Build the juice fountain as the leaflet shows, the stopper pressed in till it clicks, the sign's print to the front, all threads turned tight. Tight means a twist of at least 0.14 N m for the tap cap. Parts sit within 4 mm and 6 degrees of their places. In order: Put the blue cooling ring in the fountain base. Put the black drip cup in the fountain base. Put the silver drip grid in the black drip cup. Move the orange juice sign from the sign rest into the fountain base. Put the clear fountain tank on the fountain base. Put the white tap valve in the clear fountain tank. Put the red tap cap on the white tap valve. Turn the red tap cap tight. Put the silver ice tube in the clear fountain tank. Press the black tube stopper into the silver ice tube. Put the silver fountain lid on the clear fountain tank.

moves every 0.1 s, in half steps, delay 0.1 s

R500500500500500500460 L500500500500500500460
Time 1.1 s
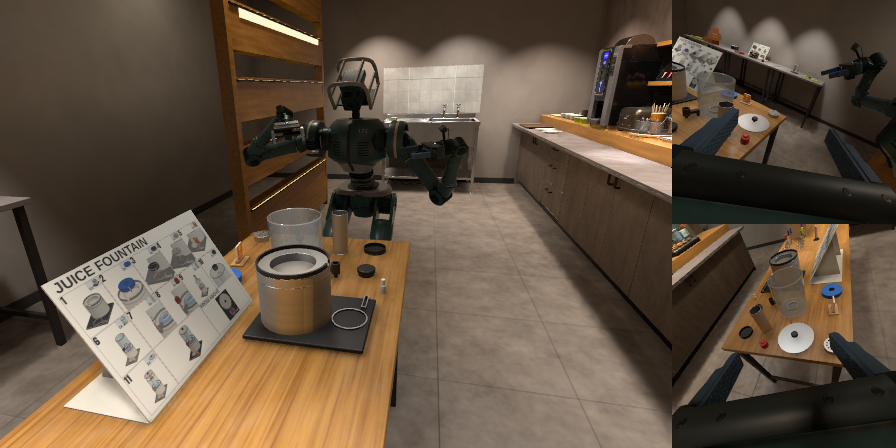C519 R457551651516549414401507485110e401575727 L574560625402506484483496599110e626617678

R487496499502500501460 L489492498501500498460
R467490496502500501460 L472480497499500497460
R440492494511504502460 L445472490502500489460
R417502494521508504460 L426472483504500479460
R407518495529512506460 L416482479504500470460
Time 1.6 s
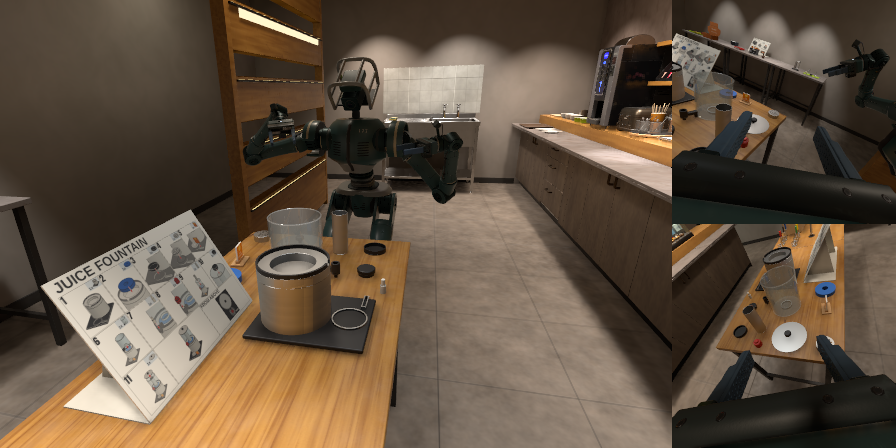C519 R449549650514554417401506487076e400574729 L566556624402512484483495599074e628614674

R408532498532512505460 L413496482505500465466
R414546503535514505460 L415512490506500464500e531404437
R417554510535514505460 L418524497506500464500e516410439
R421560518535514505460 L421534506506500464500e497426440
R427562523533514504465 L428542515505500465500
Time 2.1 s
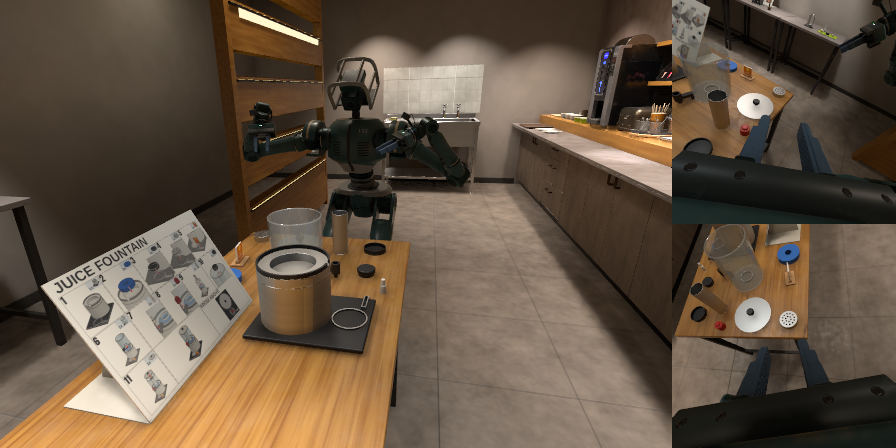C519 R424561651502578437400504501027e399570735 L542558621412545486483497598036e636587654

R430564530534514502500 L431546526506500464500
R433564534534514502500 L433548534506502464500
R436564536532512501500 L437550539504502463500
R443564536528510501500 L442552542504502463500
R455554531519508500500 L445554544504500463500
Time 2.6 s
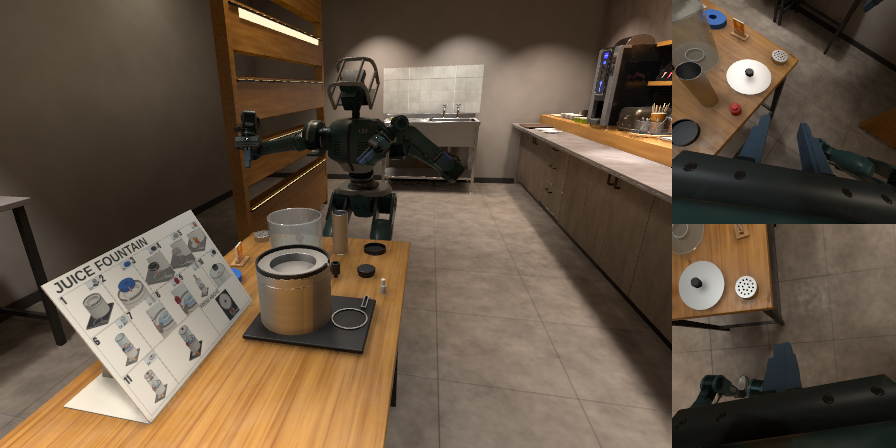C519 R407578659496593462401501513000e398569742 L524571630432572490483498599036e620580637

R469540521 L449556546506500464500
R485524509502502501500 L451560542505502465500
L454566537505502465500
R500502500502500501500 L456572530504502467500e427484477
L461576518503500472500e444490484
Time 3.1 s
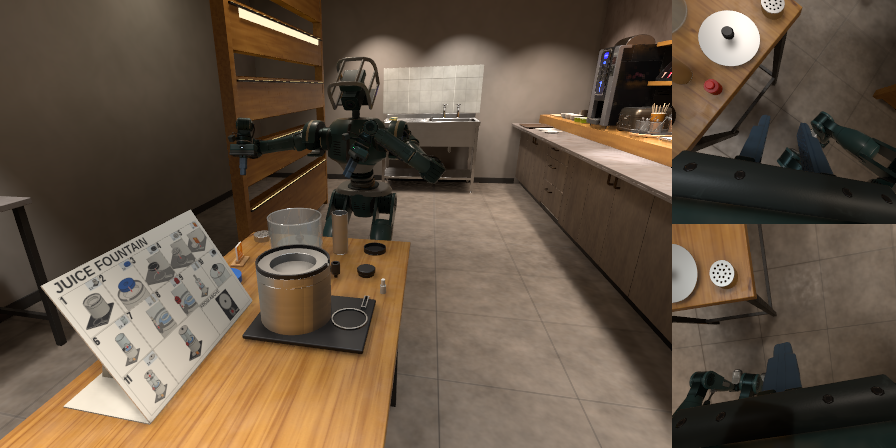C519 R403584662495594466401500515000e399569746 L513585640455589493483499599036e601578629

L468568506503500480500
L479550499
L489528495501500498500
L497512498
hold
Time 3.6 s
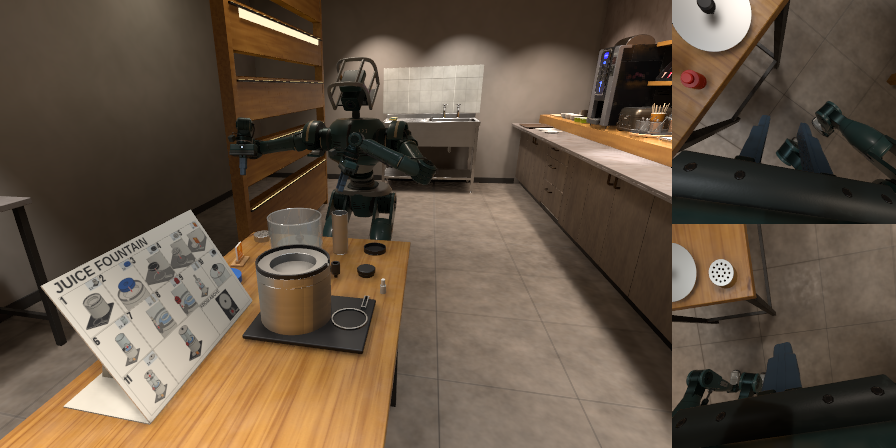C519 R403584662495594467401500515000e399569746 L506599640467594494483500599036e592579627

hold
hold
B501501503
B505505512
B511510524
B517516537
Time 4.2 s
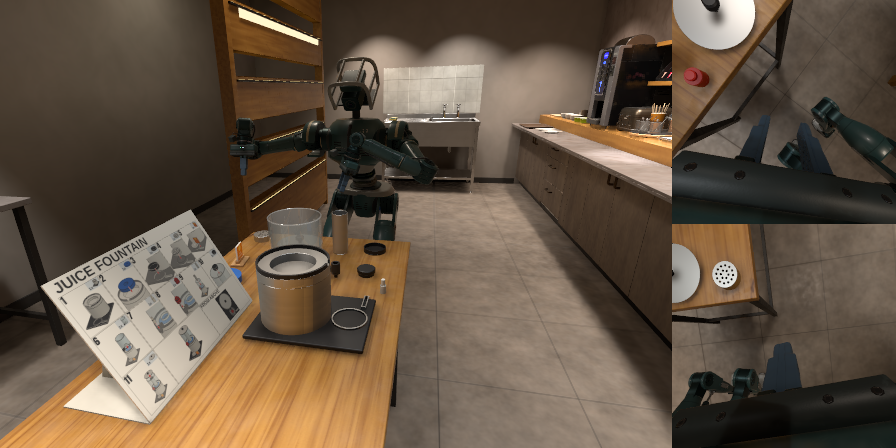C519 R406583656496594466401500512000e399569739 L510598637467594493480500598036e596579627

B521521548
B525525558
B528529566
B530532573
B532534578
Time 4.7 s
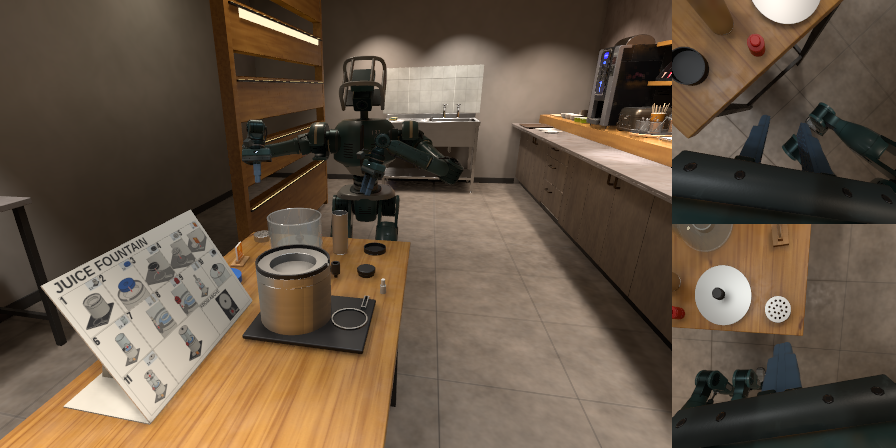C519 R434584614503594466400500490000e410569693 L540599618469594486460500592036e626579626

B533535580
B534536581
B534536580
B532534578
L500500500 B530532573
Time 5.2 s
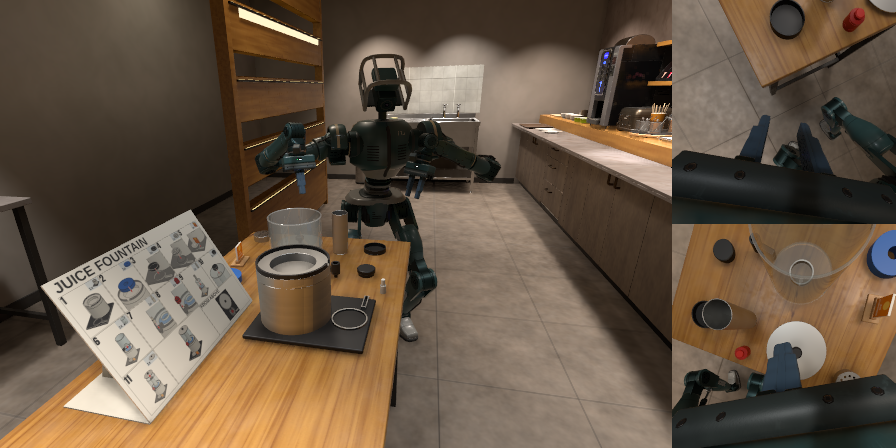C519 R480584572512594468406500465000e432569648 L581599604473594479437500578036e658579633

B527528565
B524524556
B520520547
B516515536
B510510524
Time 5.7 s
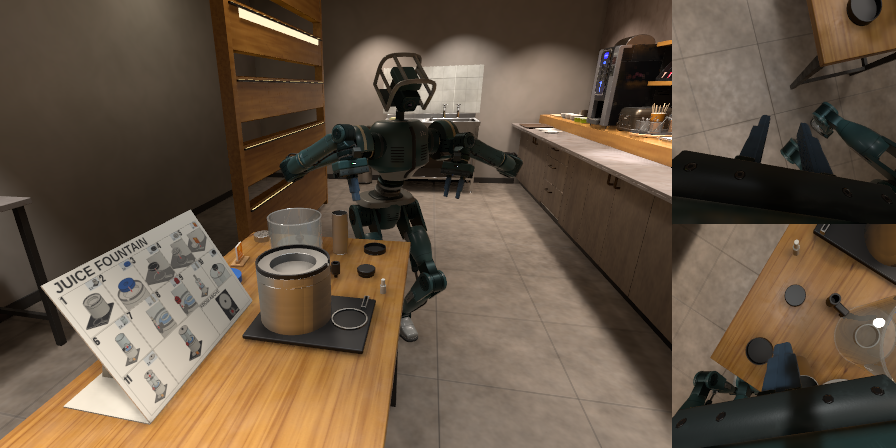C519 R524584548518594472416500446000e463569610 L616599601478594474422500563036e687579646

B505505511
B504503502
B511505497
B521509495
B531514494
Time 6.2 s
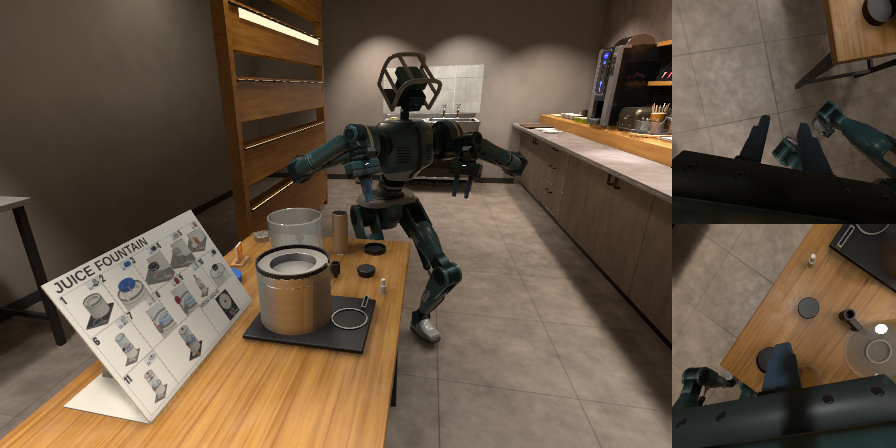C519 R531583544519594472417500444000e471569603 L622598599479594473421500561036e693579648

B540519493
B548522491
B554525490
B558527489
B561529488
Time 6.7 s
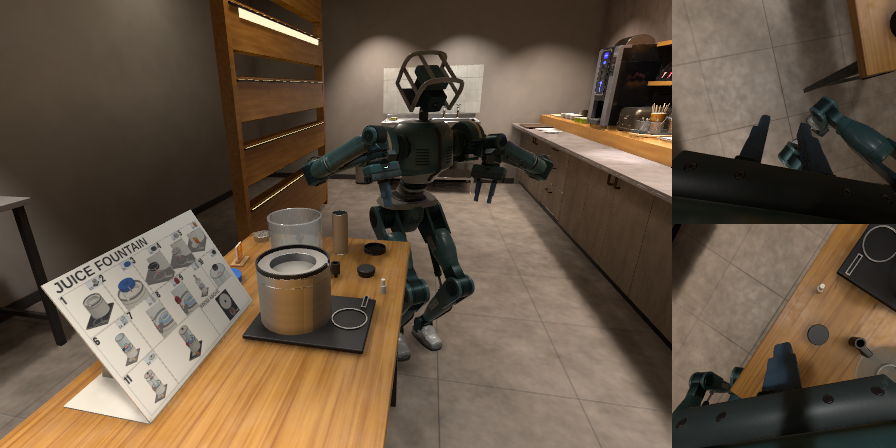C519 R546584528518594471415500447000e486569590 L638599580478594474423500564036e709579629

B564529487
B564529487
B563529488
B560528488
B556526489
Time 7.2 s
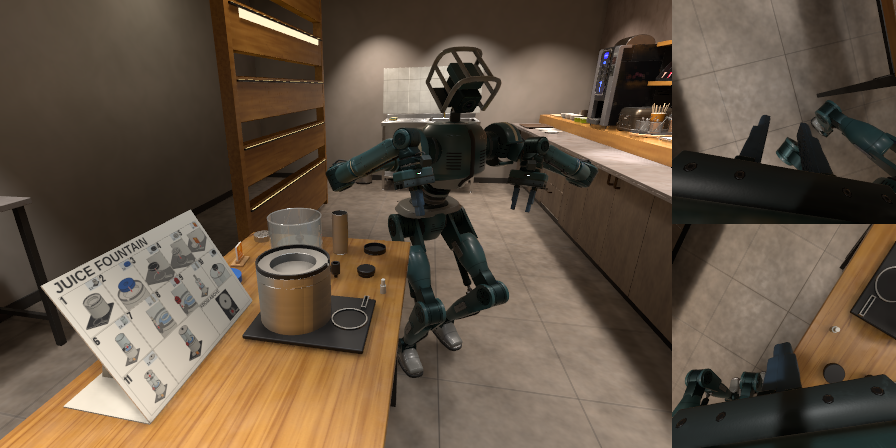C519 R565584505517594470413500450000e508569570 L660599552477594475426500567036e733579598

B551523490
B544520491
B536517493
B527513495
B517509497
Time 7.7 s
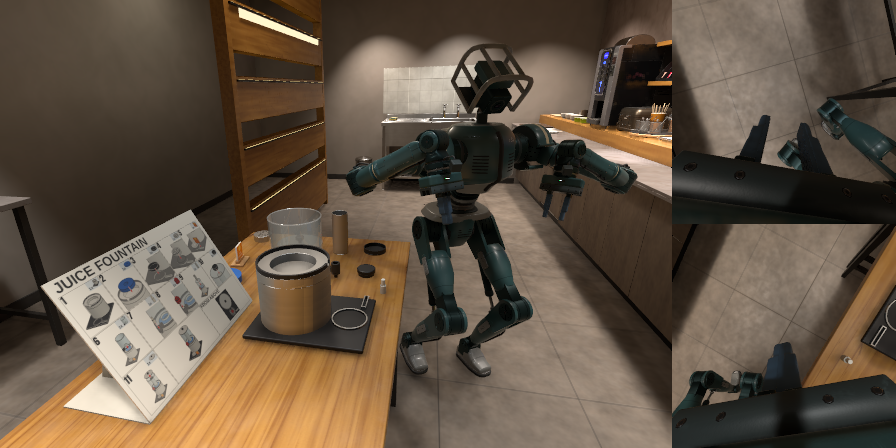C519 R578584487516594470412500453000e524569553 L674599532476594476428500569036e750579574

B508504498
B505500497
B510497493
B520496488
B531495482
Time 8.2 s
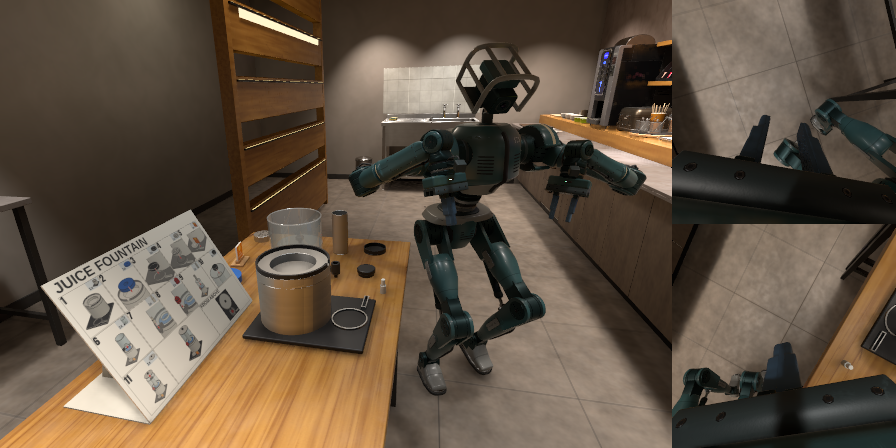C519 R577583483515594469411500455000e526569548 L675598525476594476430500571036e752579563

B539494477
B547492472
B553490467
B559489464
B564488461
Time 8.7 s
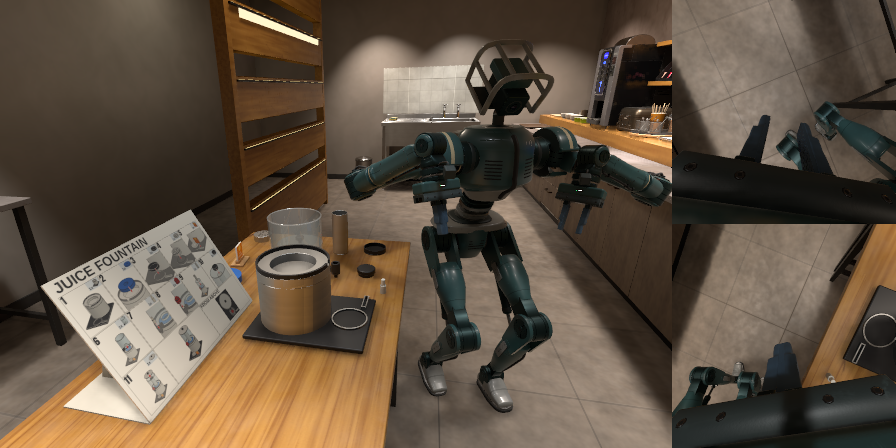C519 R567583467512594468407500464000e522569539 L668599500474594478436500577036e749579536

B567487459
B570486457
B571486456
B572486456
B570486457
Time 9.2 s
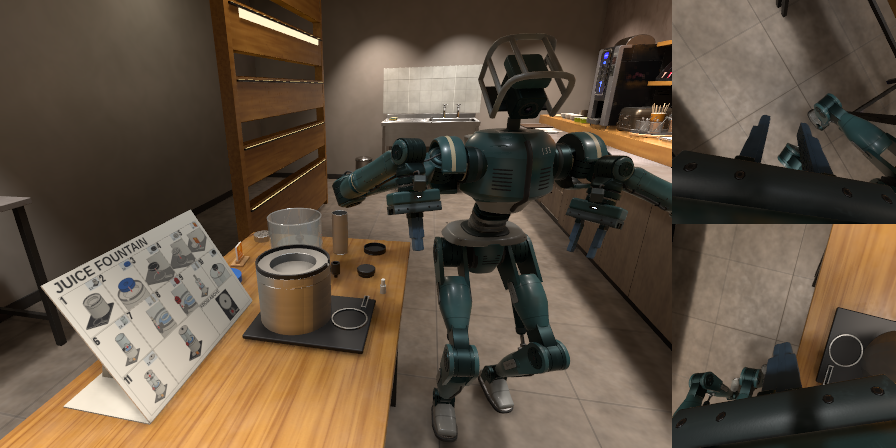C519 R546584444507594467402500478000e513569522 L651599461471594483449500586036e737579485

B568487458
B565488460
B561489462
B557489465
B550490469
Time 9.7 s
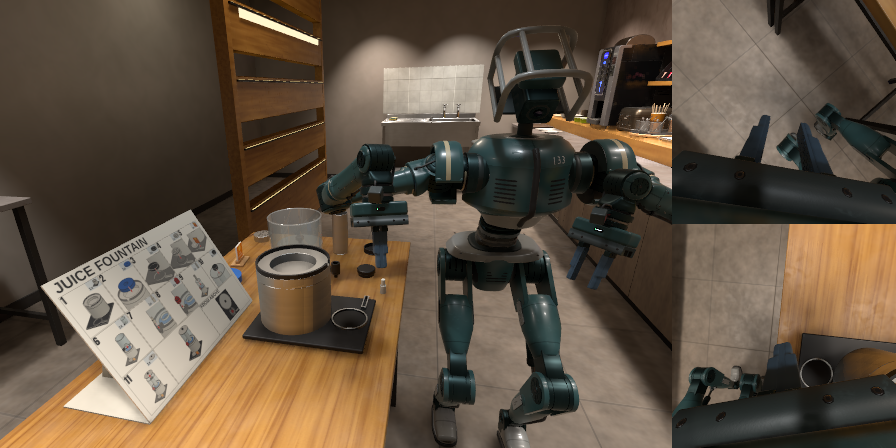C519 R523584425502594466400500493000e502569507 L629599427468594487462500592036e717579437

B542492474
B534494479
B526496484
B517498490
B508499495
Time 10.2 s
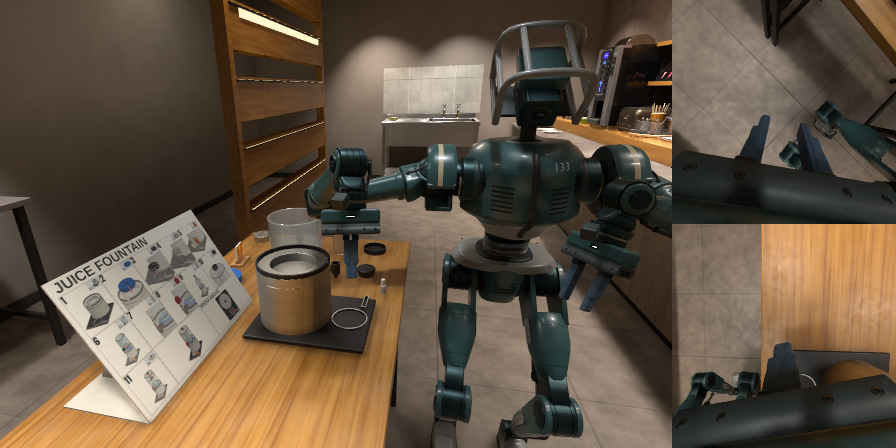C519 R509584416500594466400500501000e494569499 L615599409468594490470500595036e702579410

hold
hold
hold
hold
hold
R491486515500502500500
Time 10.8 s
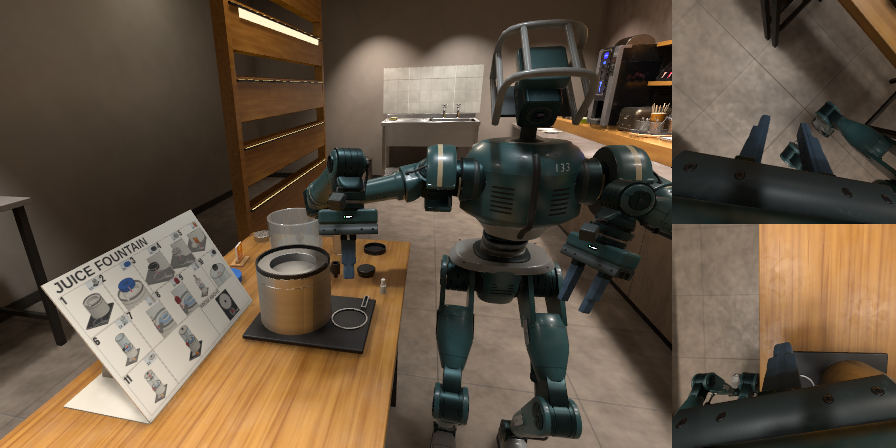C519 R509584416499594466400500501000e493569498 L614599409467594490470500595036e701579408

R477472533500506500500
R467460555500518500500
R462456566500528500500
R463458569497534501500
R466464564496536502500
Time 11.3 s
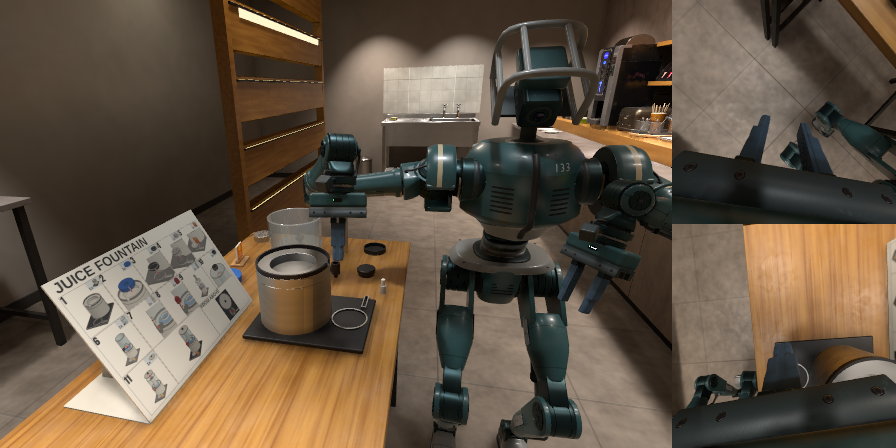C519 R503576426495594466401500513000e492562508 L614599408467594490470500595036e701579408

R467468562495538501500
R468468560495538501500
R469468563496538502500
R469468563496536502500
R469470563496536502500
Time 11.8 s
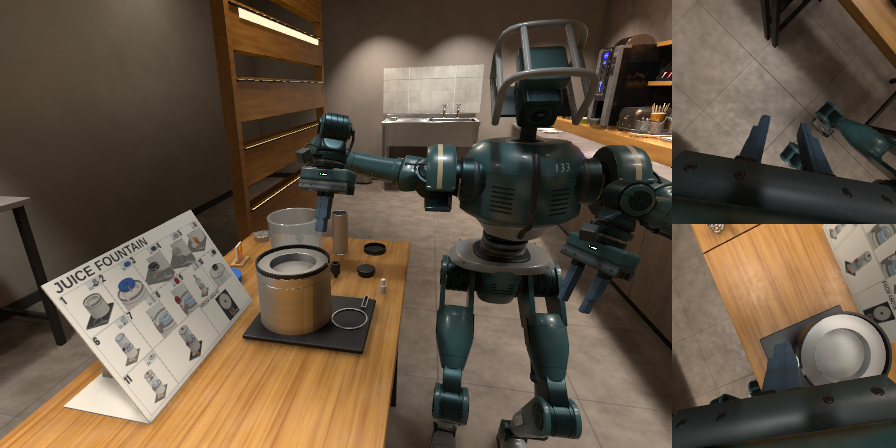C519 R493567444481592466412499548000e499541534 L614599409467594490470500595036e701579408

R469470563496538502500
R469470563496538502500
R469468563496538502500e531484545
R469468563497538505500
R469468563497538505500
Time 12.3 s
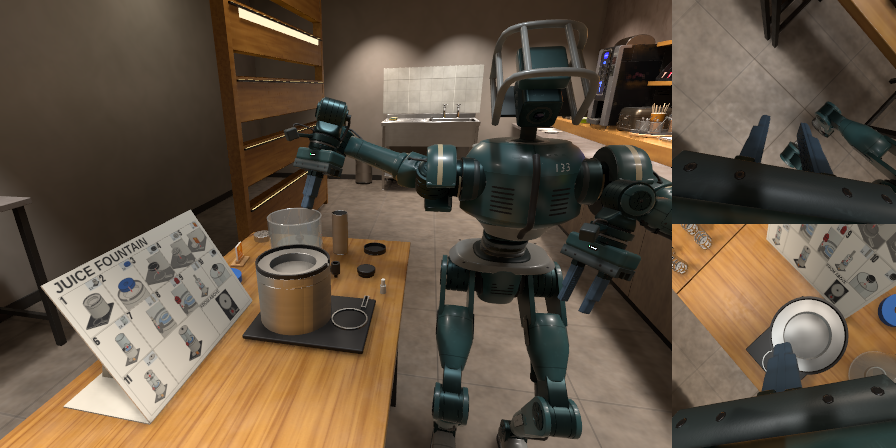C519 R486560458470591470431501572000e506536545 L614599409467594490470500595036e701579408

R469466563499536506500
R468464565498536503500
R467466562498538503500
R467466562500538504500
R469464563501538503500
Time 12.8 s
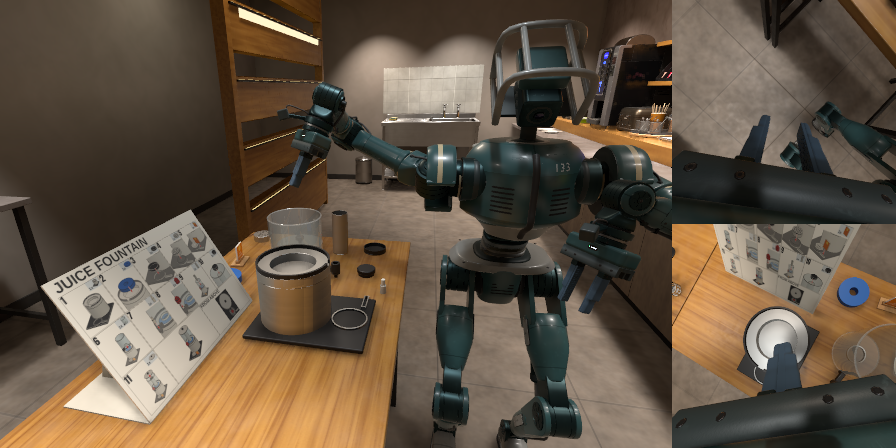C519 R478551475458589480459501591000e515531553 L614599409467594490470500595036e701579408

R469462563500538500500
R465458565500534500500
R463456564502528501500
R470464552502518501500
R478478536
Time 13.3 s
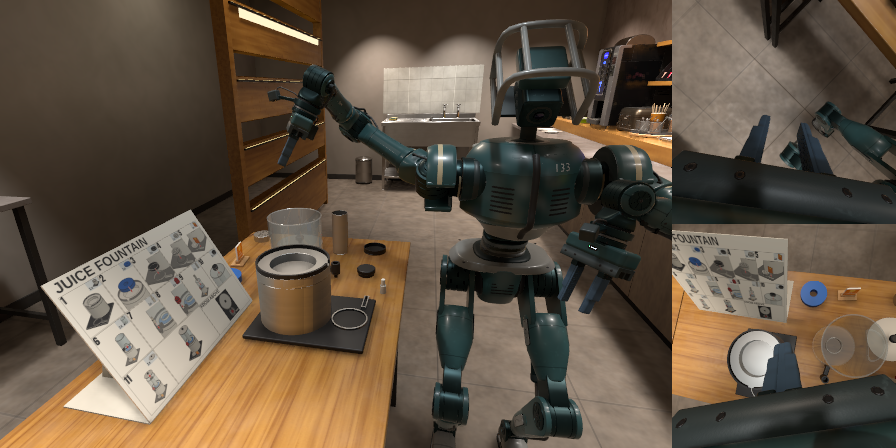C519 R468540493453588495490500600000e521525557 L614599409467594490470500595036e701579408

R489492519
R496498507
hold
hold
B500498499
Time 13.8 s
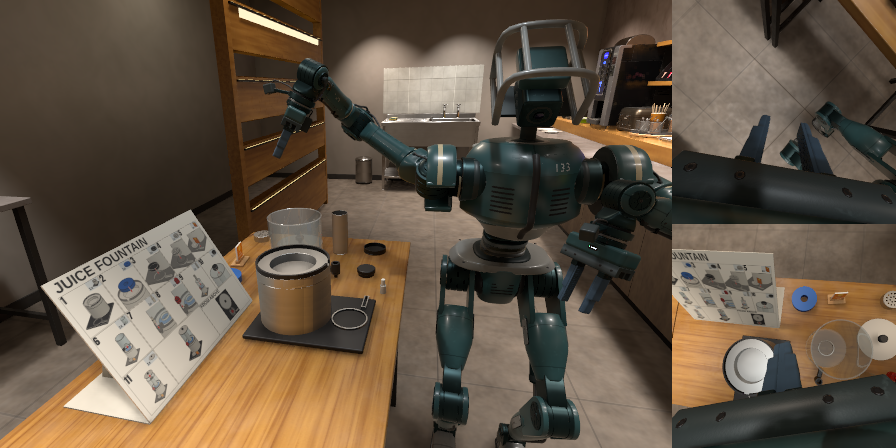C519 R466538496453588496491500600000e522525557 L614599408467594490470500595036e701579408

B501491497
B503484495
B504481494
B504484495
hold
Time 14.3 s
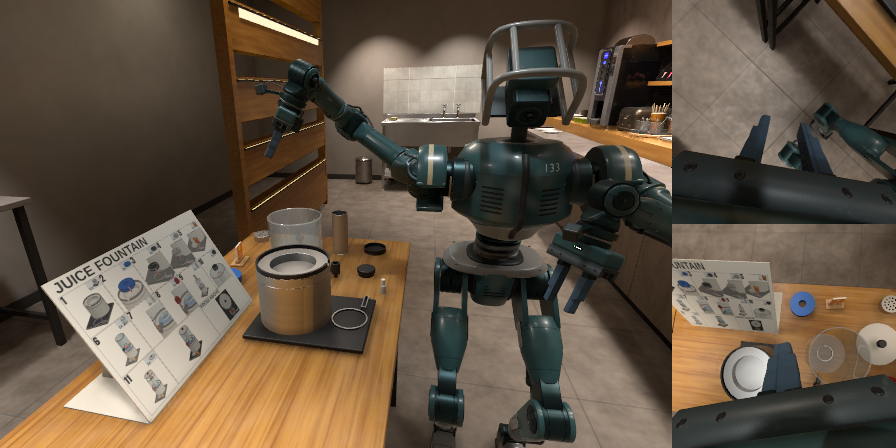C519 R459539499453588497493500600000e516525559 L605599409467594490471500596036e692579407

hold
hold
hold
hold
hold
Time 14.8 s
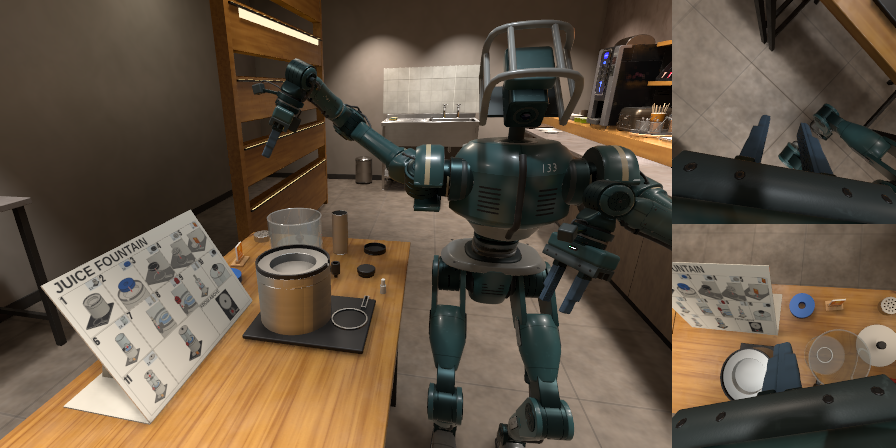C519 R459538499453588497493500600000e516525559 L605599409467594490471500596036e692579407

hold
R490520501
R478546505
R463572510499500497500
R456586515500500496500
R452596517501498487500
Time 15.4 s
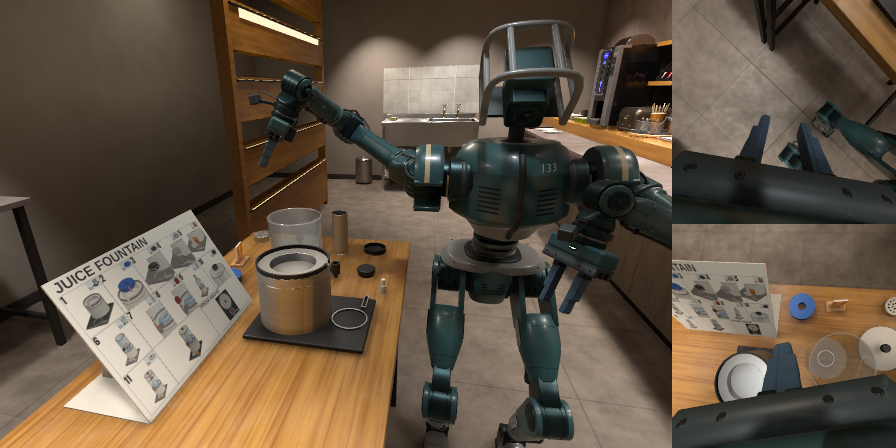C519 R454547500454589497493500600000e515529560 L605599409467594490471500596036e692579407

R453598520502496478500
R453596523502494473500
R453594523503492472500
R452594525505490473500
R452594525505490473500e460530469
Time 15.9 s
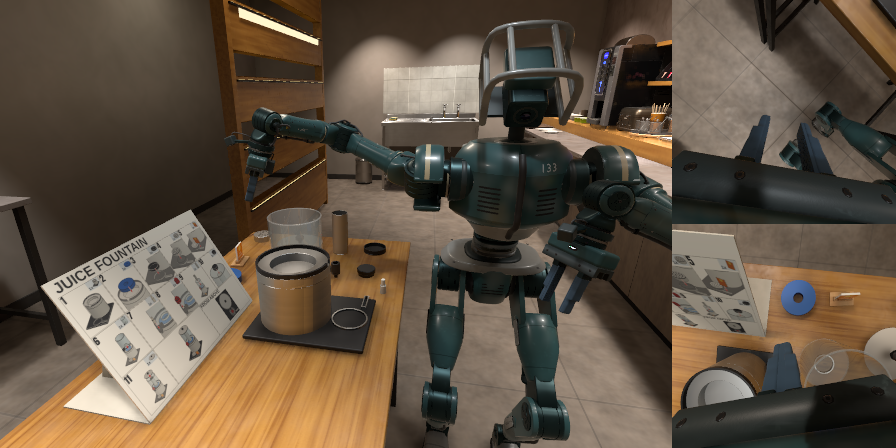C519 R442571505471596497489500599000e509536559 L605599409467594490472500596036e692579407

R454592526505490473500e457534462
R454592526505490473500
R452592525505490477500
R449592525503490483500
R450592524504490490500
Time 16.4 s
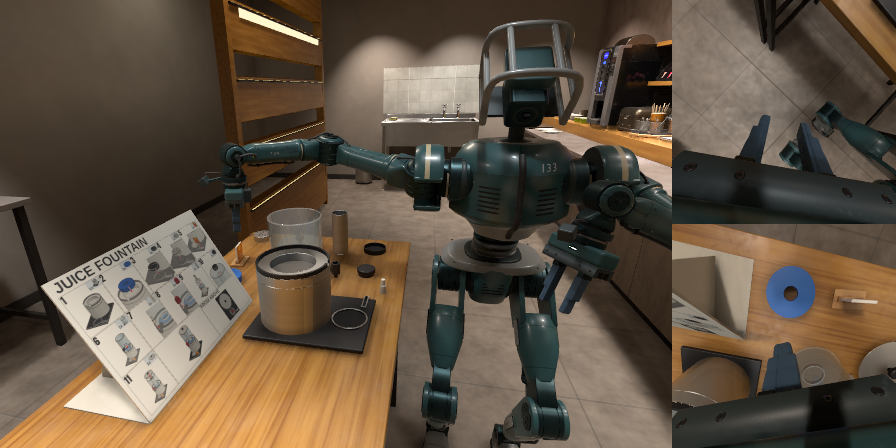C519 R429596511496600499479500598000e498544547 L605599409467594490471500596036e692579407

R450594521502490497500
R451590515502492501500
R456582511
R469564505501498503500
R479542499
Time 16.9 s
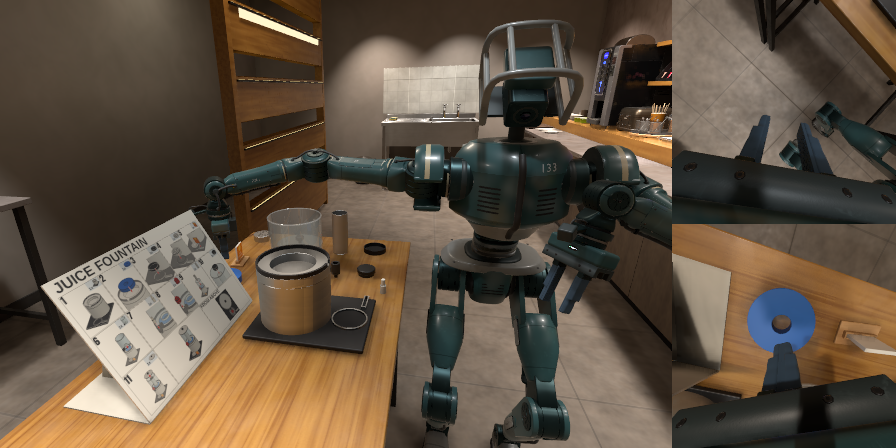C519 R416621516501600500472500596000e488554530 L605599409467594490471500596036e692579407

R489520498
hold
hold
hold
R502508497
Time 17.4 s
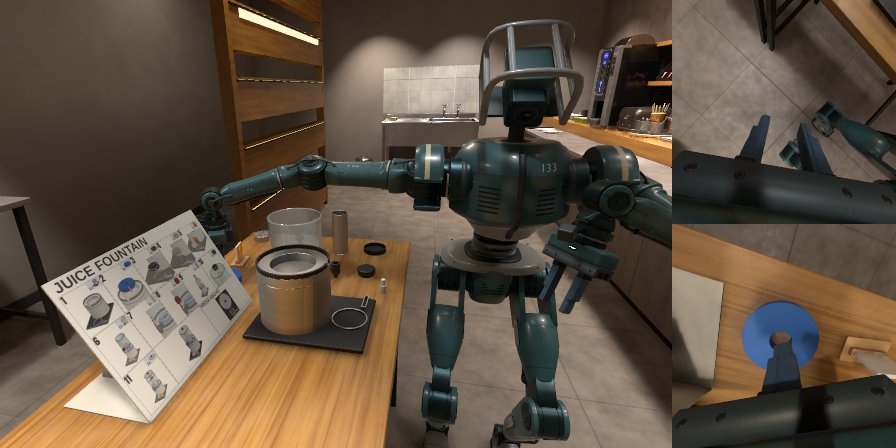C519 R414625516500600500472500596000e487556527 L605599409467594490471500596036e692579407

R501518494
R501524494
R499522497
R501518498
R501514498
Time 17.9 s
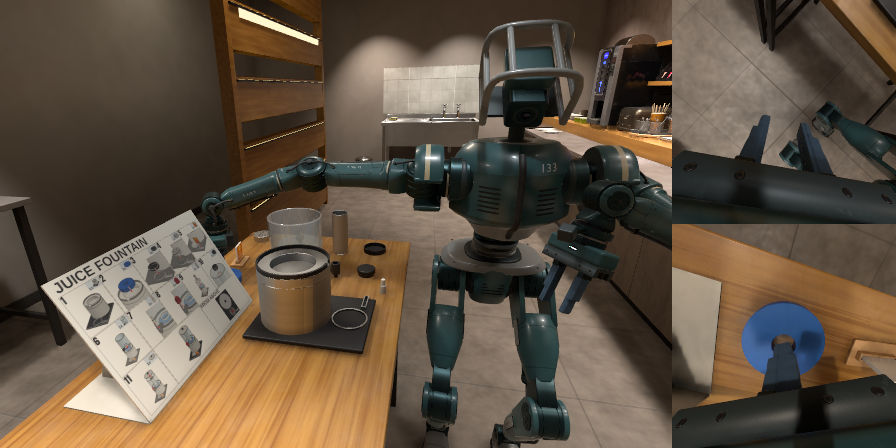C519 R415630514500600500472500596000e487557525 L605599409467594490471500596036e692579407

R500512500
R500512500
R500512500
R500514500
R500516500
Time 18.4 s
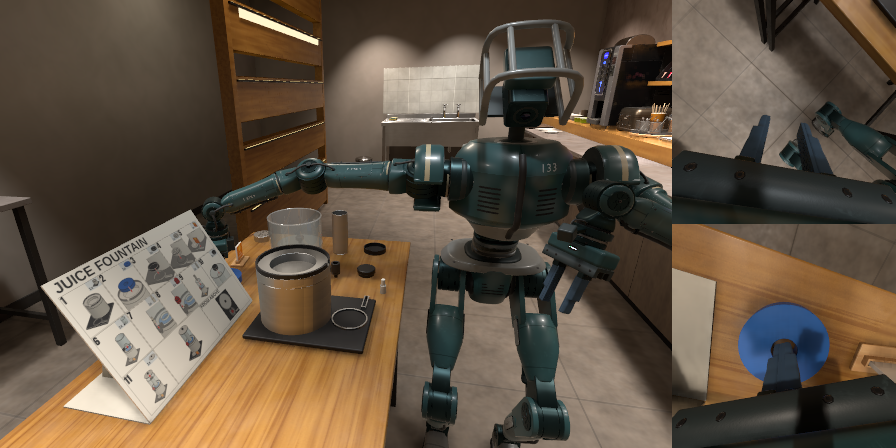C519 R415633514500600500472500596000e486558524 L605599409467594490471500596036e692579407

R500516500500498500500
R500510500
hold
hold
R500498500500500500524
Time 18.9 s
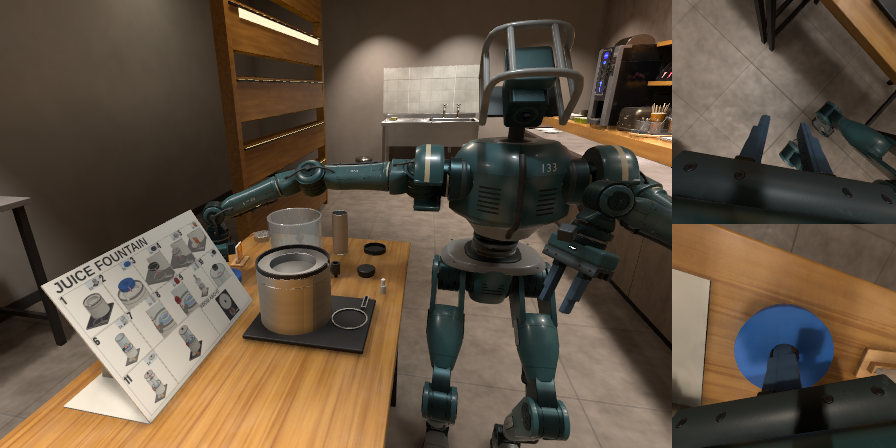C519 R415636514500600500471500596000e486559523 L605599409467594490471500596036e692579407

R500496500
R500494500
R500490500
R501472505
R505448508
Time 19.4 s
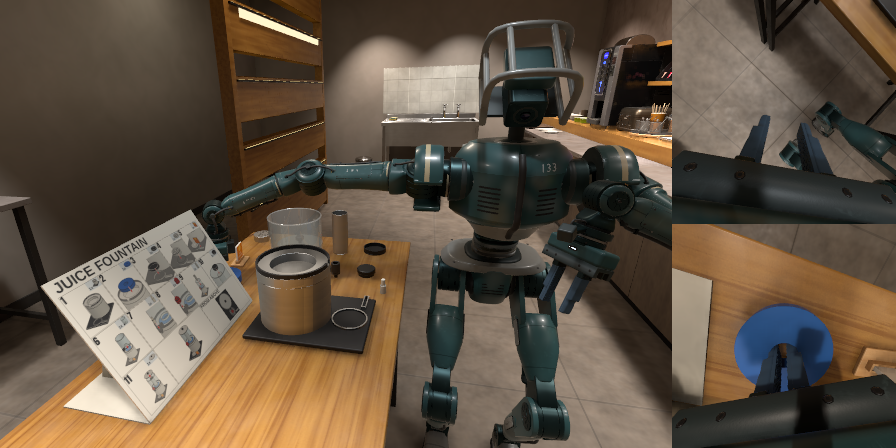C519 R415635514500600500471500596009e486559523 L605599409467594490471500596036e692579407

R512422512
R519402511500498500500e521472562
R526392504500496500500e525470560
R533394492498496499500
R542402474498494499500
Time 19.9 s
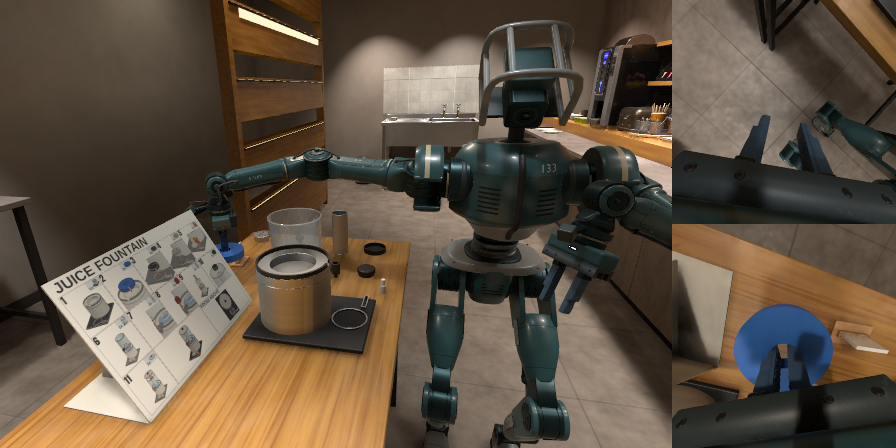C519 R419612516499600500470500595011e491552536 L605599409467594490472500596036e692579407

R548412459500494500500
R554424442500494500500
R556436431498494499500
R558448421499494497500e500498500
R558460413499494497500e491506488
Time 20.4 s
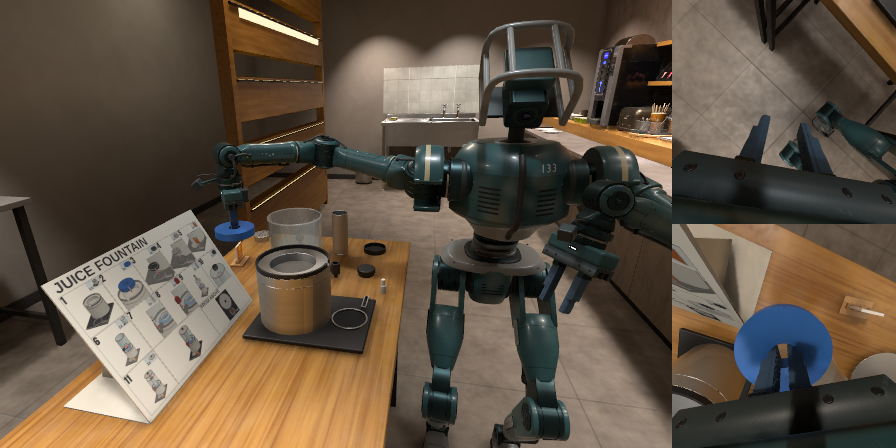C519 R432591504499600500464500593011e496544544 L605599409467594490471500596036e692579407

R557470406498494499500e486510480
R557478403498494499500
R555480402498494499500
R553486401501492498500
R552490400501492498500
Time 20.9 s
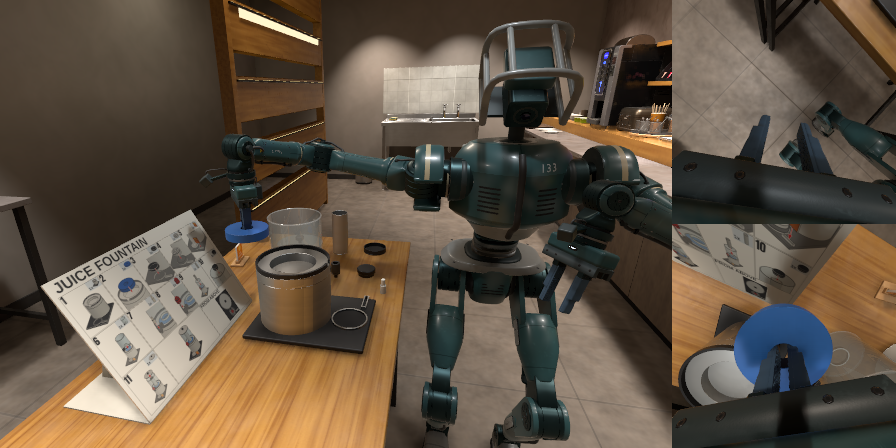C519 R447584480499600500459500591011e492546539 L605599409467594490471500596036e692579407

R550494399498494499500
R548498403498494499500
R543500407500494500500
R537500417500496500500
R532500424500496500500
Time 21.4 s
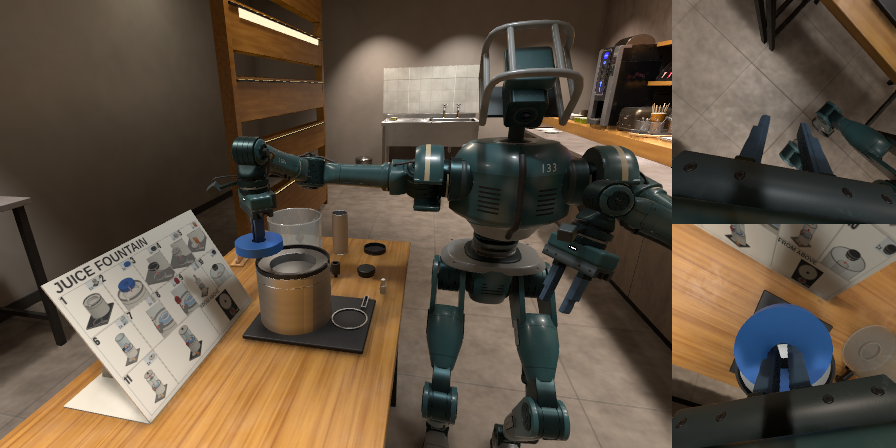C519 R459583455500600500454500589011e486555521 L605599409467594490471500596036e692579407

R535504420498494499500e491524427
R536506410498494499500e497516421
R539508402500494500500e501506414
R539512397500494500500
R537516396499494502500e512502411
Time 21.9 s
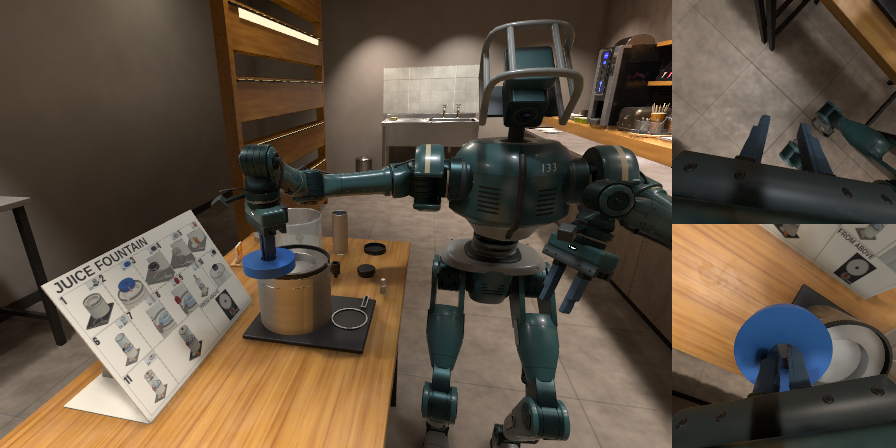C519 R469585429500600500450500586011e485561496 L605599409467594490471500596036e692579407

R536520395e516488416
R530522397
R527528399
R517540407500498500500
R508546421
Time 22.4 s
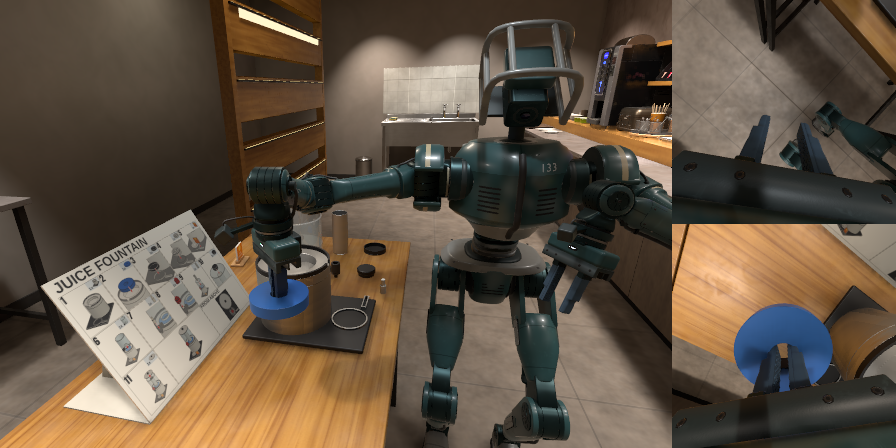C519 R477592403500600500448500585011e492560473 L605599409467594490471500596036e692579407

R499544448
R492538474
R491522492
hold
hold
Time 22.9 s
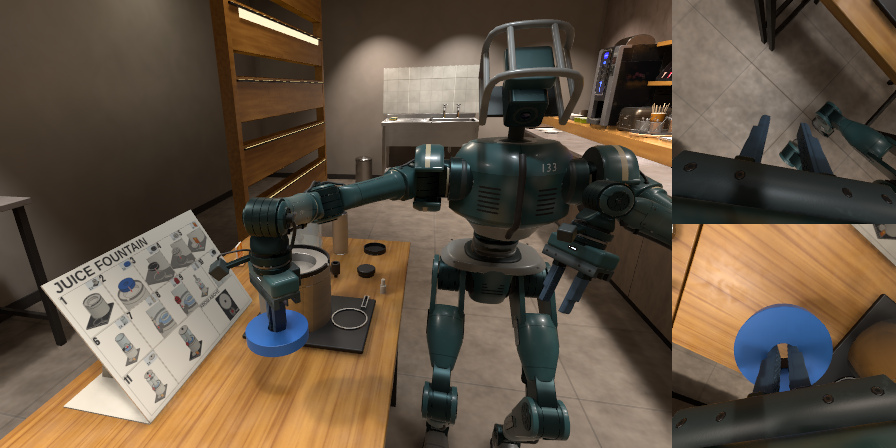C519 R476599395500600500448500585011e495562466 L605599409467594490472500596036e692579407

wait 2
R502496501 L500498500
R502488501e499488502 L500490500e500490500
R500474500e499474502 L500474500e500476500
R500458500e500460500 L500460500e500460500
R500448500e501452498 L500450500e498452499
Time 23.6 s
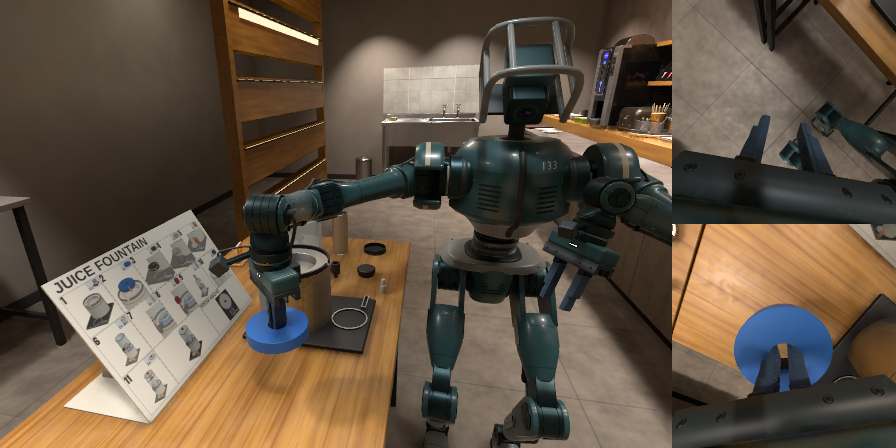C519 R476597395500600500448500585011e495559466 L605596409467594490471500596036e692577407

R500442500e501448498 L500444500e498448499
R500442500e501448498 L500444500e498448499
R500446500e500450500 L500448500e498450499
R500452500e500452500 L500452500e500452500
R500454500e500454500 L500454500e500454500
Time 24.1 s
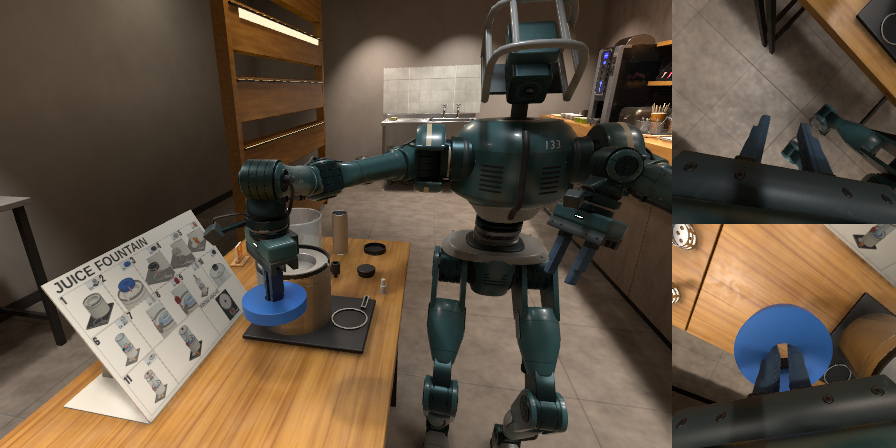C519 R476583395500600500448500585011e495546466 L605582409467594490471500596036e691564406

R500456500e500454500 L502458501e502456501
R500458500e499456502 L502460501e502458501
R500464500e499460502 L500466500e503462502
R500478500e499472502 L500480500e503474502
L500494500
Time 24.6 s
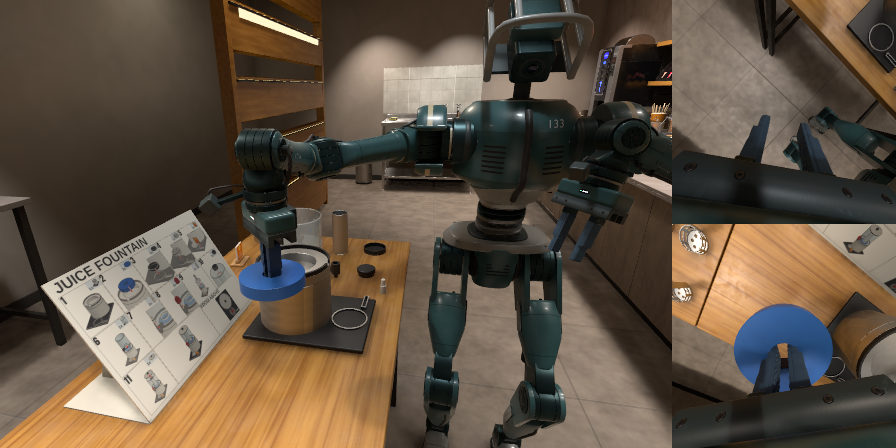C519 R476572395500600500448500585011e495535466 L605571409467594490472500596036e691553406

hold
hold
hold
hold
hold
B500500498
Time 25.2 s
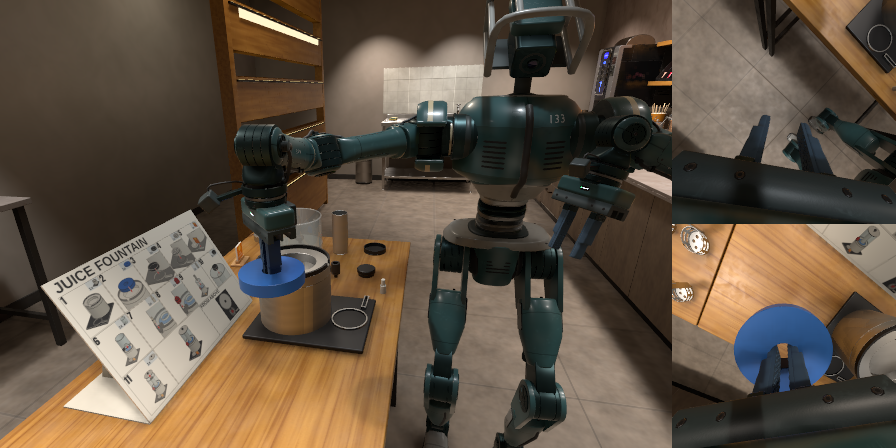C519 R476571395500600500448500585011e495533466 L605571409467594490471500596036e692551407

B499500496
B498501493
B498501490
B497501488
B497500486
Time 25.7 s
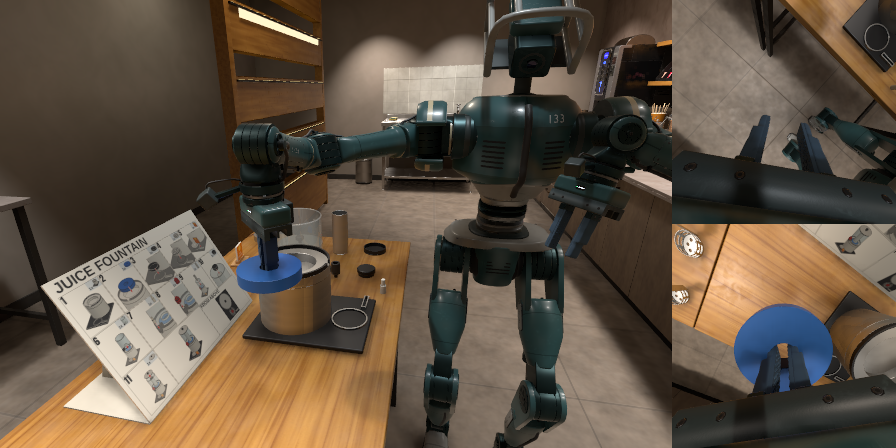C519 R474571399500600500450500586011e495533469 L604571410467594491474500596036e690551406

B496501485
B496501483
B496501483
B497501482
B497501483
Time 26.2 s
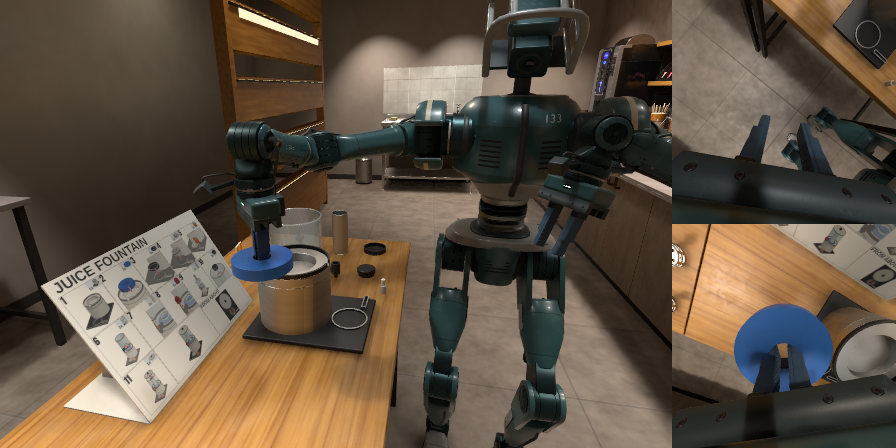C519 R469571410500600500455500589011e494533478 L599571413467594493479500598036e685551404

B496501484
B496501486
B497501487
B498500489
B499500492
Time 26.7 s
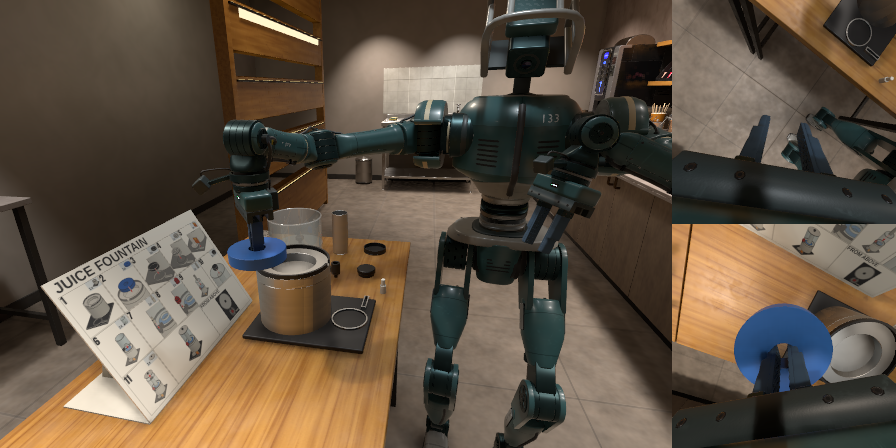C519 R465571420500600500460500592011e494533488 L595571416466594495485500599036e680551402

B499500495
hold
B499500498
B499500497
B499500494
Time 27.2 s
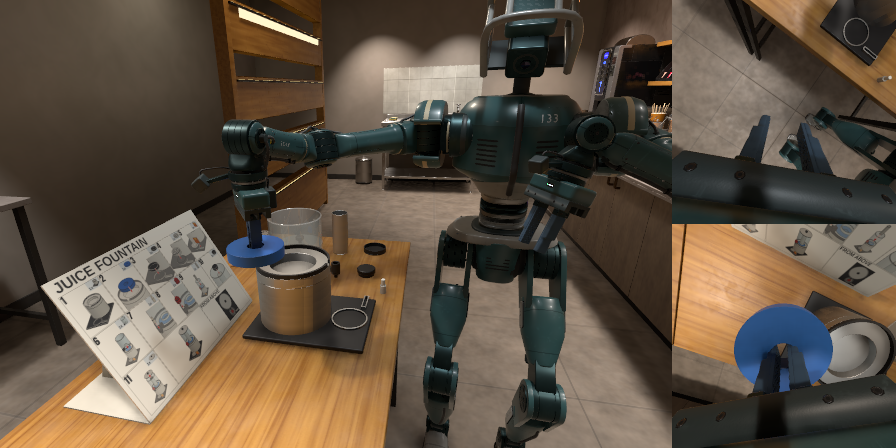C519 R464571422500600500461500592011e493533489 L594571416466594495486500599036e679551401

B498501491
B497501488
B497501487
B497501485
B497501484
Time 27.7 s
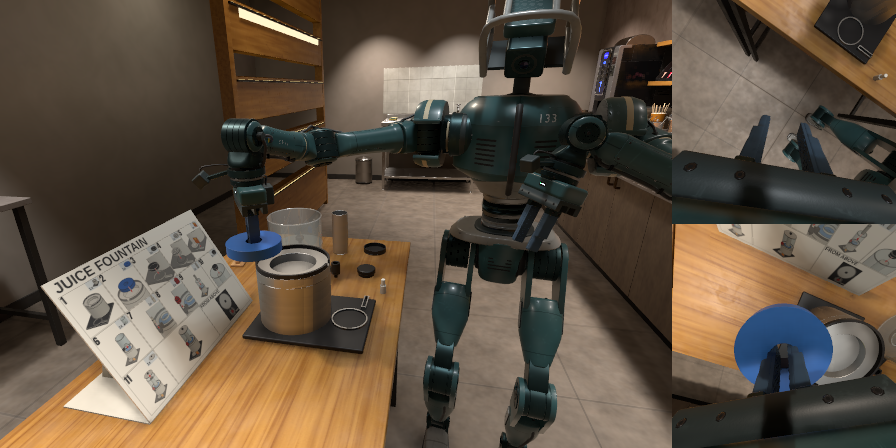C519 R461571429500600500464500593011e494533494 L591571419466594497490500599036e676551400

B496501483
R502498501 B496501483
B496501482
B496501483
B497501484
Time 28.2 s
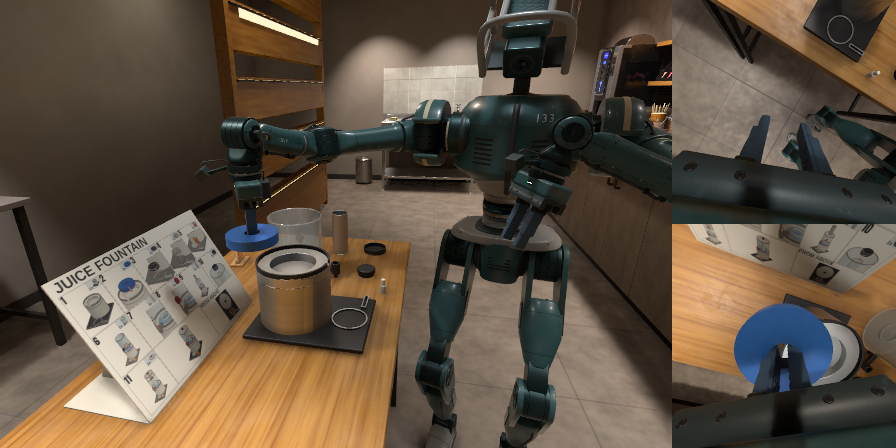C519 R458571441500600500470500596011e494533504 L587571422466594499496500600036e671551399

B497500486
B497500488
B498500490
B498501493
B499501495
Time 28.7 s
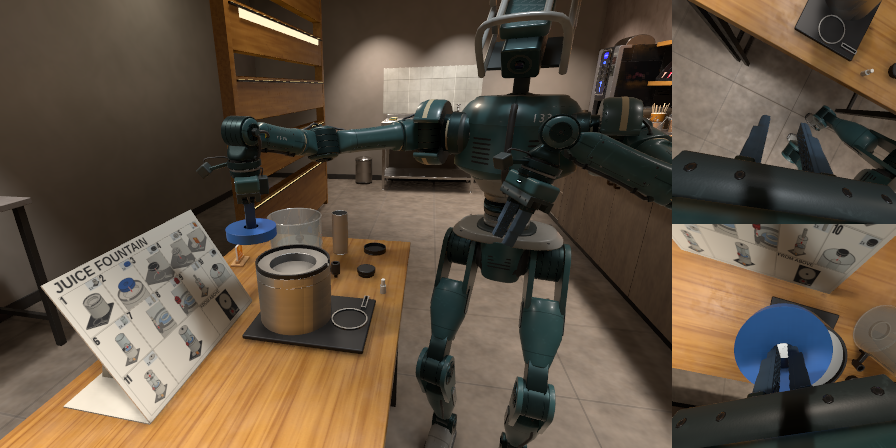C519 R456571450500600500475500597011e495533512 L584571426466594500501500600036e665551398

hold
B500500498
B499500497
R500498500 B498500493
B498500491
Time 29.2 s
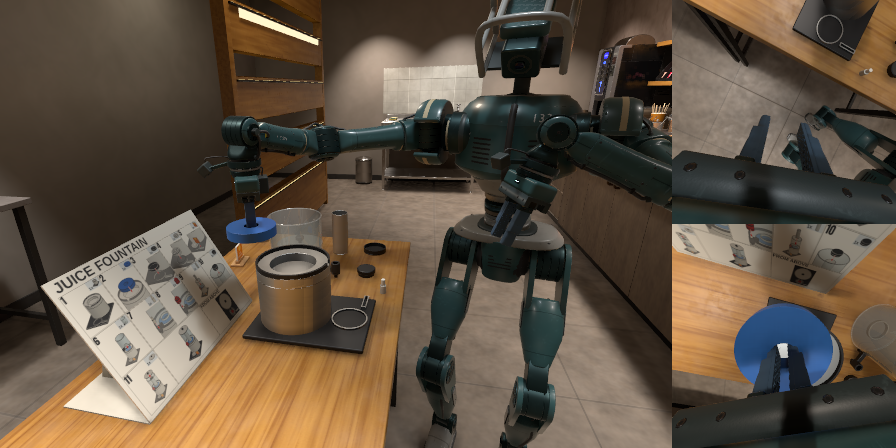C519 R456571452500600500476500597011e495533514 L583571426466594501502500600036e665551398

B498501488
B497501486
B496501484
B496501484
B496501483
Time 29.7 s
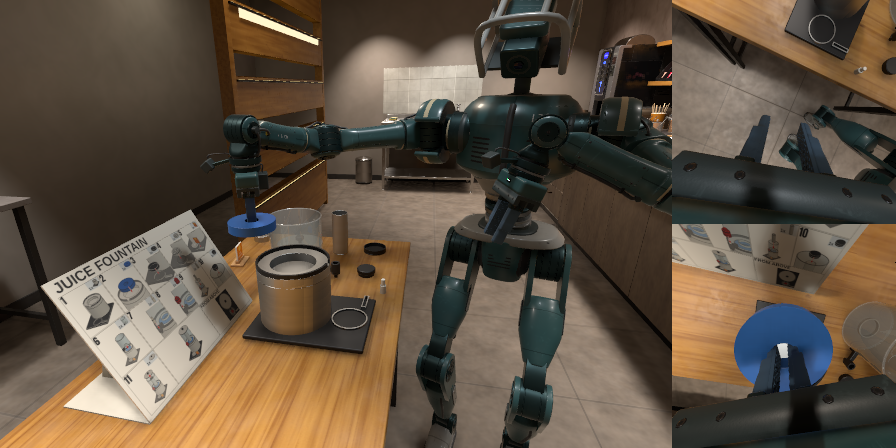C519 R454571463500600500481500598011e497533522 L580571430466594503507500600036e660551397

B496501483
B496501483
B497501484
B497501484
B497500486
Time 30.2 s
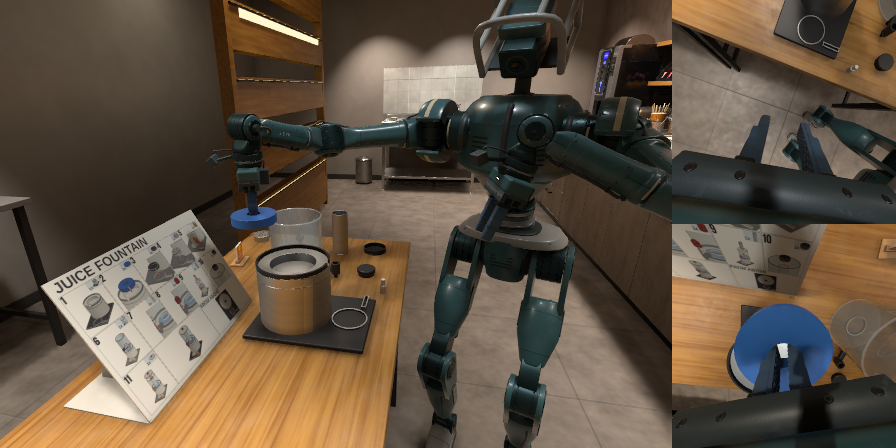C519 R453571473500600500487500599011e499533530 L577571434466594504513500599036e655551397

B497500488
B498500491
B499501493
hold
B500500498
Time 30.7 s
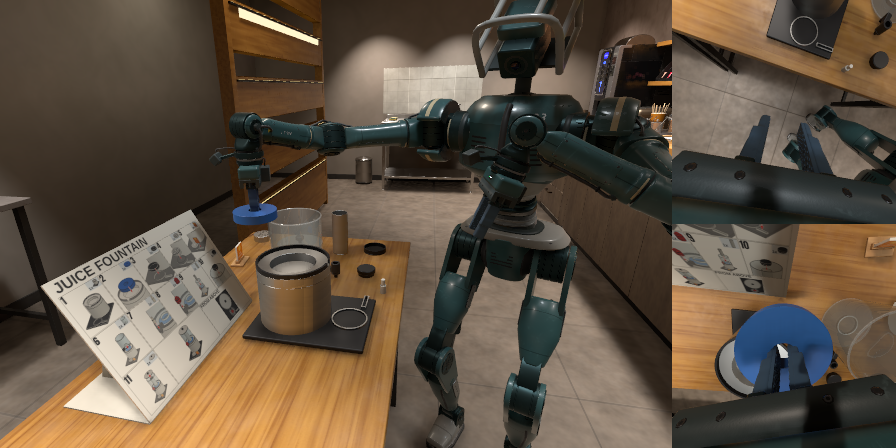C519 R452571481500600500490500600011e500533536 L574571436466594506516500599036e651551397

B499500497
B498500493
B497501489
B497501486
B497501484
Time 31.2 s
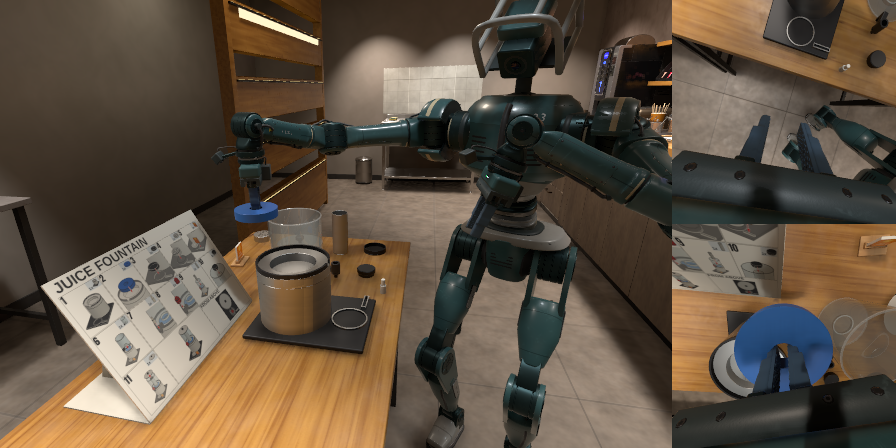C519 R452571485500600500492500600011e501533539 L573571438466594506519500598036e649551397

B496501484
B496501485
B497501488
B498500491
hold
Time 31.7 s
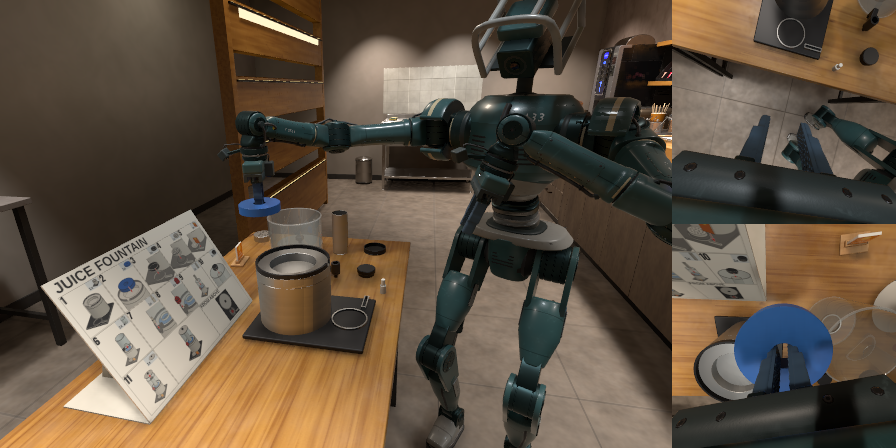C519 R452571496500600500498500600011e504533547 L571571442467594508524500597036e645551397

hold
hold
hold
R500500500
hold
R509504489
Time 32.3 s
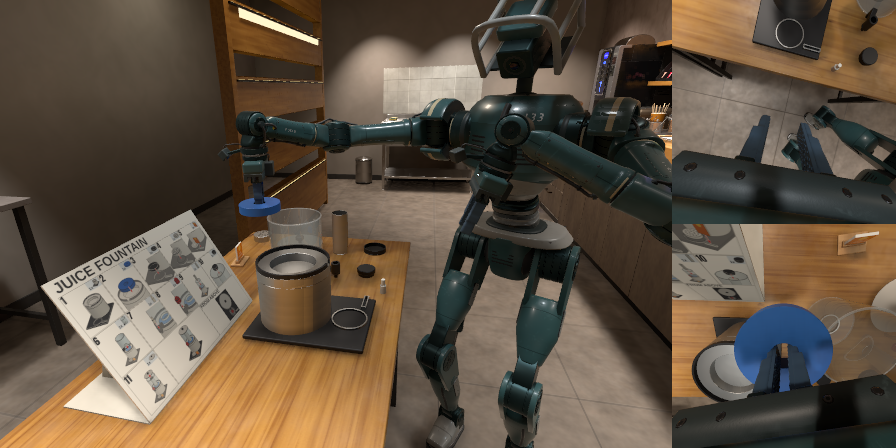C519 R452571496500600500498500600011e505533548 L571571443467594508524500597036e644551397

R521510473500496500500
R536518452500488500500
R547526435500482500500
R552530426500476500500
R553534425500474500500
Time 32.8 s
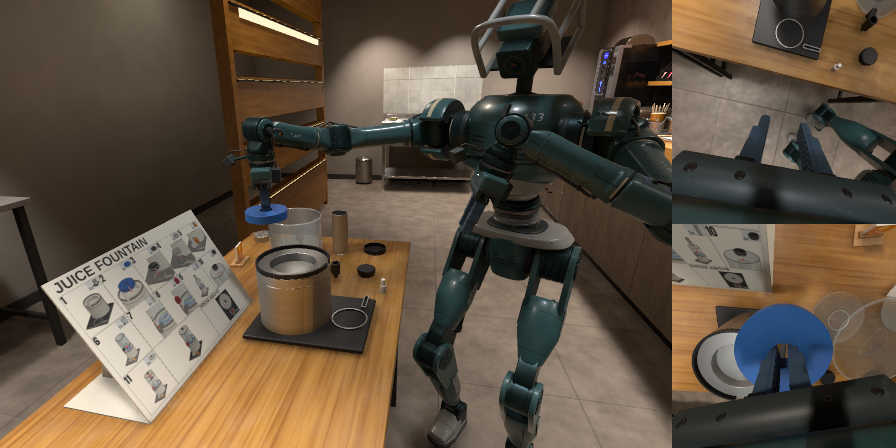C519 R459575488500600500491500600011e505536545 L571571443467594508524500597036e644551397

R552536426500476500500
R552538426498480499500
R546538432498486499500
R538538439500494500500
R526530453
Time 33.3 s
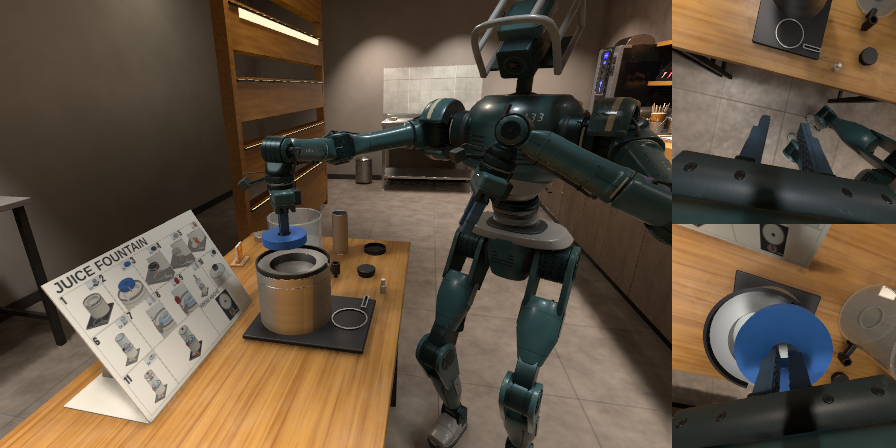C519 R472585468500600500472500596011e507541535 L571571443467594508524500597036e644551397

R519524469
R508514486
hold
hold
hold
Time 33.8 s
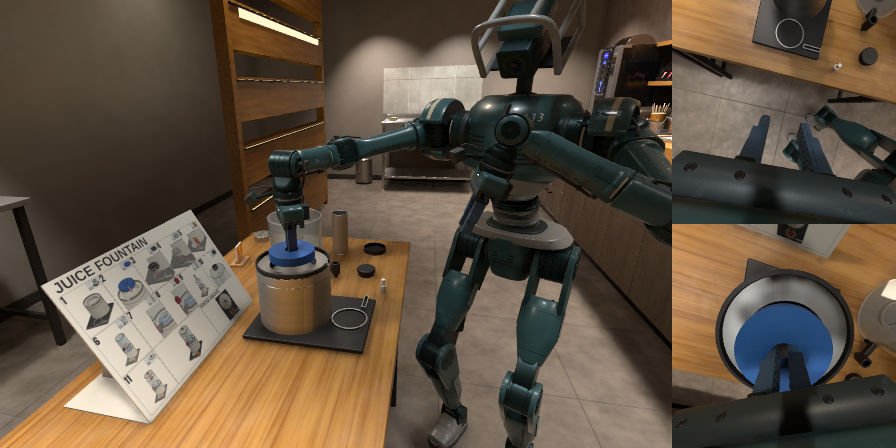C519 R476590461500600500472500596011e508543529 L571571443467594508524500597036e644551397

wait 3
R502504501
R501510503
R501514503
R500512500
R500510500
R502510501
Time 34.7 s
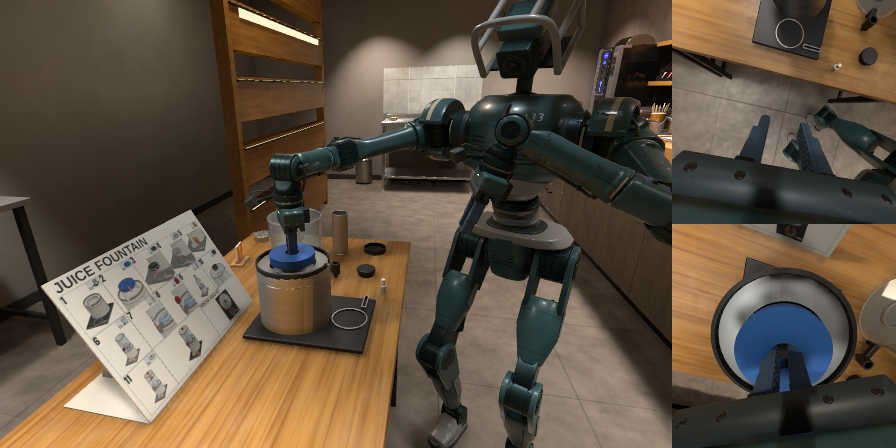C519 R476593462500600500472500596011e508544529 L571571443467594508524500597036e644551397

R502512501
R500510500
hold
R500500500
hold
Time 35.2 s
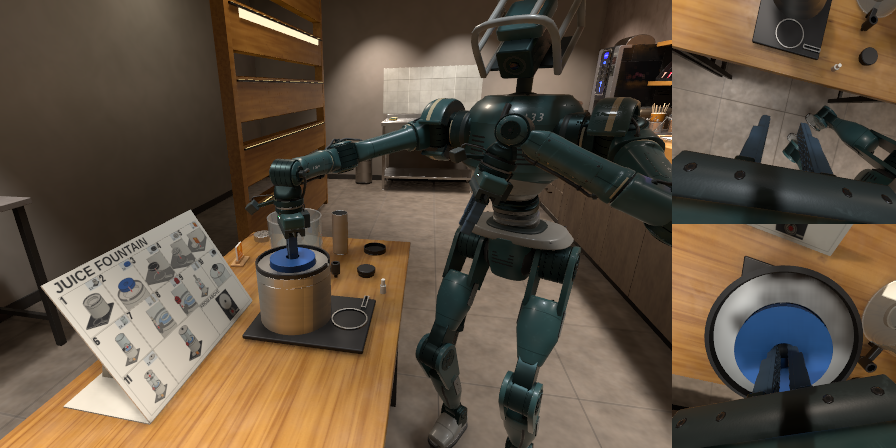C519 R476596462500600500472500596011e509545529 L571571443467594508524500597036e644551397

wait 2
R500506500
R500512500
R500516500
R500514500
R502512501
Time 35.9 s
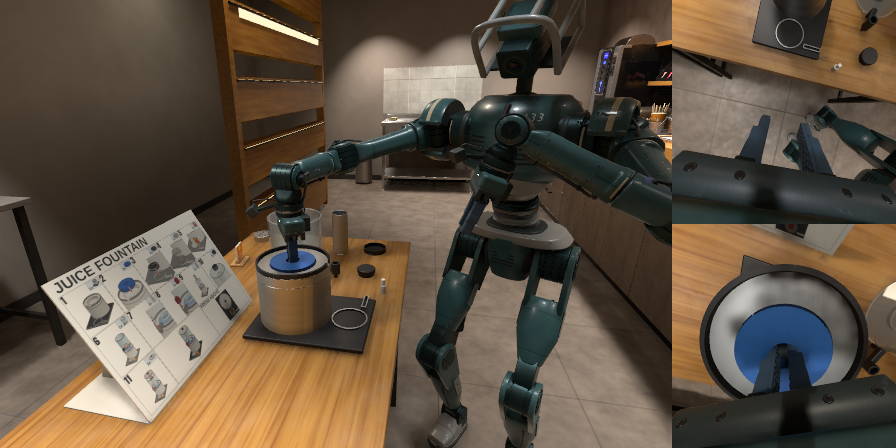C519 R476598462500600500472500596011e509546529 L571571443467594508524500597036e644551397

R500508500
hold
hold
hold
R500498500500500500494
R500498500500500500494
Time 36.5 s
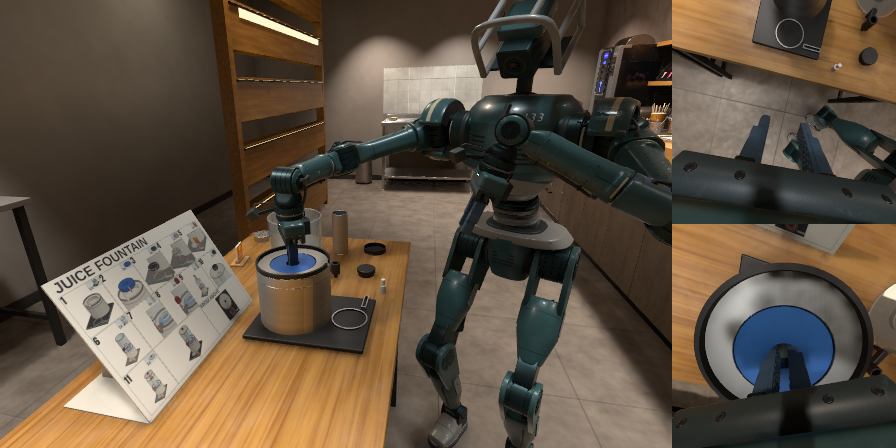C519 R476600462500600500472500596011e509547529 L571571443467594508524500597036e644551397

R500498500500500500494
R501498498500500500495
R501490498
R500474500
R496456500497500505500
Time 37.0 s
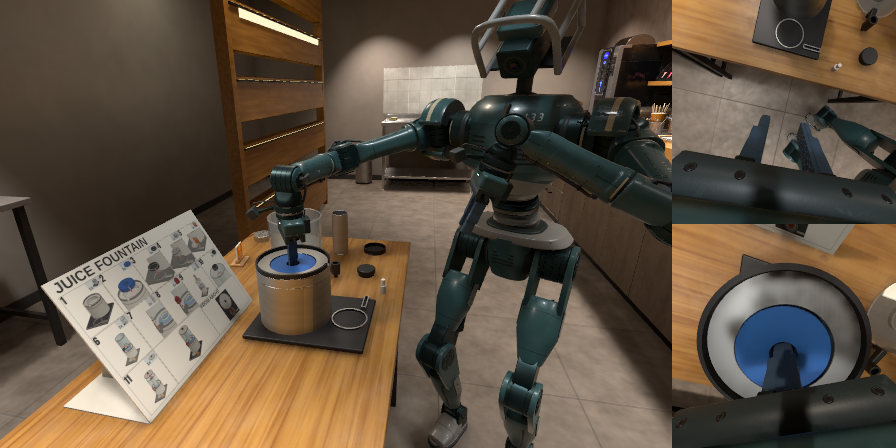C519 R476598461500600500472500596000e509547529 L571571443467594508524500597036e644551397

R488444500496500514500
R485438498494500522540
R484438500492500528540
R488442500490500531540
R497446501491500530540
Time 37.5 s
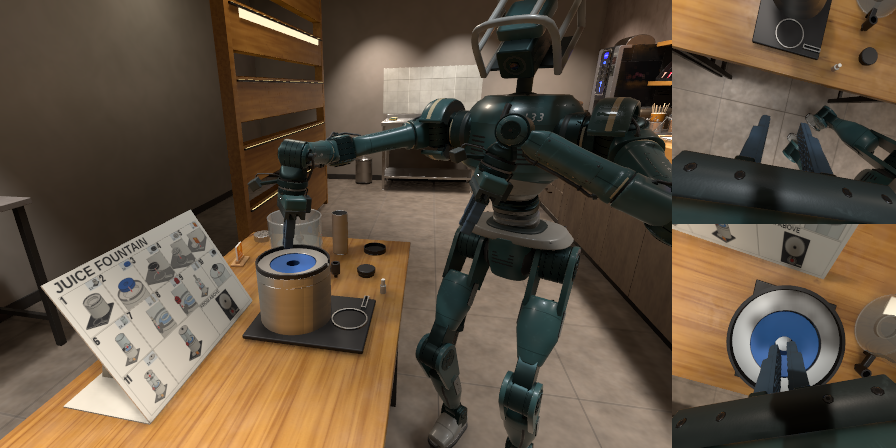C519 R473583461483598495472500596014e507541534 L571571443467594508524500597036e644551397

R504456498493500524540
R505468496495500516540
R502482497498500508540
R501492498499500502540
R500498500500500500538
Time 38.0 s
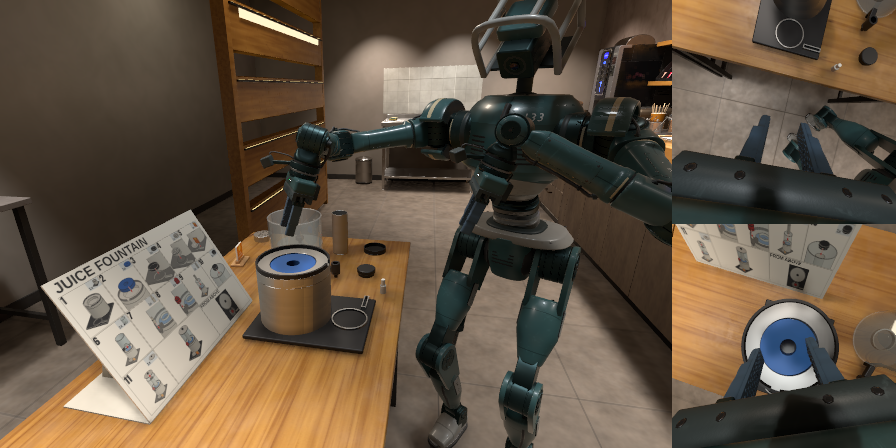C519 R474575461467594490472500596059e506539539 L571571443467594508524500597036e644551397

hold
hold
B499499499
B495497491
B489492477
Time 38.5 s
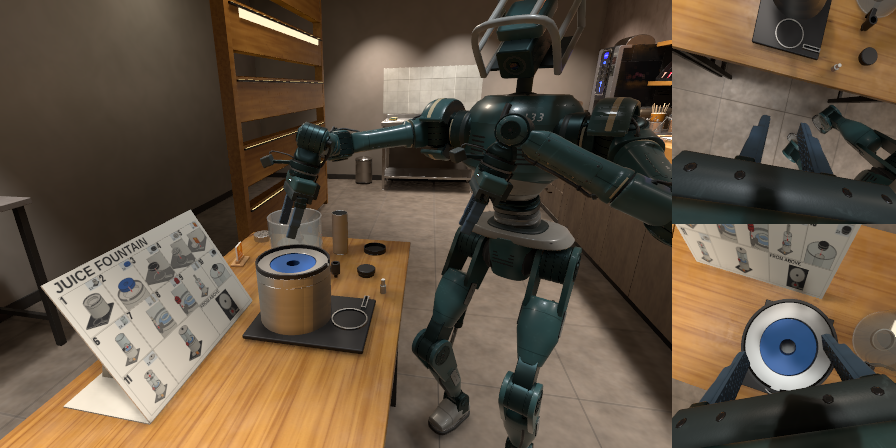C519 R474575461467594490472500596092e506538539 L570571443467594508524500597036e644551397

B481486462
B473481448
B467477437
B463475429
B461474425
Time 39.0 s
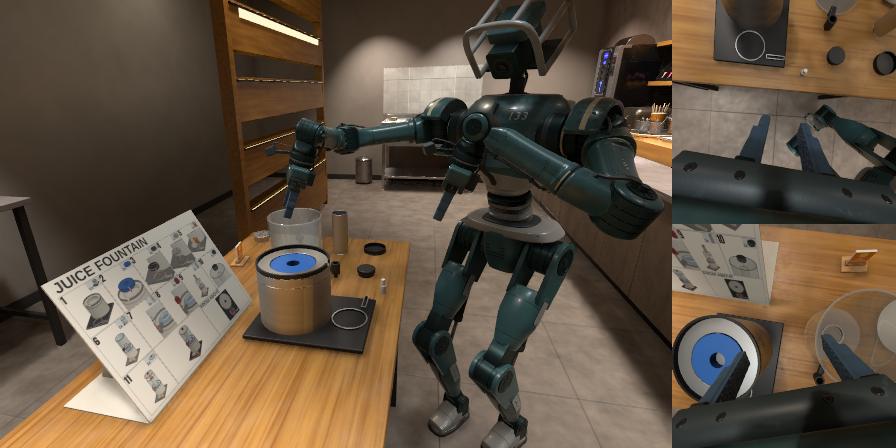C519 R469575504466594496489500599092e513538570 L562571469469594514540500592036e629551409

B460474424
B462475427
B465477434
B470480443
B477484455
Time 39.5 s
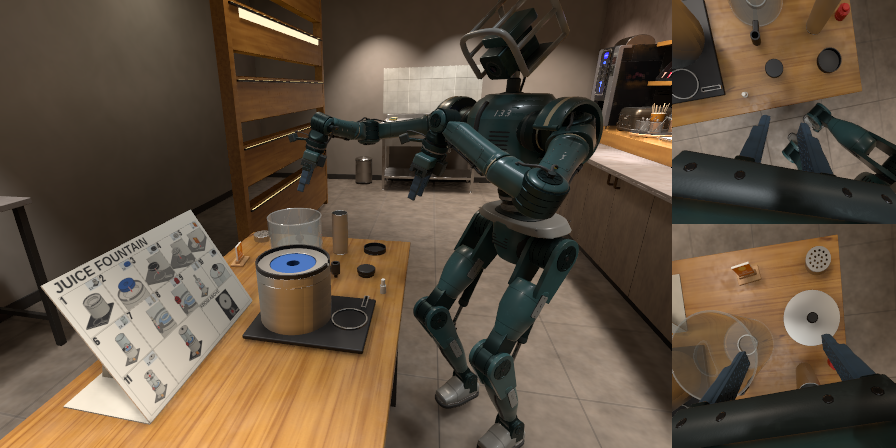C519 R477575569466594504515501599092e536538623 L558571512473594521562500578036e606551437

B484489468
B492494484
hold
hold
hold
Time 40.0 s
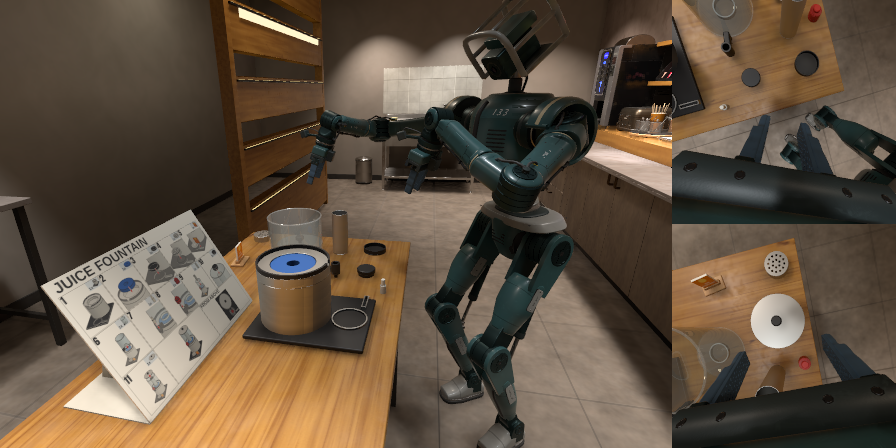C519 R483575588467594507522501597092e549538641 L559571525475594523568500573036e600551449

hold
hold
hold
hold
L494516513500500500540
L486534527500498500540
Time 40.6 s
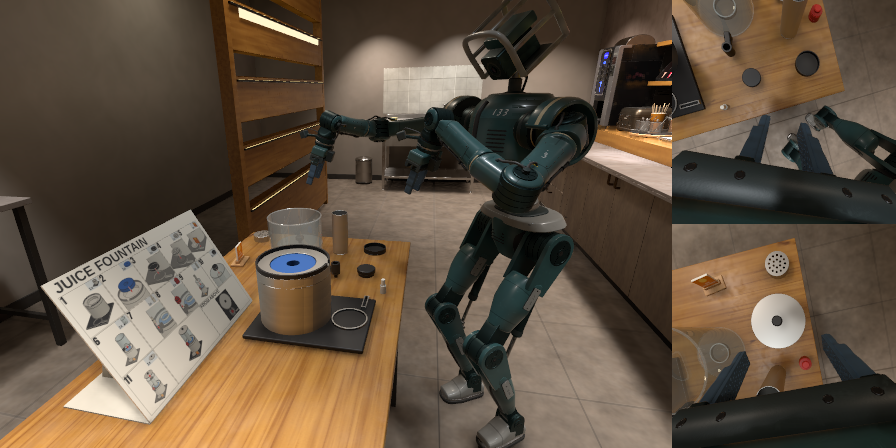C519 R483575588467594507522500597092e549538640 L558571525475594523568500573036e600551449

L477556545500492500540
L470570557500488500540
L467578562502486501540
L467578562502484501534
L467578562502482501500
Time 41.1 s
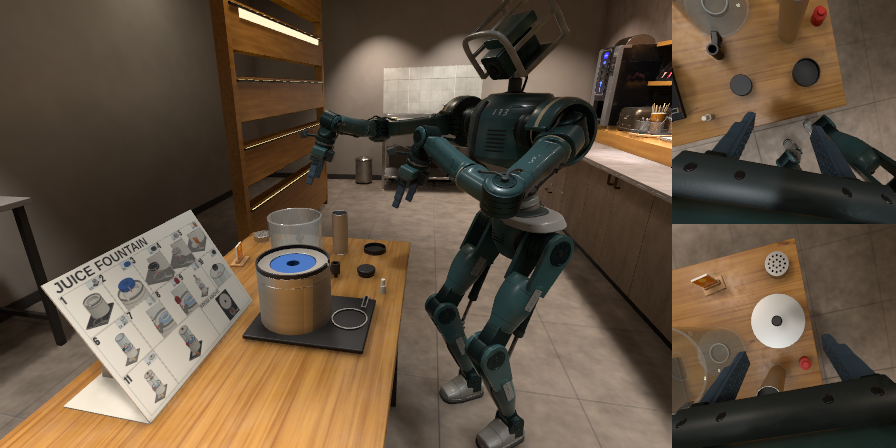C519 R483575588467594507522500597092e549538640 L552585536474594522563500578075e595558458

L466578564501482503500
L467580562502484504500
L468580560502484504500
L469582558501482503500
L467582557501482503500
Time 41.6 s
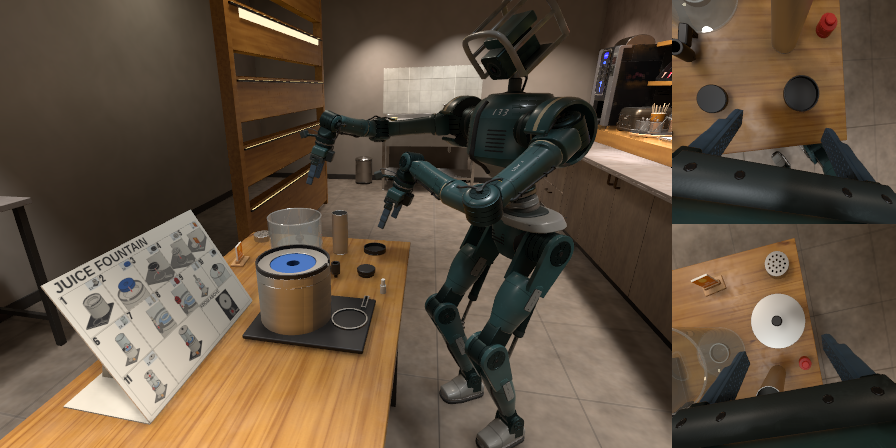C519 R483575588467594507522500597092e549538640 L544606552469593518551500586100e592568474

L469578554502486501500
L474570547502490501500
L479554534501494503500
L486538522
L494520510
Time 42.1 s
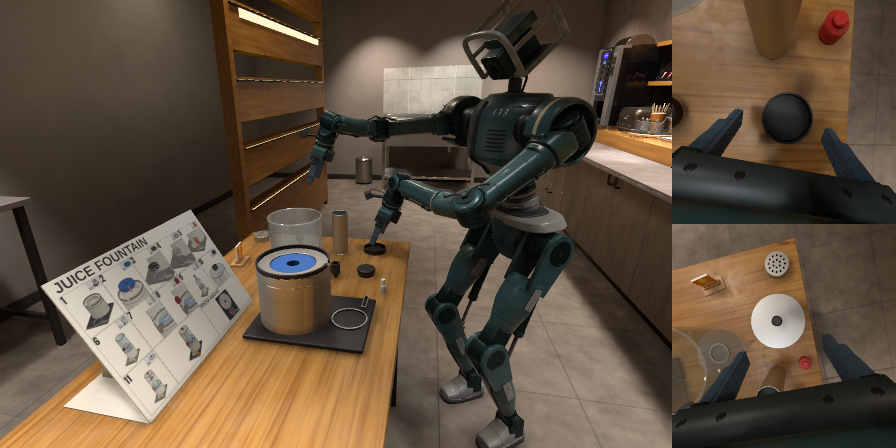C519 R483575588467594507522500597092e549538640 L537624565466593515541500591100e591574489

hold
hold
hold
hold
L496516502
L494530506503498499500
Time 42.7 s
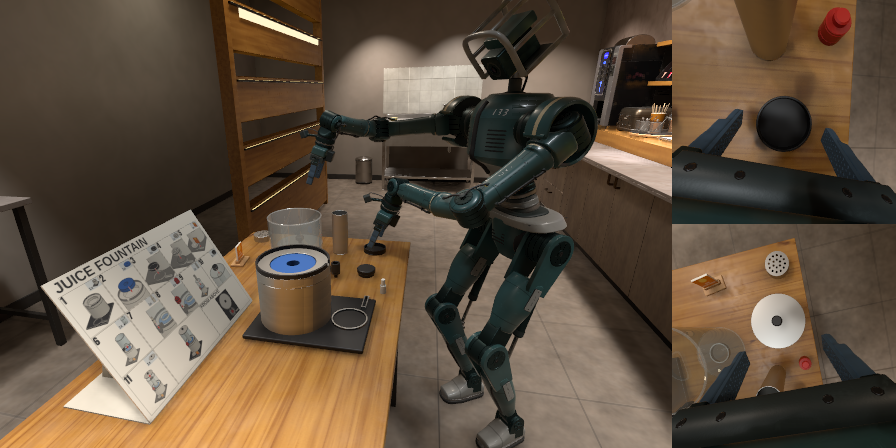C519 R483575588467594507522500597092e549538640 L536627566466593515541500591100e591575491

L496536507
L498532503
L500520500
hold
hold
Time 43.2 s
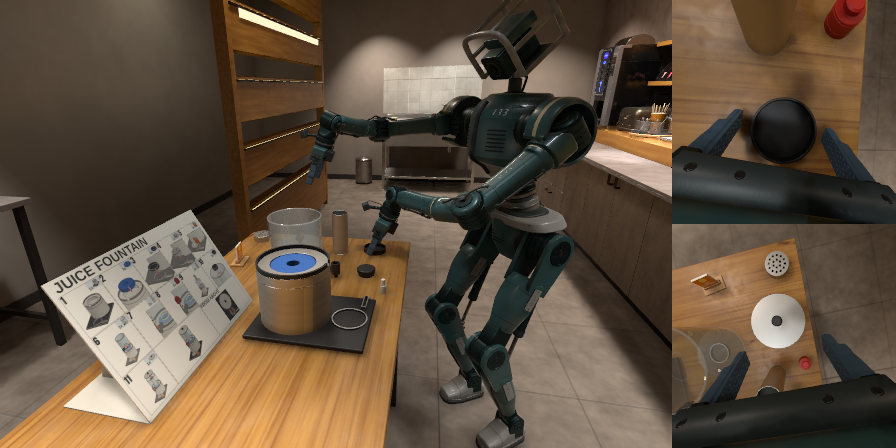C519 R483575588467594507522500597092e549538640 L535634567466593516540499592100e593578493

hold
L500500500500500500460
L500500500500500500460
L500500500500500500460
L500500500500500500460
L500500500500500500460
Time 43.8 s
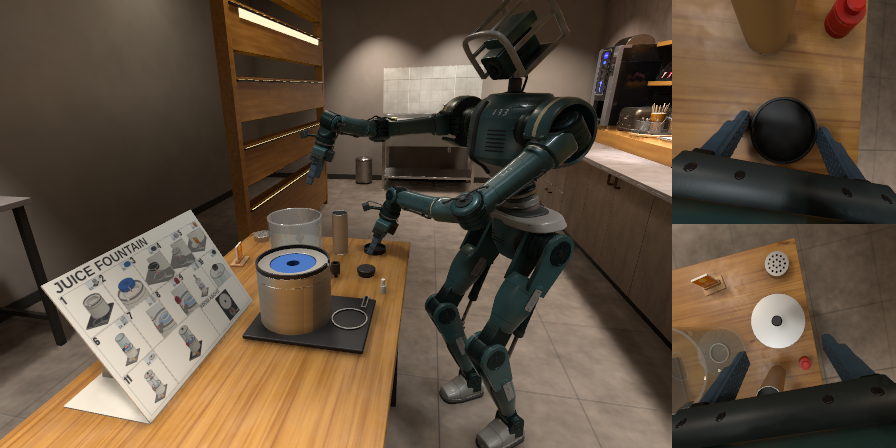C519 R483575588467594507522500597092e549538640 L535634567466593516540499592080e593578493

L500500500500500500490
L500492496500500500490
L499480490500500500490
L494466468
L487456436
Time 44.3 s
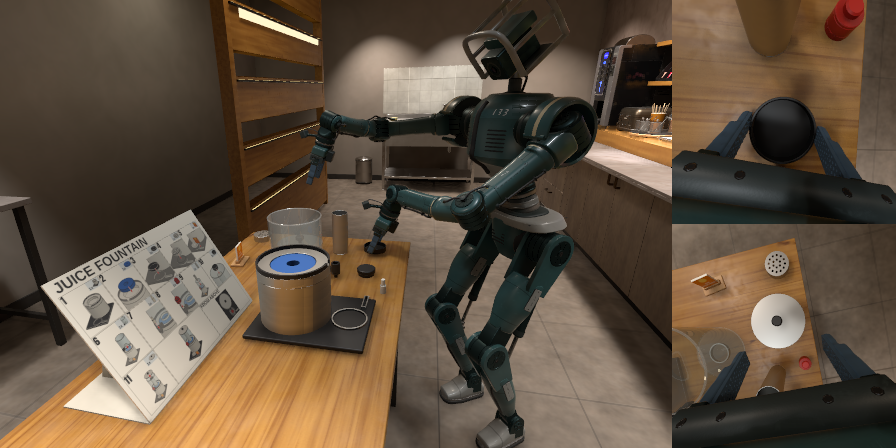C519 R483575588467594507522500597092e549538640 L535631565466593516540499592079e592577492

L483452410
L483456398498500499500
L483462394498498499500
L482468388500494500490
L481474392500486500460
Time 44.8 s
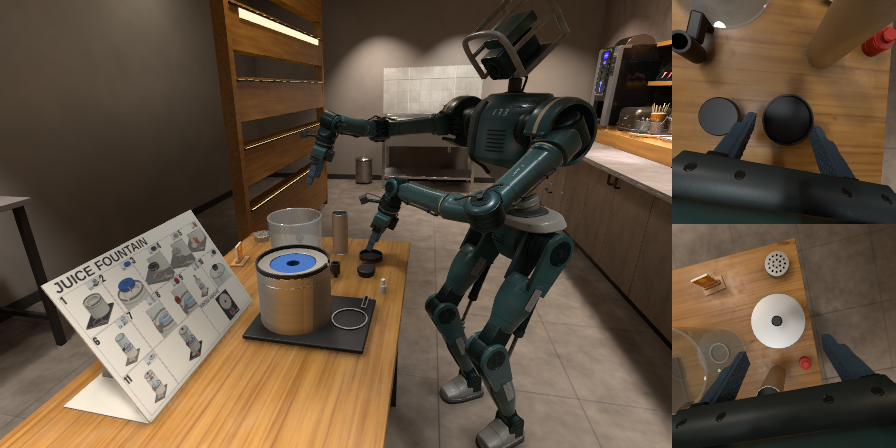C519 R483575588467594507522500597092e549538640 L531620541466593515539499592068e594572473

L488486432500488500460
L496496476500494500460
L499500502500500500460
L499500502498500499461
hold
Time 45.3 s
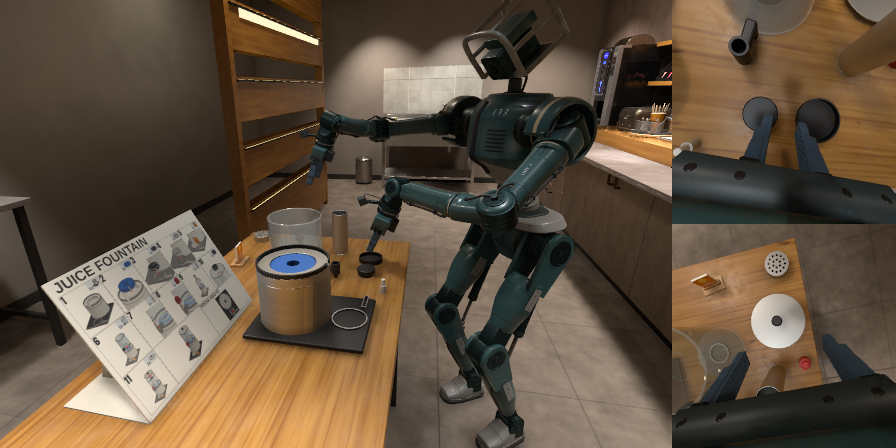C519 R483575588467594507522500597092e549538640 L529618529465593513533499594025e598569464

hold
L500500500
L499500502500500500540
L499502513500504500540
L498506529500508500540
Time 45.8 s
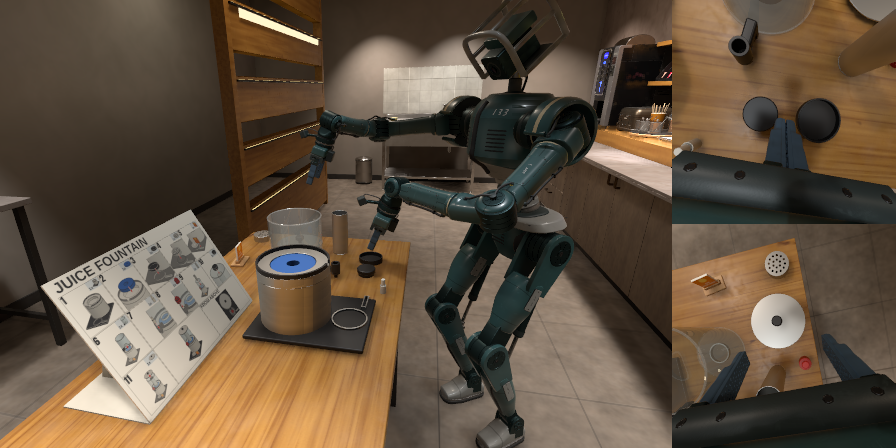C519 R483575588467594507522500597092e549538640 L528618529465593513533499594005e597569465

L500510549500516500540
L502516562499524502540
L506522560499528502540
L508526549500524500540
L509526536500518500540
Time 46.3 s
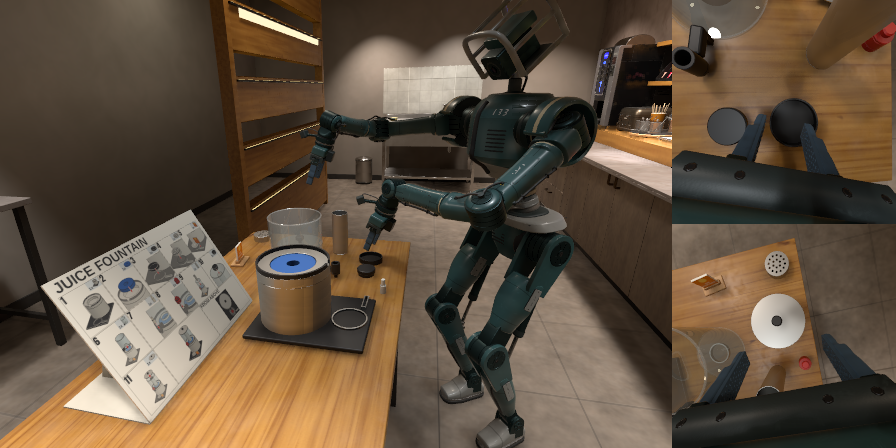C519 R483575588467594507522500597092e549538640 L529622543468593518550500587050e594570472

L507524523502510501540
L504514509500504500537
L501506503
L500500500500500500500
L500500500
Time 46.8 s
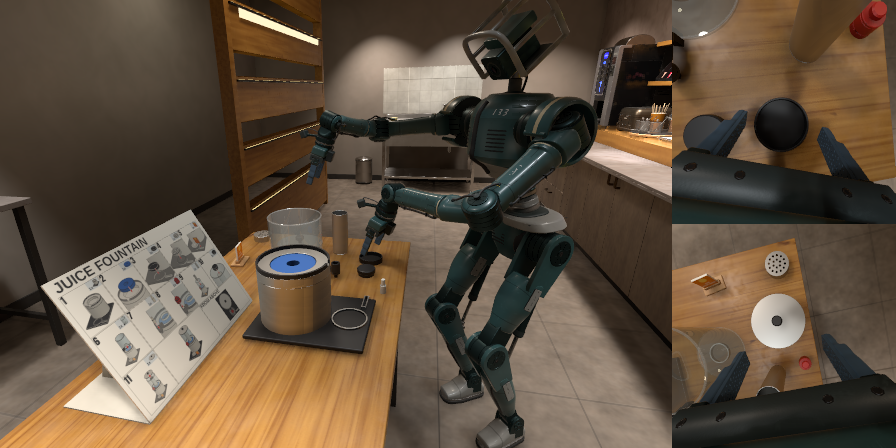C519 R483575588467594507522500597092e549538640 L530626547469593520555500583099e593572475

L500502500
L497516501
L497534501502500501500
L500542500
L500536500
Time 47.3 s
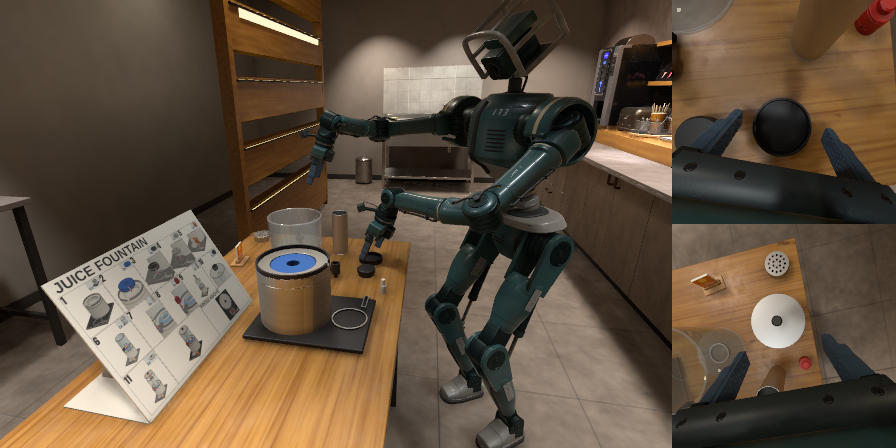C519 R483575588467594507522500597092e549538640 L530630547469593521555500583100e594573476

L499522502
hold
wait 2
L499500497500500500460
L501500498500500500460
L500500500500500500460
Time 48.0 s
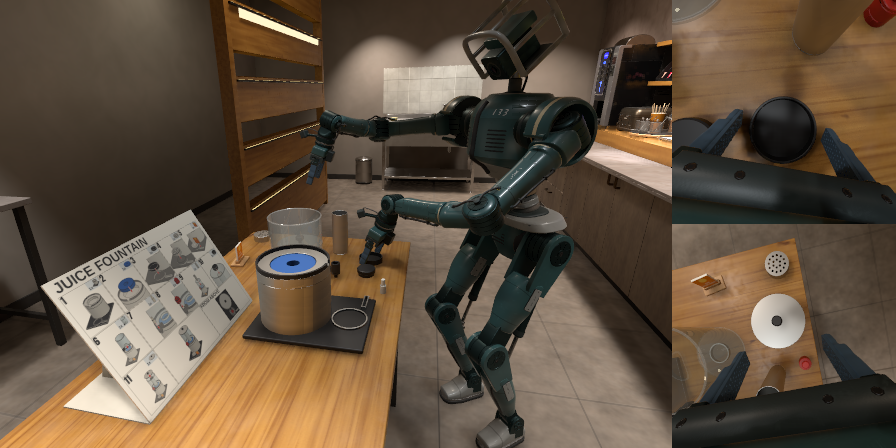C519 R483575588467594507522500597092e549538640 L530634547469593521555500583100e595575477

L500500500500500500460
L500500500500500500460
L500500500500500500490
L499490497500500500490
L498470492500500500490
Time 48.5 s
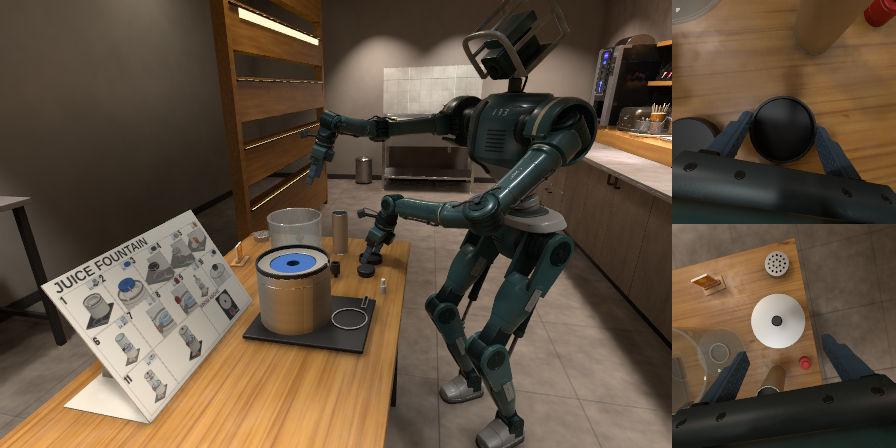C519 R483575588467594507522500597092e549538640 L530634547468593521555500583078e595575477

L494448475500496500500
L490434452500490500500
L487434426500480500500
L485446409500472500500
L484462399498468499500
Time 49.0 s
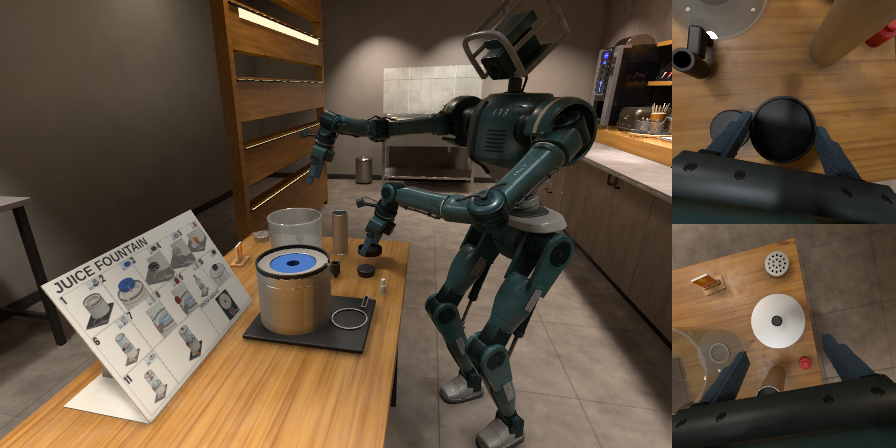C519 R483575588467594507522500597092e549538640 L528621537467592519549500587078e595570469

L483476394498468499500
L482486391500468500500
L483494389500466500500
L483500389500466500500
L485506390500466500500
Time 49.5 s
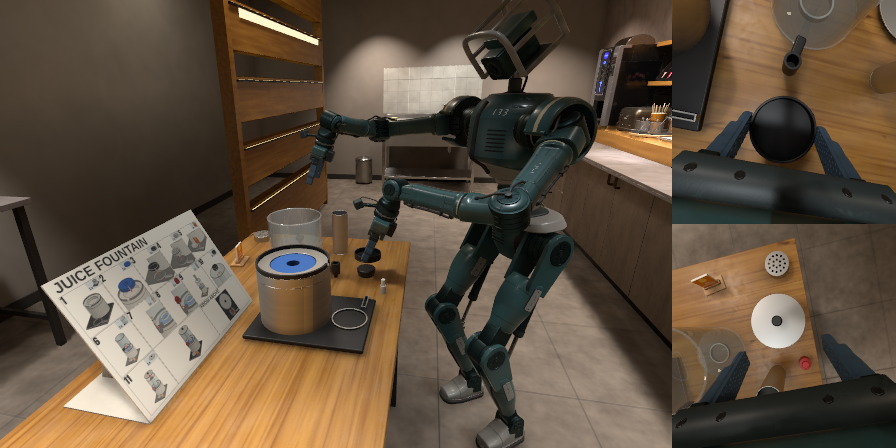C519 R483575588467594507522500597092e549538640 L524615510463592509522500598078e602566456

L487512391500466500500
L488516389500466500500
L487520391498466499500
L487522391497466501500
L486522396499470502500
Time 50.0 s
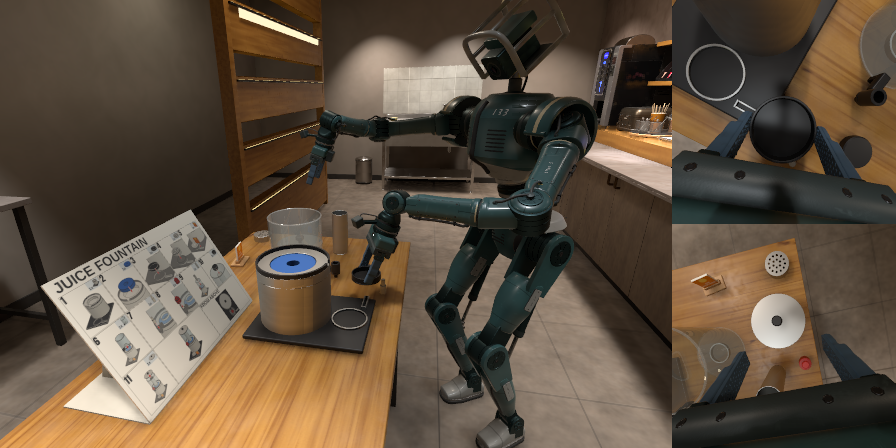C519 R483575588467594507522500597092e549538640 L520618481462593497491499600078e608565448

L489524402500476500500
L492524418500482500500
L494522440
L498514466
L499506486
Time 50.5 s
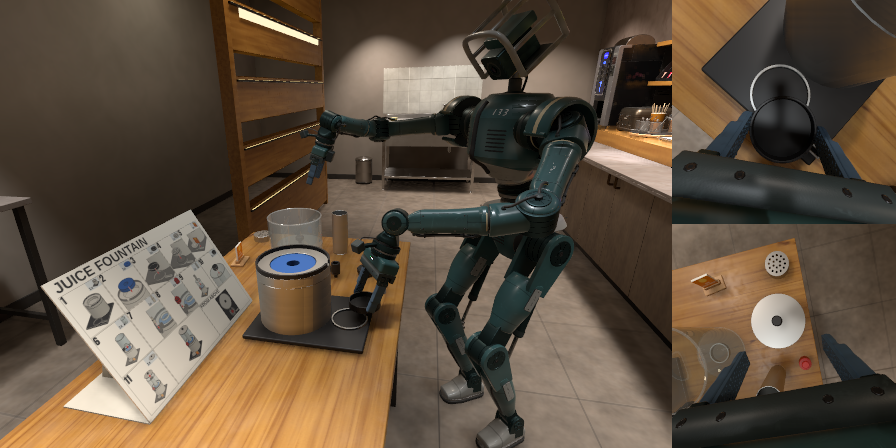C519 R483575588467594507522500597092e549538640 L517624459464593490472499596078e611565446

hold
hold
L492500498
L480502495
L466504491
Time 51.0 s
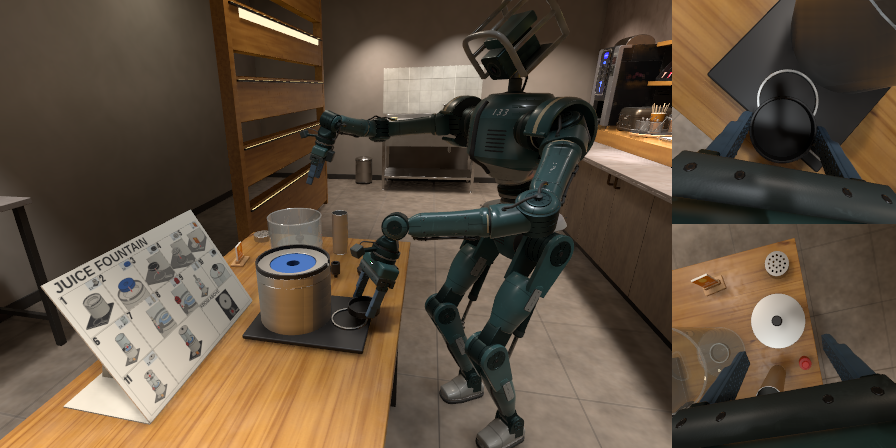C519 R483574588467594507522500597092e549538640 L516625456463593490472499596078e611565446

L458506488499500502500
L461504490
L474506493
L486508496
L495510497
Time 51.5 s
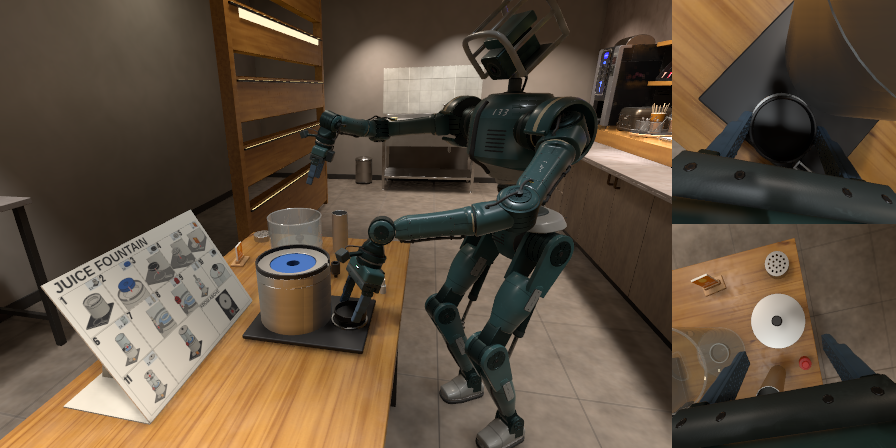C519 R483575588467594507522500597092e549538640 L508627454463592490472499596078e603564453

L500512500
L500512500
L500512500
L500510500
hold
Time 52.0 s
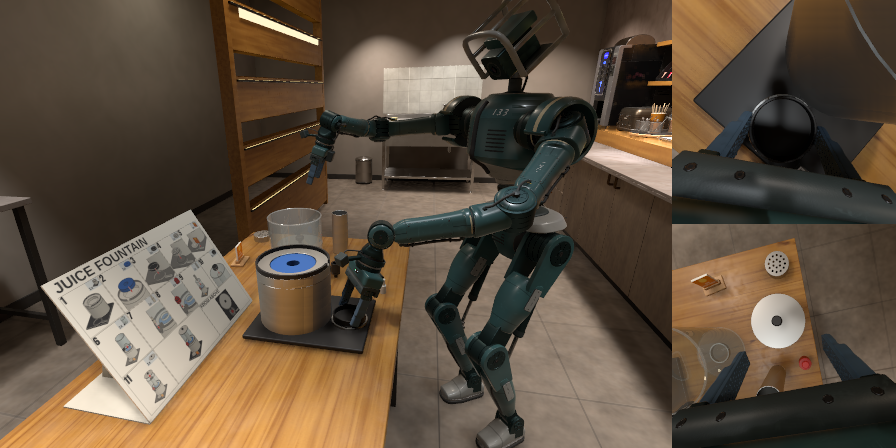C519 R483574588467594507522500597092e549538640 L508630454463592490472500596078e602565454

hold
L499506497501500498514
hold
L500502500
hold
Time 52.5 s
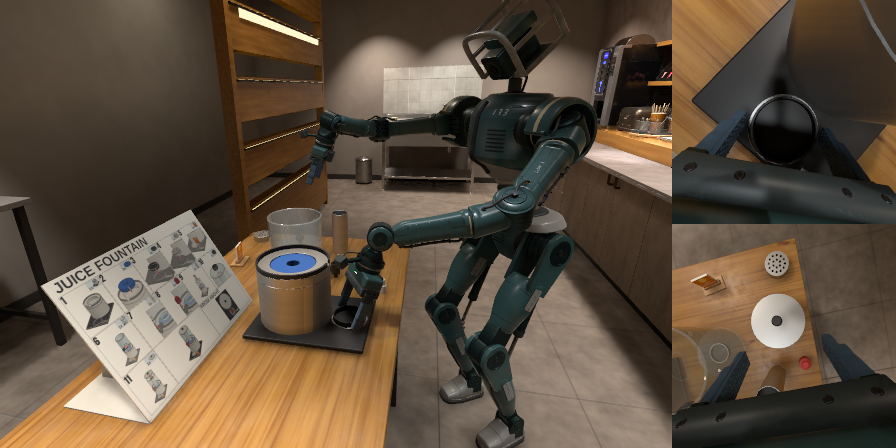C519 R483575588467594507522500597092e549538640 L508631454463593490472499596092e602565455

L500496500
L502478501
L505454508500500500460
L517432527500500500460
L531422549501500498460
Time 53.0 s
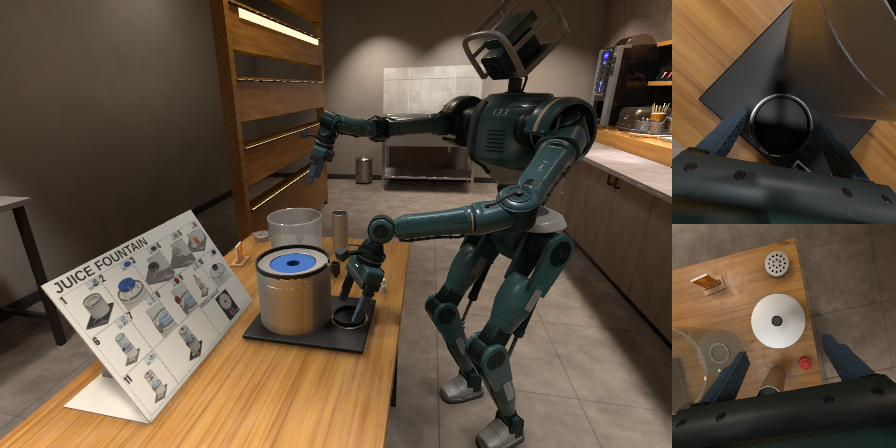C519 R483575588467594507522500597092e549538640 L508624455463592490472499596087e603564453

L545426568501500494460
L553432574501500494462
L555434571501500494500
L551436559
L536446541
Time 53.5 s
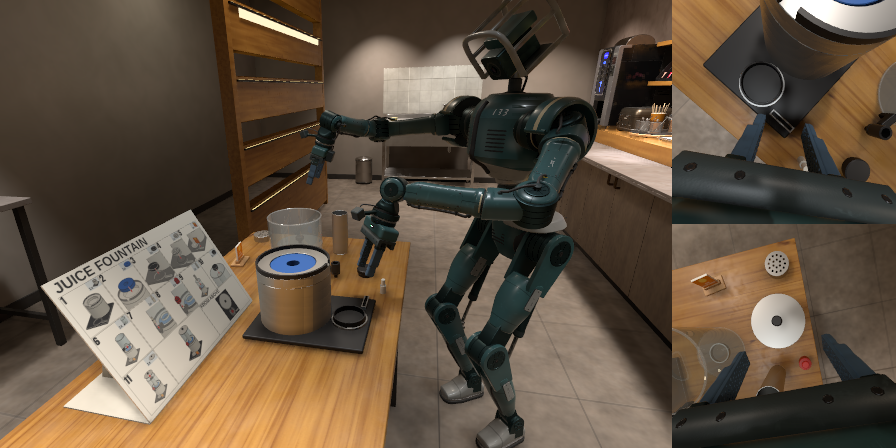C519 R483575588467594507522500597092e549538640 L521605472466593490472500596042e608560446

L524462522
L511480509
hold
hold
hold
B502501503
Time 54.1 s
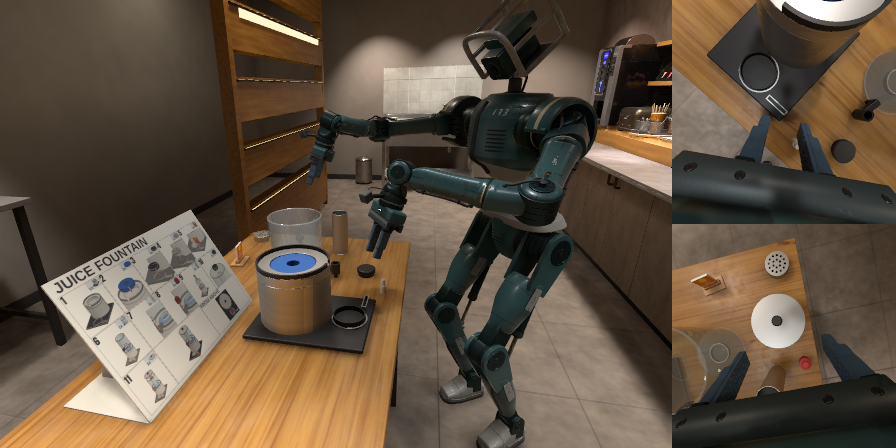C519 R483575588467594507522500597092e549538640 L525599476467594490472500596036e609557444

B507505513
B514511528
B521518544
B528523557
B532527566
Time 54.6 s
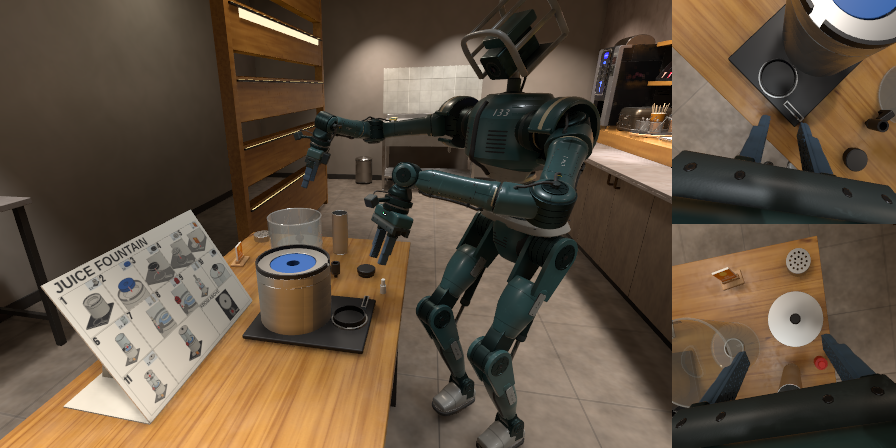C519 R478575571466594505515501599092e540538628 L528599462467594488465500594036e614557436

B535529573
B536531576
B536531576
B535530573
B532527566
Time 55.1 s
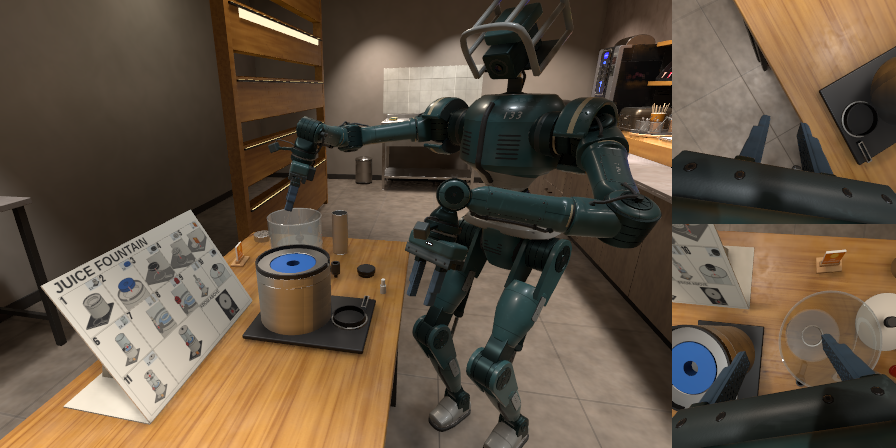C519 R469575506467594496489500599092e514538577 L545599414472594480442500582036e635557411

B527522556
B521517543
B514511529
B507506514
hold
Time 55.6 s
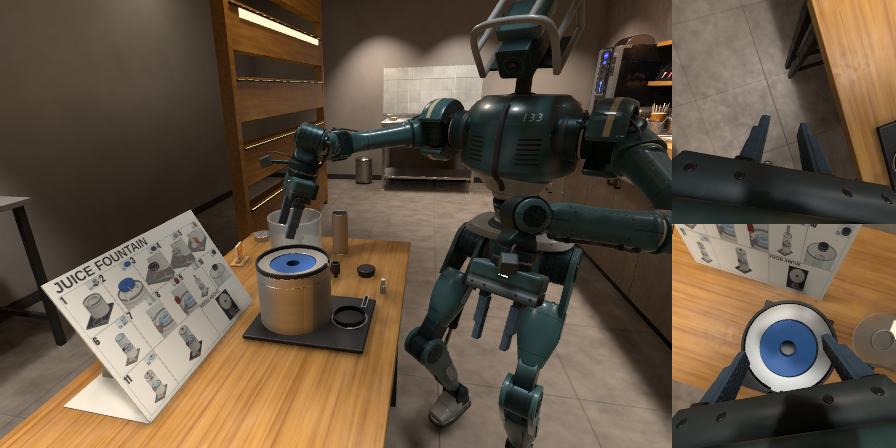C519 R473575459468594490471500596092e505538537 L565599382476594476428499570036e654557396

hold
hold
hold
hold
hold
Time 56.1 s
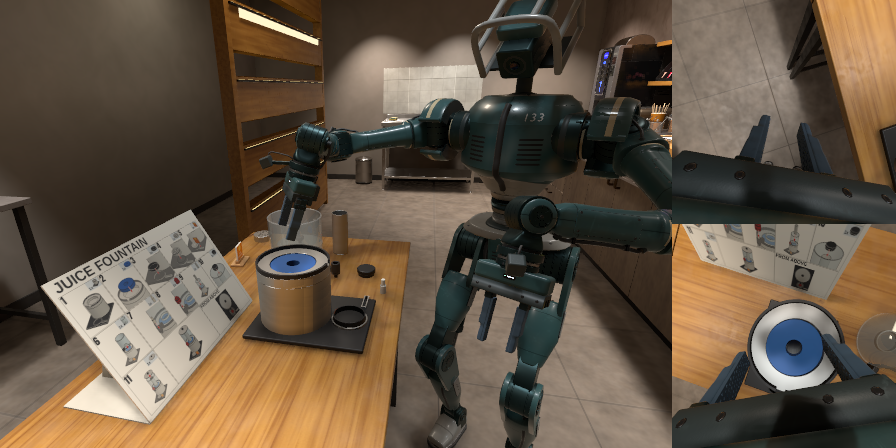C519 R474575458468594490471500596092e505538536 L566599382476594475428500569036e655557396

hold
R489500522
R474500547
R460502577
R453504593500502500500
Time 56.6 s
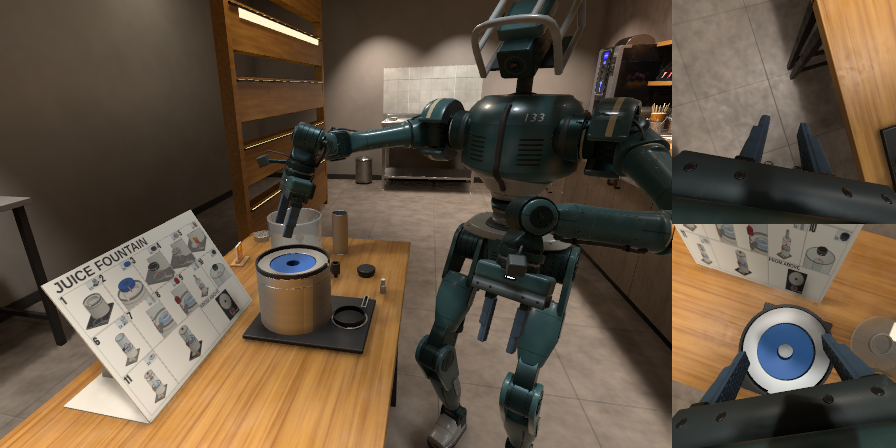C519 R470575464467594490471500596092e504538540 L566599382476594475428500569036e655557396

R449506603500508500500
R450506605499514502500
R452510606501518503500
R454512606501522503500
R455516608501524503500
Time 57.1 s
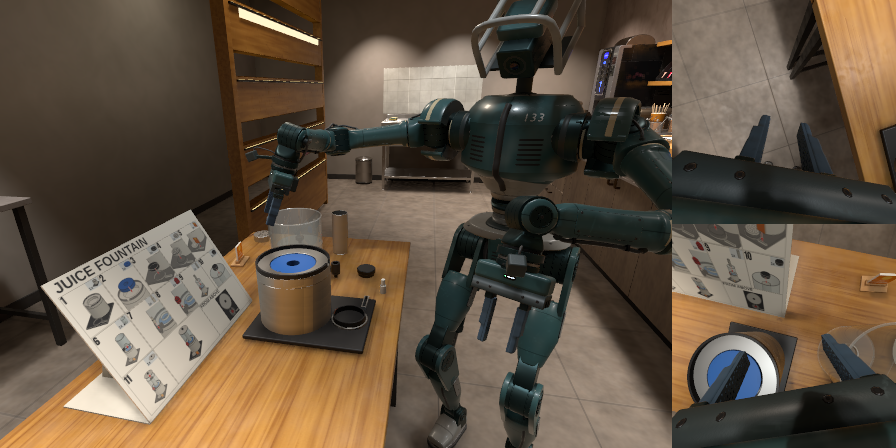C519 R457576491465594493481500598092e505538561 L566599382476594475428500569036e655557396

R455518608501524503500
R458520608501524503500
R460520607501524503500
R462522608501524503500
R463526611501522503500
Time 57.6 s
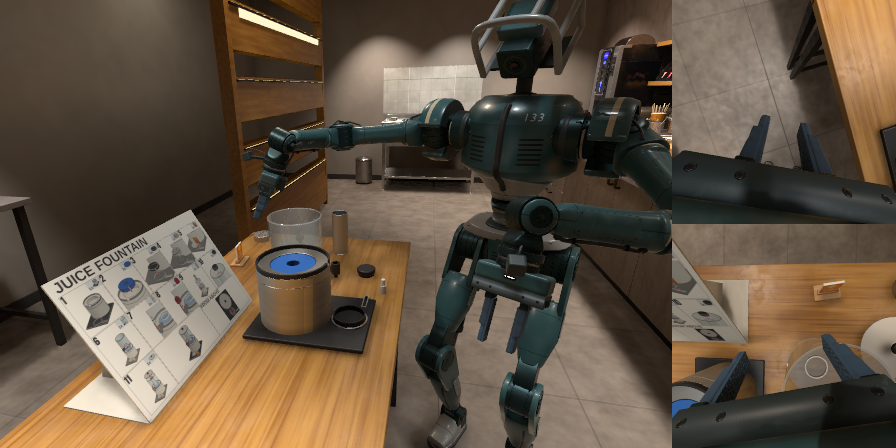C519 R446582519463593501502500600092e510537578 L566599382476594475428500569036e655557396

R466528610501522503500
R467530608501524503500
R469532608501524503500
R472536607501524503500
R474538608502522504500
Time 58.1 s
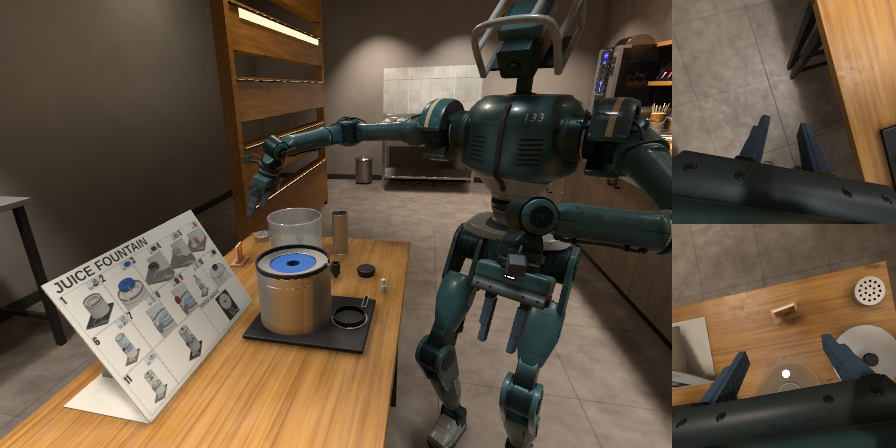C519 R438590547462592509523500597092e516534589 L566599382476594475428500569036e655557396

R475542606502522504500
R478544606501520503500
R479546604501516503500
R482550602502508504500
R484554598
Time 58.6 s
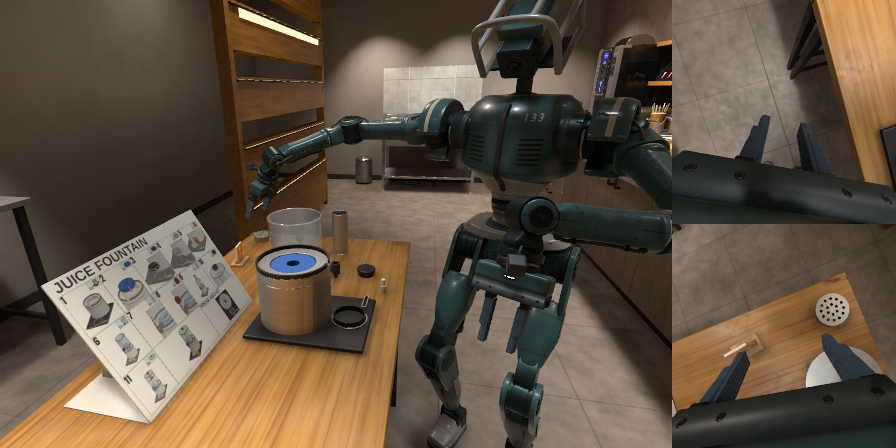C519 R431601574462591516540500592092e519533593 L566599382476594475428500569036e655557396

R487558598
R488564593501500503500
R491566584
R494566571
R497554552502500501500
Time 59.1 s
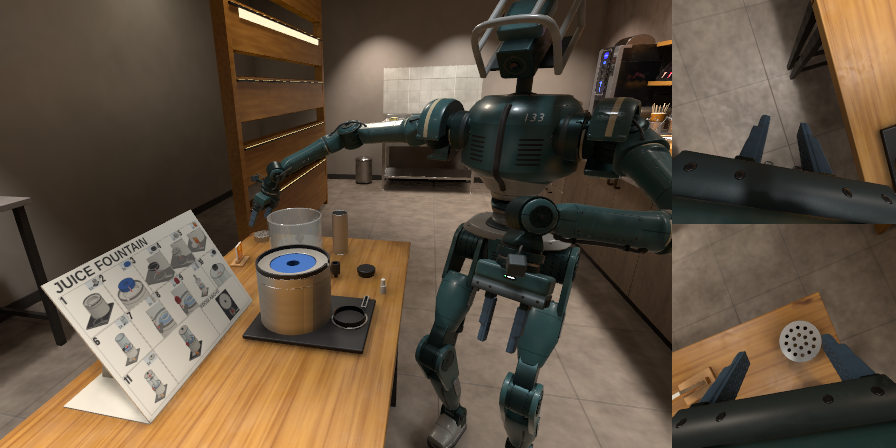C519 R428618598460590517540500592092e519537592 L566599382476594475428500569036e655557396

R499540532
R501520514
R500508504
hold
hold
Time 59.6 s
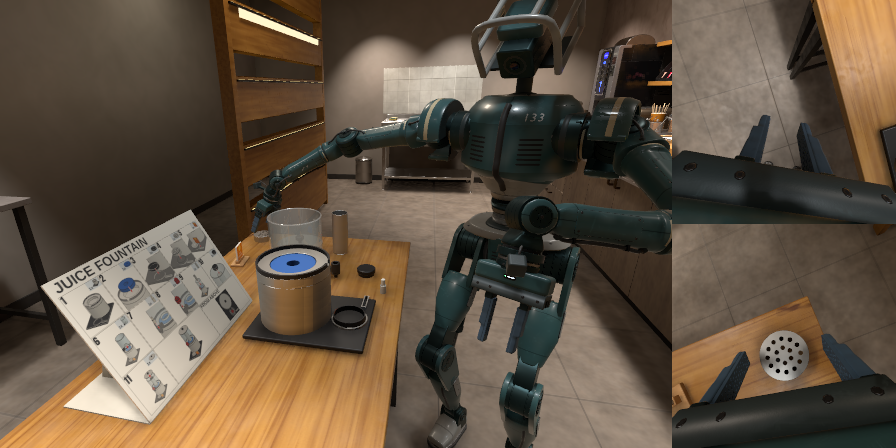C519 R428625604460590518540500592092e517543589 L566599382476594475428500569036e655557396

R501516494
R504530490
R504536490
R502530497
R501518498
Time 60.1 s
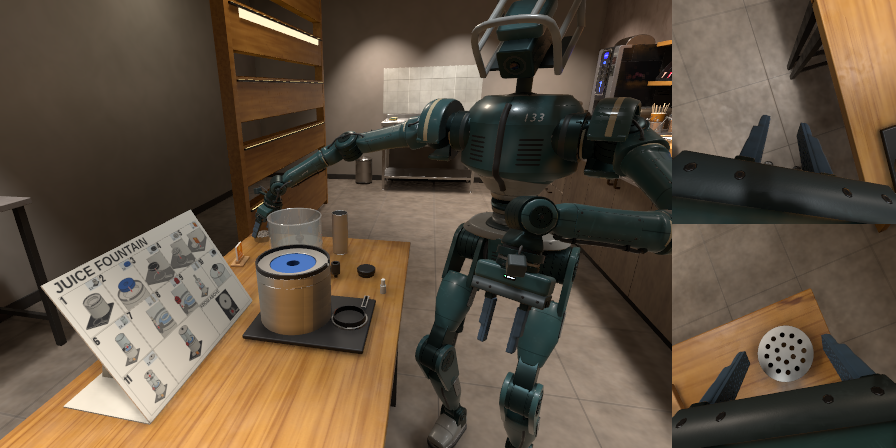C519 R428631602460590518540500592092e517547586 L566599382476594475428500569036e655557396

hold
hold
R500502500
hold
hold
R500498500500500500460
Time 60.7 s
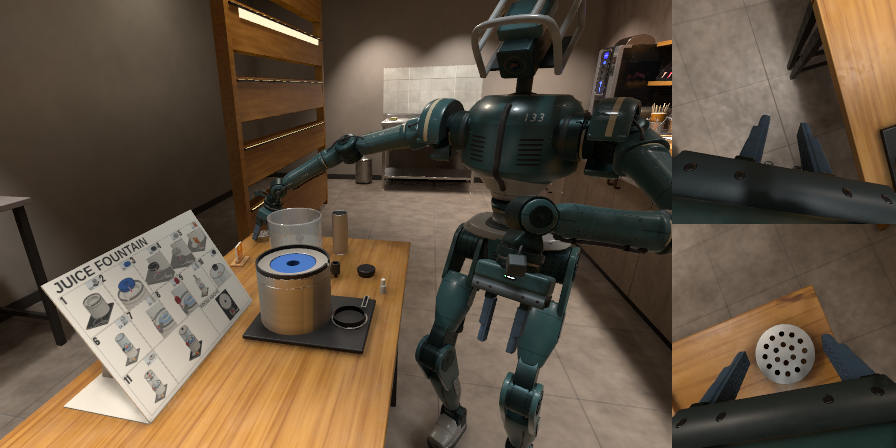C519 R428632602460590518540500592092e516548585 L566599382476594475428500569036e655557396

R500498500500500500460
R500500500500500500460
R500502500500500500460
R500502500500500500460
R500502500500500500490
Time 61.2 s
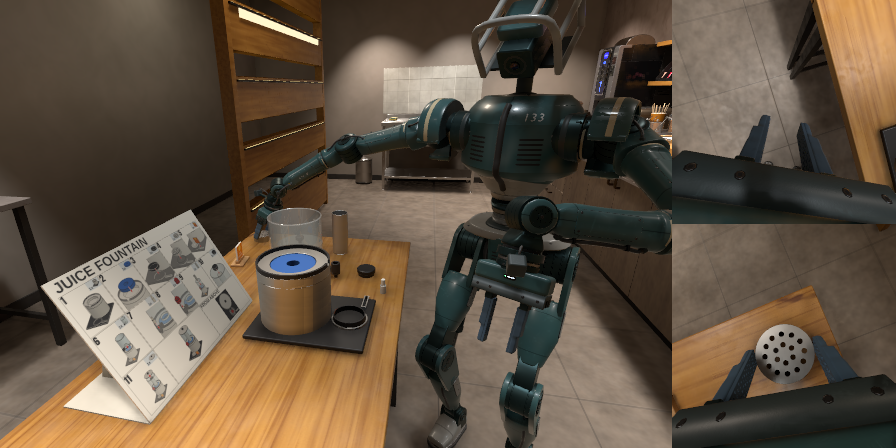C519 R428632602460590518540500592071e516548585 L566599382476594475428500569036e655557396

R499498497500500500490
R498476492500500500490
R495450485
R500418474
R507402458
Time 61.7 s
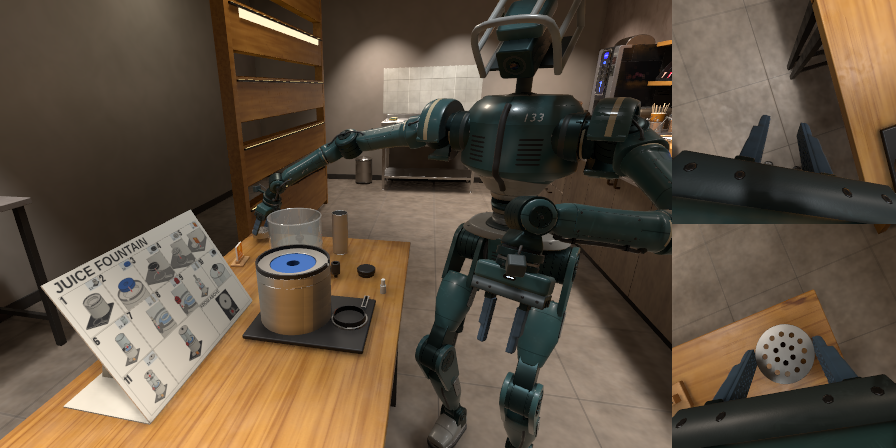C519 R428623599460590518540500592071e518541590 L566599382476594475428500569036e655557396

R518398448500498500500
R528402439498494499500
R537410436498490499500
R546414432498488499500e536460541
R553422429500486500500e536472536
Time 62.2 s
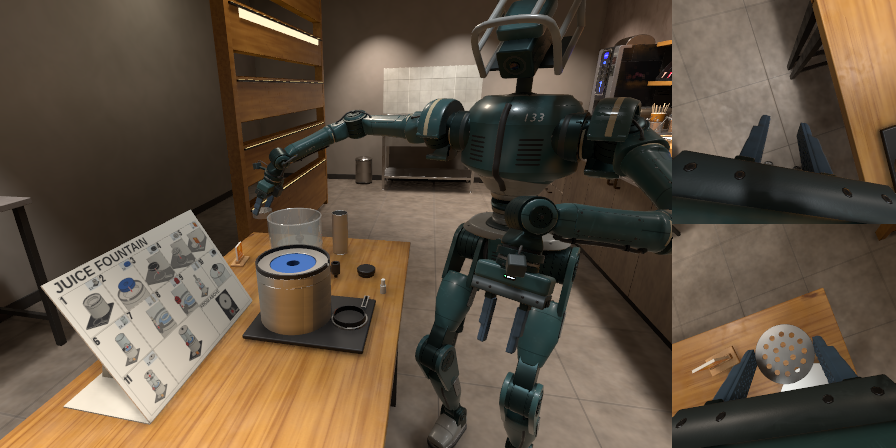C519 R435600586459590516536500593071e524528599 L566599382476594475428500569036e655557396

R558428425498484499500e535478531
R563436424498482499500e531478526
R568442420498480499500e527482521
R570448416500480500500e521486515
R571456414499482497500e512488507
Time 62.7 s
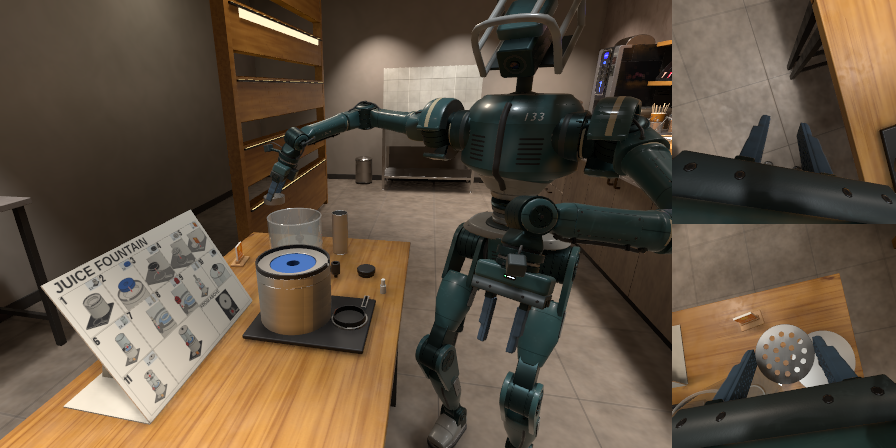C519 R451583567456590509521500598071e533522607 L566599382476594475428500569036e655557396

R572462413499482497500e505496503
R573468411499482497500
R575474408500480500500
R576480406501480498500
R574488405499482497500
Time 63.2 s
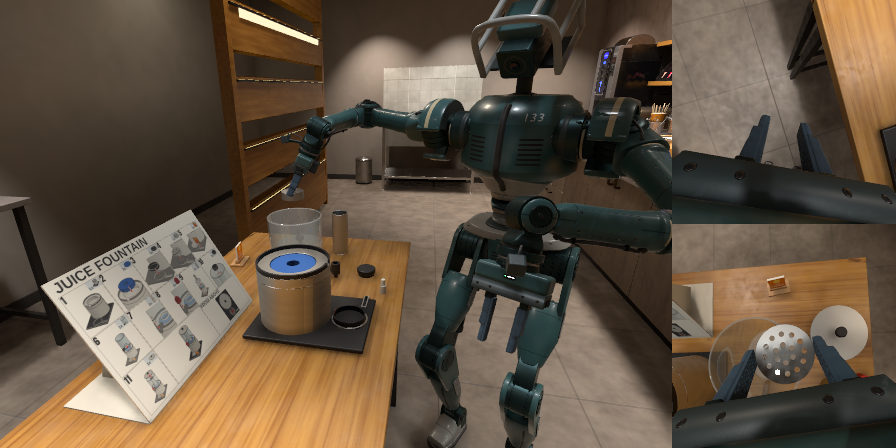C519 R470574544455589503505499600071e534521607 L566599382476594475428500569036e655557396

R574494405498482499500
R574500405498482499500
R573504404498482499500
R569512402499482497500
R569518402501482498500
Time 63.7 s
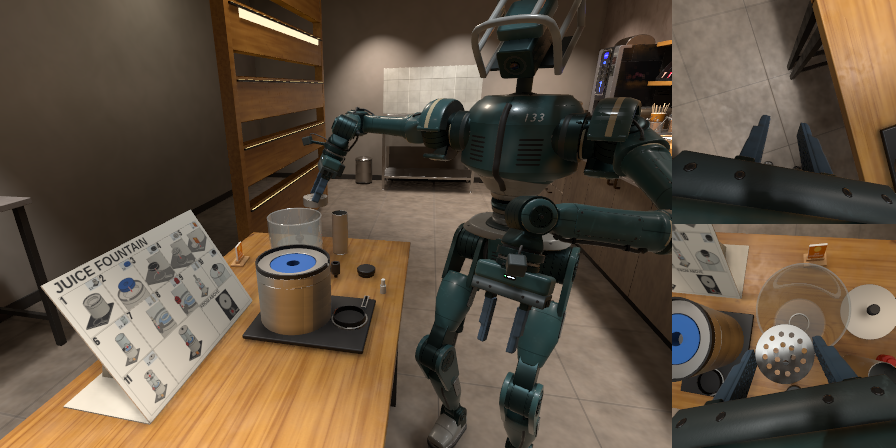C519 R491574517457590494487500599071e521530595 L566599382476594475428500569036e655557396

R567526402500482500500
R564530403500480500500e451548404
R561538404500480500500
R557542403498482499500
R553552406498482499500
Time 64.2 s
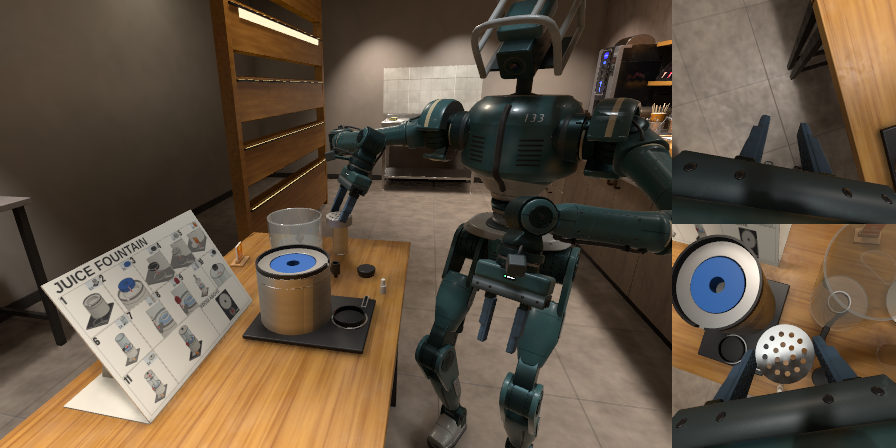C519 R505581495458590488472499596071e510540576 L566599382476594475428500569036e655557396

R547556407500482500500
R544564409500482500500
R537568412498484499500
R531576418498488499500
R524582423499492502500
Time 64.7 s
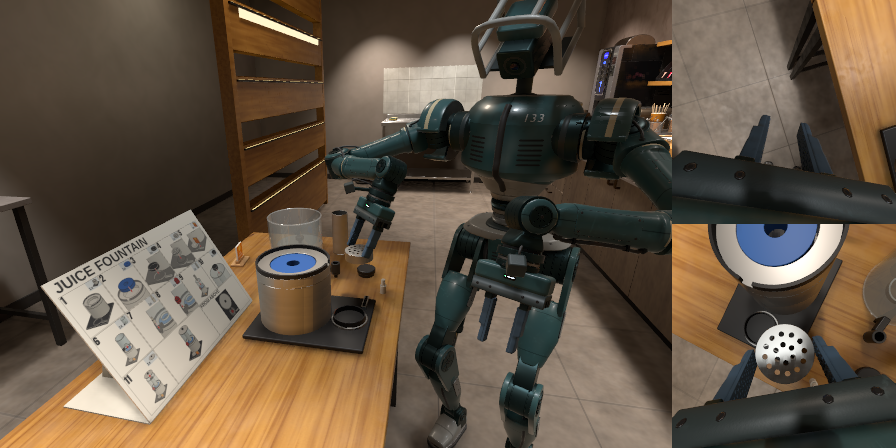C519 R517597471461590482459500591071e508554551 L566599382476594475428500569036e655557396

R513588433
R503588445
R492570467498498499500e514522478
R489548484e507510493
R490524496
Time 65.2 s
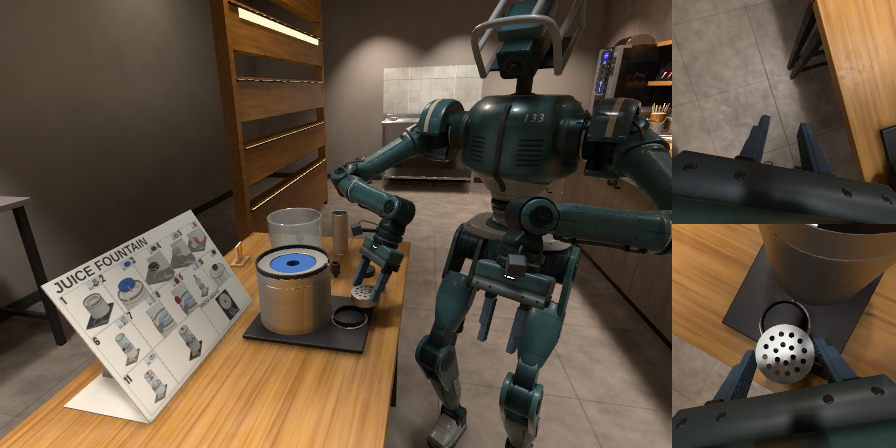C519 R518617457461590481456500590071e512565537 L566599382476594475428500569036e655557396

R497510501
hold
hold
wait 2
R490498496
R481500493
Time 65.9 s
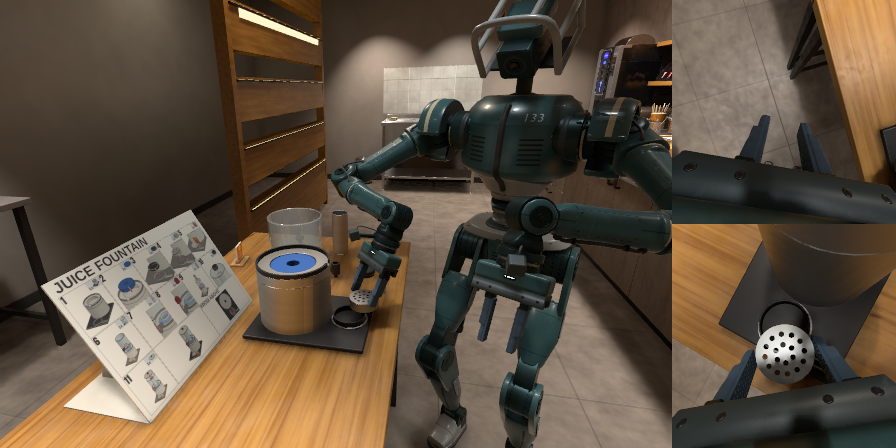C519 R517619457461590480456500590071e513565538 L566599382476594475428500569036e655557396

R468504487
R460506485
R463506484
R474506489
R487508494
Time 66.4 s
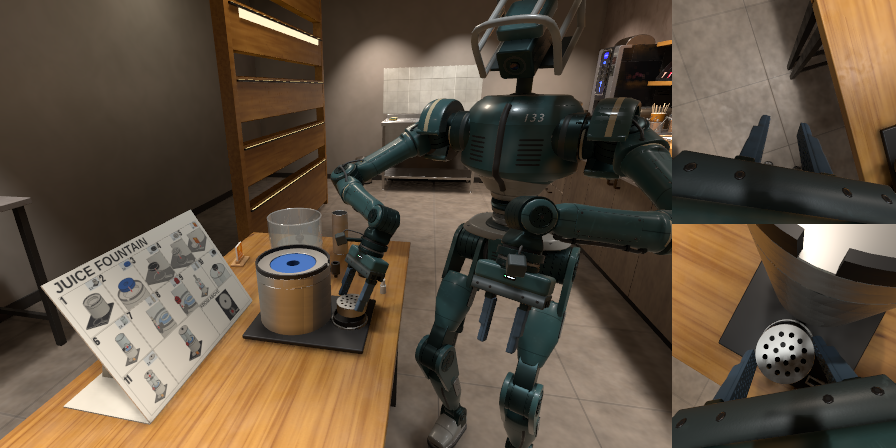C519 R509621453461590481456500590071e512564537 L566599382476594475428500569036e655557396

R496510500
R502512501
R502512501
R500514500
R500514500
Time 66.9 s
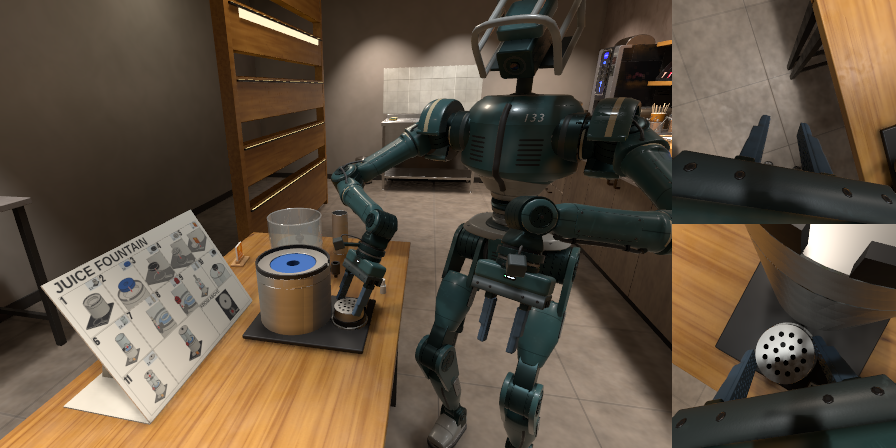C519 R508624453461590480456500590071e513566537 L566599382476594475428500569036e655557396

R500514500
R500514500
hold
hold
hold
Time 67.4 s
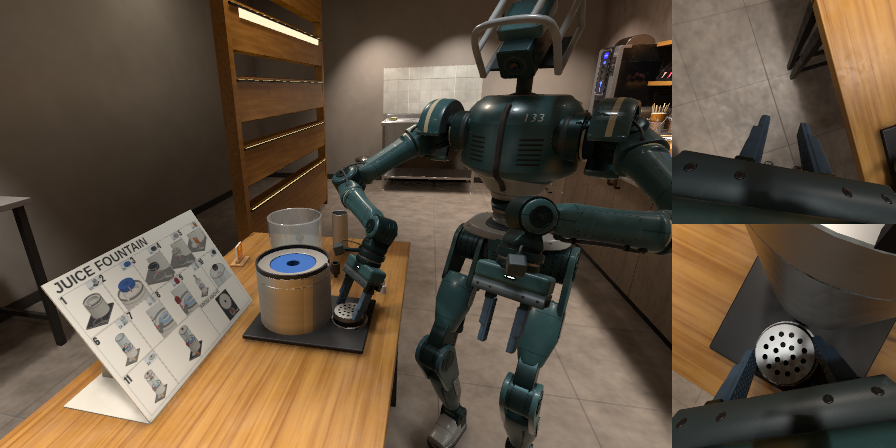C519 R508626453461590480456500590071e513567536 L566599382476594475428500569036e655557396

R500502500500500500514
hold
hold
hold
R502488501
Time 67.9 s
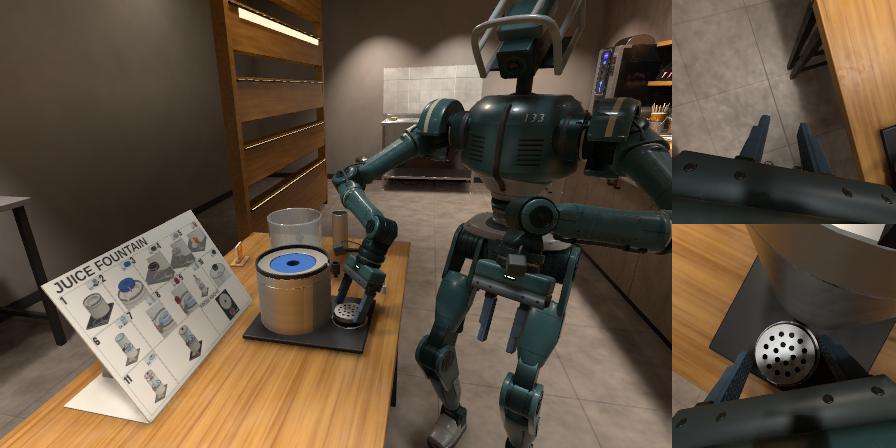C519 R508627453461590480456500590085e514567536 L566599382476594475428500569036e655557396

R505466503
R510438511500500500487
R517414522
R515402537
R503400549500502500500e478454540
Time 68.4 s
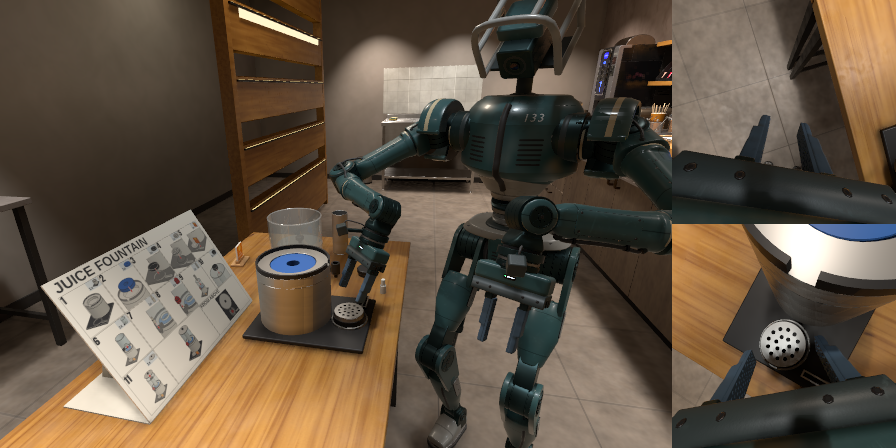C519 R511612456461590480456500590072e511563538 L566599382476594475428500569036e655557396

R484408561501504498500e478450555
R467418569501508498500e482450564
R450430575501510498500
R439440577503514499500
R429450578503516499500
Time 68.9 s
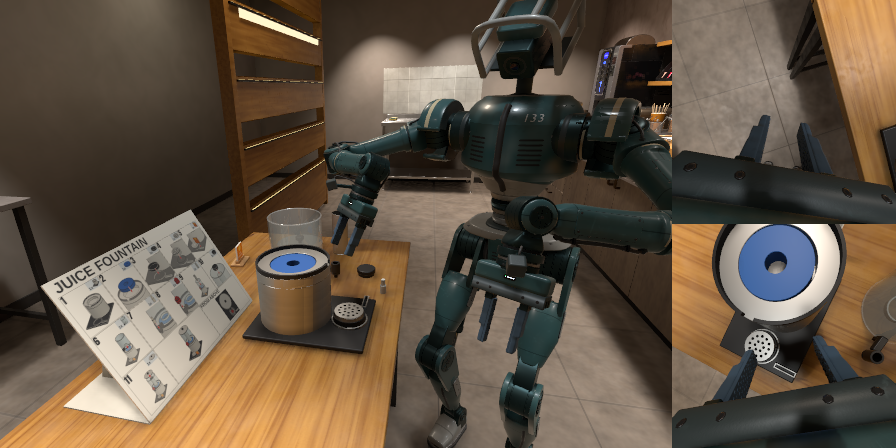C519 R504591473460590482461501592072e507551553 L566599382476594475428500569036e655557396

R423460577500516500500
R416468576500516500500
R412474575501516498500
R410480574501516498500
R410486571500516500500
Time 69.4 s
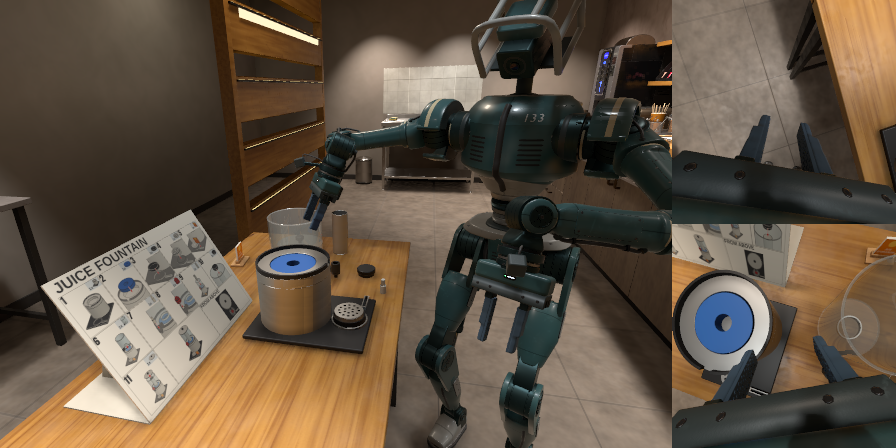C519 R480581495459591489476500597072e510541575 L566599382476594475428500569036e655557396

R408492570502516501500
R406496569502516501500
R406500569500516500500
R406504569500516500500
R406510569500516500500
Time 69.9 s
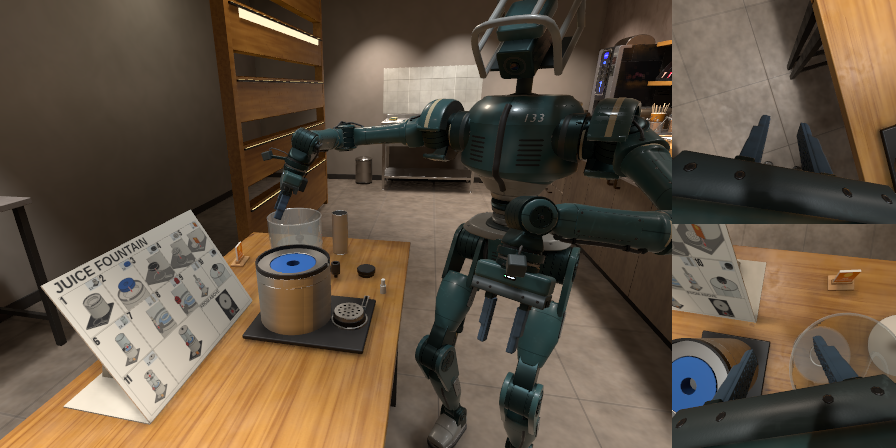C519 R459580511458591495488500599072e512538582 L566599382476594475428500569036e655557396

R407516568500516500500
R410522567502516501500e497498493
R410528567502516501500
R413536566500516500500
R418546565500514500500
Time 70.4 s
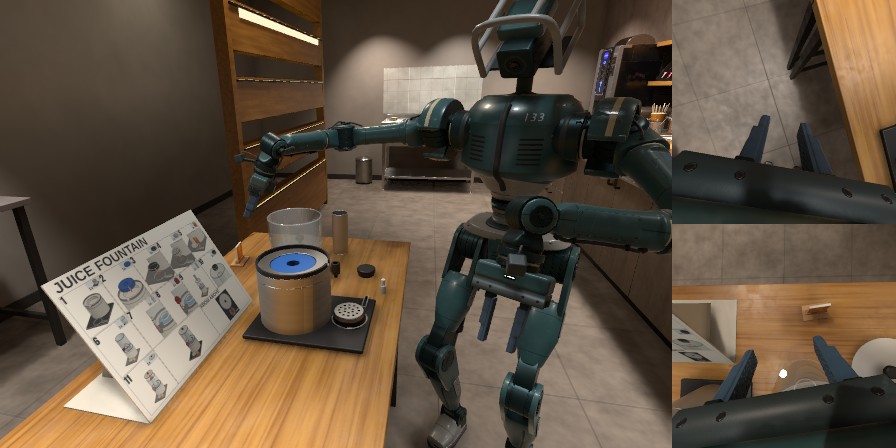C519 R435586529459591501503500600072e512538581 L566599382476594475428500569036e655557396

R426556563502510501500
R437570560502506501500
R452580555
R471588548
R489580538
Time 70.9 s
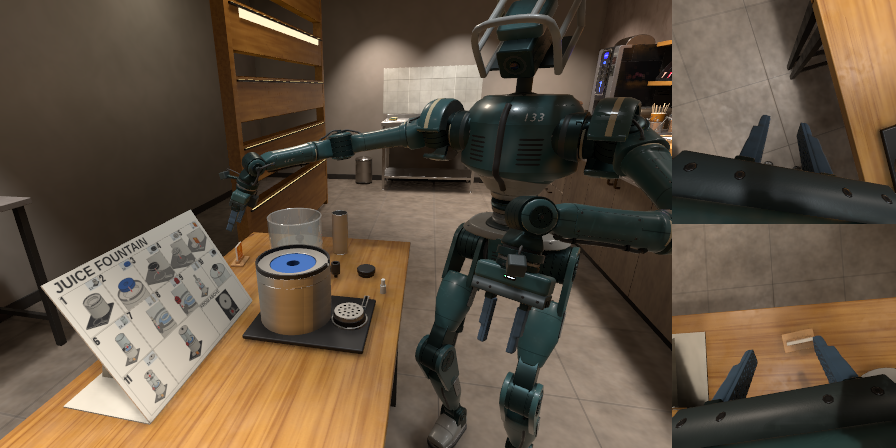C519 R418602544460591504510500600072e509543572 L566599382476594475428500569036e655557396

R500560523
R503536511500500500500
R502516504
hold
hold
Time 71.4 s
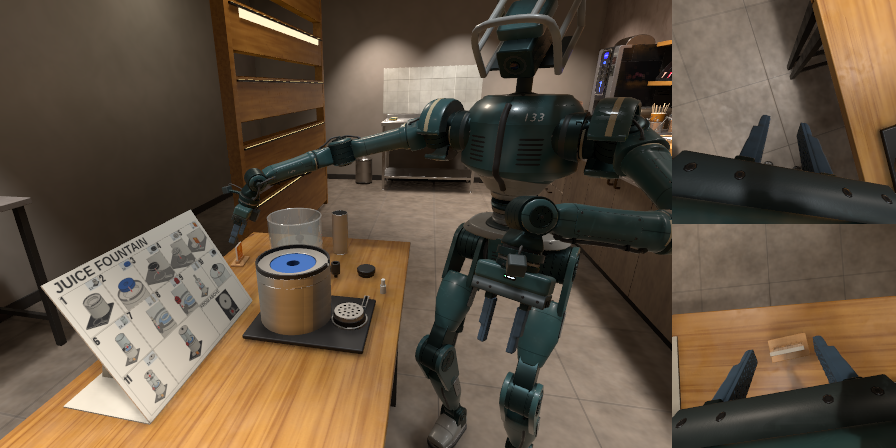C519 R418614549459591504510500600072e510548571 L566599382476594475428500569036e655557396

R502512501
R502526501
R502536501
R500536500
R500534500
R500526500
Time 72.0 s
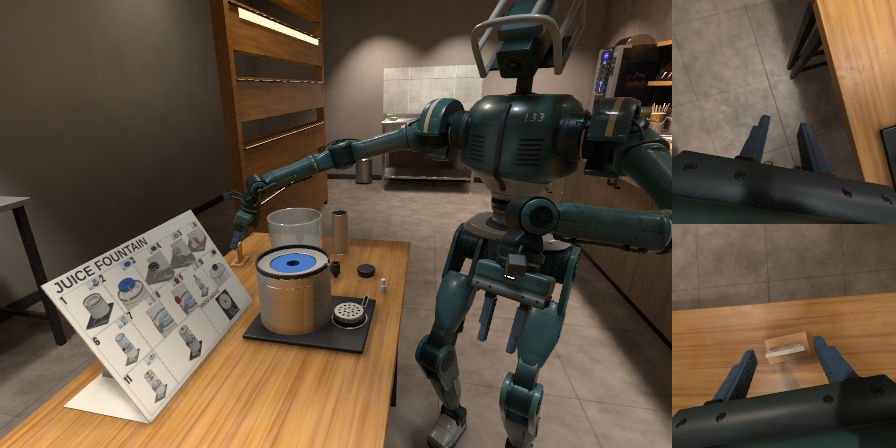C519 R418620549460591504509500600072e510551569 L566599382476594475428500569036e655557396

R500514500
R500504500
hold
hold
R500500500500500500460
R500500500500500500460
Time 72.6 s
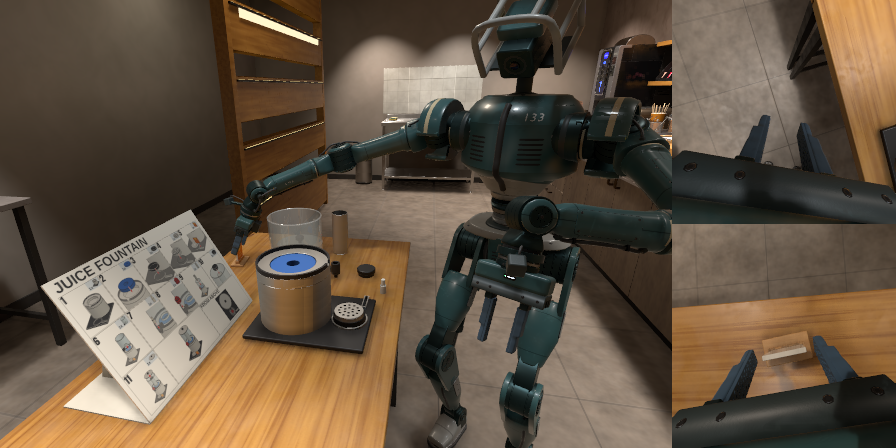C519 R418624549460591504510500600072e510552567 L566599382476594475428500569036e655557396

R500500500500500500460
R500500500500500500460
R500500500500500500460
R500500500500500500490
R500494500500500500490
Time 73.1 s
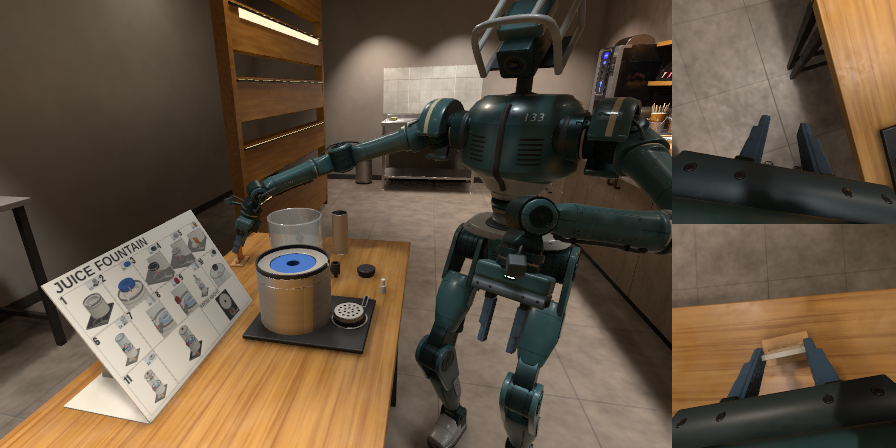C519 R418624549459591504510500600049e510552567 L566599382476594475428500569036e655557396

R500480500500500500490
R494462499
R484446492
R474430484
R469412481
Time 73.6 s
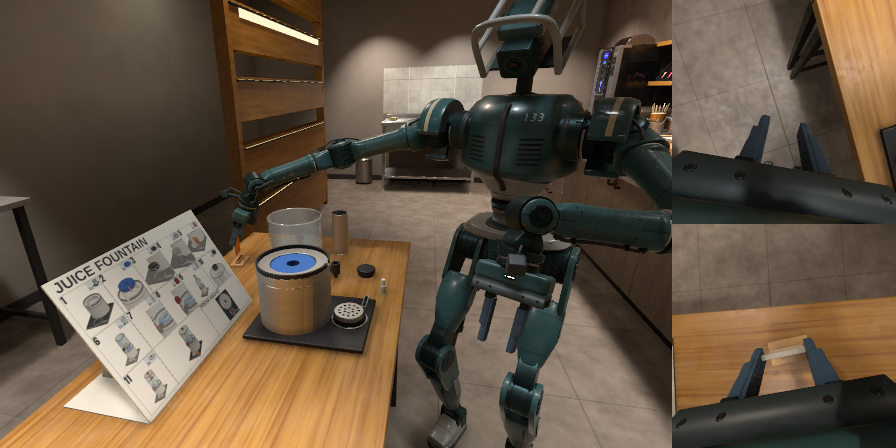C519 R416615548460591504509500600049e509550567 L566599382476594475428500569036e655557396

R469398481500502500500
R476394481
R485392482502502501500
R494392482502502501500
R507392481500504500500
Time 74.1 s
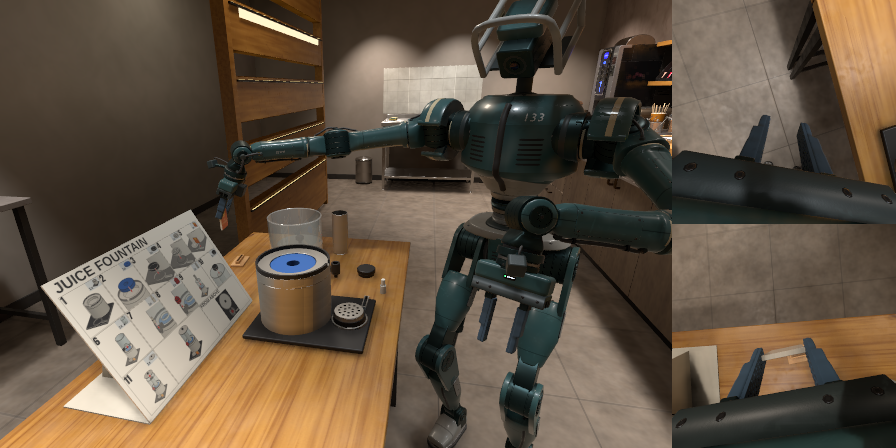C519 R410588544459591505511500599049e505540560 L566599382476594475428500569036e655557396

R521394480
R538402476500504500500
R555412471
R571430464
R584446458499502497500
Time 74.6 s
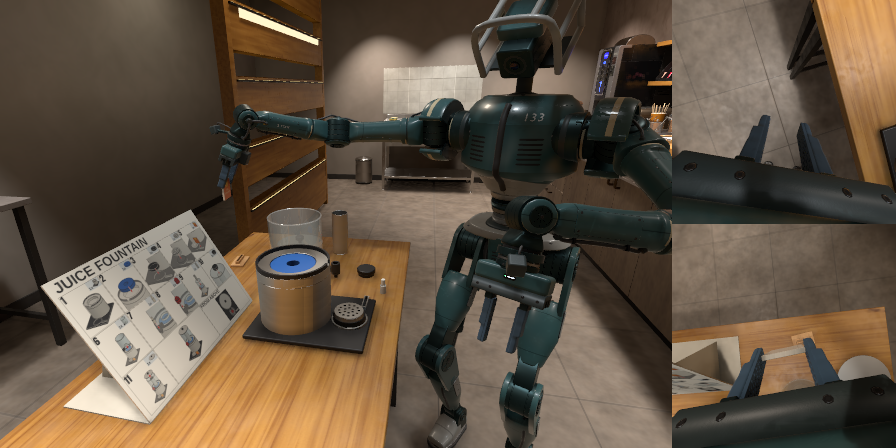C519 R419563537459591506513500599049e506532567 L566599382476594475428500569036e655557396

R595466452499504497500
R598484450
R600500448498502499500
R599512446499502497500
R597522444499504497500
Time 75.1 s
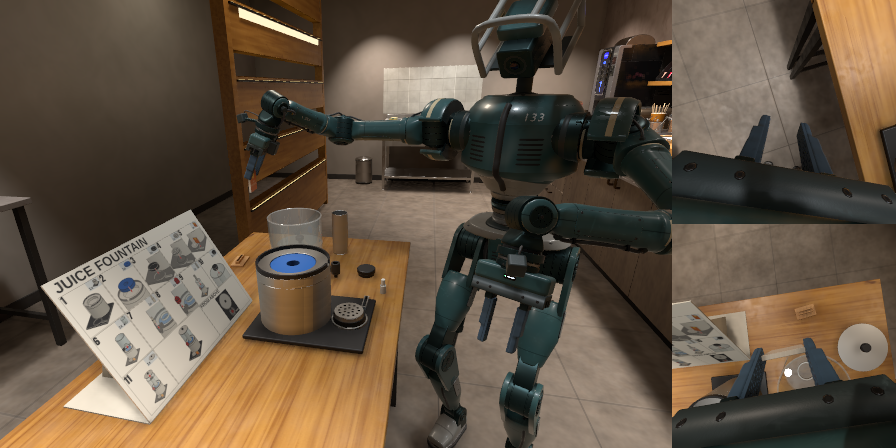C519 R444556525459591507516500599049e510531577 L566599382476594475428500569036e655557396

R594530442
R592538441499502497500
R590542440499502497500e494506487
R590546440
R587548443500502500500
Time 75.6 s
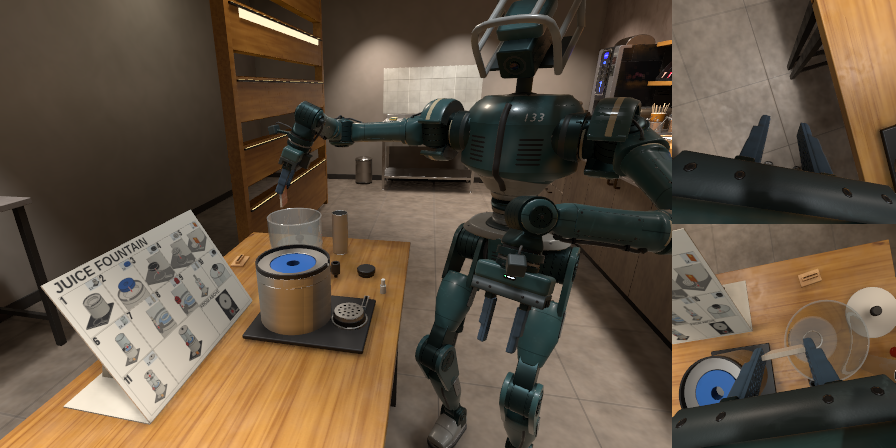C519 R468565511460591508518500598049e510533577 L566599382476594475428500569036e655557396

R584554443501504498500
R582554442
R579556443498502499500
R577560444498502499500
R577562444
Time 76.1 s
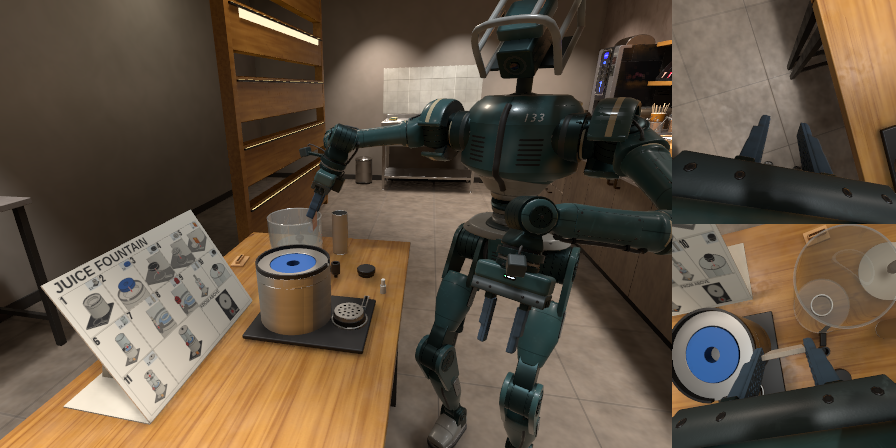C519 R491580495460591509521500598049e506541564 L566599382476594475428500569036e655557396

R574562444500502500500
R573566446500502500500e498532431
R571568445500504500500e499524429
R568570446e503522427
R567572447e510536429
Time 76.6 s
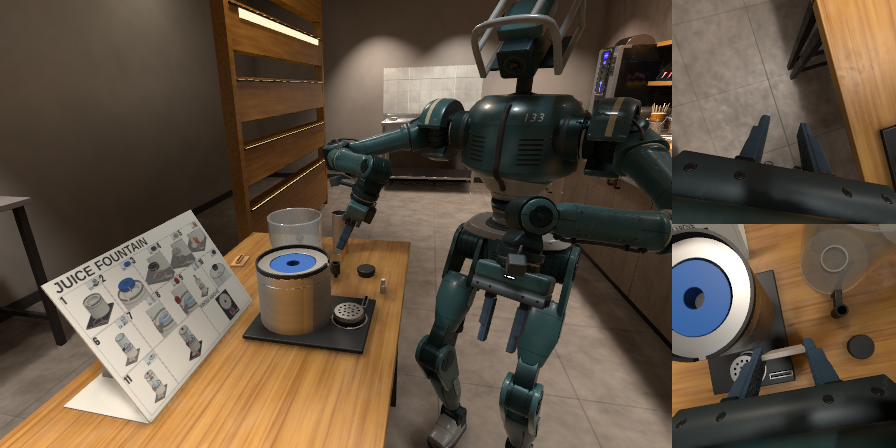C519 R508595482460591510523500597049e506548550 L566599382476594475428500569036e655557396

R561574453
R557574457
R546564467498502499500
R533548480
R518528490
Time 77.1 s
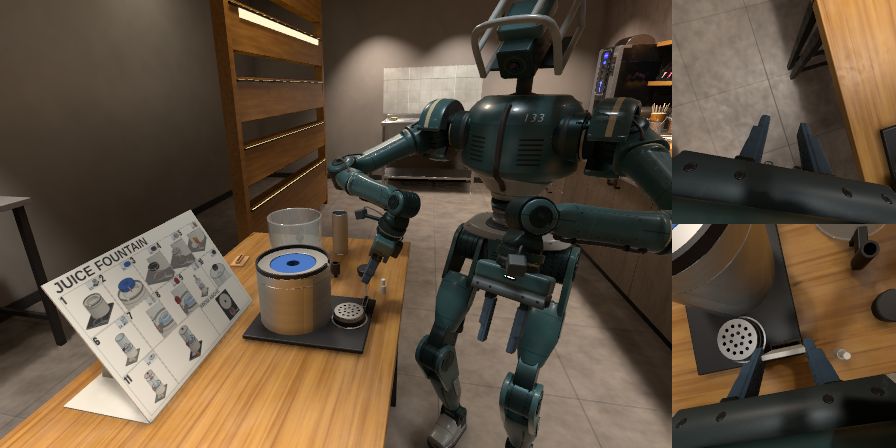C519 R522613471461591510525500597049e510558533 L566599382476594475428500569036e655557396

R508512495
R501502498
hold
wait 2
R489502503
R480504506
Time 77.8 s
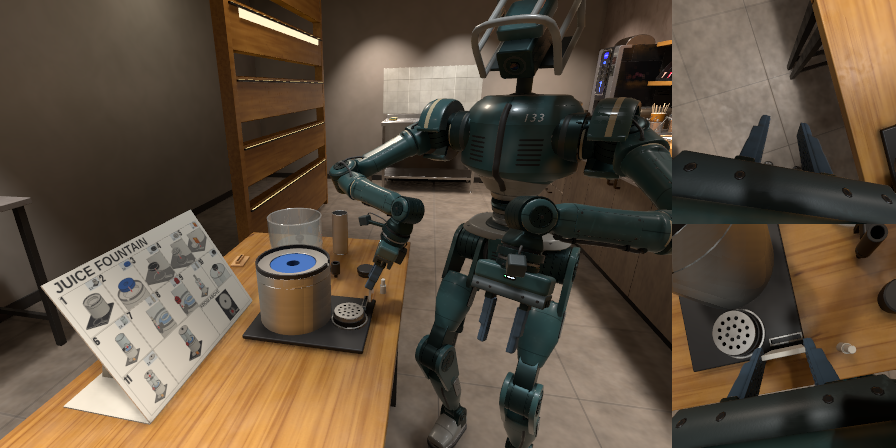C519 R524616470461592510525500597049e511560532 L566599382476594475428500569036e655557396

R480506506
R486506503500498500500
R493508503
R497510501
R500512500
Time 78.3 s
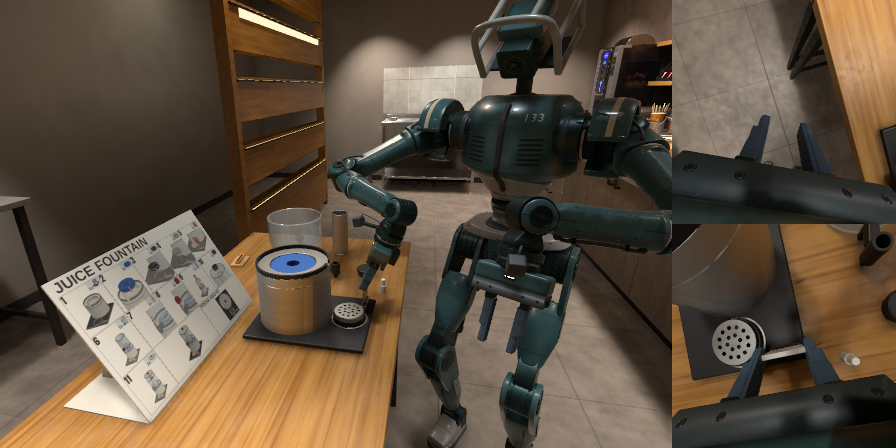C519 R520617471461591510524500597049e511560534 L566599382476594475428500569036e655557396

R502512501
R502510501
R500508500
hold
hold
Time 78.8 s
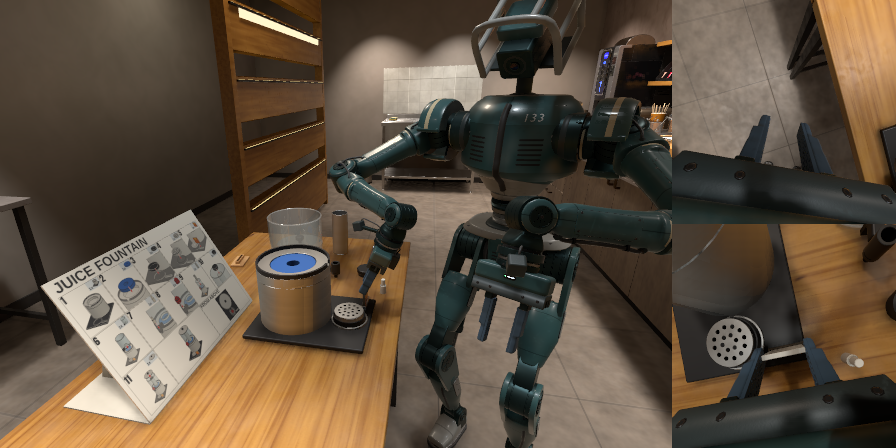C519 R520620471461592510524500597049e511561534 L566599382476594475428500569036e655557396

hold
R500504500
R500508500
R500508500
R500506500500500500515
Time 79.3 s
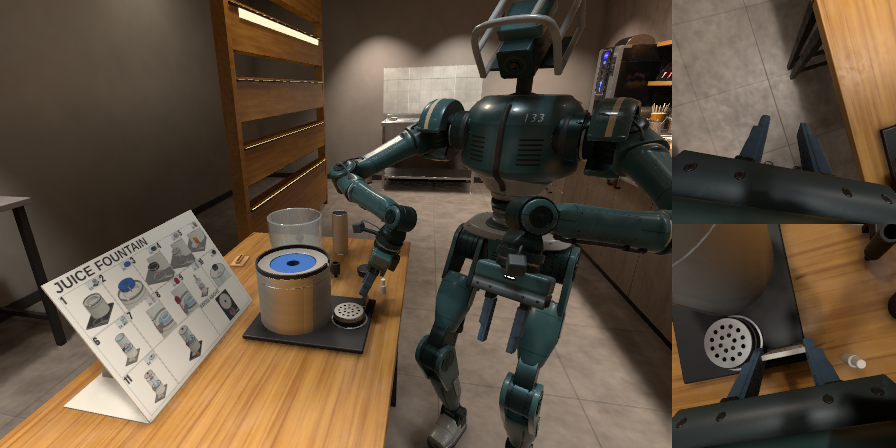C519 R520621471461591510524500597049e511562534 L566599382476594475428500569036e655557396

hold
hold
hold
R500496500 L503500502
R500478500 L516504517
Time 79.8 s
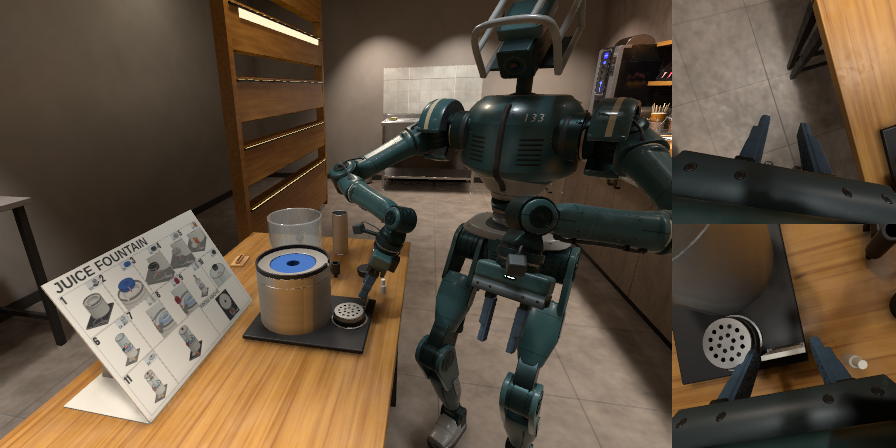C519 R520622471461591510524500597064e511562534 L566599382476594475428500569036e655557396

R498456499500498500500 L533508534
R496446495500490500500 L554510554
R493448493499480497470 L568508569501500498500
R492454490500470496500 L571500576
R494458491500464493500 L565492570
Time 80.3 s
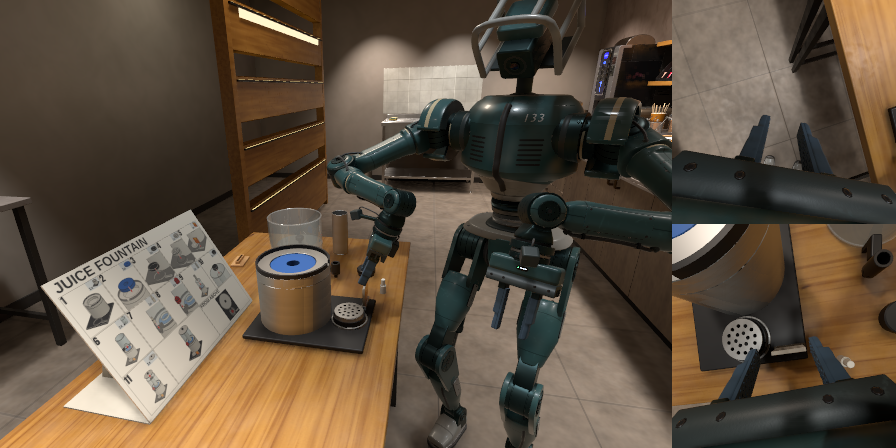C519 R519611470461592505514500599058e509557535 L578600394476594475428500569036e664559396

R498462492500460493500 L547490550
R500464496500460496500 L528492531
R505466499500462496500e490470520 L512496515
R510470504500466496500
R510478504501474498500
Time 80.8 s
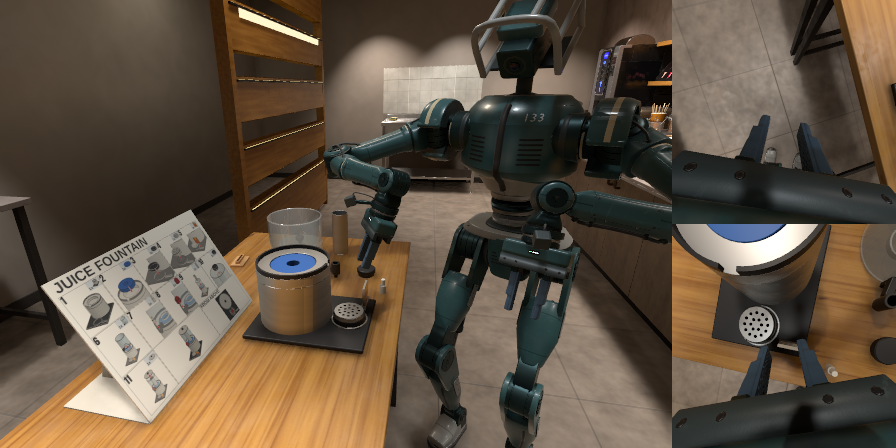C519 R519600469466594492477500597034e506549542 L587599403476594475428500569036e672559396

R506486501501484498500 L500500500
R502492501500492500500
R500498500500498500500
R500500500
hold
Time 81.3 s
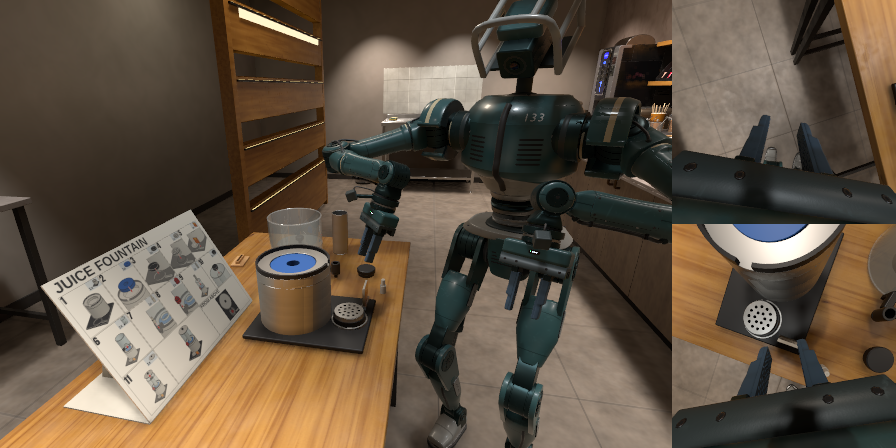C519 R520599470467594490469500595034e506548543 L587599403476594475428500569036e672559396

B500500499
B501502494
B504505484
B508508472
B511511460
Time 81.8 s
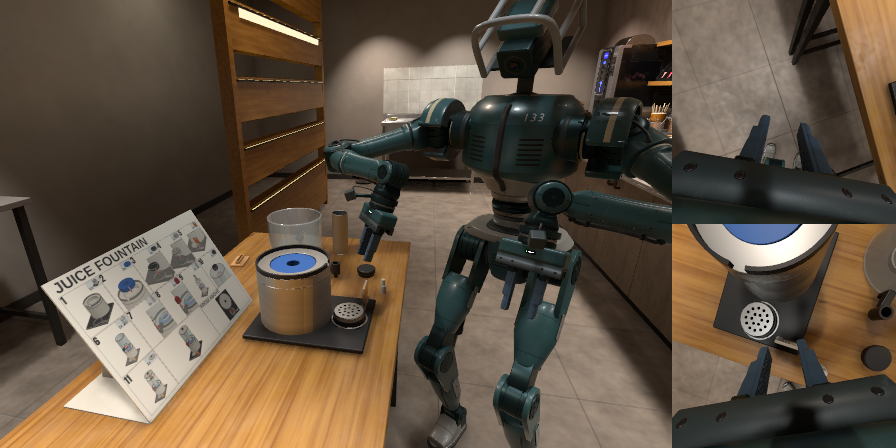C519 R519598471467594491472500596034e506548544 L584598403475594476430500571036e670559395

B514514450
B516517440
B518520432
B520521425
B522522421
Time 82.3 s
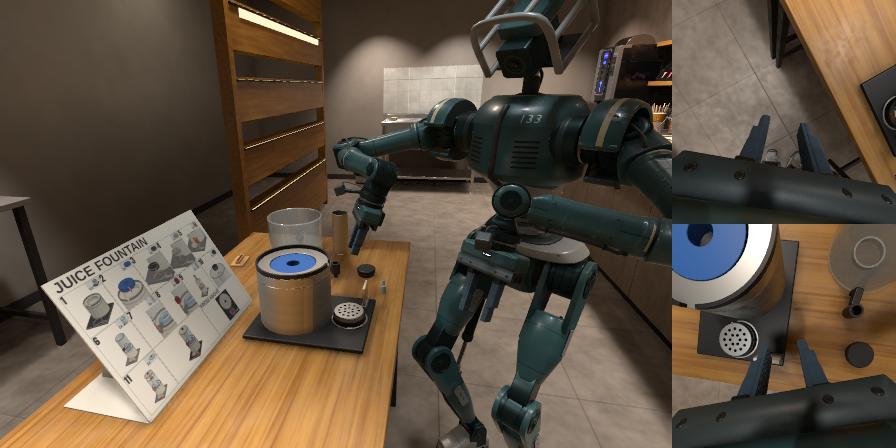C519 R512598484466594498493500600034e514548557 L562599404471594481446500584036e646559379

B523523419
B523523418
B523523419
B522522421
B521521426
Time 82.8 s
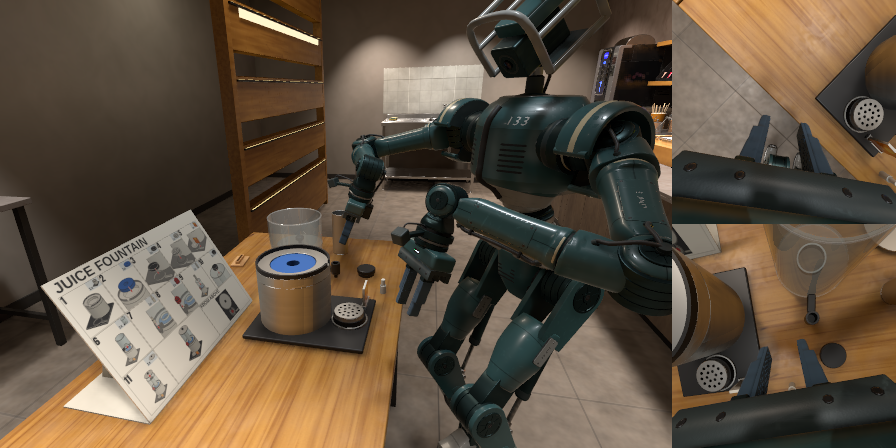C519 R507598505467594509524500597034e534548575 L528599413467594491475500597036e597559362

B518518433
B516516441
B514514449
B511512460
B507509471
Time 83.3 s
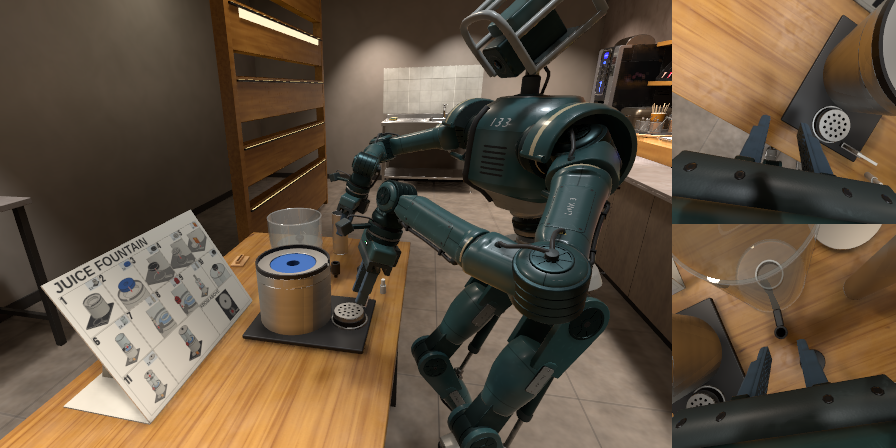C519 R507599518469594515543500591034e545548581 L511599424466594498494500600036e571559361

B504505483
hold
hold
hold
hold
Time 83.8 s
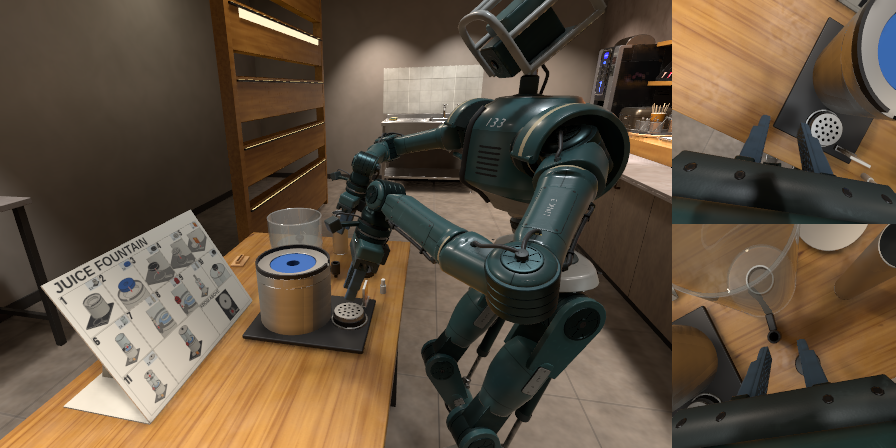C519 R507599521470594516546500589034e550548583 L507599427466594499499500600036e562559361

hold
R487482499500496500500 L505504522500502500500
R474464500500488500500 L514510546500506500500
R465452500500478500500 L524514576500518500500
R464452497500468500500 L529516590500528500500
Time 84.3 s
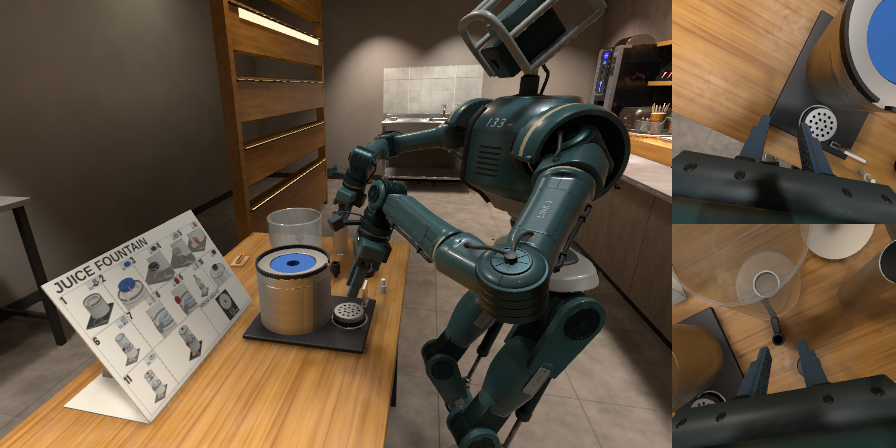C519 R504594521469594515541500591034e549546583 L509600433466594500502500600036e560560364

R462450493500464500500 L533518600500534500500
R461450490500464500500 L535518601500536500500
R463452487498464499500 L537518600500536500500
R461454483497462501500 L538516598503538499500
R458460481499462502500 L541518598503538499500
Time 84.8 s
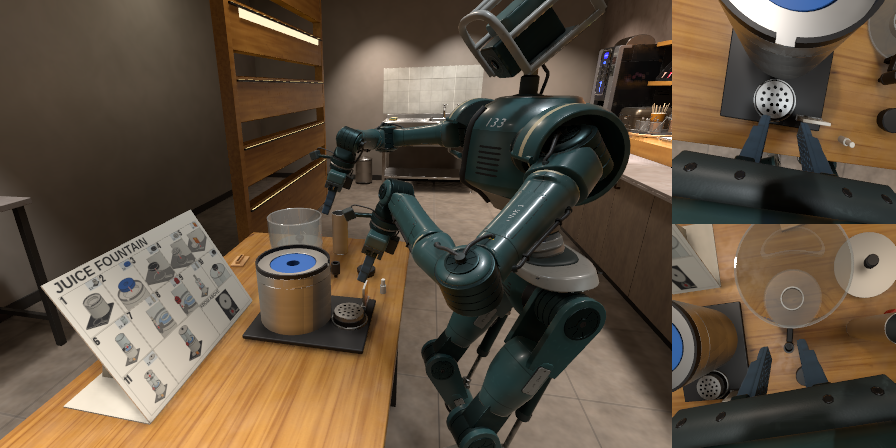C519 R495581518466594504510500599034e548540583 L518605459467594510532501595036e552567379

R454468479500462500500 L542520596500538500500
R452480475500462500500 L545524595500538500500
R450496474500464500500 L544530590503536499500
R452516478500466500500 L543540583503532499500
R459530482500468500500 L537546570500526500500
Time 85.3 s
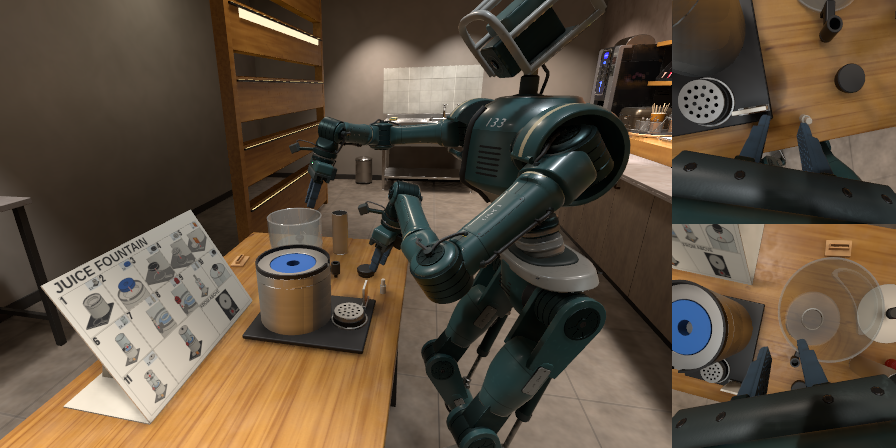C519 R482576512467594492477500597034e543537578 L529611483473594521562500579036e546572395

R471536489499478502500 L526542549500516500500
R480534495499488502500 L516532528
R489520498 L506518513
hold
R499500502
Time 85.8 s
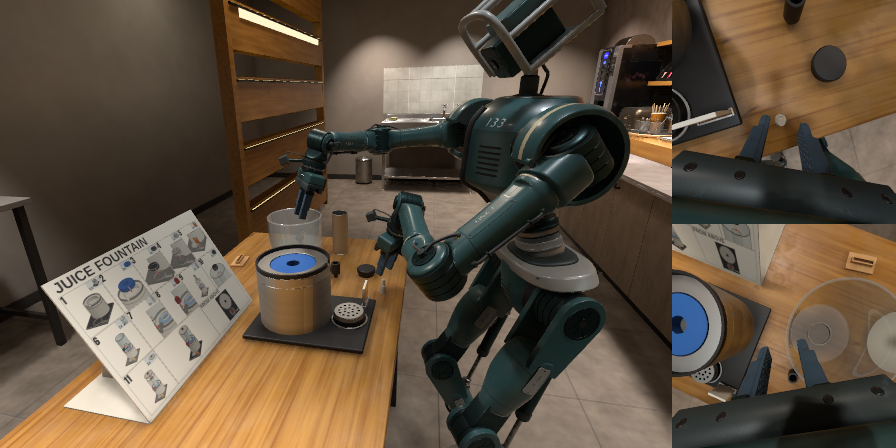C519 R476583510468594487463500593034e542540575 L534619493475594523569500572036e547576405

hold
R500504500
R501518503
R501536505
R501548505
R501550503
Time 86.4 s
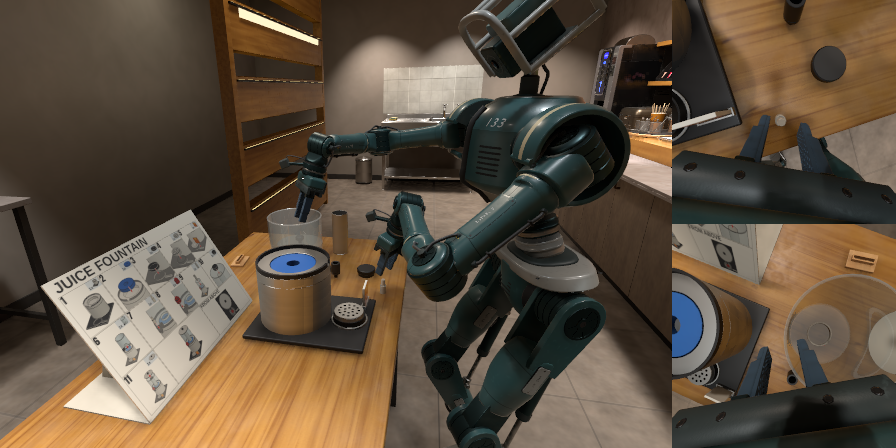C519 R476586511468594488464500593034e542542575 L534619493475594523569500572036e547576404

R500546500
R501538498
R501522498
hold
R500500500
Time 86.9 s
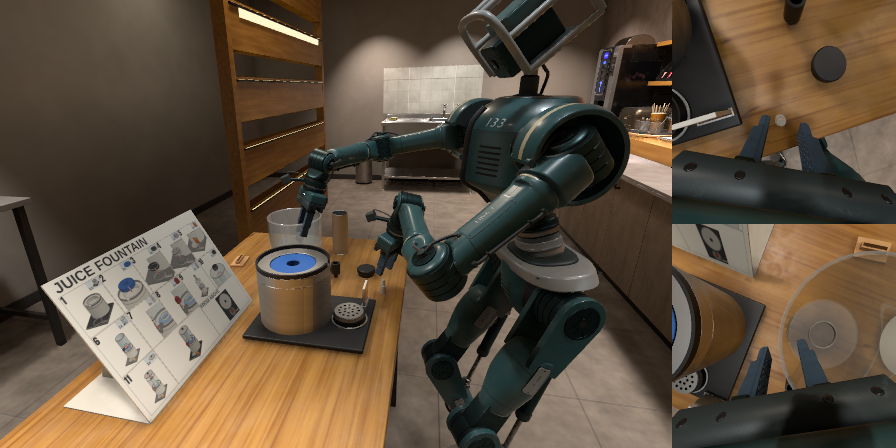C519 R476597511468594488464500593034e543547575 L534619493475594523569500573036e547576404

hold
R500500500500500500466
hold
R500500500
hold
hold
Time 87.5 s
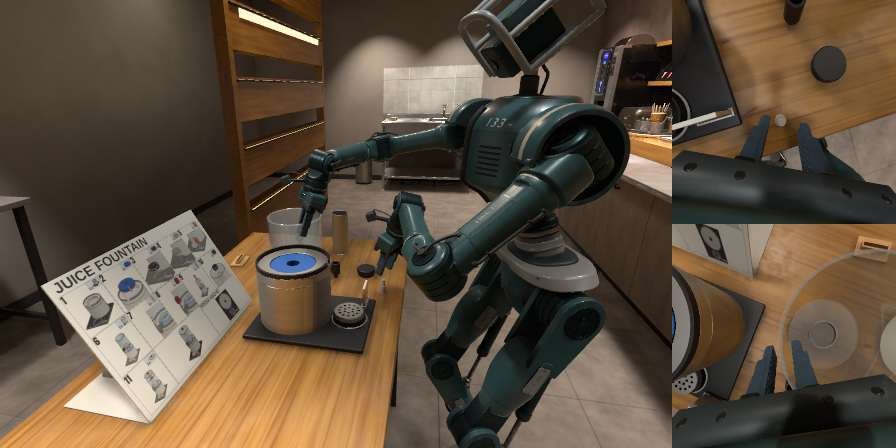C519 R476597511468594488464500593016e543547575 L534619493475594523569500573036e547576404

hold
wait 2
R500496500
R499476497
R499448495
R498412487502500501500e485456493
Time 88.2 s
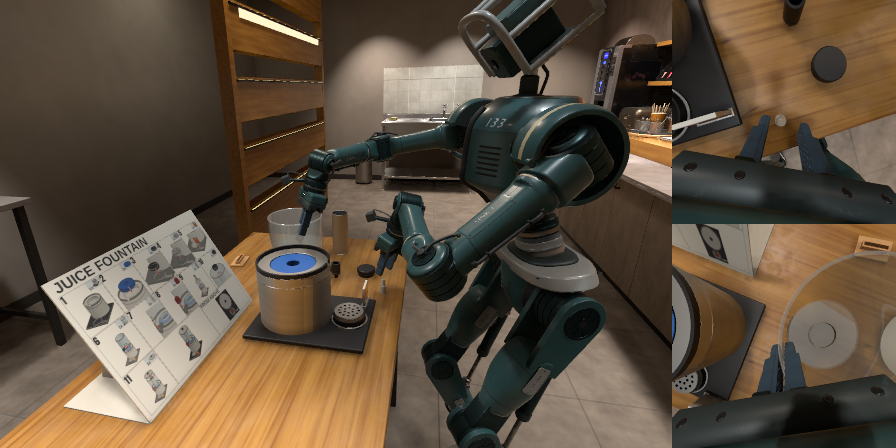C519 R477596511469594487464501593005e543546575 L534619493475594523569500573036e547576404

R500390481
R499382471503498502500
R500386465502494501500
R500392453501492503500
R500396446501492503500
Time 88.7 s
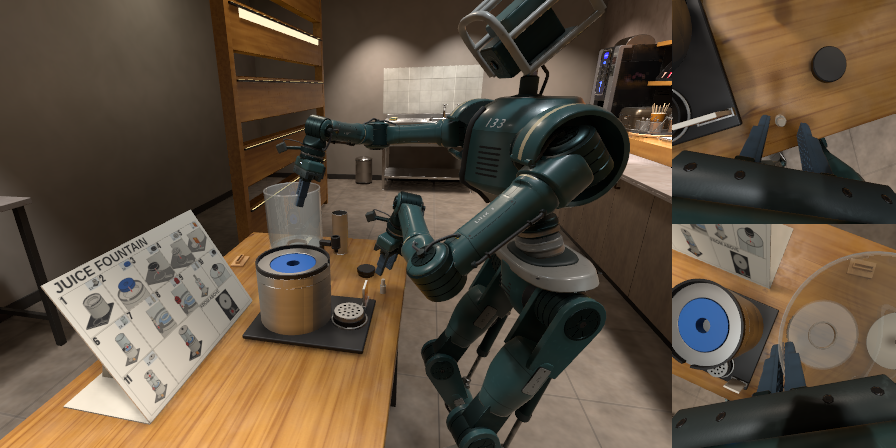C519 R477571505470594486462501593005e538535571 L534619493475594523569500573036e547577405

R502404436502492501500
R504412428501490498500
R507422415500490500500
R508436406500490500500
R510454396502492501500
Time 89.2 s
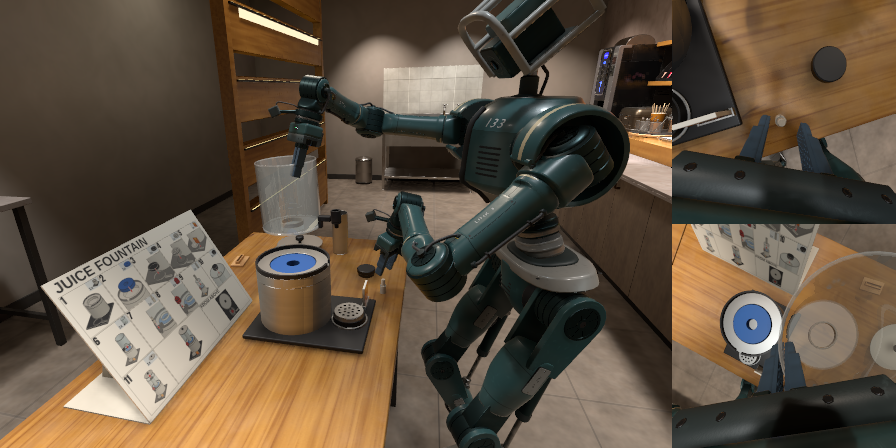C519 R478548488473595483455503589005e532523556 L534619493475594523569500573036e547577405

R513470391502492501500
R516490390502492501500
R519506392500492500500
R518522401502496501500
R516530412
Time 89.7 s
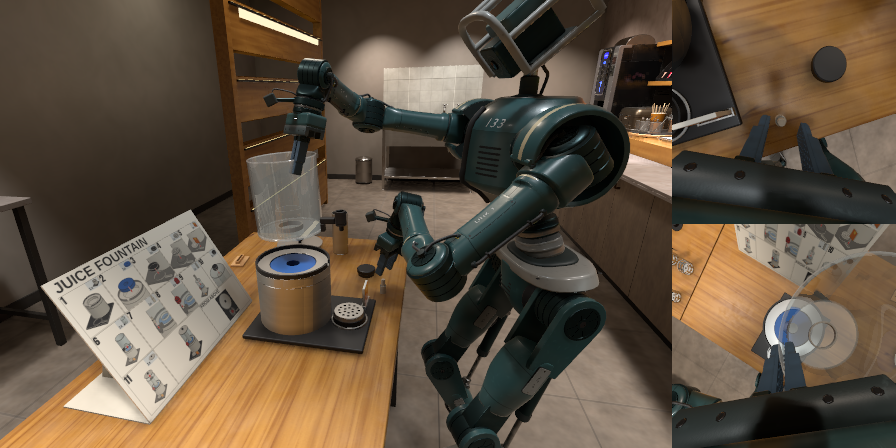C519 R481542460476595480449505586005e528517533 L534619493475594523569500573036e547577405

R514530436
R511524460
R507512485
hold
hold
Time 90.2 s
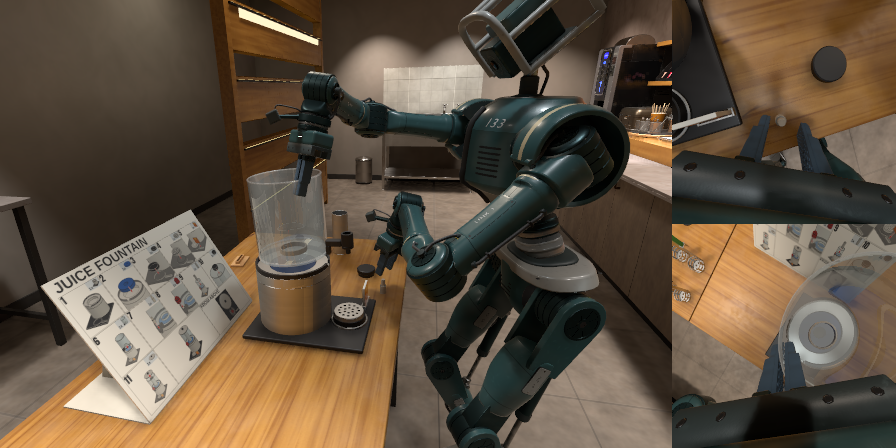C519 R484550445476595480448505586005e529519521 L534619493475594523569500573036e547577405

hold
R501496503503500502500
R500498500503498502500 L500510500e499496497
R500502500506496501500 L497528501
R503504499 L496538500
R503506499504496500500 L497538501
R503506499503496502500 L500526500
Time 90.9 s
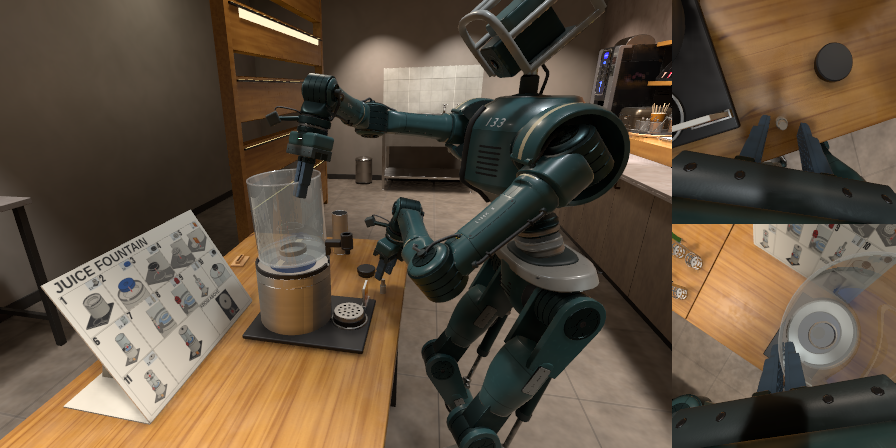C519 R484551445476595481447503585005e529519520 L533624493475594523569500572036e548577404

R502508501 L502514501
R499506502
R495502504
R496500502503500502500
R502504501504500505500
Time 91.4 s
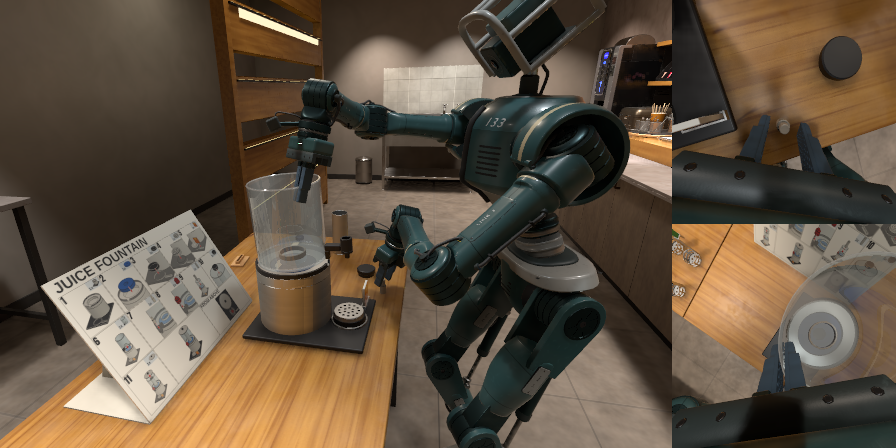C519 R484553445476595481445503584005e529521520 L533628493475594523569500572036e549578404

R508508498505500508500
R510512499504500509500
R509512501503500507500
R503512502
R501510503
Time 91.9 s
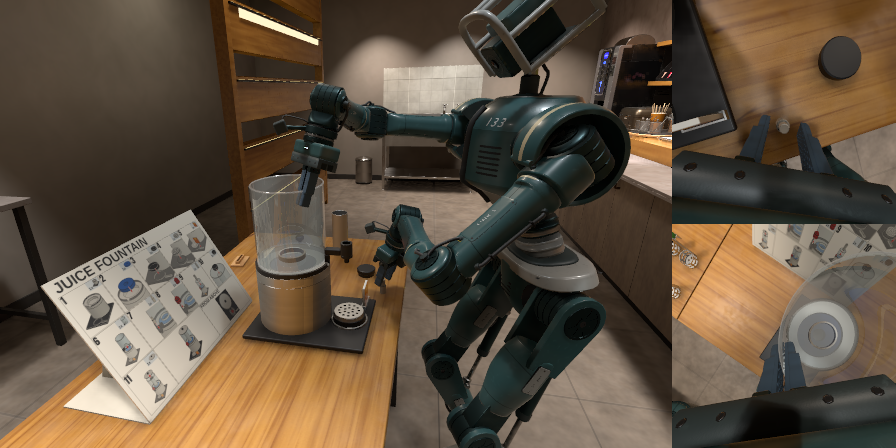C519 R486555444471594483445498584005e528522522 L533628493475594523569500572036e549578404

hold
hold
hold
hold
R500500500500500500521 L500500500500500500464
hold
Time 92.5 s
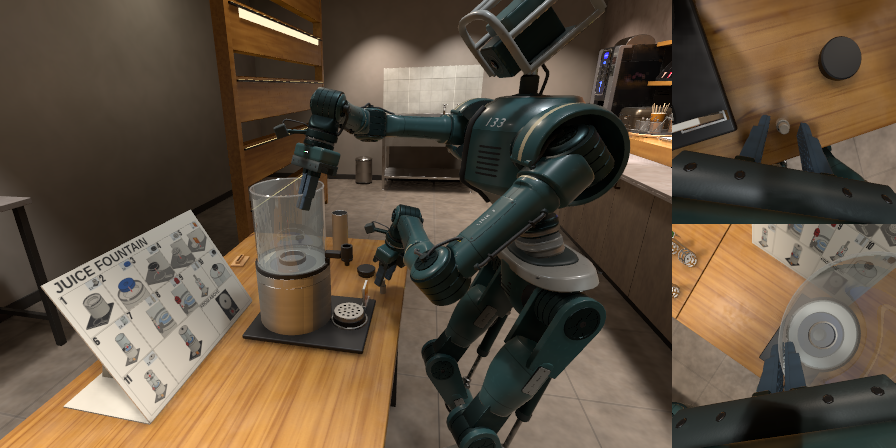C519 R485557444471594482445499584005e528522522 L533628493475594523569500572036e549578404

hold
hold
hold
hold
R500496500
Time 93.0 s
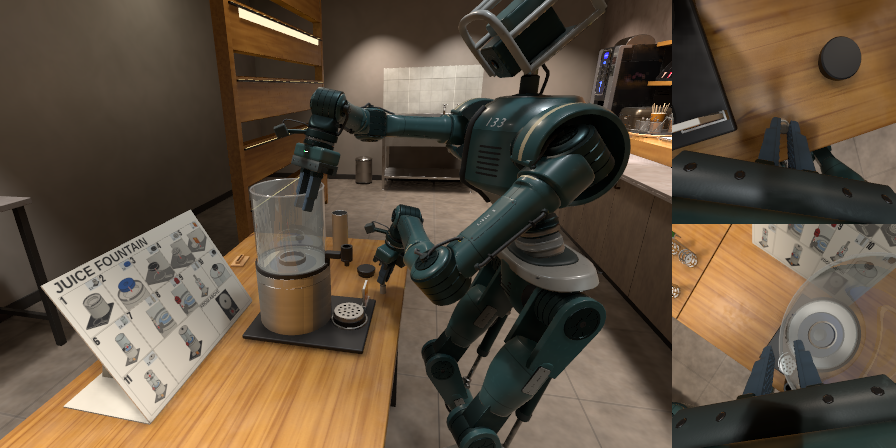C519 R485557444471594482445499584026e528522522 L533628493475594523569500572010e549578404

R500478500
R502458501
R502442501
R503436507500500500532 L501498498
R511442523 L500486496
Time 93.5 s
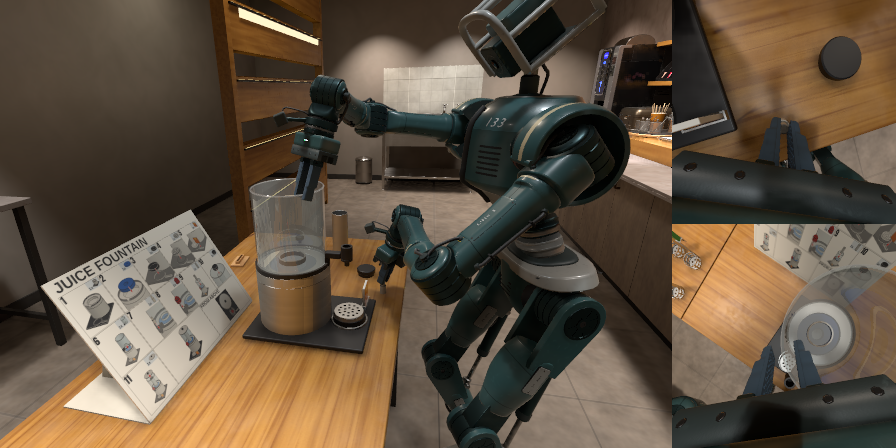C519 R486548444471594482445499584026e529517521 L533628493475594523569500572010e549578404

R522456544 L498470487
R532474571 L495450469
R538488591499500502500 L492434451
R538502603 L486424438
R539514606 L484420434500498500500
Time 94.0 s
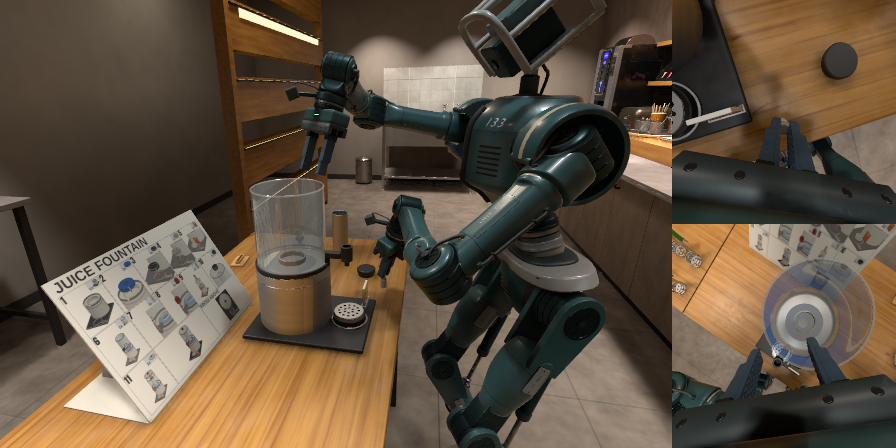C519 R492539458470594482445499584058e529515535 L533618487475594524569500573010e547574398

R537524605500500500500 L481418432500490500500
R535528604500502500500 L476416432498480499500
R534532605498504499500 L471416433498474499500
R531534606498506499500 L467416435498470499500
R531536606500506500500 L463416438497470501500
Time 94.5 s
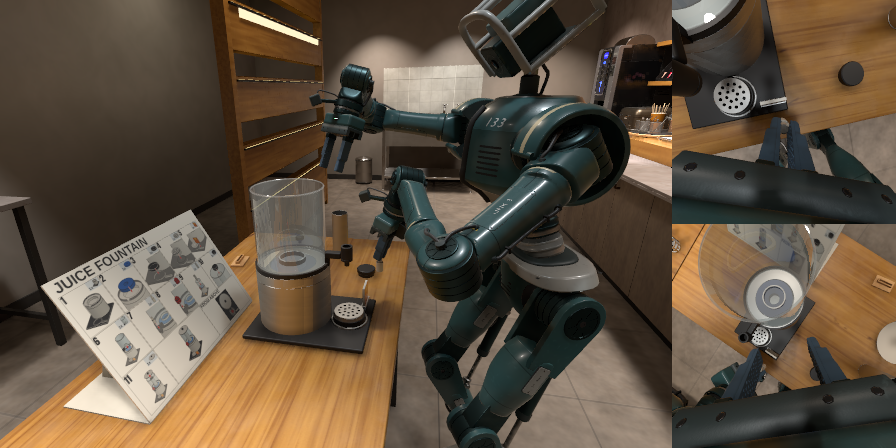C519 R501545485469593481446499584058e535522563 L527597469473594521560500580010e546564384

R530538605500506500500 L460416443497472501500
R527542606499508502500 L457422448500478500500
R525542604499508502500 L456430457500484500500e493438473
R524542603500508500500 L460448469e494440475
R522544602500506500500 L471468482
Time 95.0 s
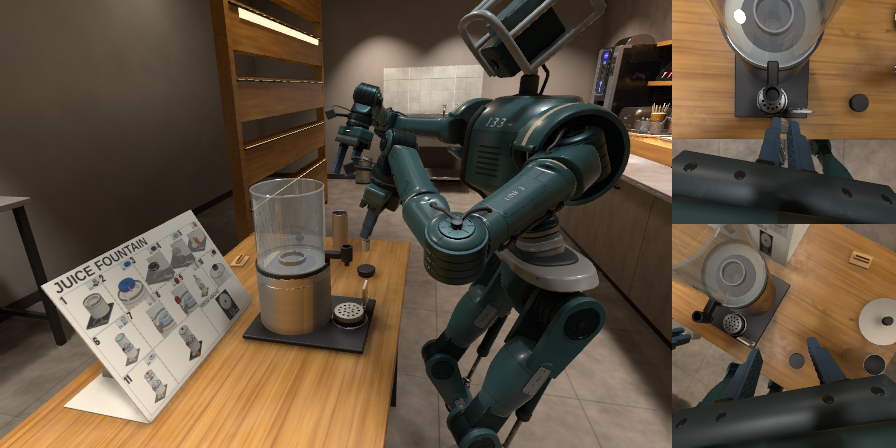C519 R509556515466592482452499588058e557531592 L516574454469594514540500591010e544548376

R521546604500506500500 L485488491
R519546603499506502500
R517548602499508502500
R516550601501508503500
R513552602502508501500
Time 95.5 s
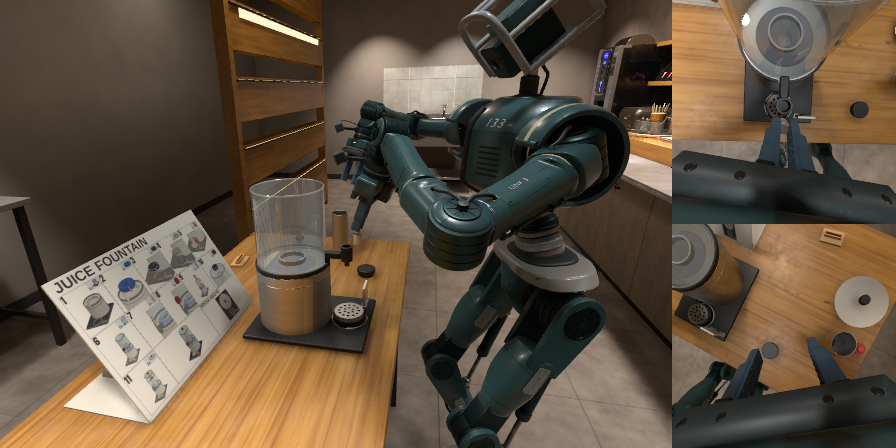C519 R514568541463592484458499591058e586532607 L513572453469594514540500591010e544547375

R510552600500506500500
R507556600499506502500
R503558598499508502500
R500560596501508503500
R495564593501508503500
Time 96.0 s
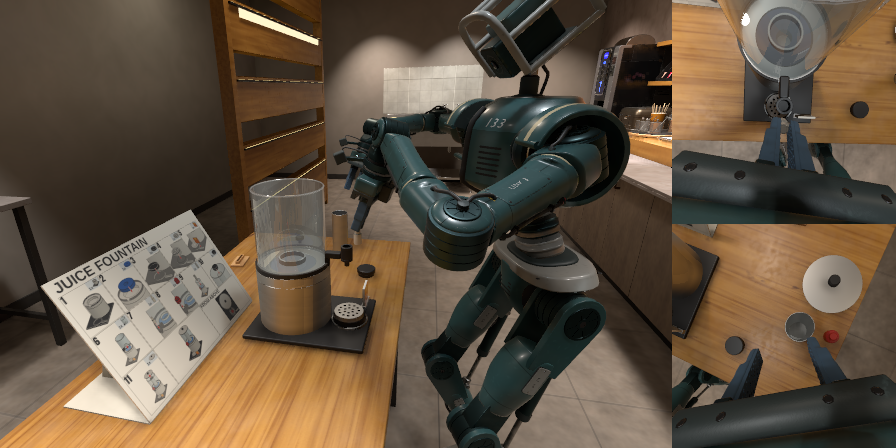C519 R516581565461591485463499593058e603528609 L513572453469594514540500591010e544547375

R491570591500508500500
R486574585500508500500
R477580573502506501500
R469586558502506501500
R465590535
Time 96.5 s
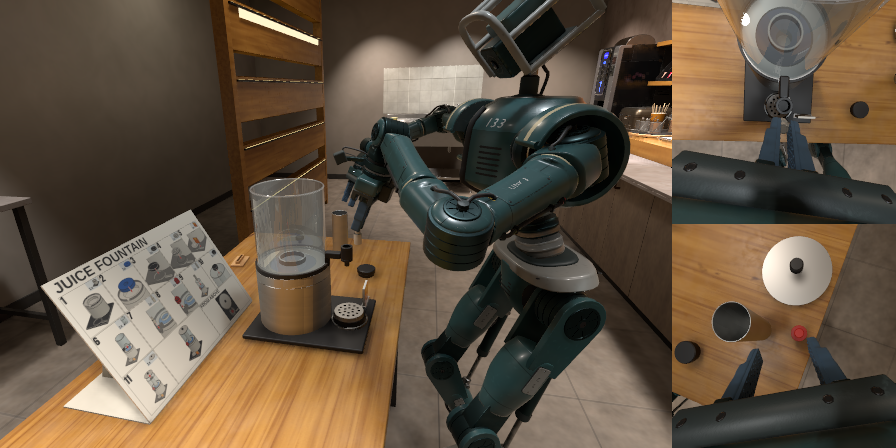C519 R511601589460591488470499595058e602529609 L513572453469594514540500591010e544547375

R467588512500502500500
R476570497
R485548491
R494522491
hold
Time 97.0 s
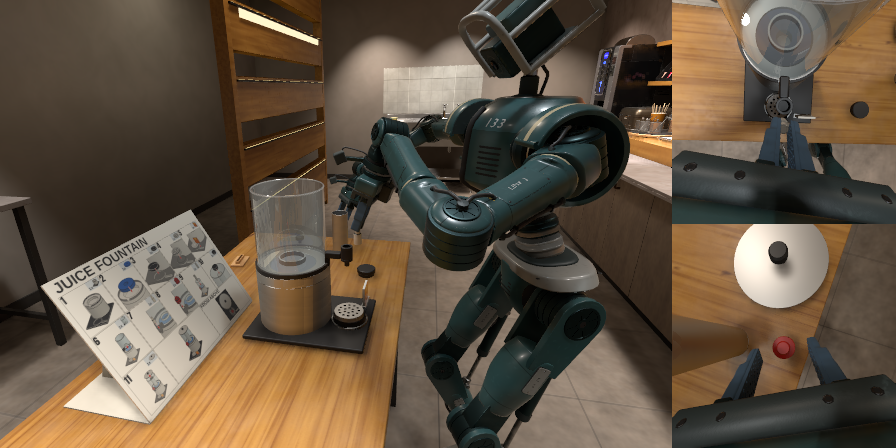C519 R505619591459591488471499596058e593536608 L513572453469594514540500591010e544547375

hold
R500500500
R500504500 L496500502
R498518499 L481502507
R498534496 L468502513
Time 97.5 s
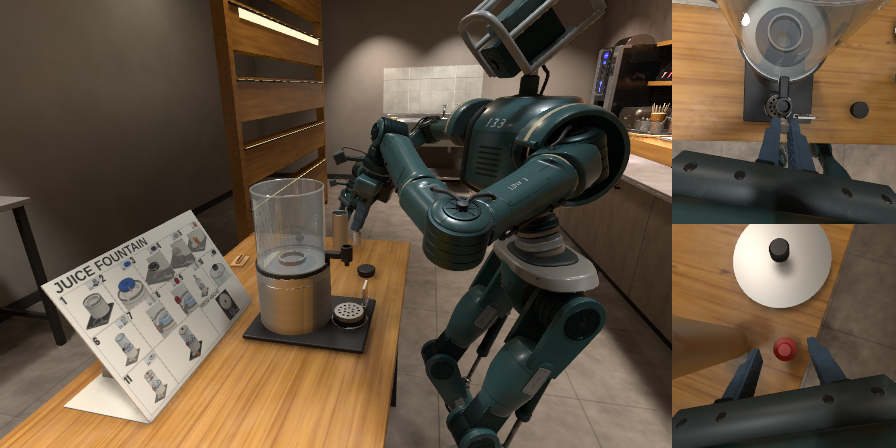C519 R505620591459591489471499596058e593536608 L513572453469594514540500591011e544547375

R498544496 L467504512
R500546500500502500500e480514495 L477504507
R503542499e480512495 L491506504
R500534500 L497510501
R500520500 L500512500
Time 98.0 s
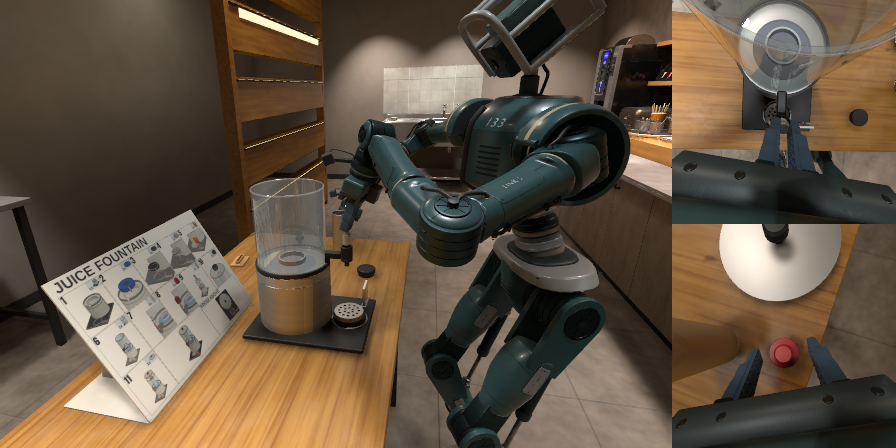C519 R504632590459591489472499596058e589540607 L507573455469594514540500591011e543547378

L500510500
L500508500
L500508500
R500500500
hold
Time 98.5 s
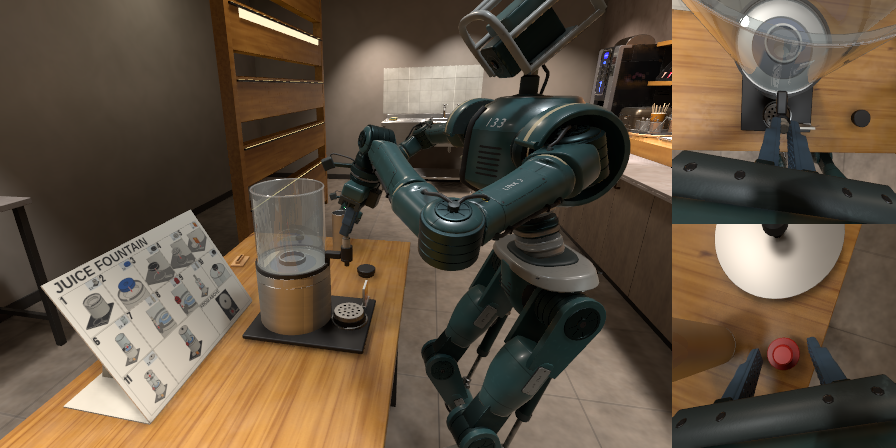C519 R504633590459591489472499596058e588540607 L507576455469594514540500591011e543548378

hold
L500510500
L500522500
L500528500
L500524500
L500518500
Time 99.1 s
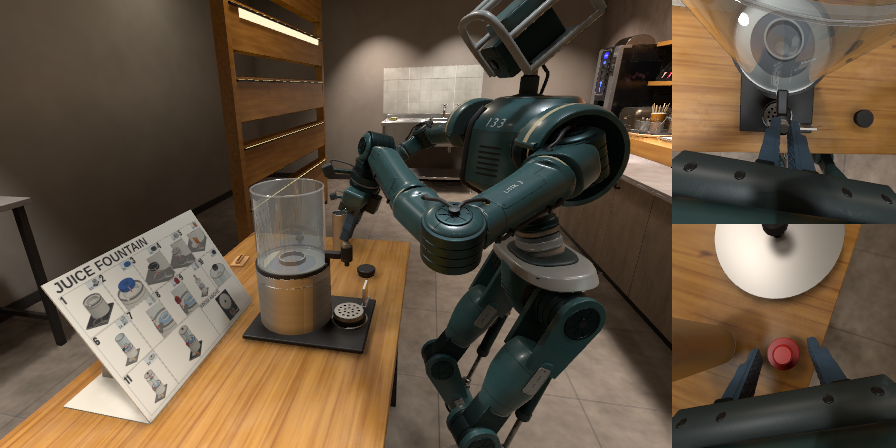C519 R504633590459591489472499596058e588540607 L507579455469594514540500591011e544550378

L500512500
L500506500
hold
hold
R500500500500500500474 L500504500500500500515
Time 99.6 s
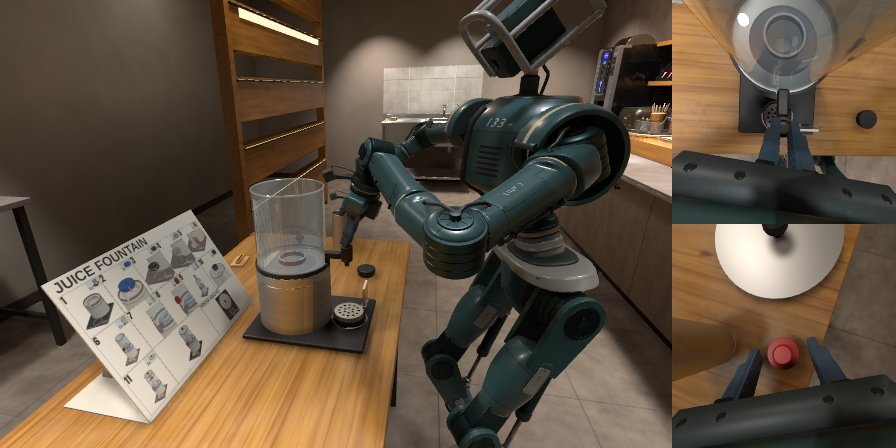C519 R505633590459591489472499596058e588540607 L507582455468594514540500591011e544551377

hold
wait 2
R500500500
hold
R500496500500500500495 L500496500
R503476502 L500482500
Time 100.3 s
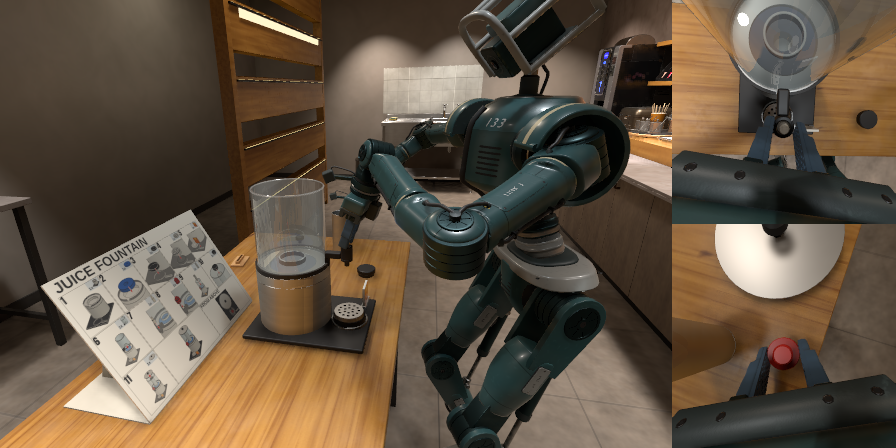C519 R505633590459591489472499596036e588540607 L507582455468594514540500591026e544551377

R506450506 L502468497
R509422508 L508462479
R511402505 L514464454500500500540
R509390494500498500500 L517468426500498500540
R506390483500496500500 L518472405500496500540
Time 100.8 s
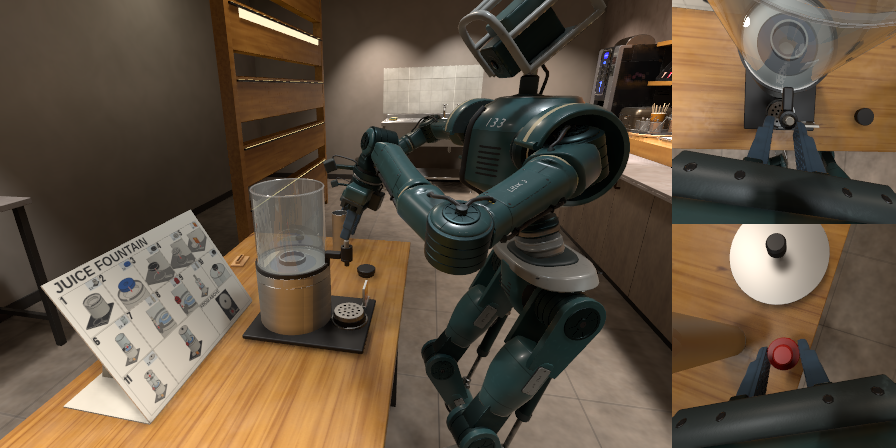C519 R506618591459591489472499596036e595534608 L508575451468594514540500591027e546548374

R501396468498490499500 L515484394500496500540
R498402454498486499500 L511494390498496499535
R496408437500484500500 L504506390498496499500
R495418424500484500500 L498514391500496500500
R492430413500484500500 L495524394500496500500
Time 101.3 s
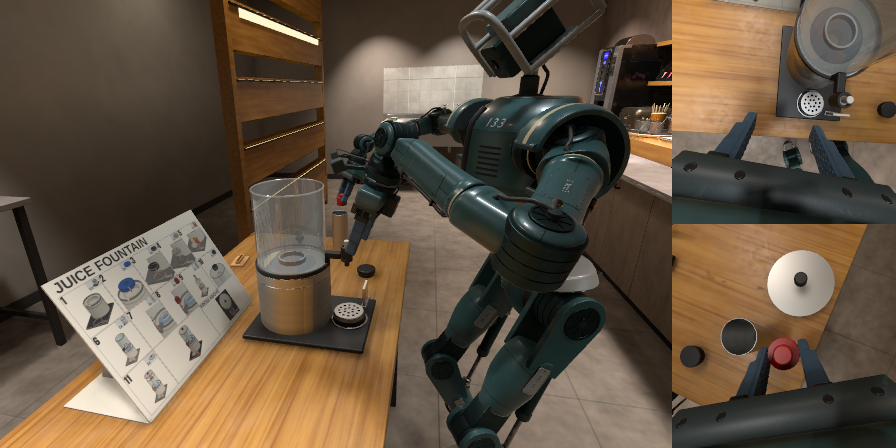C519 R507591582460591485464499593036e601529609 L511572424468594513537500593072e564544354

R490440405498484499500 L491532396500496500500
R490450400498484499500 L486538405500496500500
R493456397500482500500 L487540414
R496464392500482500500e433508487 L489536437
R498470389500484500500 L492528460
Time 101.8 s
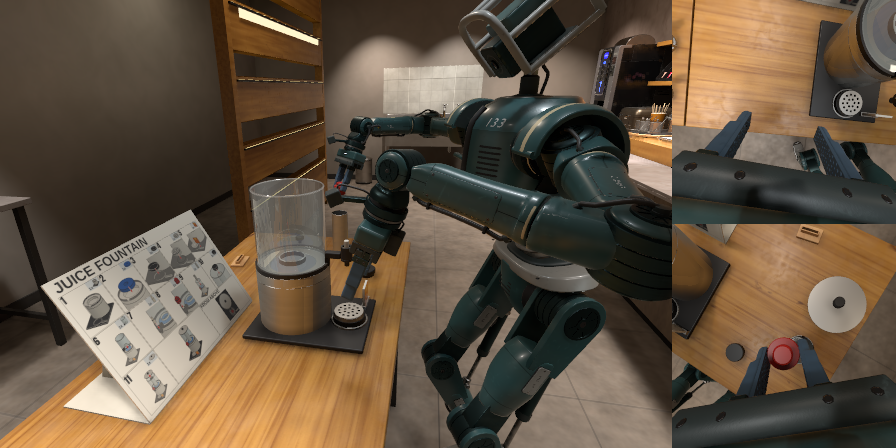C519 R506575555463591479449499586036e586533607 L509581397468594512534500594080e586540343

R498478389500484500500 L497516482
R501484388498482499500
R502484389497482501500 L500500500
R505488388499484502500
R506492387500484500500
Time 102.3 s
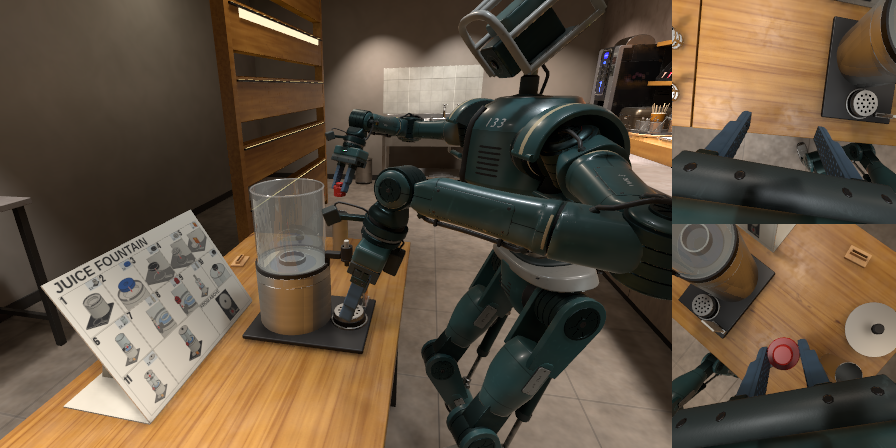C519 R506570529467591474437499578036e570535601 L508584393468594512534500594080e587540343

R506494387500484500500
R508498388500486500500e420500432
R512500388500490500500e424500428
R512502388e429500424
R514504389
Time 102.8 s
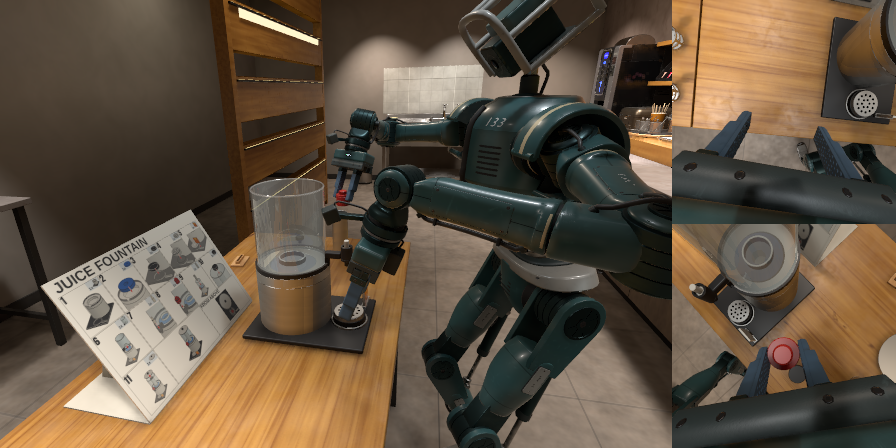C519 R508569499470591471428498570036e549536584 L508584393468594512534500594080e587540343

R516506390
R517508391
R519510397
R520512407
R515512429
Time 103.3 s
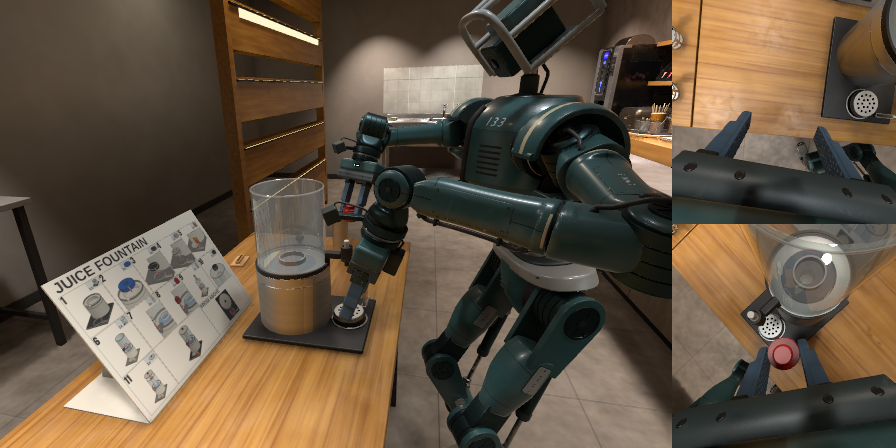C519 R512571471470591471428498569036e533537560 L508584393468594512534500594080e587540343

R510510452
R505506477
hold
hold
hold
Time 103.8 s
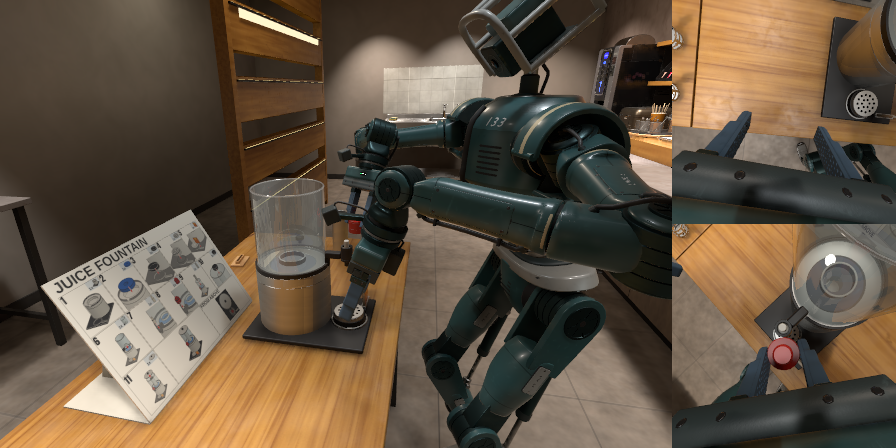C519 R514573460470591471428499569036e530538550 L508584393468594512534500594080e587540343

R495502497
R487504490
R478512479
R472518473
R475520475
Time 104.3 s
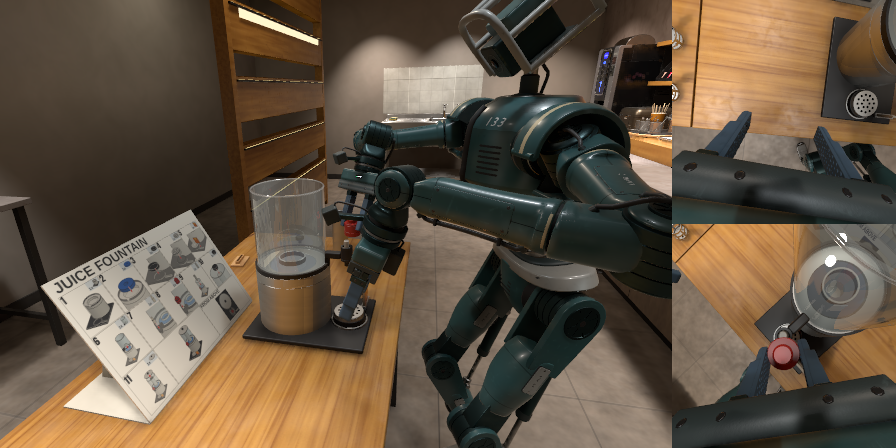C519 R510575456471591471428499569036e529539546 L508584393468594512534500594080e587540343

R483518482501500503500
R491516492
R498512499
R500512500
R500512500
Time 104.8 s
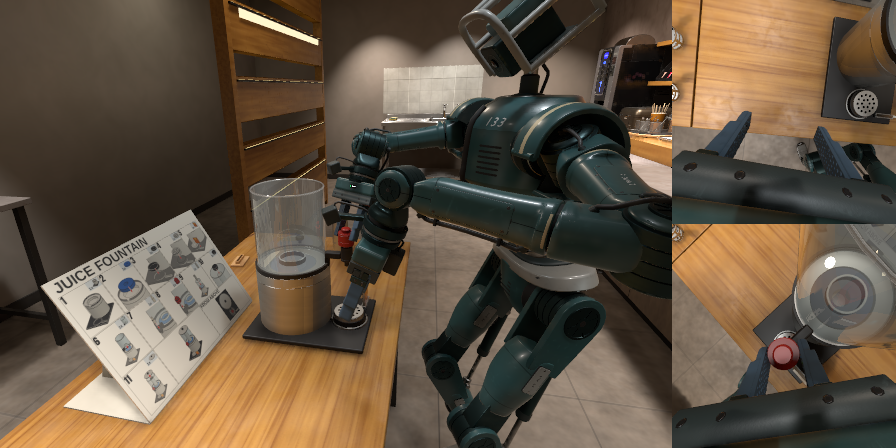C519 R508578454469591471428498569036e529540544 L508584393468594512534500594080e587540343

R500510500
R500508500
hold
R500510500501500498500
hold
hold
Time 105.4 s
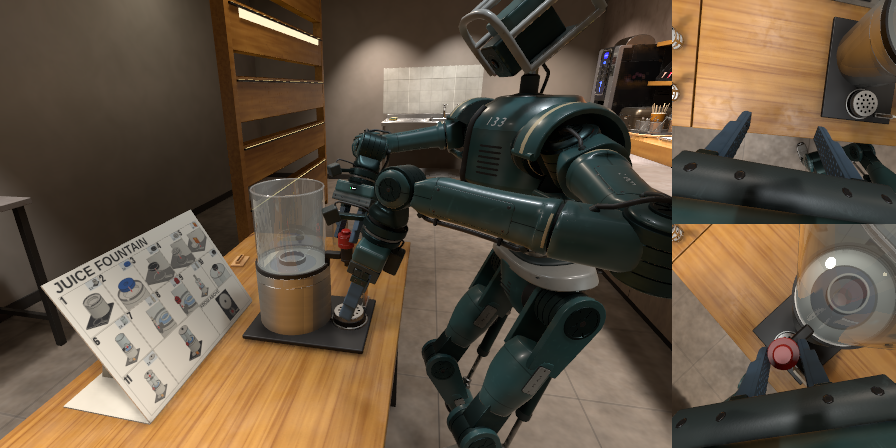C519 R508579454469591471428498569036e529541544 L508584393468594512534500594080e587540343

R500508500
R500506500
R498504499
hold
R499506502
hold
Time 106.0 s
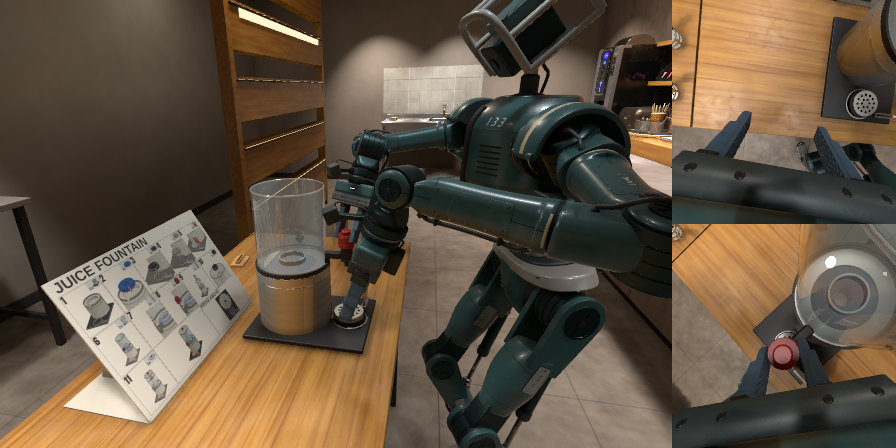C519 R508579454470591471428498569036e529541544 L508584393468594512534500594080e587540343

hold
R501506503
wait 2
R503506502
R502506501
hold
R501506498
R500506500
R500508500
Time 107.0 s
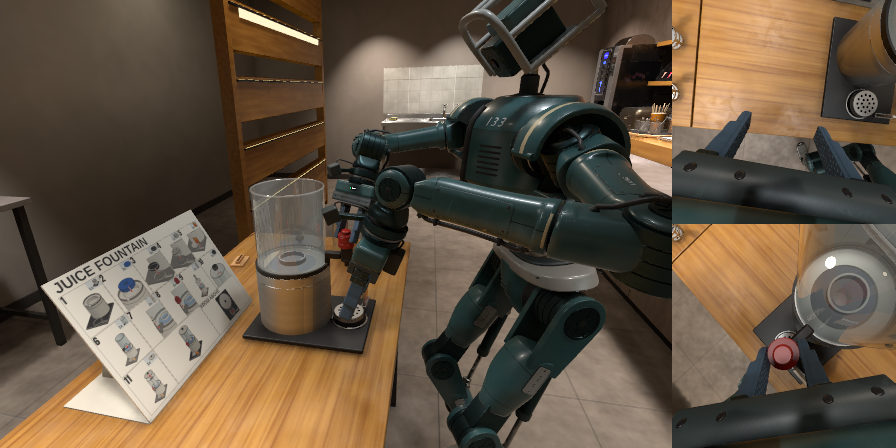C519 R508579454470591471428498569036e529541544 L508584393468594512534500594080e587540343

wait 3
R498506499
hold
R497506501
R498506503
hold
R500506504
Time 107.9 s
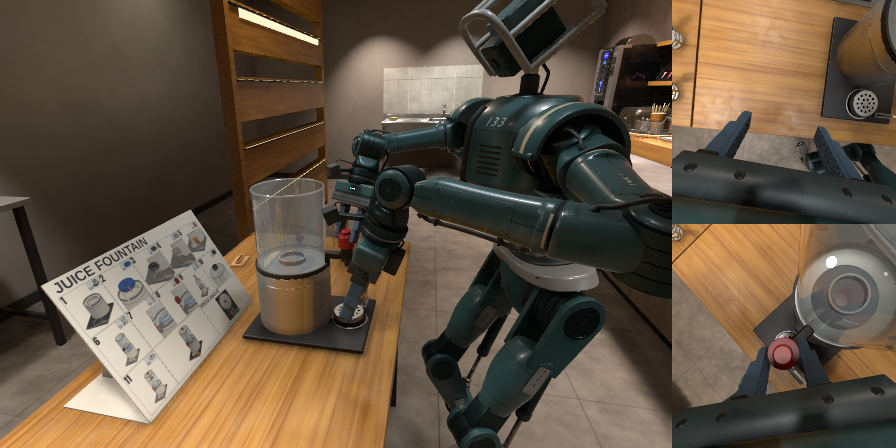C519 R508579454470591470428499569036e529541544 L508584393468594512534500594080e587540343

R501506505
R502506504
R503506502
R500500496
hold
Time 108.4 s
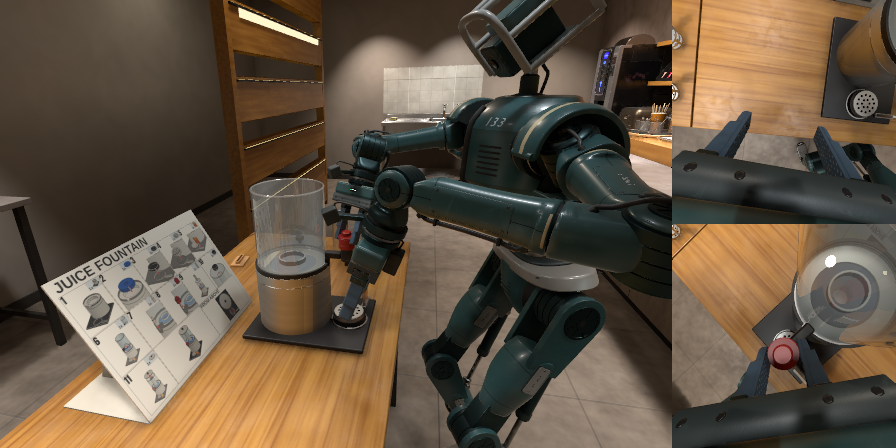C519 R508580454470591471428498569036e529541545 L508584393468594512534500594080e587540343

R498498496
hold
R497500501
R498500503
hold
R499502502
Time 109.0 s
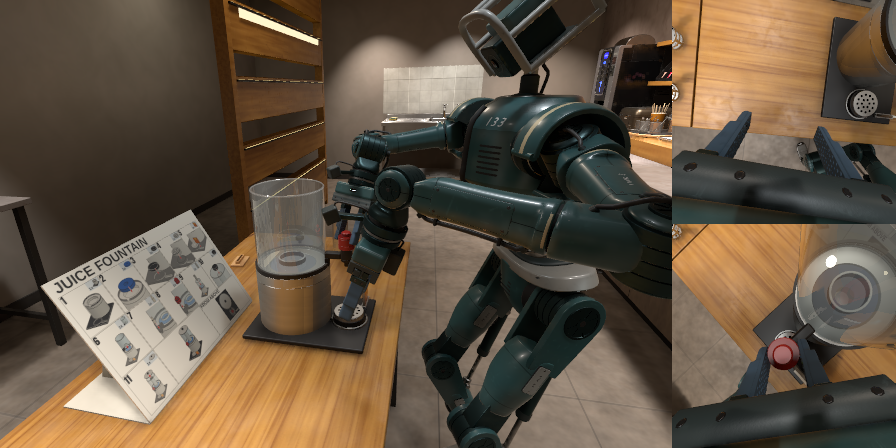C519 R508580454470591471428498569036e529541544 L508584393468594512534500594080e587540343

hold
hold
R500502500500524500500
R500502500500550500500
R497502501502580501500
R499502502502602501500e493490428
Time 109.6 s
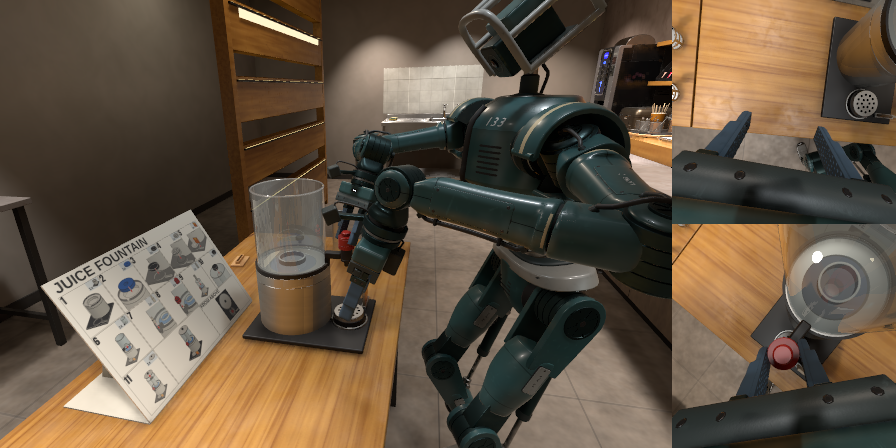C519 R508580454462591482453498589036e529541539 L508584393468594512534500594080e587540343

R499502502502614501500
R501502503502618501500e499462410
R501502503503618499500e503432415
R501502503503618499500e508414418 Le501494498
R502502504502618501500e517422419
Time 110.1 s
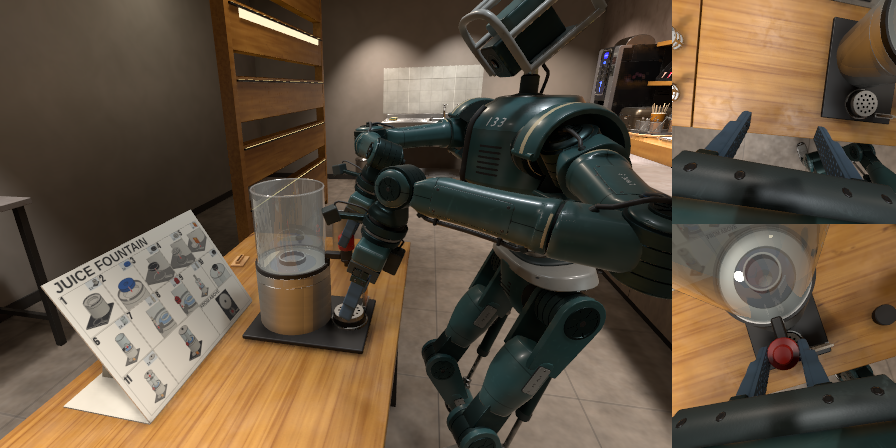C519 R508580455464591519544498590036e528534521 L508584393468594512534500594080e587540343

R502502504502612501500e521442431
R501500503502592501500
R501500503500564500511
R500500500500514500500 L500500500
R498500499500464500500
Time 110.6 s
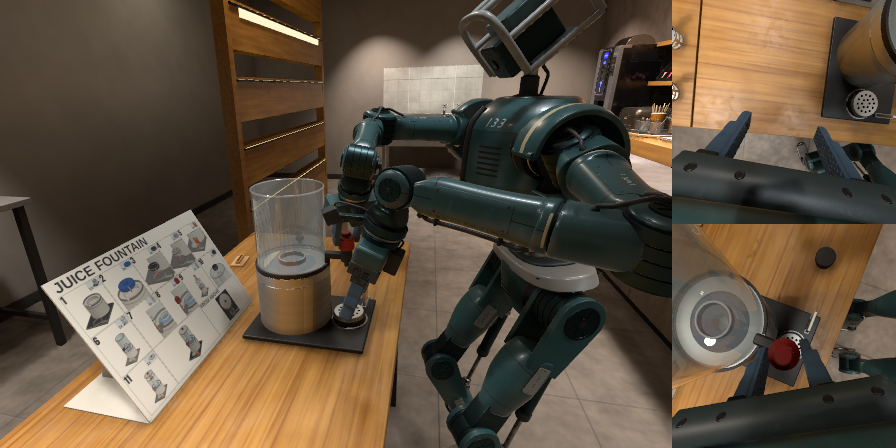C519 R508581455488591540595498532044e532523506 L508584393468594512534500594080e587540343

R498500499500422500500
R497500498500398500500
R497500498500386500500
R498500496498382499500
R499500497498384499500
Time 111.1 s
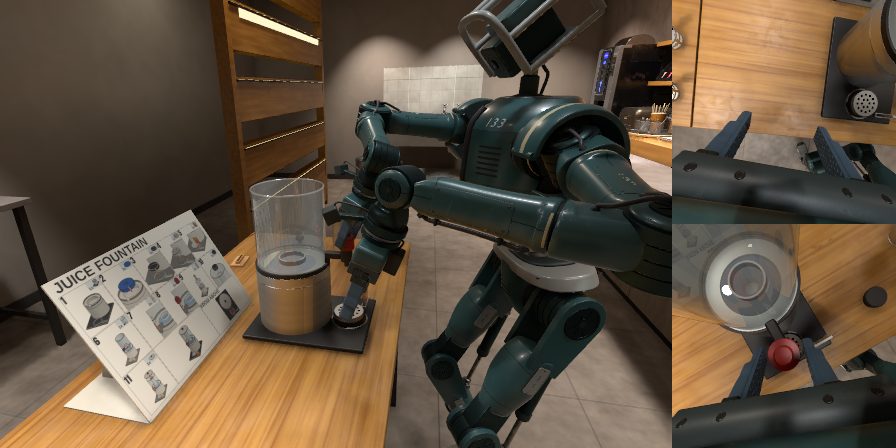C519 R507581455461591516534498594047e529518520 L508584393468594512534500594080e587539343

R499500497500384500500
R502500497500384500500e499494586
R502500497500386500500
R501500498500406500500
R501500498500436500485
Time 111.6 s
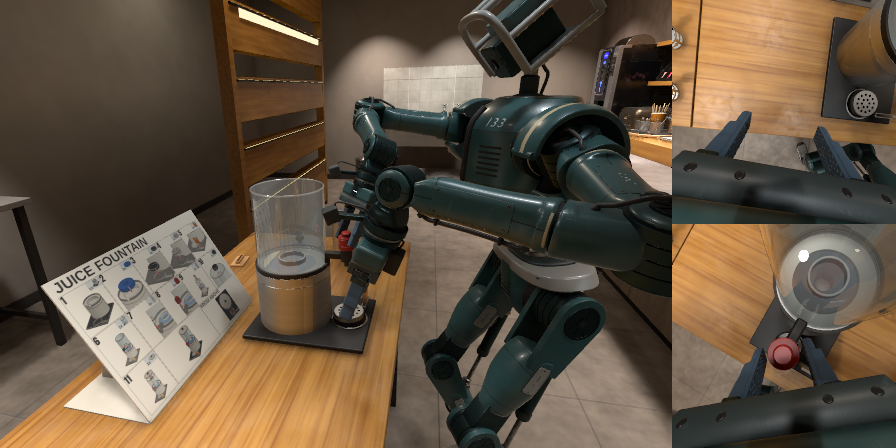C519 R508581454465591477440498580047e529518541 L508584393468594512534500594080e587539343

R501500498500486500500
R500500500500534500500
R499500502501578498500
R498500503500604500500
R498500503500614500500e501488409
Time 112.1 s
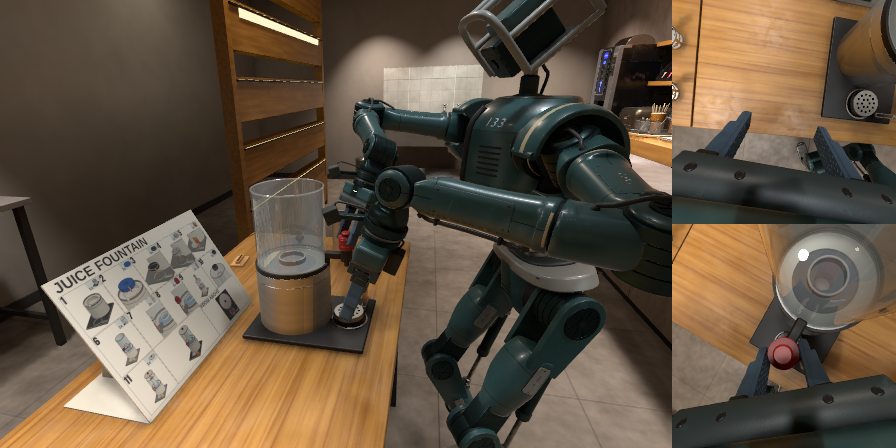C519 R508581454461591486463498593036e528518538 L508584393468594512534500594080e587539343

R498500503500616500494
R498500503500618500500
R500500504502618501500
R501500503502618501500
R501500503502614501500
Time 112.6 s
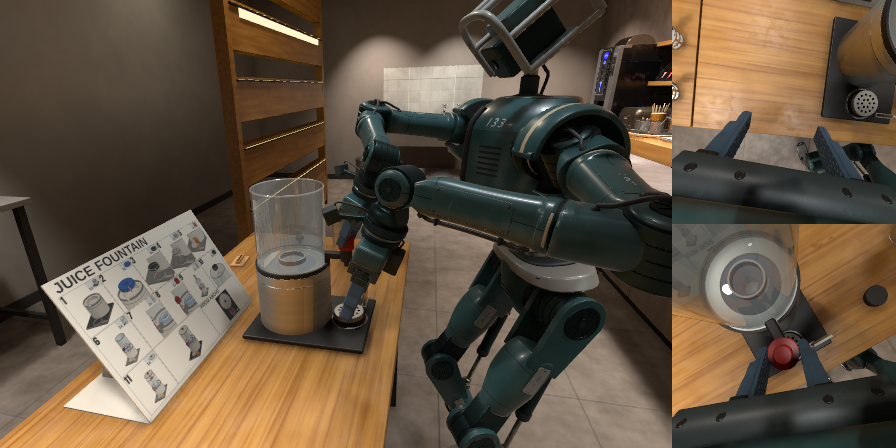C519 R508581455468591527561498579036e530518516 L508584393468594512534500594080e587539343

R501500503502592501500
R501500503502564501511
R501500503500514500500
R499500502500464500500
R498500499500422500500
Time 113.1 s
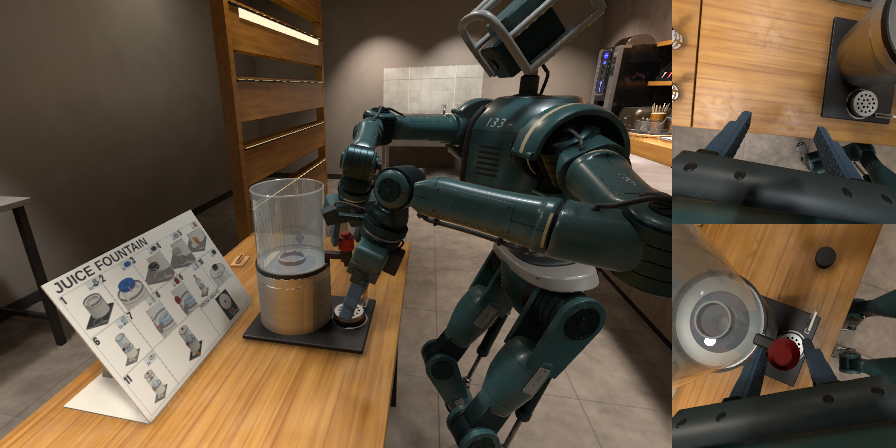C519 R508581455486591539593498538047e532522506 L508584393468594512534500594080e587539343

R497500498500396500500
R498500496500384500500
R498500496498384499500
R499500497499384497500
R499500497500384500500
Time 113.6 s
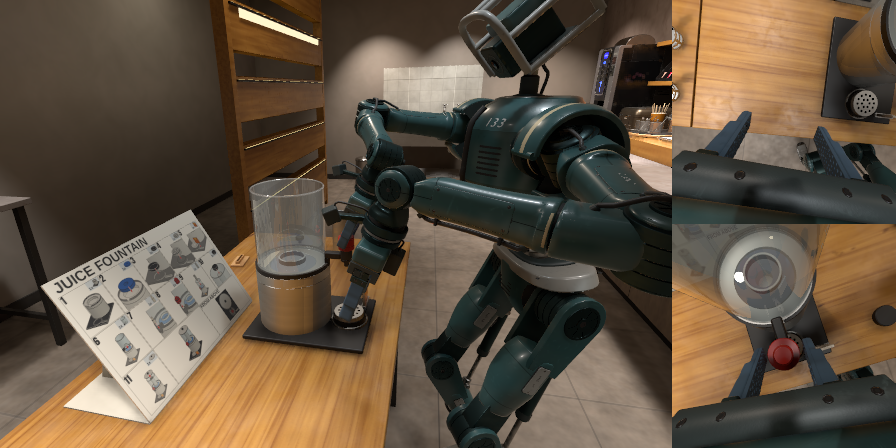C519 R507581454459591507513498599047e529517524 L508584393468594512534500594080e587539343

R500500496500384500500
R502502497500388500500
R501500498500406500500
R501500498500434500485
R501500498500486500500e501496505
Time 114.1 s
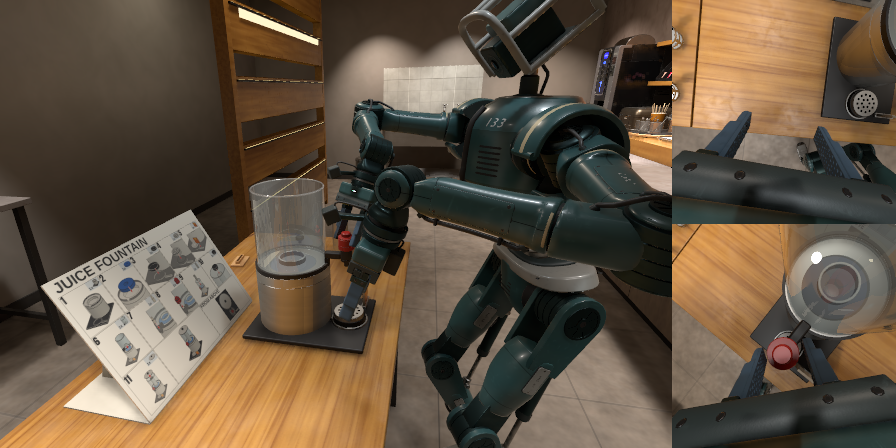C519 R508581454467591475436498577046e529519541 L508584393468594512534500594080e587539343

R500500500500536500500
R499500502500578500500
R498500503500602500500
R498500503500614500495
R498500503500618500500e505498412
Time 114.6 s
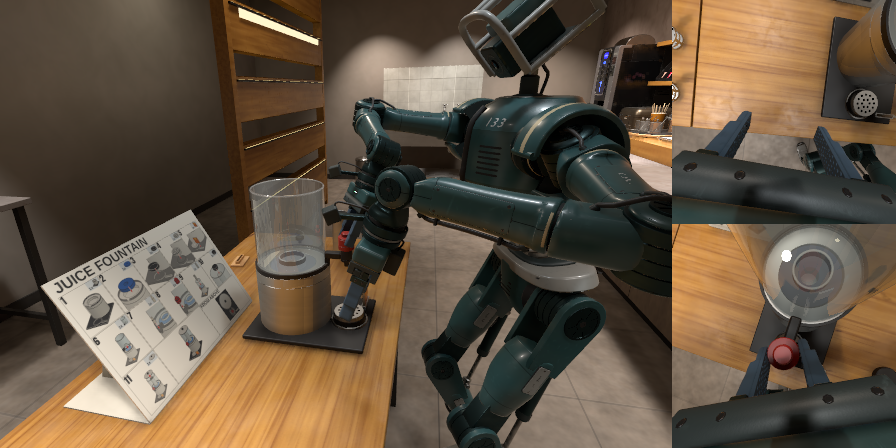C519 R508581454458591498492498600036e528518529 L508584393468594512534500594080e587539343

R500500504500618500500
R501500503500618500500
R501500503502618501500
R501500503502614501500
R502500504502592501500
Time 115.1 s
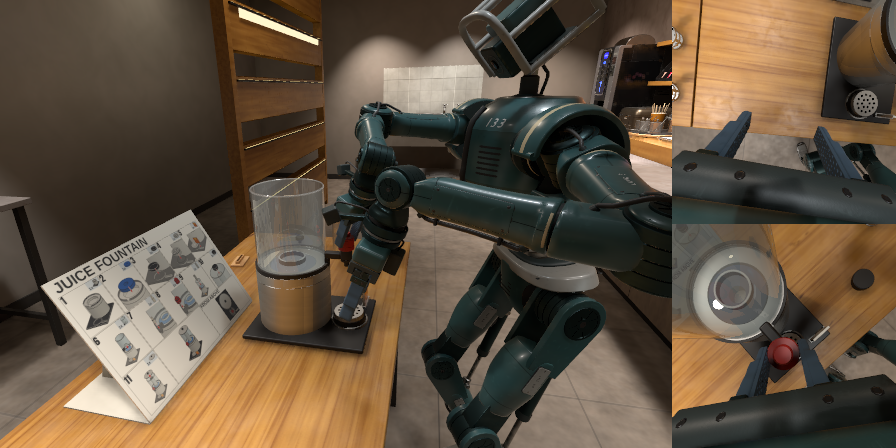C519 R508581455475591533576498564036e530520512 L508584393468594512534500594080e587540343

R501500503502568501500
R502500501500536500500
R500500500
hold
R500500500500500500500
hold
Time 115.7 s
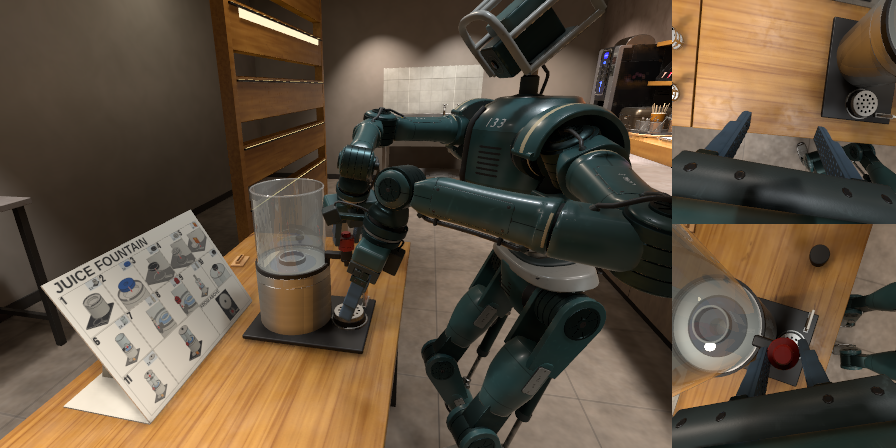C519 R508581455490591541596498528036e532523505 L508584393468594512534500594080e587539343

R500500500500496500511
R500500500500476500500
R498500499500452500500
R498500499500420500500
R497500498500398500500
R497500498498386499500
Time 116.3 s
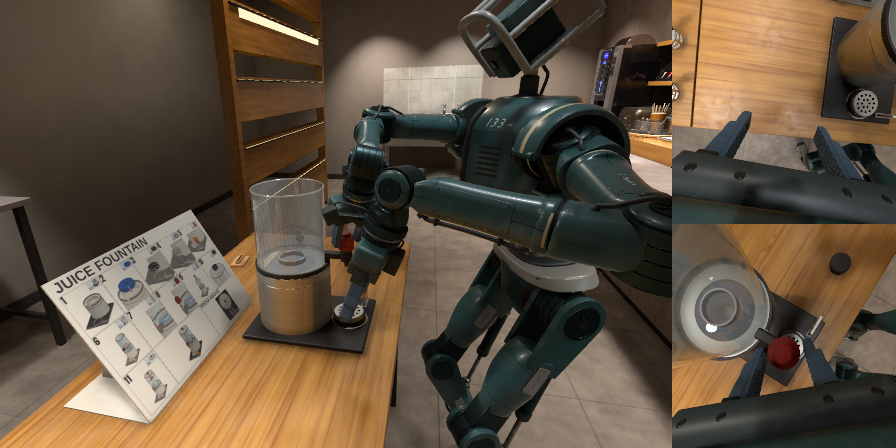C519 R508581455474591533576498565047e530520512 L508584393468594512534500594080e587539343

R498500496498384499500
R499500497500384500500
R499500497500384500500
R501500498501384498500
R502500497500388500500
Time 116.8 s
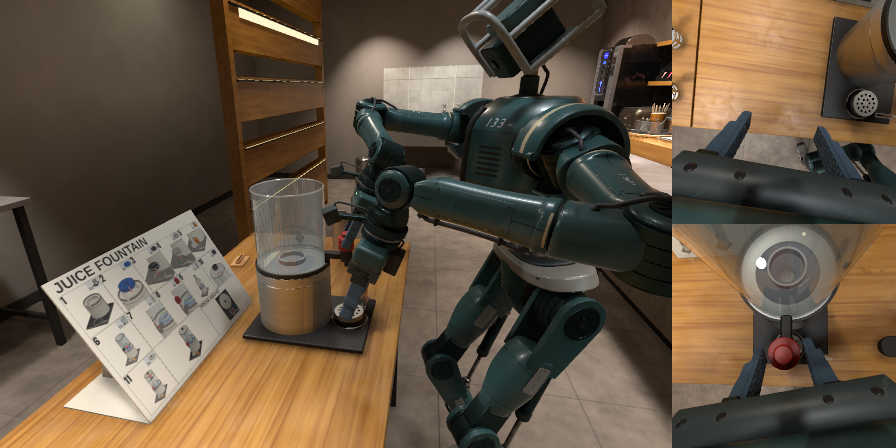C519 R507581454458591499493498600047e528517529 L508584393468594512534500594080e587539343

R502500497500406500500
R501500498500434500485e504506547
R498500499500486500500
R497500501500534500500
R499500502500578500500
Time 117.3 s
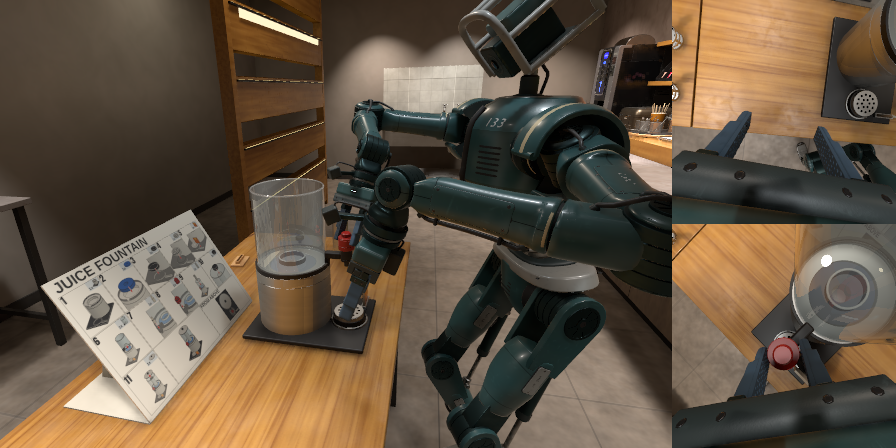C519 R508581454468591473433498574036e529519542 L508584393468594512534500594080e587539343

R499500502500604500500e498486423
R499500502500614500495
R501500503500616500500
R500500504500618500500
R501500503500618500500
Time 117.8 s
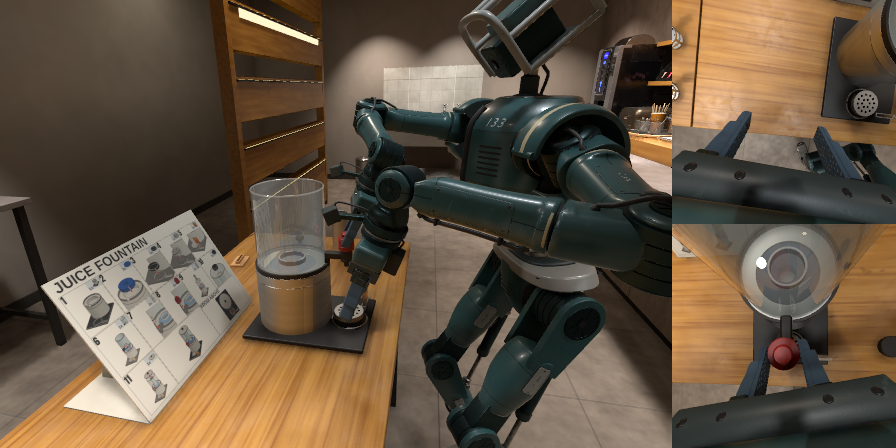C519 R508581454460591511524498597036e529518520 L508584393468594512534500594080e587539343

R502500504502618501500
R502500504502612501500
R503500502500592500500
R502500501500564500511
R500500500500514500500
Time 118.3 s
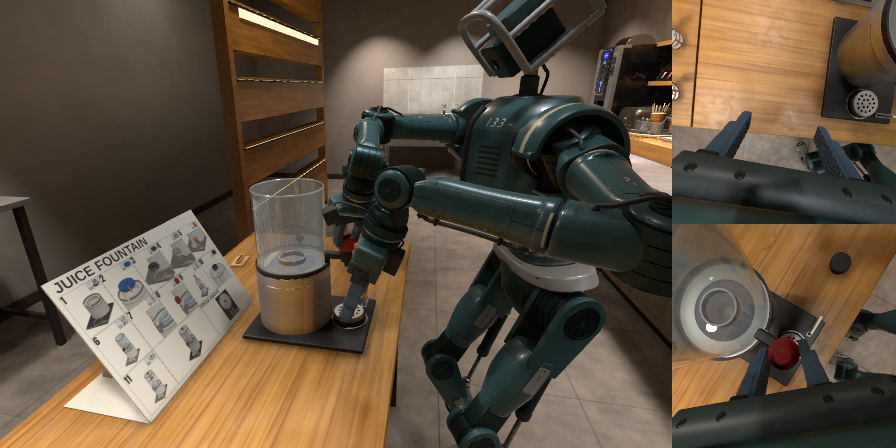C519 R508581455486591539593498538036e532523506 L508584393468594512534500594080e587539343

R500500500500464500500
R498500499500422500500
R497500498500396500500
R497500498500386500500
R497500498500384500500
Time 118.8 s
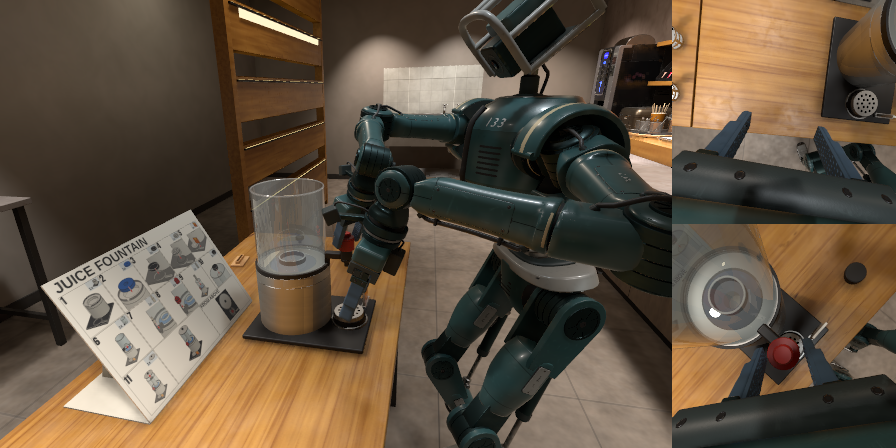C519 R508581455471591530569498572047e530520512 L508584393468594512534500594080e587539343

R498500496500384500500
R500500496498384499500e495488586
R502500497499384497500
R501500498500386500500
R501500498500406500500
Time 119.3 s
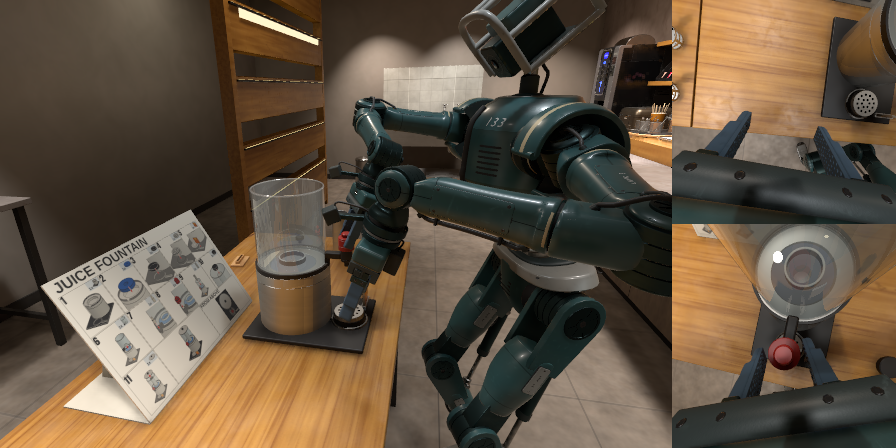C519 R508581454460591490472498596047e528517533 L508584393468594512534500594080e587539343

R501500498500436500485
R501500498500486500500
R500500500500534500500
R499500502500576500500
R499500502500602500500e498488423
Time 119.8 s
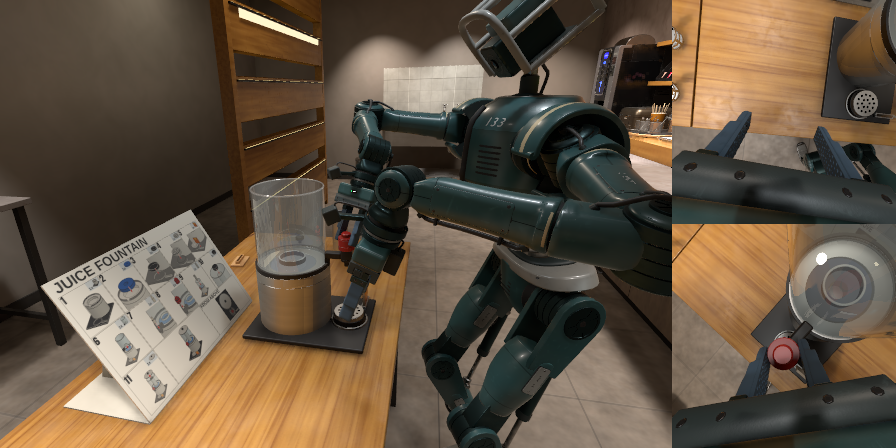C519 R508581454465591476440498580036e529519541 L508584393468594512534500594080e587539343

R498500503500616500495
R498500503500618500500
R500500504502618501500
R501500503502616501500e512510418
R502500504502616501500
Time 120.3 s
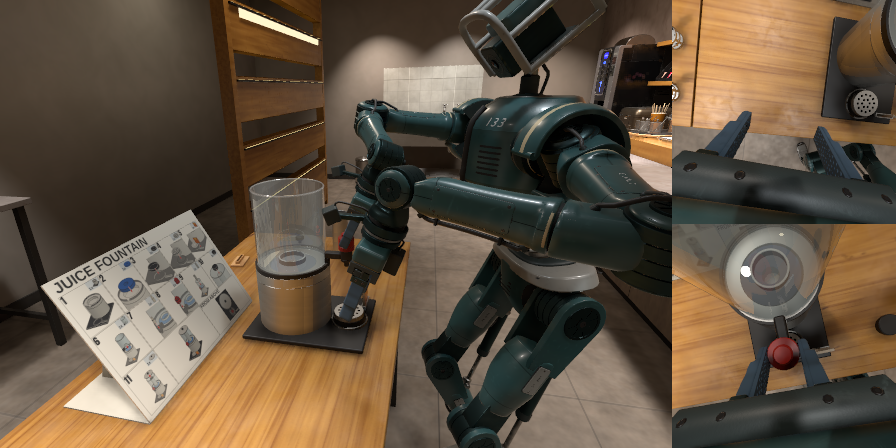C519 R508581455461591515534498594036e529519520 L508584393468594512534500594080e587539343

R502500504502612501500
R503500502502594501500
R502500501500568500500
R502500501500536500500
hold
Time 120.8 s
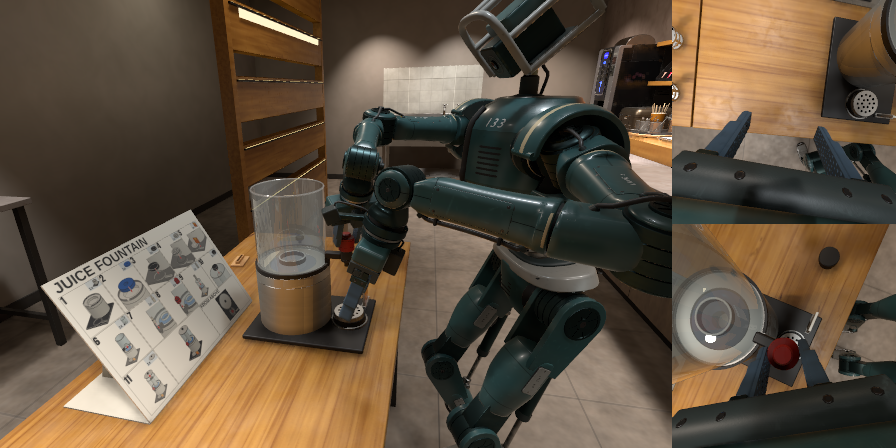C519 R508581455488591540594498533036e532523506 L508584393468594512534500594080e587539343

R500500500
hold
R500500500501496498511
R500500500501476498500
R498500499500452500500
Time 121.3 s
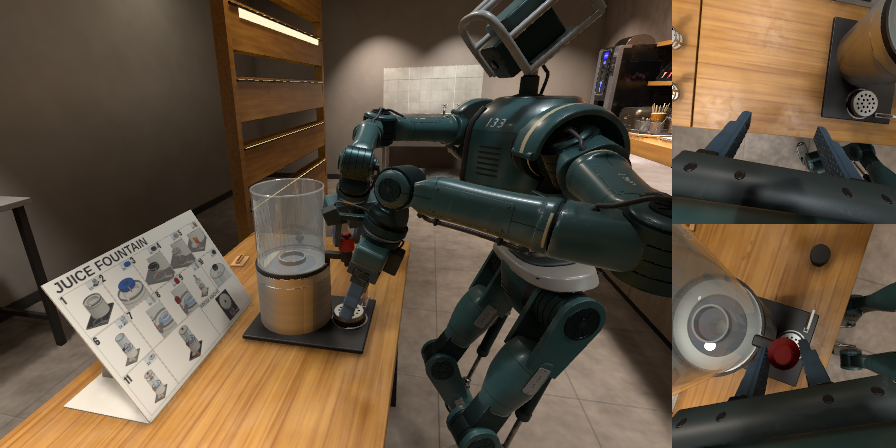C519 R508581455489591540595498530042e532523505 L508584393468594512534500594080e587539343

R498500499500422500500
R497500498500398500500
R497500498498386499500
R497500498498384499500
R499500497500384500500
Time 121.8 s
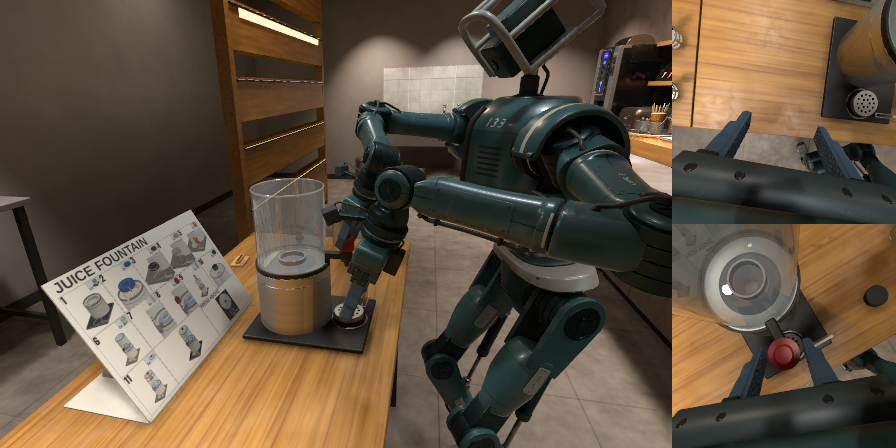C519 R508581455463591520544498590047e530519516 L508584393468594512534500594080e587539343

R500500496500382500500
R499500497500384500500
R501500498498388499500
R501500498500406500500
R501500498500436500485
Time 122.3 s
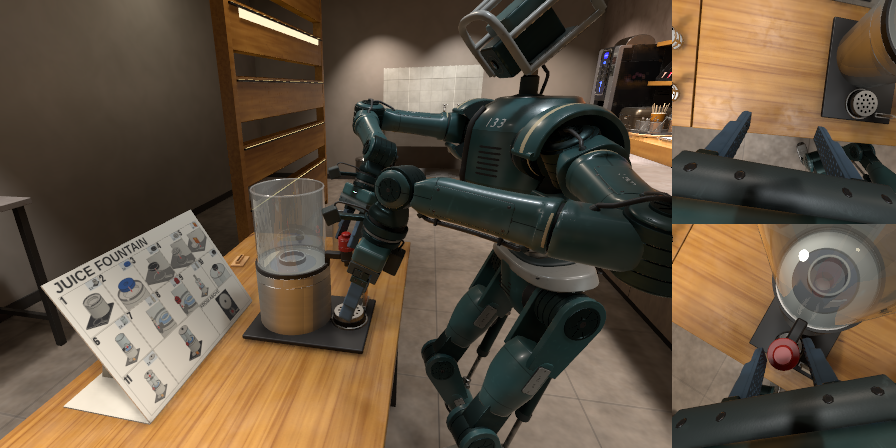C519 R508581454464591479446498584047e528519538 L508584393468594512534500594080e587539343

R501500498500486500500e501496505
R500500500500534500500
R499500502500576500500
R499500502501604498500
R498500503502616501500e500492411
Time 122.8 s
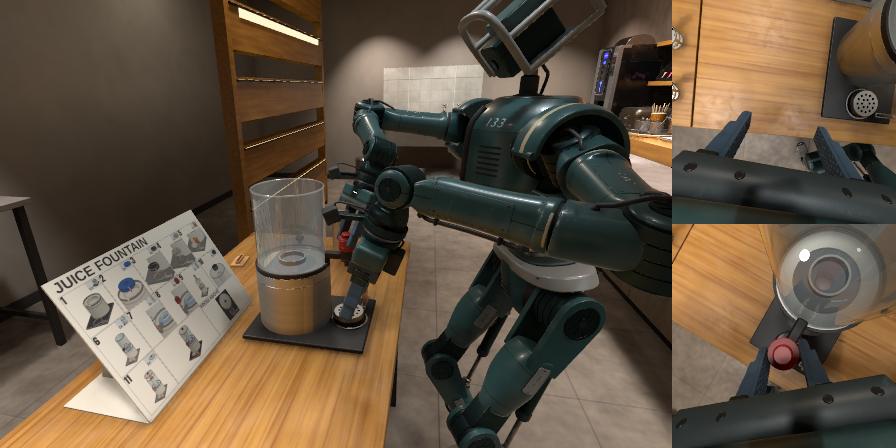C519 R508581454461591485462498592036e528518538 L508584393468594512534500594080e587539343

R499500502502618501495
R500500504502618501500
R502500504500618500500
R502500504502616501500
R502500504502612501500
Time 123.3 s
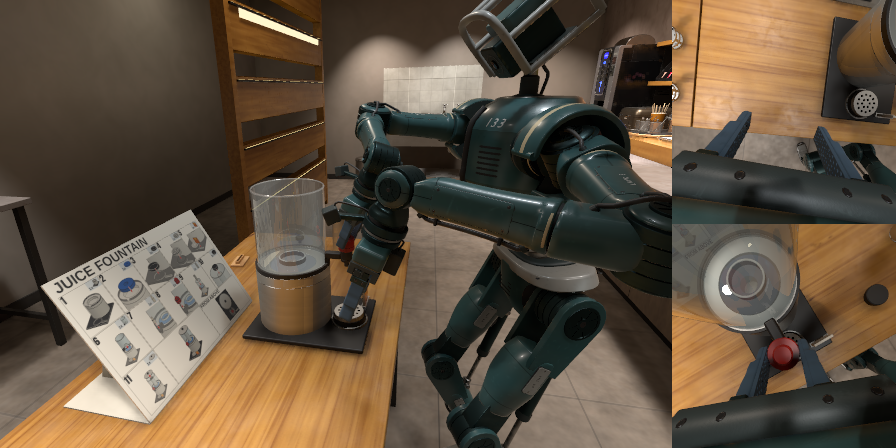C519 R508582455468591527562498579036e530520516 L508584393468594512534500594080e587539343

R503500502500594500500
R502500501500564500511
R500500500500512500500
R500500500500464500500
R498500499500422500500
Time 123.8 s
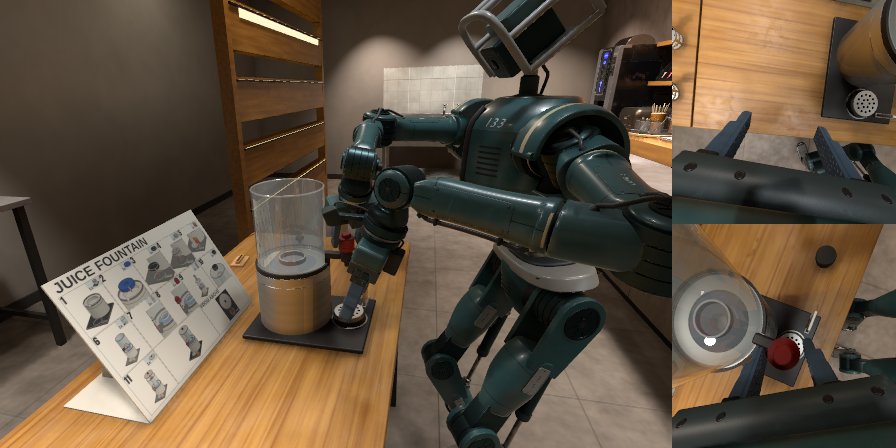C519 R508582455483591538590498543047e532523507 L508584393468594512534500594080e587539343

R496500500500396500500
R497500498500386500500
R498500496500384500500
R498500496500384500500
R499500497499384497500
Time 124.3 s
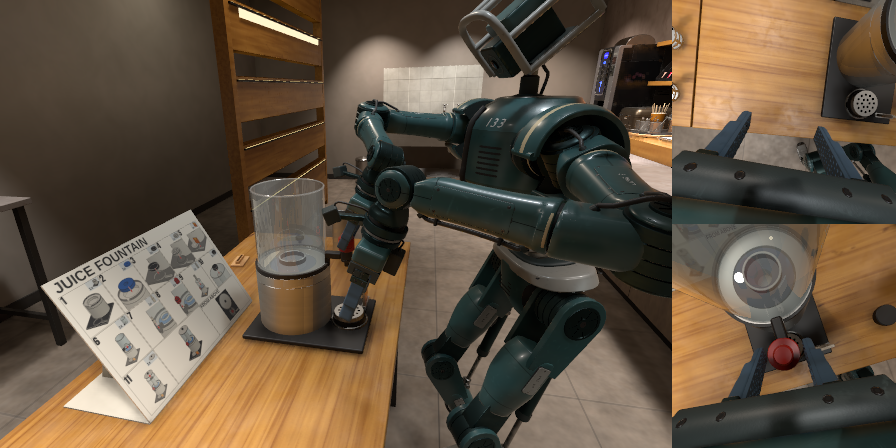C519 R508582454458591508514498599047e529518524 L508584393468594512534500594080e587539343

R501500498499382497500e499496591
R502500497500386500500
R501500498499406502500
R501500498500436500485
R498500499500486500500
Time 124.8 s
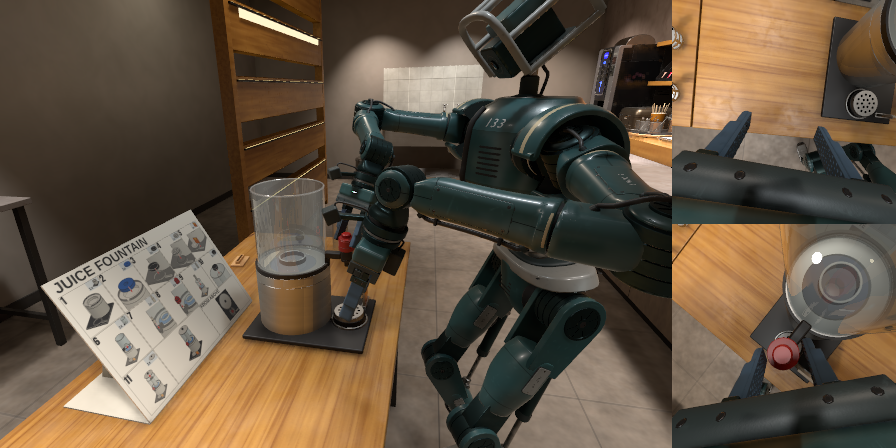C519 R508581454466591474436498577047e529519541 L508584393468594512534500594080e587540343

R498500499500534500500
R497500501500578500500
R498500503500604500500e498486423
R498500503500614500495
R500500504500616500500
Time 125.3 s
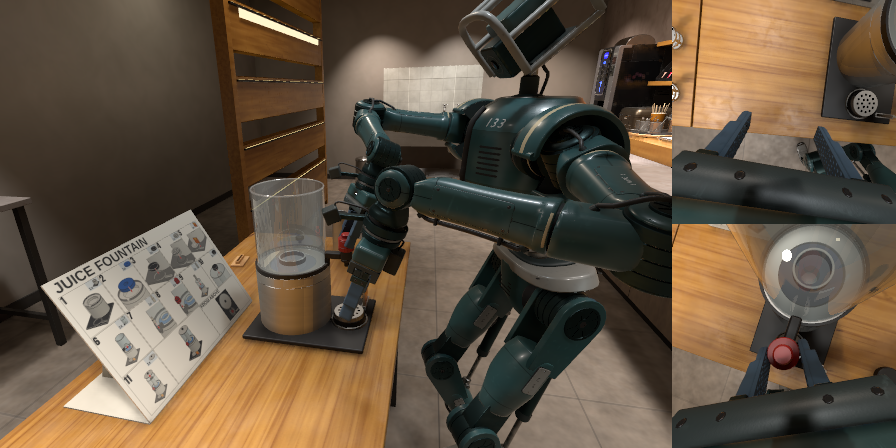C519 R508582454458591498492498600036e528517529 L508584393468594512534500594080e587540343

R500500504502618501500
R501500503502618501500
R502500504502618501500
R502500504502612501500
R503500502500592500500
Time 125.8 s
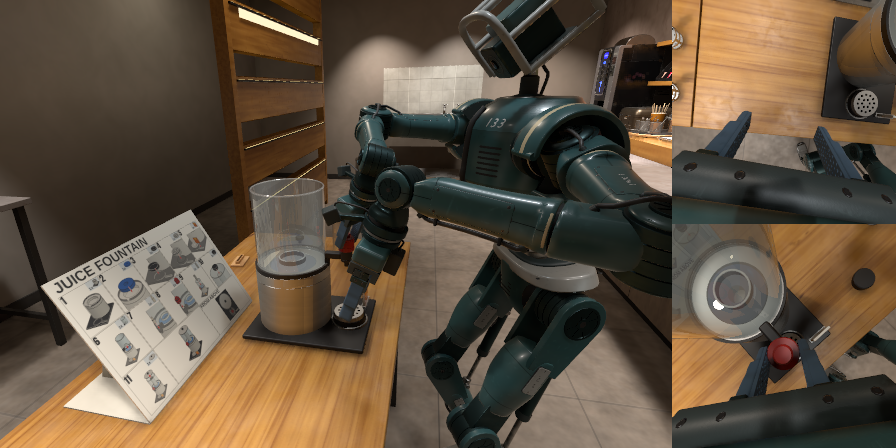C519 R508582455478591535582499557036e531522510 L508584393468594512534500594080e587540343

R502500501501568498500
R502500501501538498500
hold
hold
R500500500500476500511
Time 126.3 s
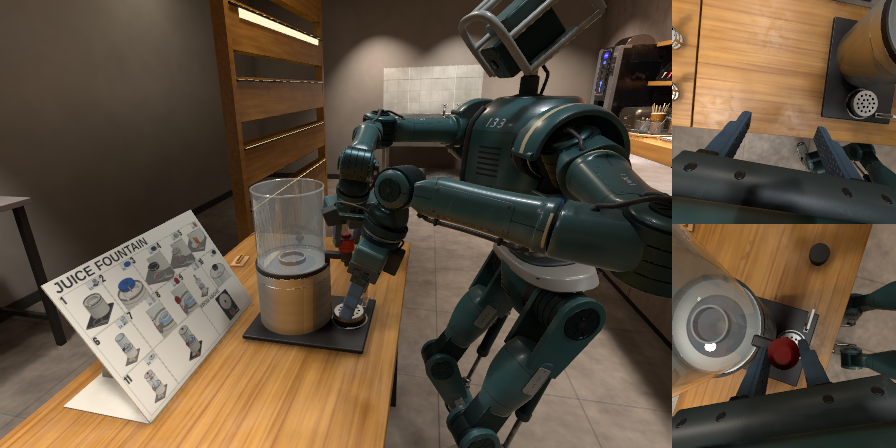C519 R508582455490591540596498528036e532524506 L508584393468594512534500594080e587540343

R500500500500448500500
R498500499501418498500
R497500498501398498500
R497500498500386500500
R498500496500384500500
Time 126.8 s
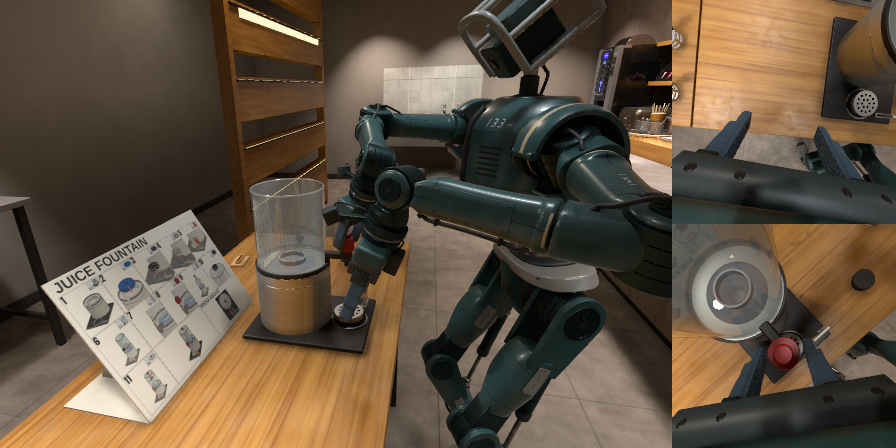C519 R508582455465591523552498585047e529520516 L508584393468594512534500594080e587540343

R499500497500384500500
R499500497499384497500e495488586
R499500497499384497500
R499500497500388500500
R501500498499406502500
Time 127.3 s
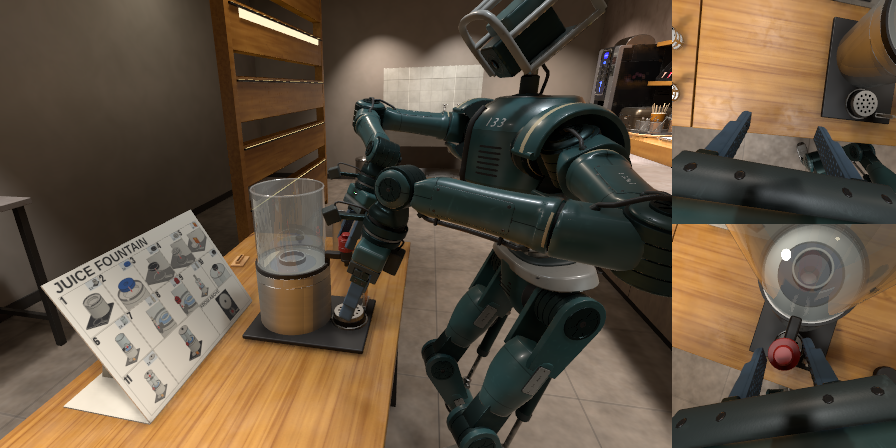C519 R508582454461591486463498593047e528517533 L508584393468594512534500594080e587539343

R501500498500434500485
R501500498500486500500
R498500499500534500500
R500500500500578500500e497486444
R499500502500604500500
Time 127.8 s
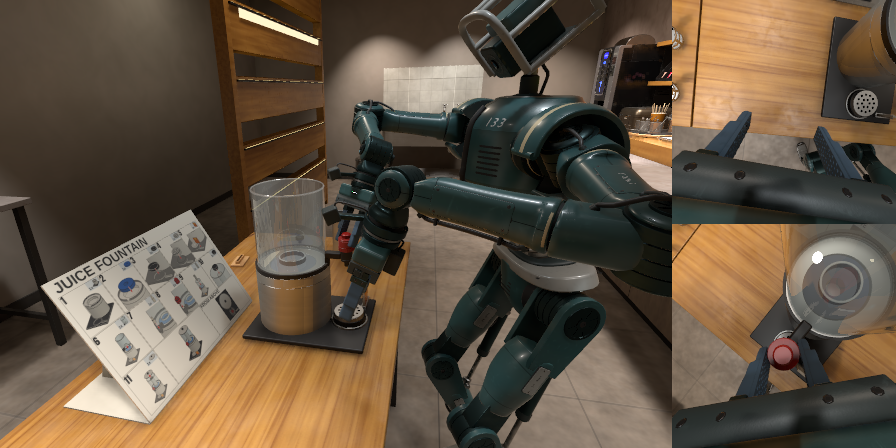C519 R508582454464591479445498584036e529519541 L508584393468594512534500594080e587539343

R499500502500614500500
R500500504500618500495
R501500505500618500500e508504414
R502500504502618501500
R503500502502616501500
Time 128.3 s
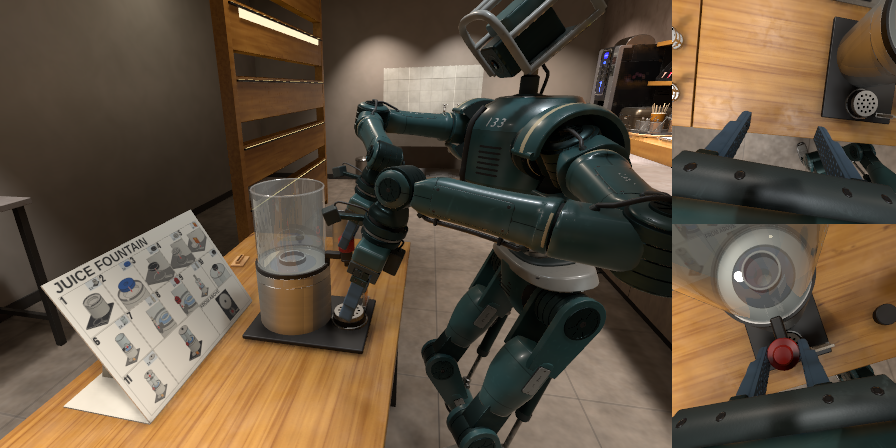C519 R508582455463591519544498590036e529519520 L508584393468594512534500594080e587539343

R503500502502612501500
R503500502500592500500
R503500502500564500511
R502500501500514500500
R498500499500464500500
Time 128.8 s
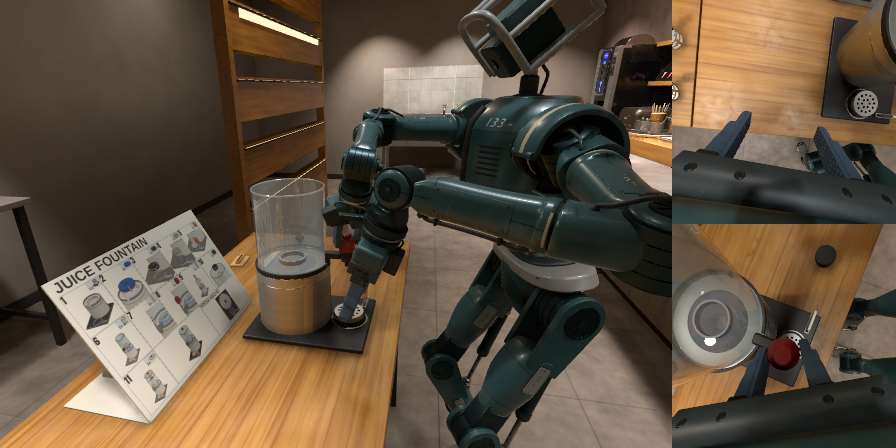C519 R508582455488591540595498532043e532523506 L508584393468594512534500594080e587539343

R496500500500422500500
R497500498500396500500
R497500498500384500500
R498500496500384500500
R498500496500384500500
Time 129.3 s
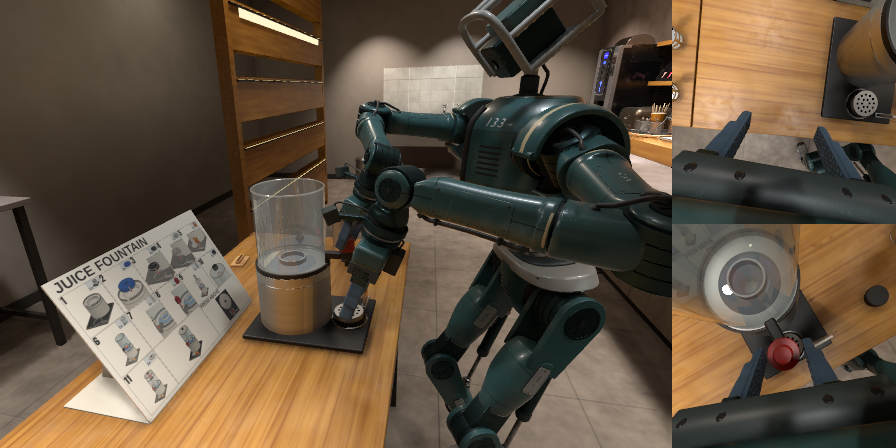C519 R508582455463591520543498590047e530519516 L508584393468594512534500594080e587539343

R499500497499384497500
R499500497499384497500
R499500497500388500500
R501500498499406502500
R501500498500436500485
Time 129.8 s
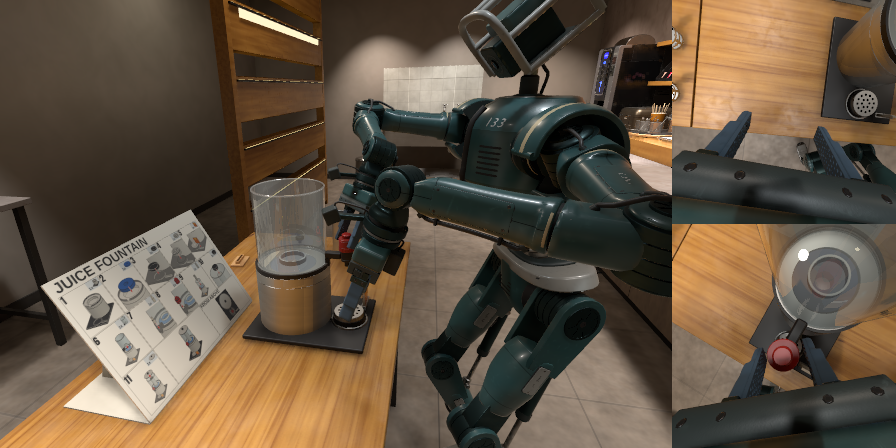C519 R508582454464591479446498584047e528519538 L508584393468594512534500594080e587539343

R501500498500486500500
R500500500500534500500e498488476
R499500502500576500500
R499500502500604500500
R499500502500616500495
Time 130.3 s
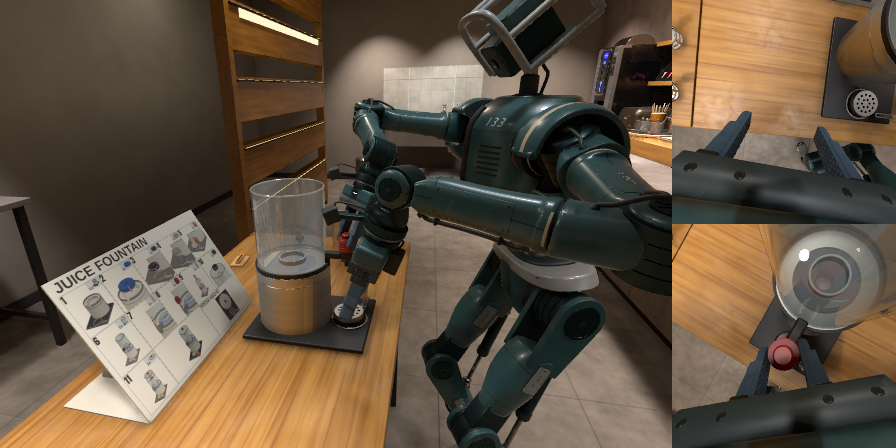C519 R508582454461591485462498592036e528518538 L508584393468594512534500594080e587539343

R501500503500618500500e505498412
R502500504502618501500
R502500504502616501500
R502500504500616500500
R502500504500614500500
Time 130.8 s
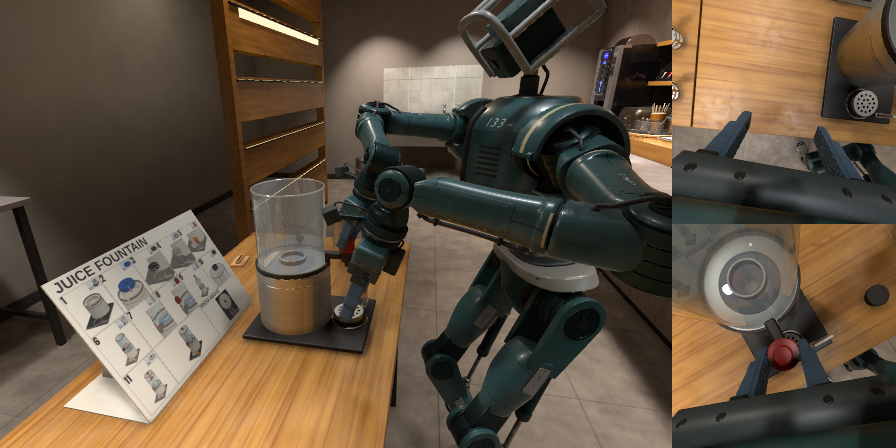C519 R508582455471591530569499572036e530521513 L508584393468594512534500594080e587539343

R503500502503594499500
R502498501503568499500
R502500501500536500500
hold
hold
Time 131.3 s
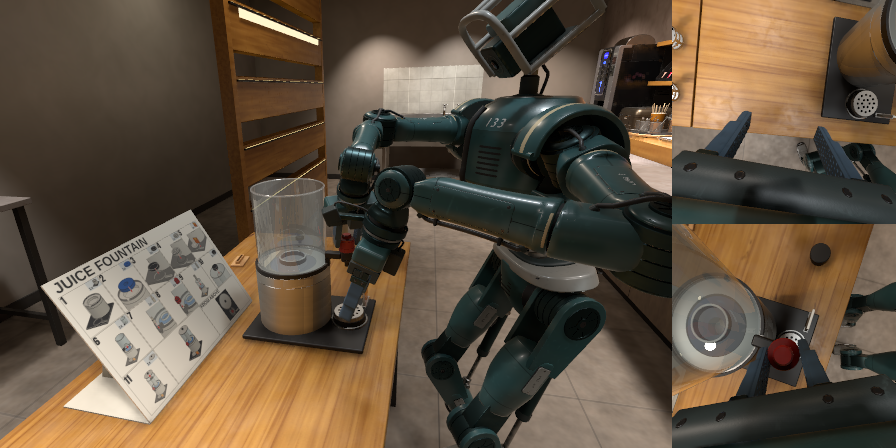C519 R508582455490591540596499528036e532524506 L508584393468594512534500594080e587539343

hold
R500498500501478498511
R498498499500452500500
R497500501500422500500
R496500500500402500500
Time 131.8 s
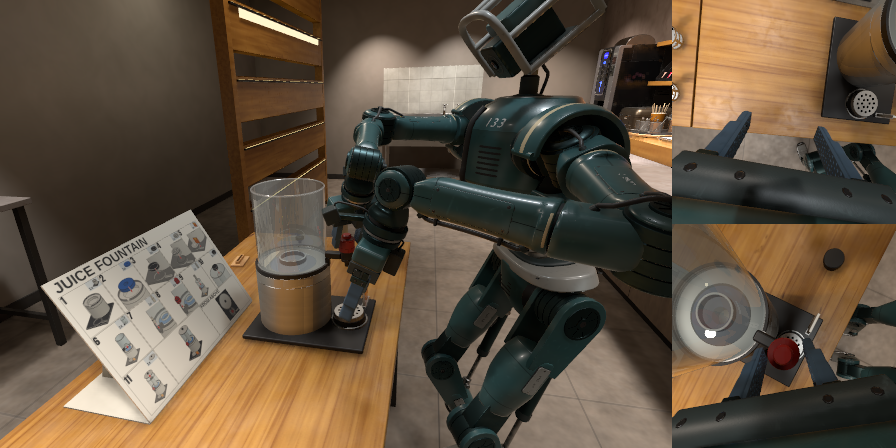C519 R508582455481591537588499548047e532523507 L508584393468594512534500594080e587539343

R497500498500392500500
R498500496500390500500
R499500497501390498500
R499500497501390498500
R499500497498388499500
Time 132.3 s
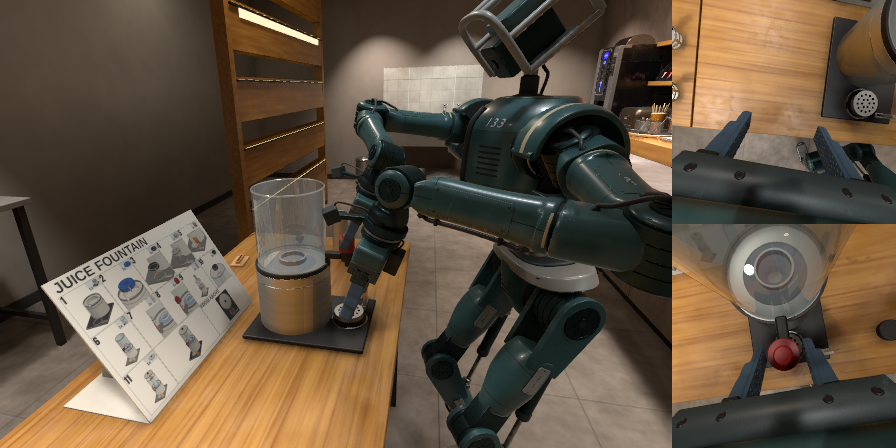C519 R508582454459591506509498600047e529518523 L508584393468594512534500594080e587539343

R499500497498392499500
R501500498500412500500
R501500498500440500481
R501500498500486500500e501496505
R500500500500532500500
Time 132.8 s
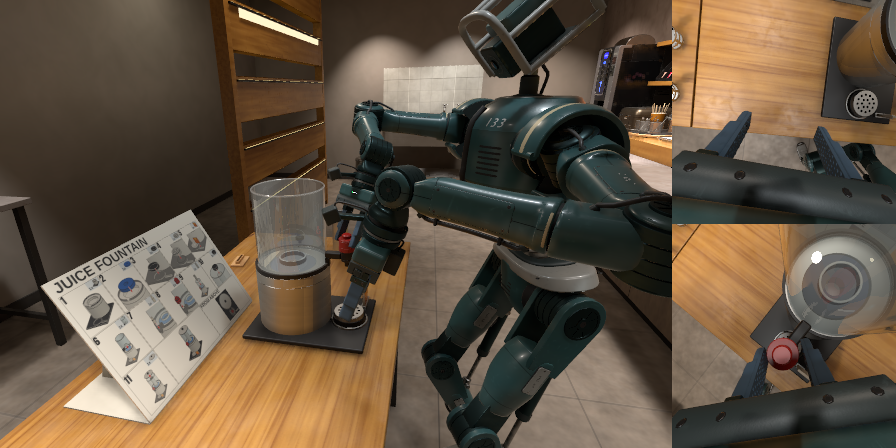C519 R508582454466591476439498579038e529520541 L508584393468594512534500594080e587539343

R499500502500574500500
R498500503500598500500
R498500503500610500500
R501500503500612500490e505500414
R501500503503612499500
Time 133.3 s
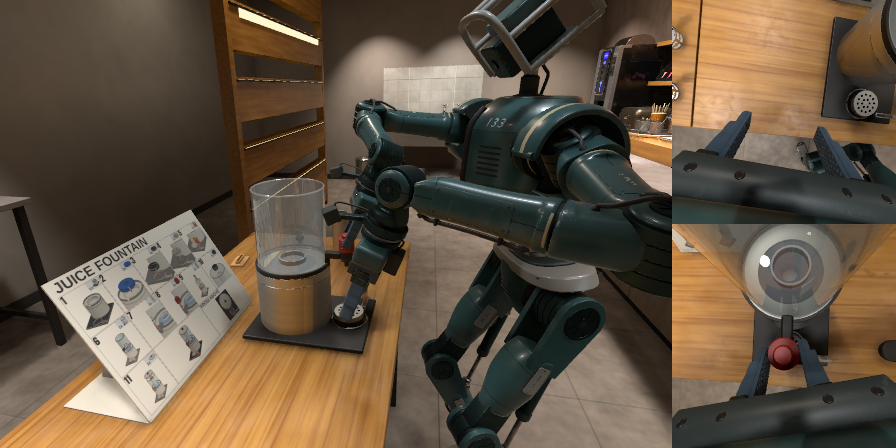C519 R508582454458591505509499600036e528518528 L508584393468594512534500594080e587539343

R502500504503612499500
R503500507502614501500
R506500506502610501490
R505500503503592499500
R504500505501568498500
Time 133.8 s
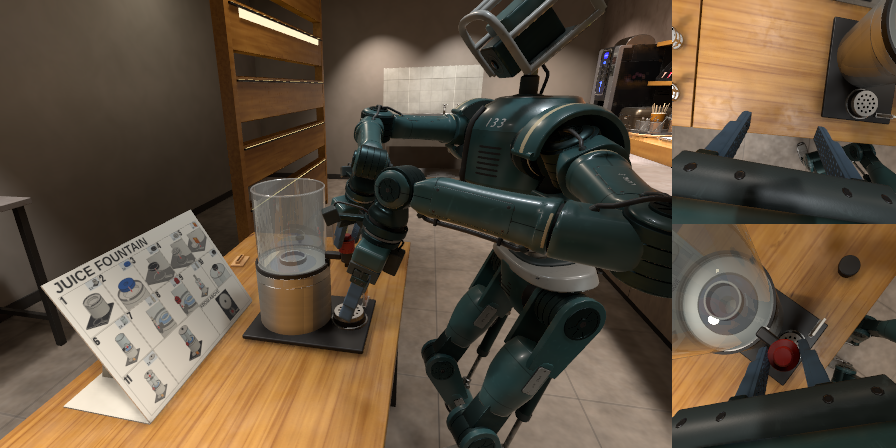C519 R508582455480591537587499550036e531522509 L508584393468594512534500594080e587539343

R502500504501540498500
R502500504
hold
hold
R502500504
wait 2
R503500507500500500514
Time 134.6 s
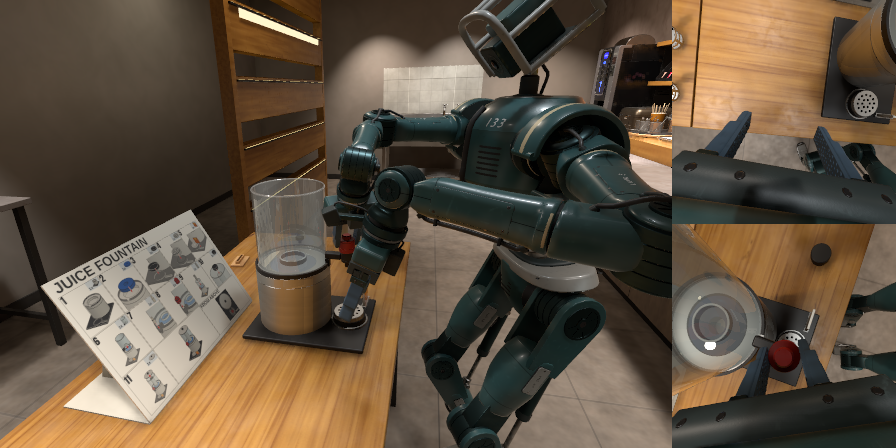C519 R508582455489591540596498529036e532524506 L508584393468594512534500594080e587539343

hold
hold
hold
R499498497 L501500503
R498480499e503476495 L510502522
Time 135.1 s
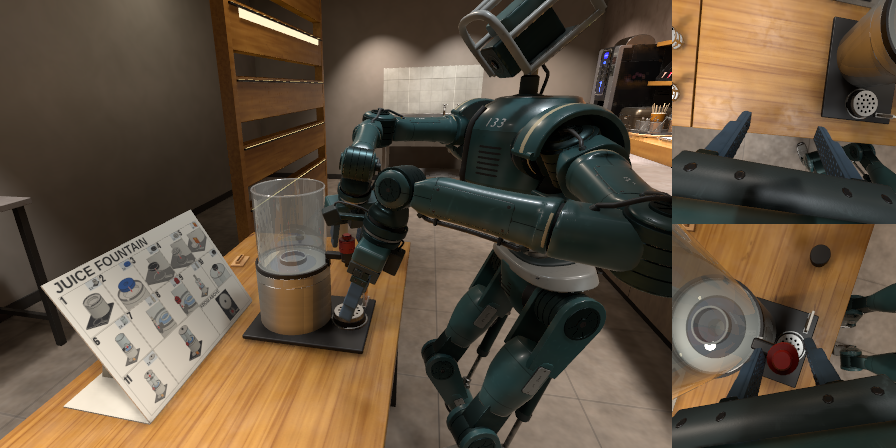C519 R509582456489591540596498529050e532524506 L508584393468594512534500594080e587539343

R500458500e505458499 L523504547
R502440501e509440496 L534508575
R507428504500498500528e512432503 L539510594
R512412515500494500500e517414515 L541514605
R520406529501488498500e518412532 L539516606
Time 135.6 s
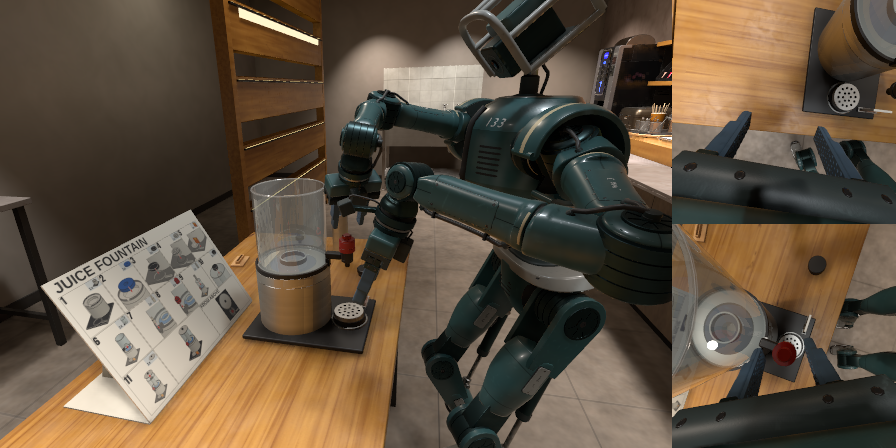C519 R510566457488591540595499531059e534508507 L516586412467594512534500594080e580544346

R524414550500482500500e513422559 L536518606
R526432569500476500500 L533518607
R521454588499474497500 L529520609502508501500
R518474600499472497500 L527522610502518501500
R514494607498472499500 L525526609502526501500
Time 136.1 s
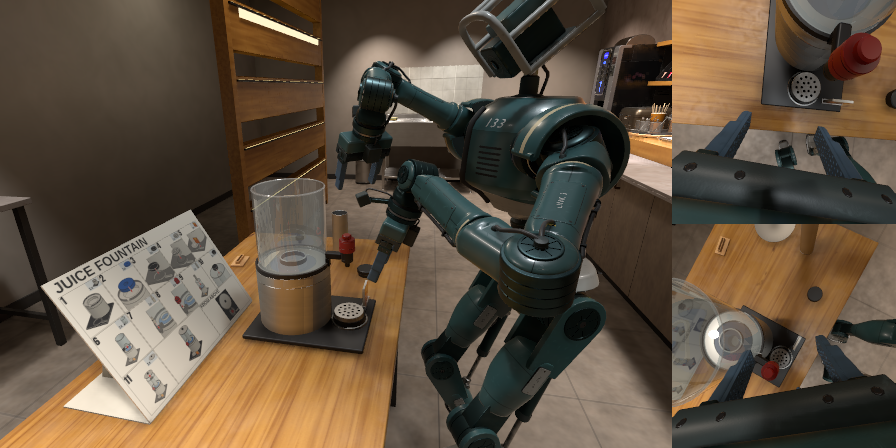C519 R515550473482591537588498547078e536494523 L524590438467593513537500593080e564554357

R512506608498472499500 L521528611502532504500
R507518607499472497500 L518530612502536504500
R502522604501472498500 L517530611503536502500
R499528605500472500500 L514532612503536502500
R497530604498470499500 L510534609503536502500
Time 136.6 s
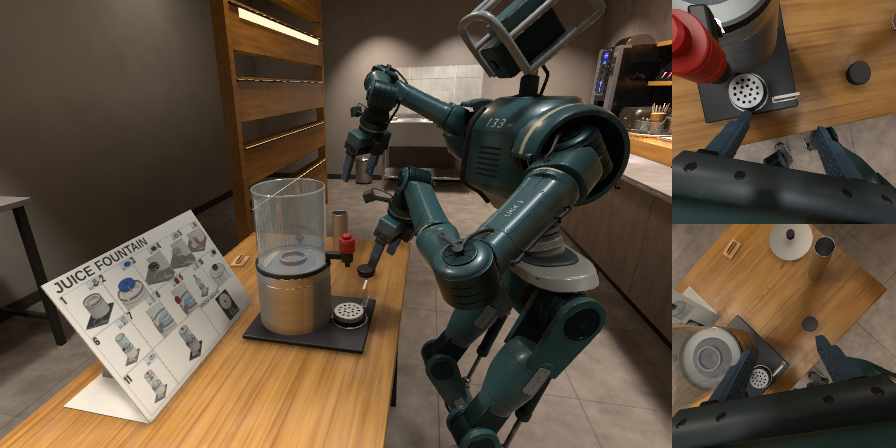C519 R517553500473591530573499568078e540495555 L529598467471593524563500578080e550564378

R495534605499470497500 L506538609503536502500
R491534602499472497500 L503540607503536502500
R490536601498472499500e568544603 L498542607505536503500e481510577
R488538600498472499500e577546592 L494544606505534503500
R484540598500472500500 L489548603503524502500
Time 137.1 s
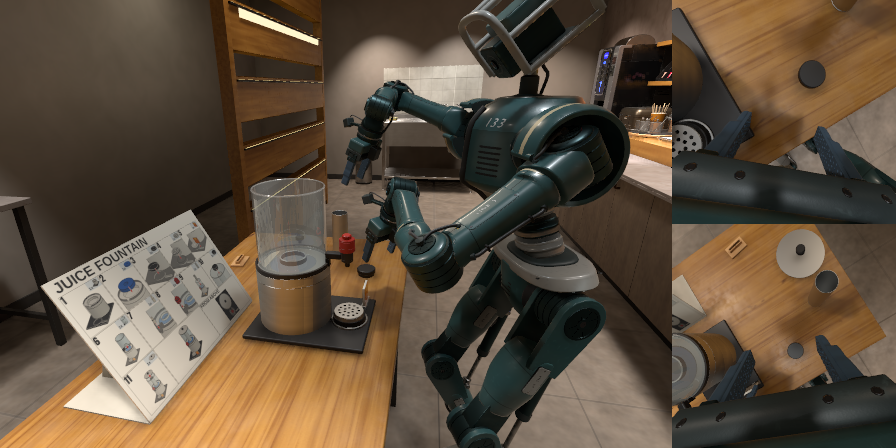C519 R515562527467592521552499585078e554506585 L530608495478591534584500554080e543569399

R481542596500472500500 L483550600503516502500
R478546597501472498500 L477552591
R476550593499472497500 L474550580
R474556589500476500500 L478542559
R472560584500482500500 L484530537
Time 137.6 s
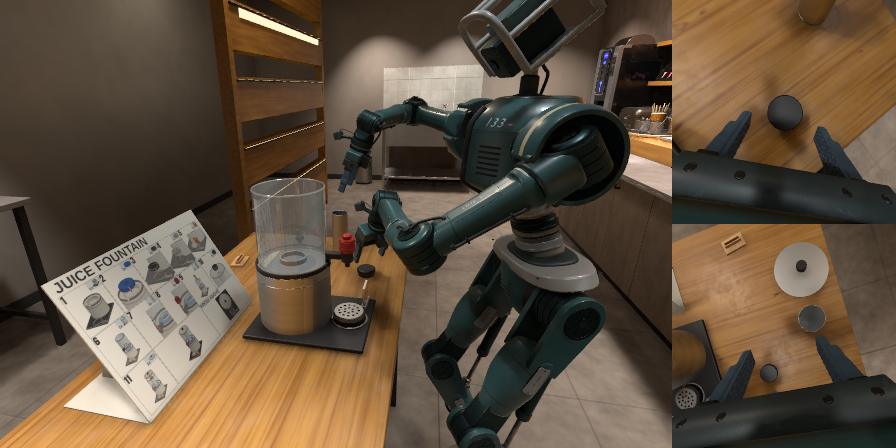C519 R509576554464593511528500596078e578522604 L525622520481591537590500544080e543573424

R476568570500490500500 L490516517
R482572552
R489562533502498501500
R495542516
R499522506
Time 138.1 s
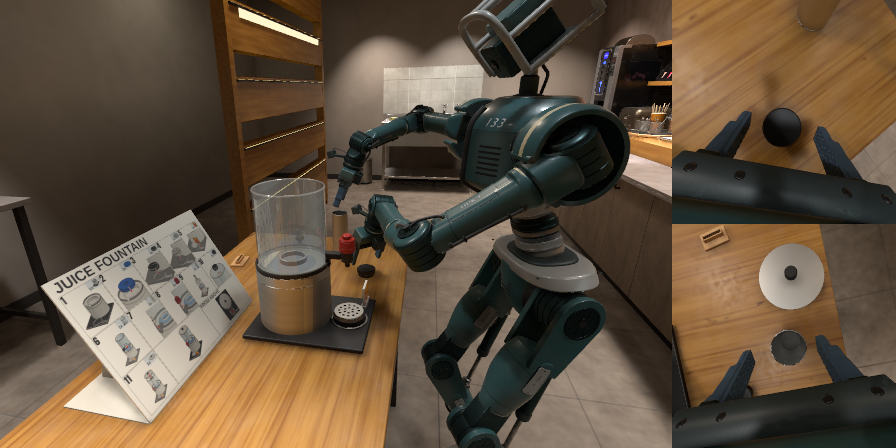C519 R505591566464593509523499597078e583527606 L524624523481591538589500545080e544573427

hold
R500500500
hold
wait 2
R500516500
R502532501e497496498
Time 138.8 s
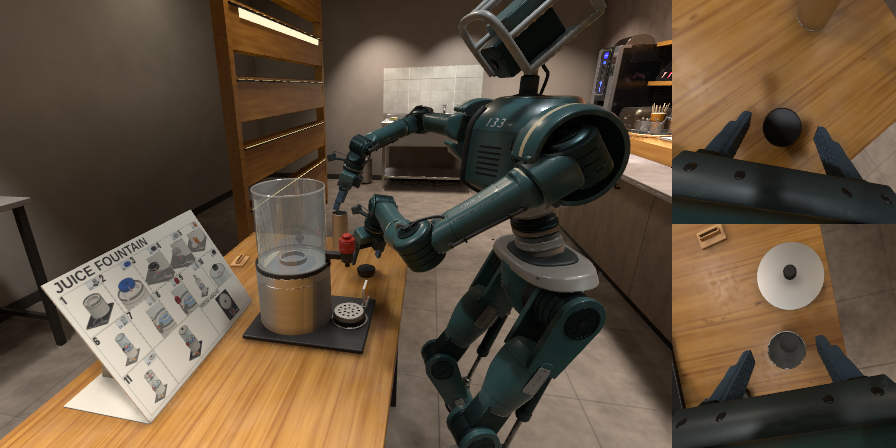C519 R505592566464593509523499597078e583527606 L524624522481591538589500545080e544573426

R503540502
R502538501
R503536499
R500530500
R500516500
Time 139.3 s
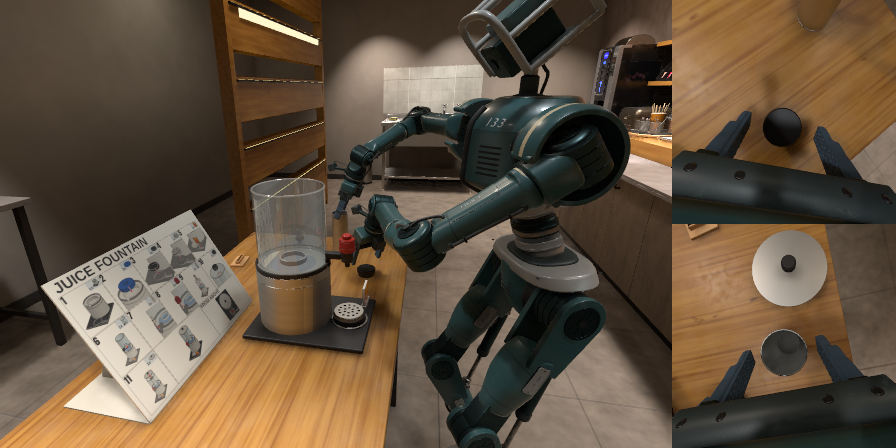C519 R505602566464593510523499597078e581528605 L524624522481591538589500545080e544573426

R500506500
hold
hold
R500500500498500499460
R500500500498500499460
R500500500500500500460
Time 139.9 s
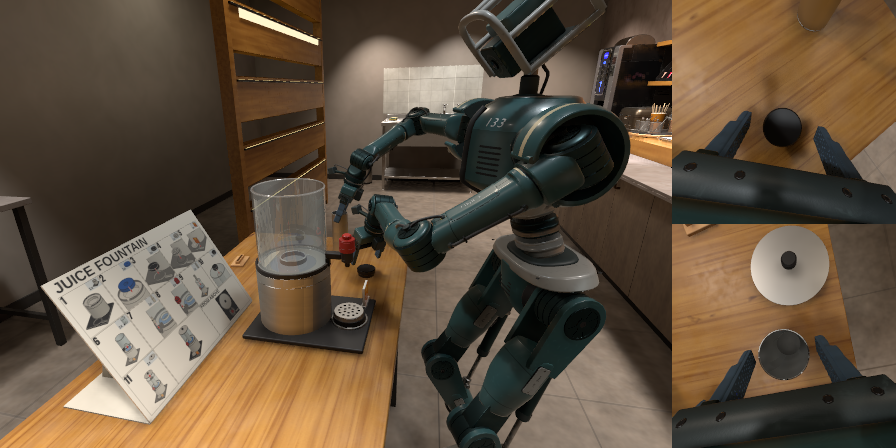C519 R505604566464593509523500597072e581528605 L524624522481591538589500545080e544573426

R500500500500500500460
R500500500500500500460
R500500500500500500490
R499486497500500500490
R495462492500500500490
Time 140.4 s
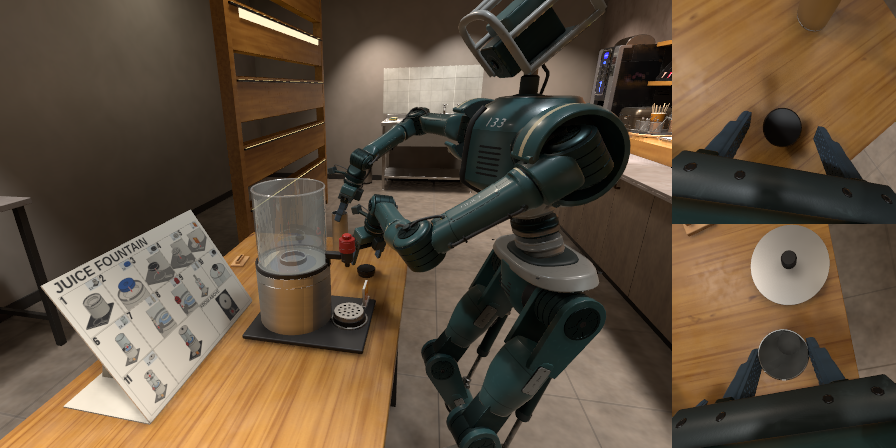C519 R505604566464593509523500597056e581528605 L524624522481591538589500545080e544573426

R491432485
R489406472
R485392463
R482390456
R483394452e467460485
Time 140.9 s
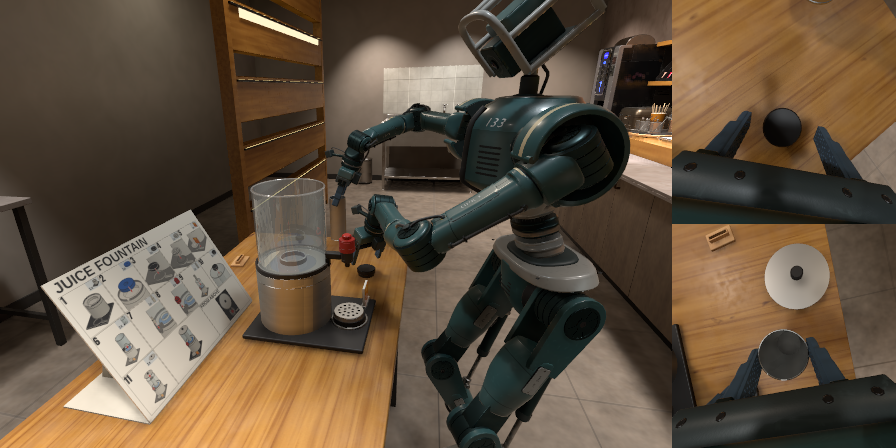C519 R503586561464593509523500597056e579525605 L524624522481591538589500545080e544573426

R483396452e461452476
R482396449
R482400445500498500500
R480402441500492500500
R479404438498486499500
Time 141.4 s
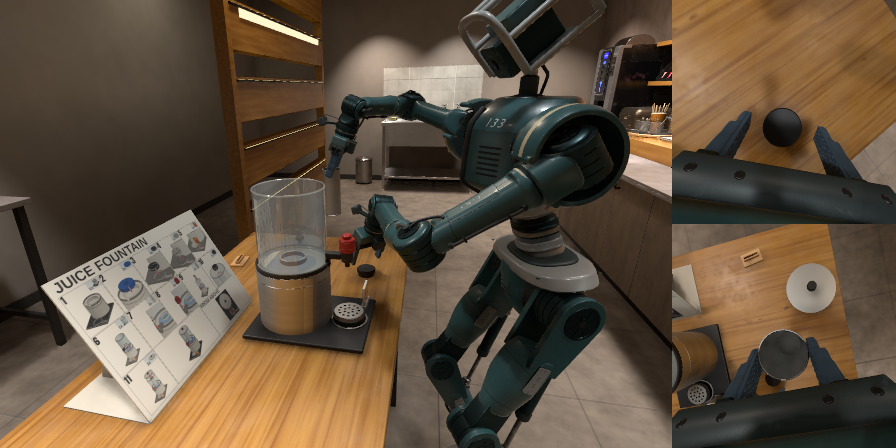C519 R499559548465593509523499597056e569513599 L524624522481591538589500545080e544573426

R480404434498480499500
R479408431499476497500e460446450
R477410427499476497500
R476414424501476498500
R476418420501474498500
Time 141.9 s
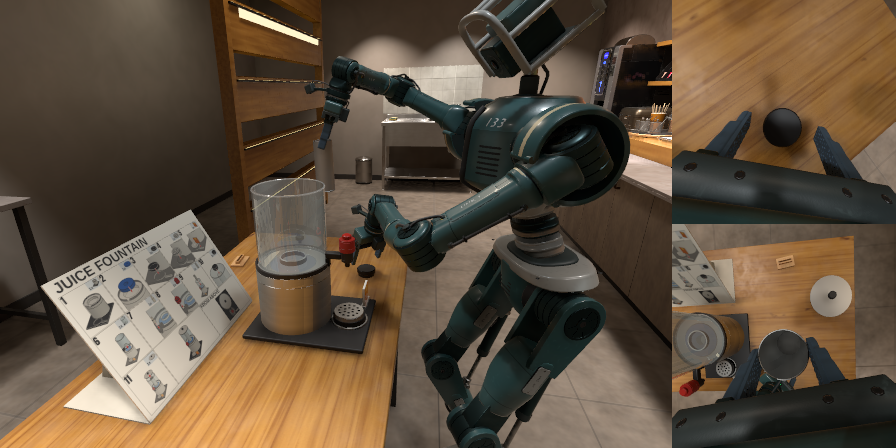C519 R493533529467594501503500600056e556498583 L524624522481591538589500545080e544573426

R474422416499474497500
R472428412499476497500
R471434410501476498500
R471442405501476498500
R469450401501476498500
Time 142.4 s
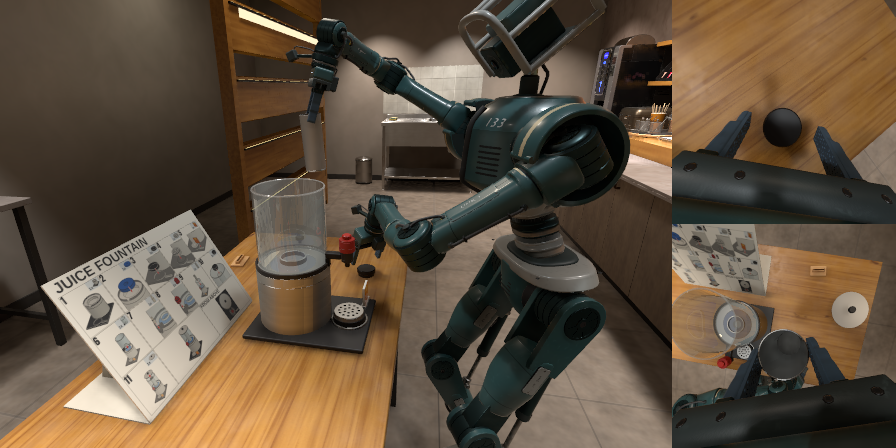C519 R487516509470595496483499598056e547490566 L524624522481591538589500545080e544573426

R468462396499476497500
R467476393499474497500
R468494391501476498500
R467512393503480499500
R470532400501488498500
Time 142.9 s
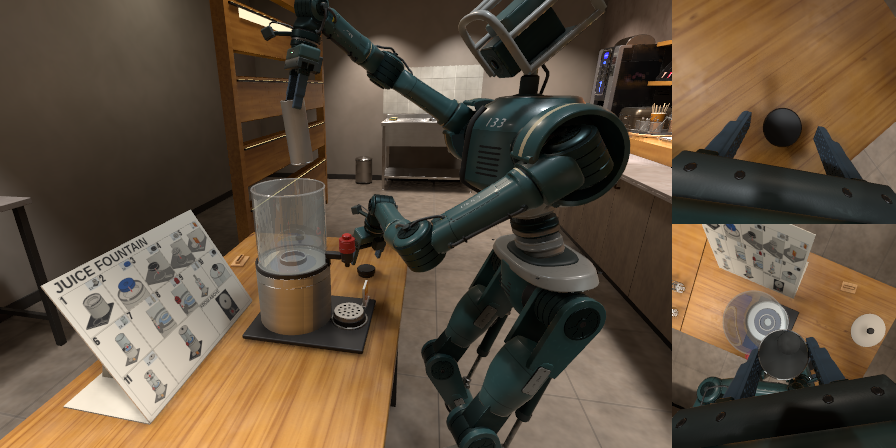C519 R479507482475596490461500592056e540487536 L524624522481591538589500545080e544573426

R474556409501494498500
R479576426501498498500
R489594444
R499604467501500498500
R507610488502500497500
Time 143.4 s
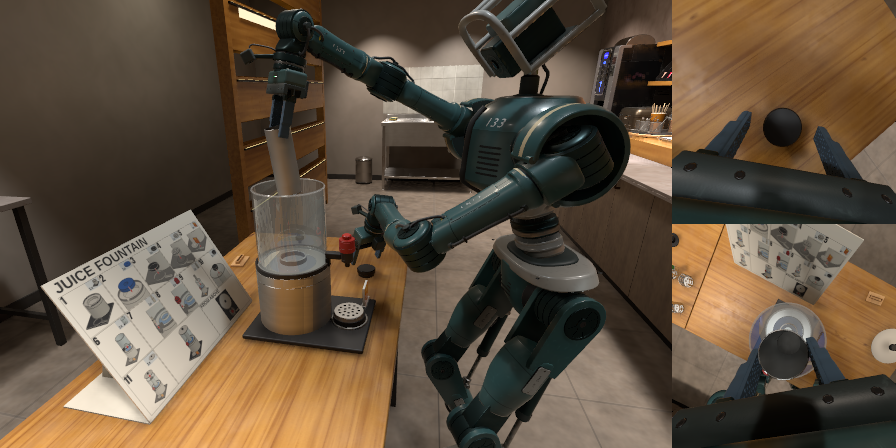C519 R473523460478597489455499589056e537496514 L524624522481591538589500545080e544573426

R514608504
R520600517e480526560
R522582525501500498500
R519558523
R512532515
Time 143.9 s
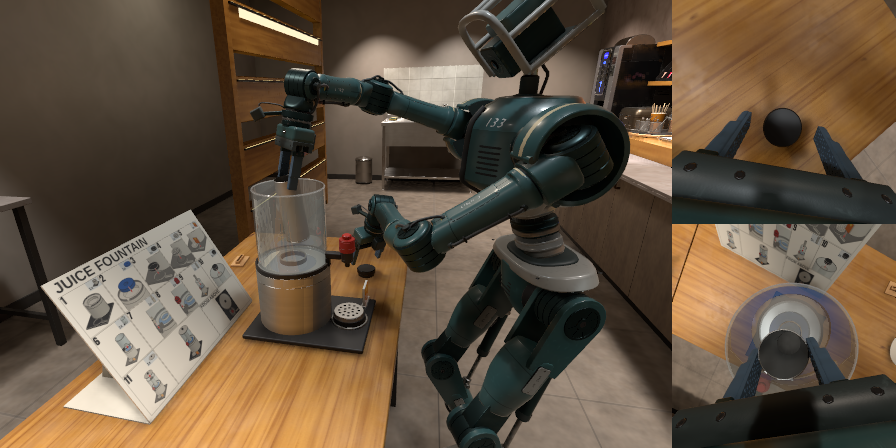C519 R476550461479597490455499589056e532505527 L524624522481591538589500545080e544573426

R506512506
hold
hold
R489504495501500498500 L502514501
R476510490 L504528500
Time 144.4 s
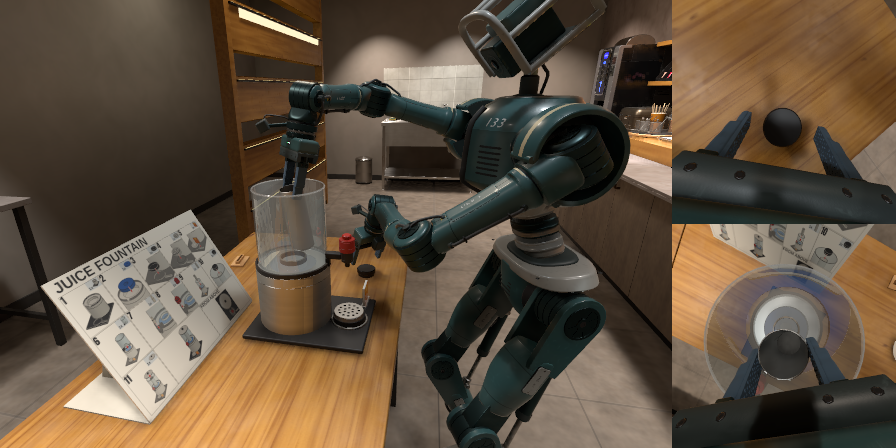C519 R478555463479597491455499589056e531506530 L524624522481591538589500545080e544573426

R471514487499500497500 L503536499
R472512488 L503536499
R484512492 L502532501
R493512496 L502524501
R497506498 L500512500
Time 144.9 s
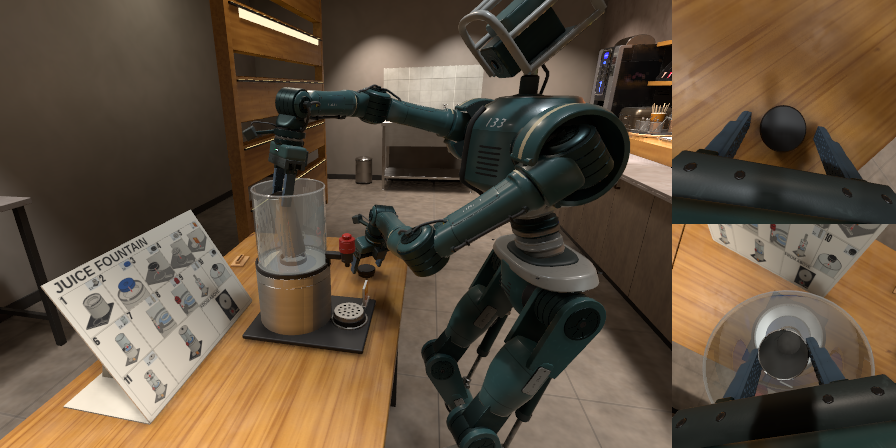C519 R472558460481598490455500589056e530510523 L524632523481591538589500545080e546576427

R497502498
R503500502498500508500 L500500500
R515502507493500515500
R522504514490500520500
R522508514490500517500
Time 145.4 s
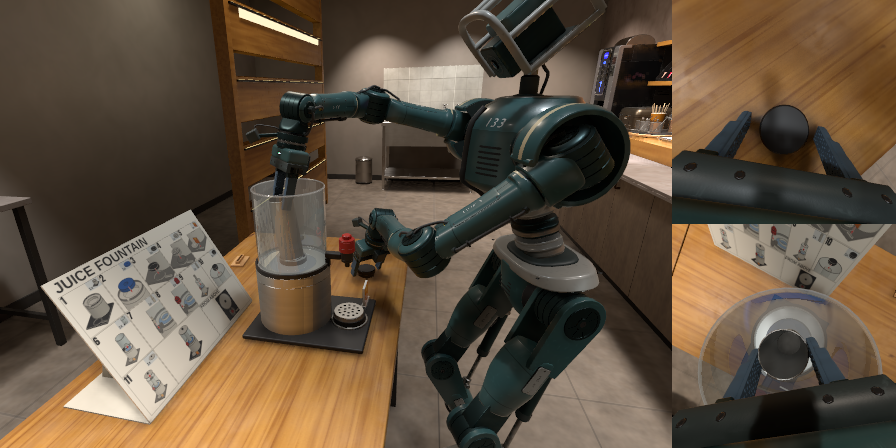C519 R472560460476596489455499589056e530510527 L524634523481591538589500545080e547577427

R516512508494500510500
R510516504
hold
R500504500
hold
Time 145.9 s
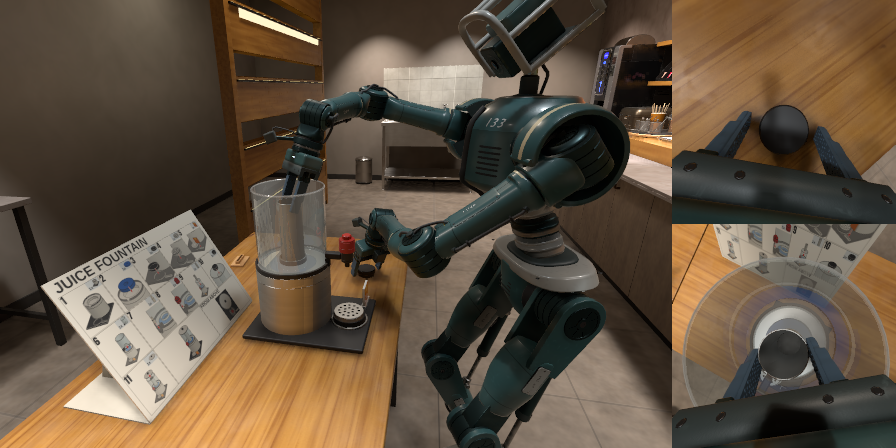C519 R476562462467593484455500589056e530509537 L524634523481591538589500545080e547577427

hold
R500502500501500498514 L500500500501500498460
L500500500501500498460
L498500499500500500460
L500500500500500500460
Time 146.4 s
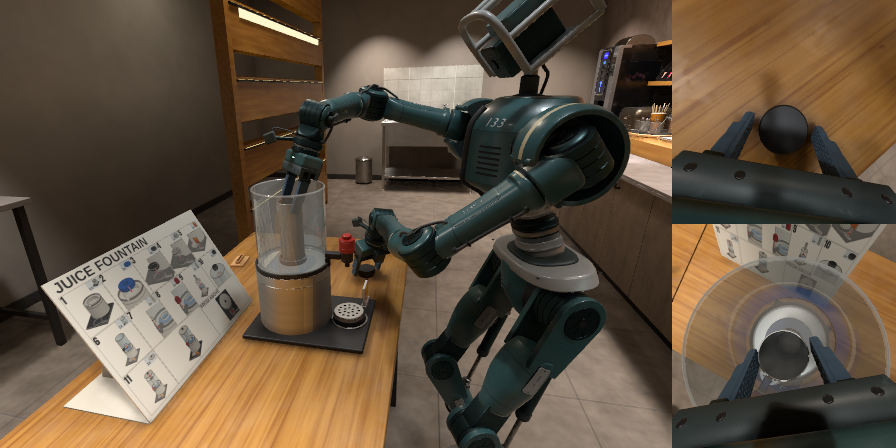C519 R476562462468593484455500589070e530509536 L524634523481591538589499545064e547577427

L500500500500500500460
L500500500500500500490
R500496500 L500500500500500500490
R500478500 L500500500500500500490
R499456502
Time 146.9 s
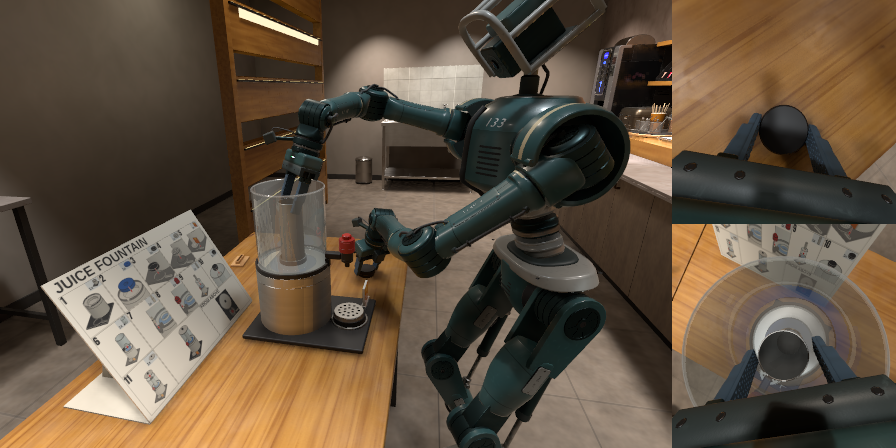C519 R476561462468593484455500589070e530508536 L524634523481591538589500545056e547577427

R495434511
R492422525500500500484 L501496498
R486420550 L499478495
R483428570 L494452491
R483452590 L489424487
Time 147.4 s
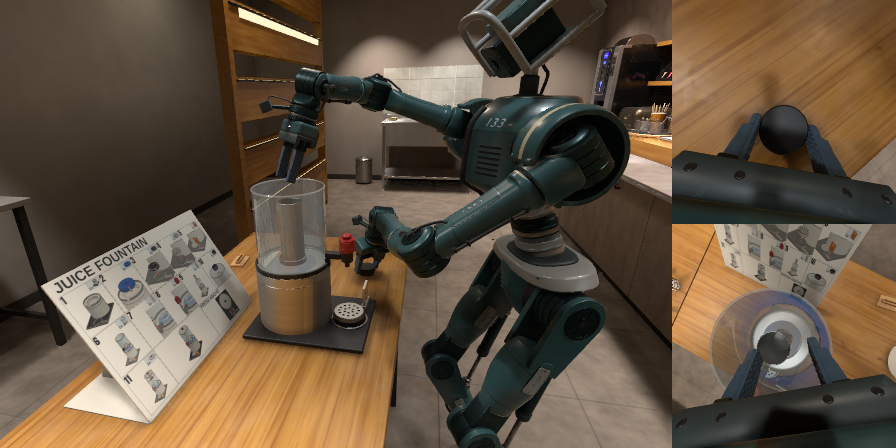C519 R473542471467593484455500589054e533501542 L524629521481591538589500545056e545575426

R483478600 L486402480
R484504607 L481394477
R484522607501504498500 L479394478
R486538607501510498500 L476394478
R489546603501516498500e524520568 L472394476500496500500
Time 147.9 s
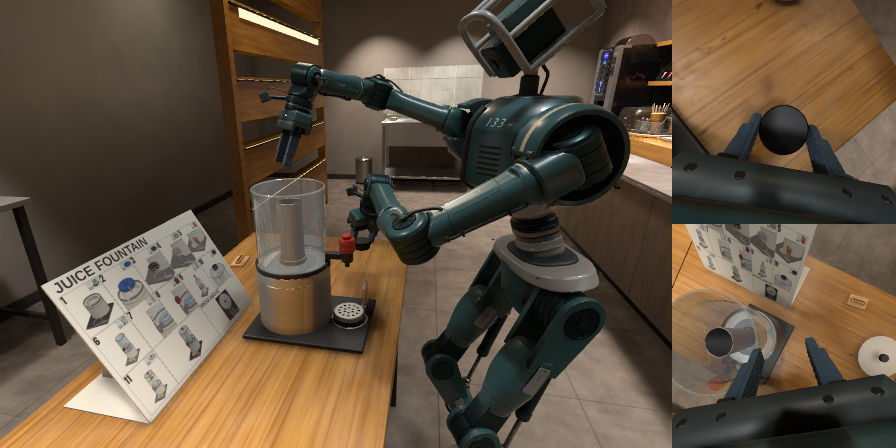C519 R469542496468593485457500590054e537503557 L520605517481590538589500545056e539567421

R491552600500522500500e525518562 L470396477500488500500
R492556598500524500500 L467396477497480501500
R493562599501526498500 L461396476497474501500
R494564595501526498500 L459400475500472500500
R496568591501526498500 L456402473500470500500
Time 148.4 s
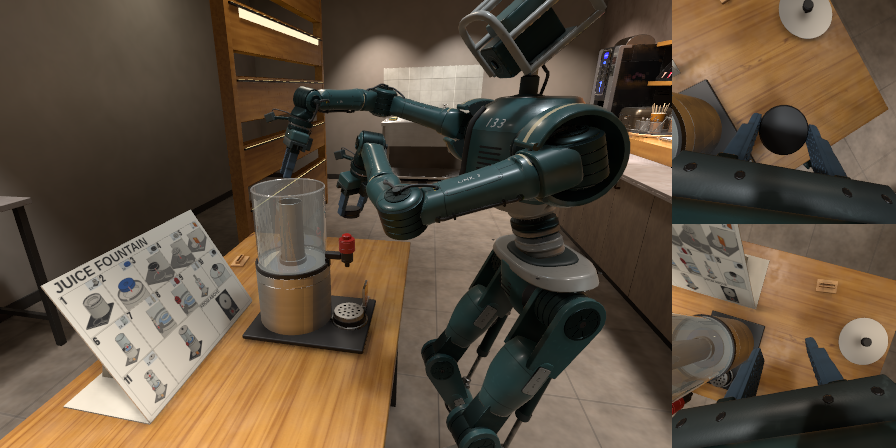C519 R467557522466594491476500597054e543509573 L511578510476591534581500558056e534553419

R496568591502526501500 L453402469500470500500
R497570590502526501500 L452402468500470500500
R498572588501526498500 L447406463500470500500
R497574585501526498500 L444412457499470502500
R499578586500526500500e516528524 L443416451499470502500
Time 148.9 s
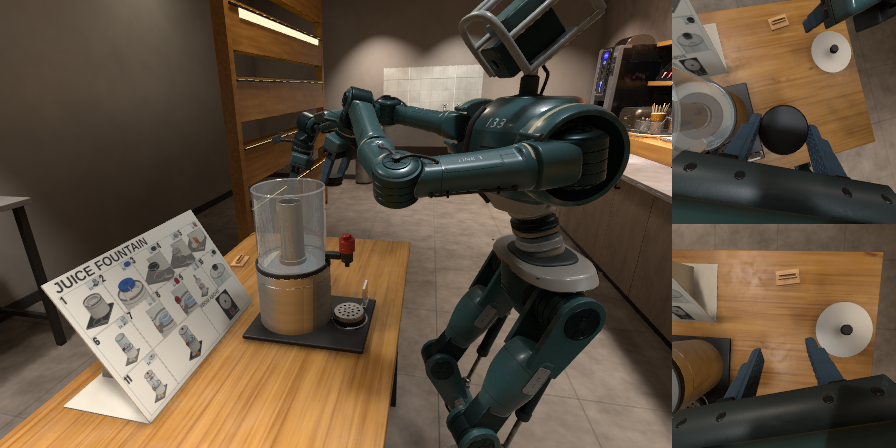C519 R466577547466594501502500600054e549519584 L498551500467591526561500579056e530535419

R500578584500524500500e515528521 L440424440499470502500e497456489
R501578583500524500500e516524517 L439434430500470500500
R501580578500522500500e511530513 L442460418500476500500e503468457
R502580577500518500500 L449478408500482500500e505468435
R504582575500510500500 L462506402
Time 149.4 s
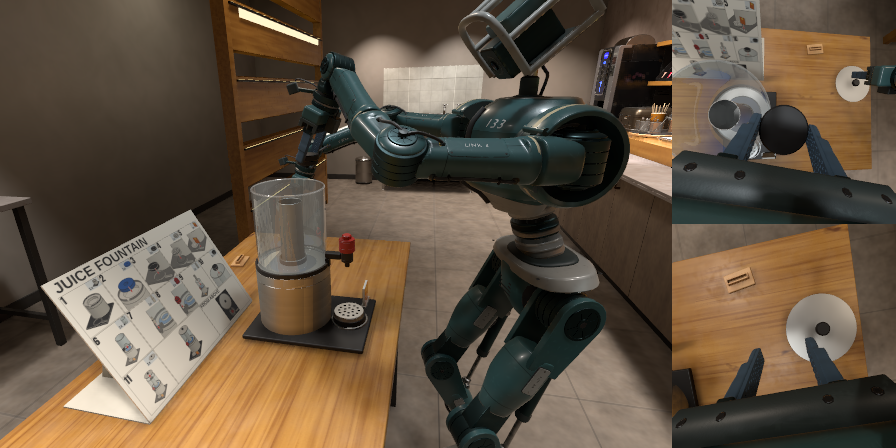C519 R466598568467594507522500598054e552527589 L483537481461591518541500591056e530524411

R505586573 L475532403
R503584568 L488554413498500499500
R504576559 L498560426
R504560543 L505554449
R503542523 L508538472
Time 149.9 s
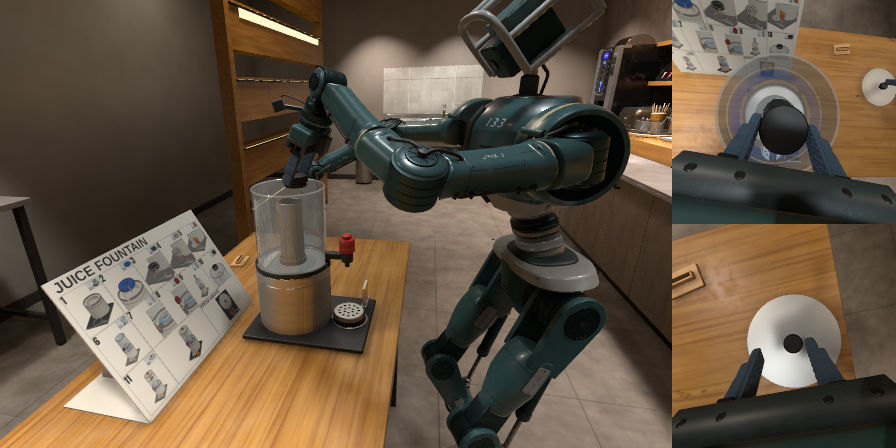C519 R467617583467594508523500597054e553535589 L480547462461591517540500592056e533531395

R501522510 L505520489
hold
hold
hold
hold
R498514499 L485504512
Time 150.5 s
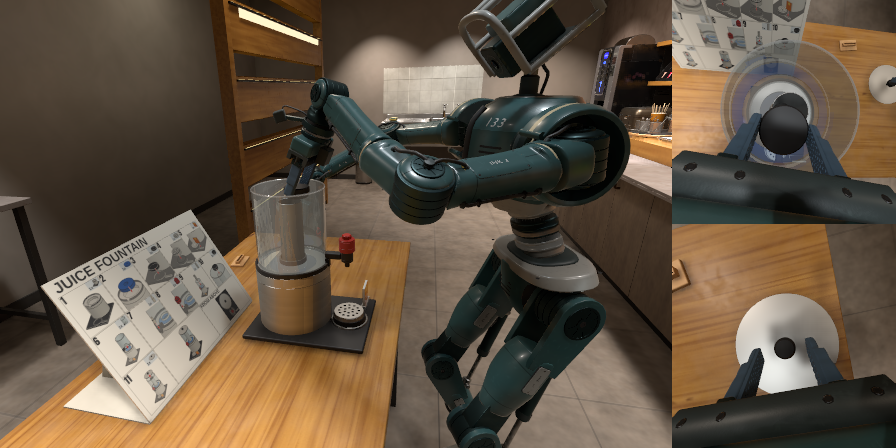C519 R467621585467594508523500597054e553538589 L480551459462591517540500592056e535535391

R498528499 L474506524
R499538497501500498500 L472508523
R500538500 L482508515
R501532498 L491510506
R500526500 L498512503
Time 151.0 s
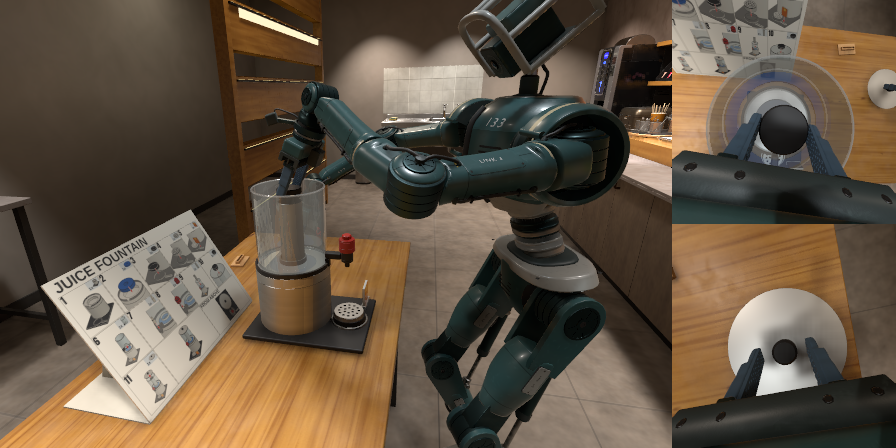C519 R466629585467594508523500597054e551543586 L475553463462591517540500592056e533535396

R500516500 L499512502
L500512500
L501514498
L501514498
L500510500
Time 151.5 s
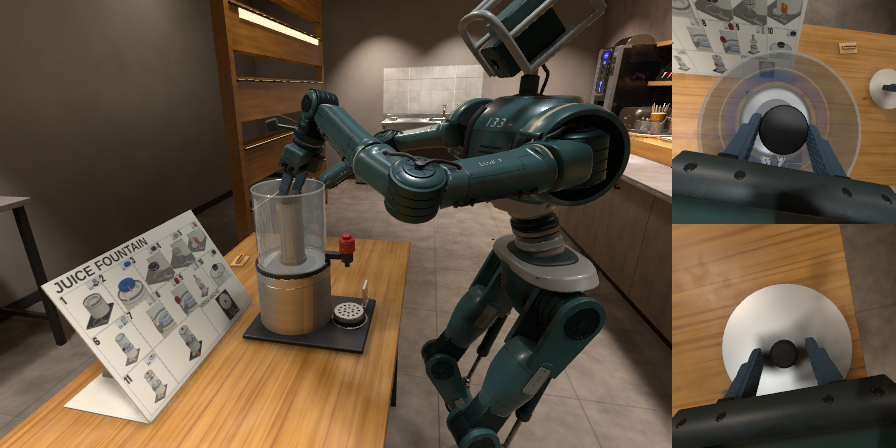C519 R466631585467594508523500597054e550544585 L475556464462591517540500592056e533536395

hold
hold
L500508500
L497514501
L497520501
L496526502
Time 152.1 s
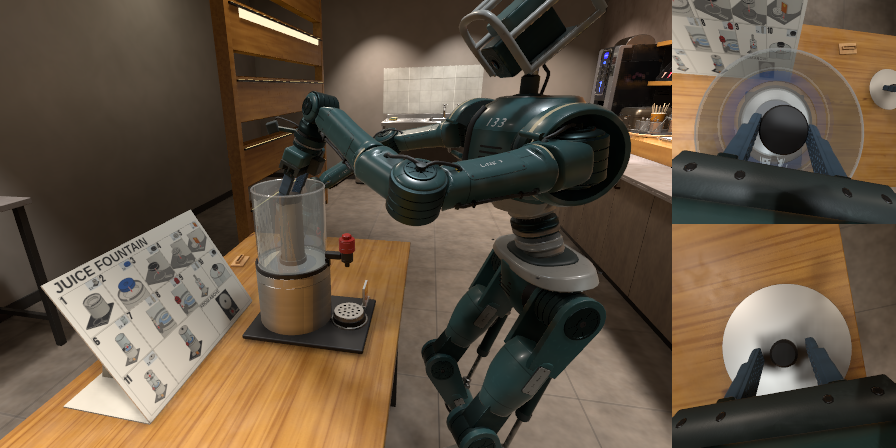C519 R467631585467594508523500597054e550544585 L475557464461590517540500592056e534537395

L495532501
L495534501
L496536500
L495538501
hold
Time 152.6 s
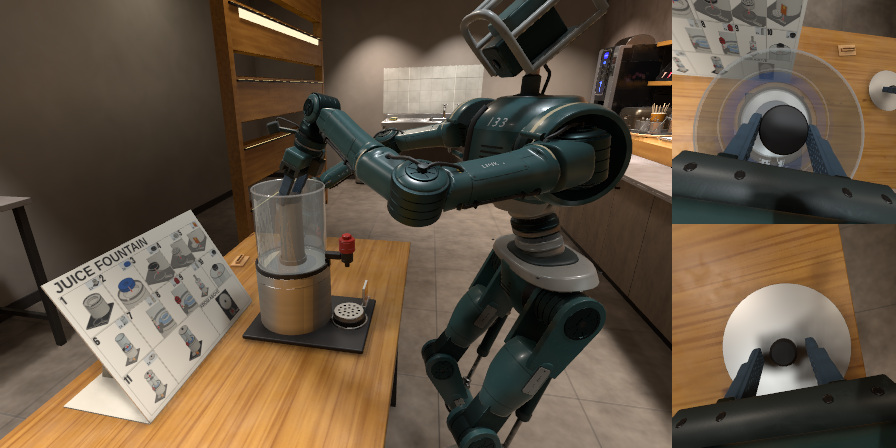C519 R467631585467594508523500597054e550544585 L475557464460590518540500592056e534537395

L495536501
L497530501
L498522499
L501512498
L501504498
L501498498
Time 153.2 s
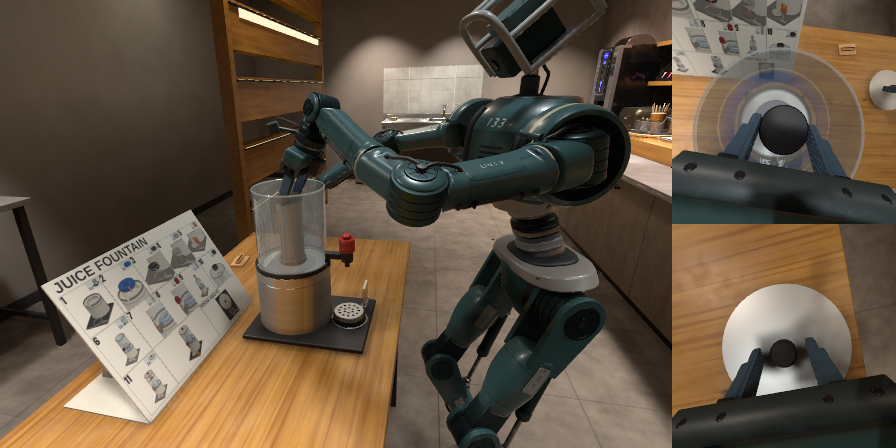C519 R467631585467594508523500597054e550544585 L475557464460590517540500592056e534537395

L500494500
L500490500
L500486500
hold
hold
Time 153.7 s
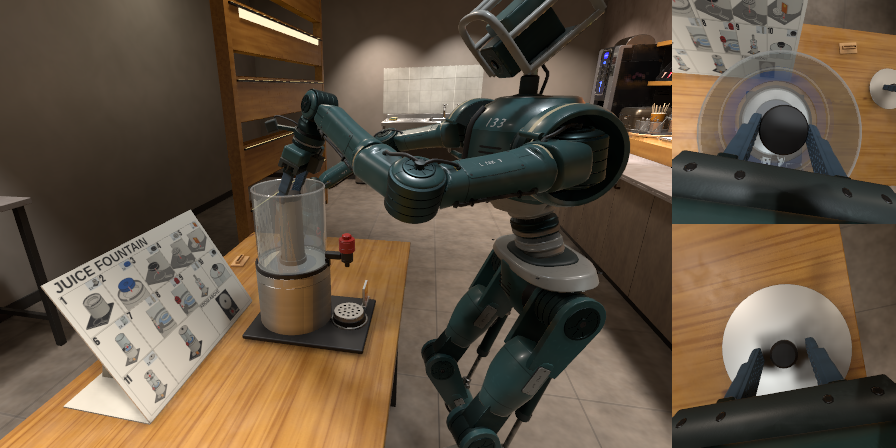C519 R466631585467594508523500597054e551544585 L475555464462591517540500592056e533536395

hold
L502502501
L502508501
L500510500
L501508498
hold
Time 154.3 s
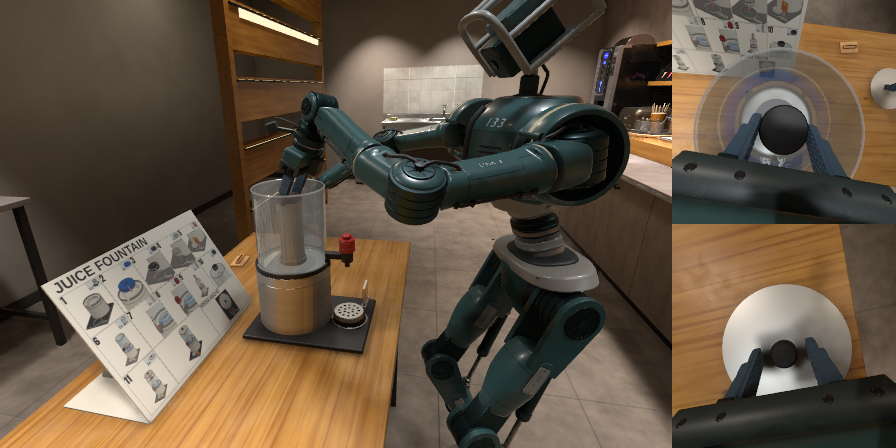C519 R466631585467594508523500597054e551544585 L475557464462591517540500592056e533537395

R500500500
hold
R500500500500500500460 L500502500500500500516
R500500500500500500460
R500500500500500500460
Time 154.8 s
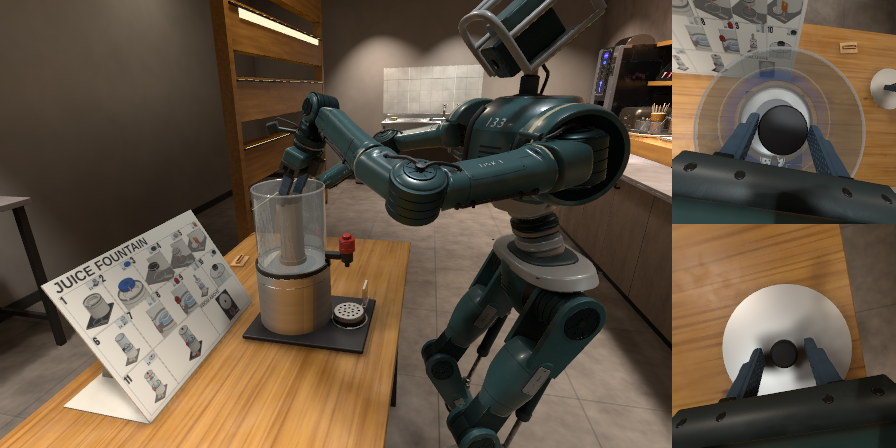C519 R466631585467594508523500597047e550544585 L475557464461591517540500592066e534537395

R500500500500500500460
R500500500500500500467
hold
R499486497 L500490500
R501462491 L500472500
R499430478 L509454496
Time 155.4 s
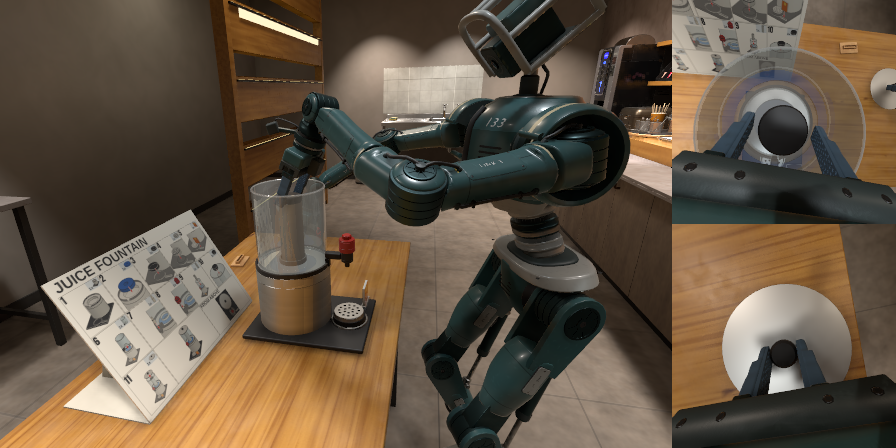C519 R467631585468594508523500597031e551543585 L475557464461591517540500592072e534537395

R503404464e513446522 L525446490
R504392455e512440519 L545446476500500500508
R504390451 L566450461499500497500
R506394445 L578464449e522474436
R506394440499498502500e502468504 L582486438499500495500e538464415
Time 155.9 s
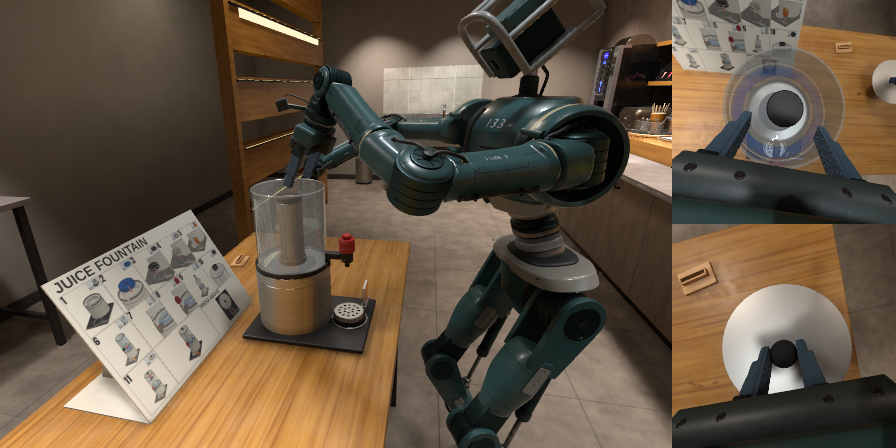C519 R468608576467594508523499597031e554531590 L484544459461591517540500592080e535531390

R504396437499494502500e503460499 L578516430497500493500e545480410
R506400433500488500500 L569542425497500493500e549512420
R505400430500482500500 L555560428498500492500e551532428
R507404427500480500500 L545574429498500492500e554540435
R506406424498480499500 L534580436497500493500
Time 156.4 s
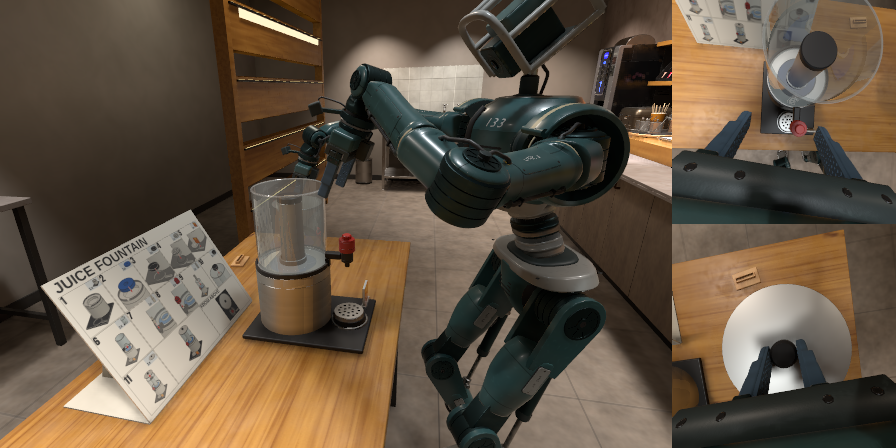C519 R469582560467594506515499599031e554520590 L501549442465592515540500592080e546531370

R508410421498480499500 L524582445499500495500
R509410416500478500500 L516568458498500496500
R510414415500478500500 L511552471
R511418413499480497500 L505532484
R510422410499480497500
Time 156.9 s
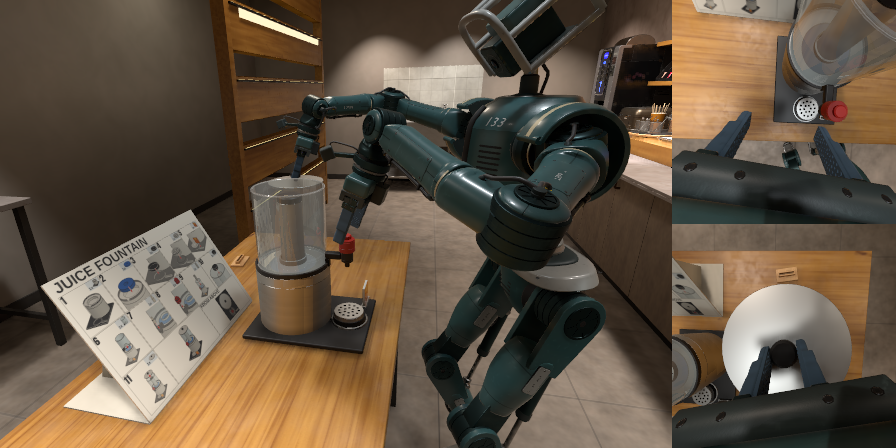C519 R472559539467594499496499600031e551511584 L507567429468594513540500592080e558539358

R512426404501478498500
R513432402501478498500
R515438399499480497500e477462442
R517444396498480499500e478464437
R517452391500480500500e478470433
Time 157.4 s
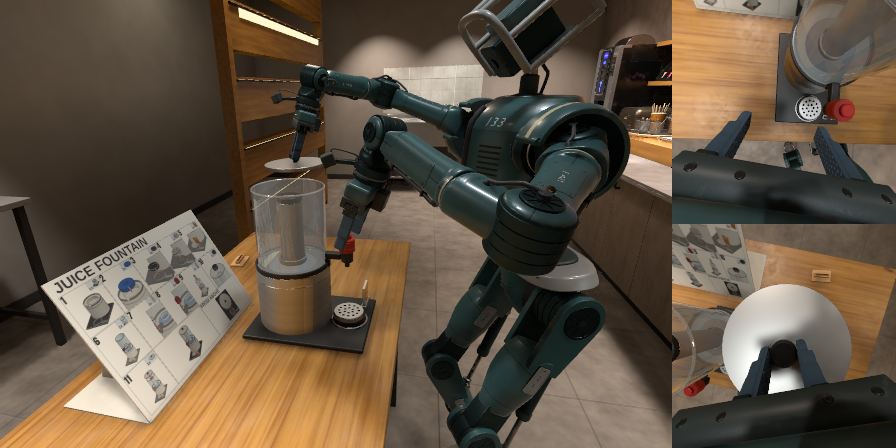C519 R475541514470595494478499598031e544502571 L507569428468594513540500592080e559540357

R518462389501480498500e477476427
R518472387501480498500e477480423
R519486385501480498500e478490421
R521502389500484500500e481496423
R522518394498488499500e485500428
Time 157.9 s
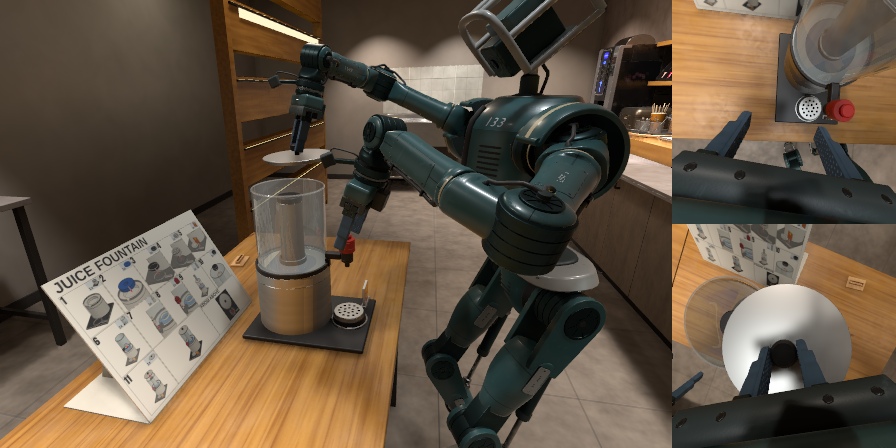C519 R481533482473596489459499591031e537496547 L507569428468594513540500592080e559540357

R519524415
R512526442
R507518469
R505508489
hold
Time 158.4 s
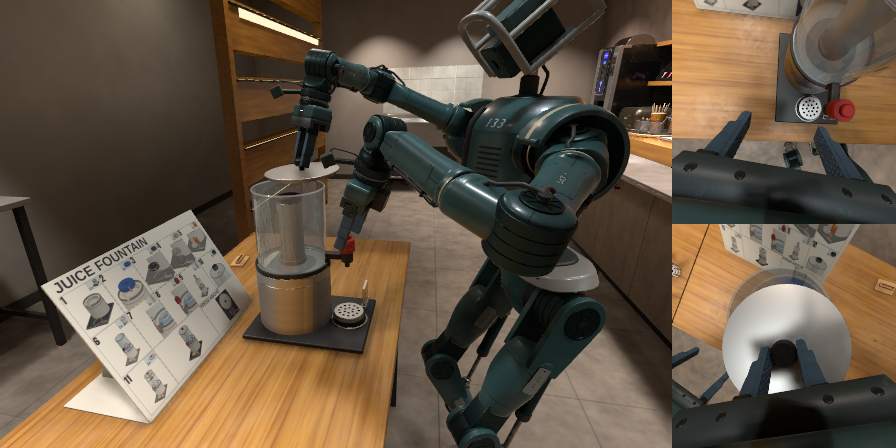C519 R484539466474596488456500590031e535497538 L507569428468594513540500592080e559540357

hold
hold
R492502498
R485504493502500501500
R475508487
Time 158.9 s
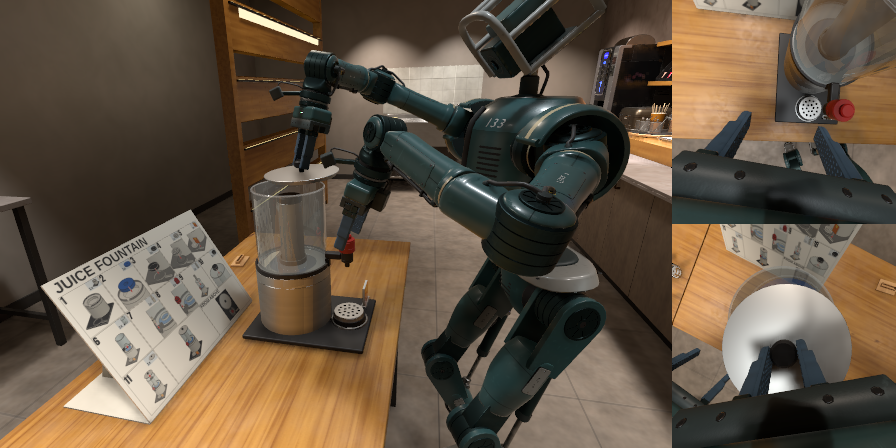C519 R483539466474596487456500590031e535497537 L507569428468594513540500592080e559540357

R472508485
R472508488
R479506492
R489506495
R497508498
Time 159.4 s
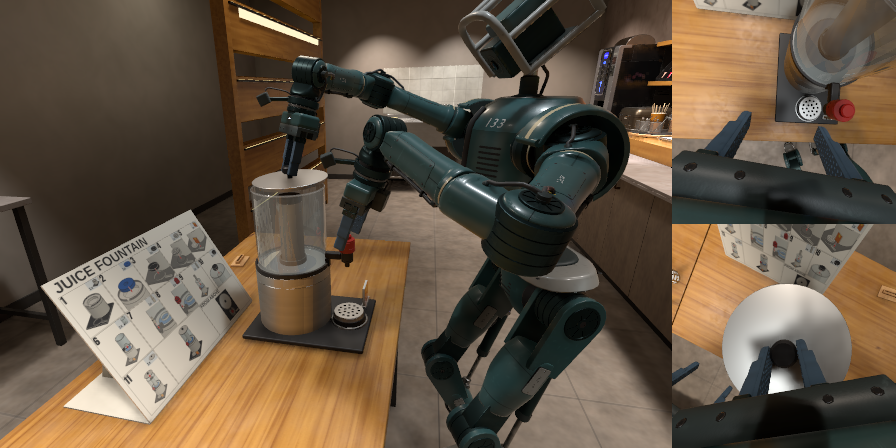C519 R477542463474596488456499590031e533500531 L507569428468594513540500592080e559540357

R497504498
R492502498
R493502496499500502500
R499504497499500506500
R502506501498500508500
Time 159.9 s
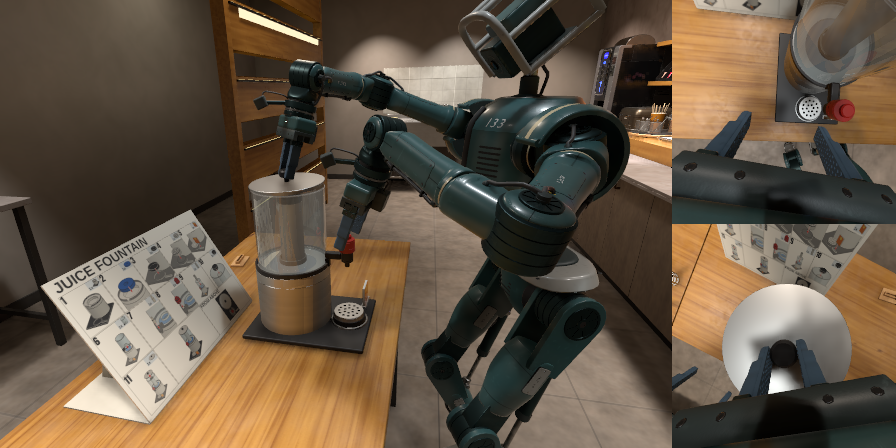C519 R476543462473596488456499590031e533501530 L507569428468594513540500592080e559540357

R503508502497500505500
R502508501
R502504501
R502500501
R502500501
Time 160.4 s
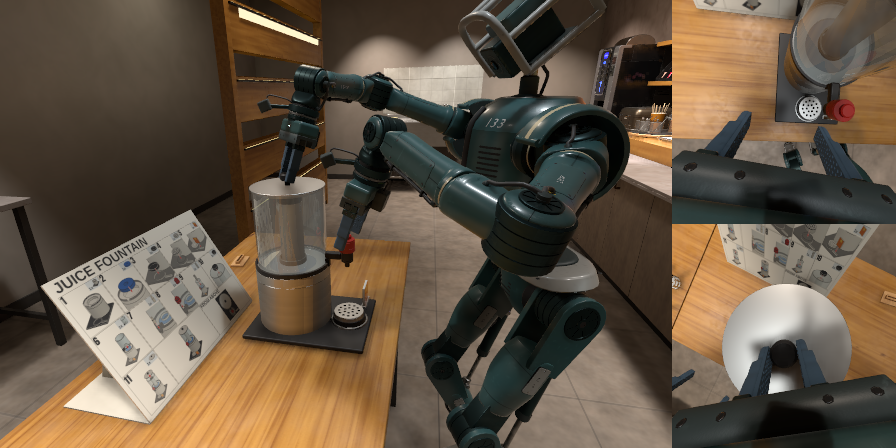C519 R476545462470594486456499590031e533502533 L507569428468594513540500592080e559540357

R500500500500500500500
hold
R500502500500500500515
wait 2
R500500500
R500496500
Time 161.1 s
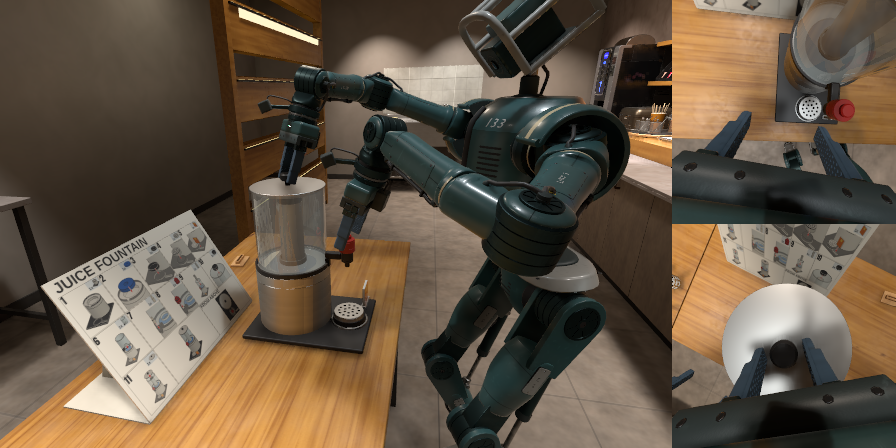C519 R476546462470594486456499590046e533502533 L507569428468594513540500592080e559540357

R500478500
R504456500
R519436507
R536426517500500500534
R560430532
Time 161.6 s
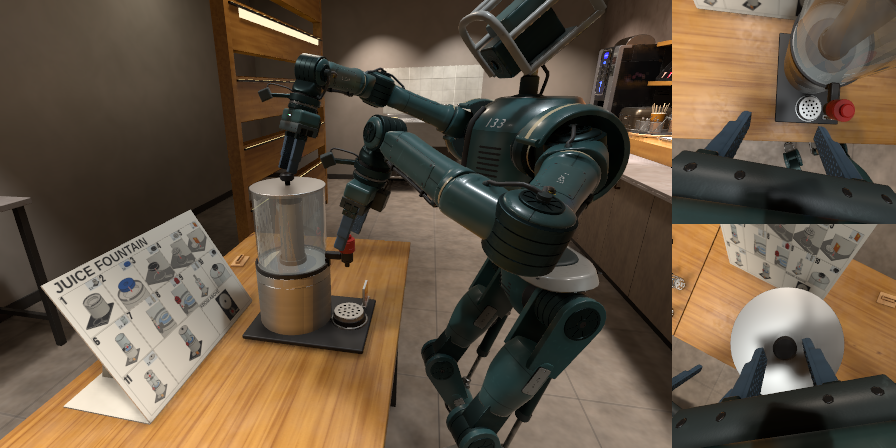C519 R477538463470594486456499590046e534498533 L507569428468594513540500592080e559540357

R579444543
R587464549
R584484547
R565500535
R544510524
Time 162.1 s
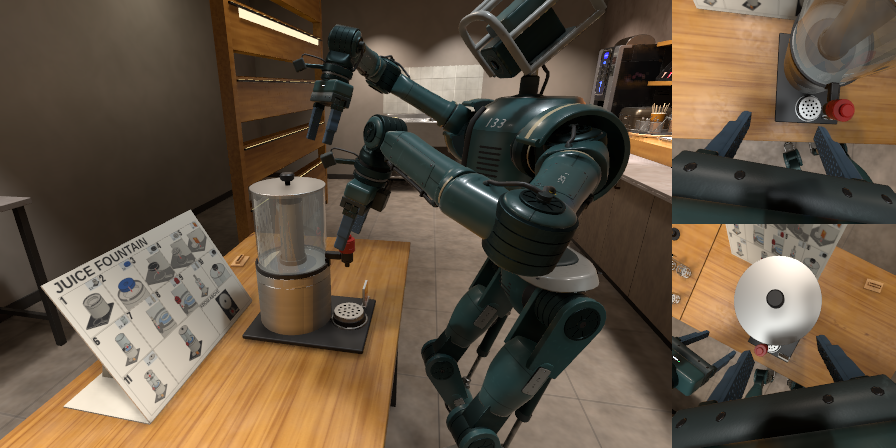C519 R498525474469594486456499590080e542490551 L507569428468594513540500592080e559540357

R522510511
hold
hold
hold
hold
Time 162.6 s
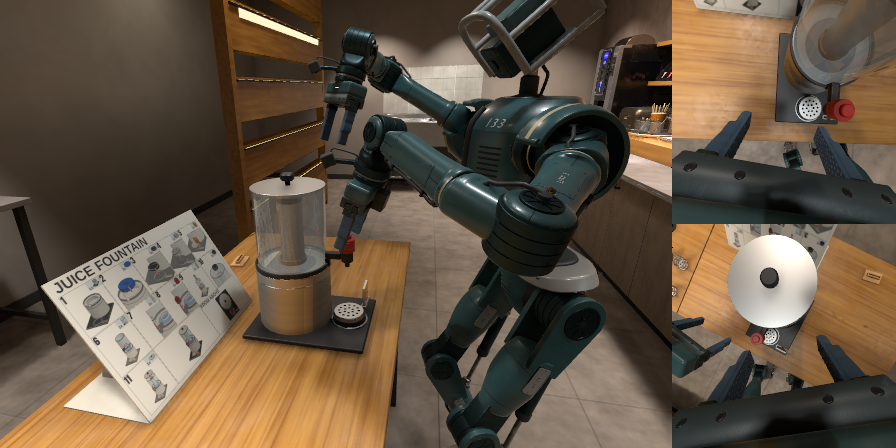C519 R502527476470594486456499590080e542490554 L507569428468594513540500592080e559540357

hold
hold
hold
hold
hold
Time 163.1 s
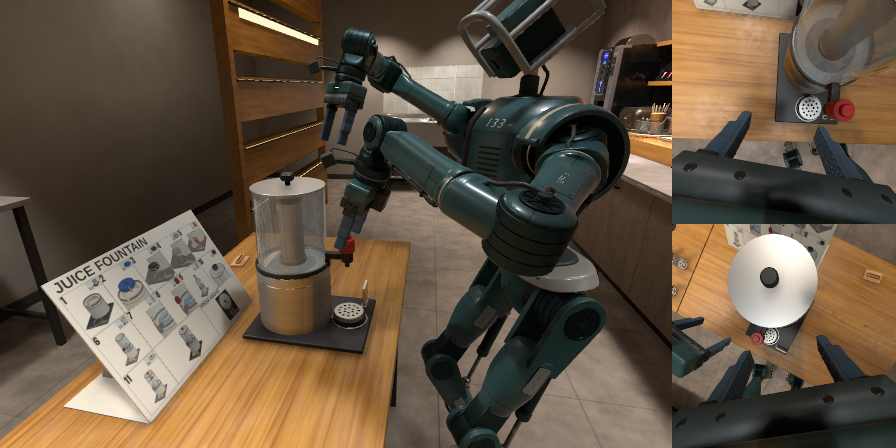C519 R502527476470594487456499590080e542490554 L507569428468594513540500592080e559540357

hold
hold
hold
hold
hold
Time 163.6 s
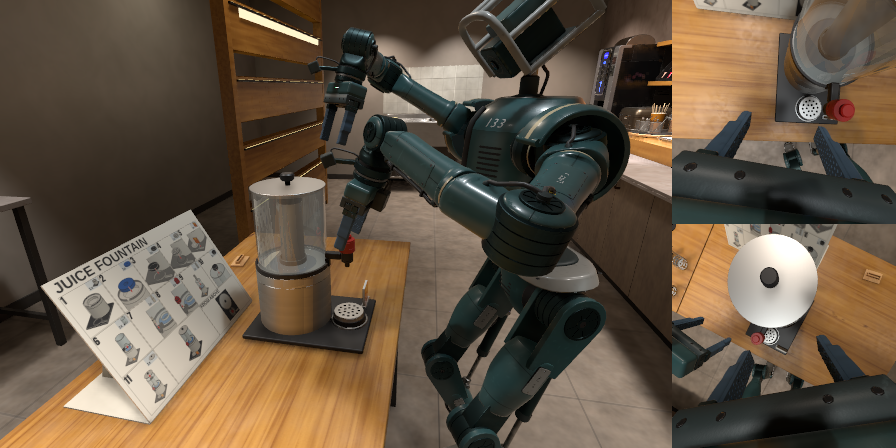C519 R502527476470594487456499590080e542490554 L507569428468594513540500592080e559540357

done
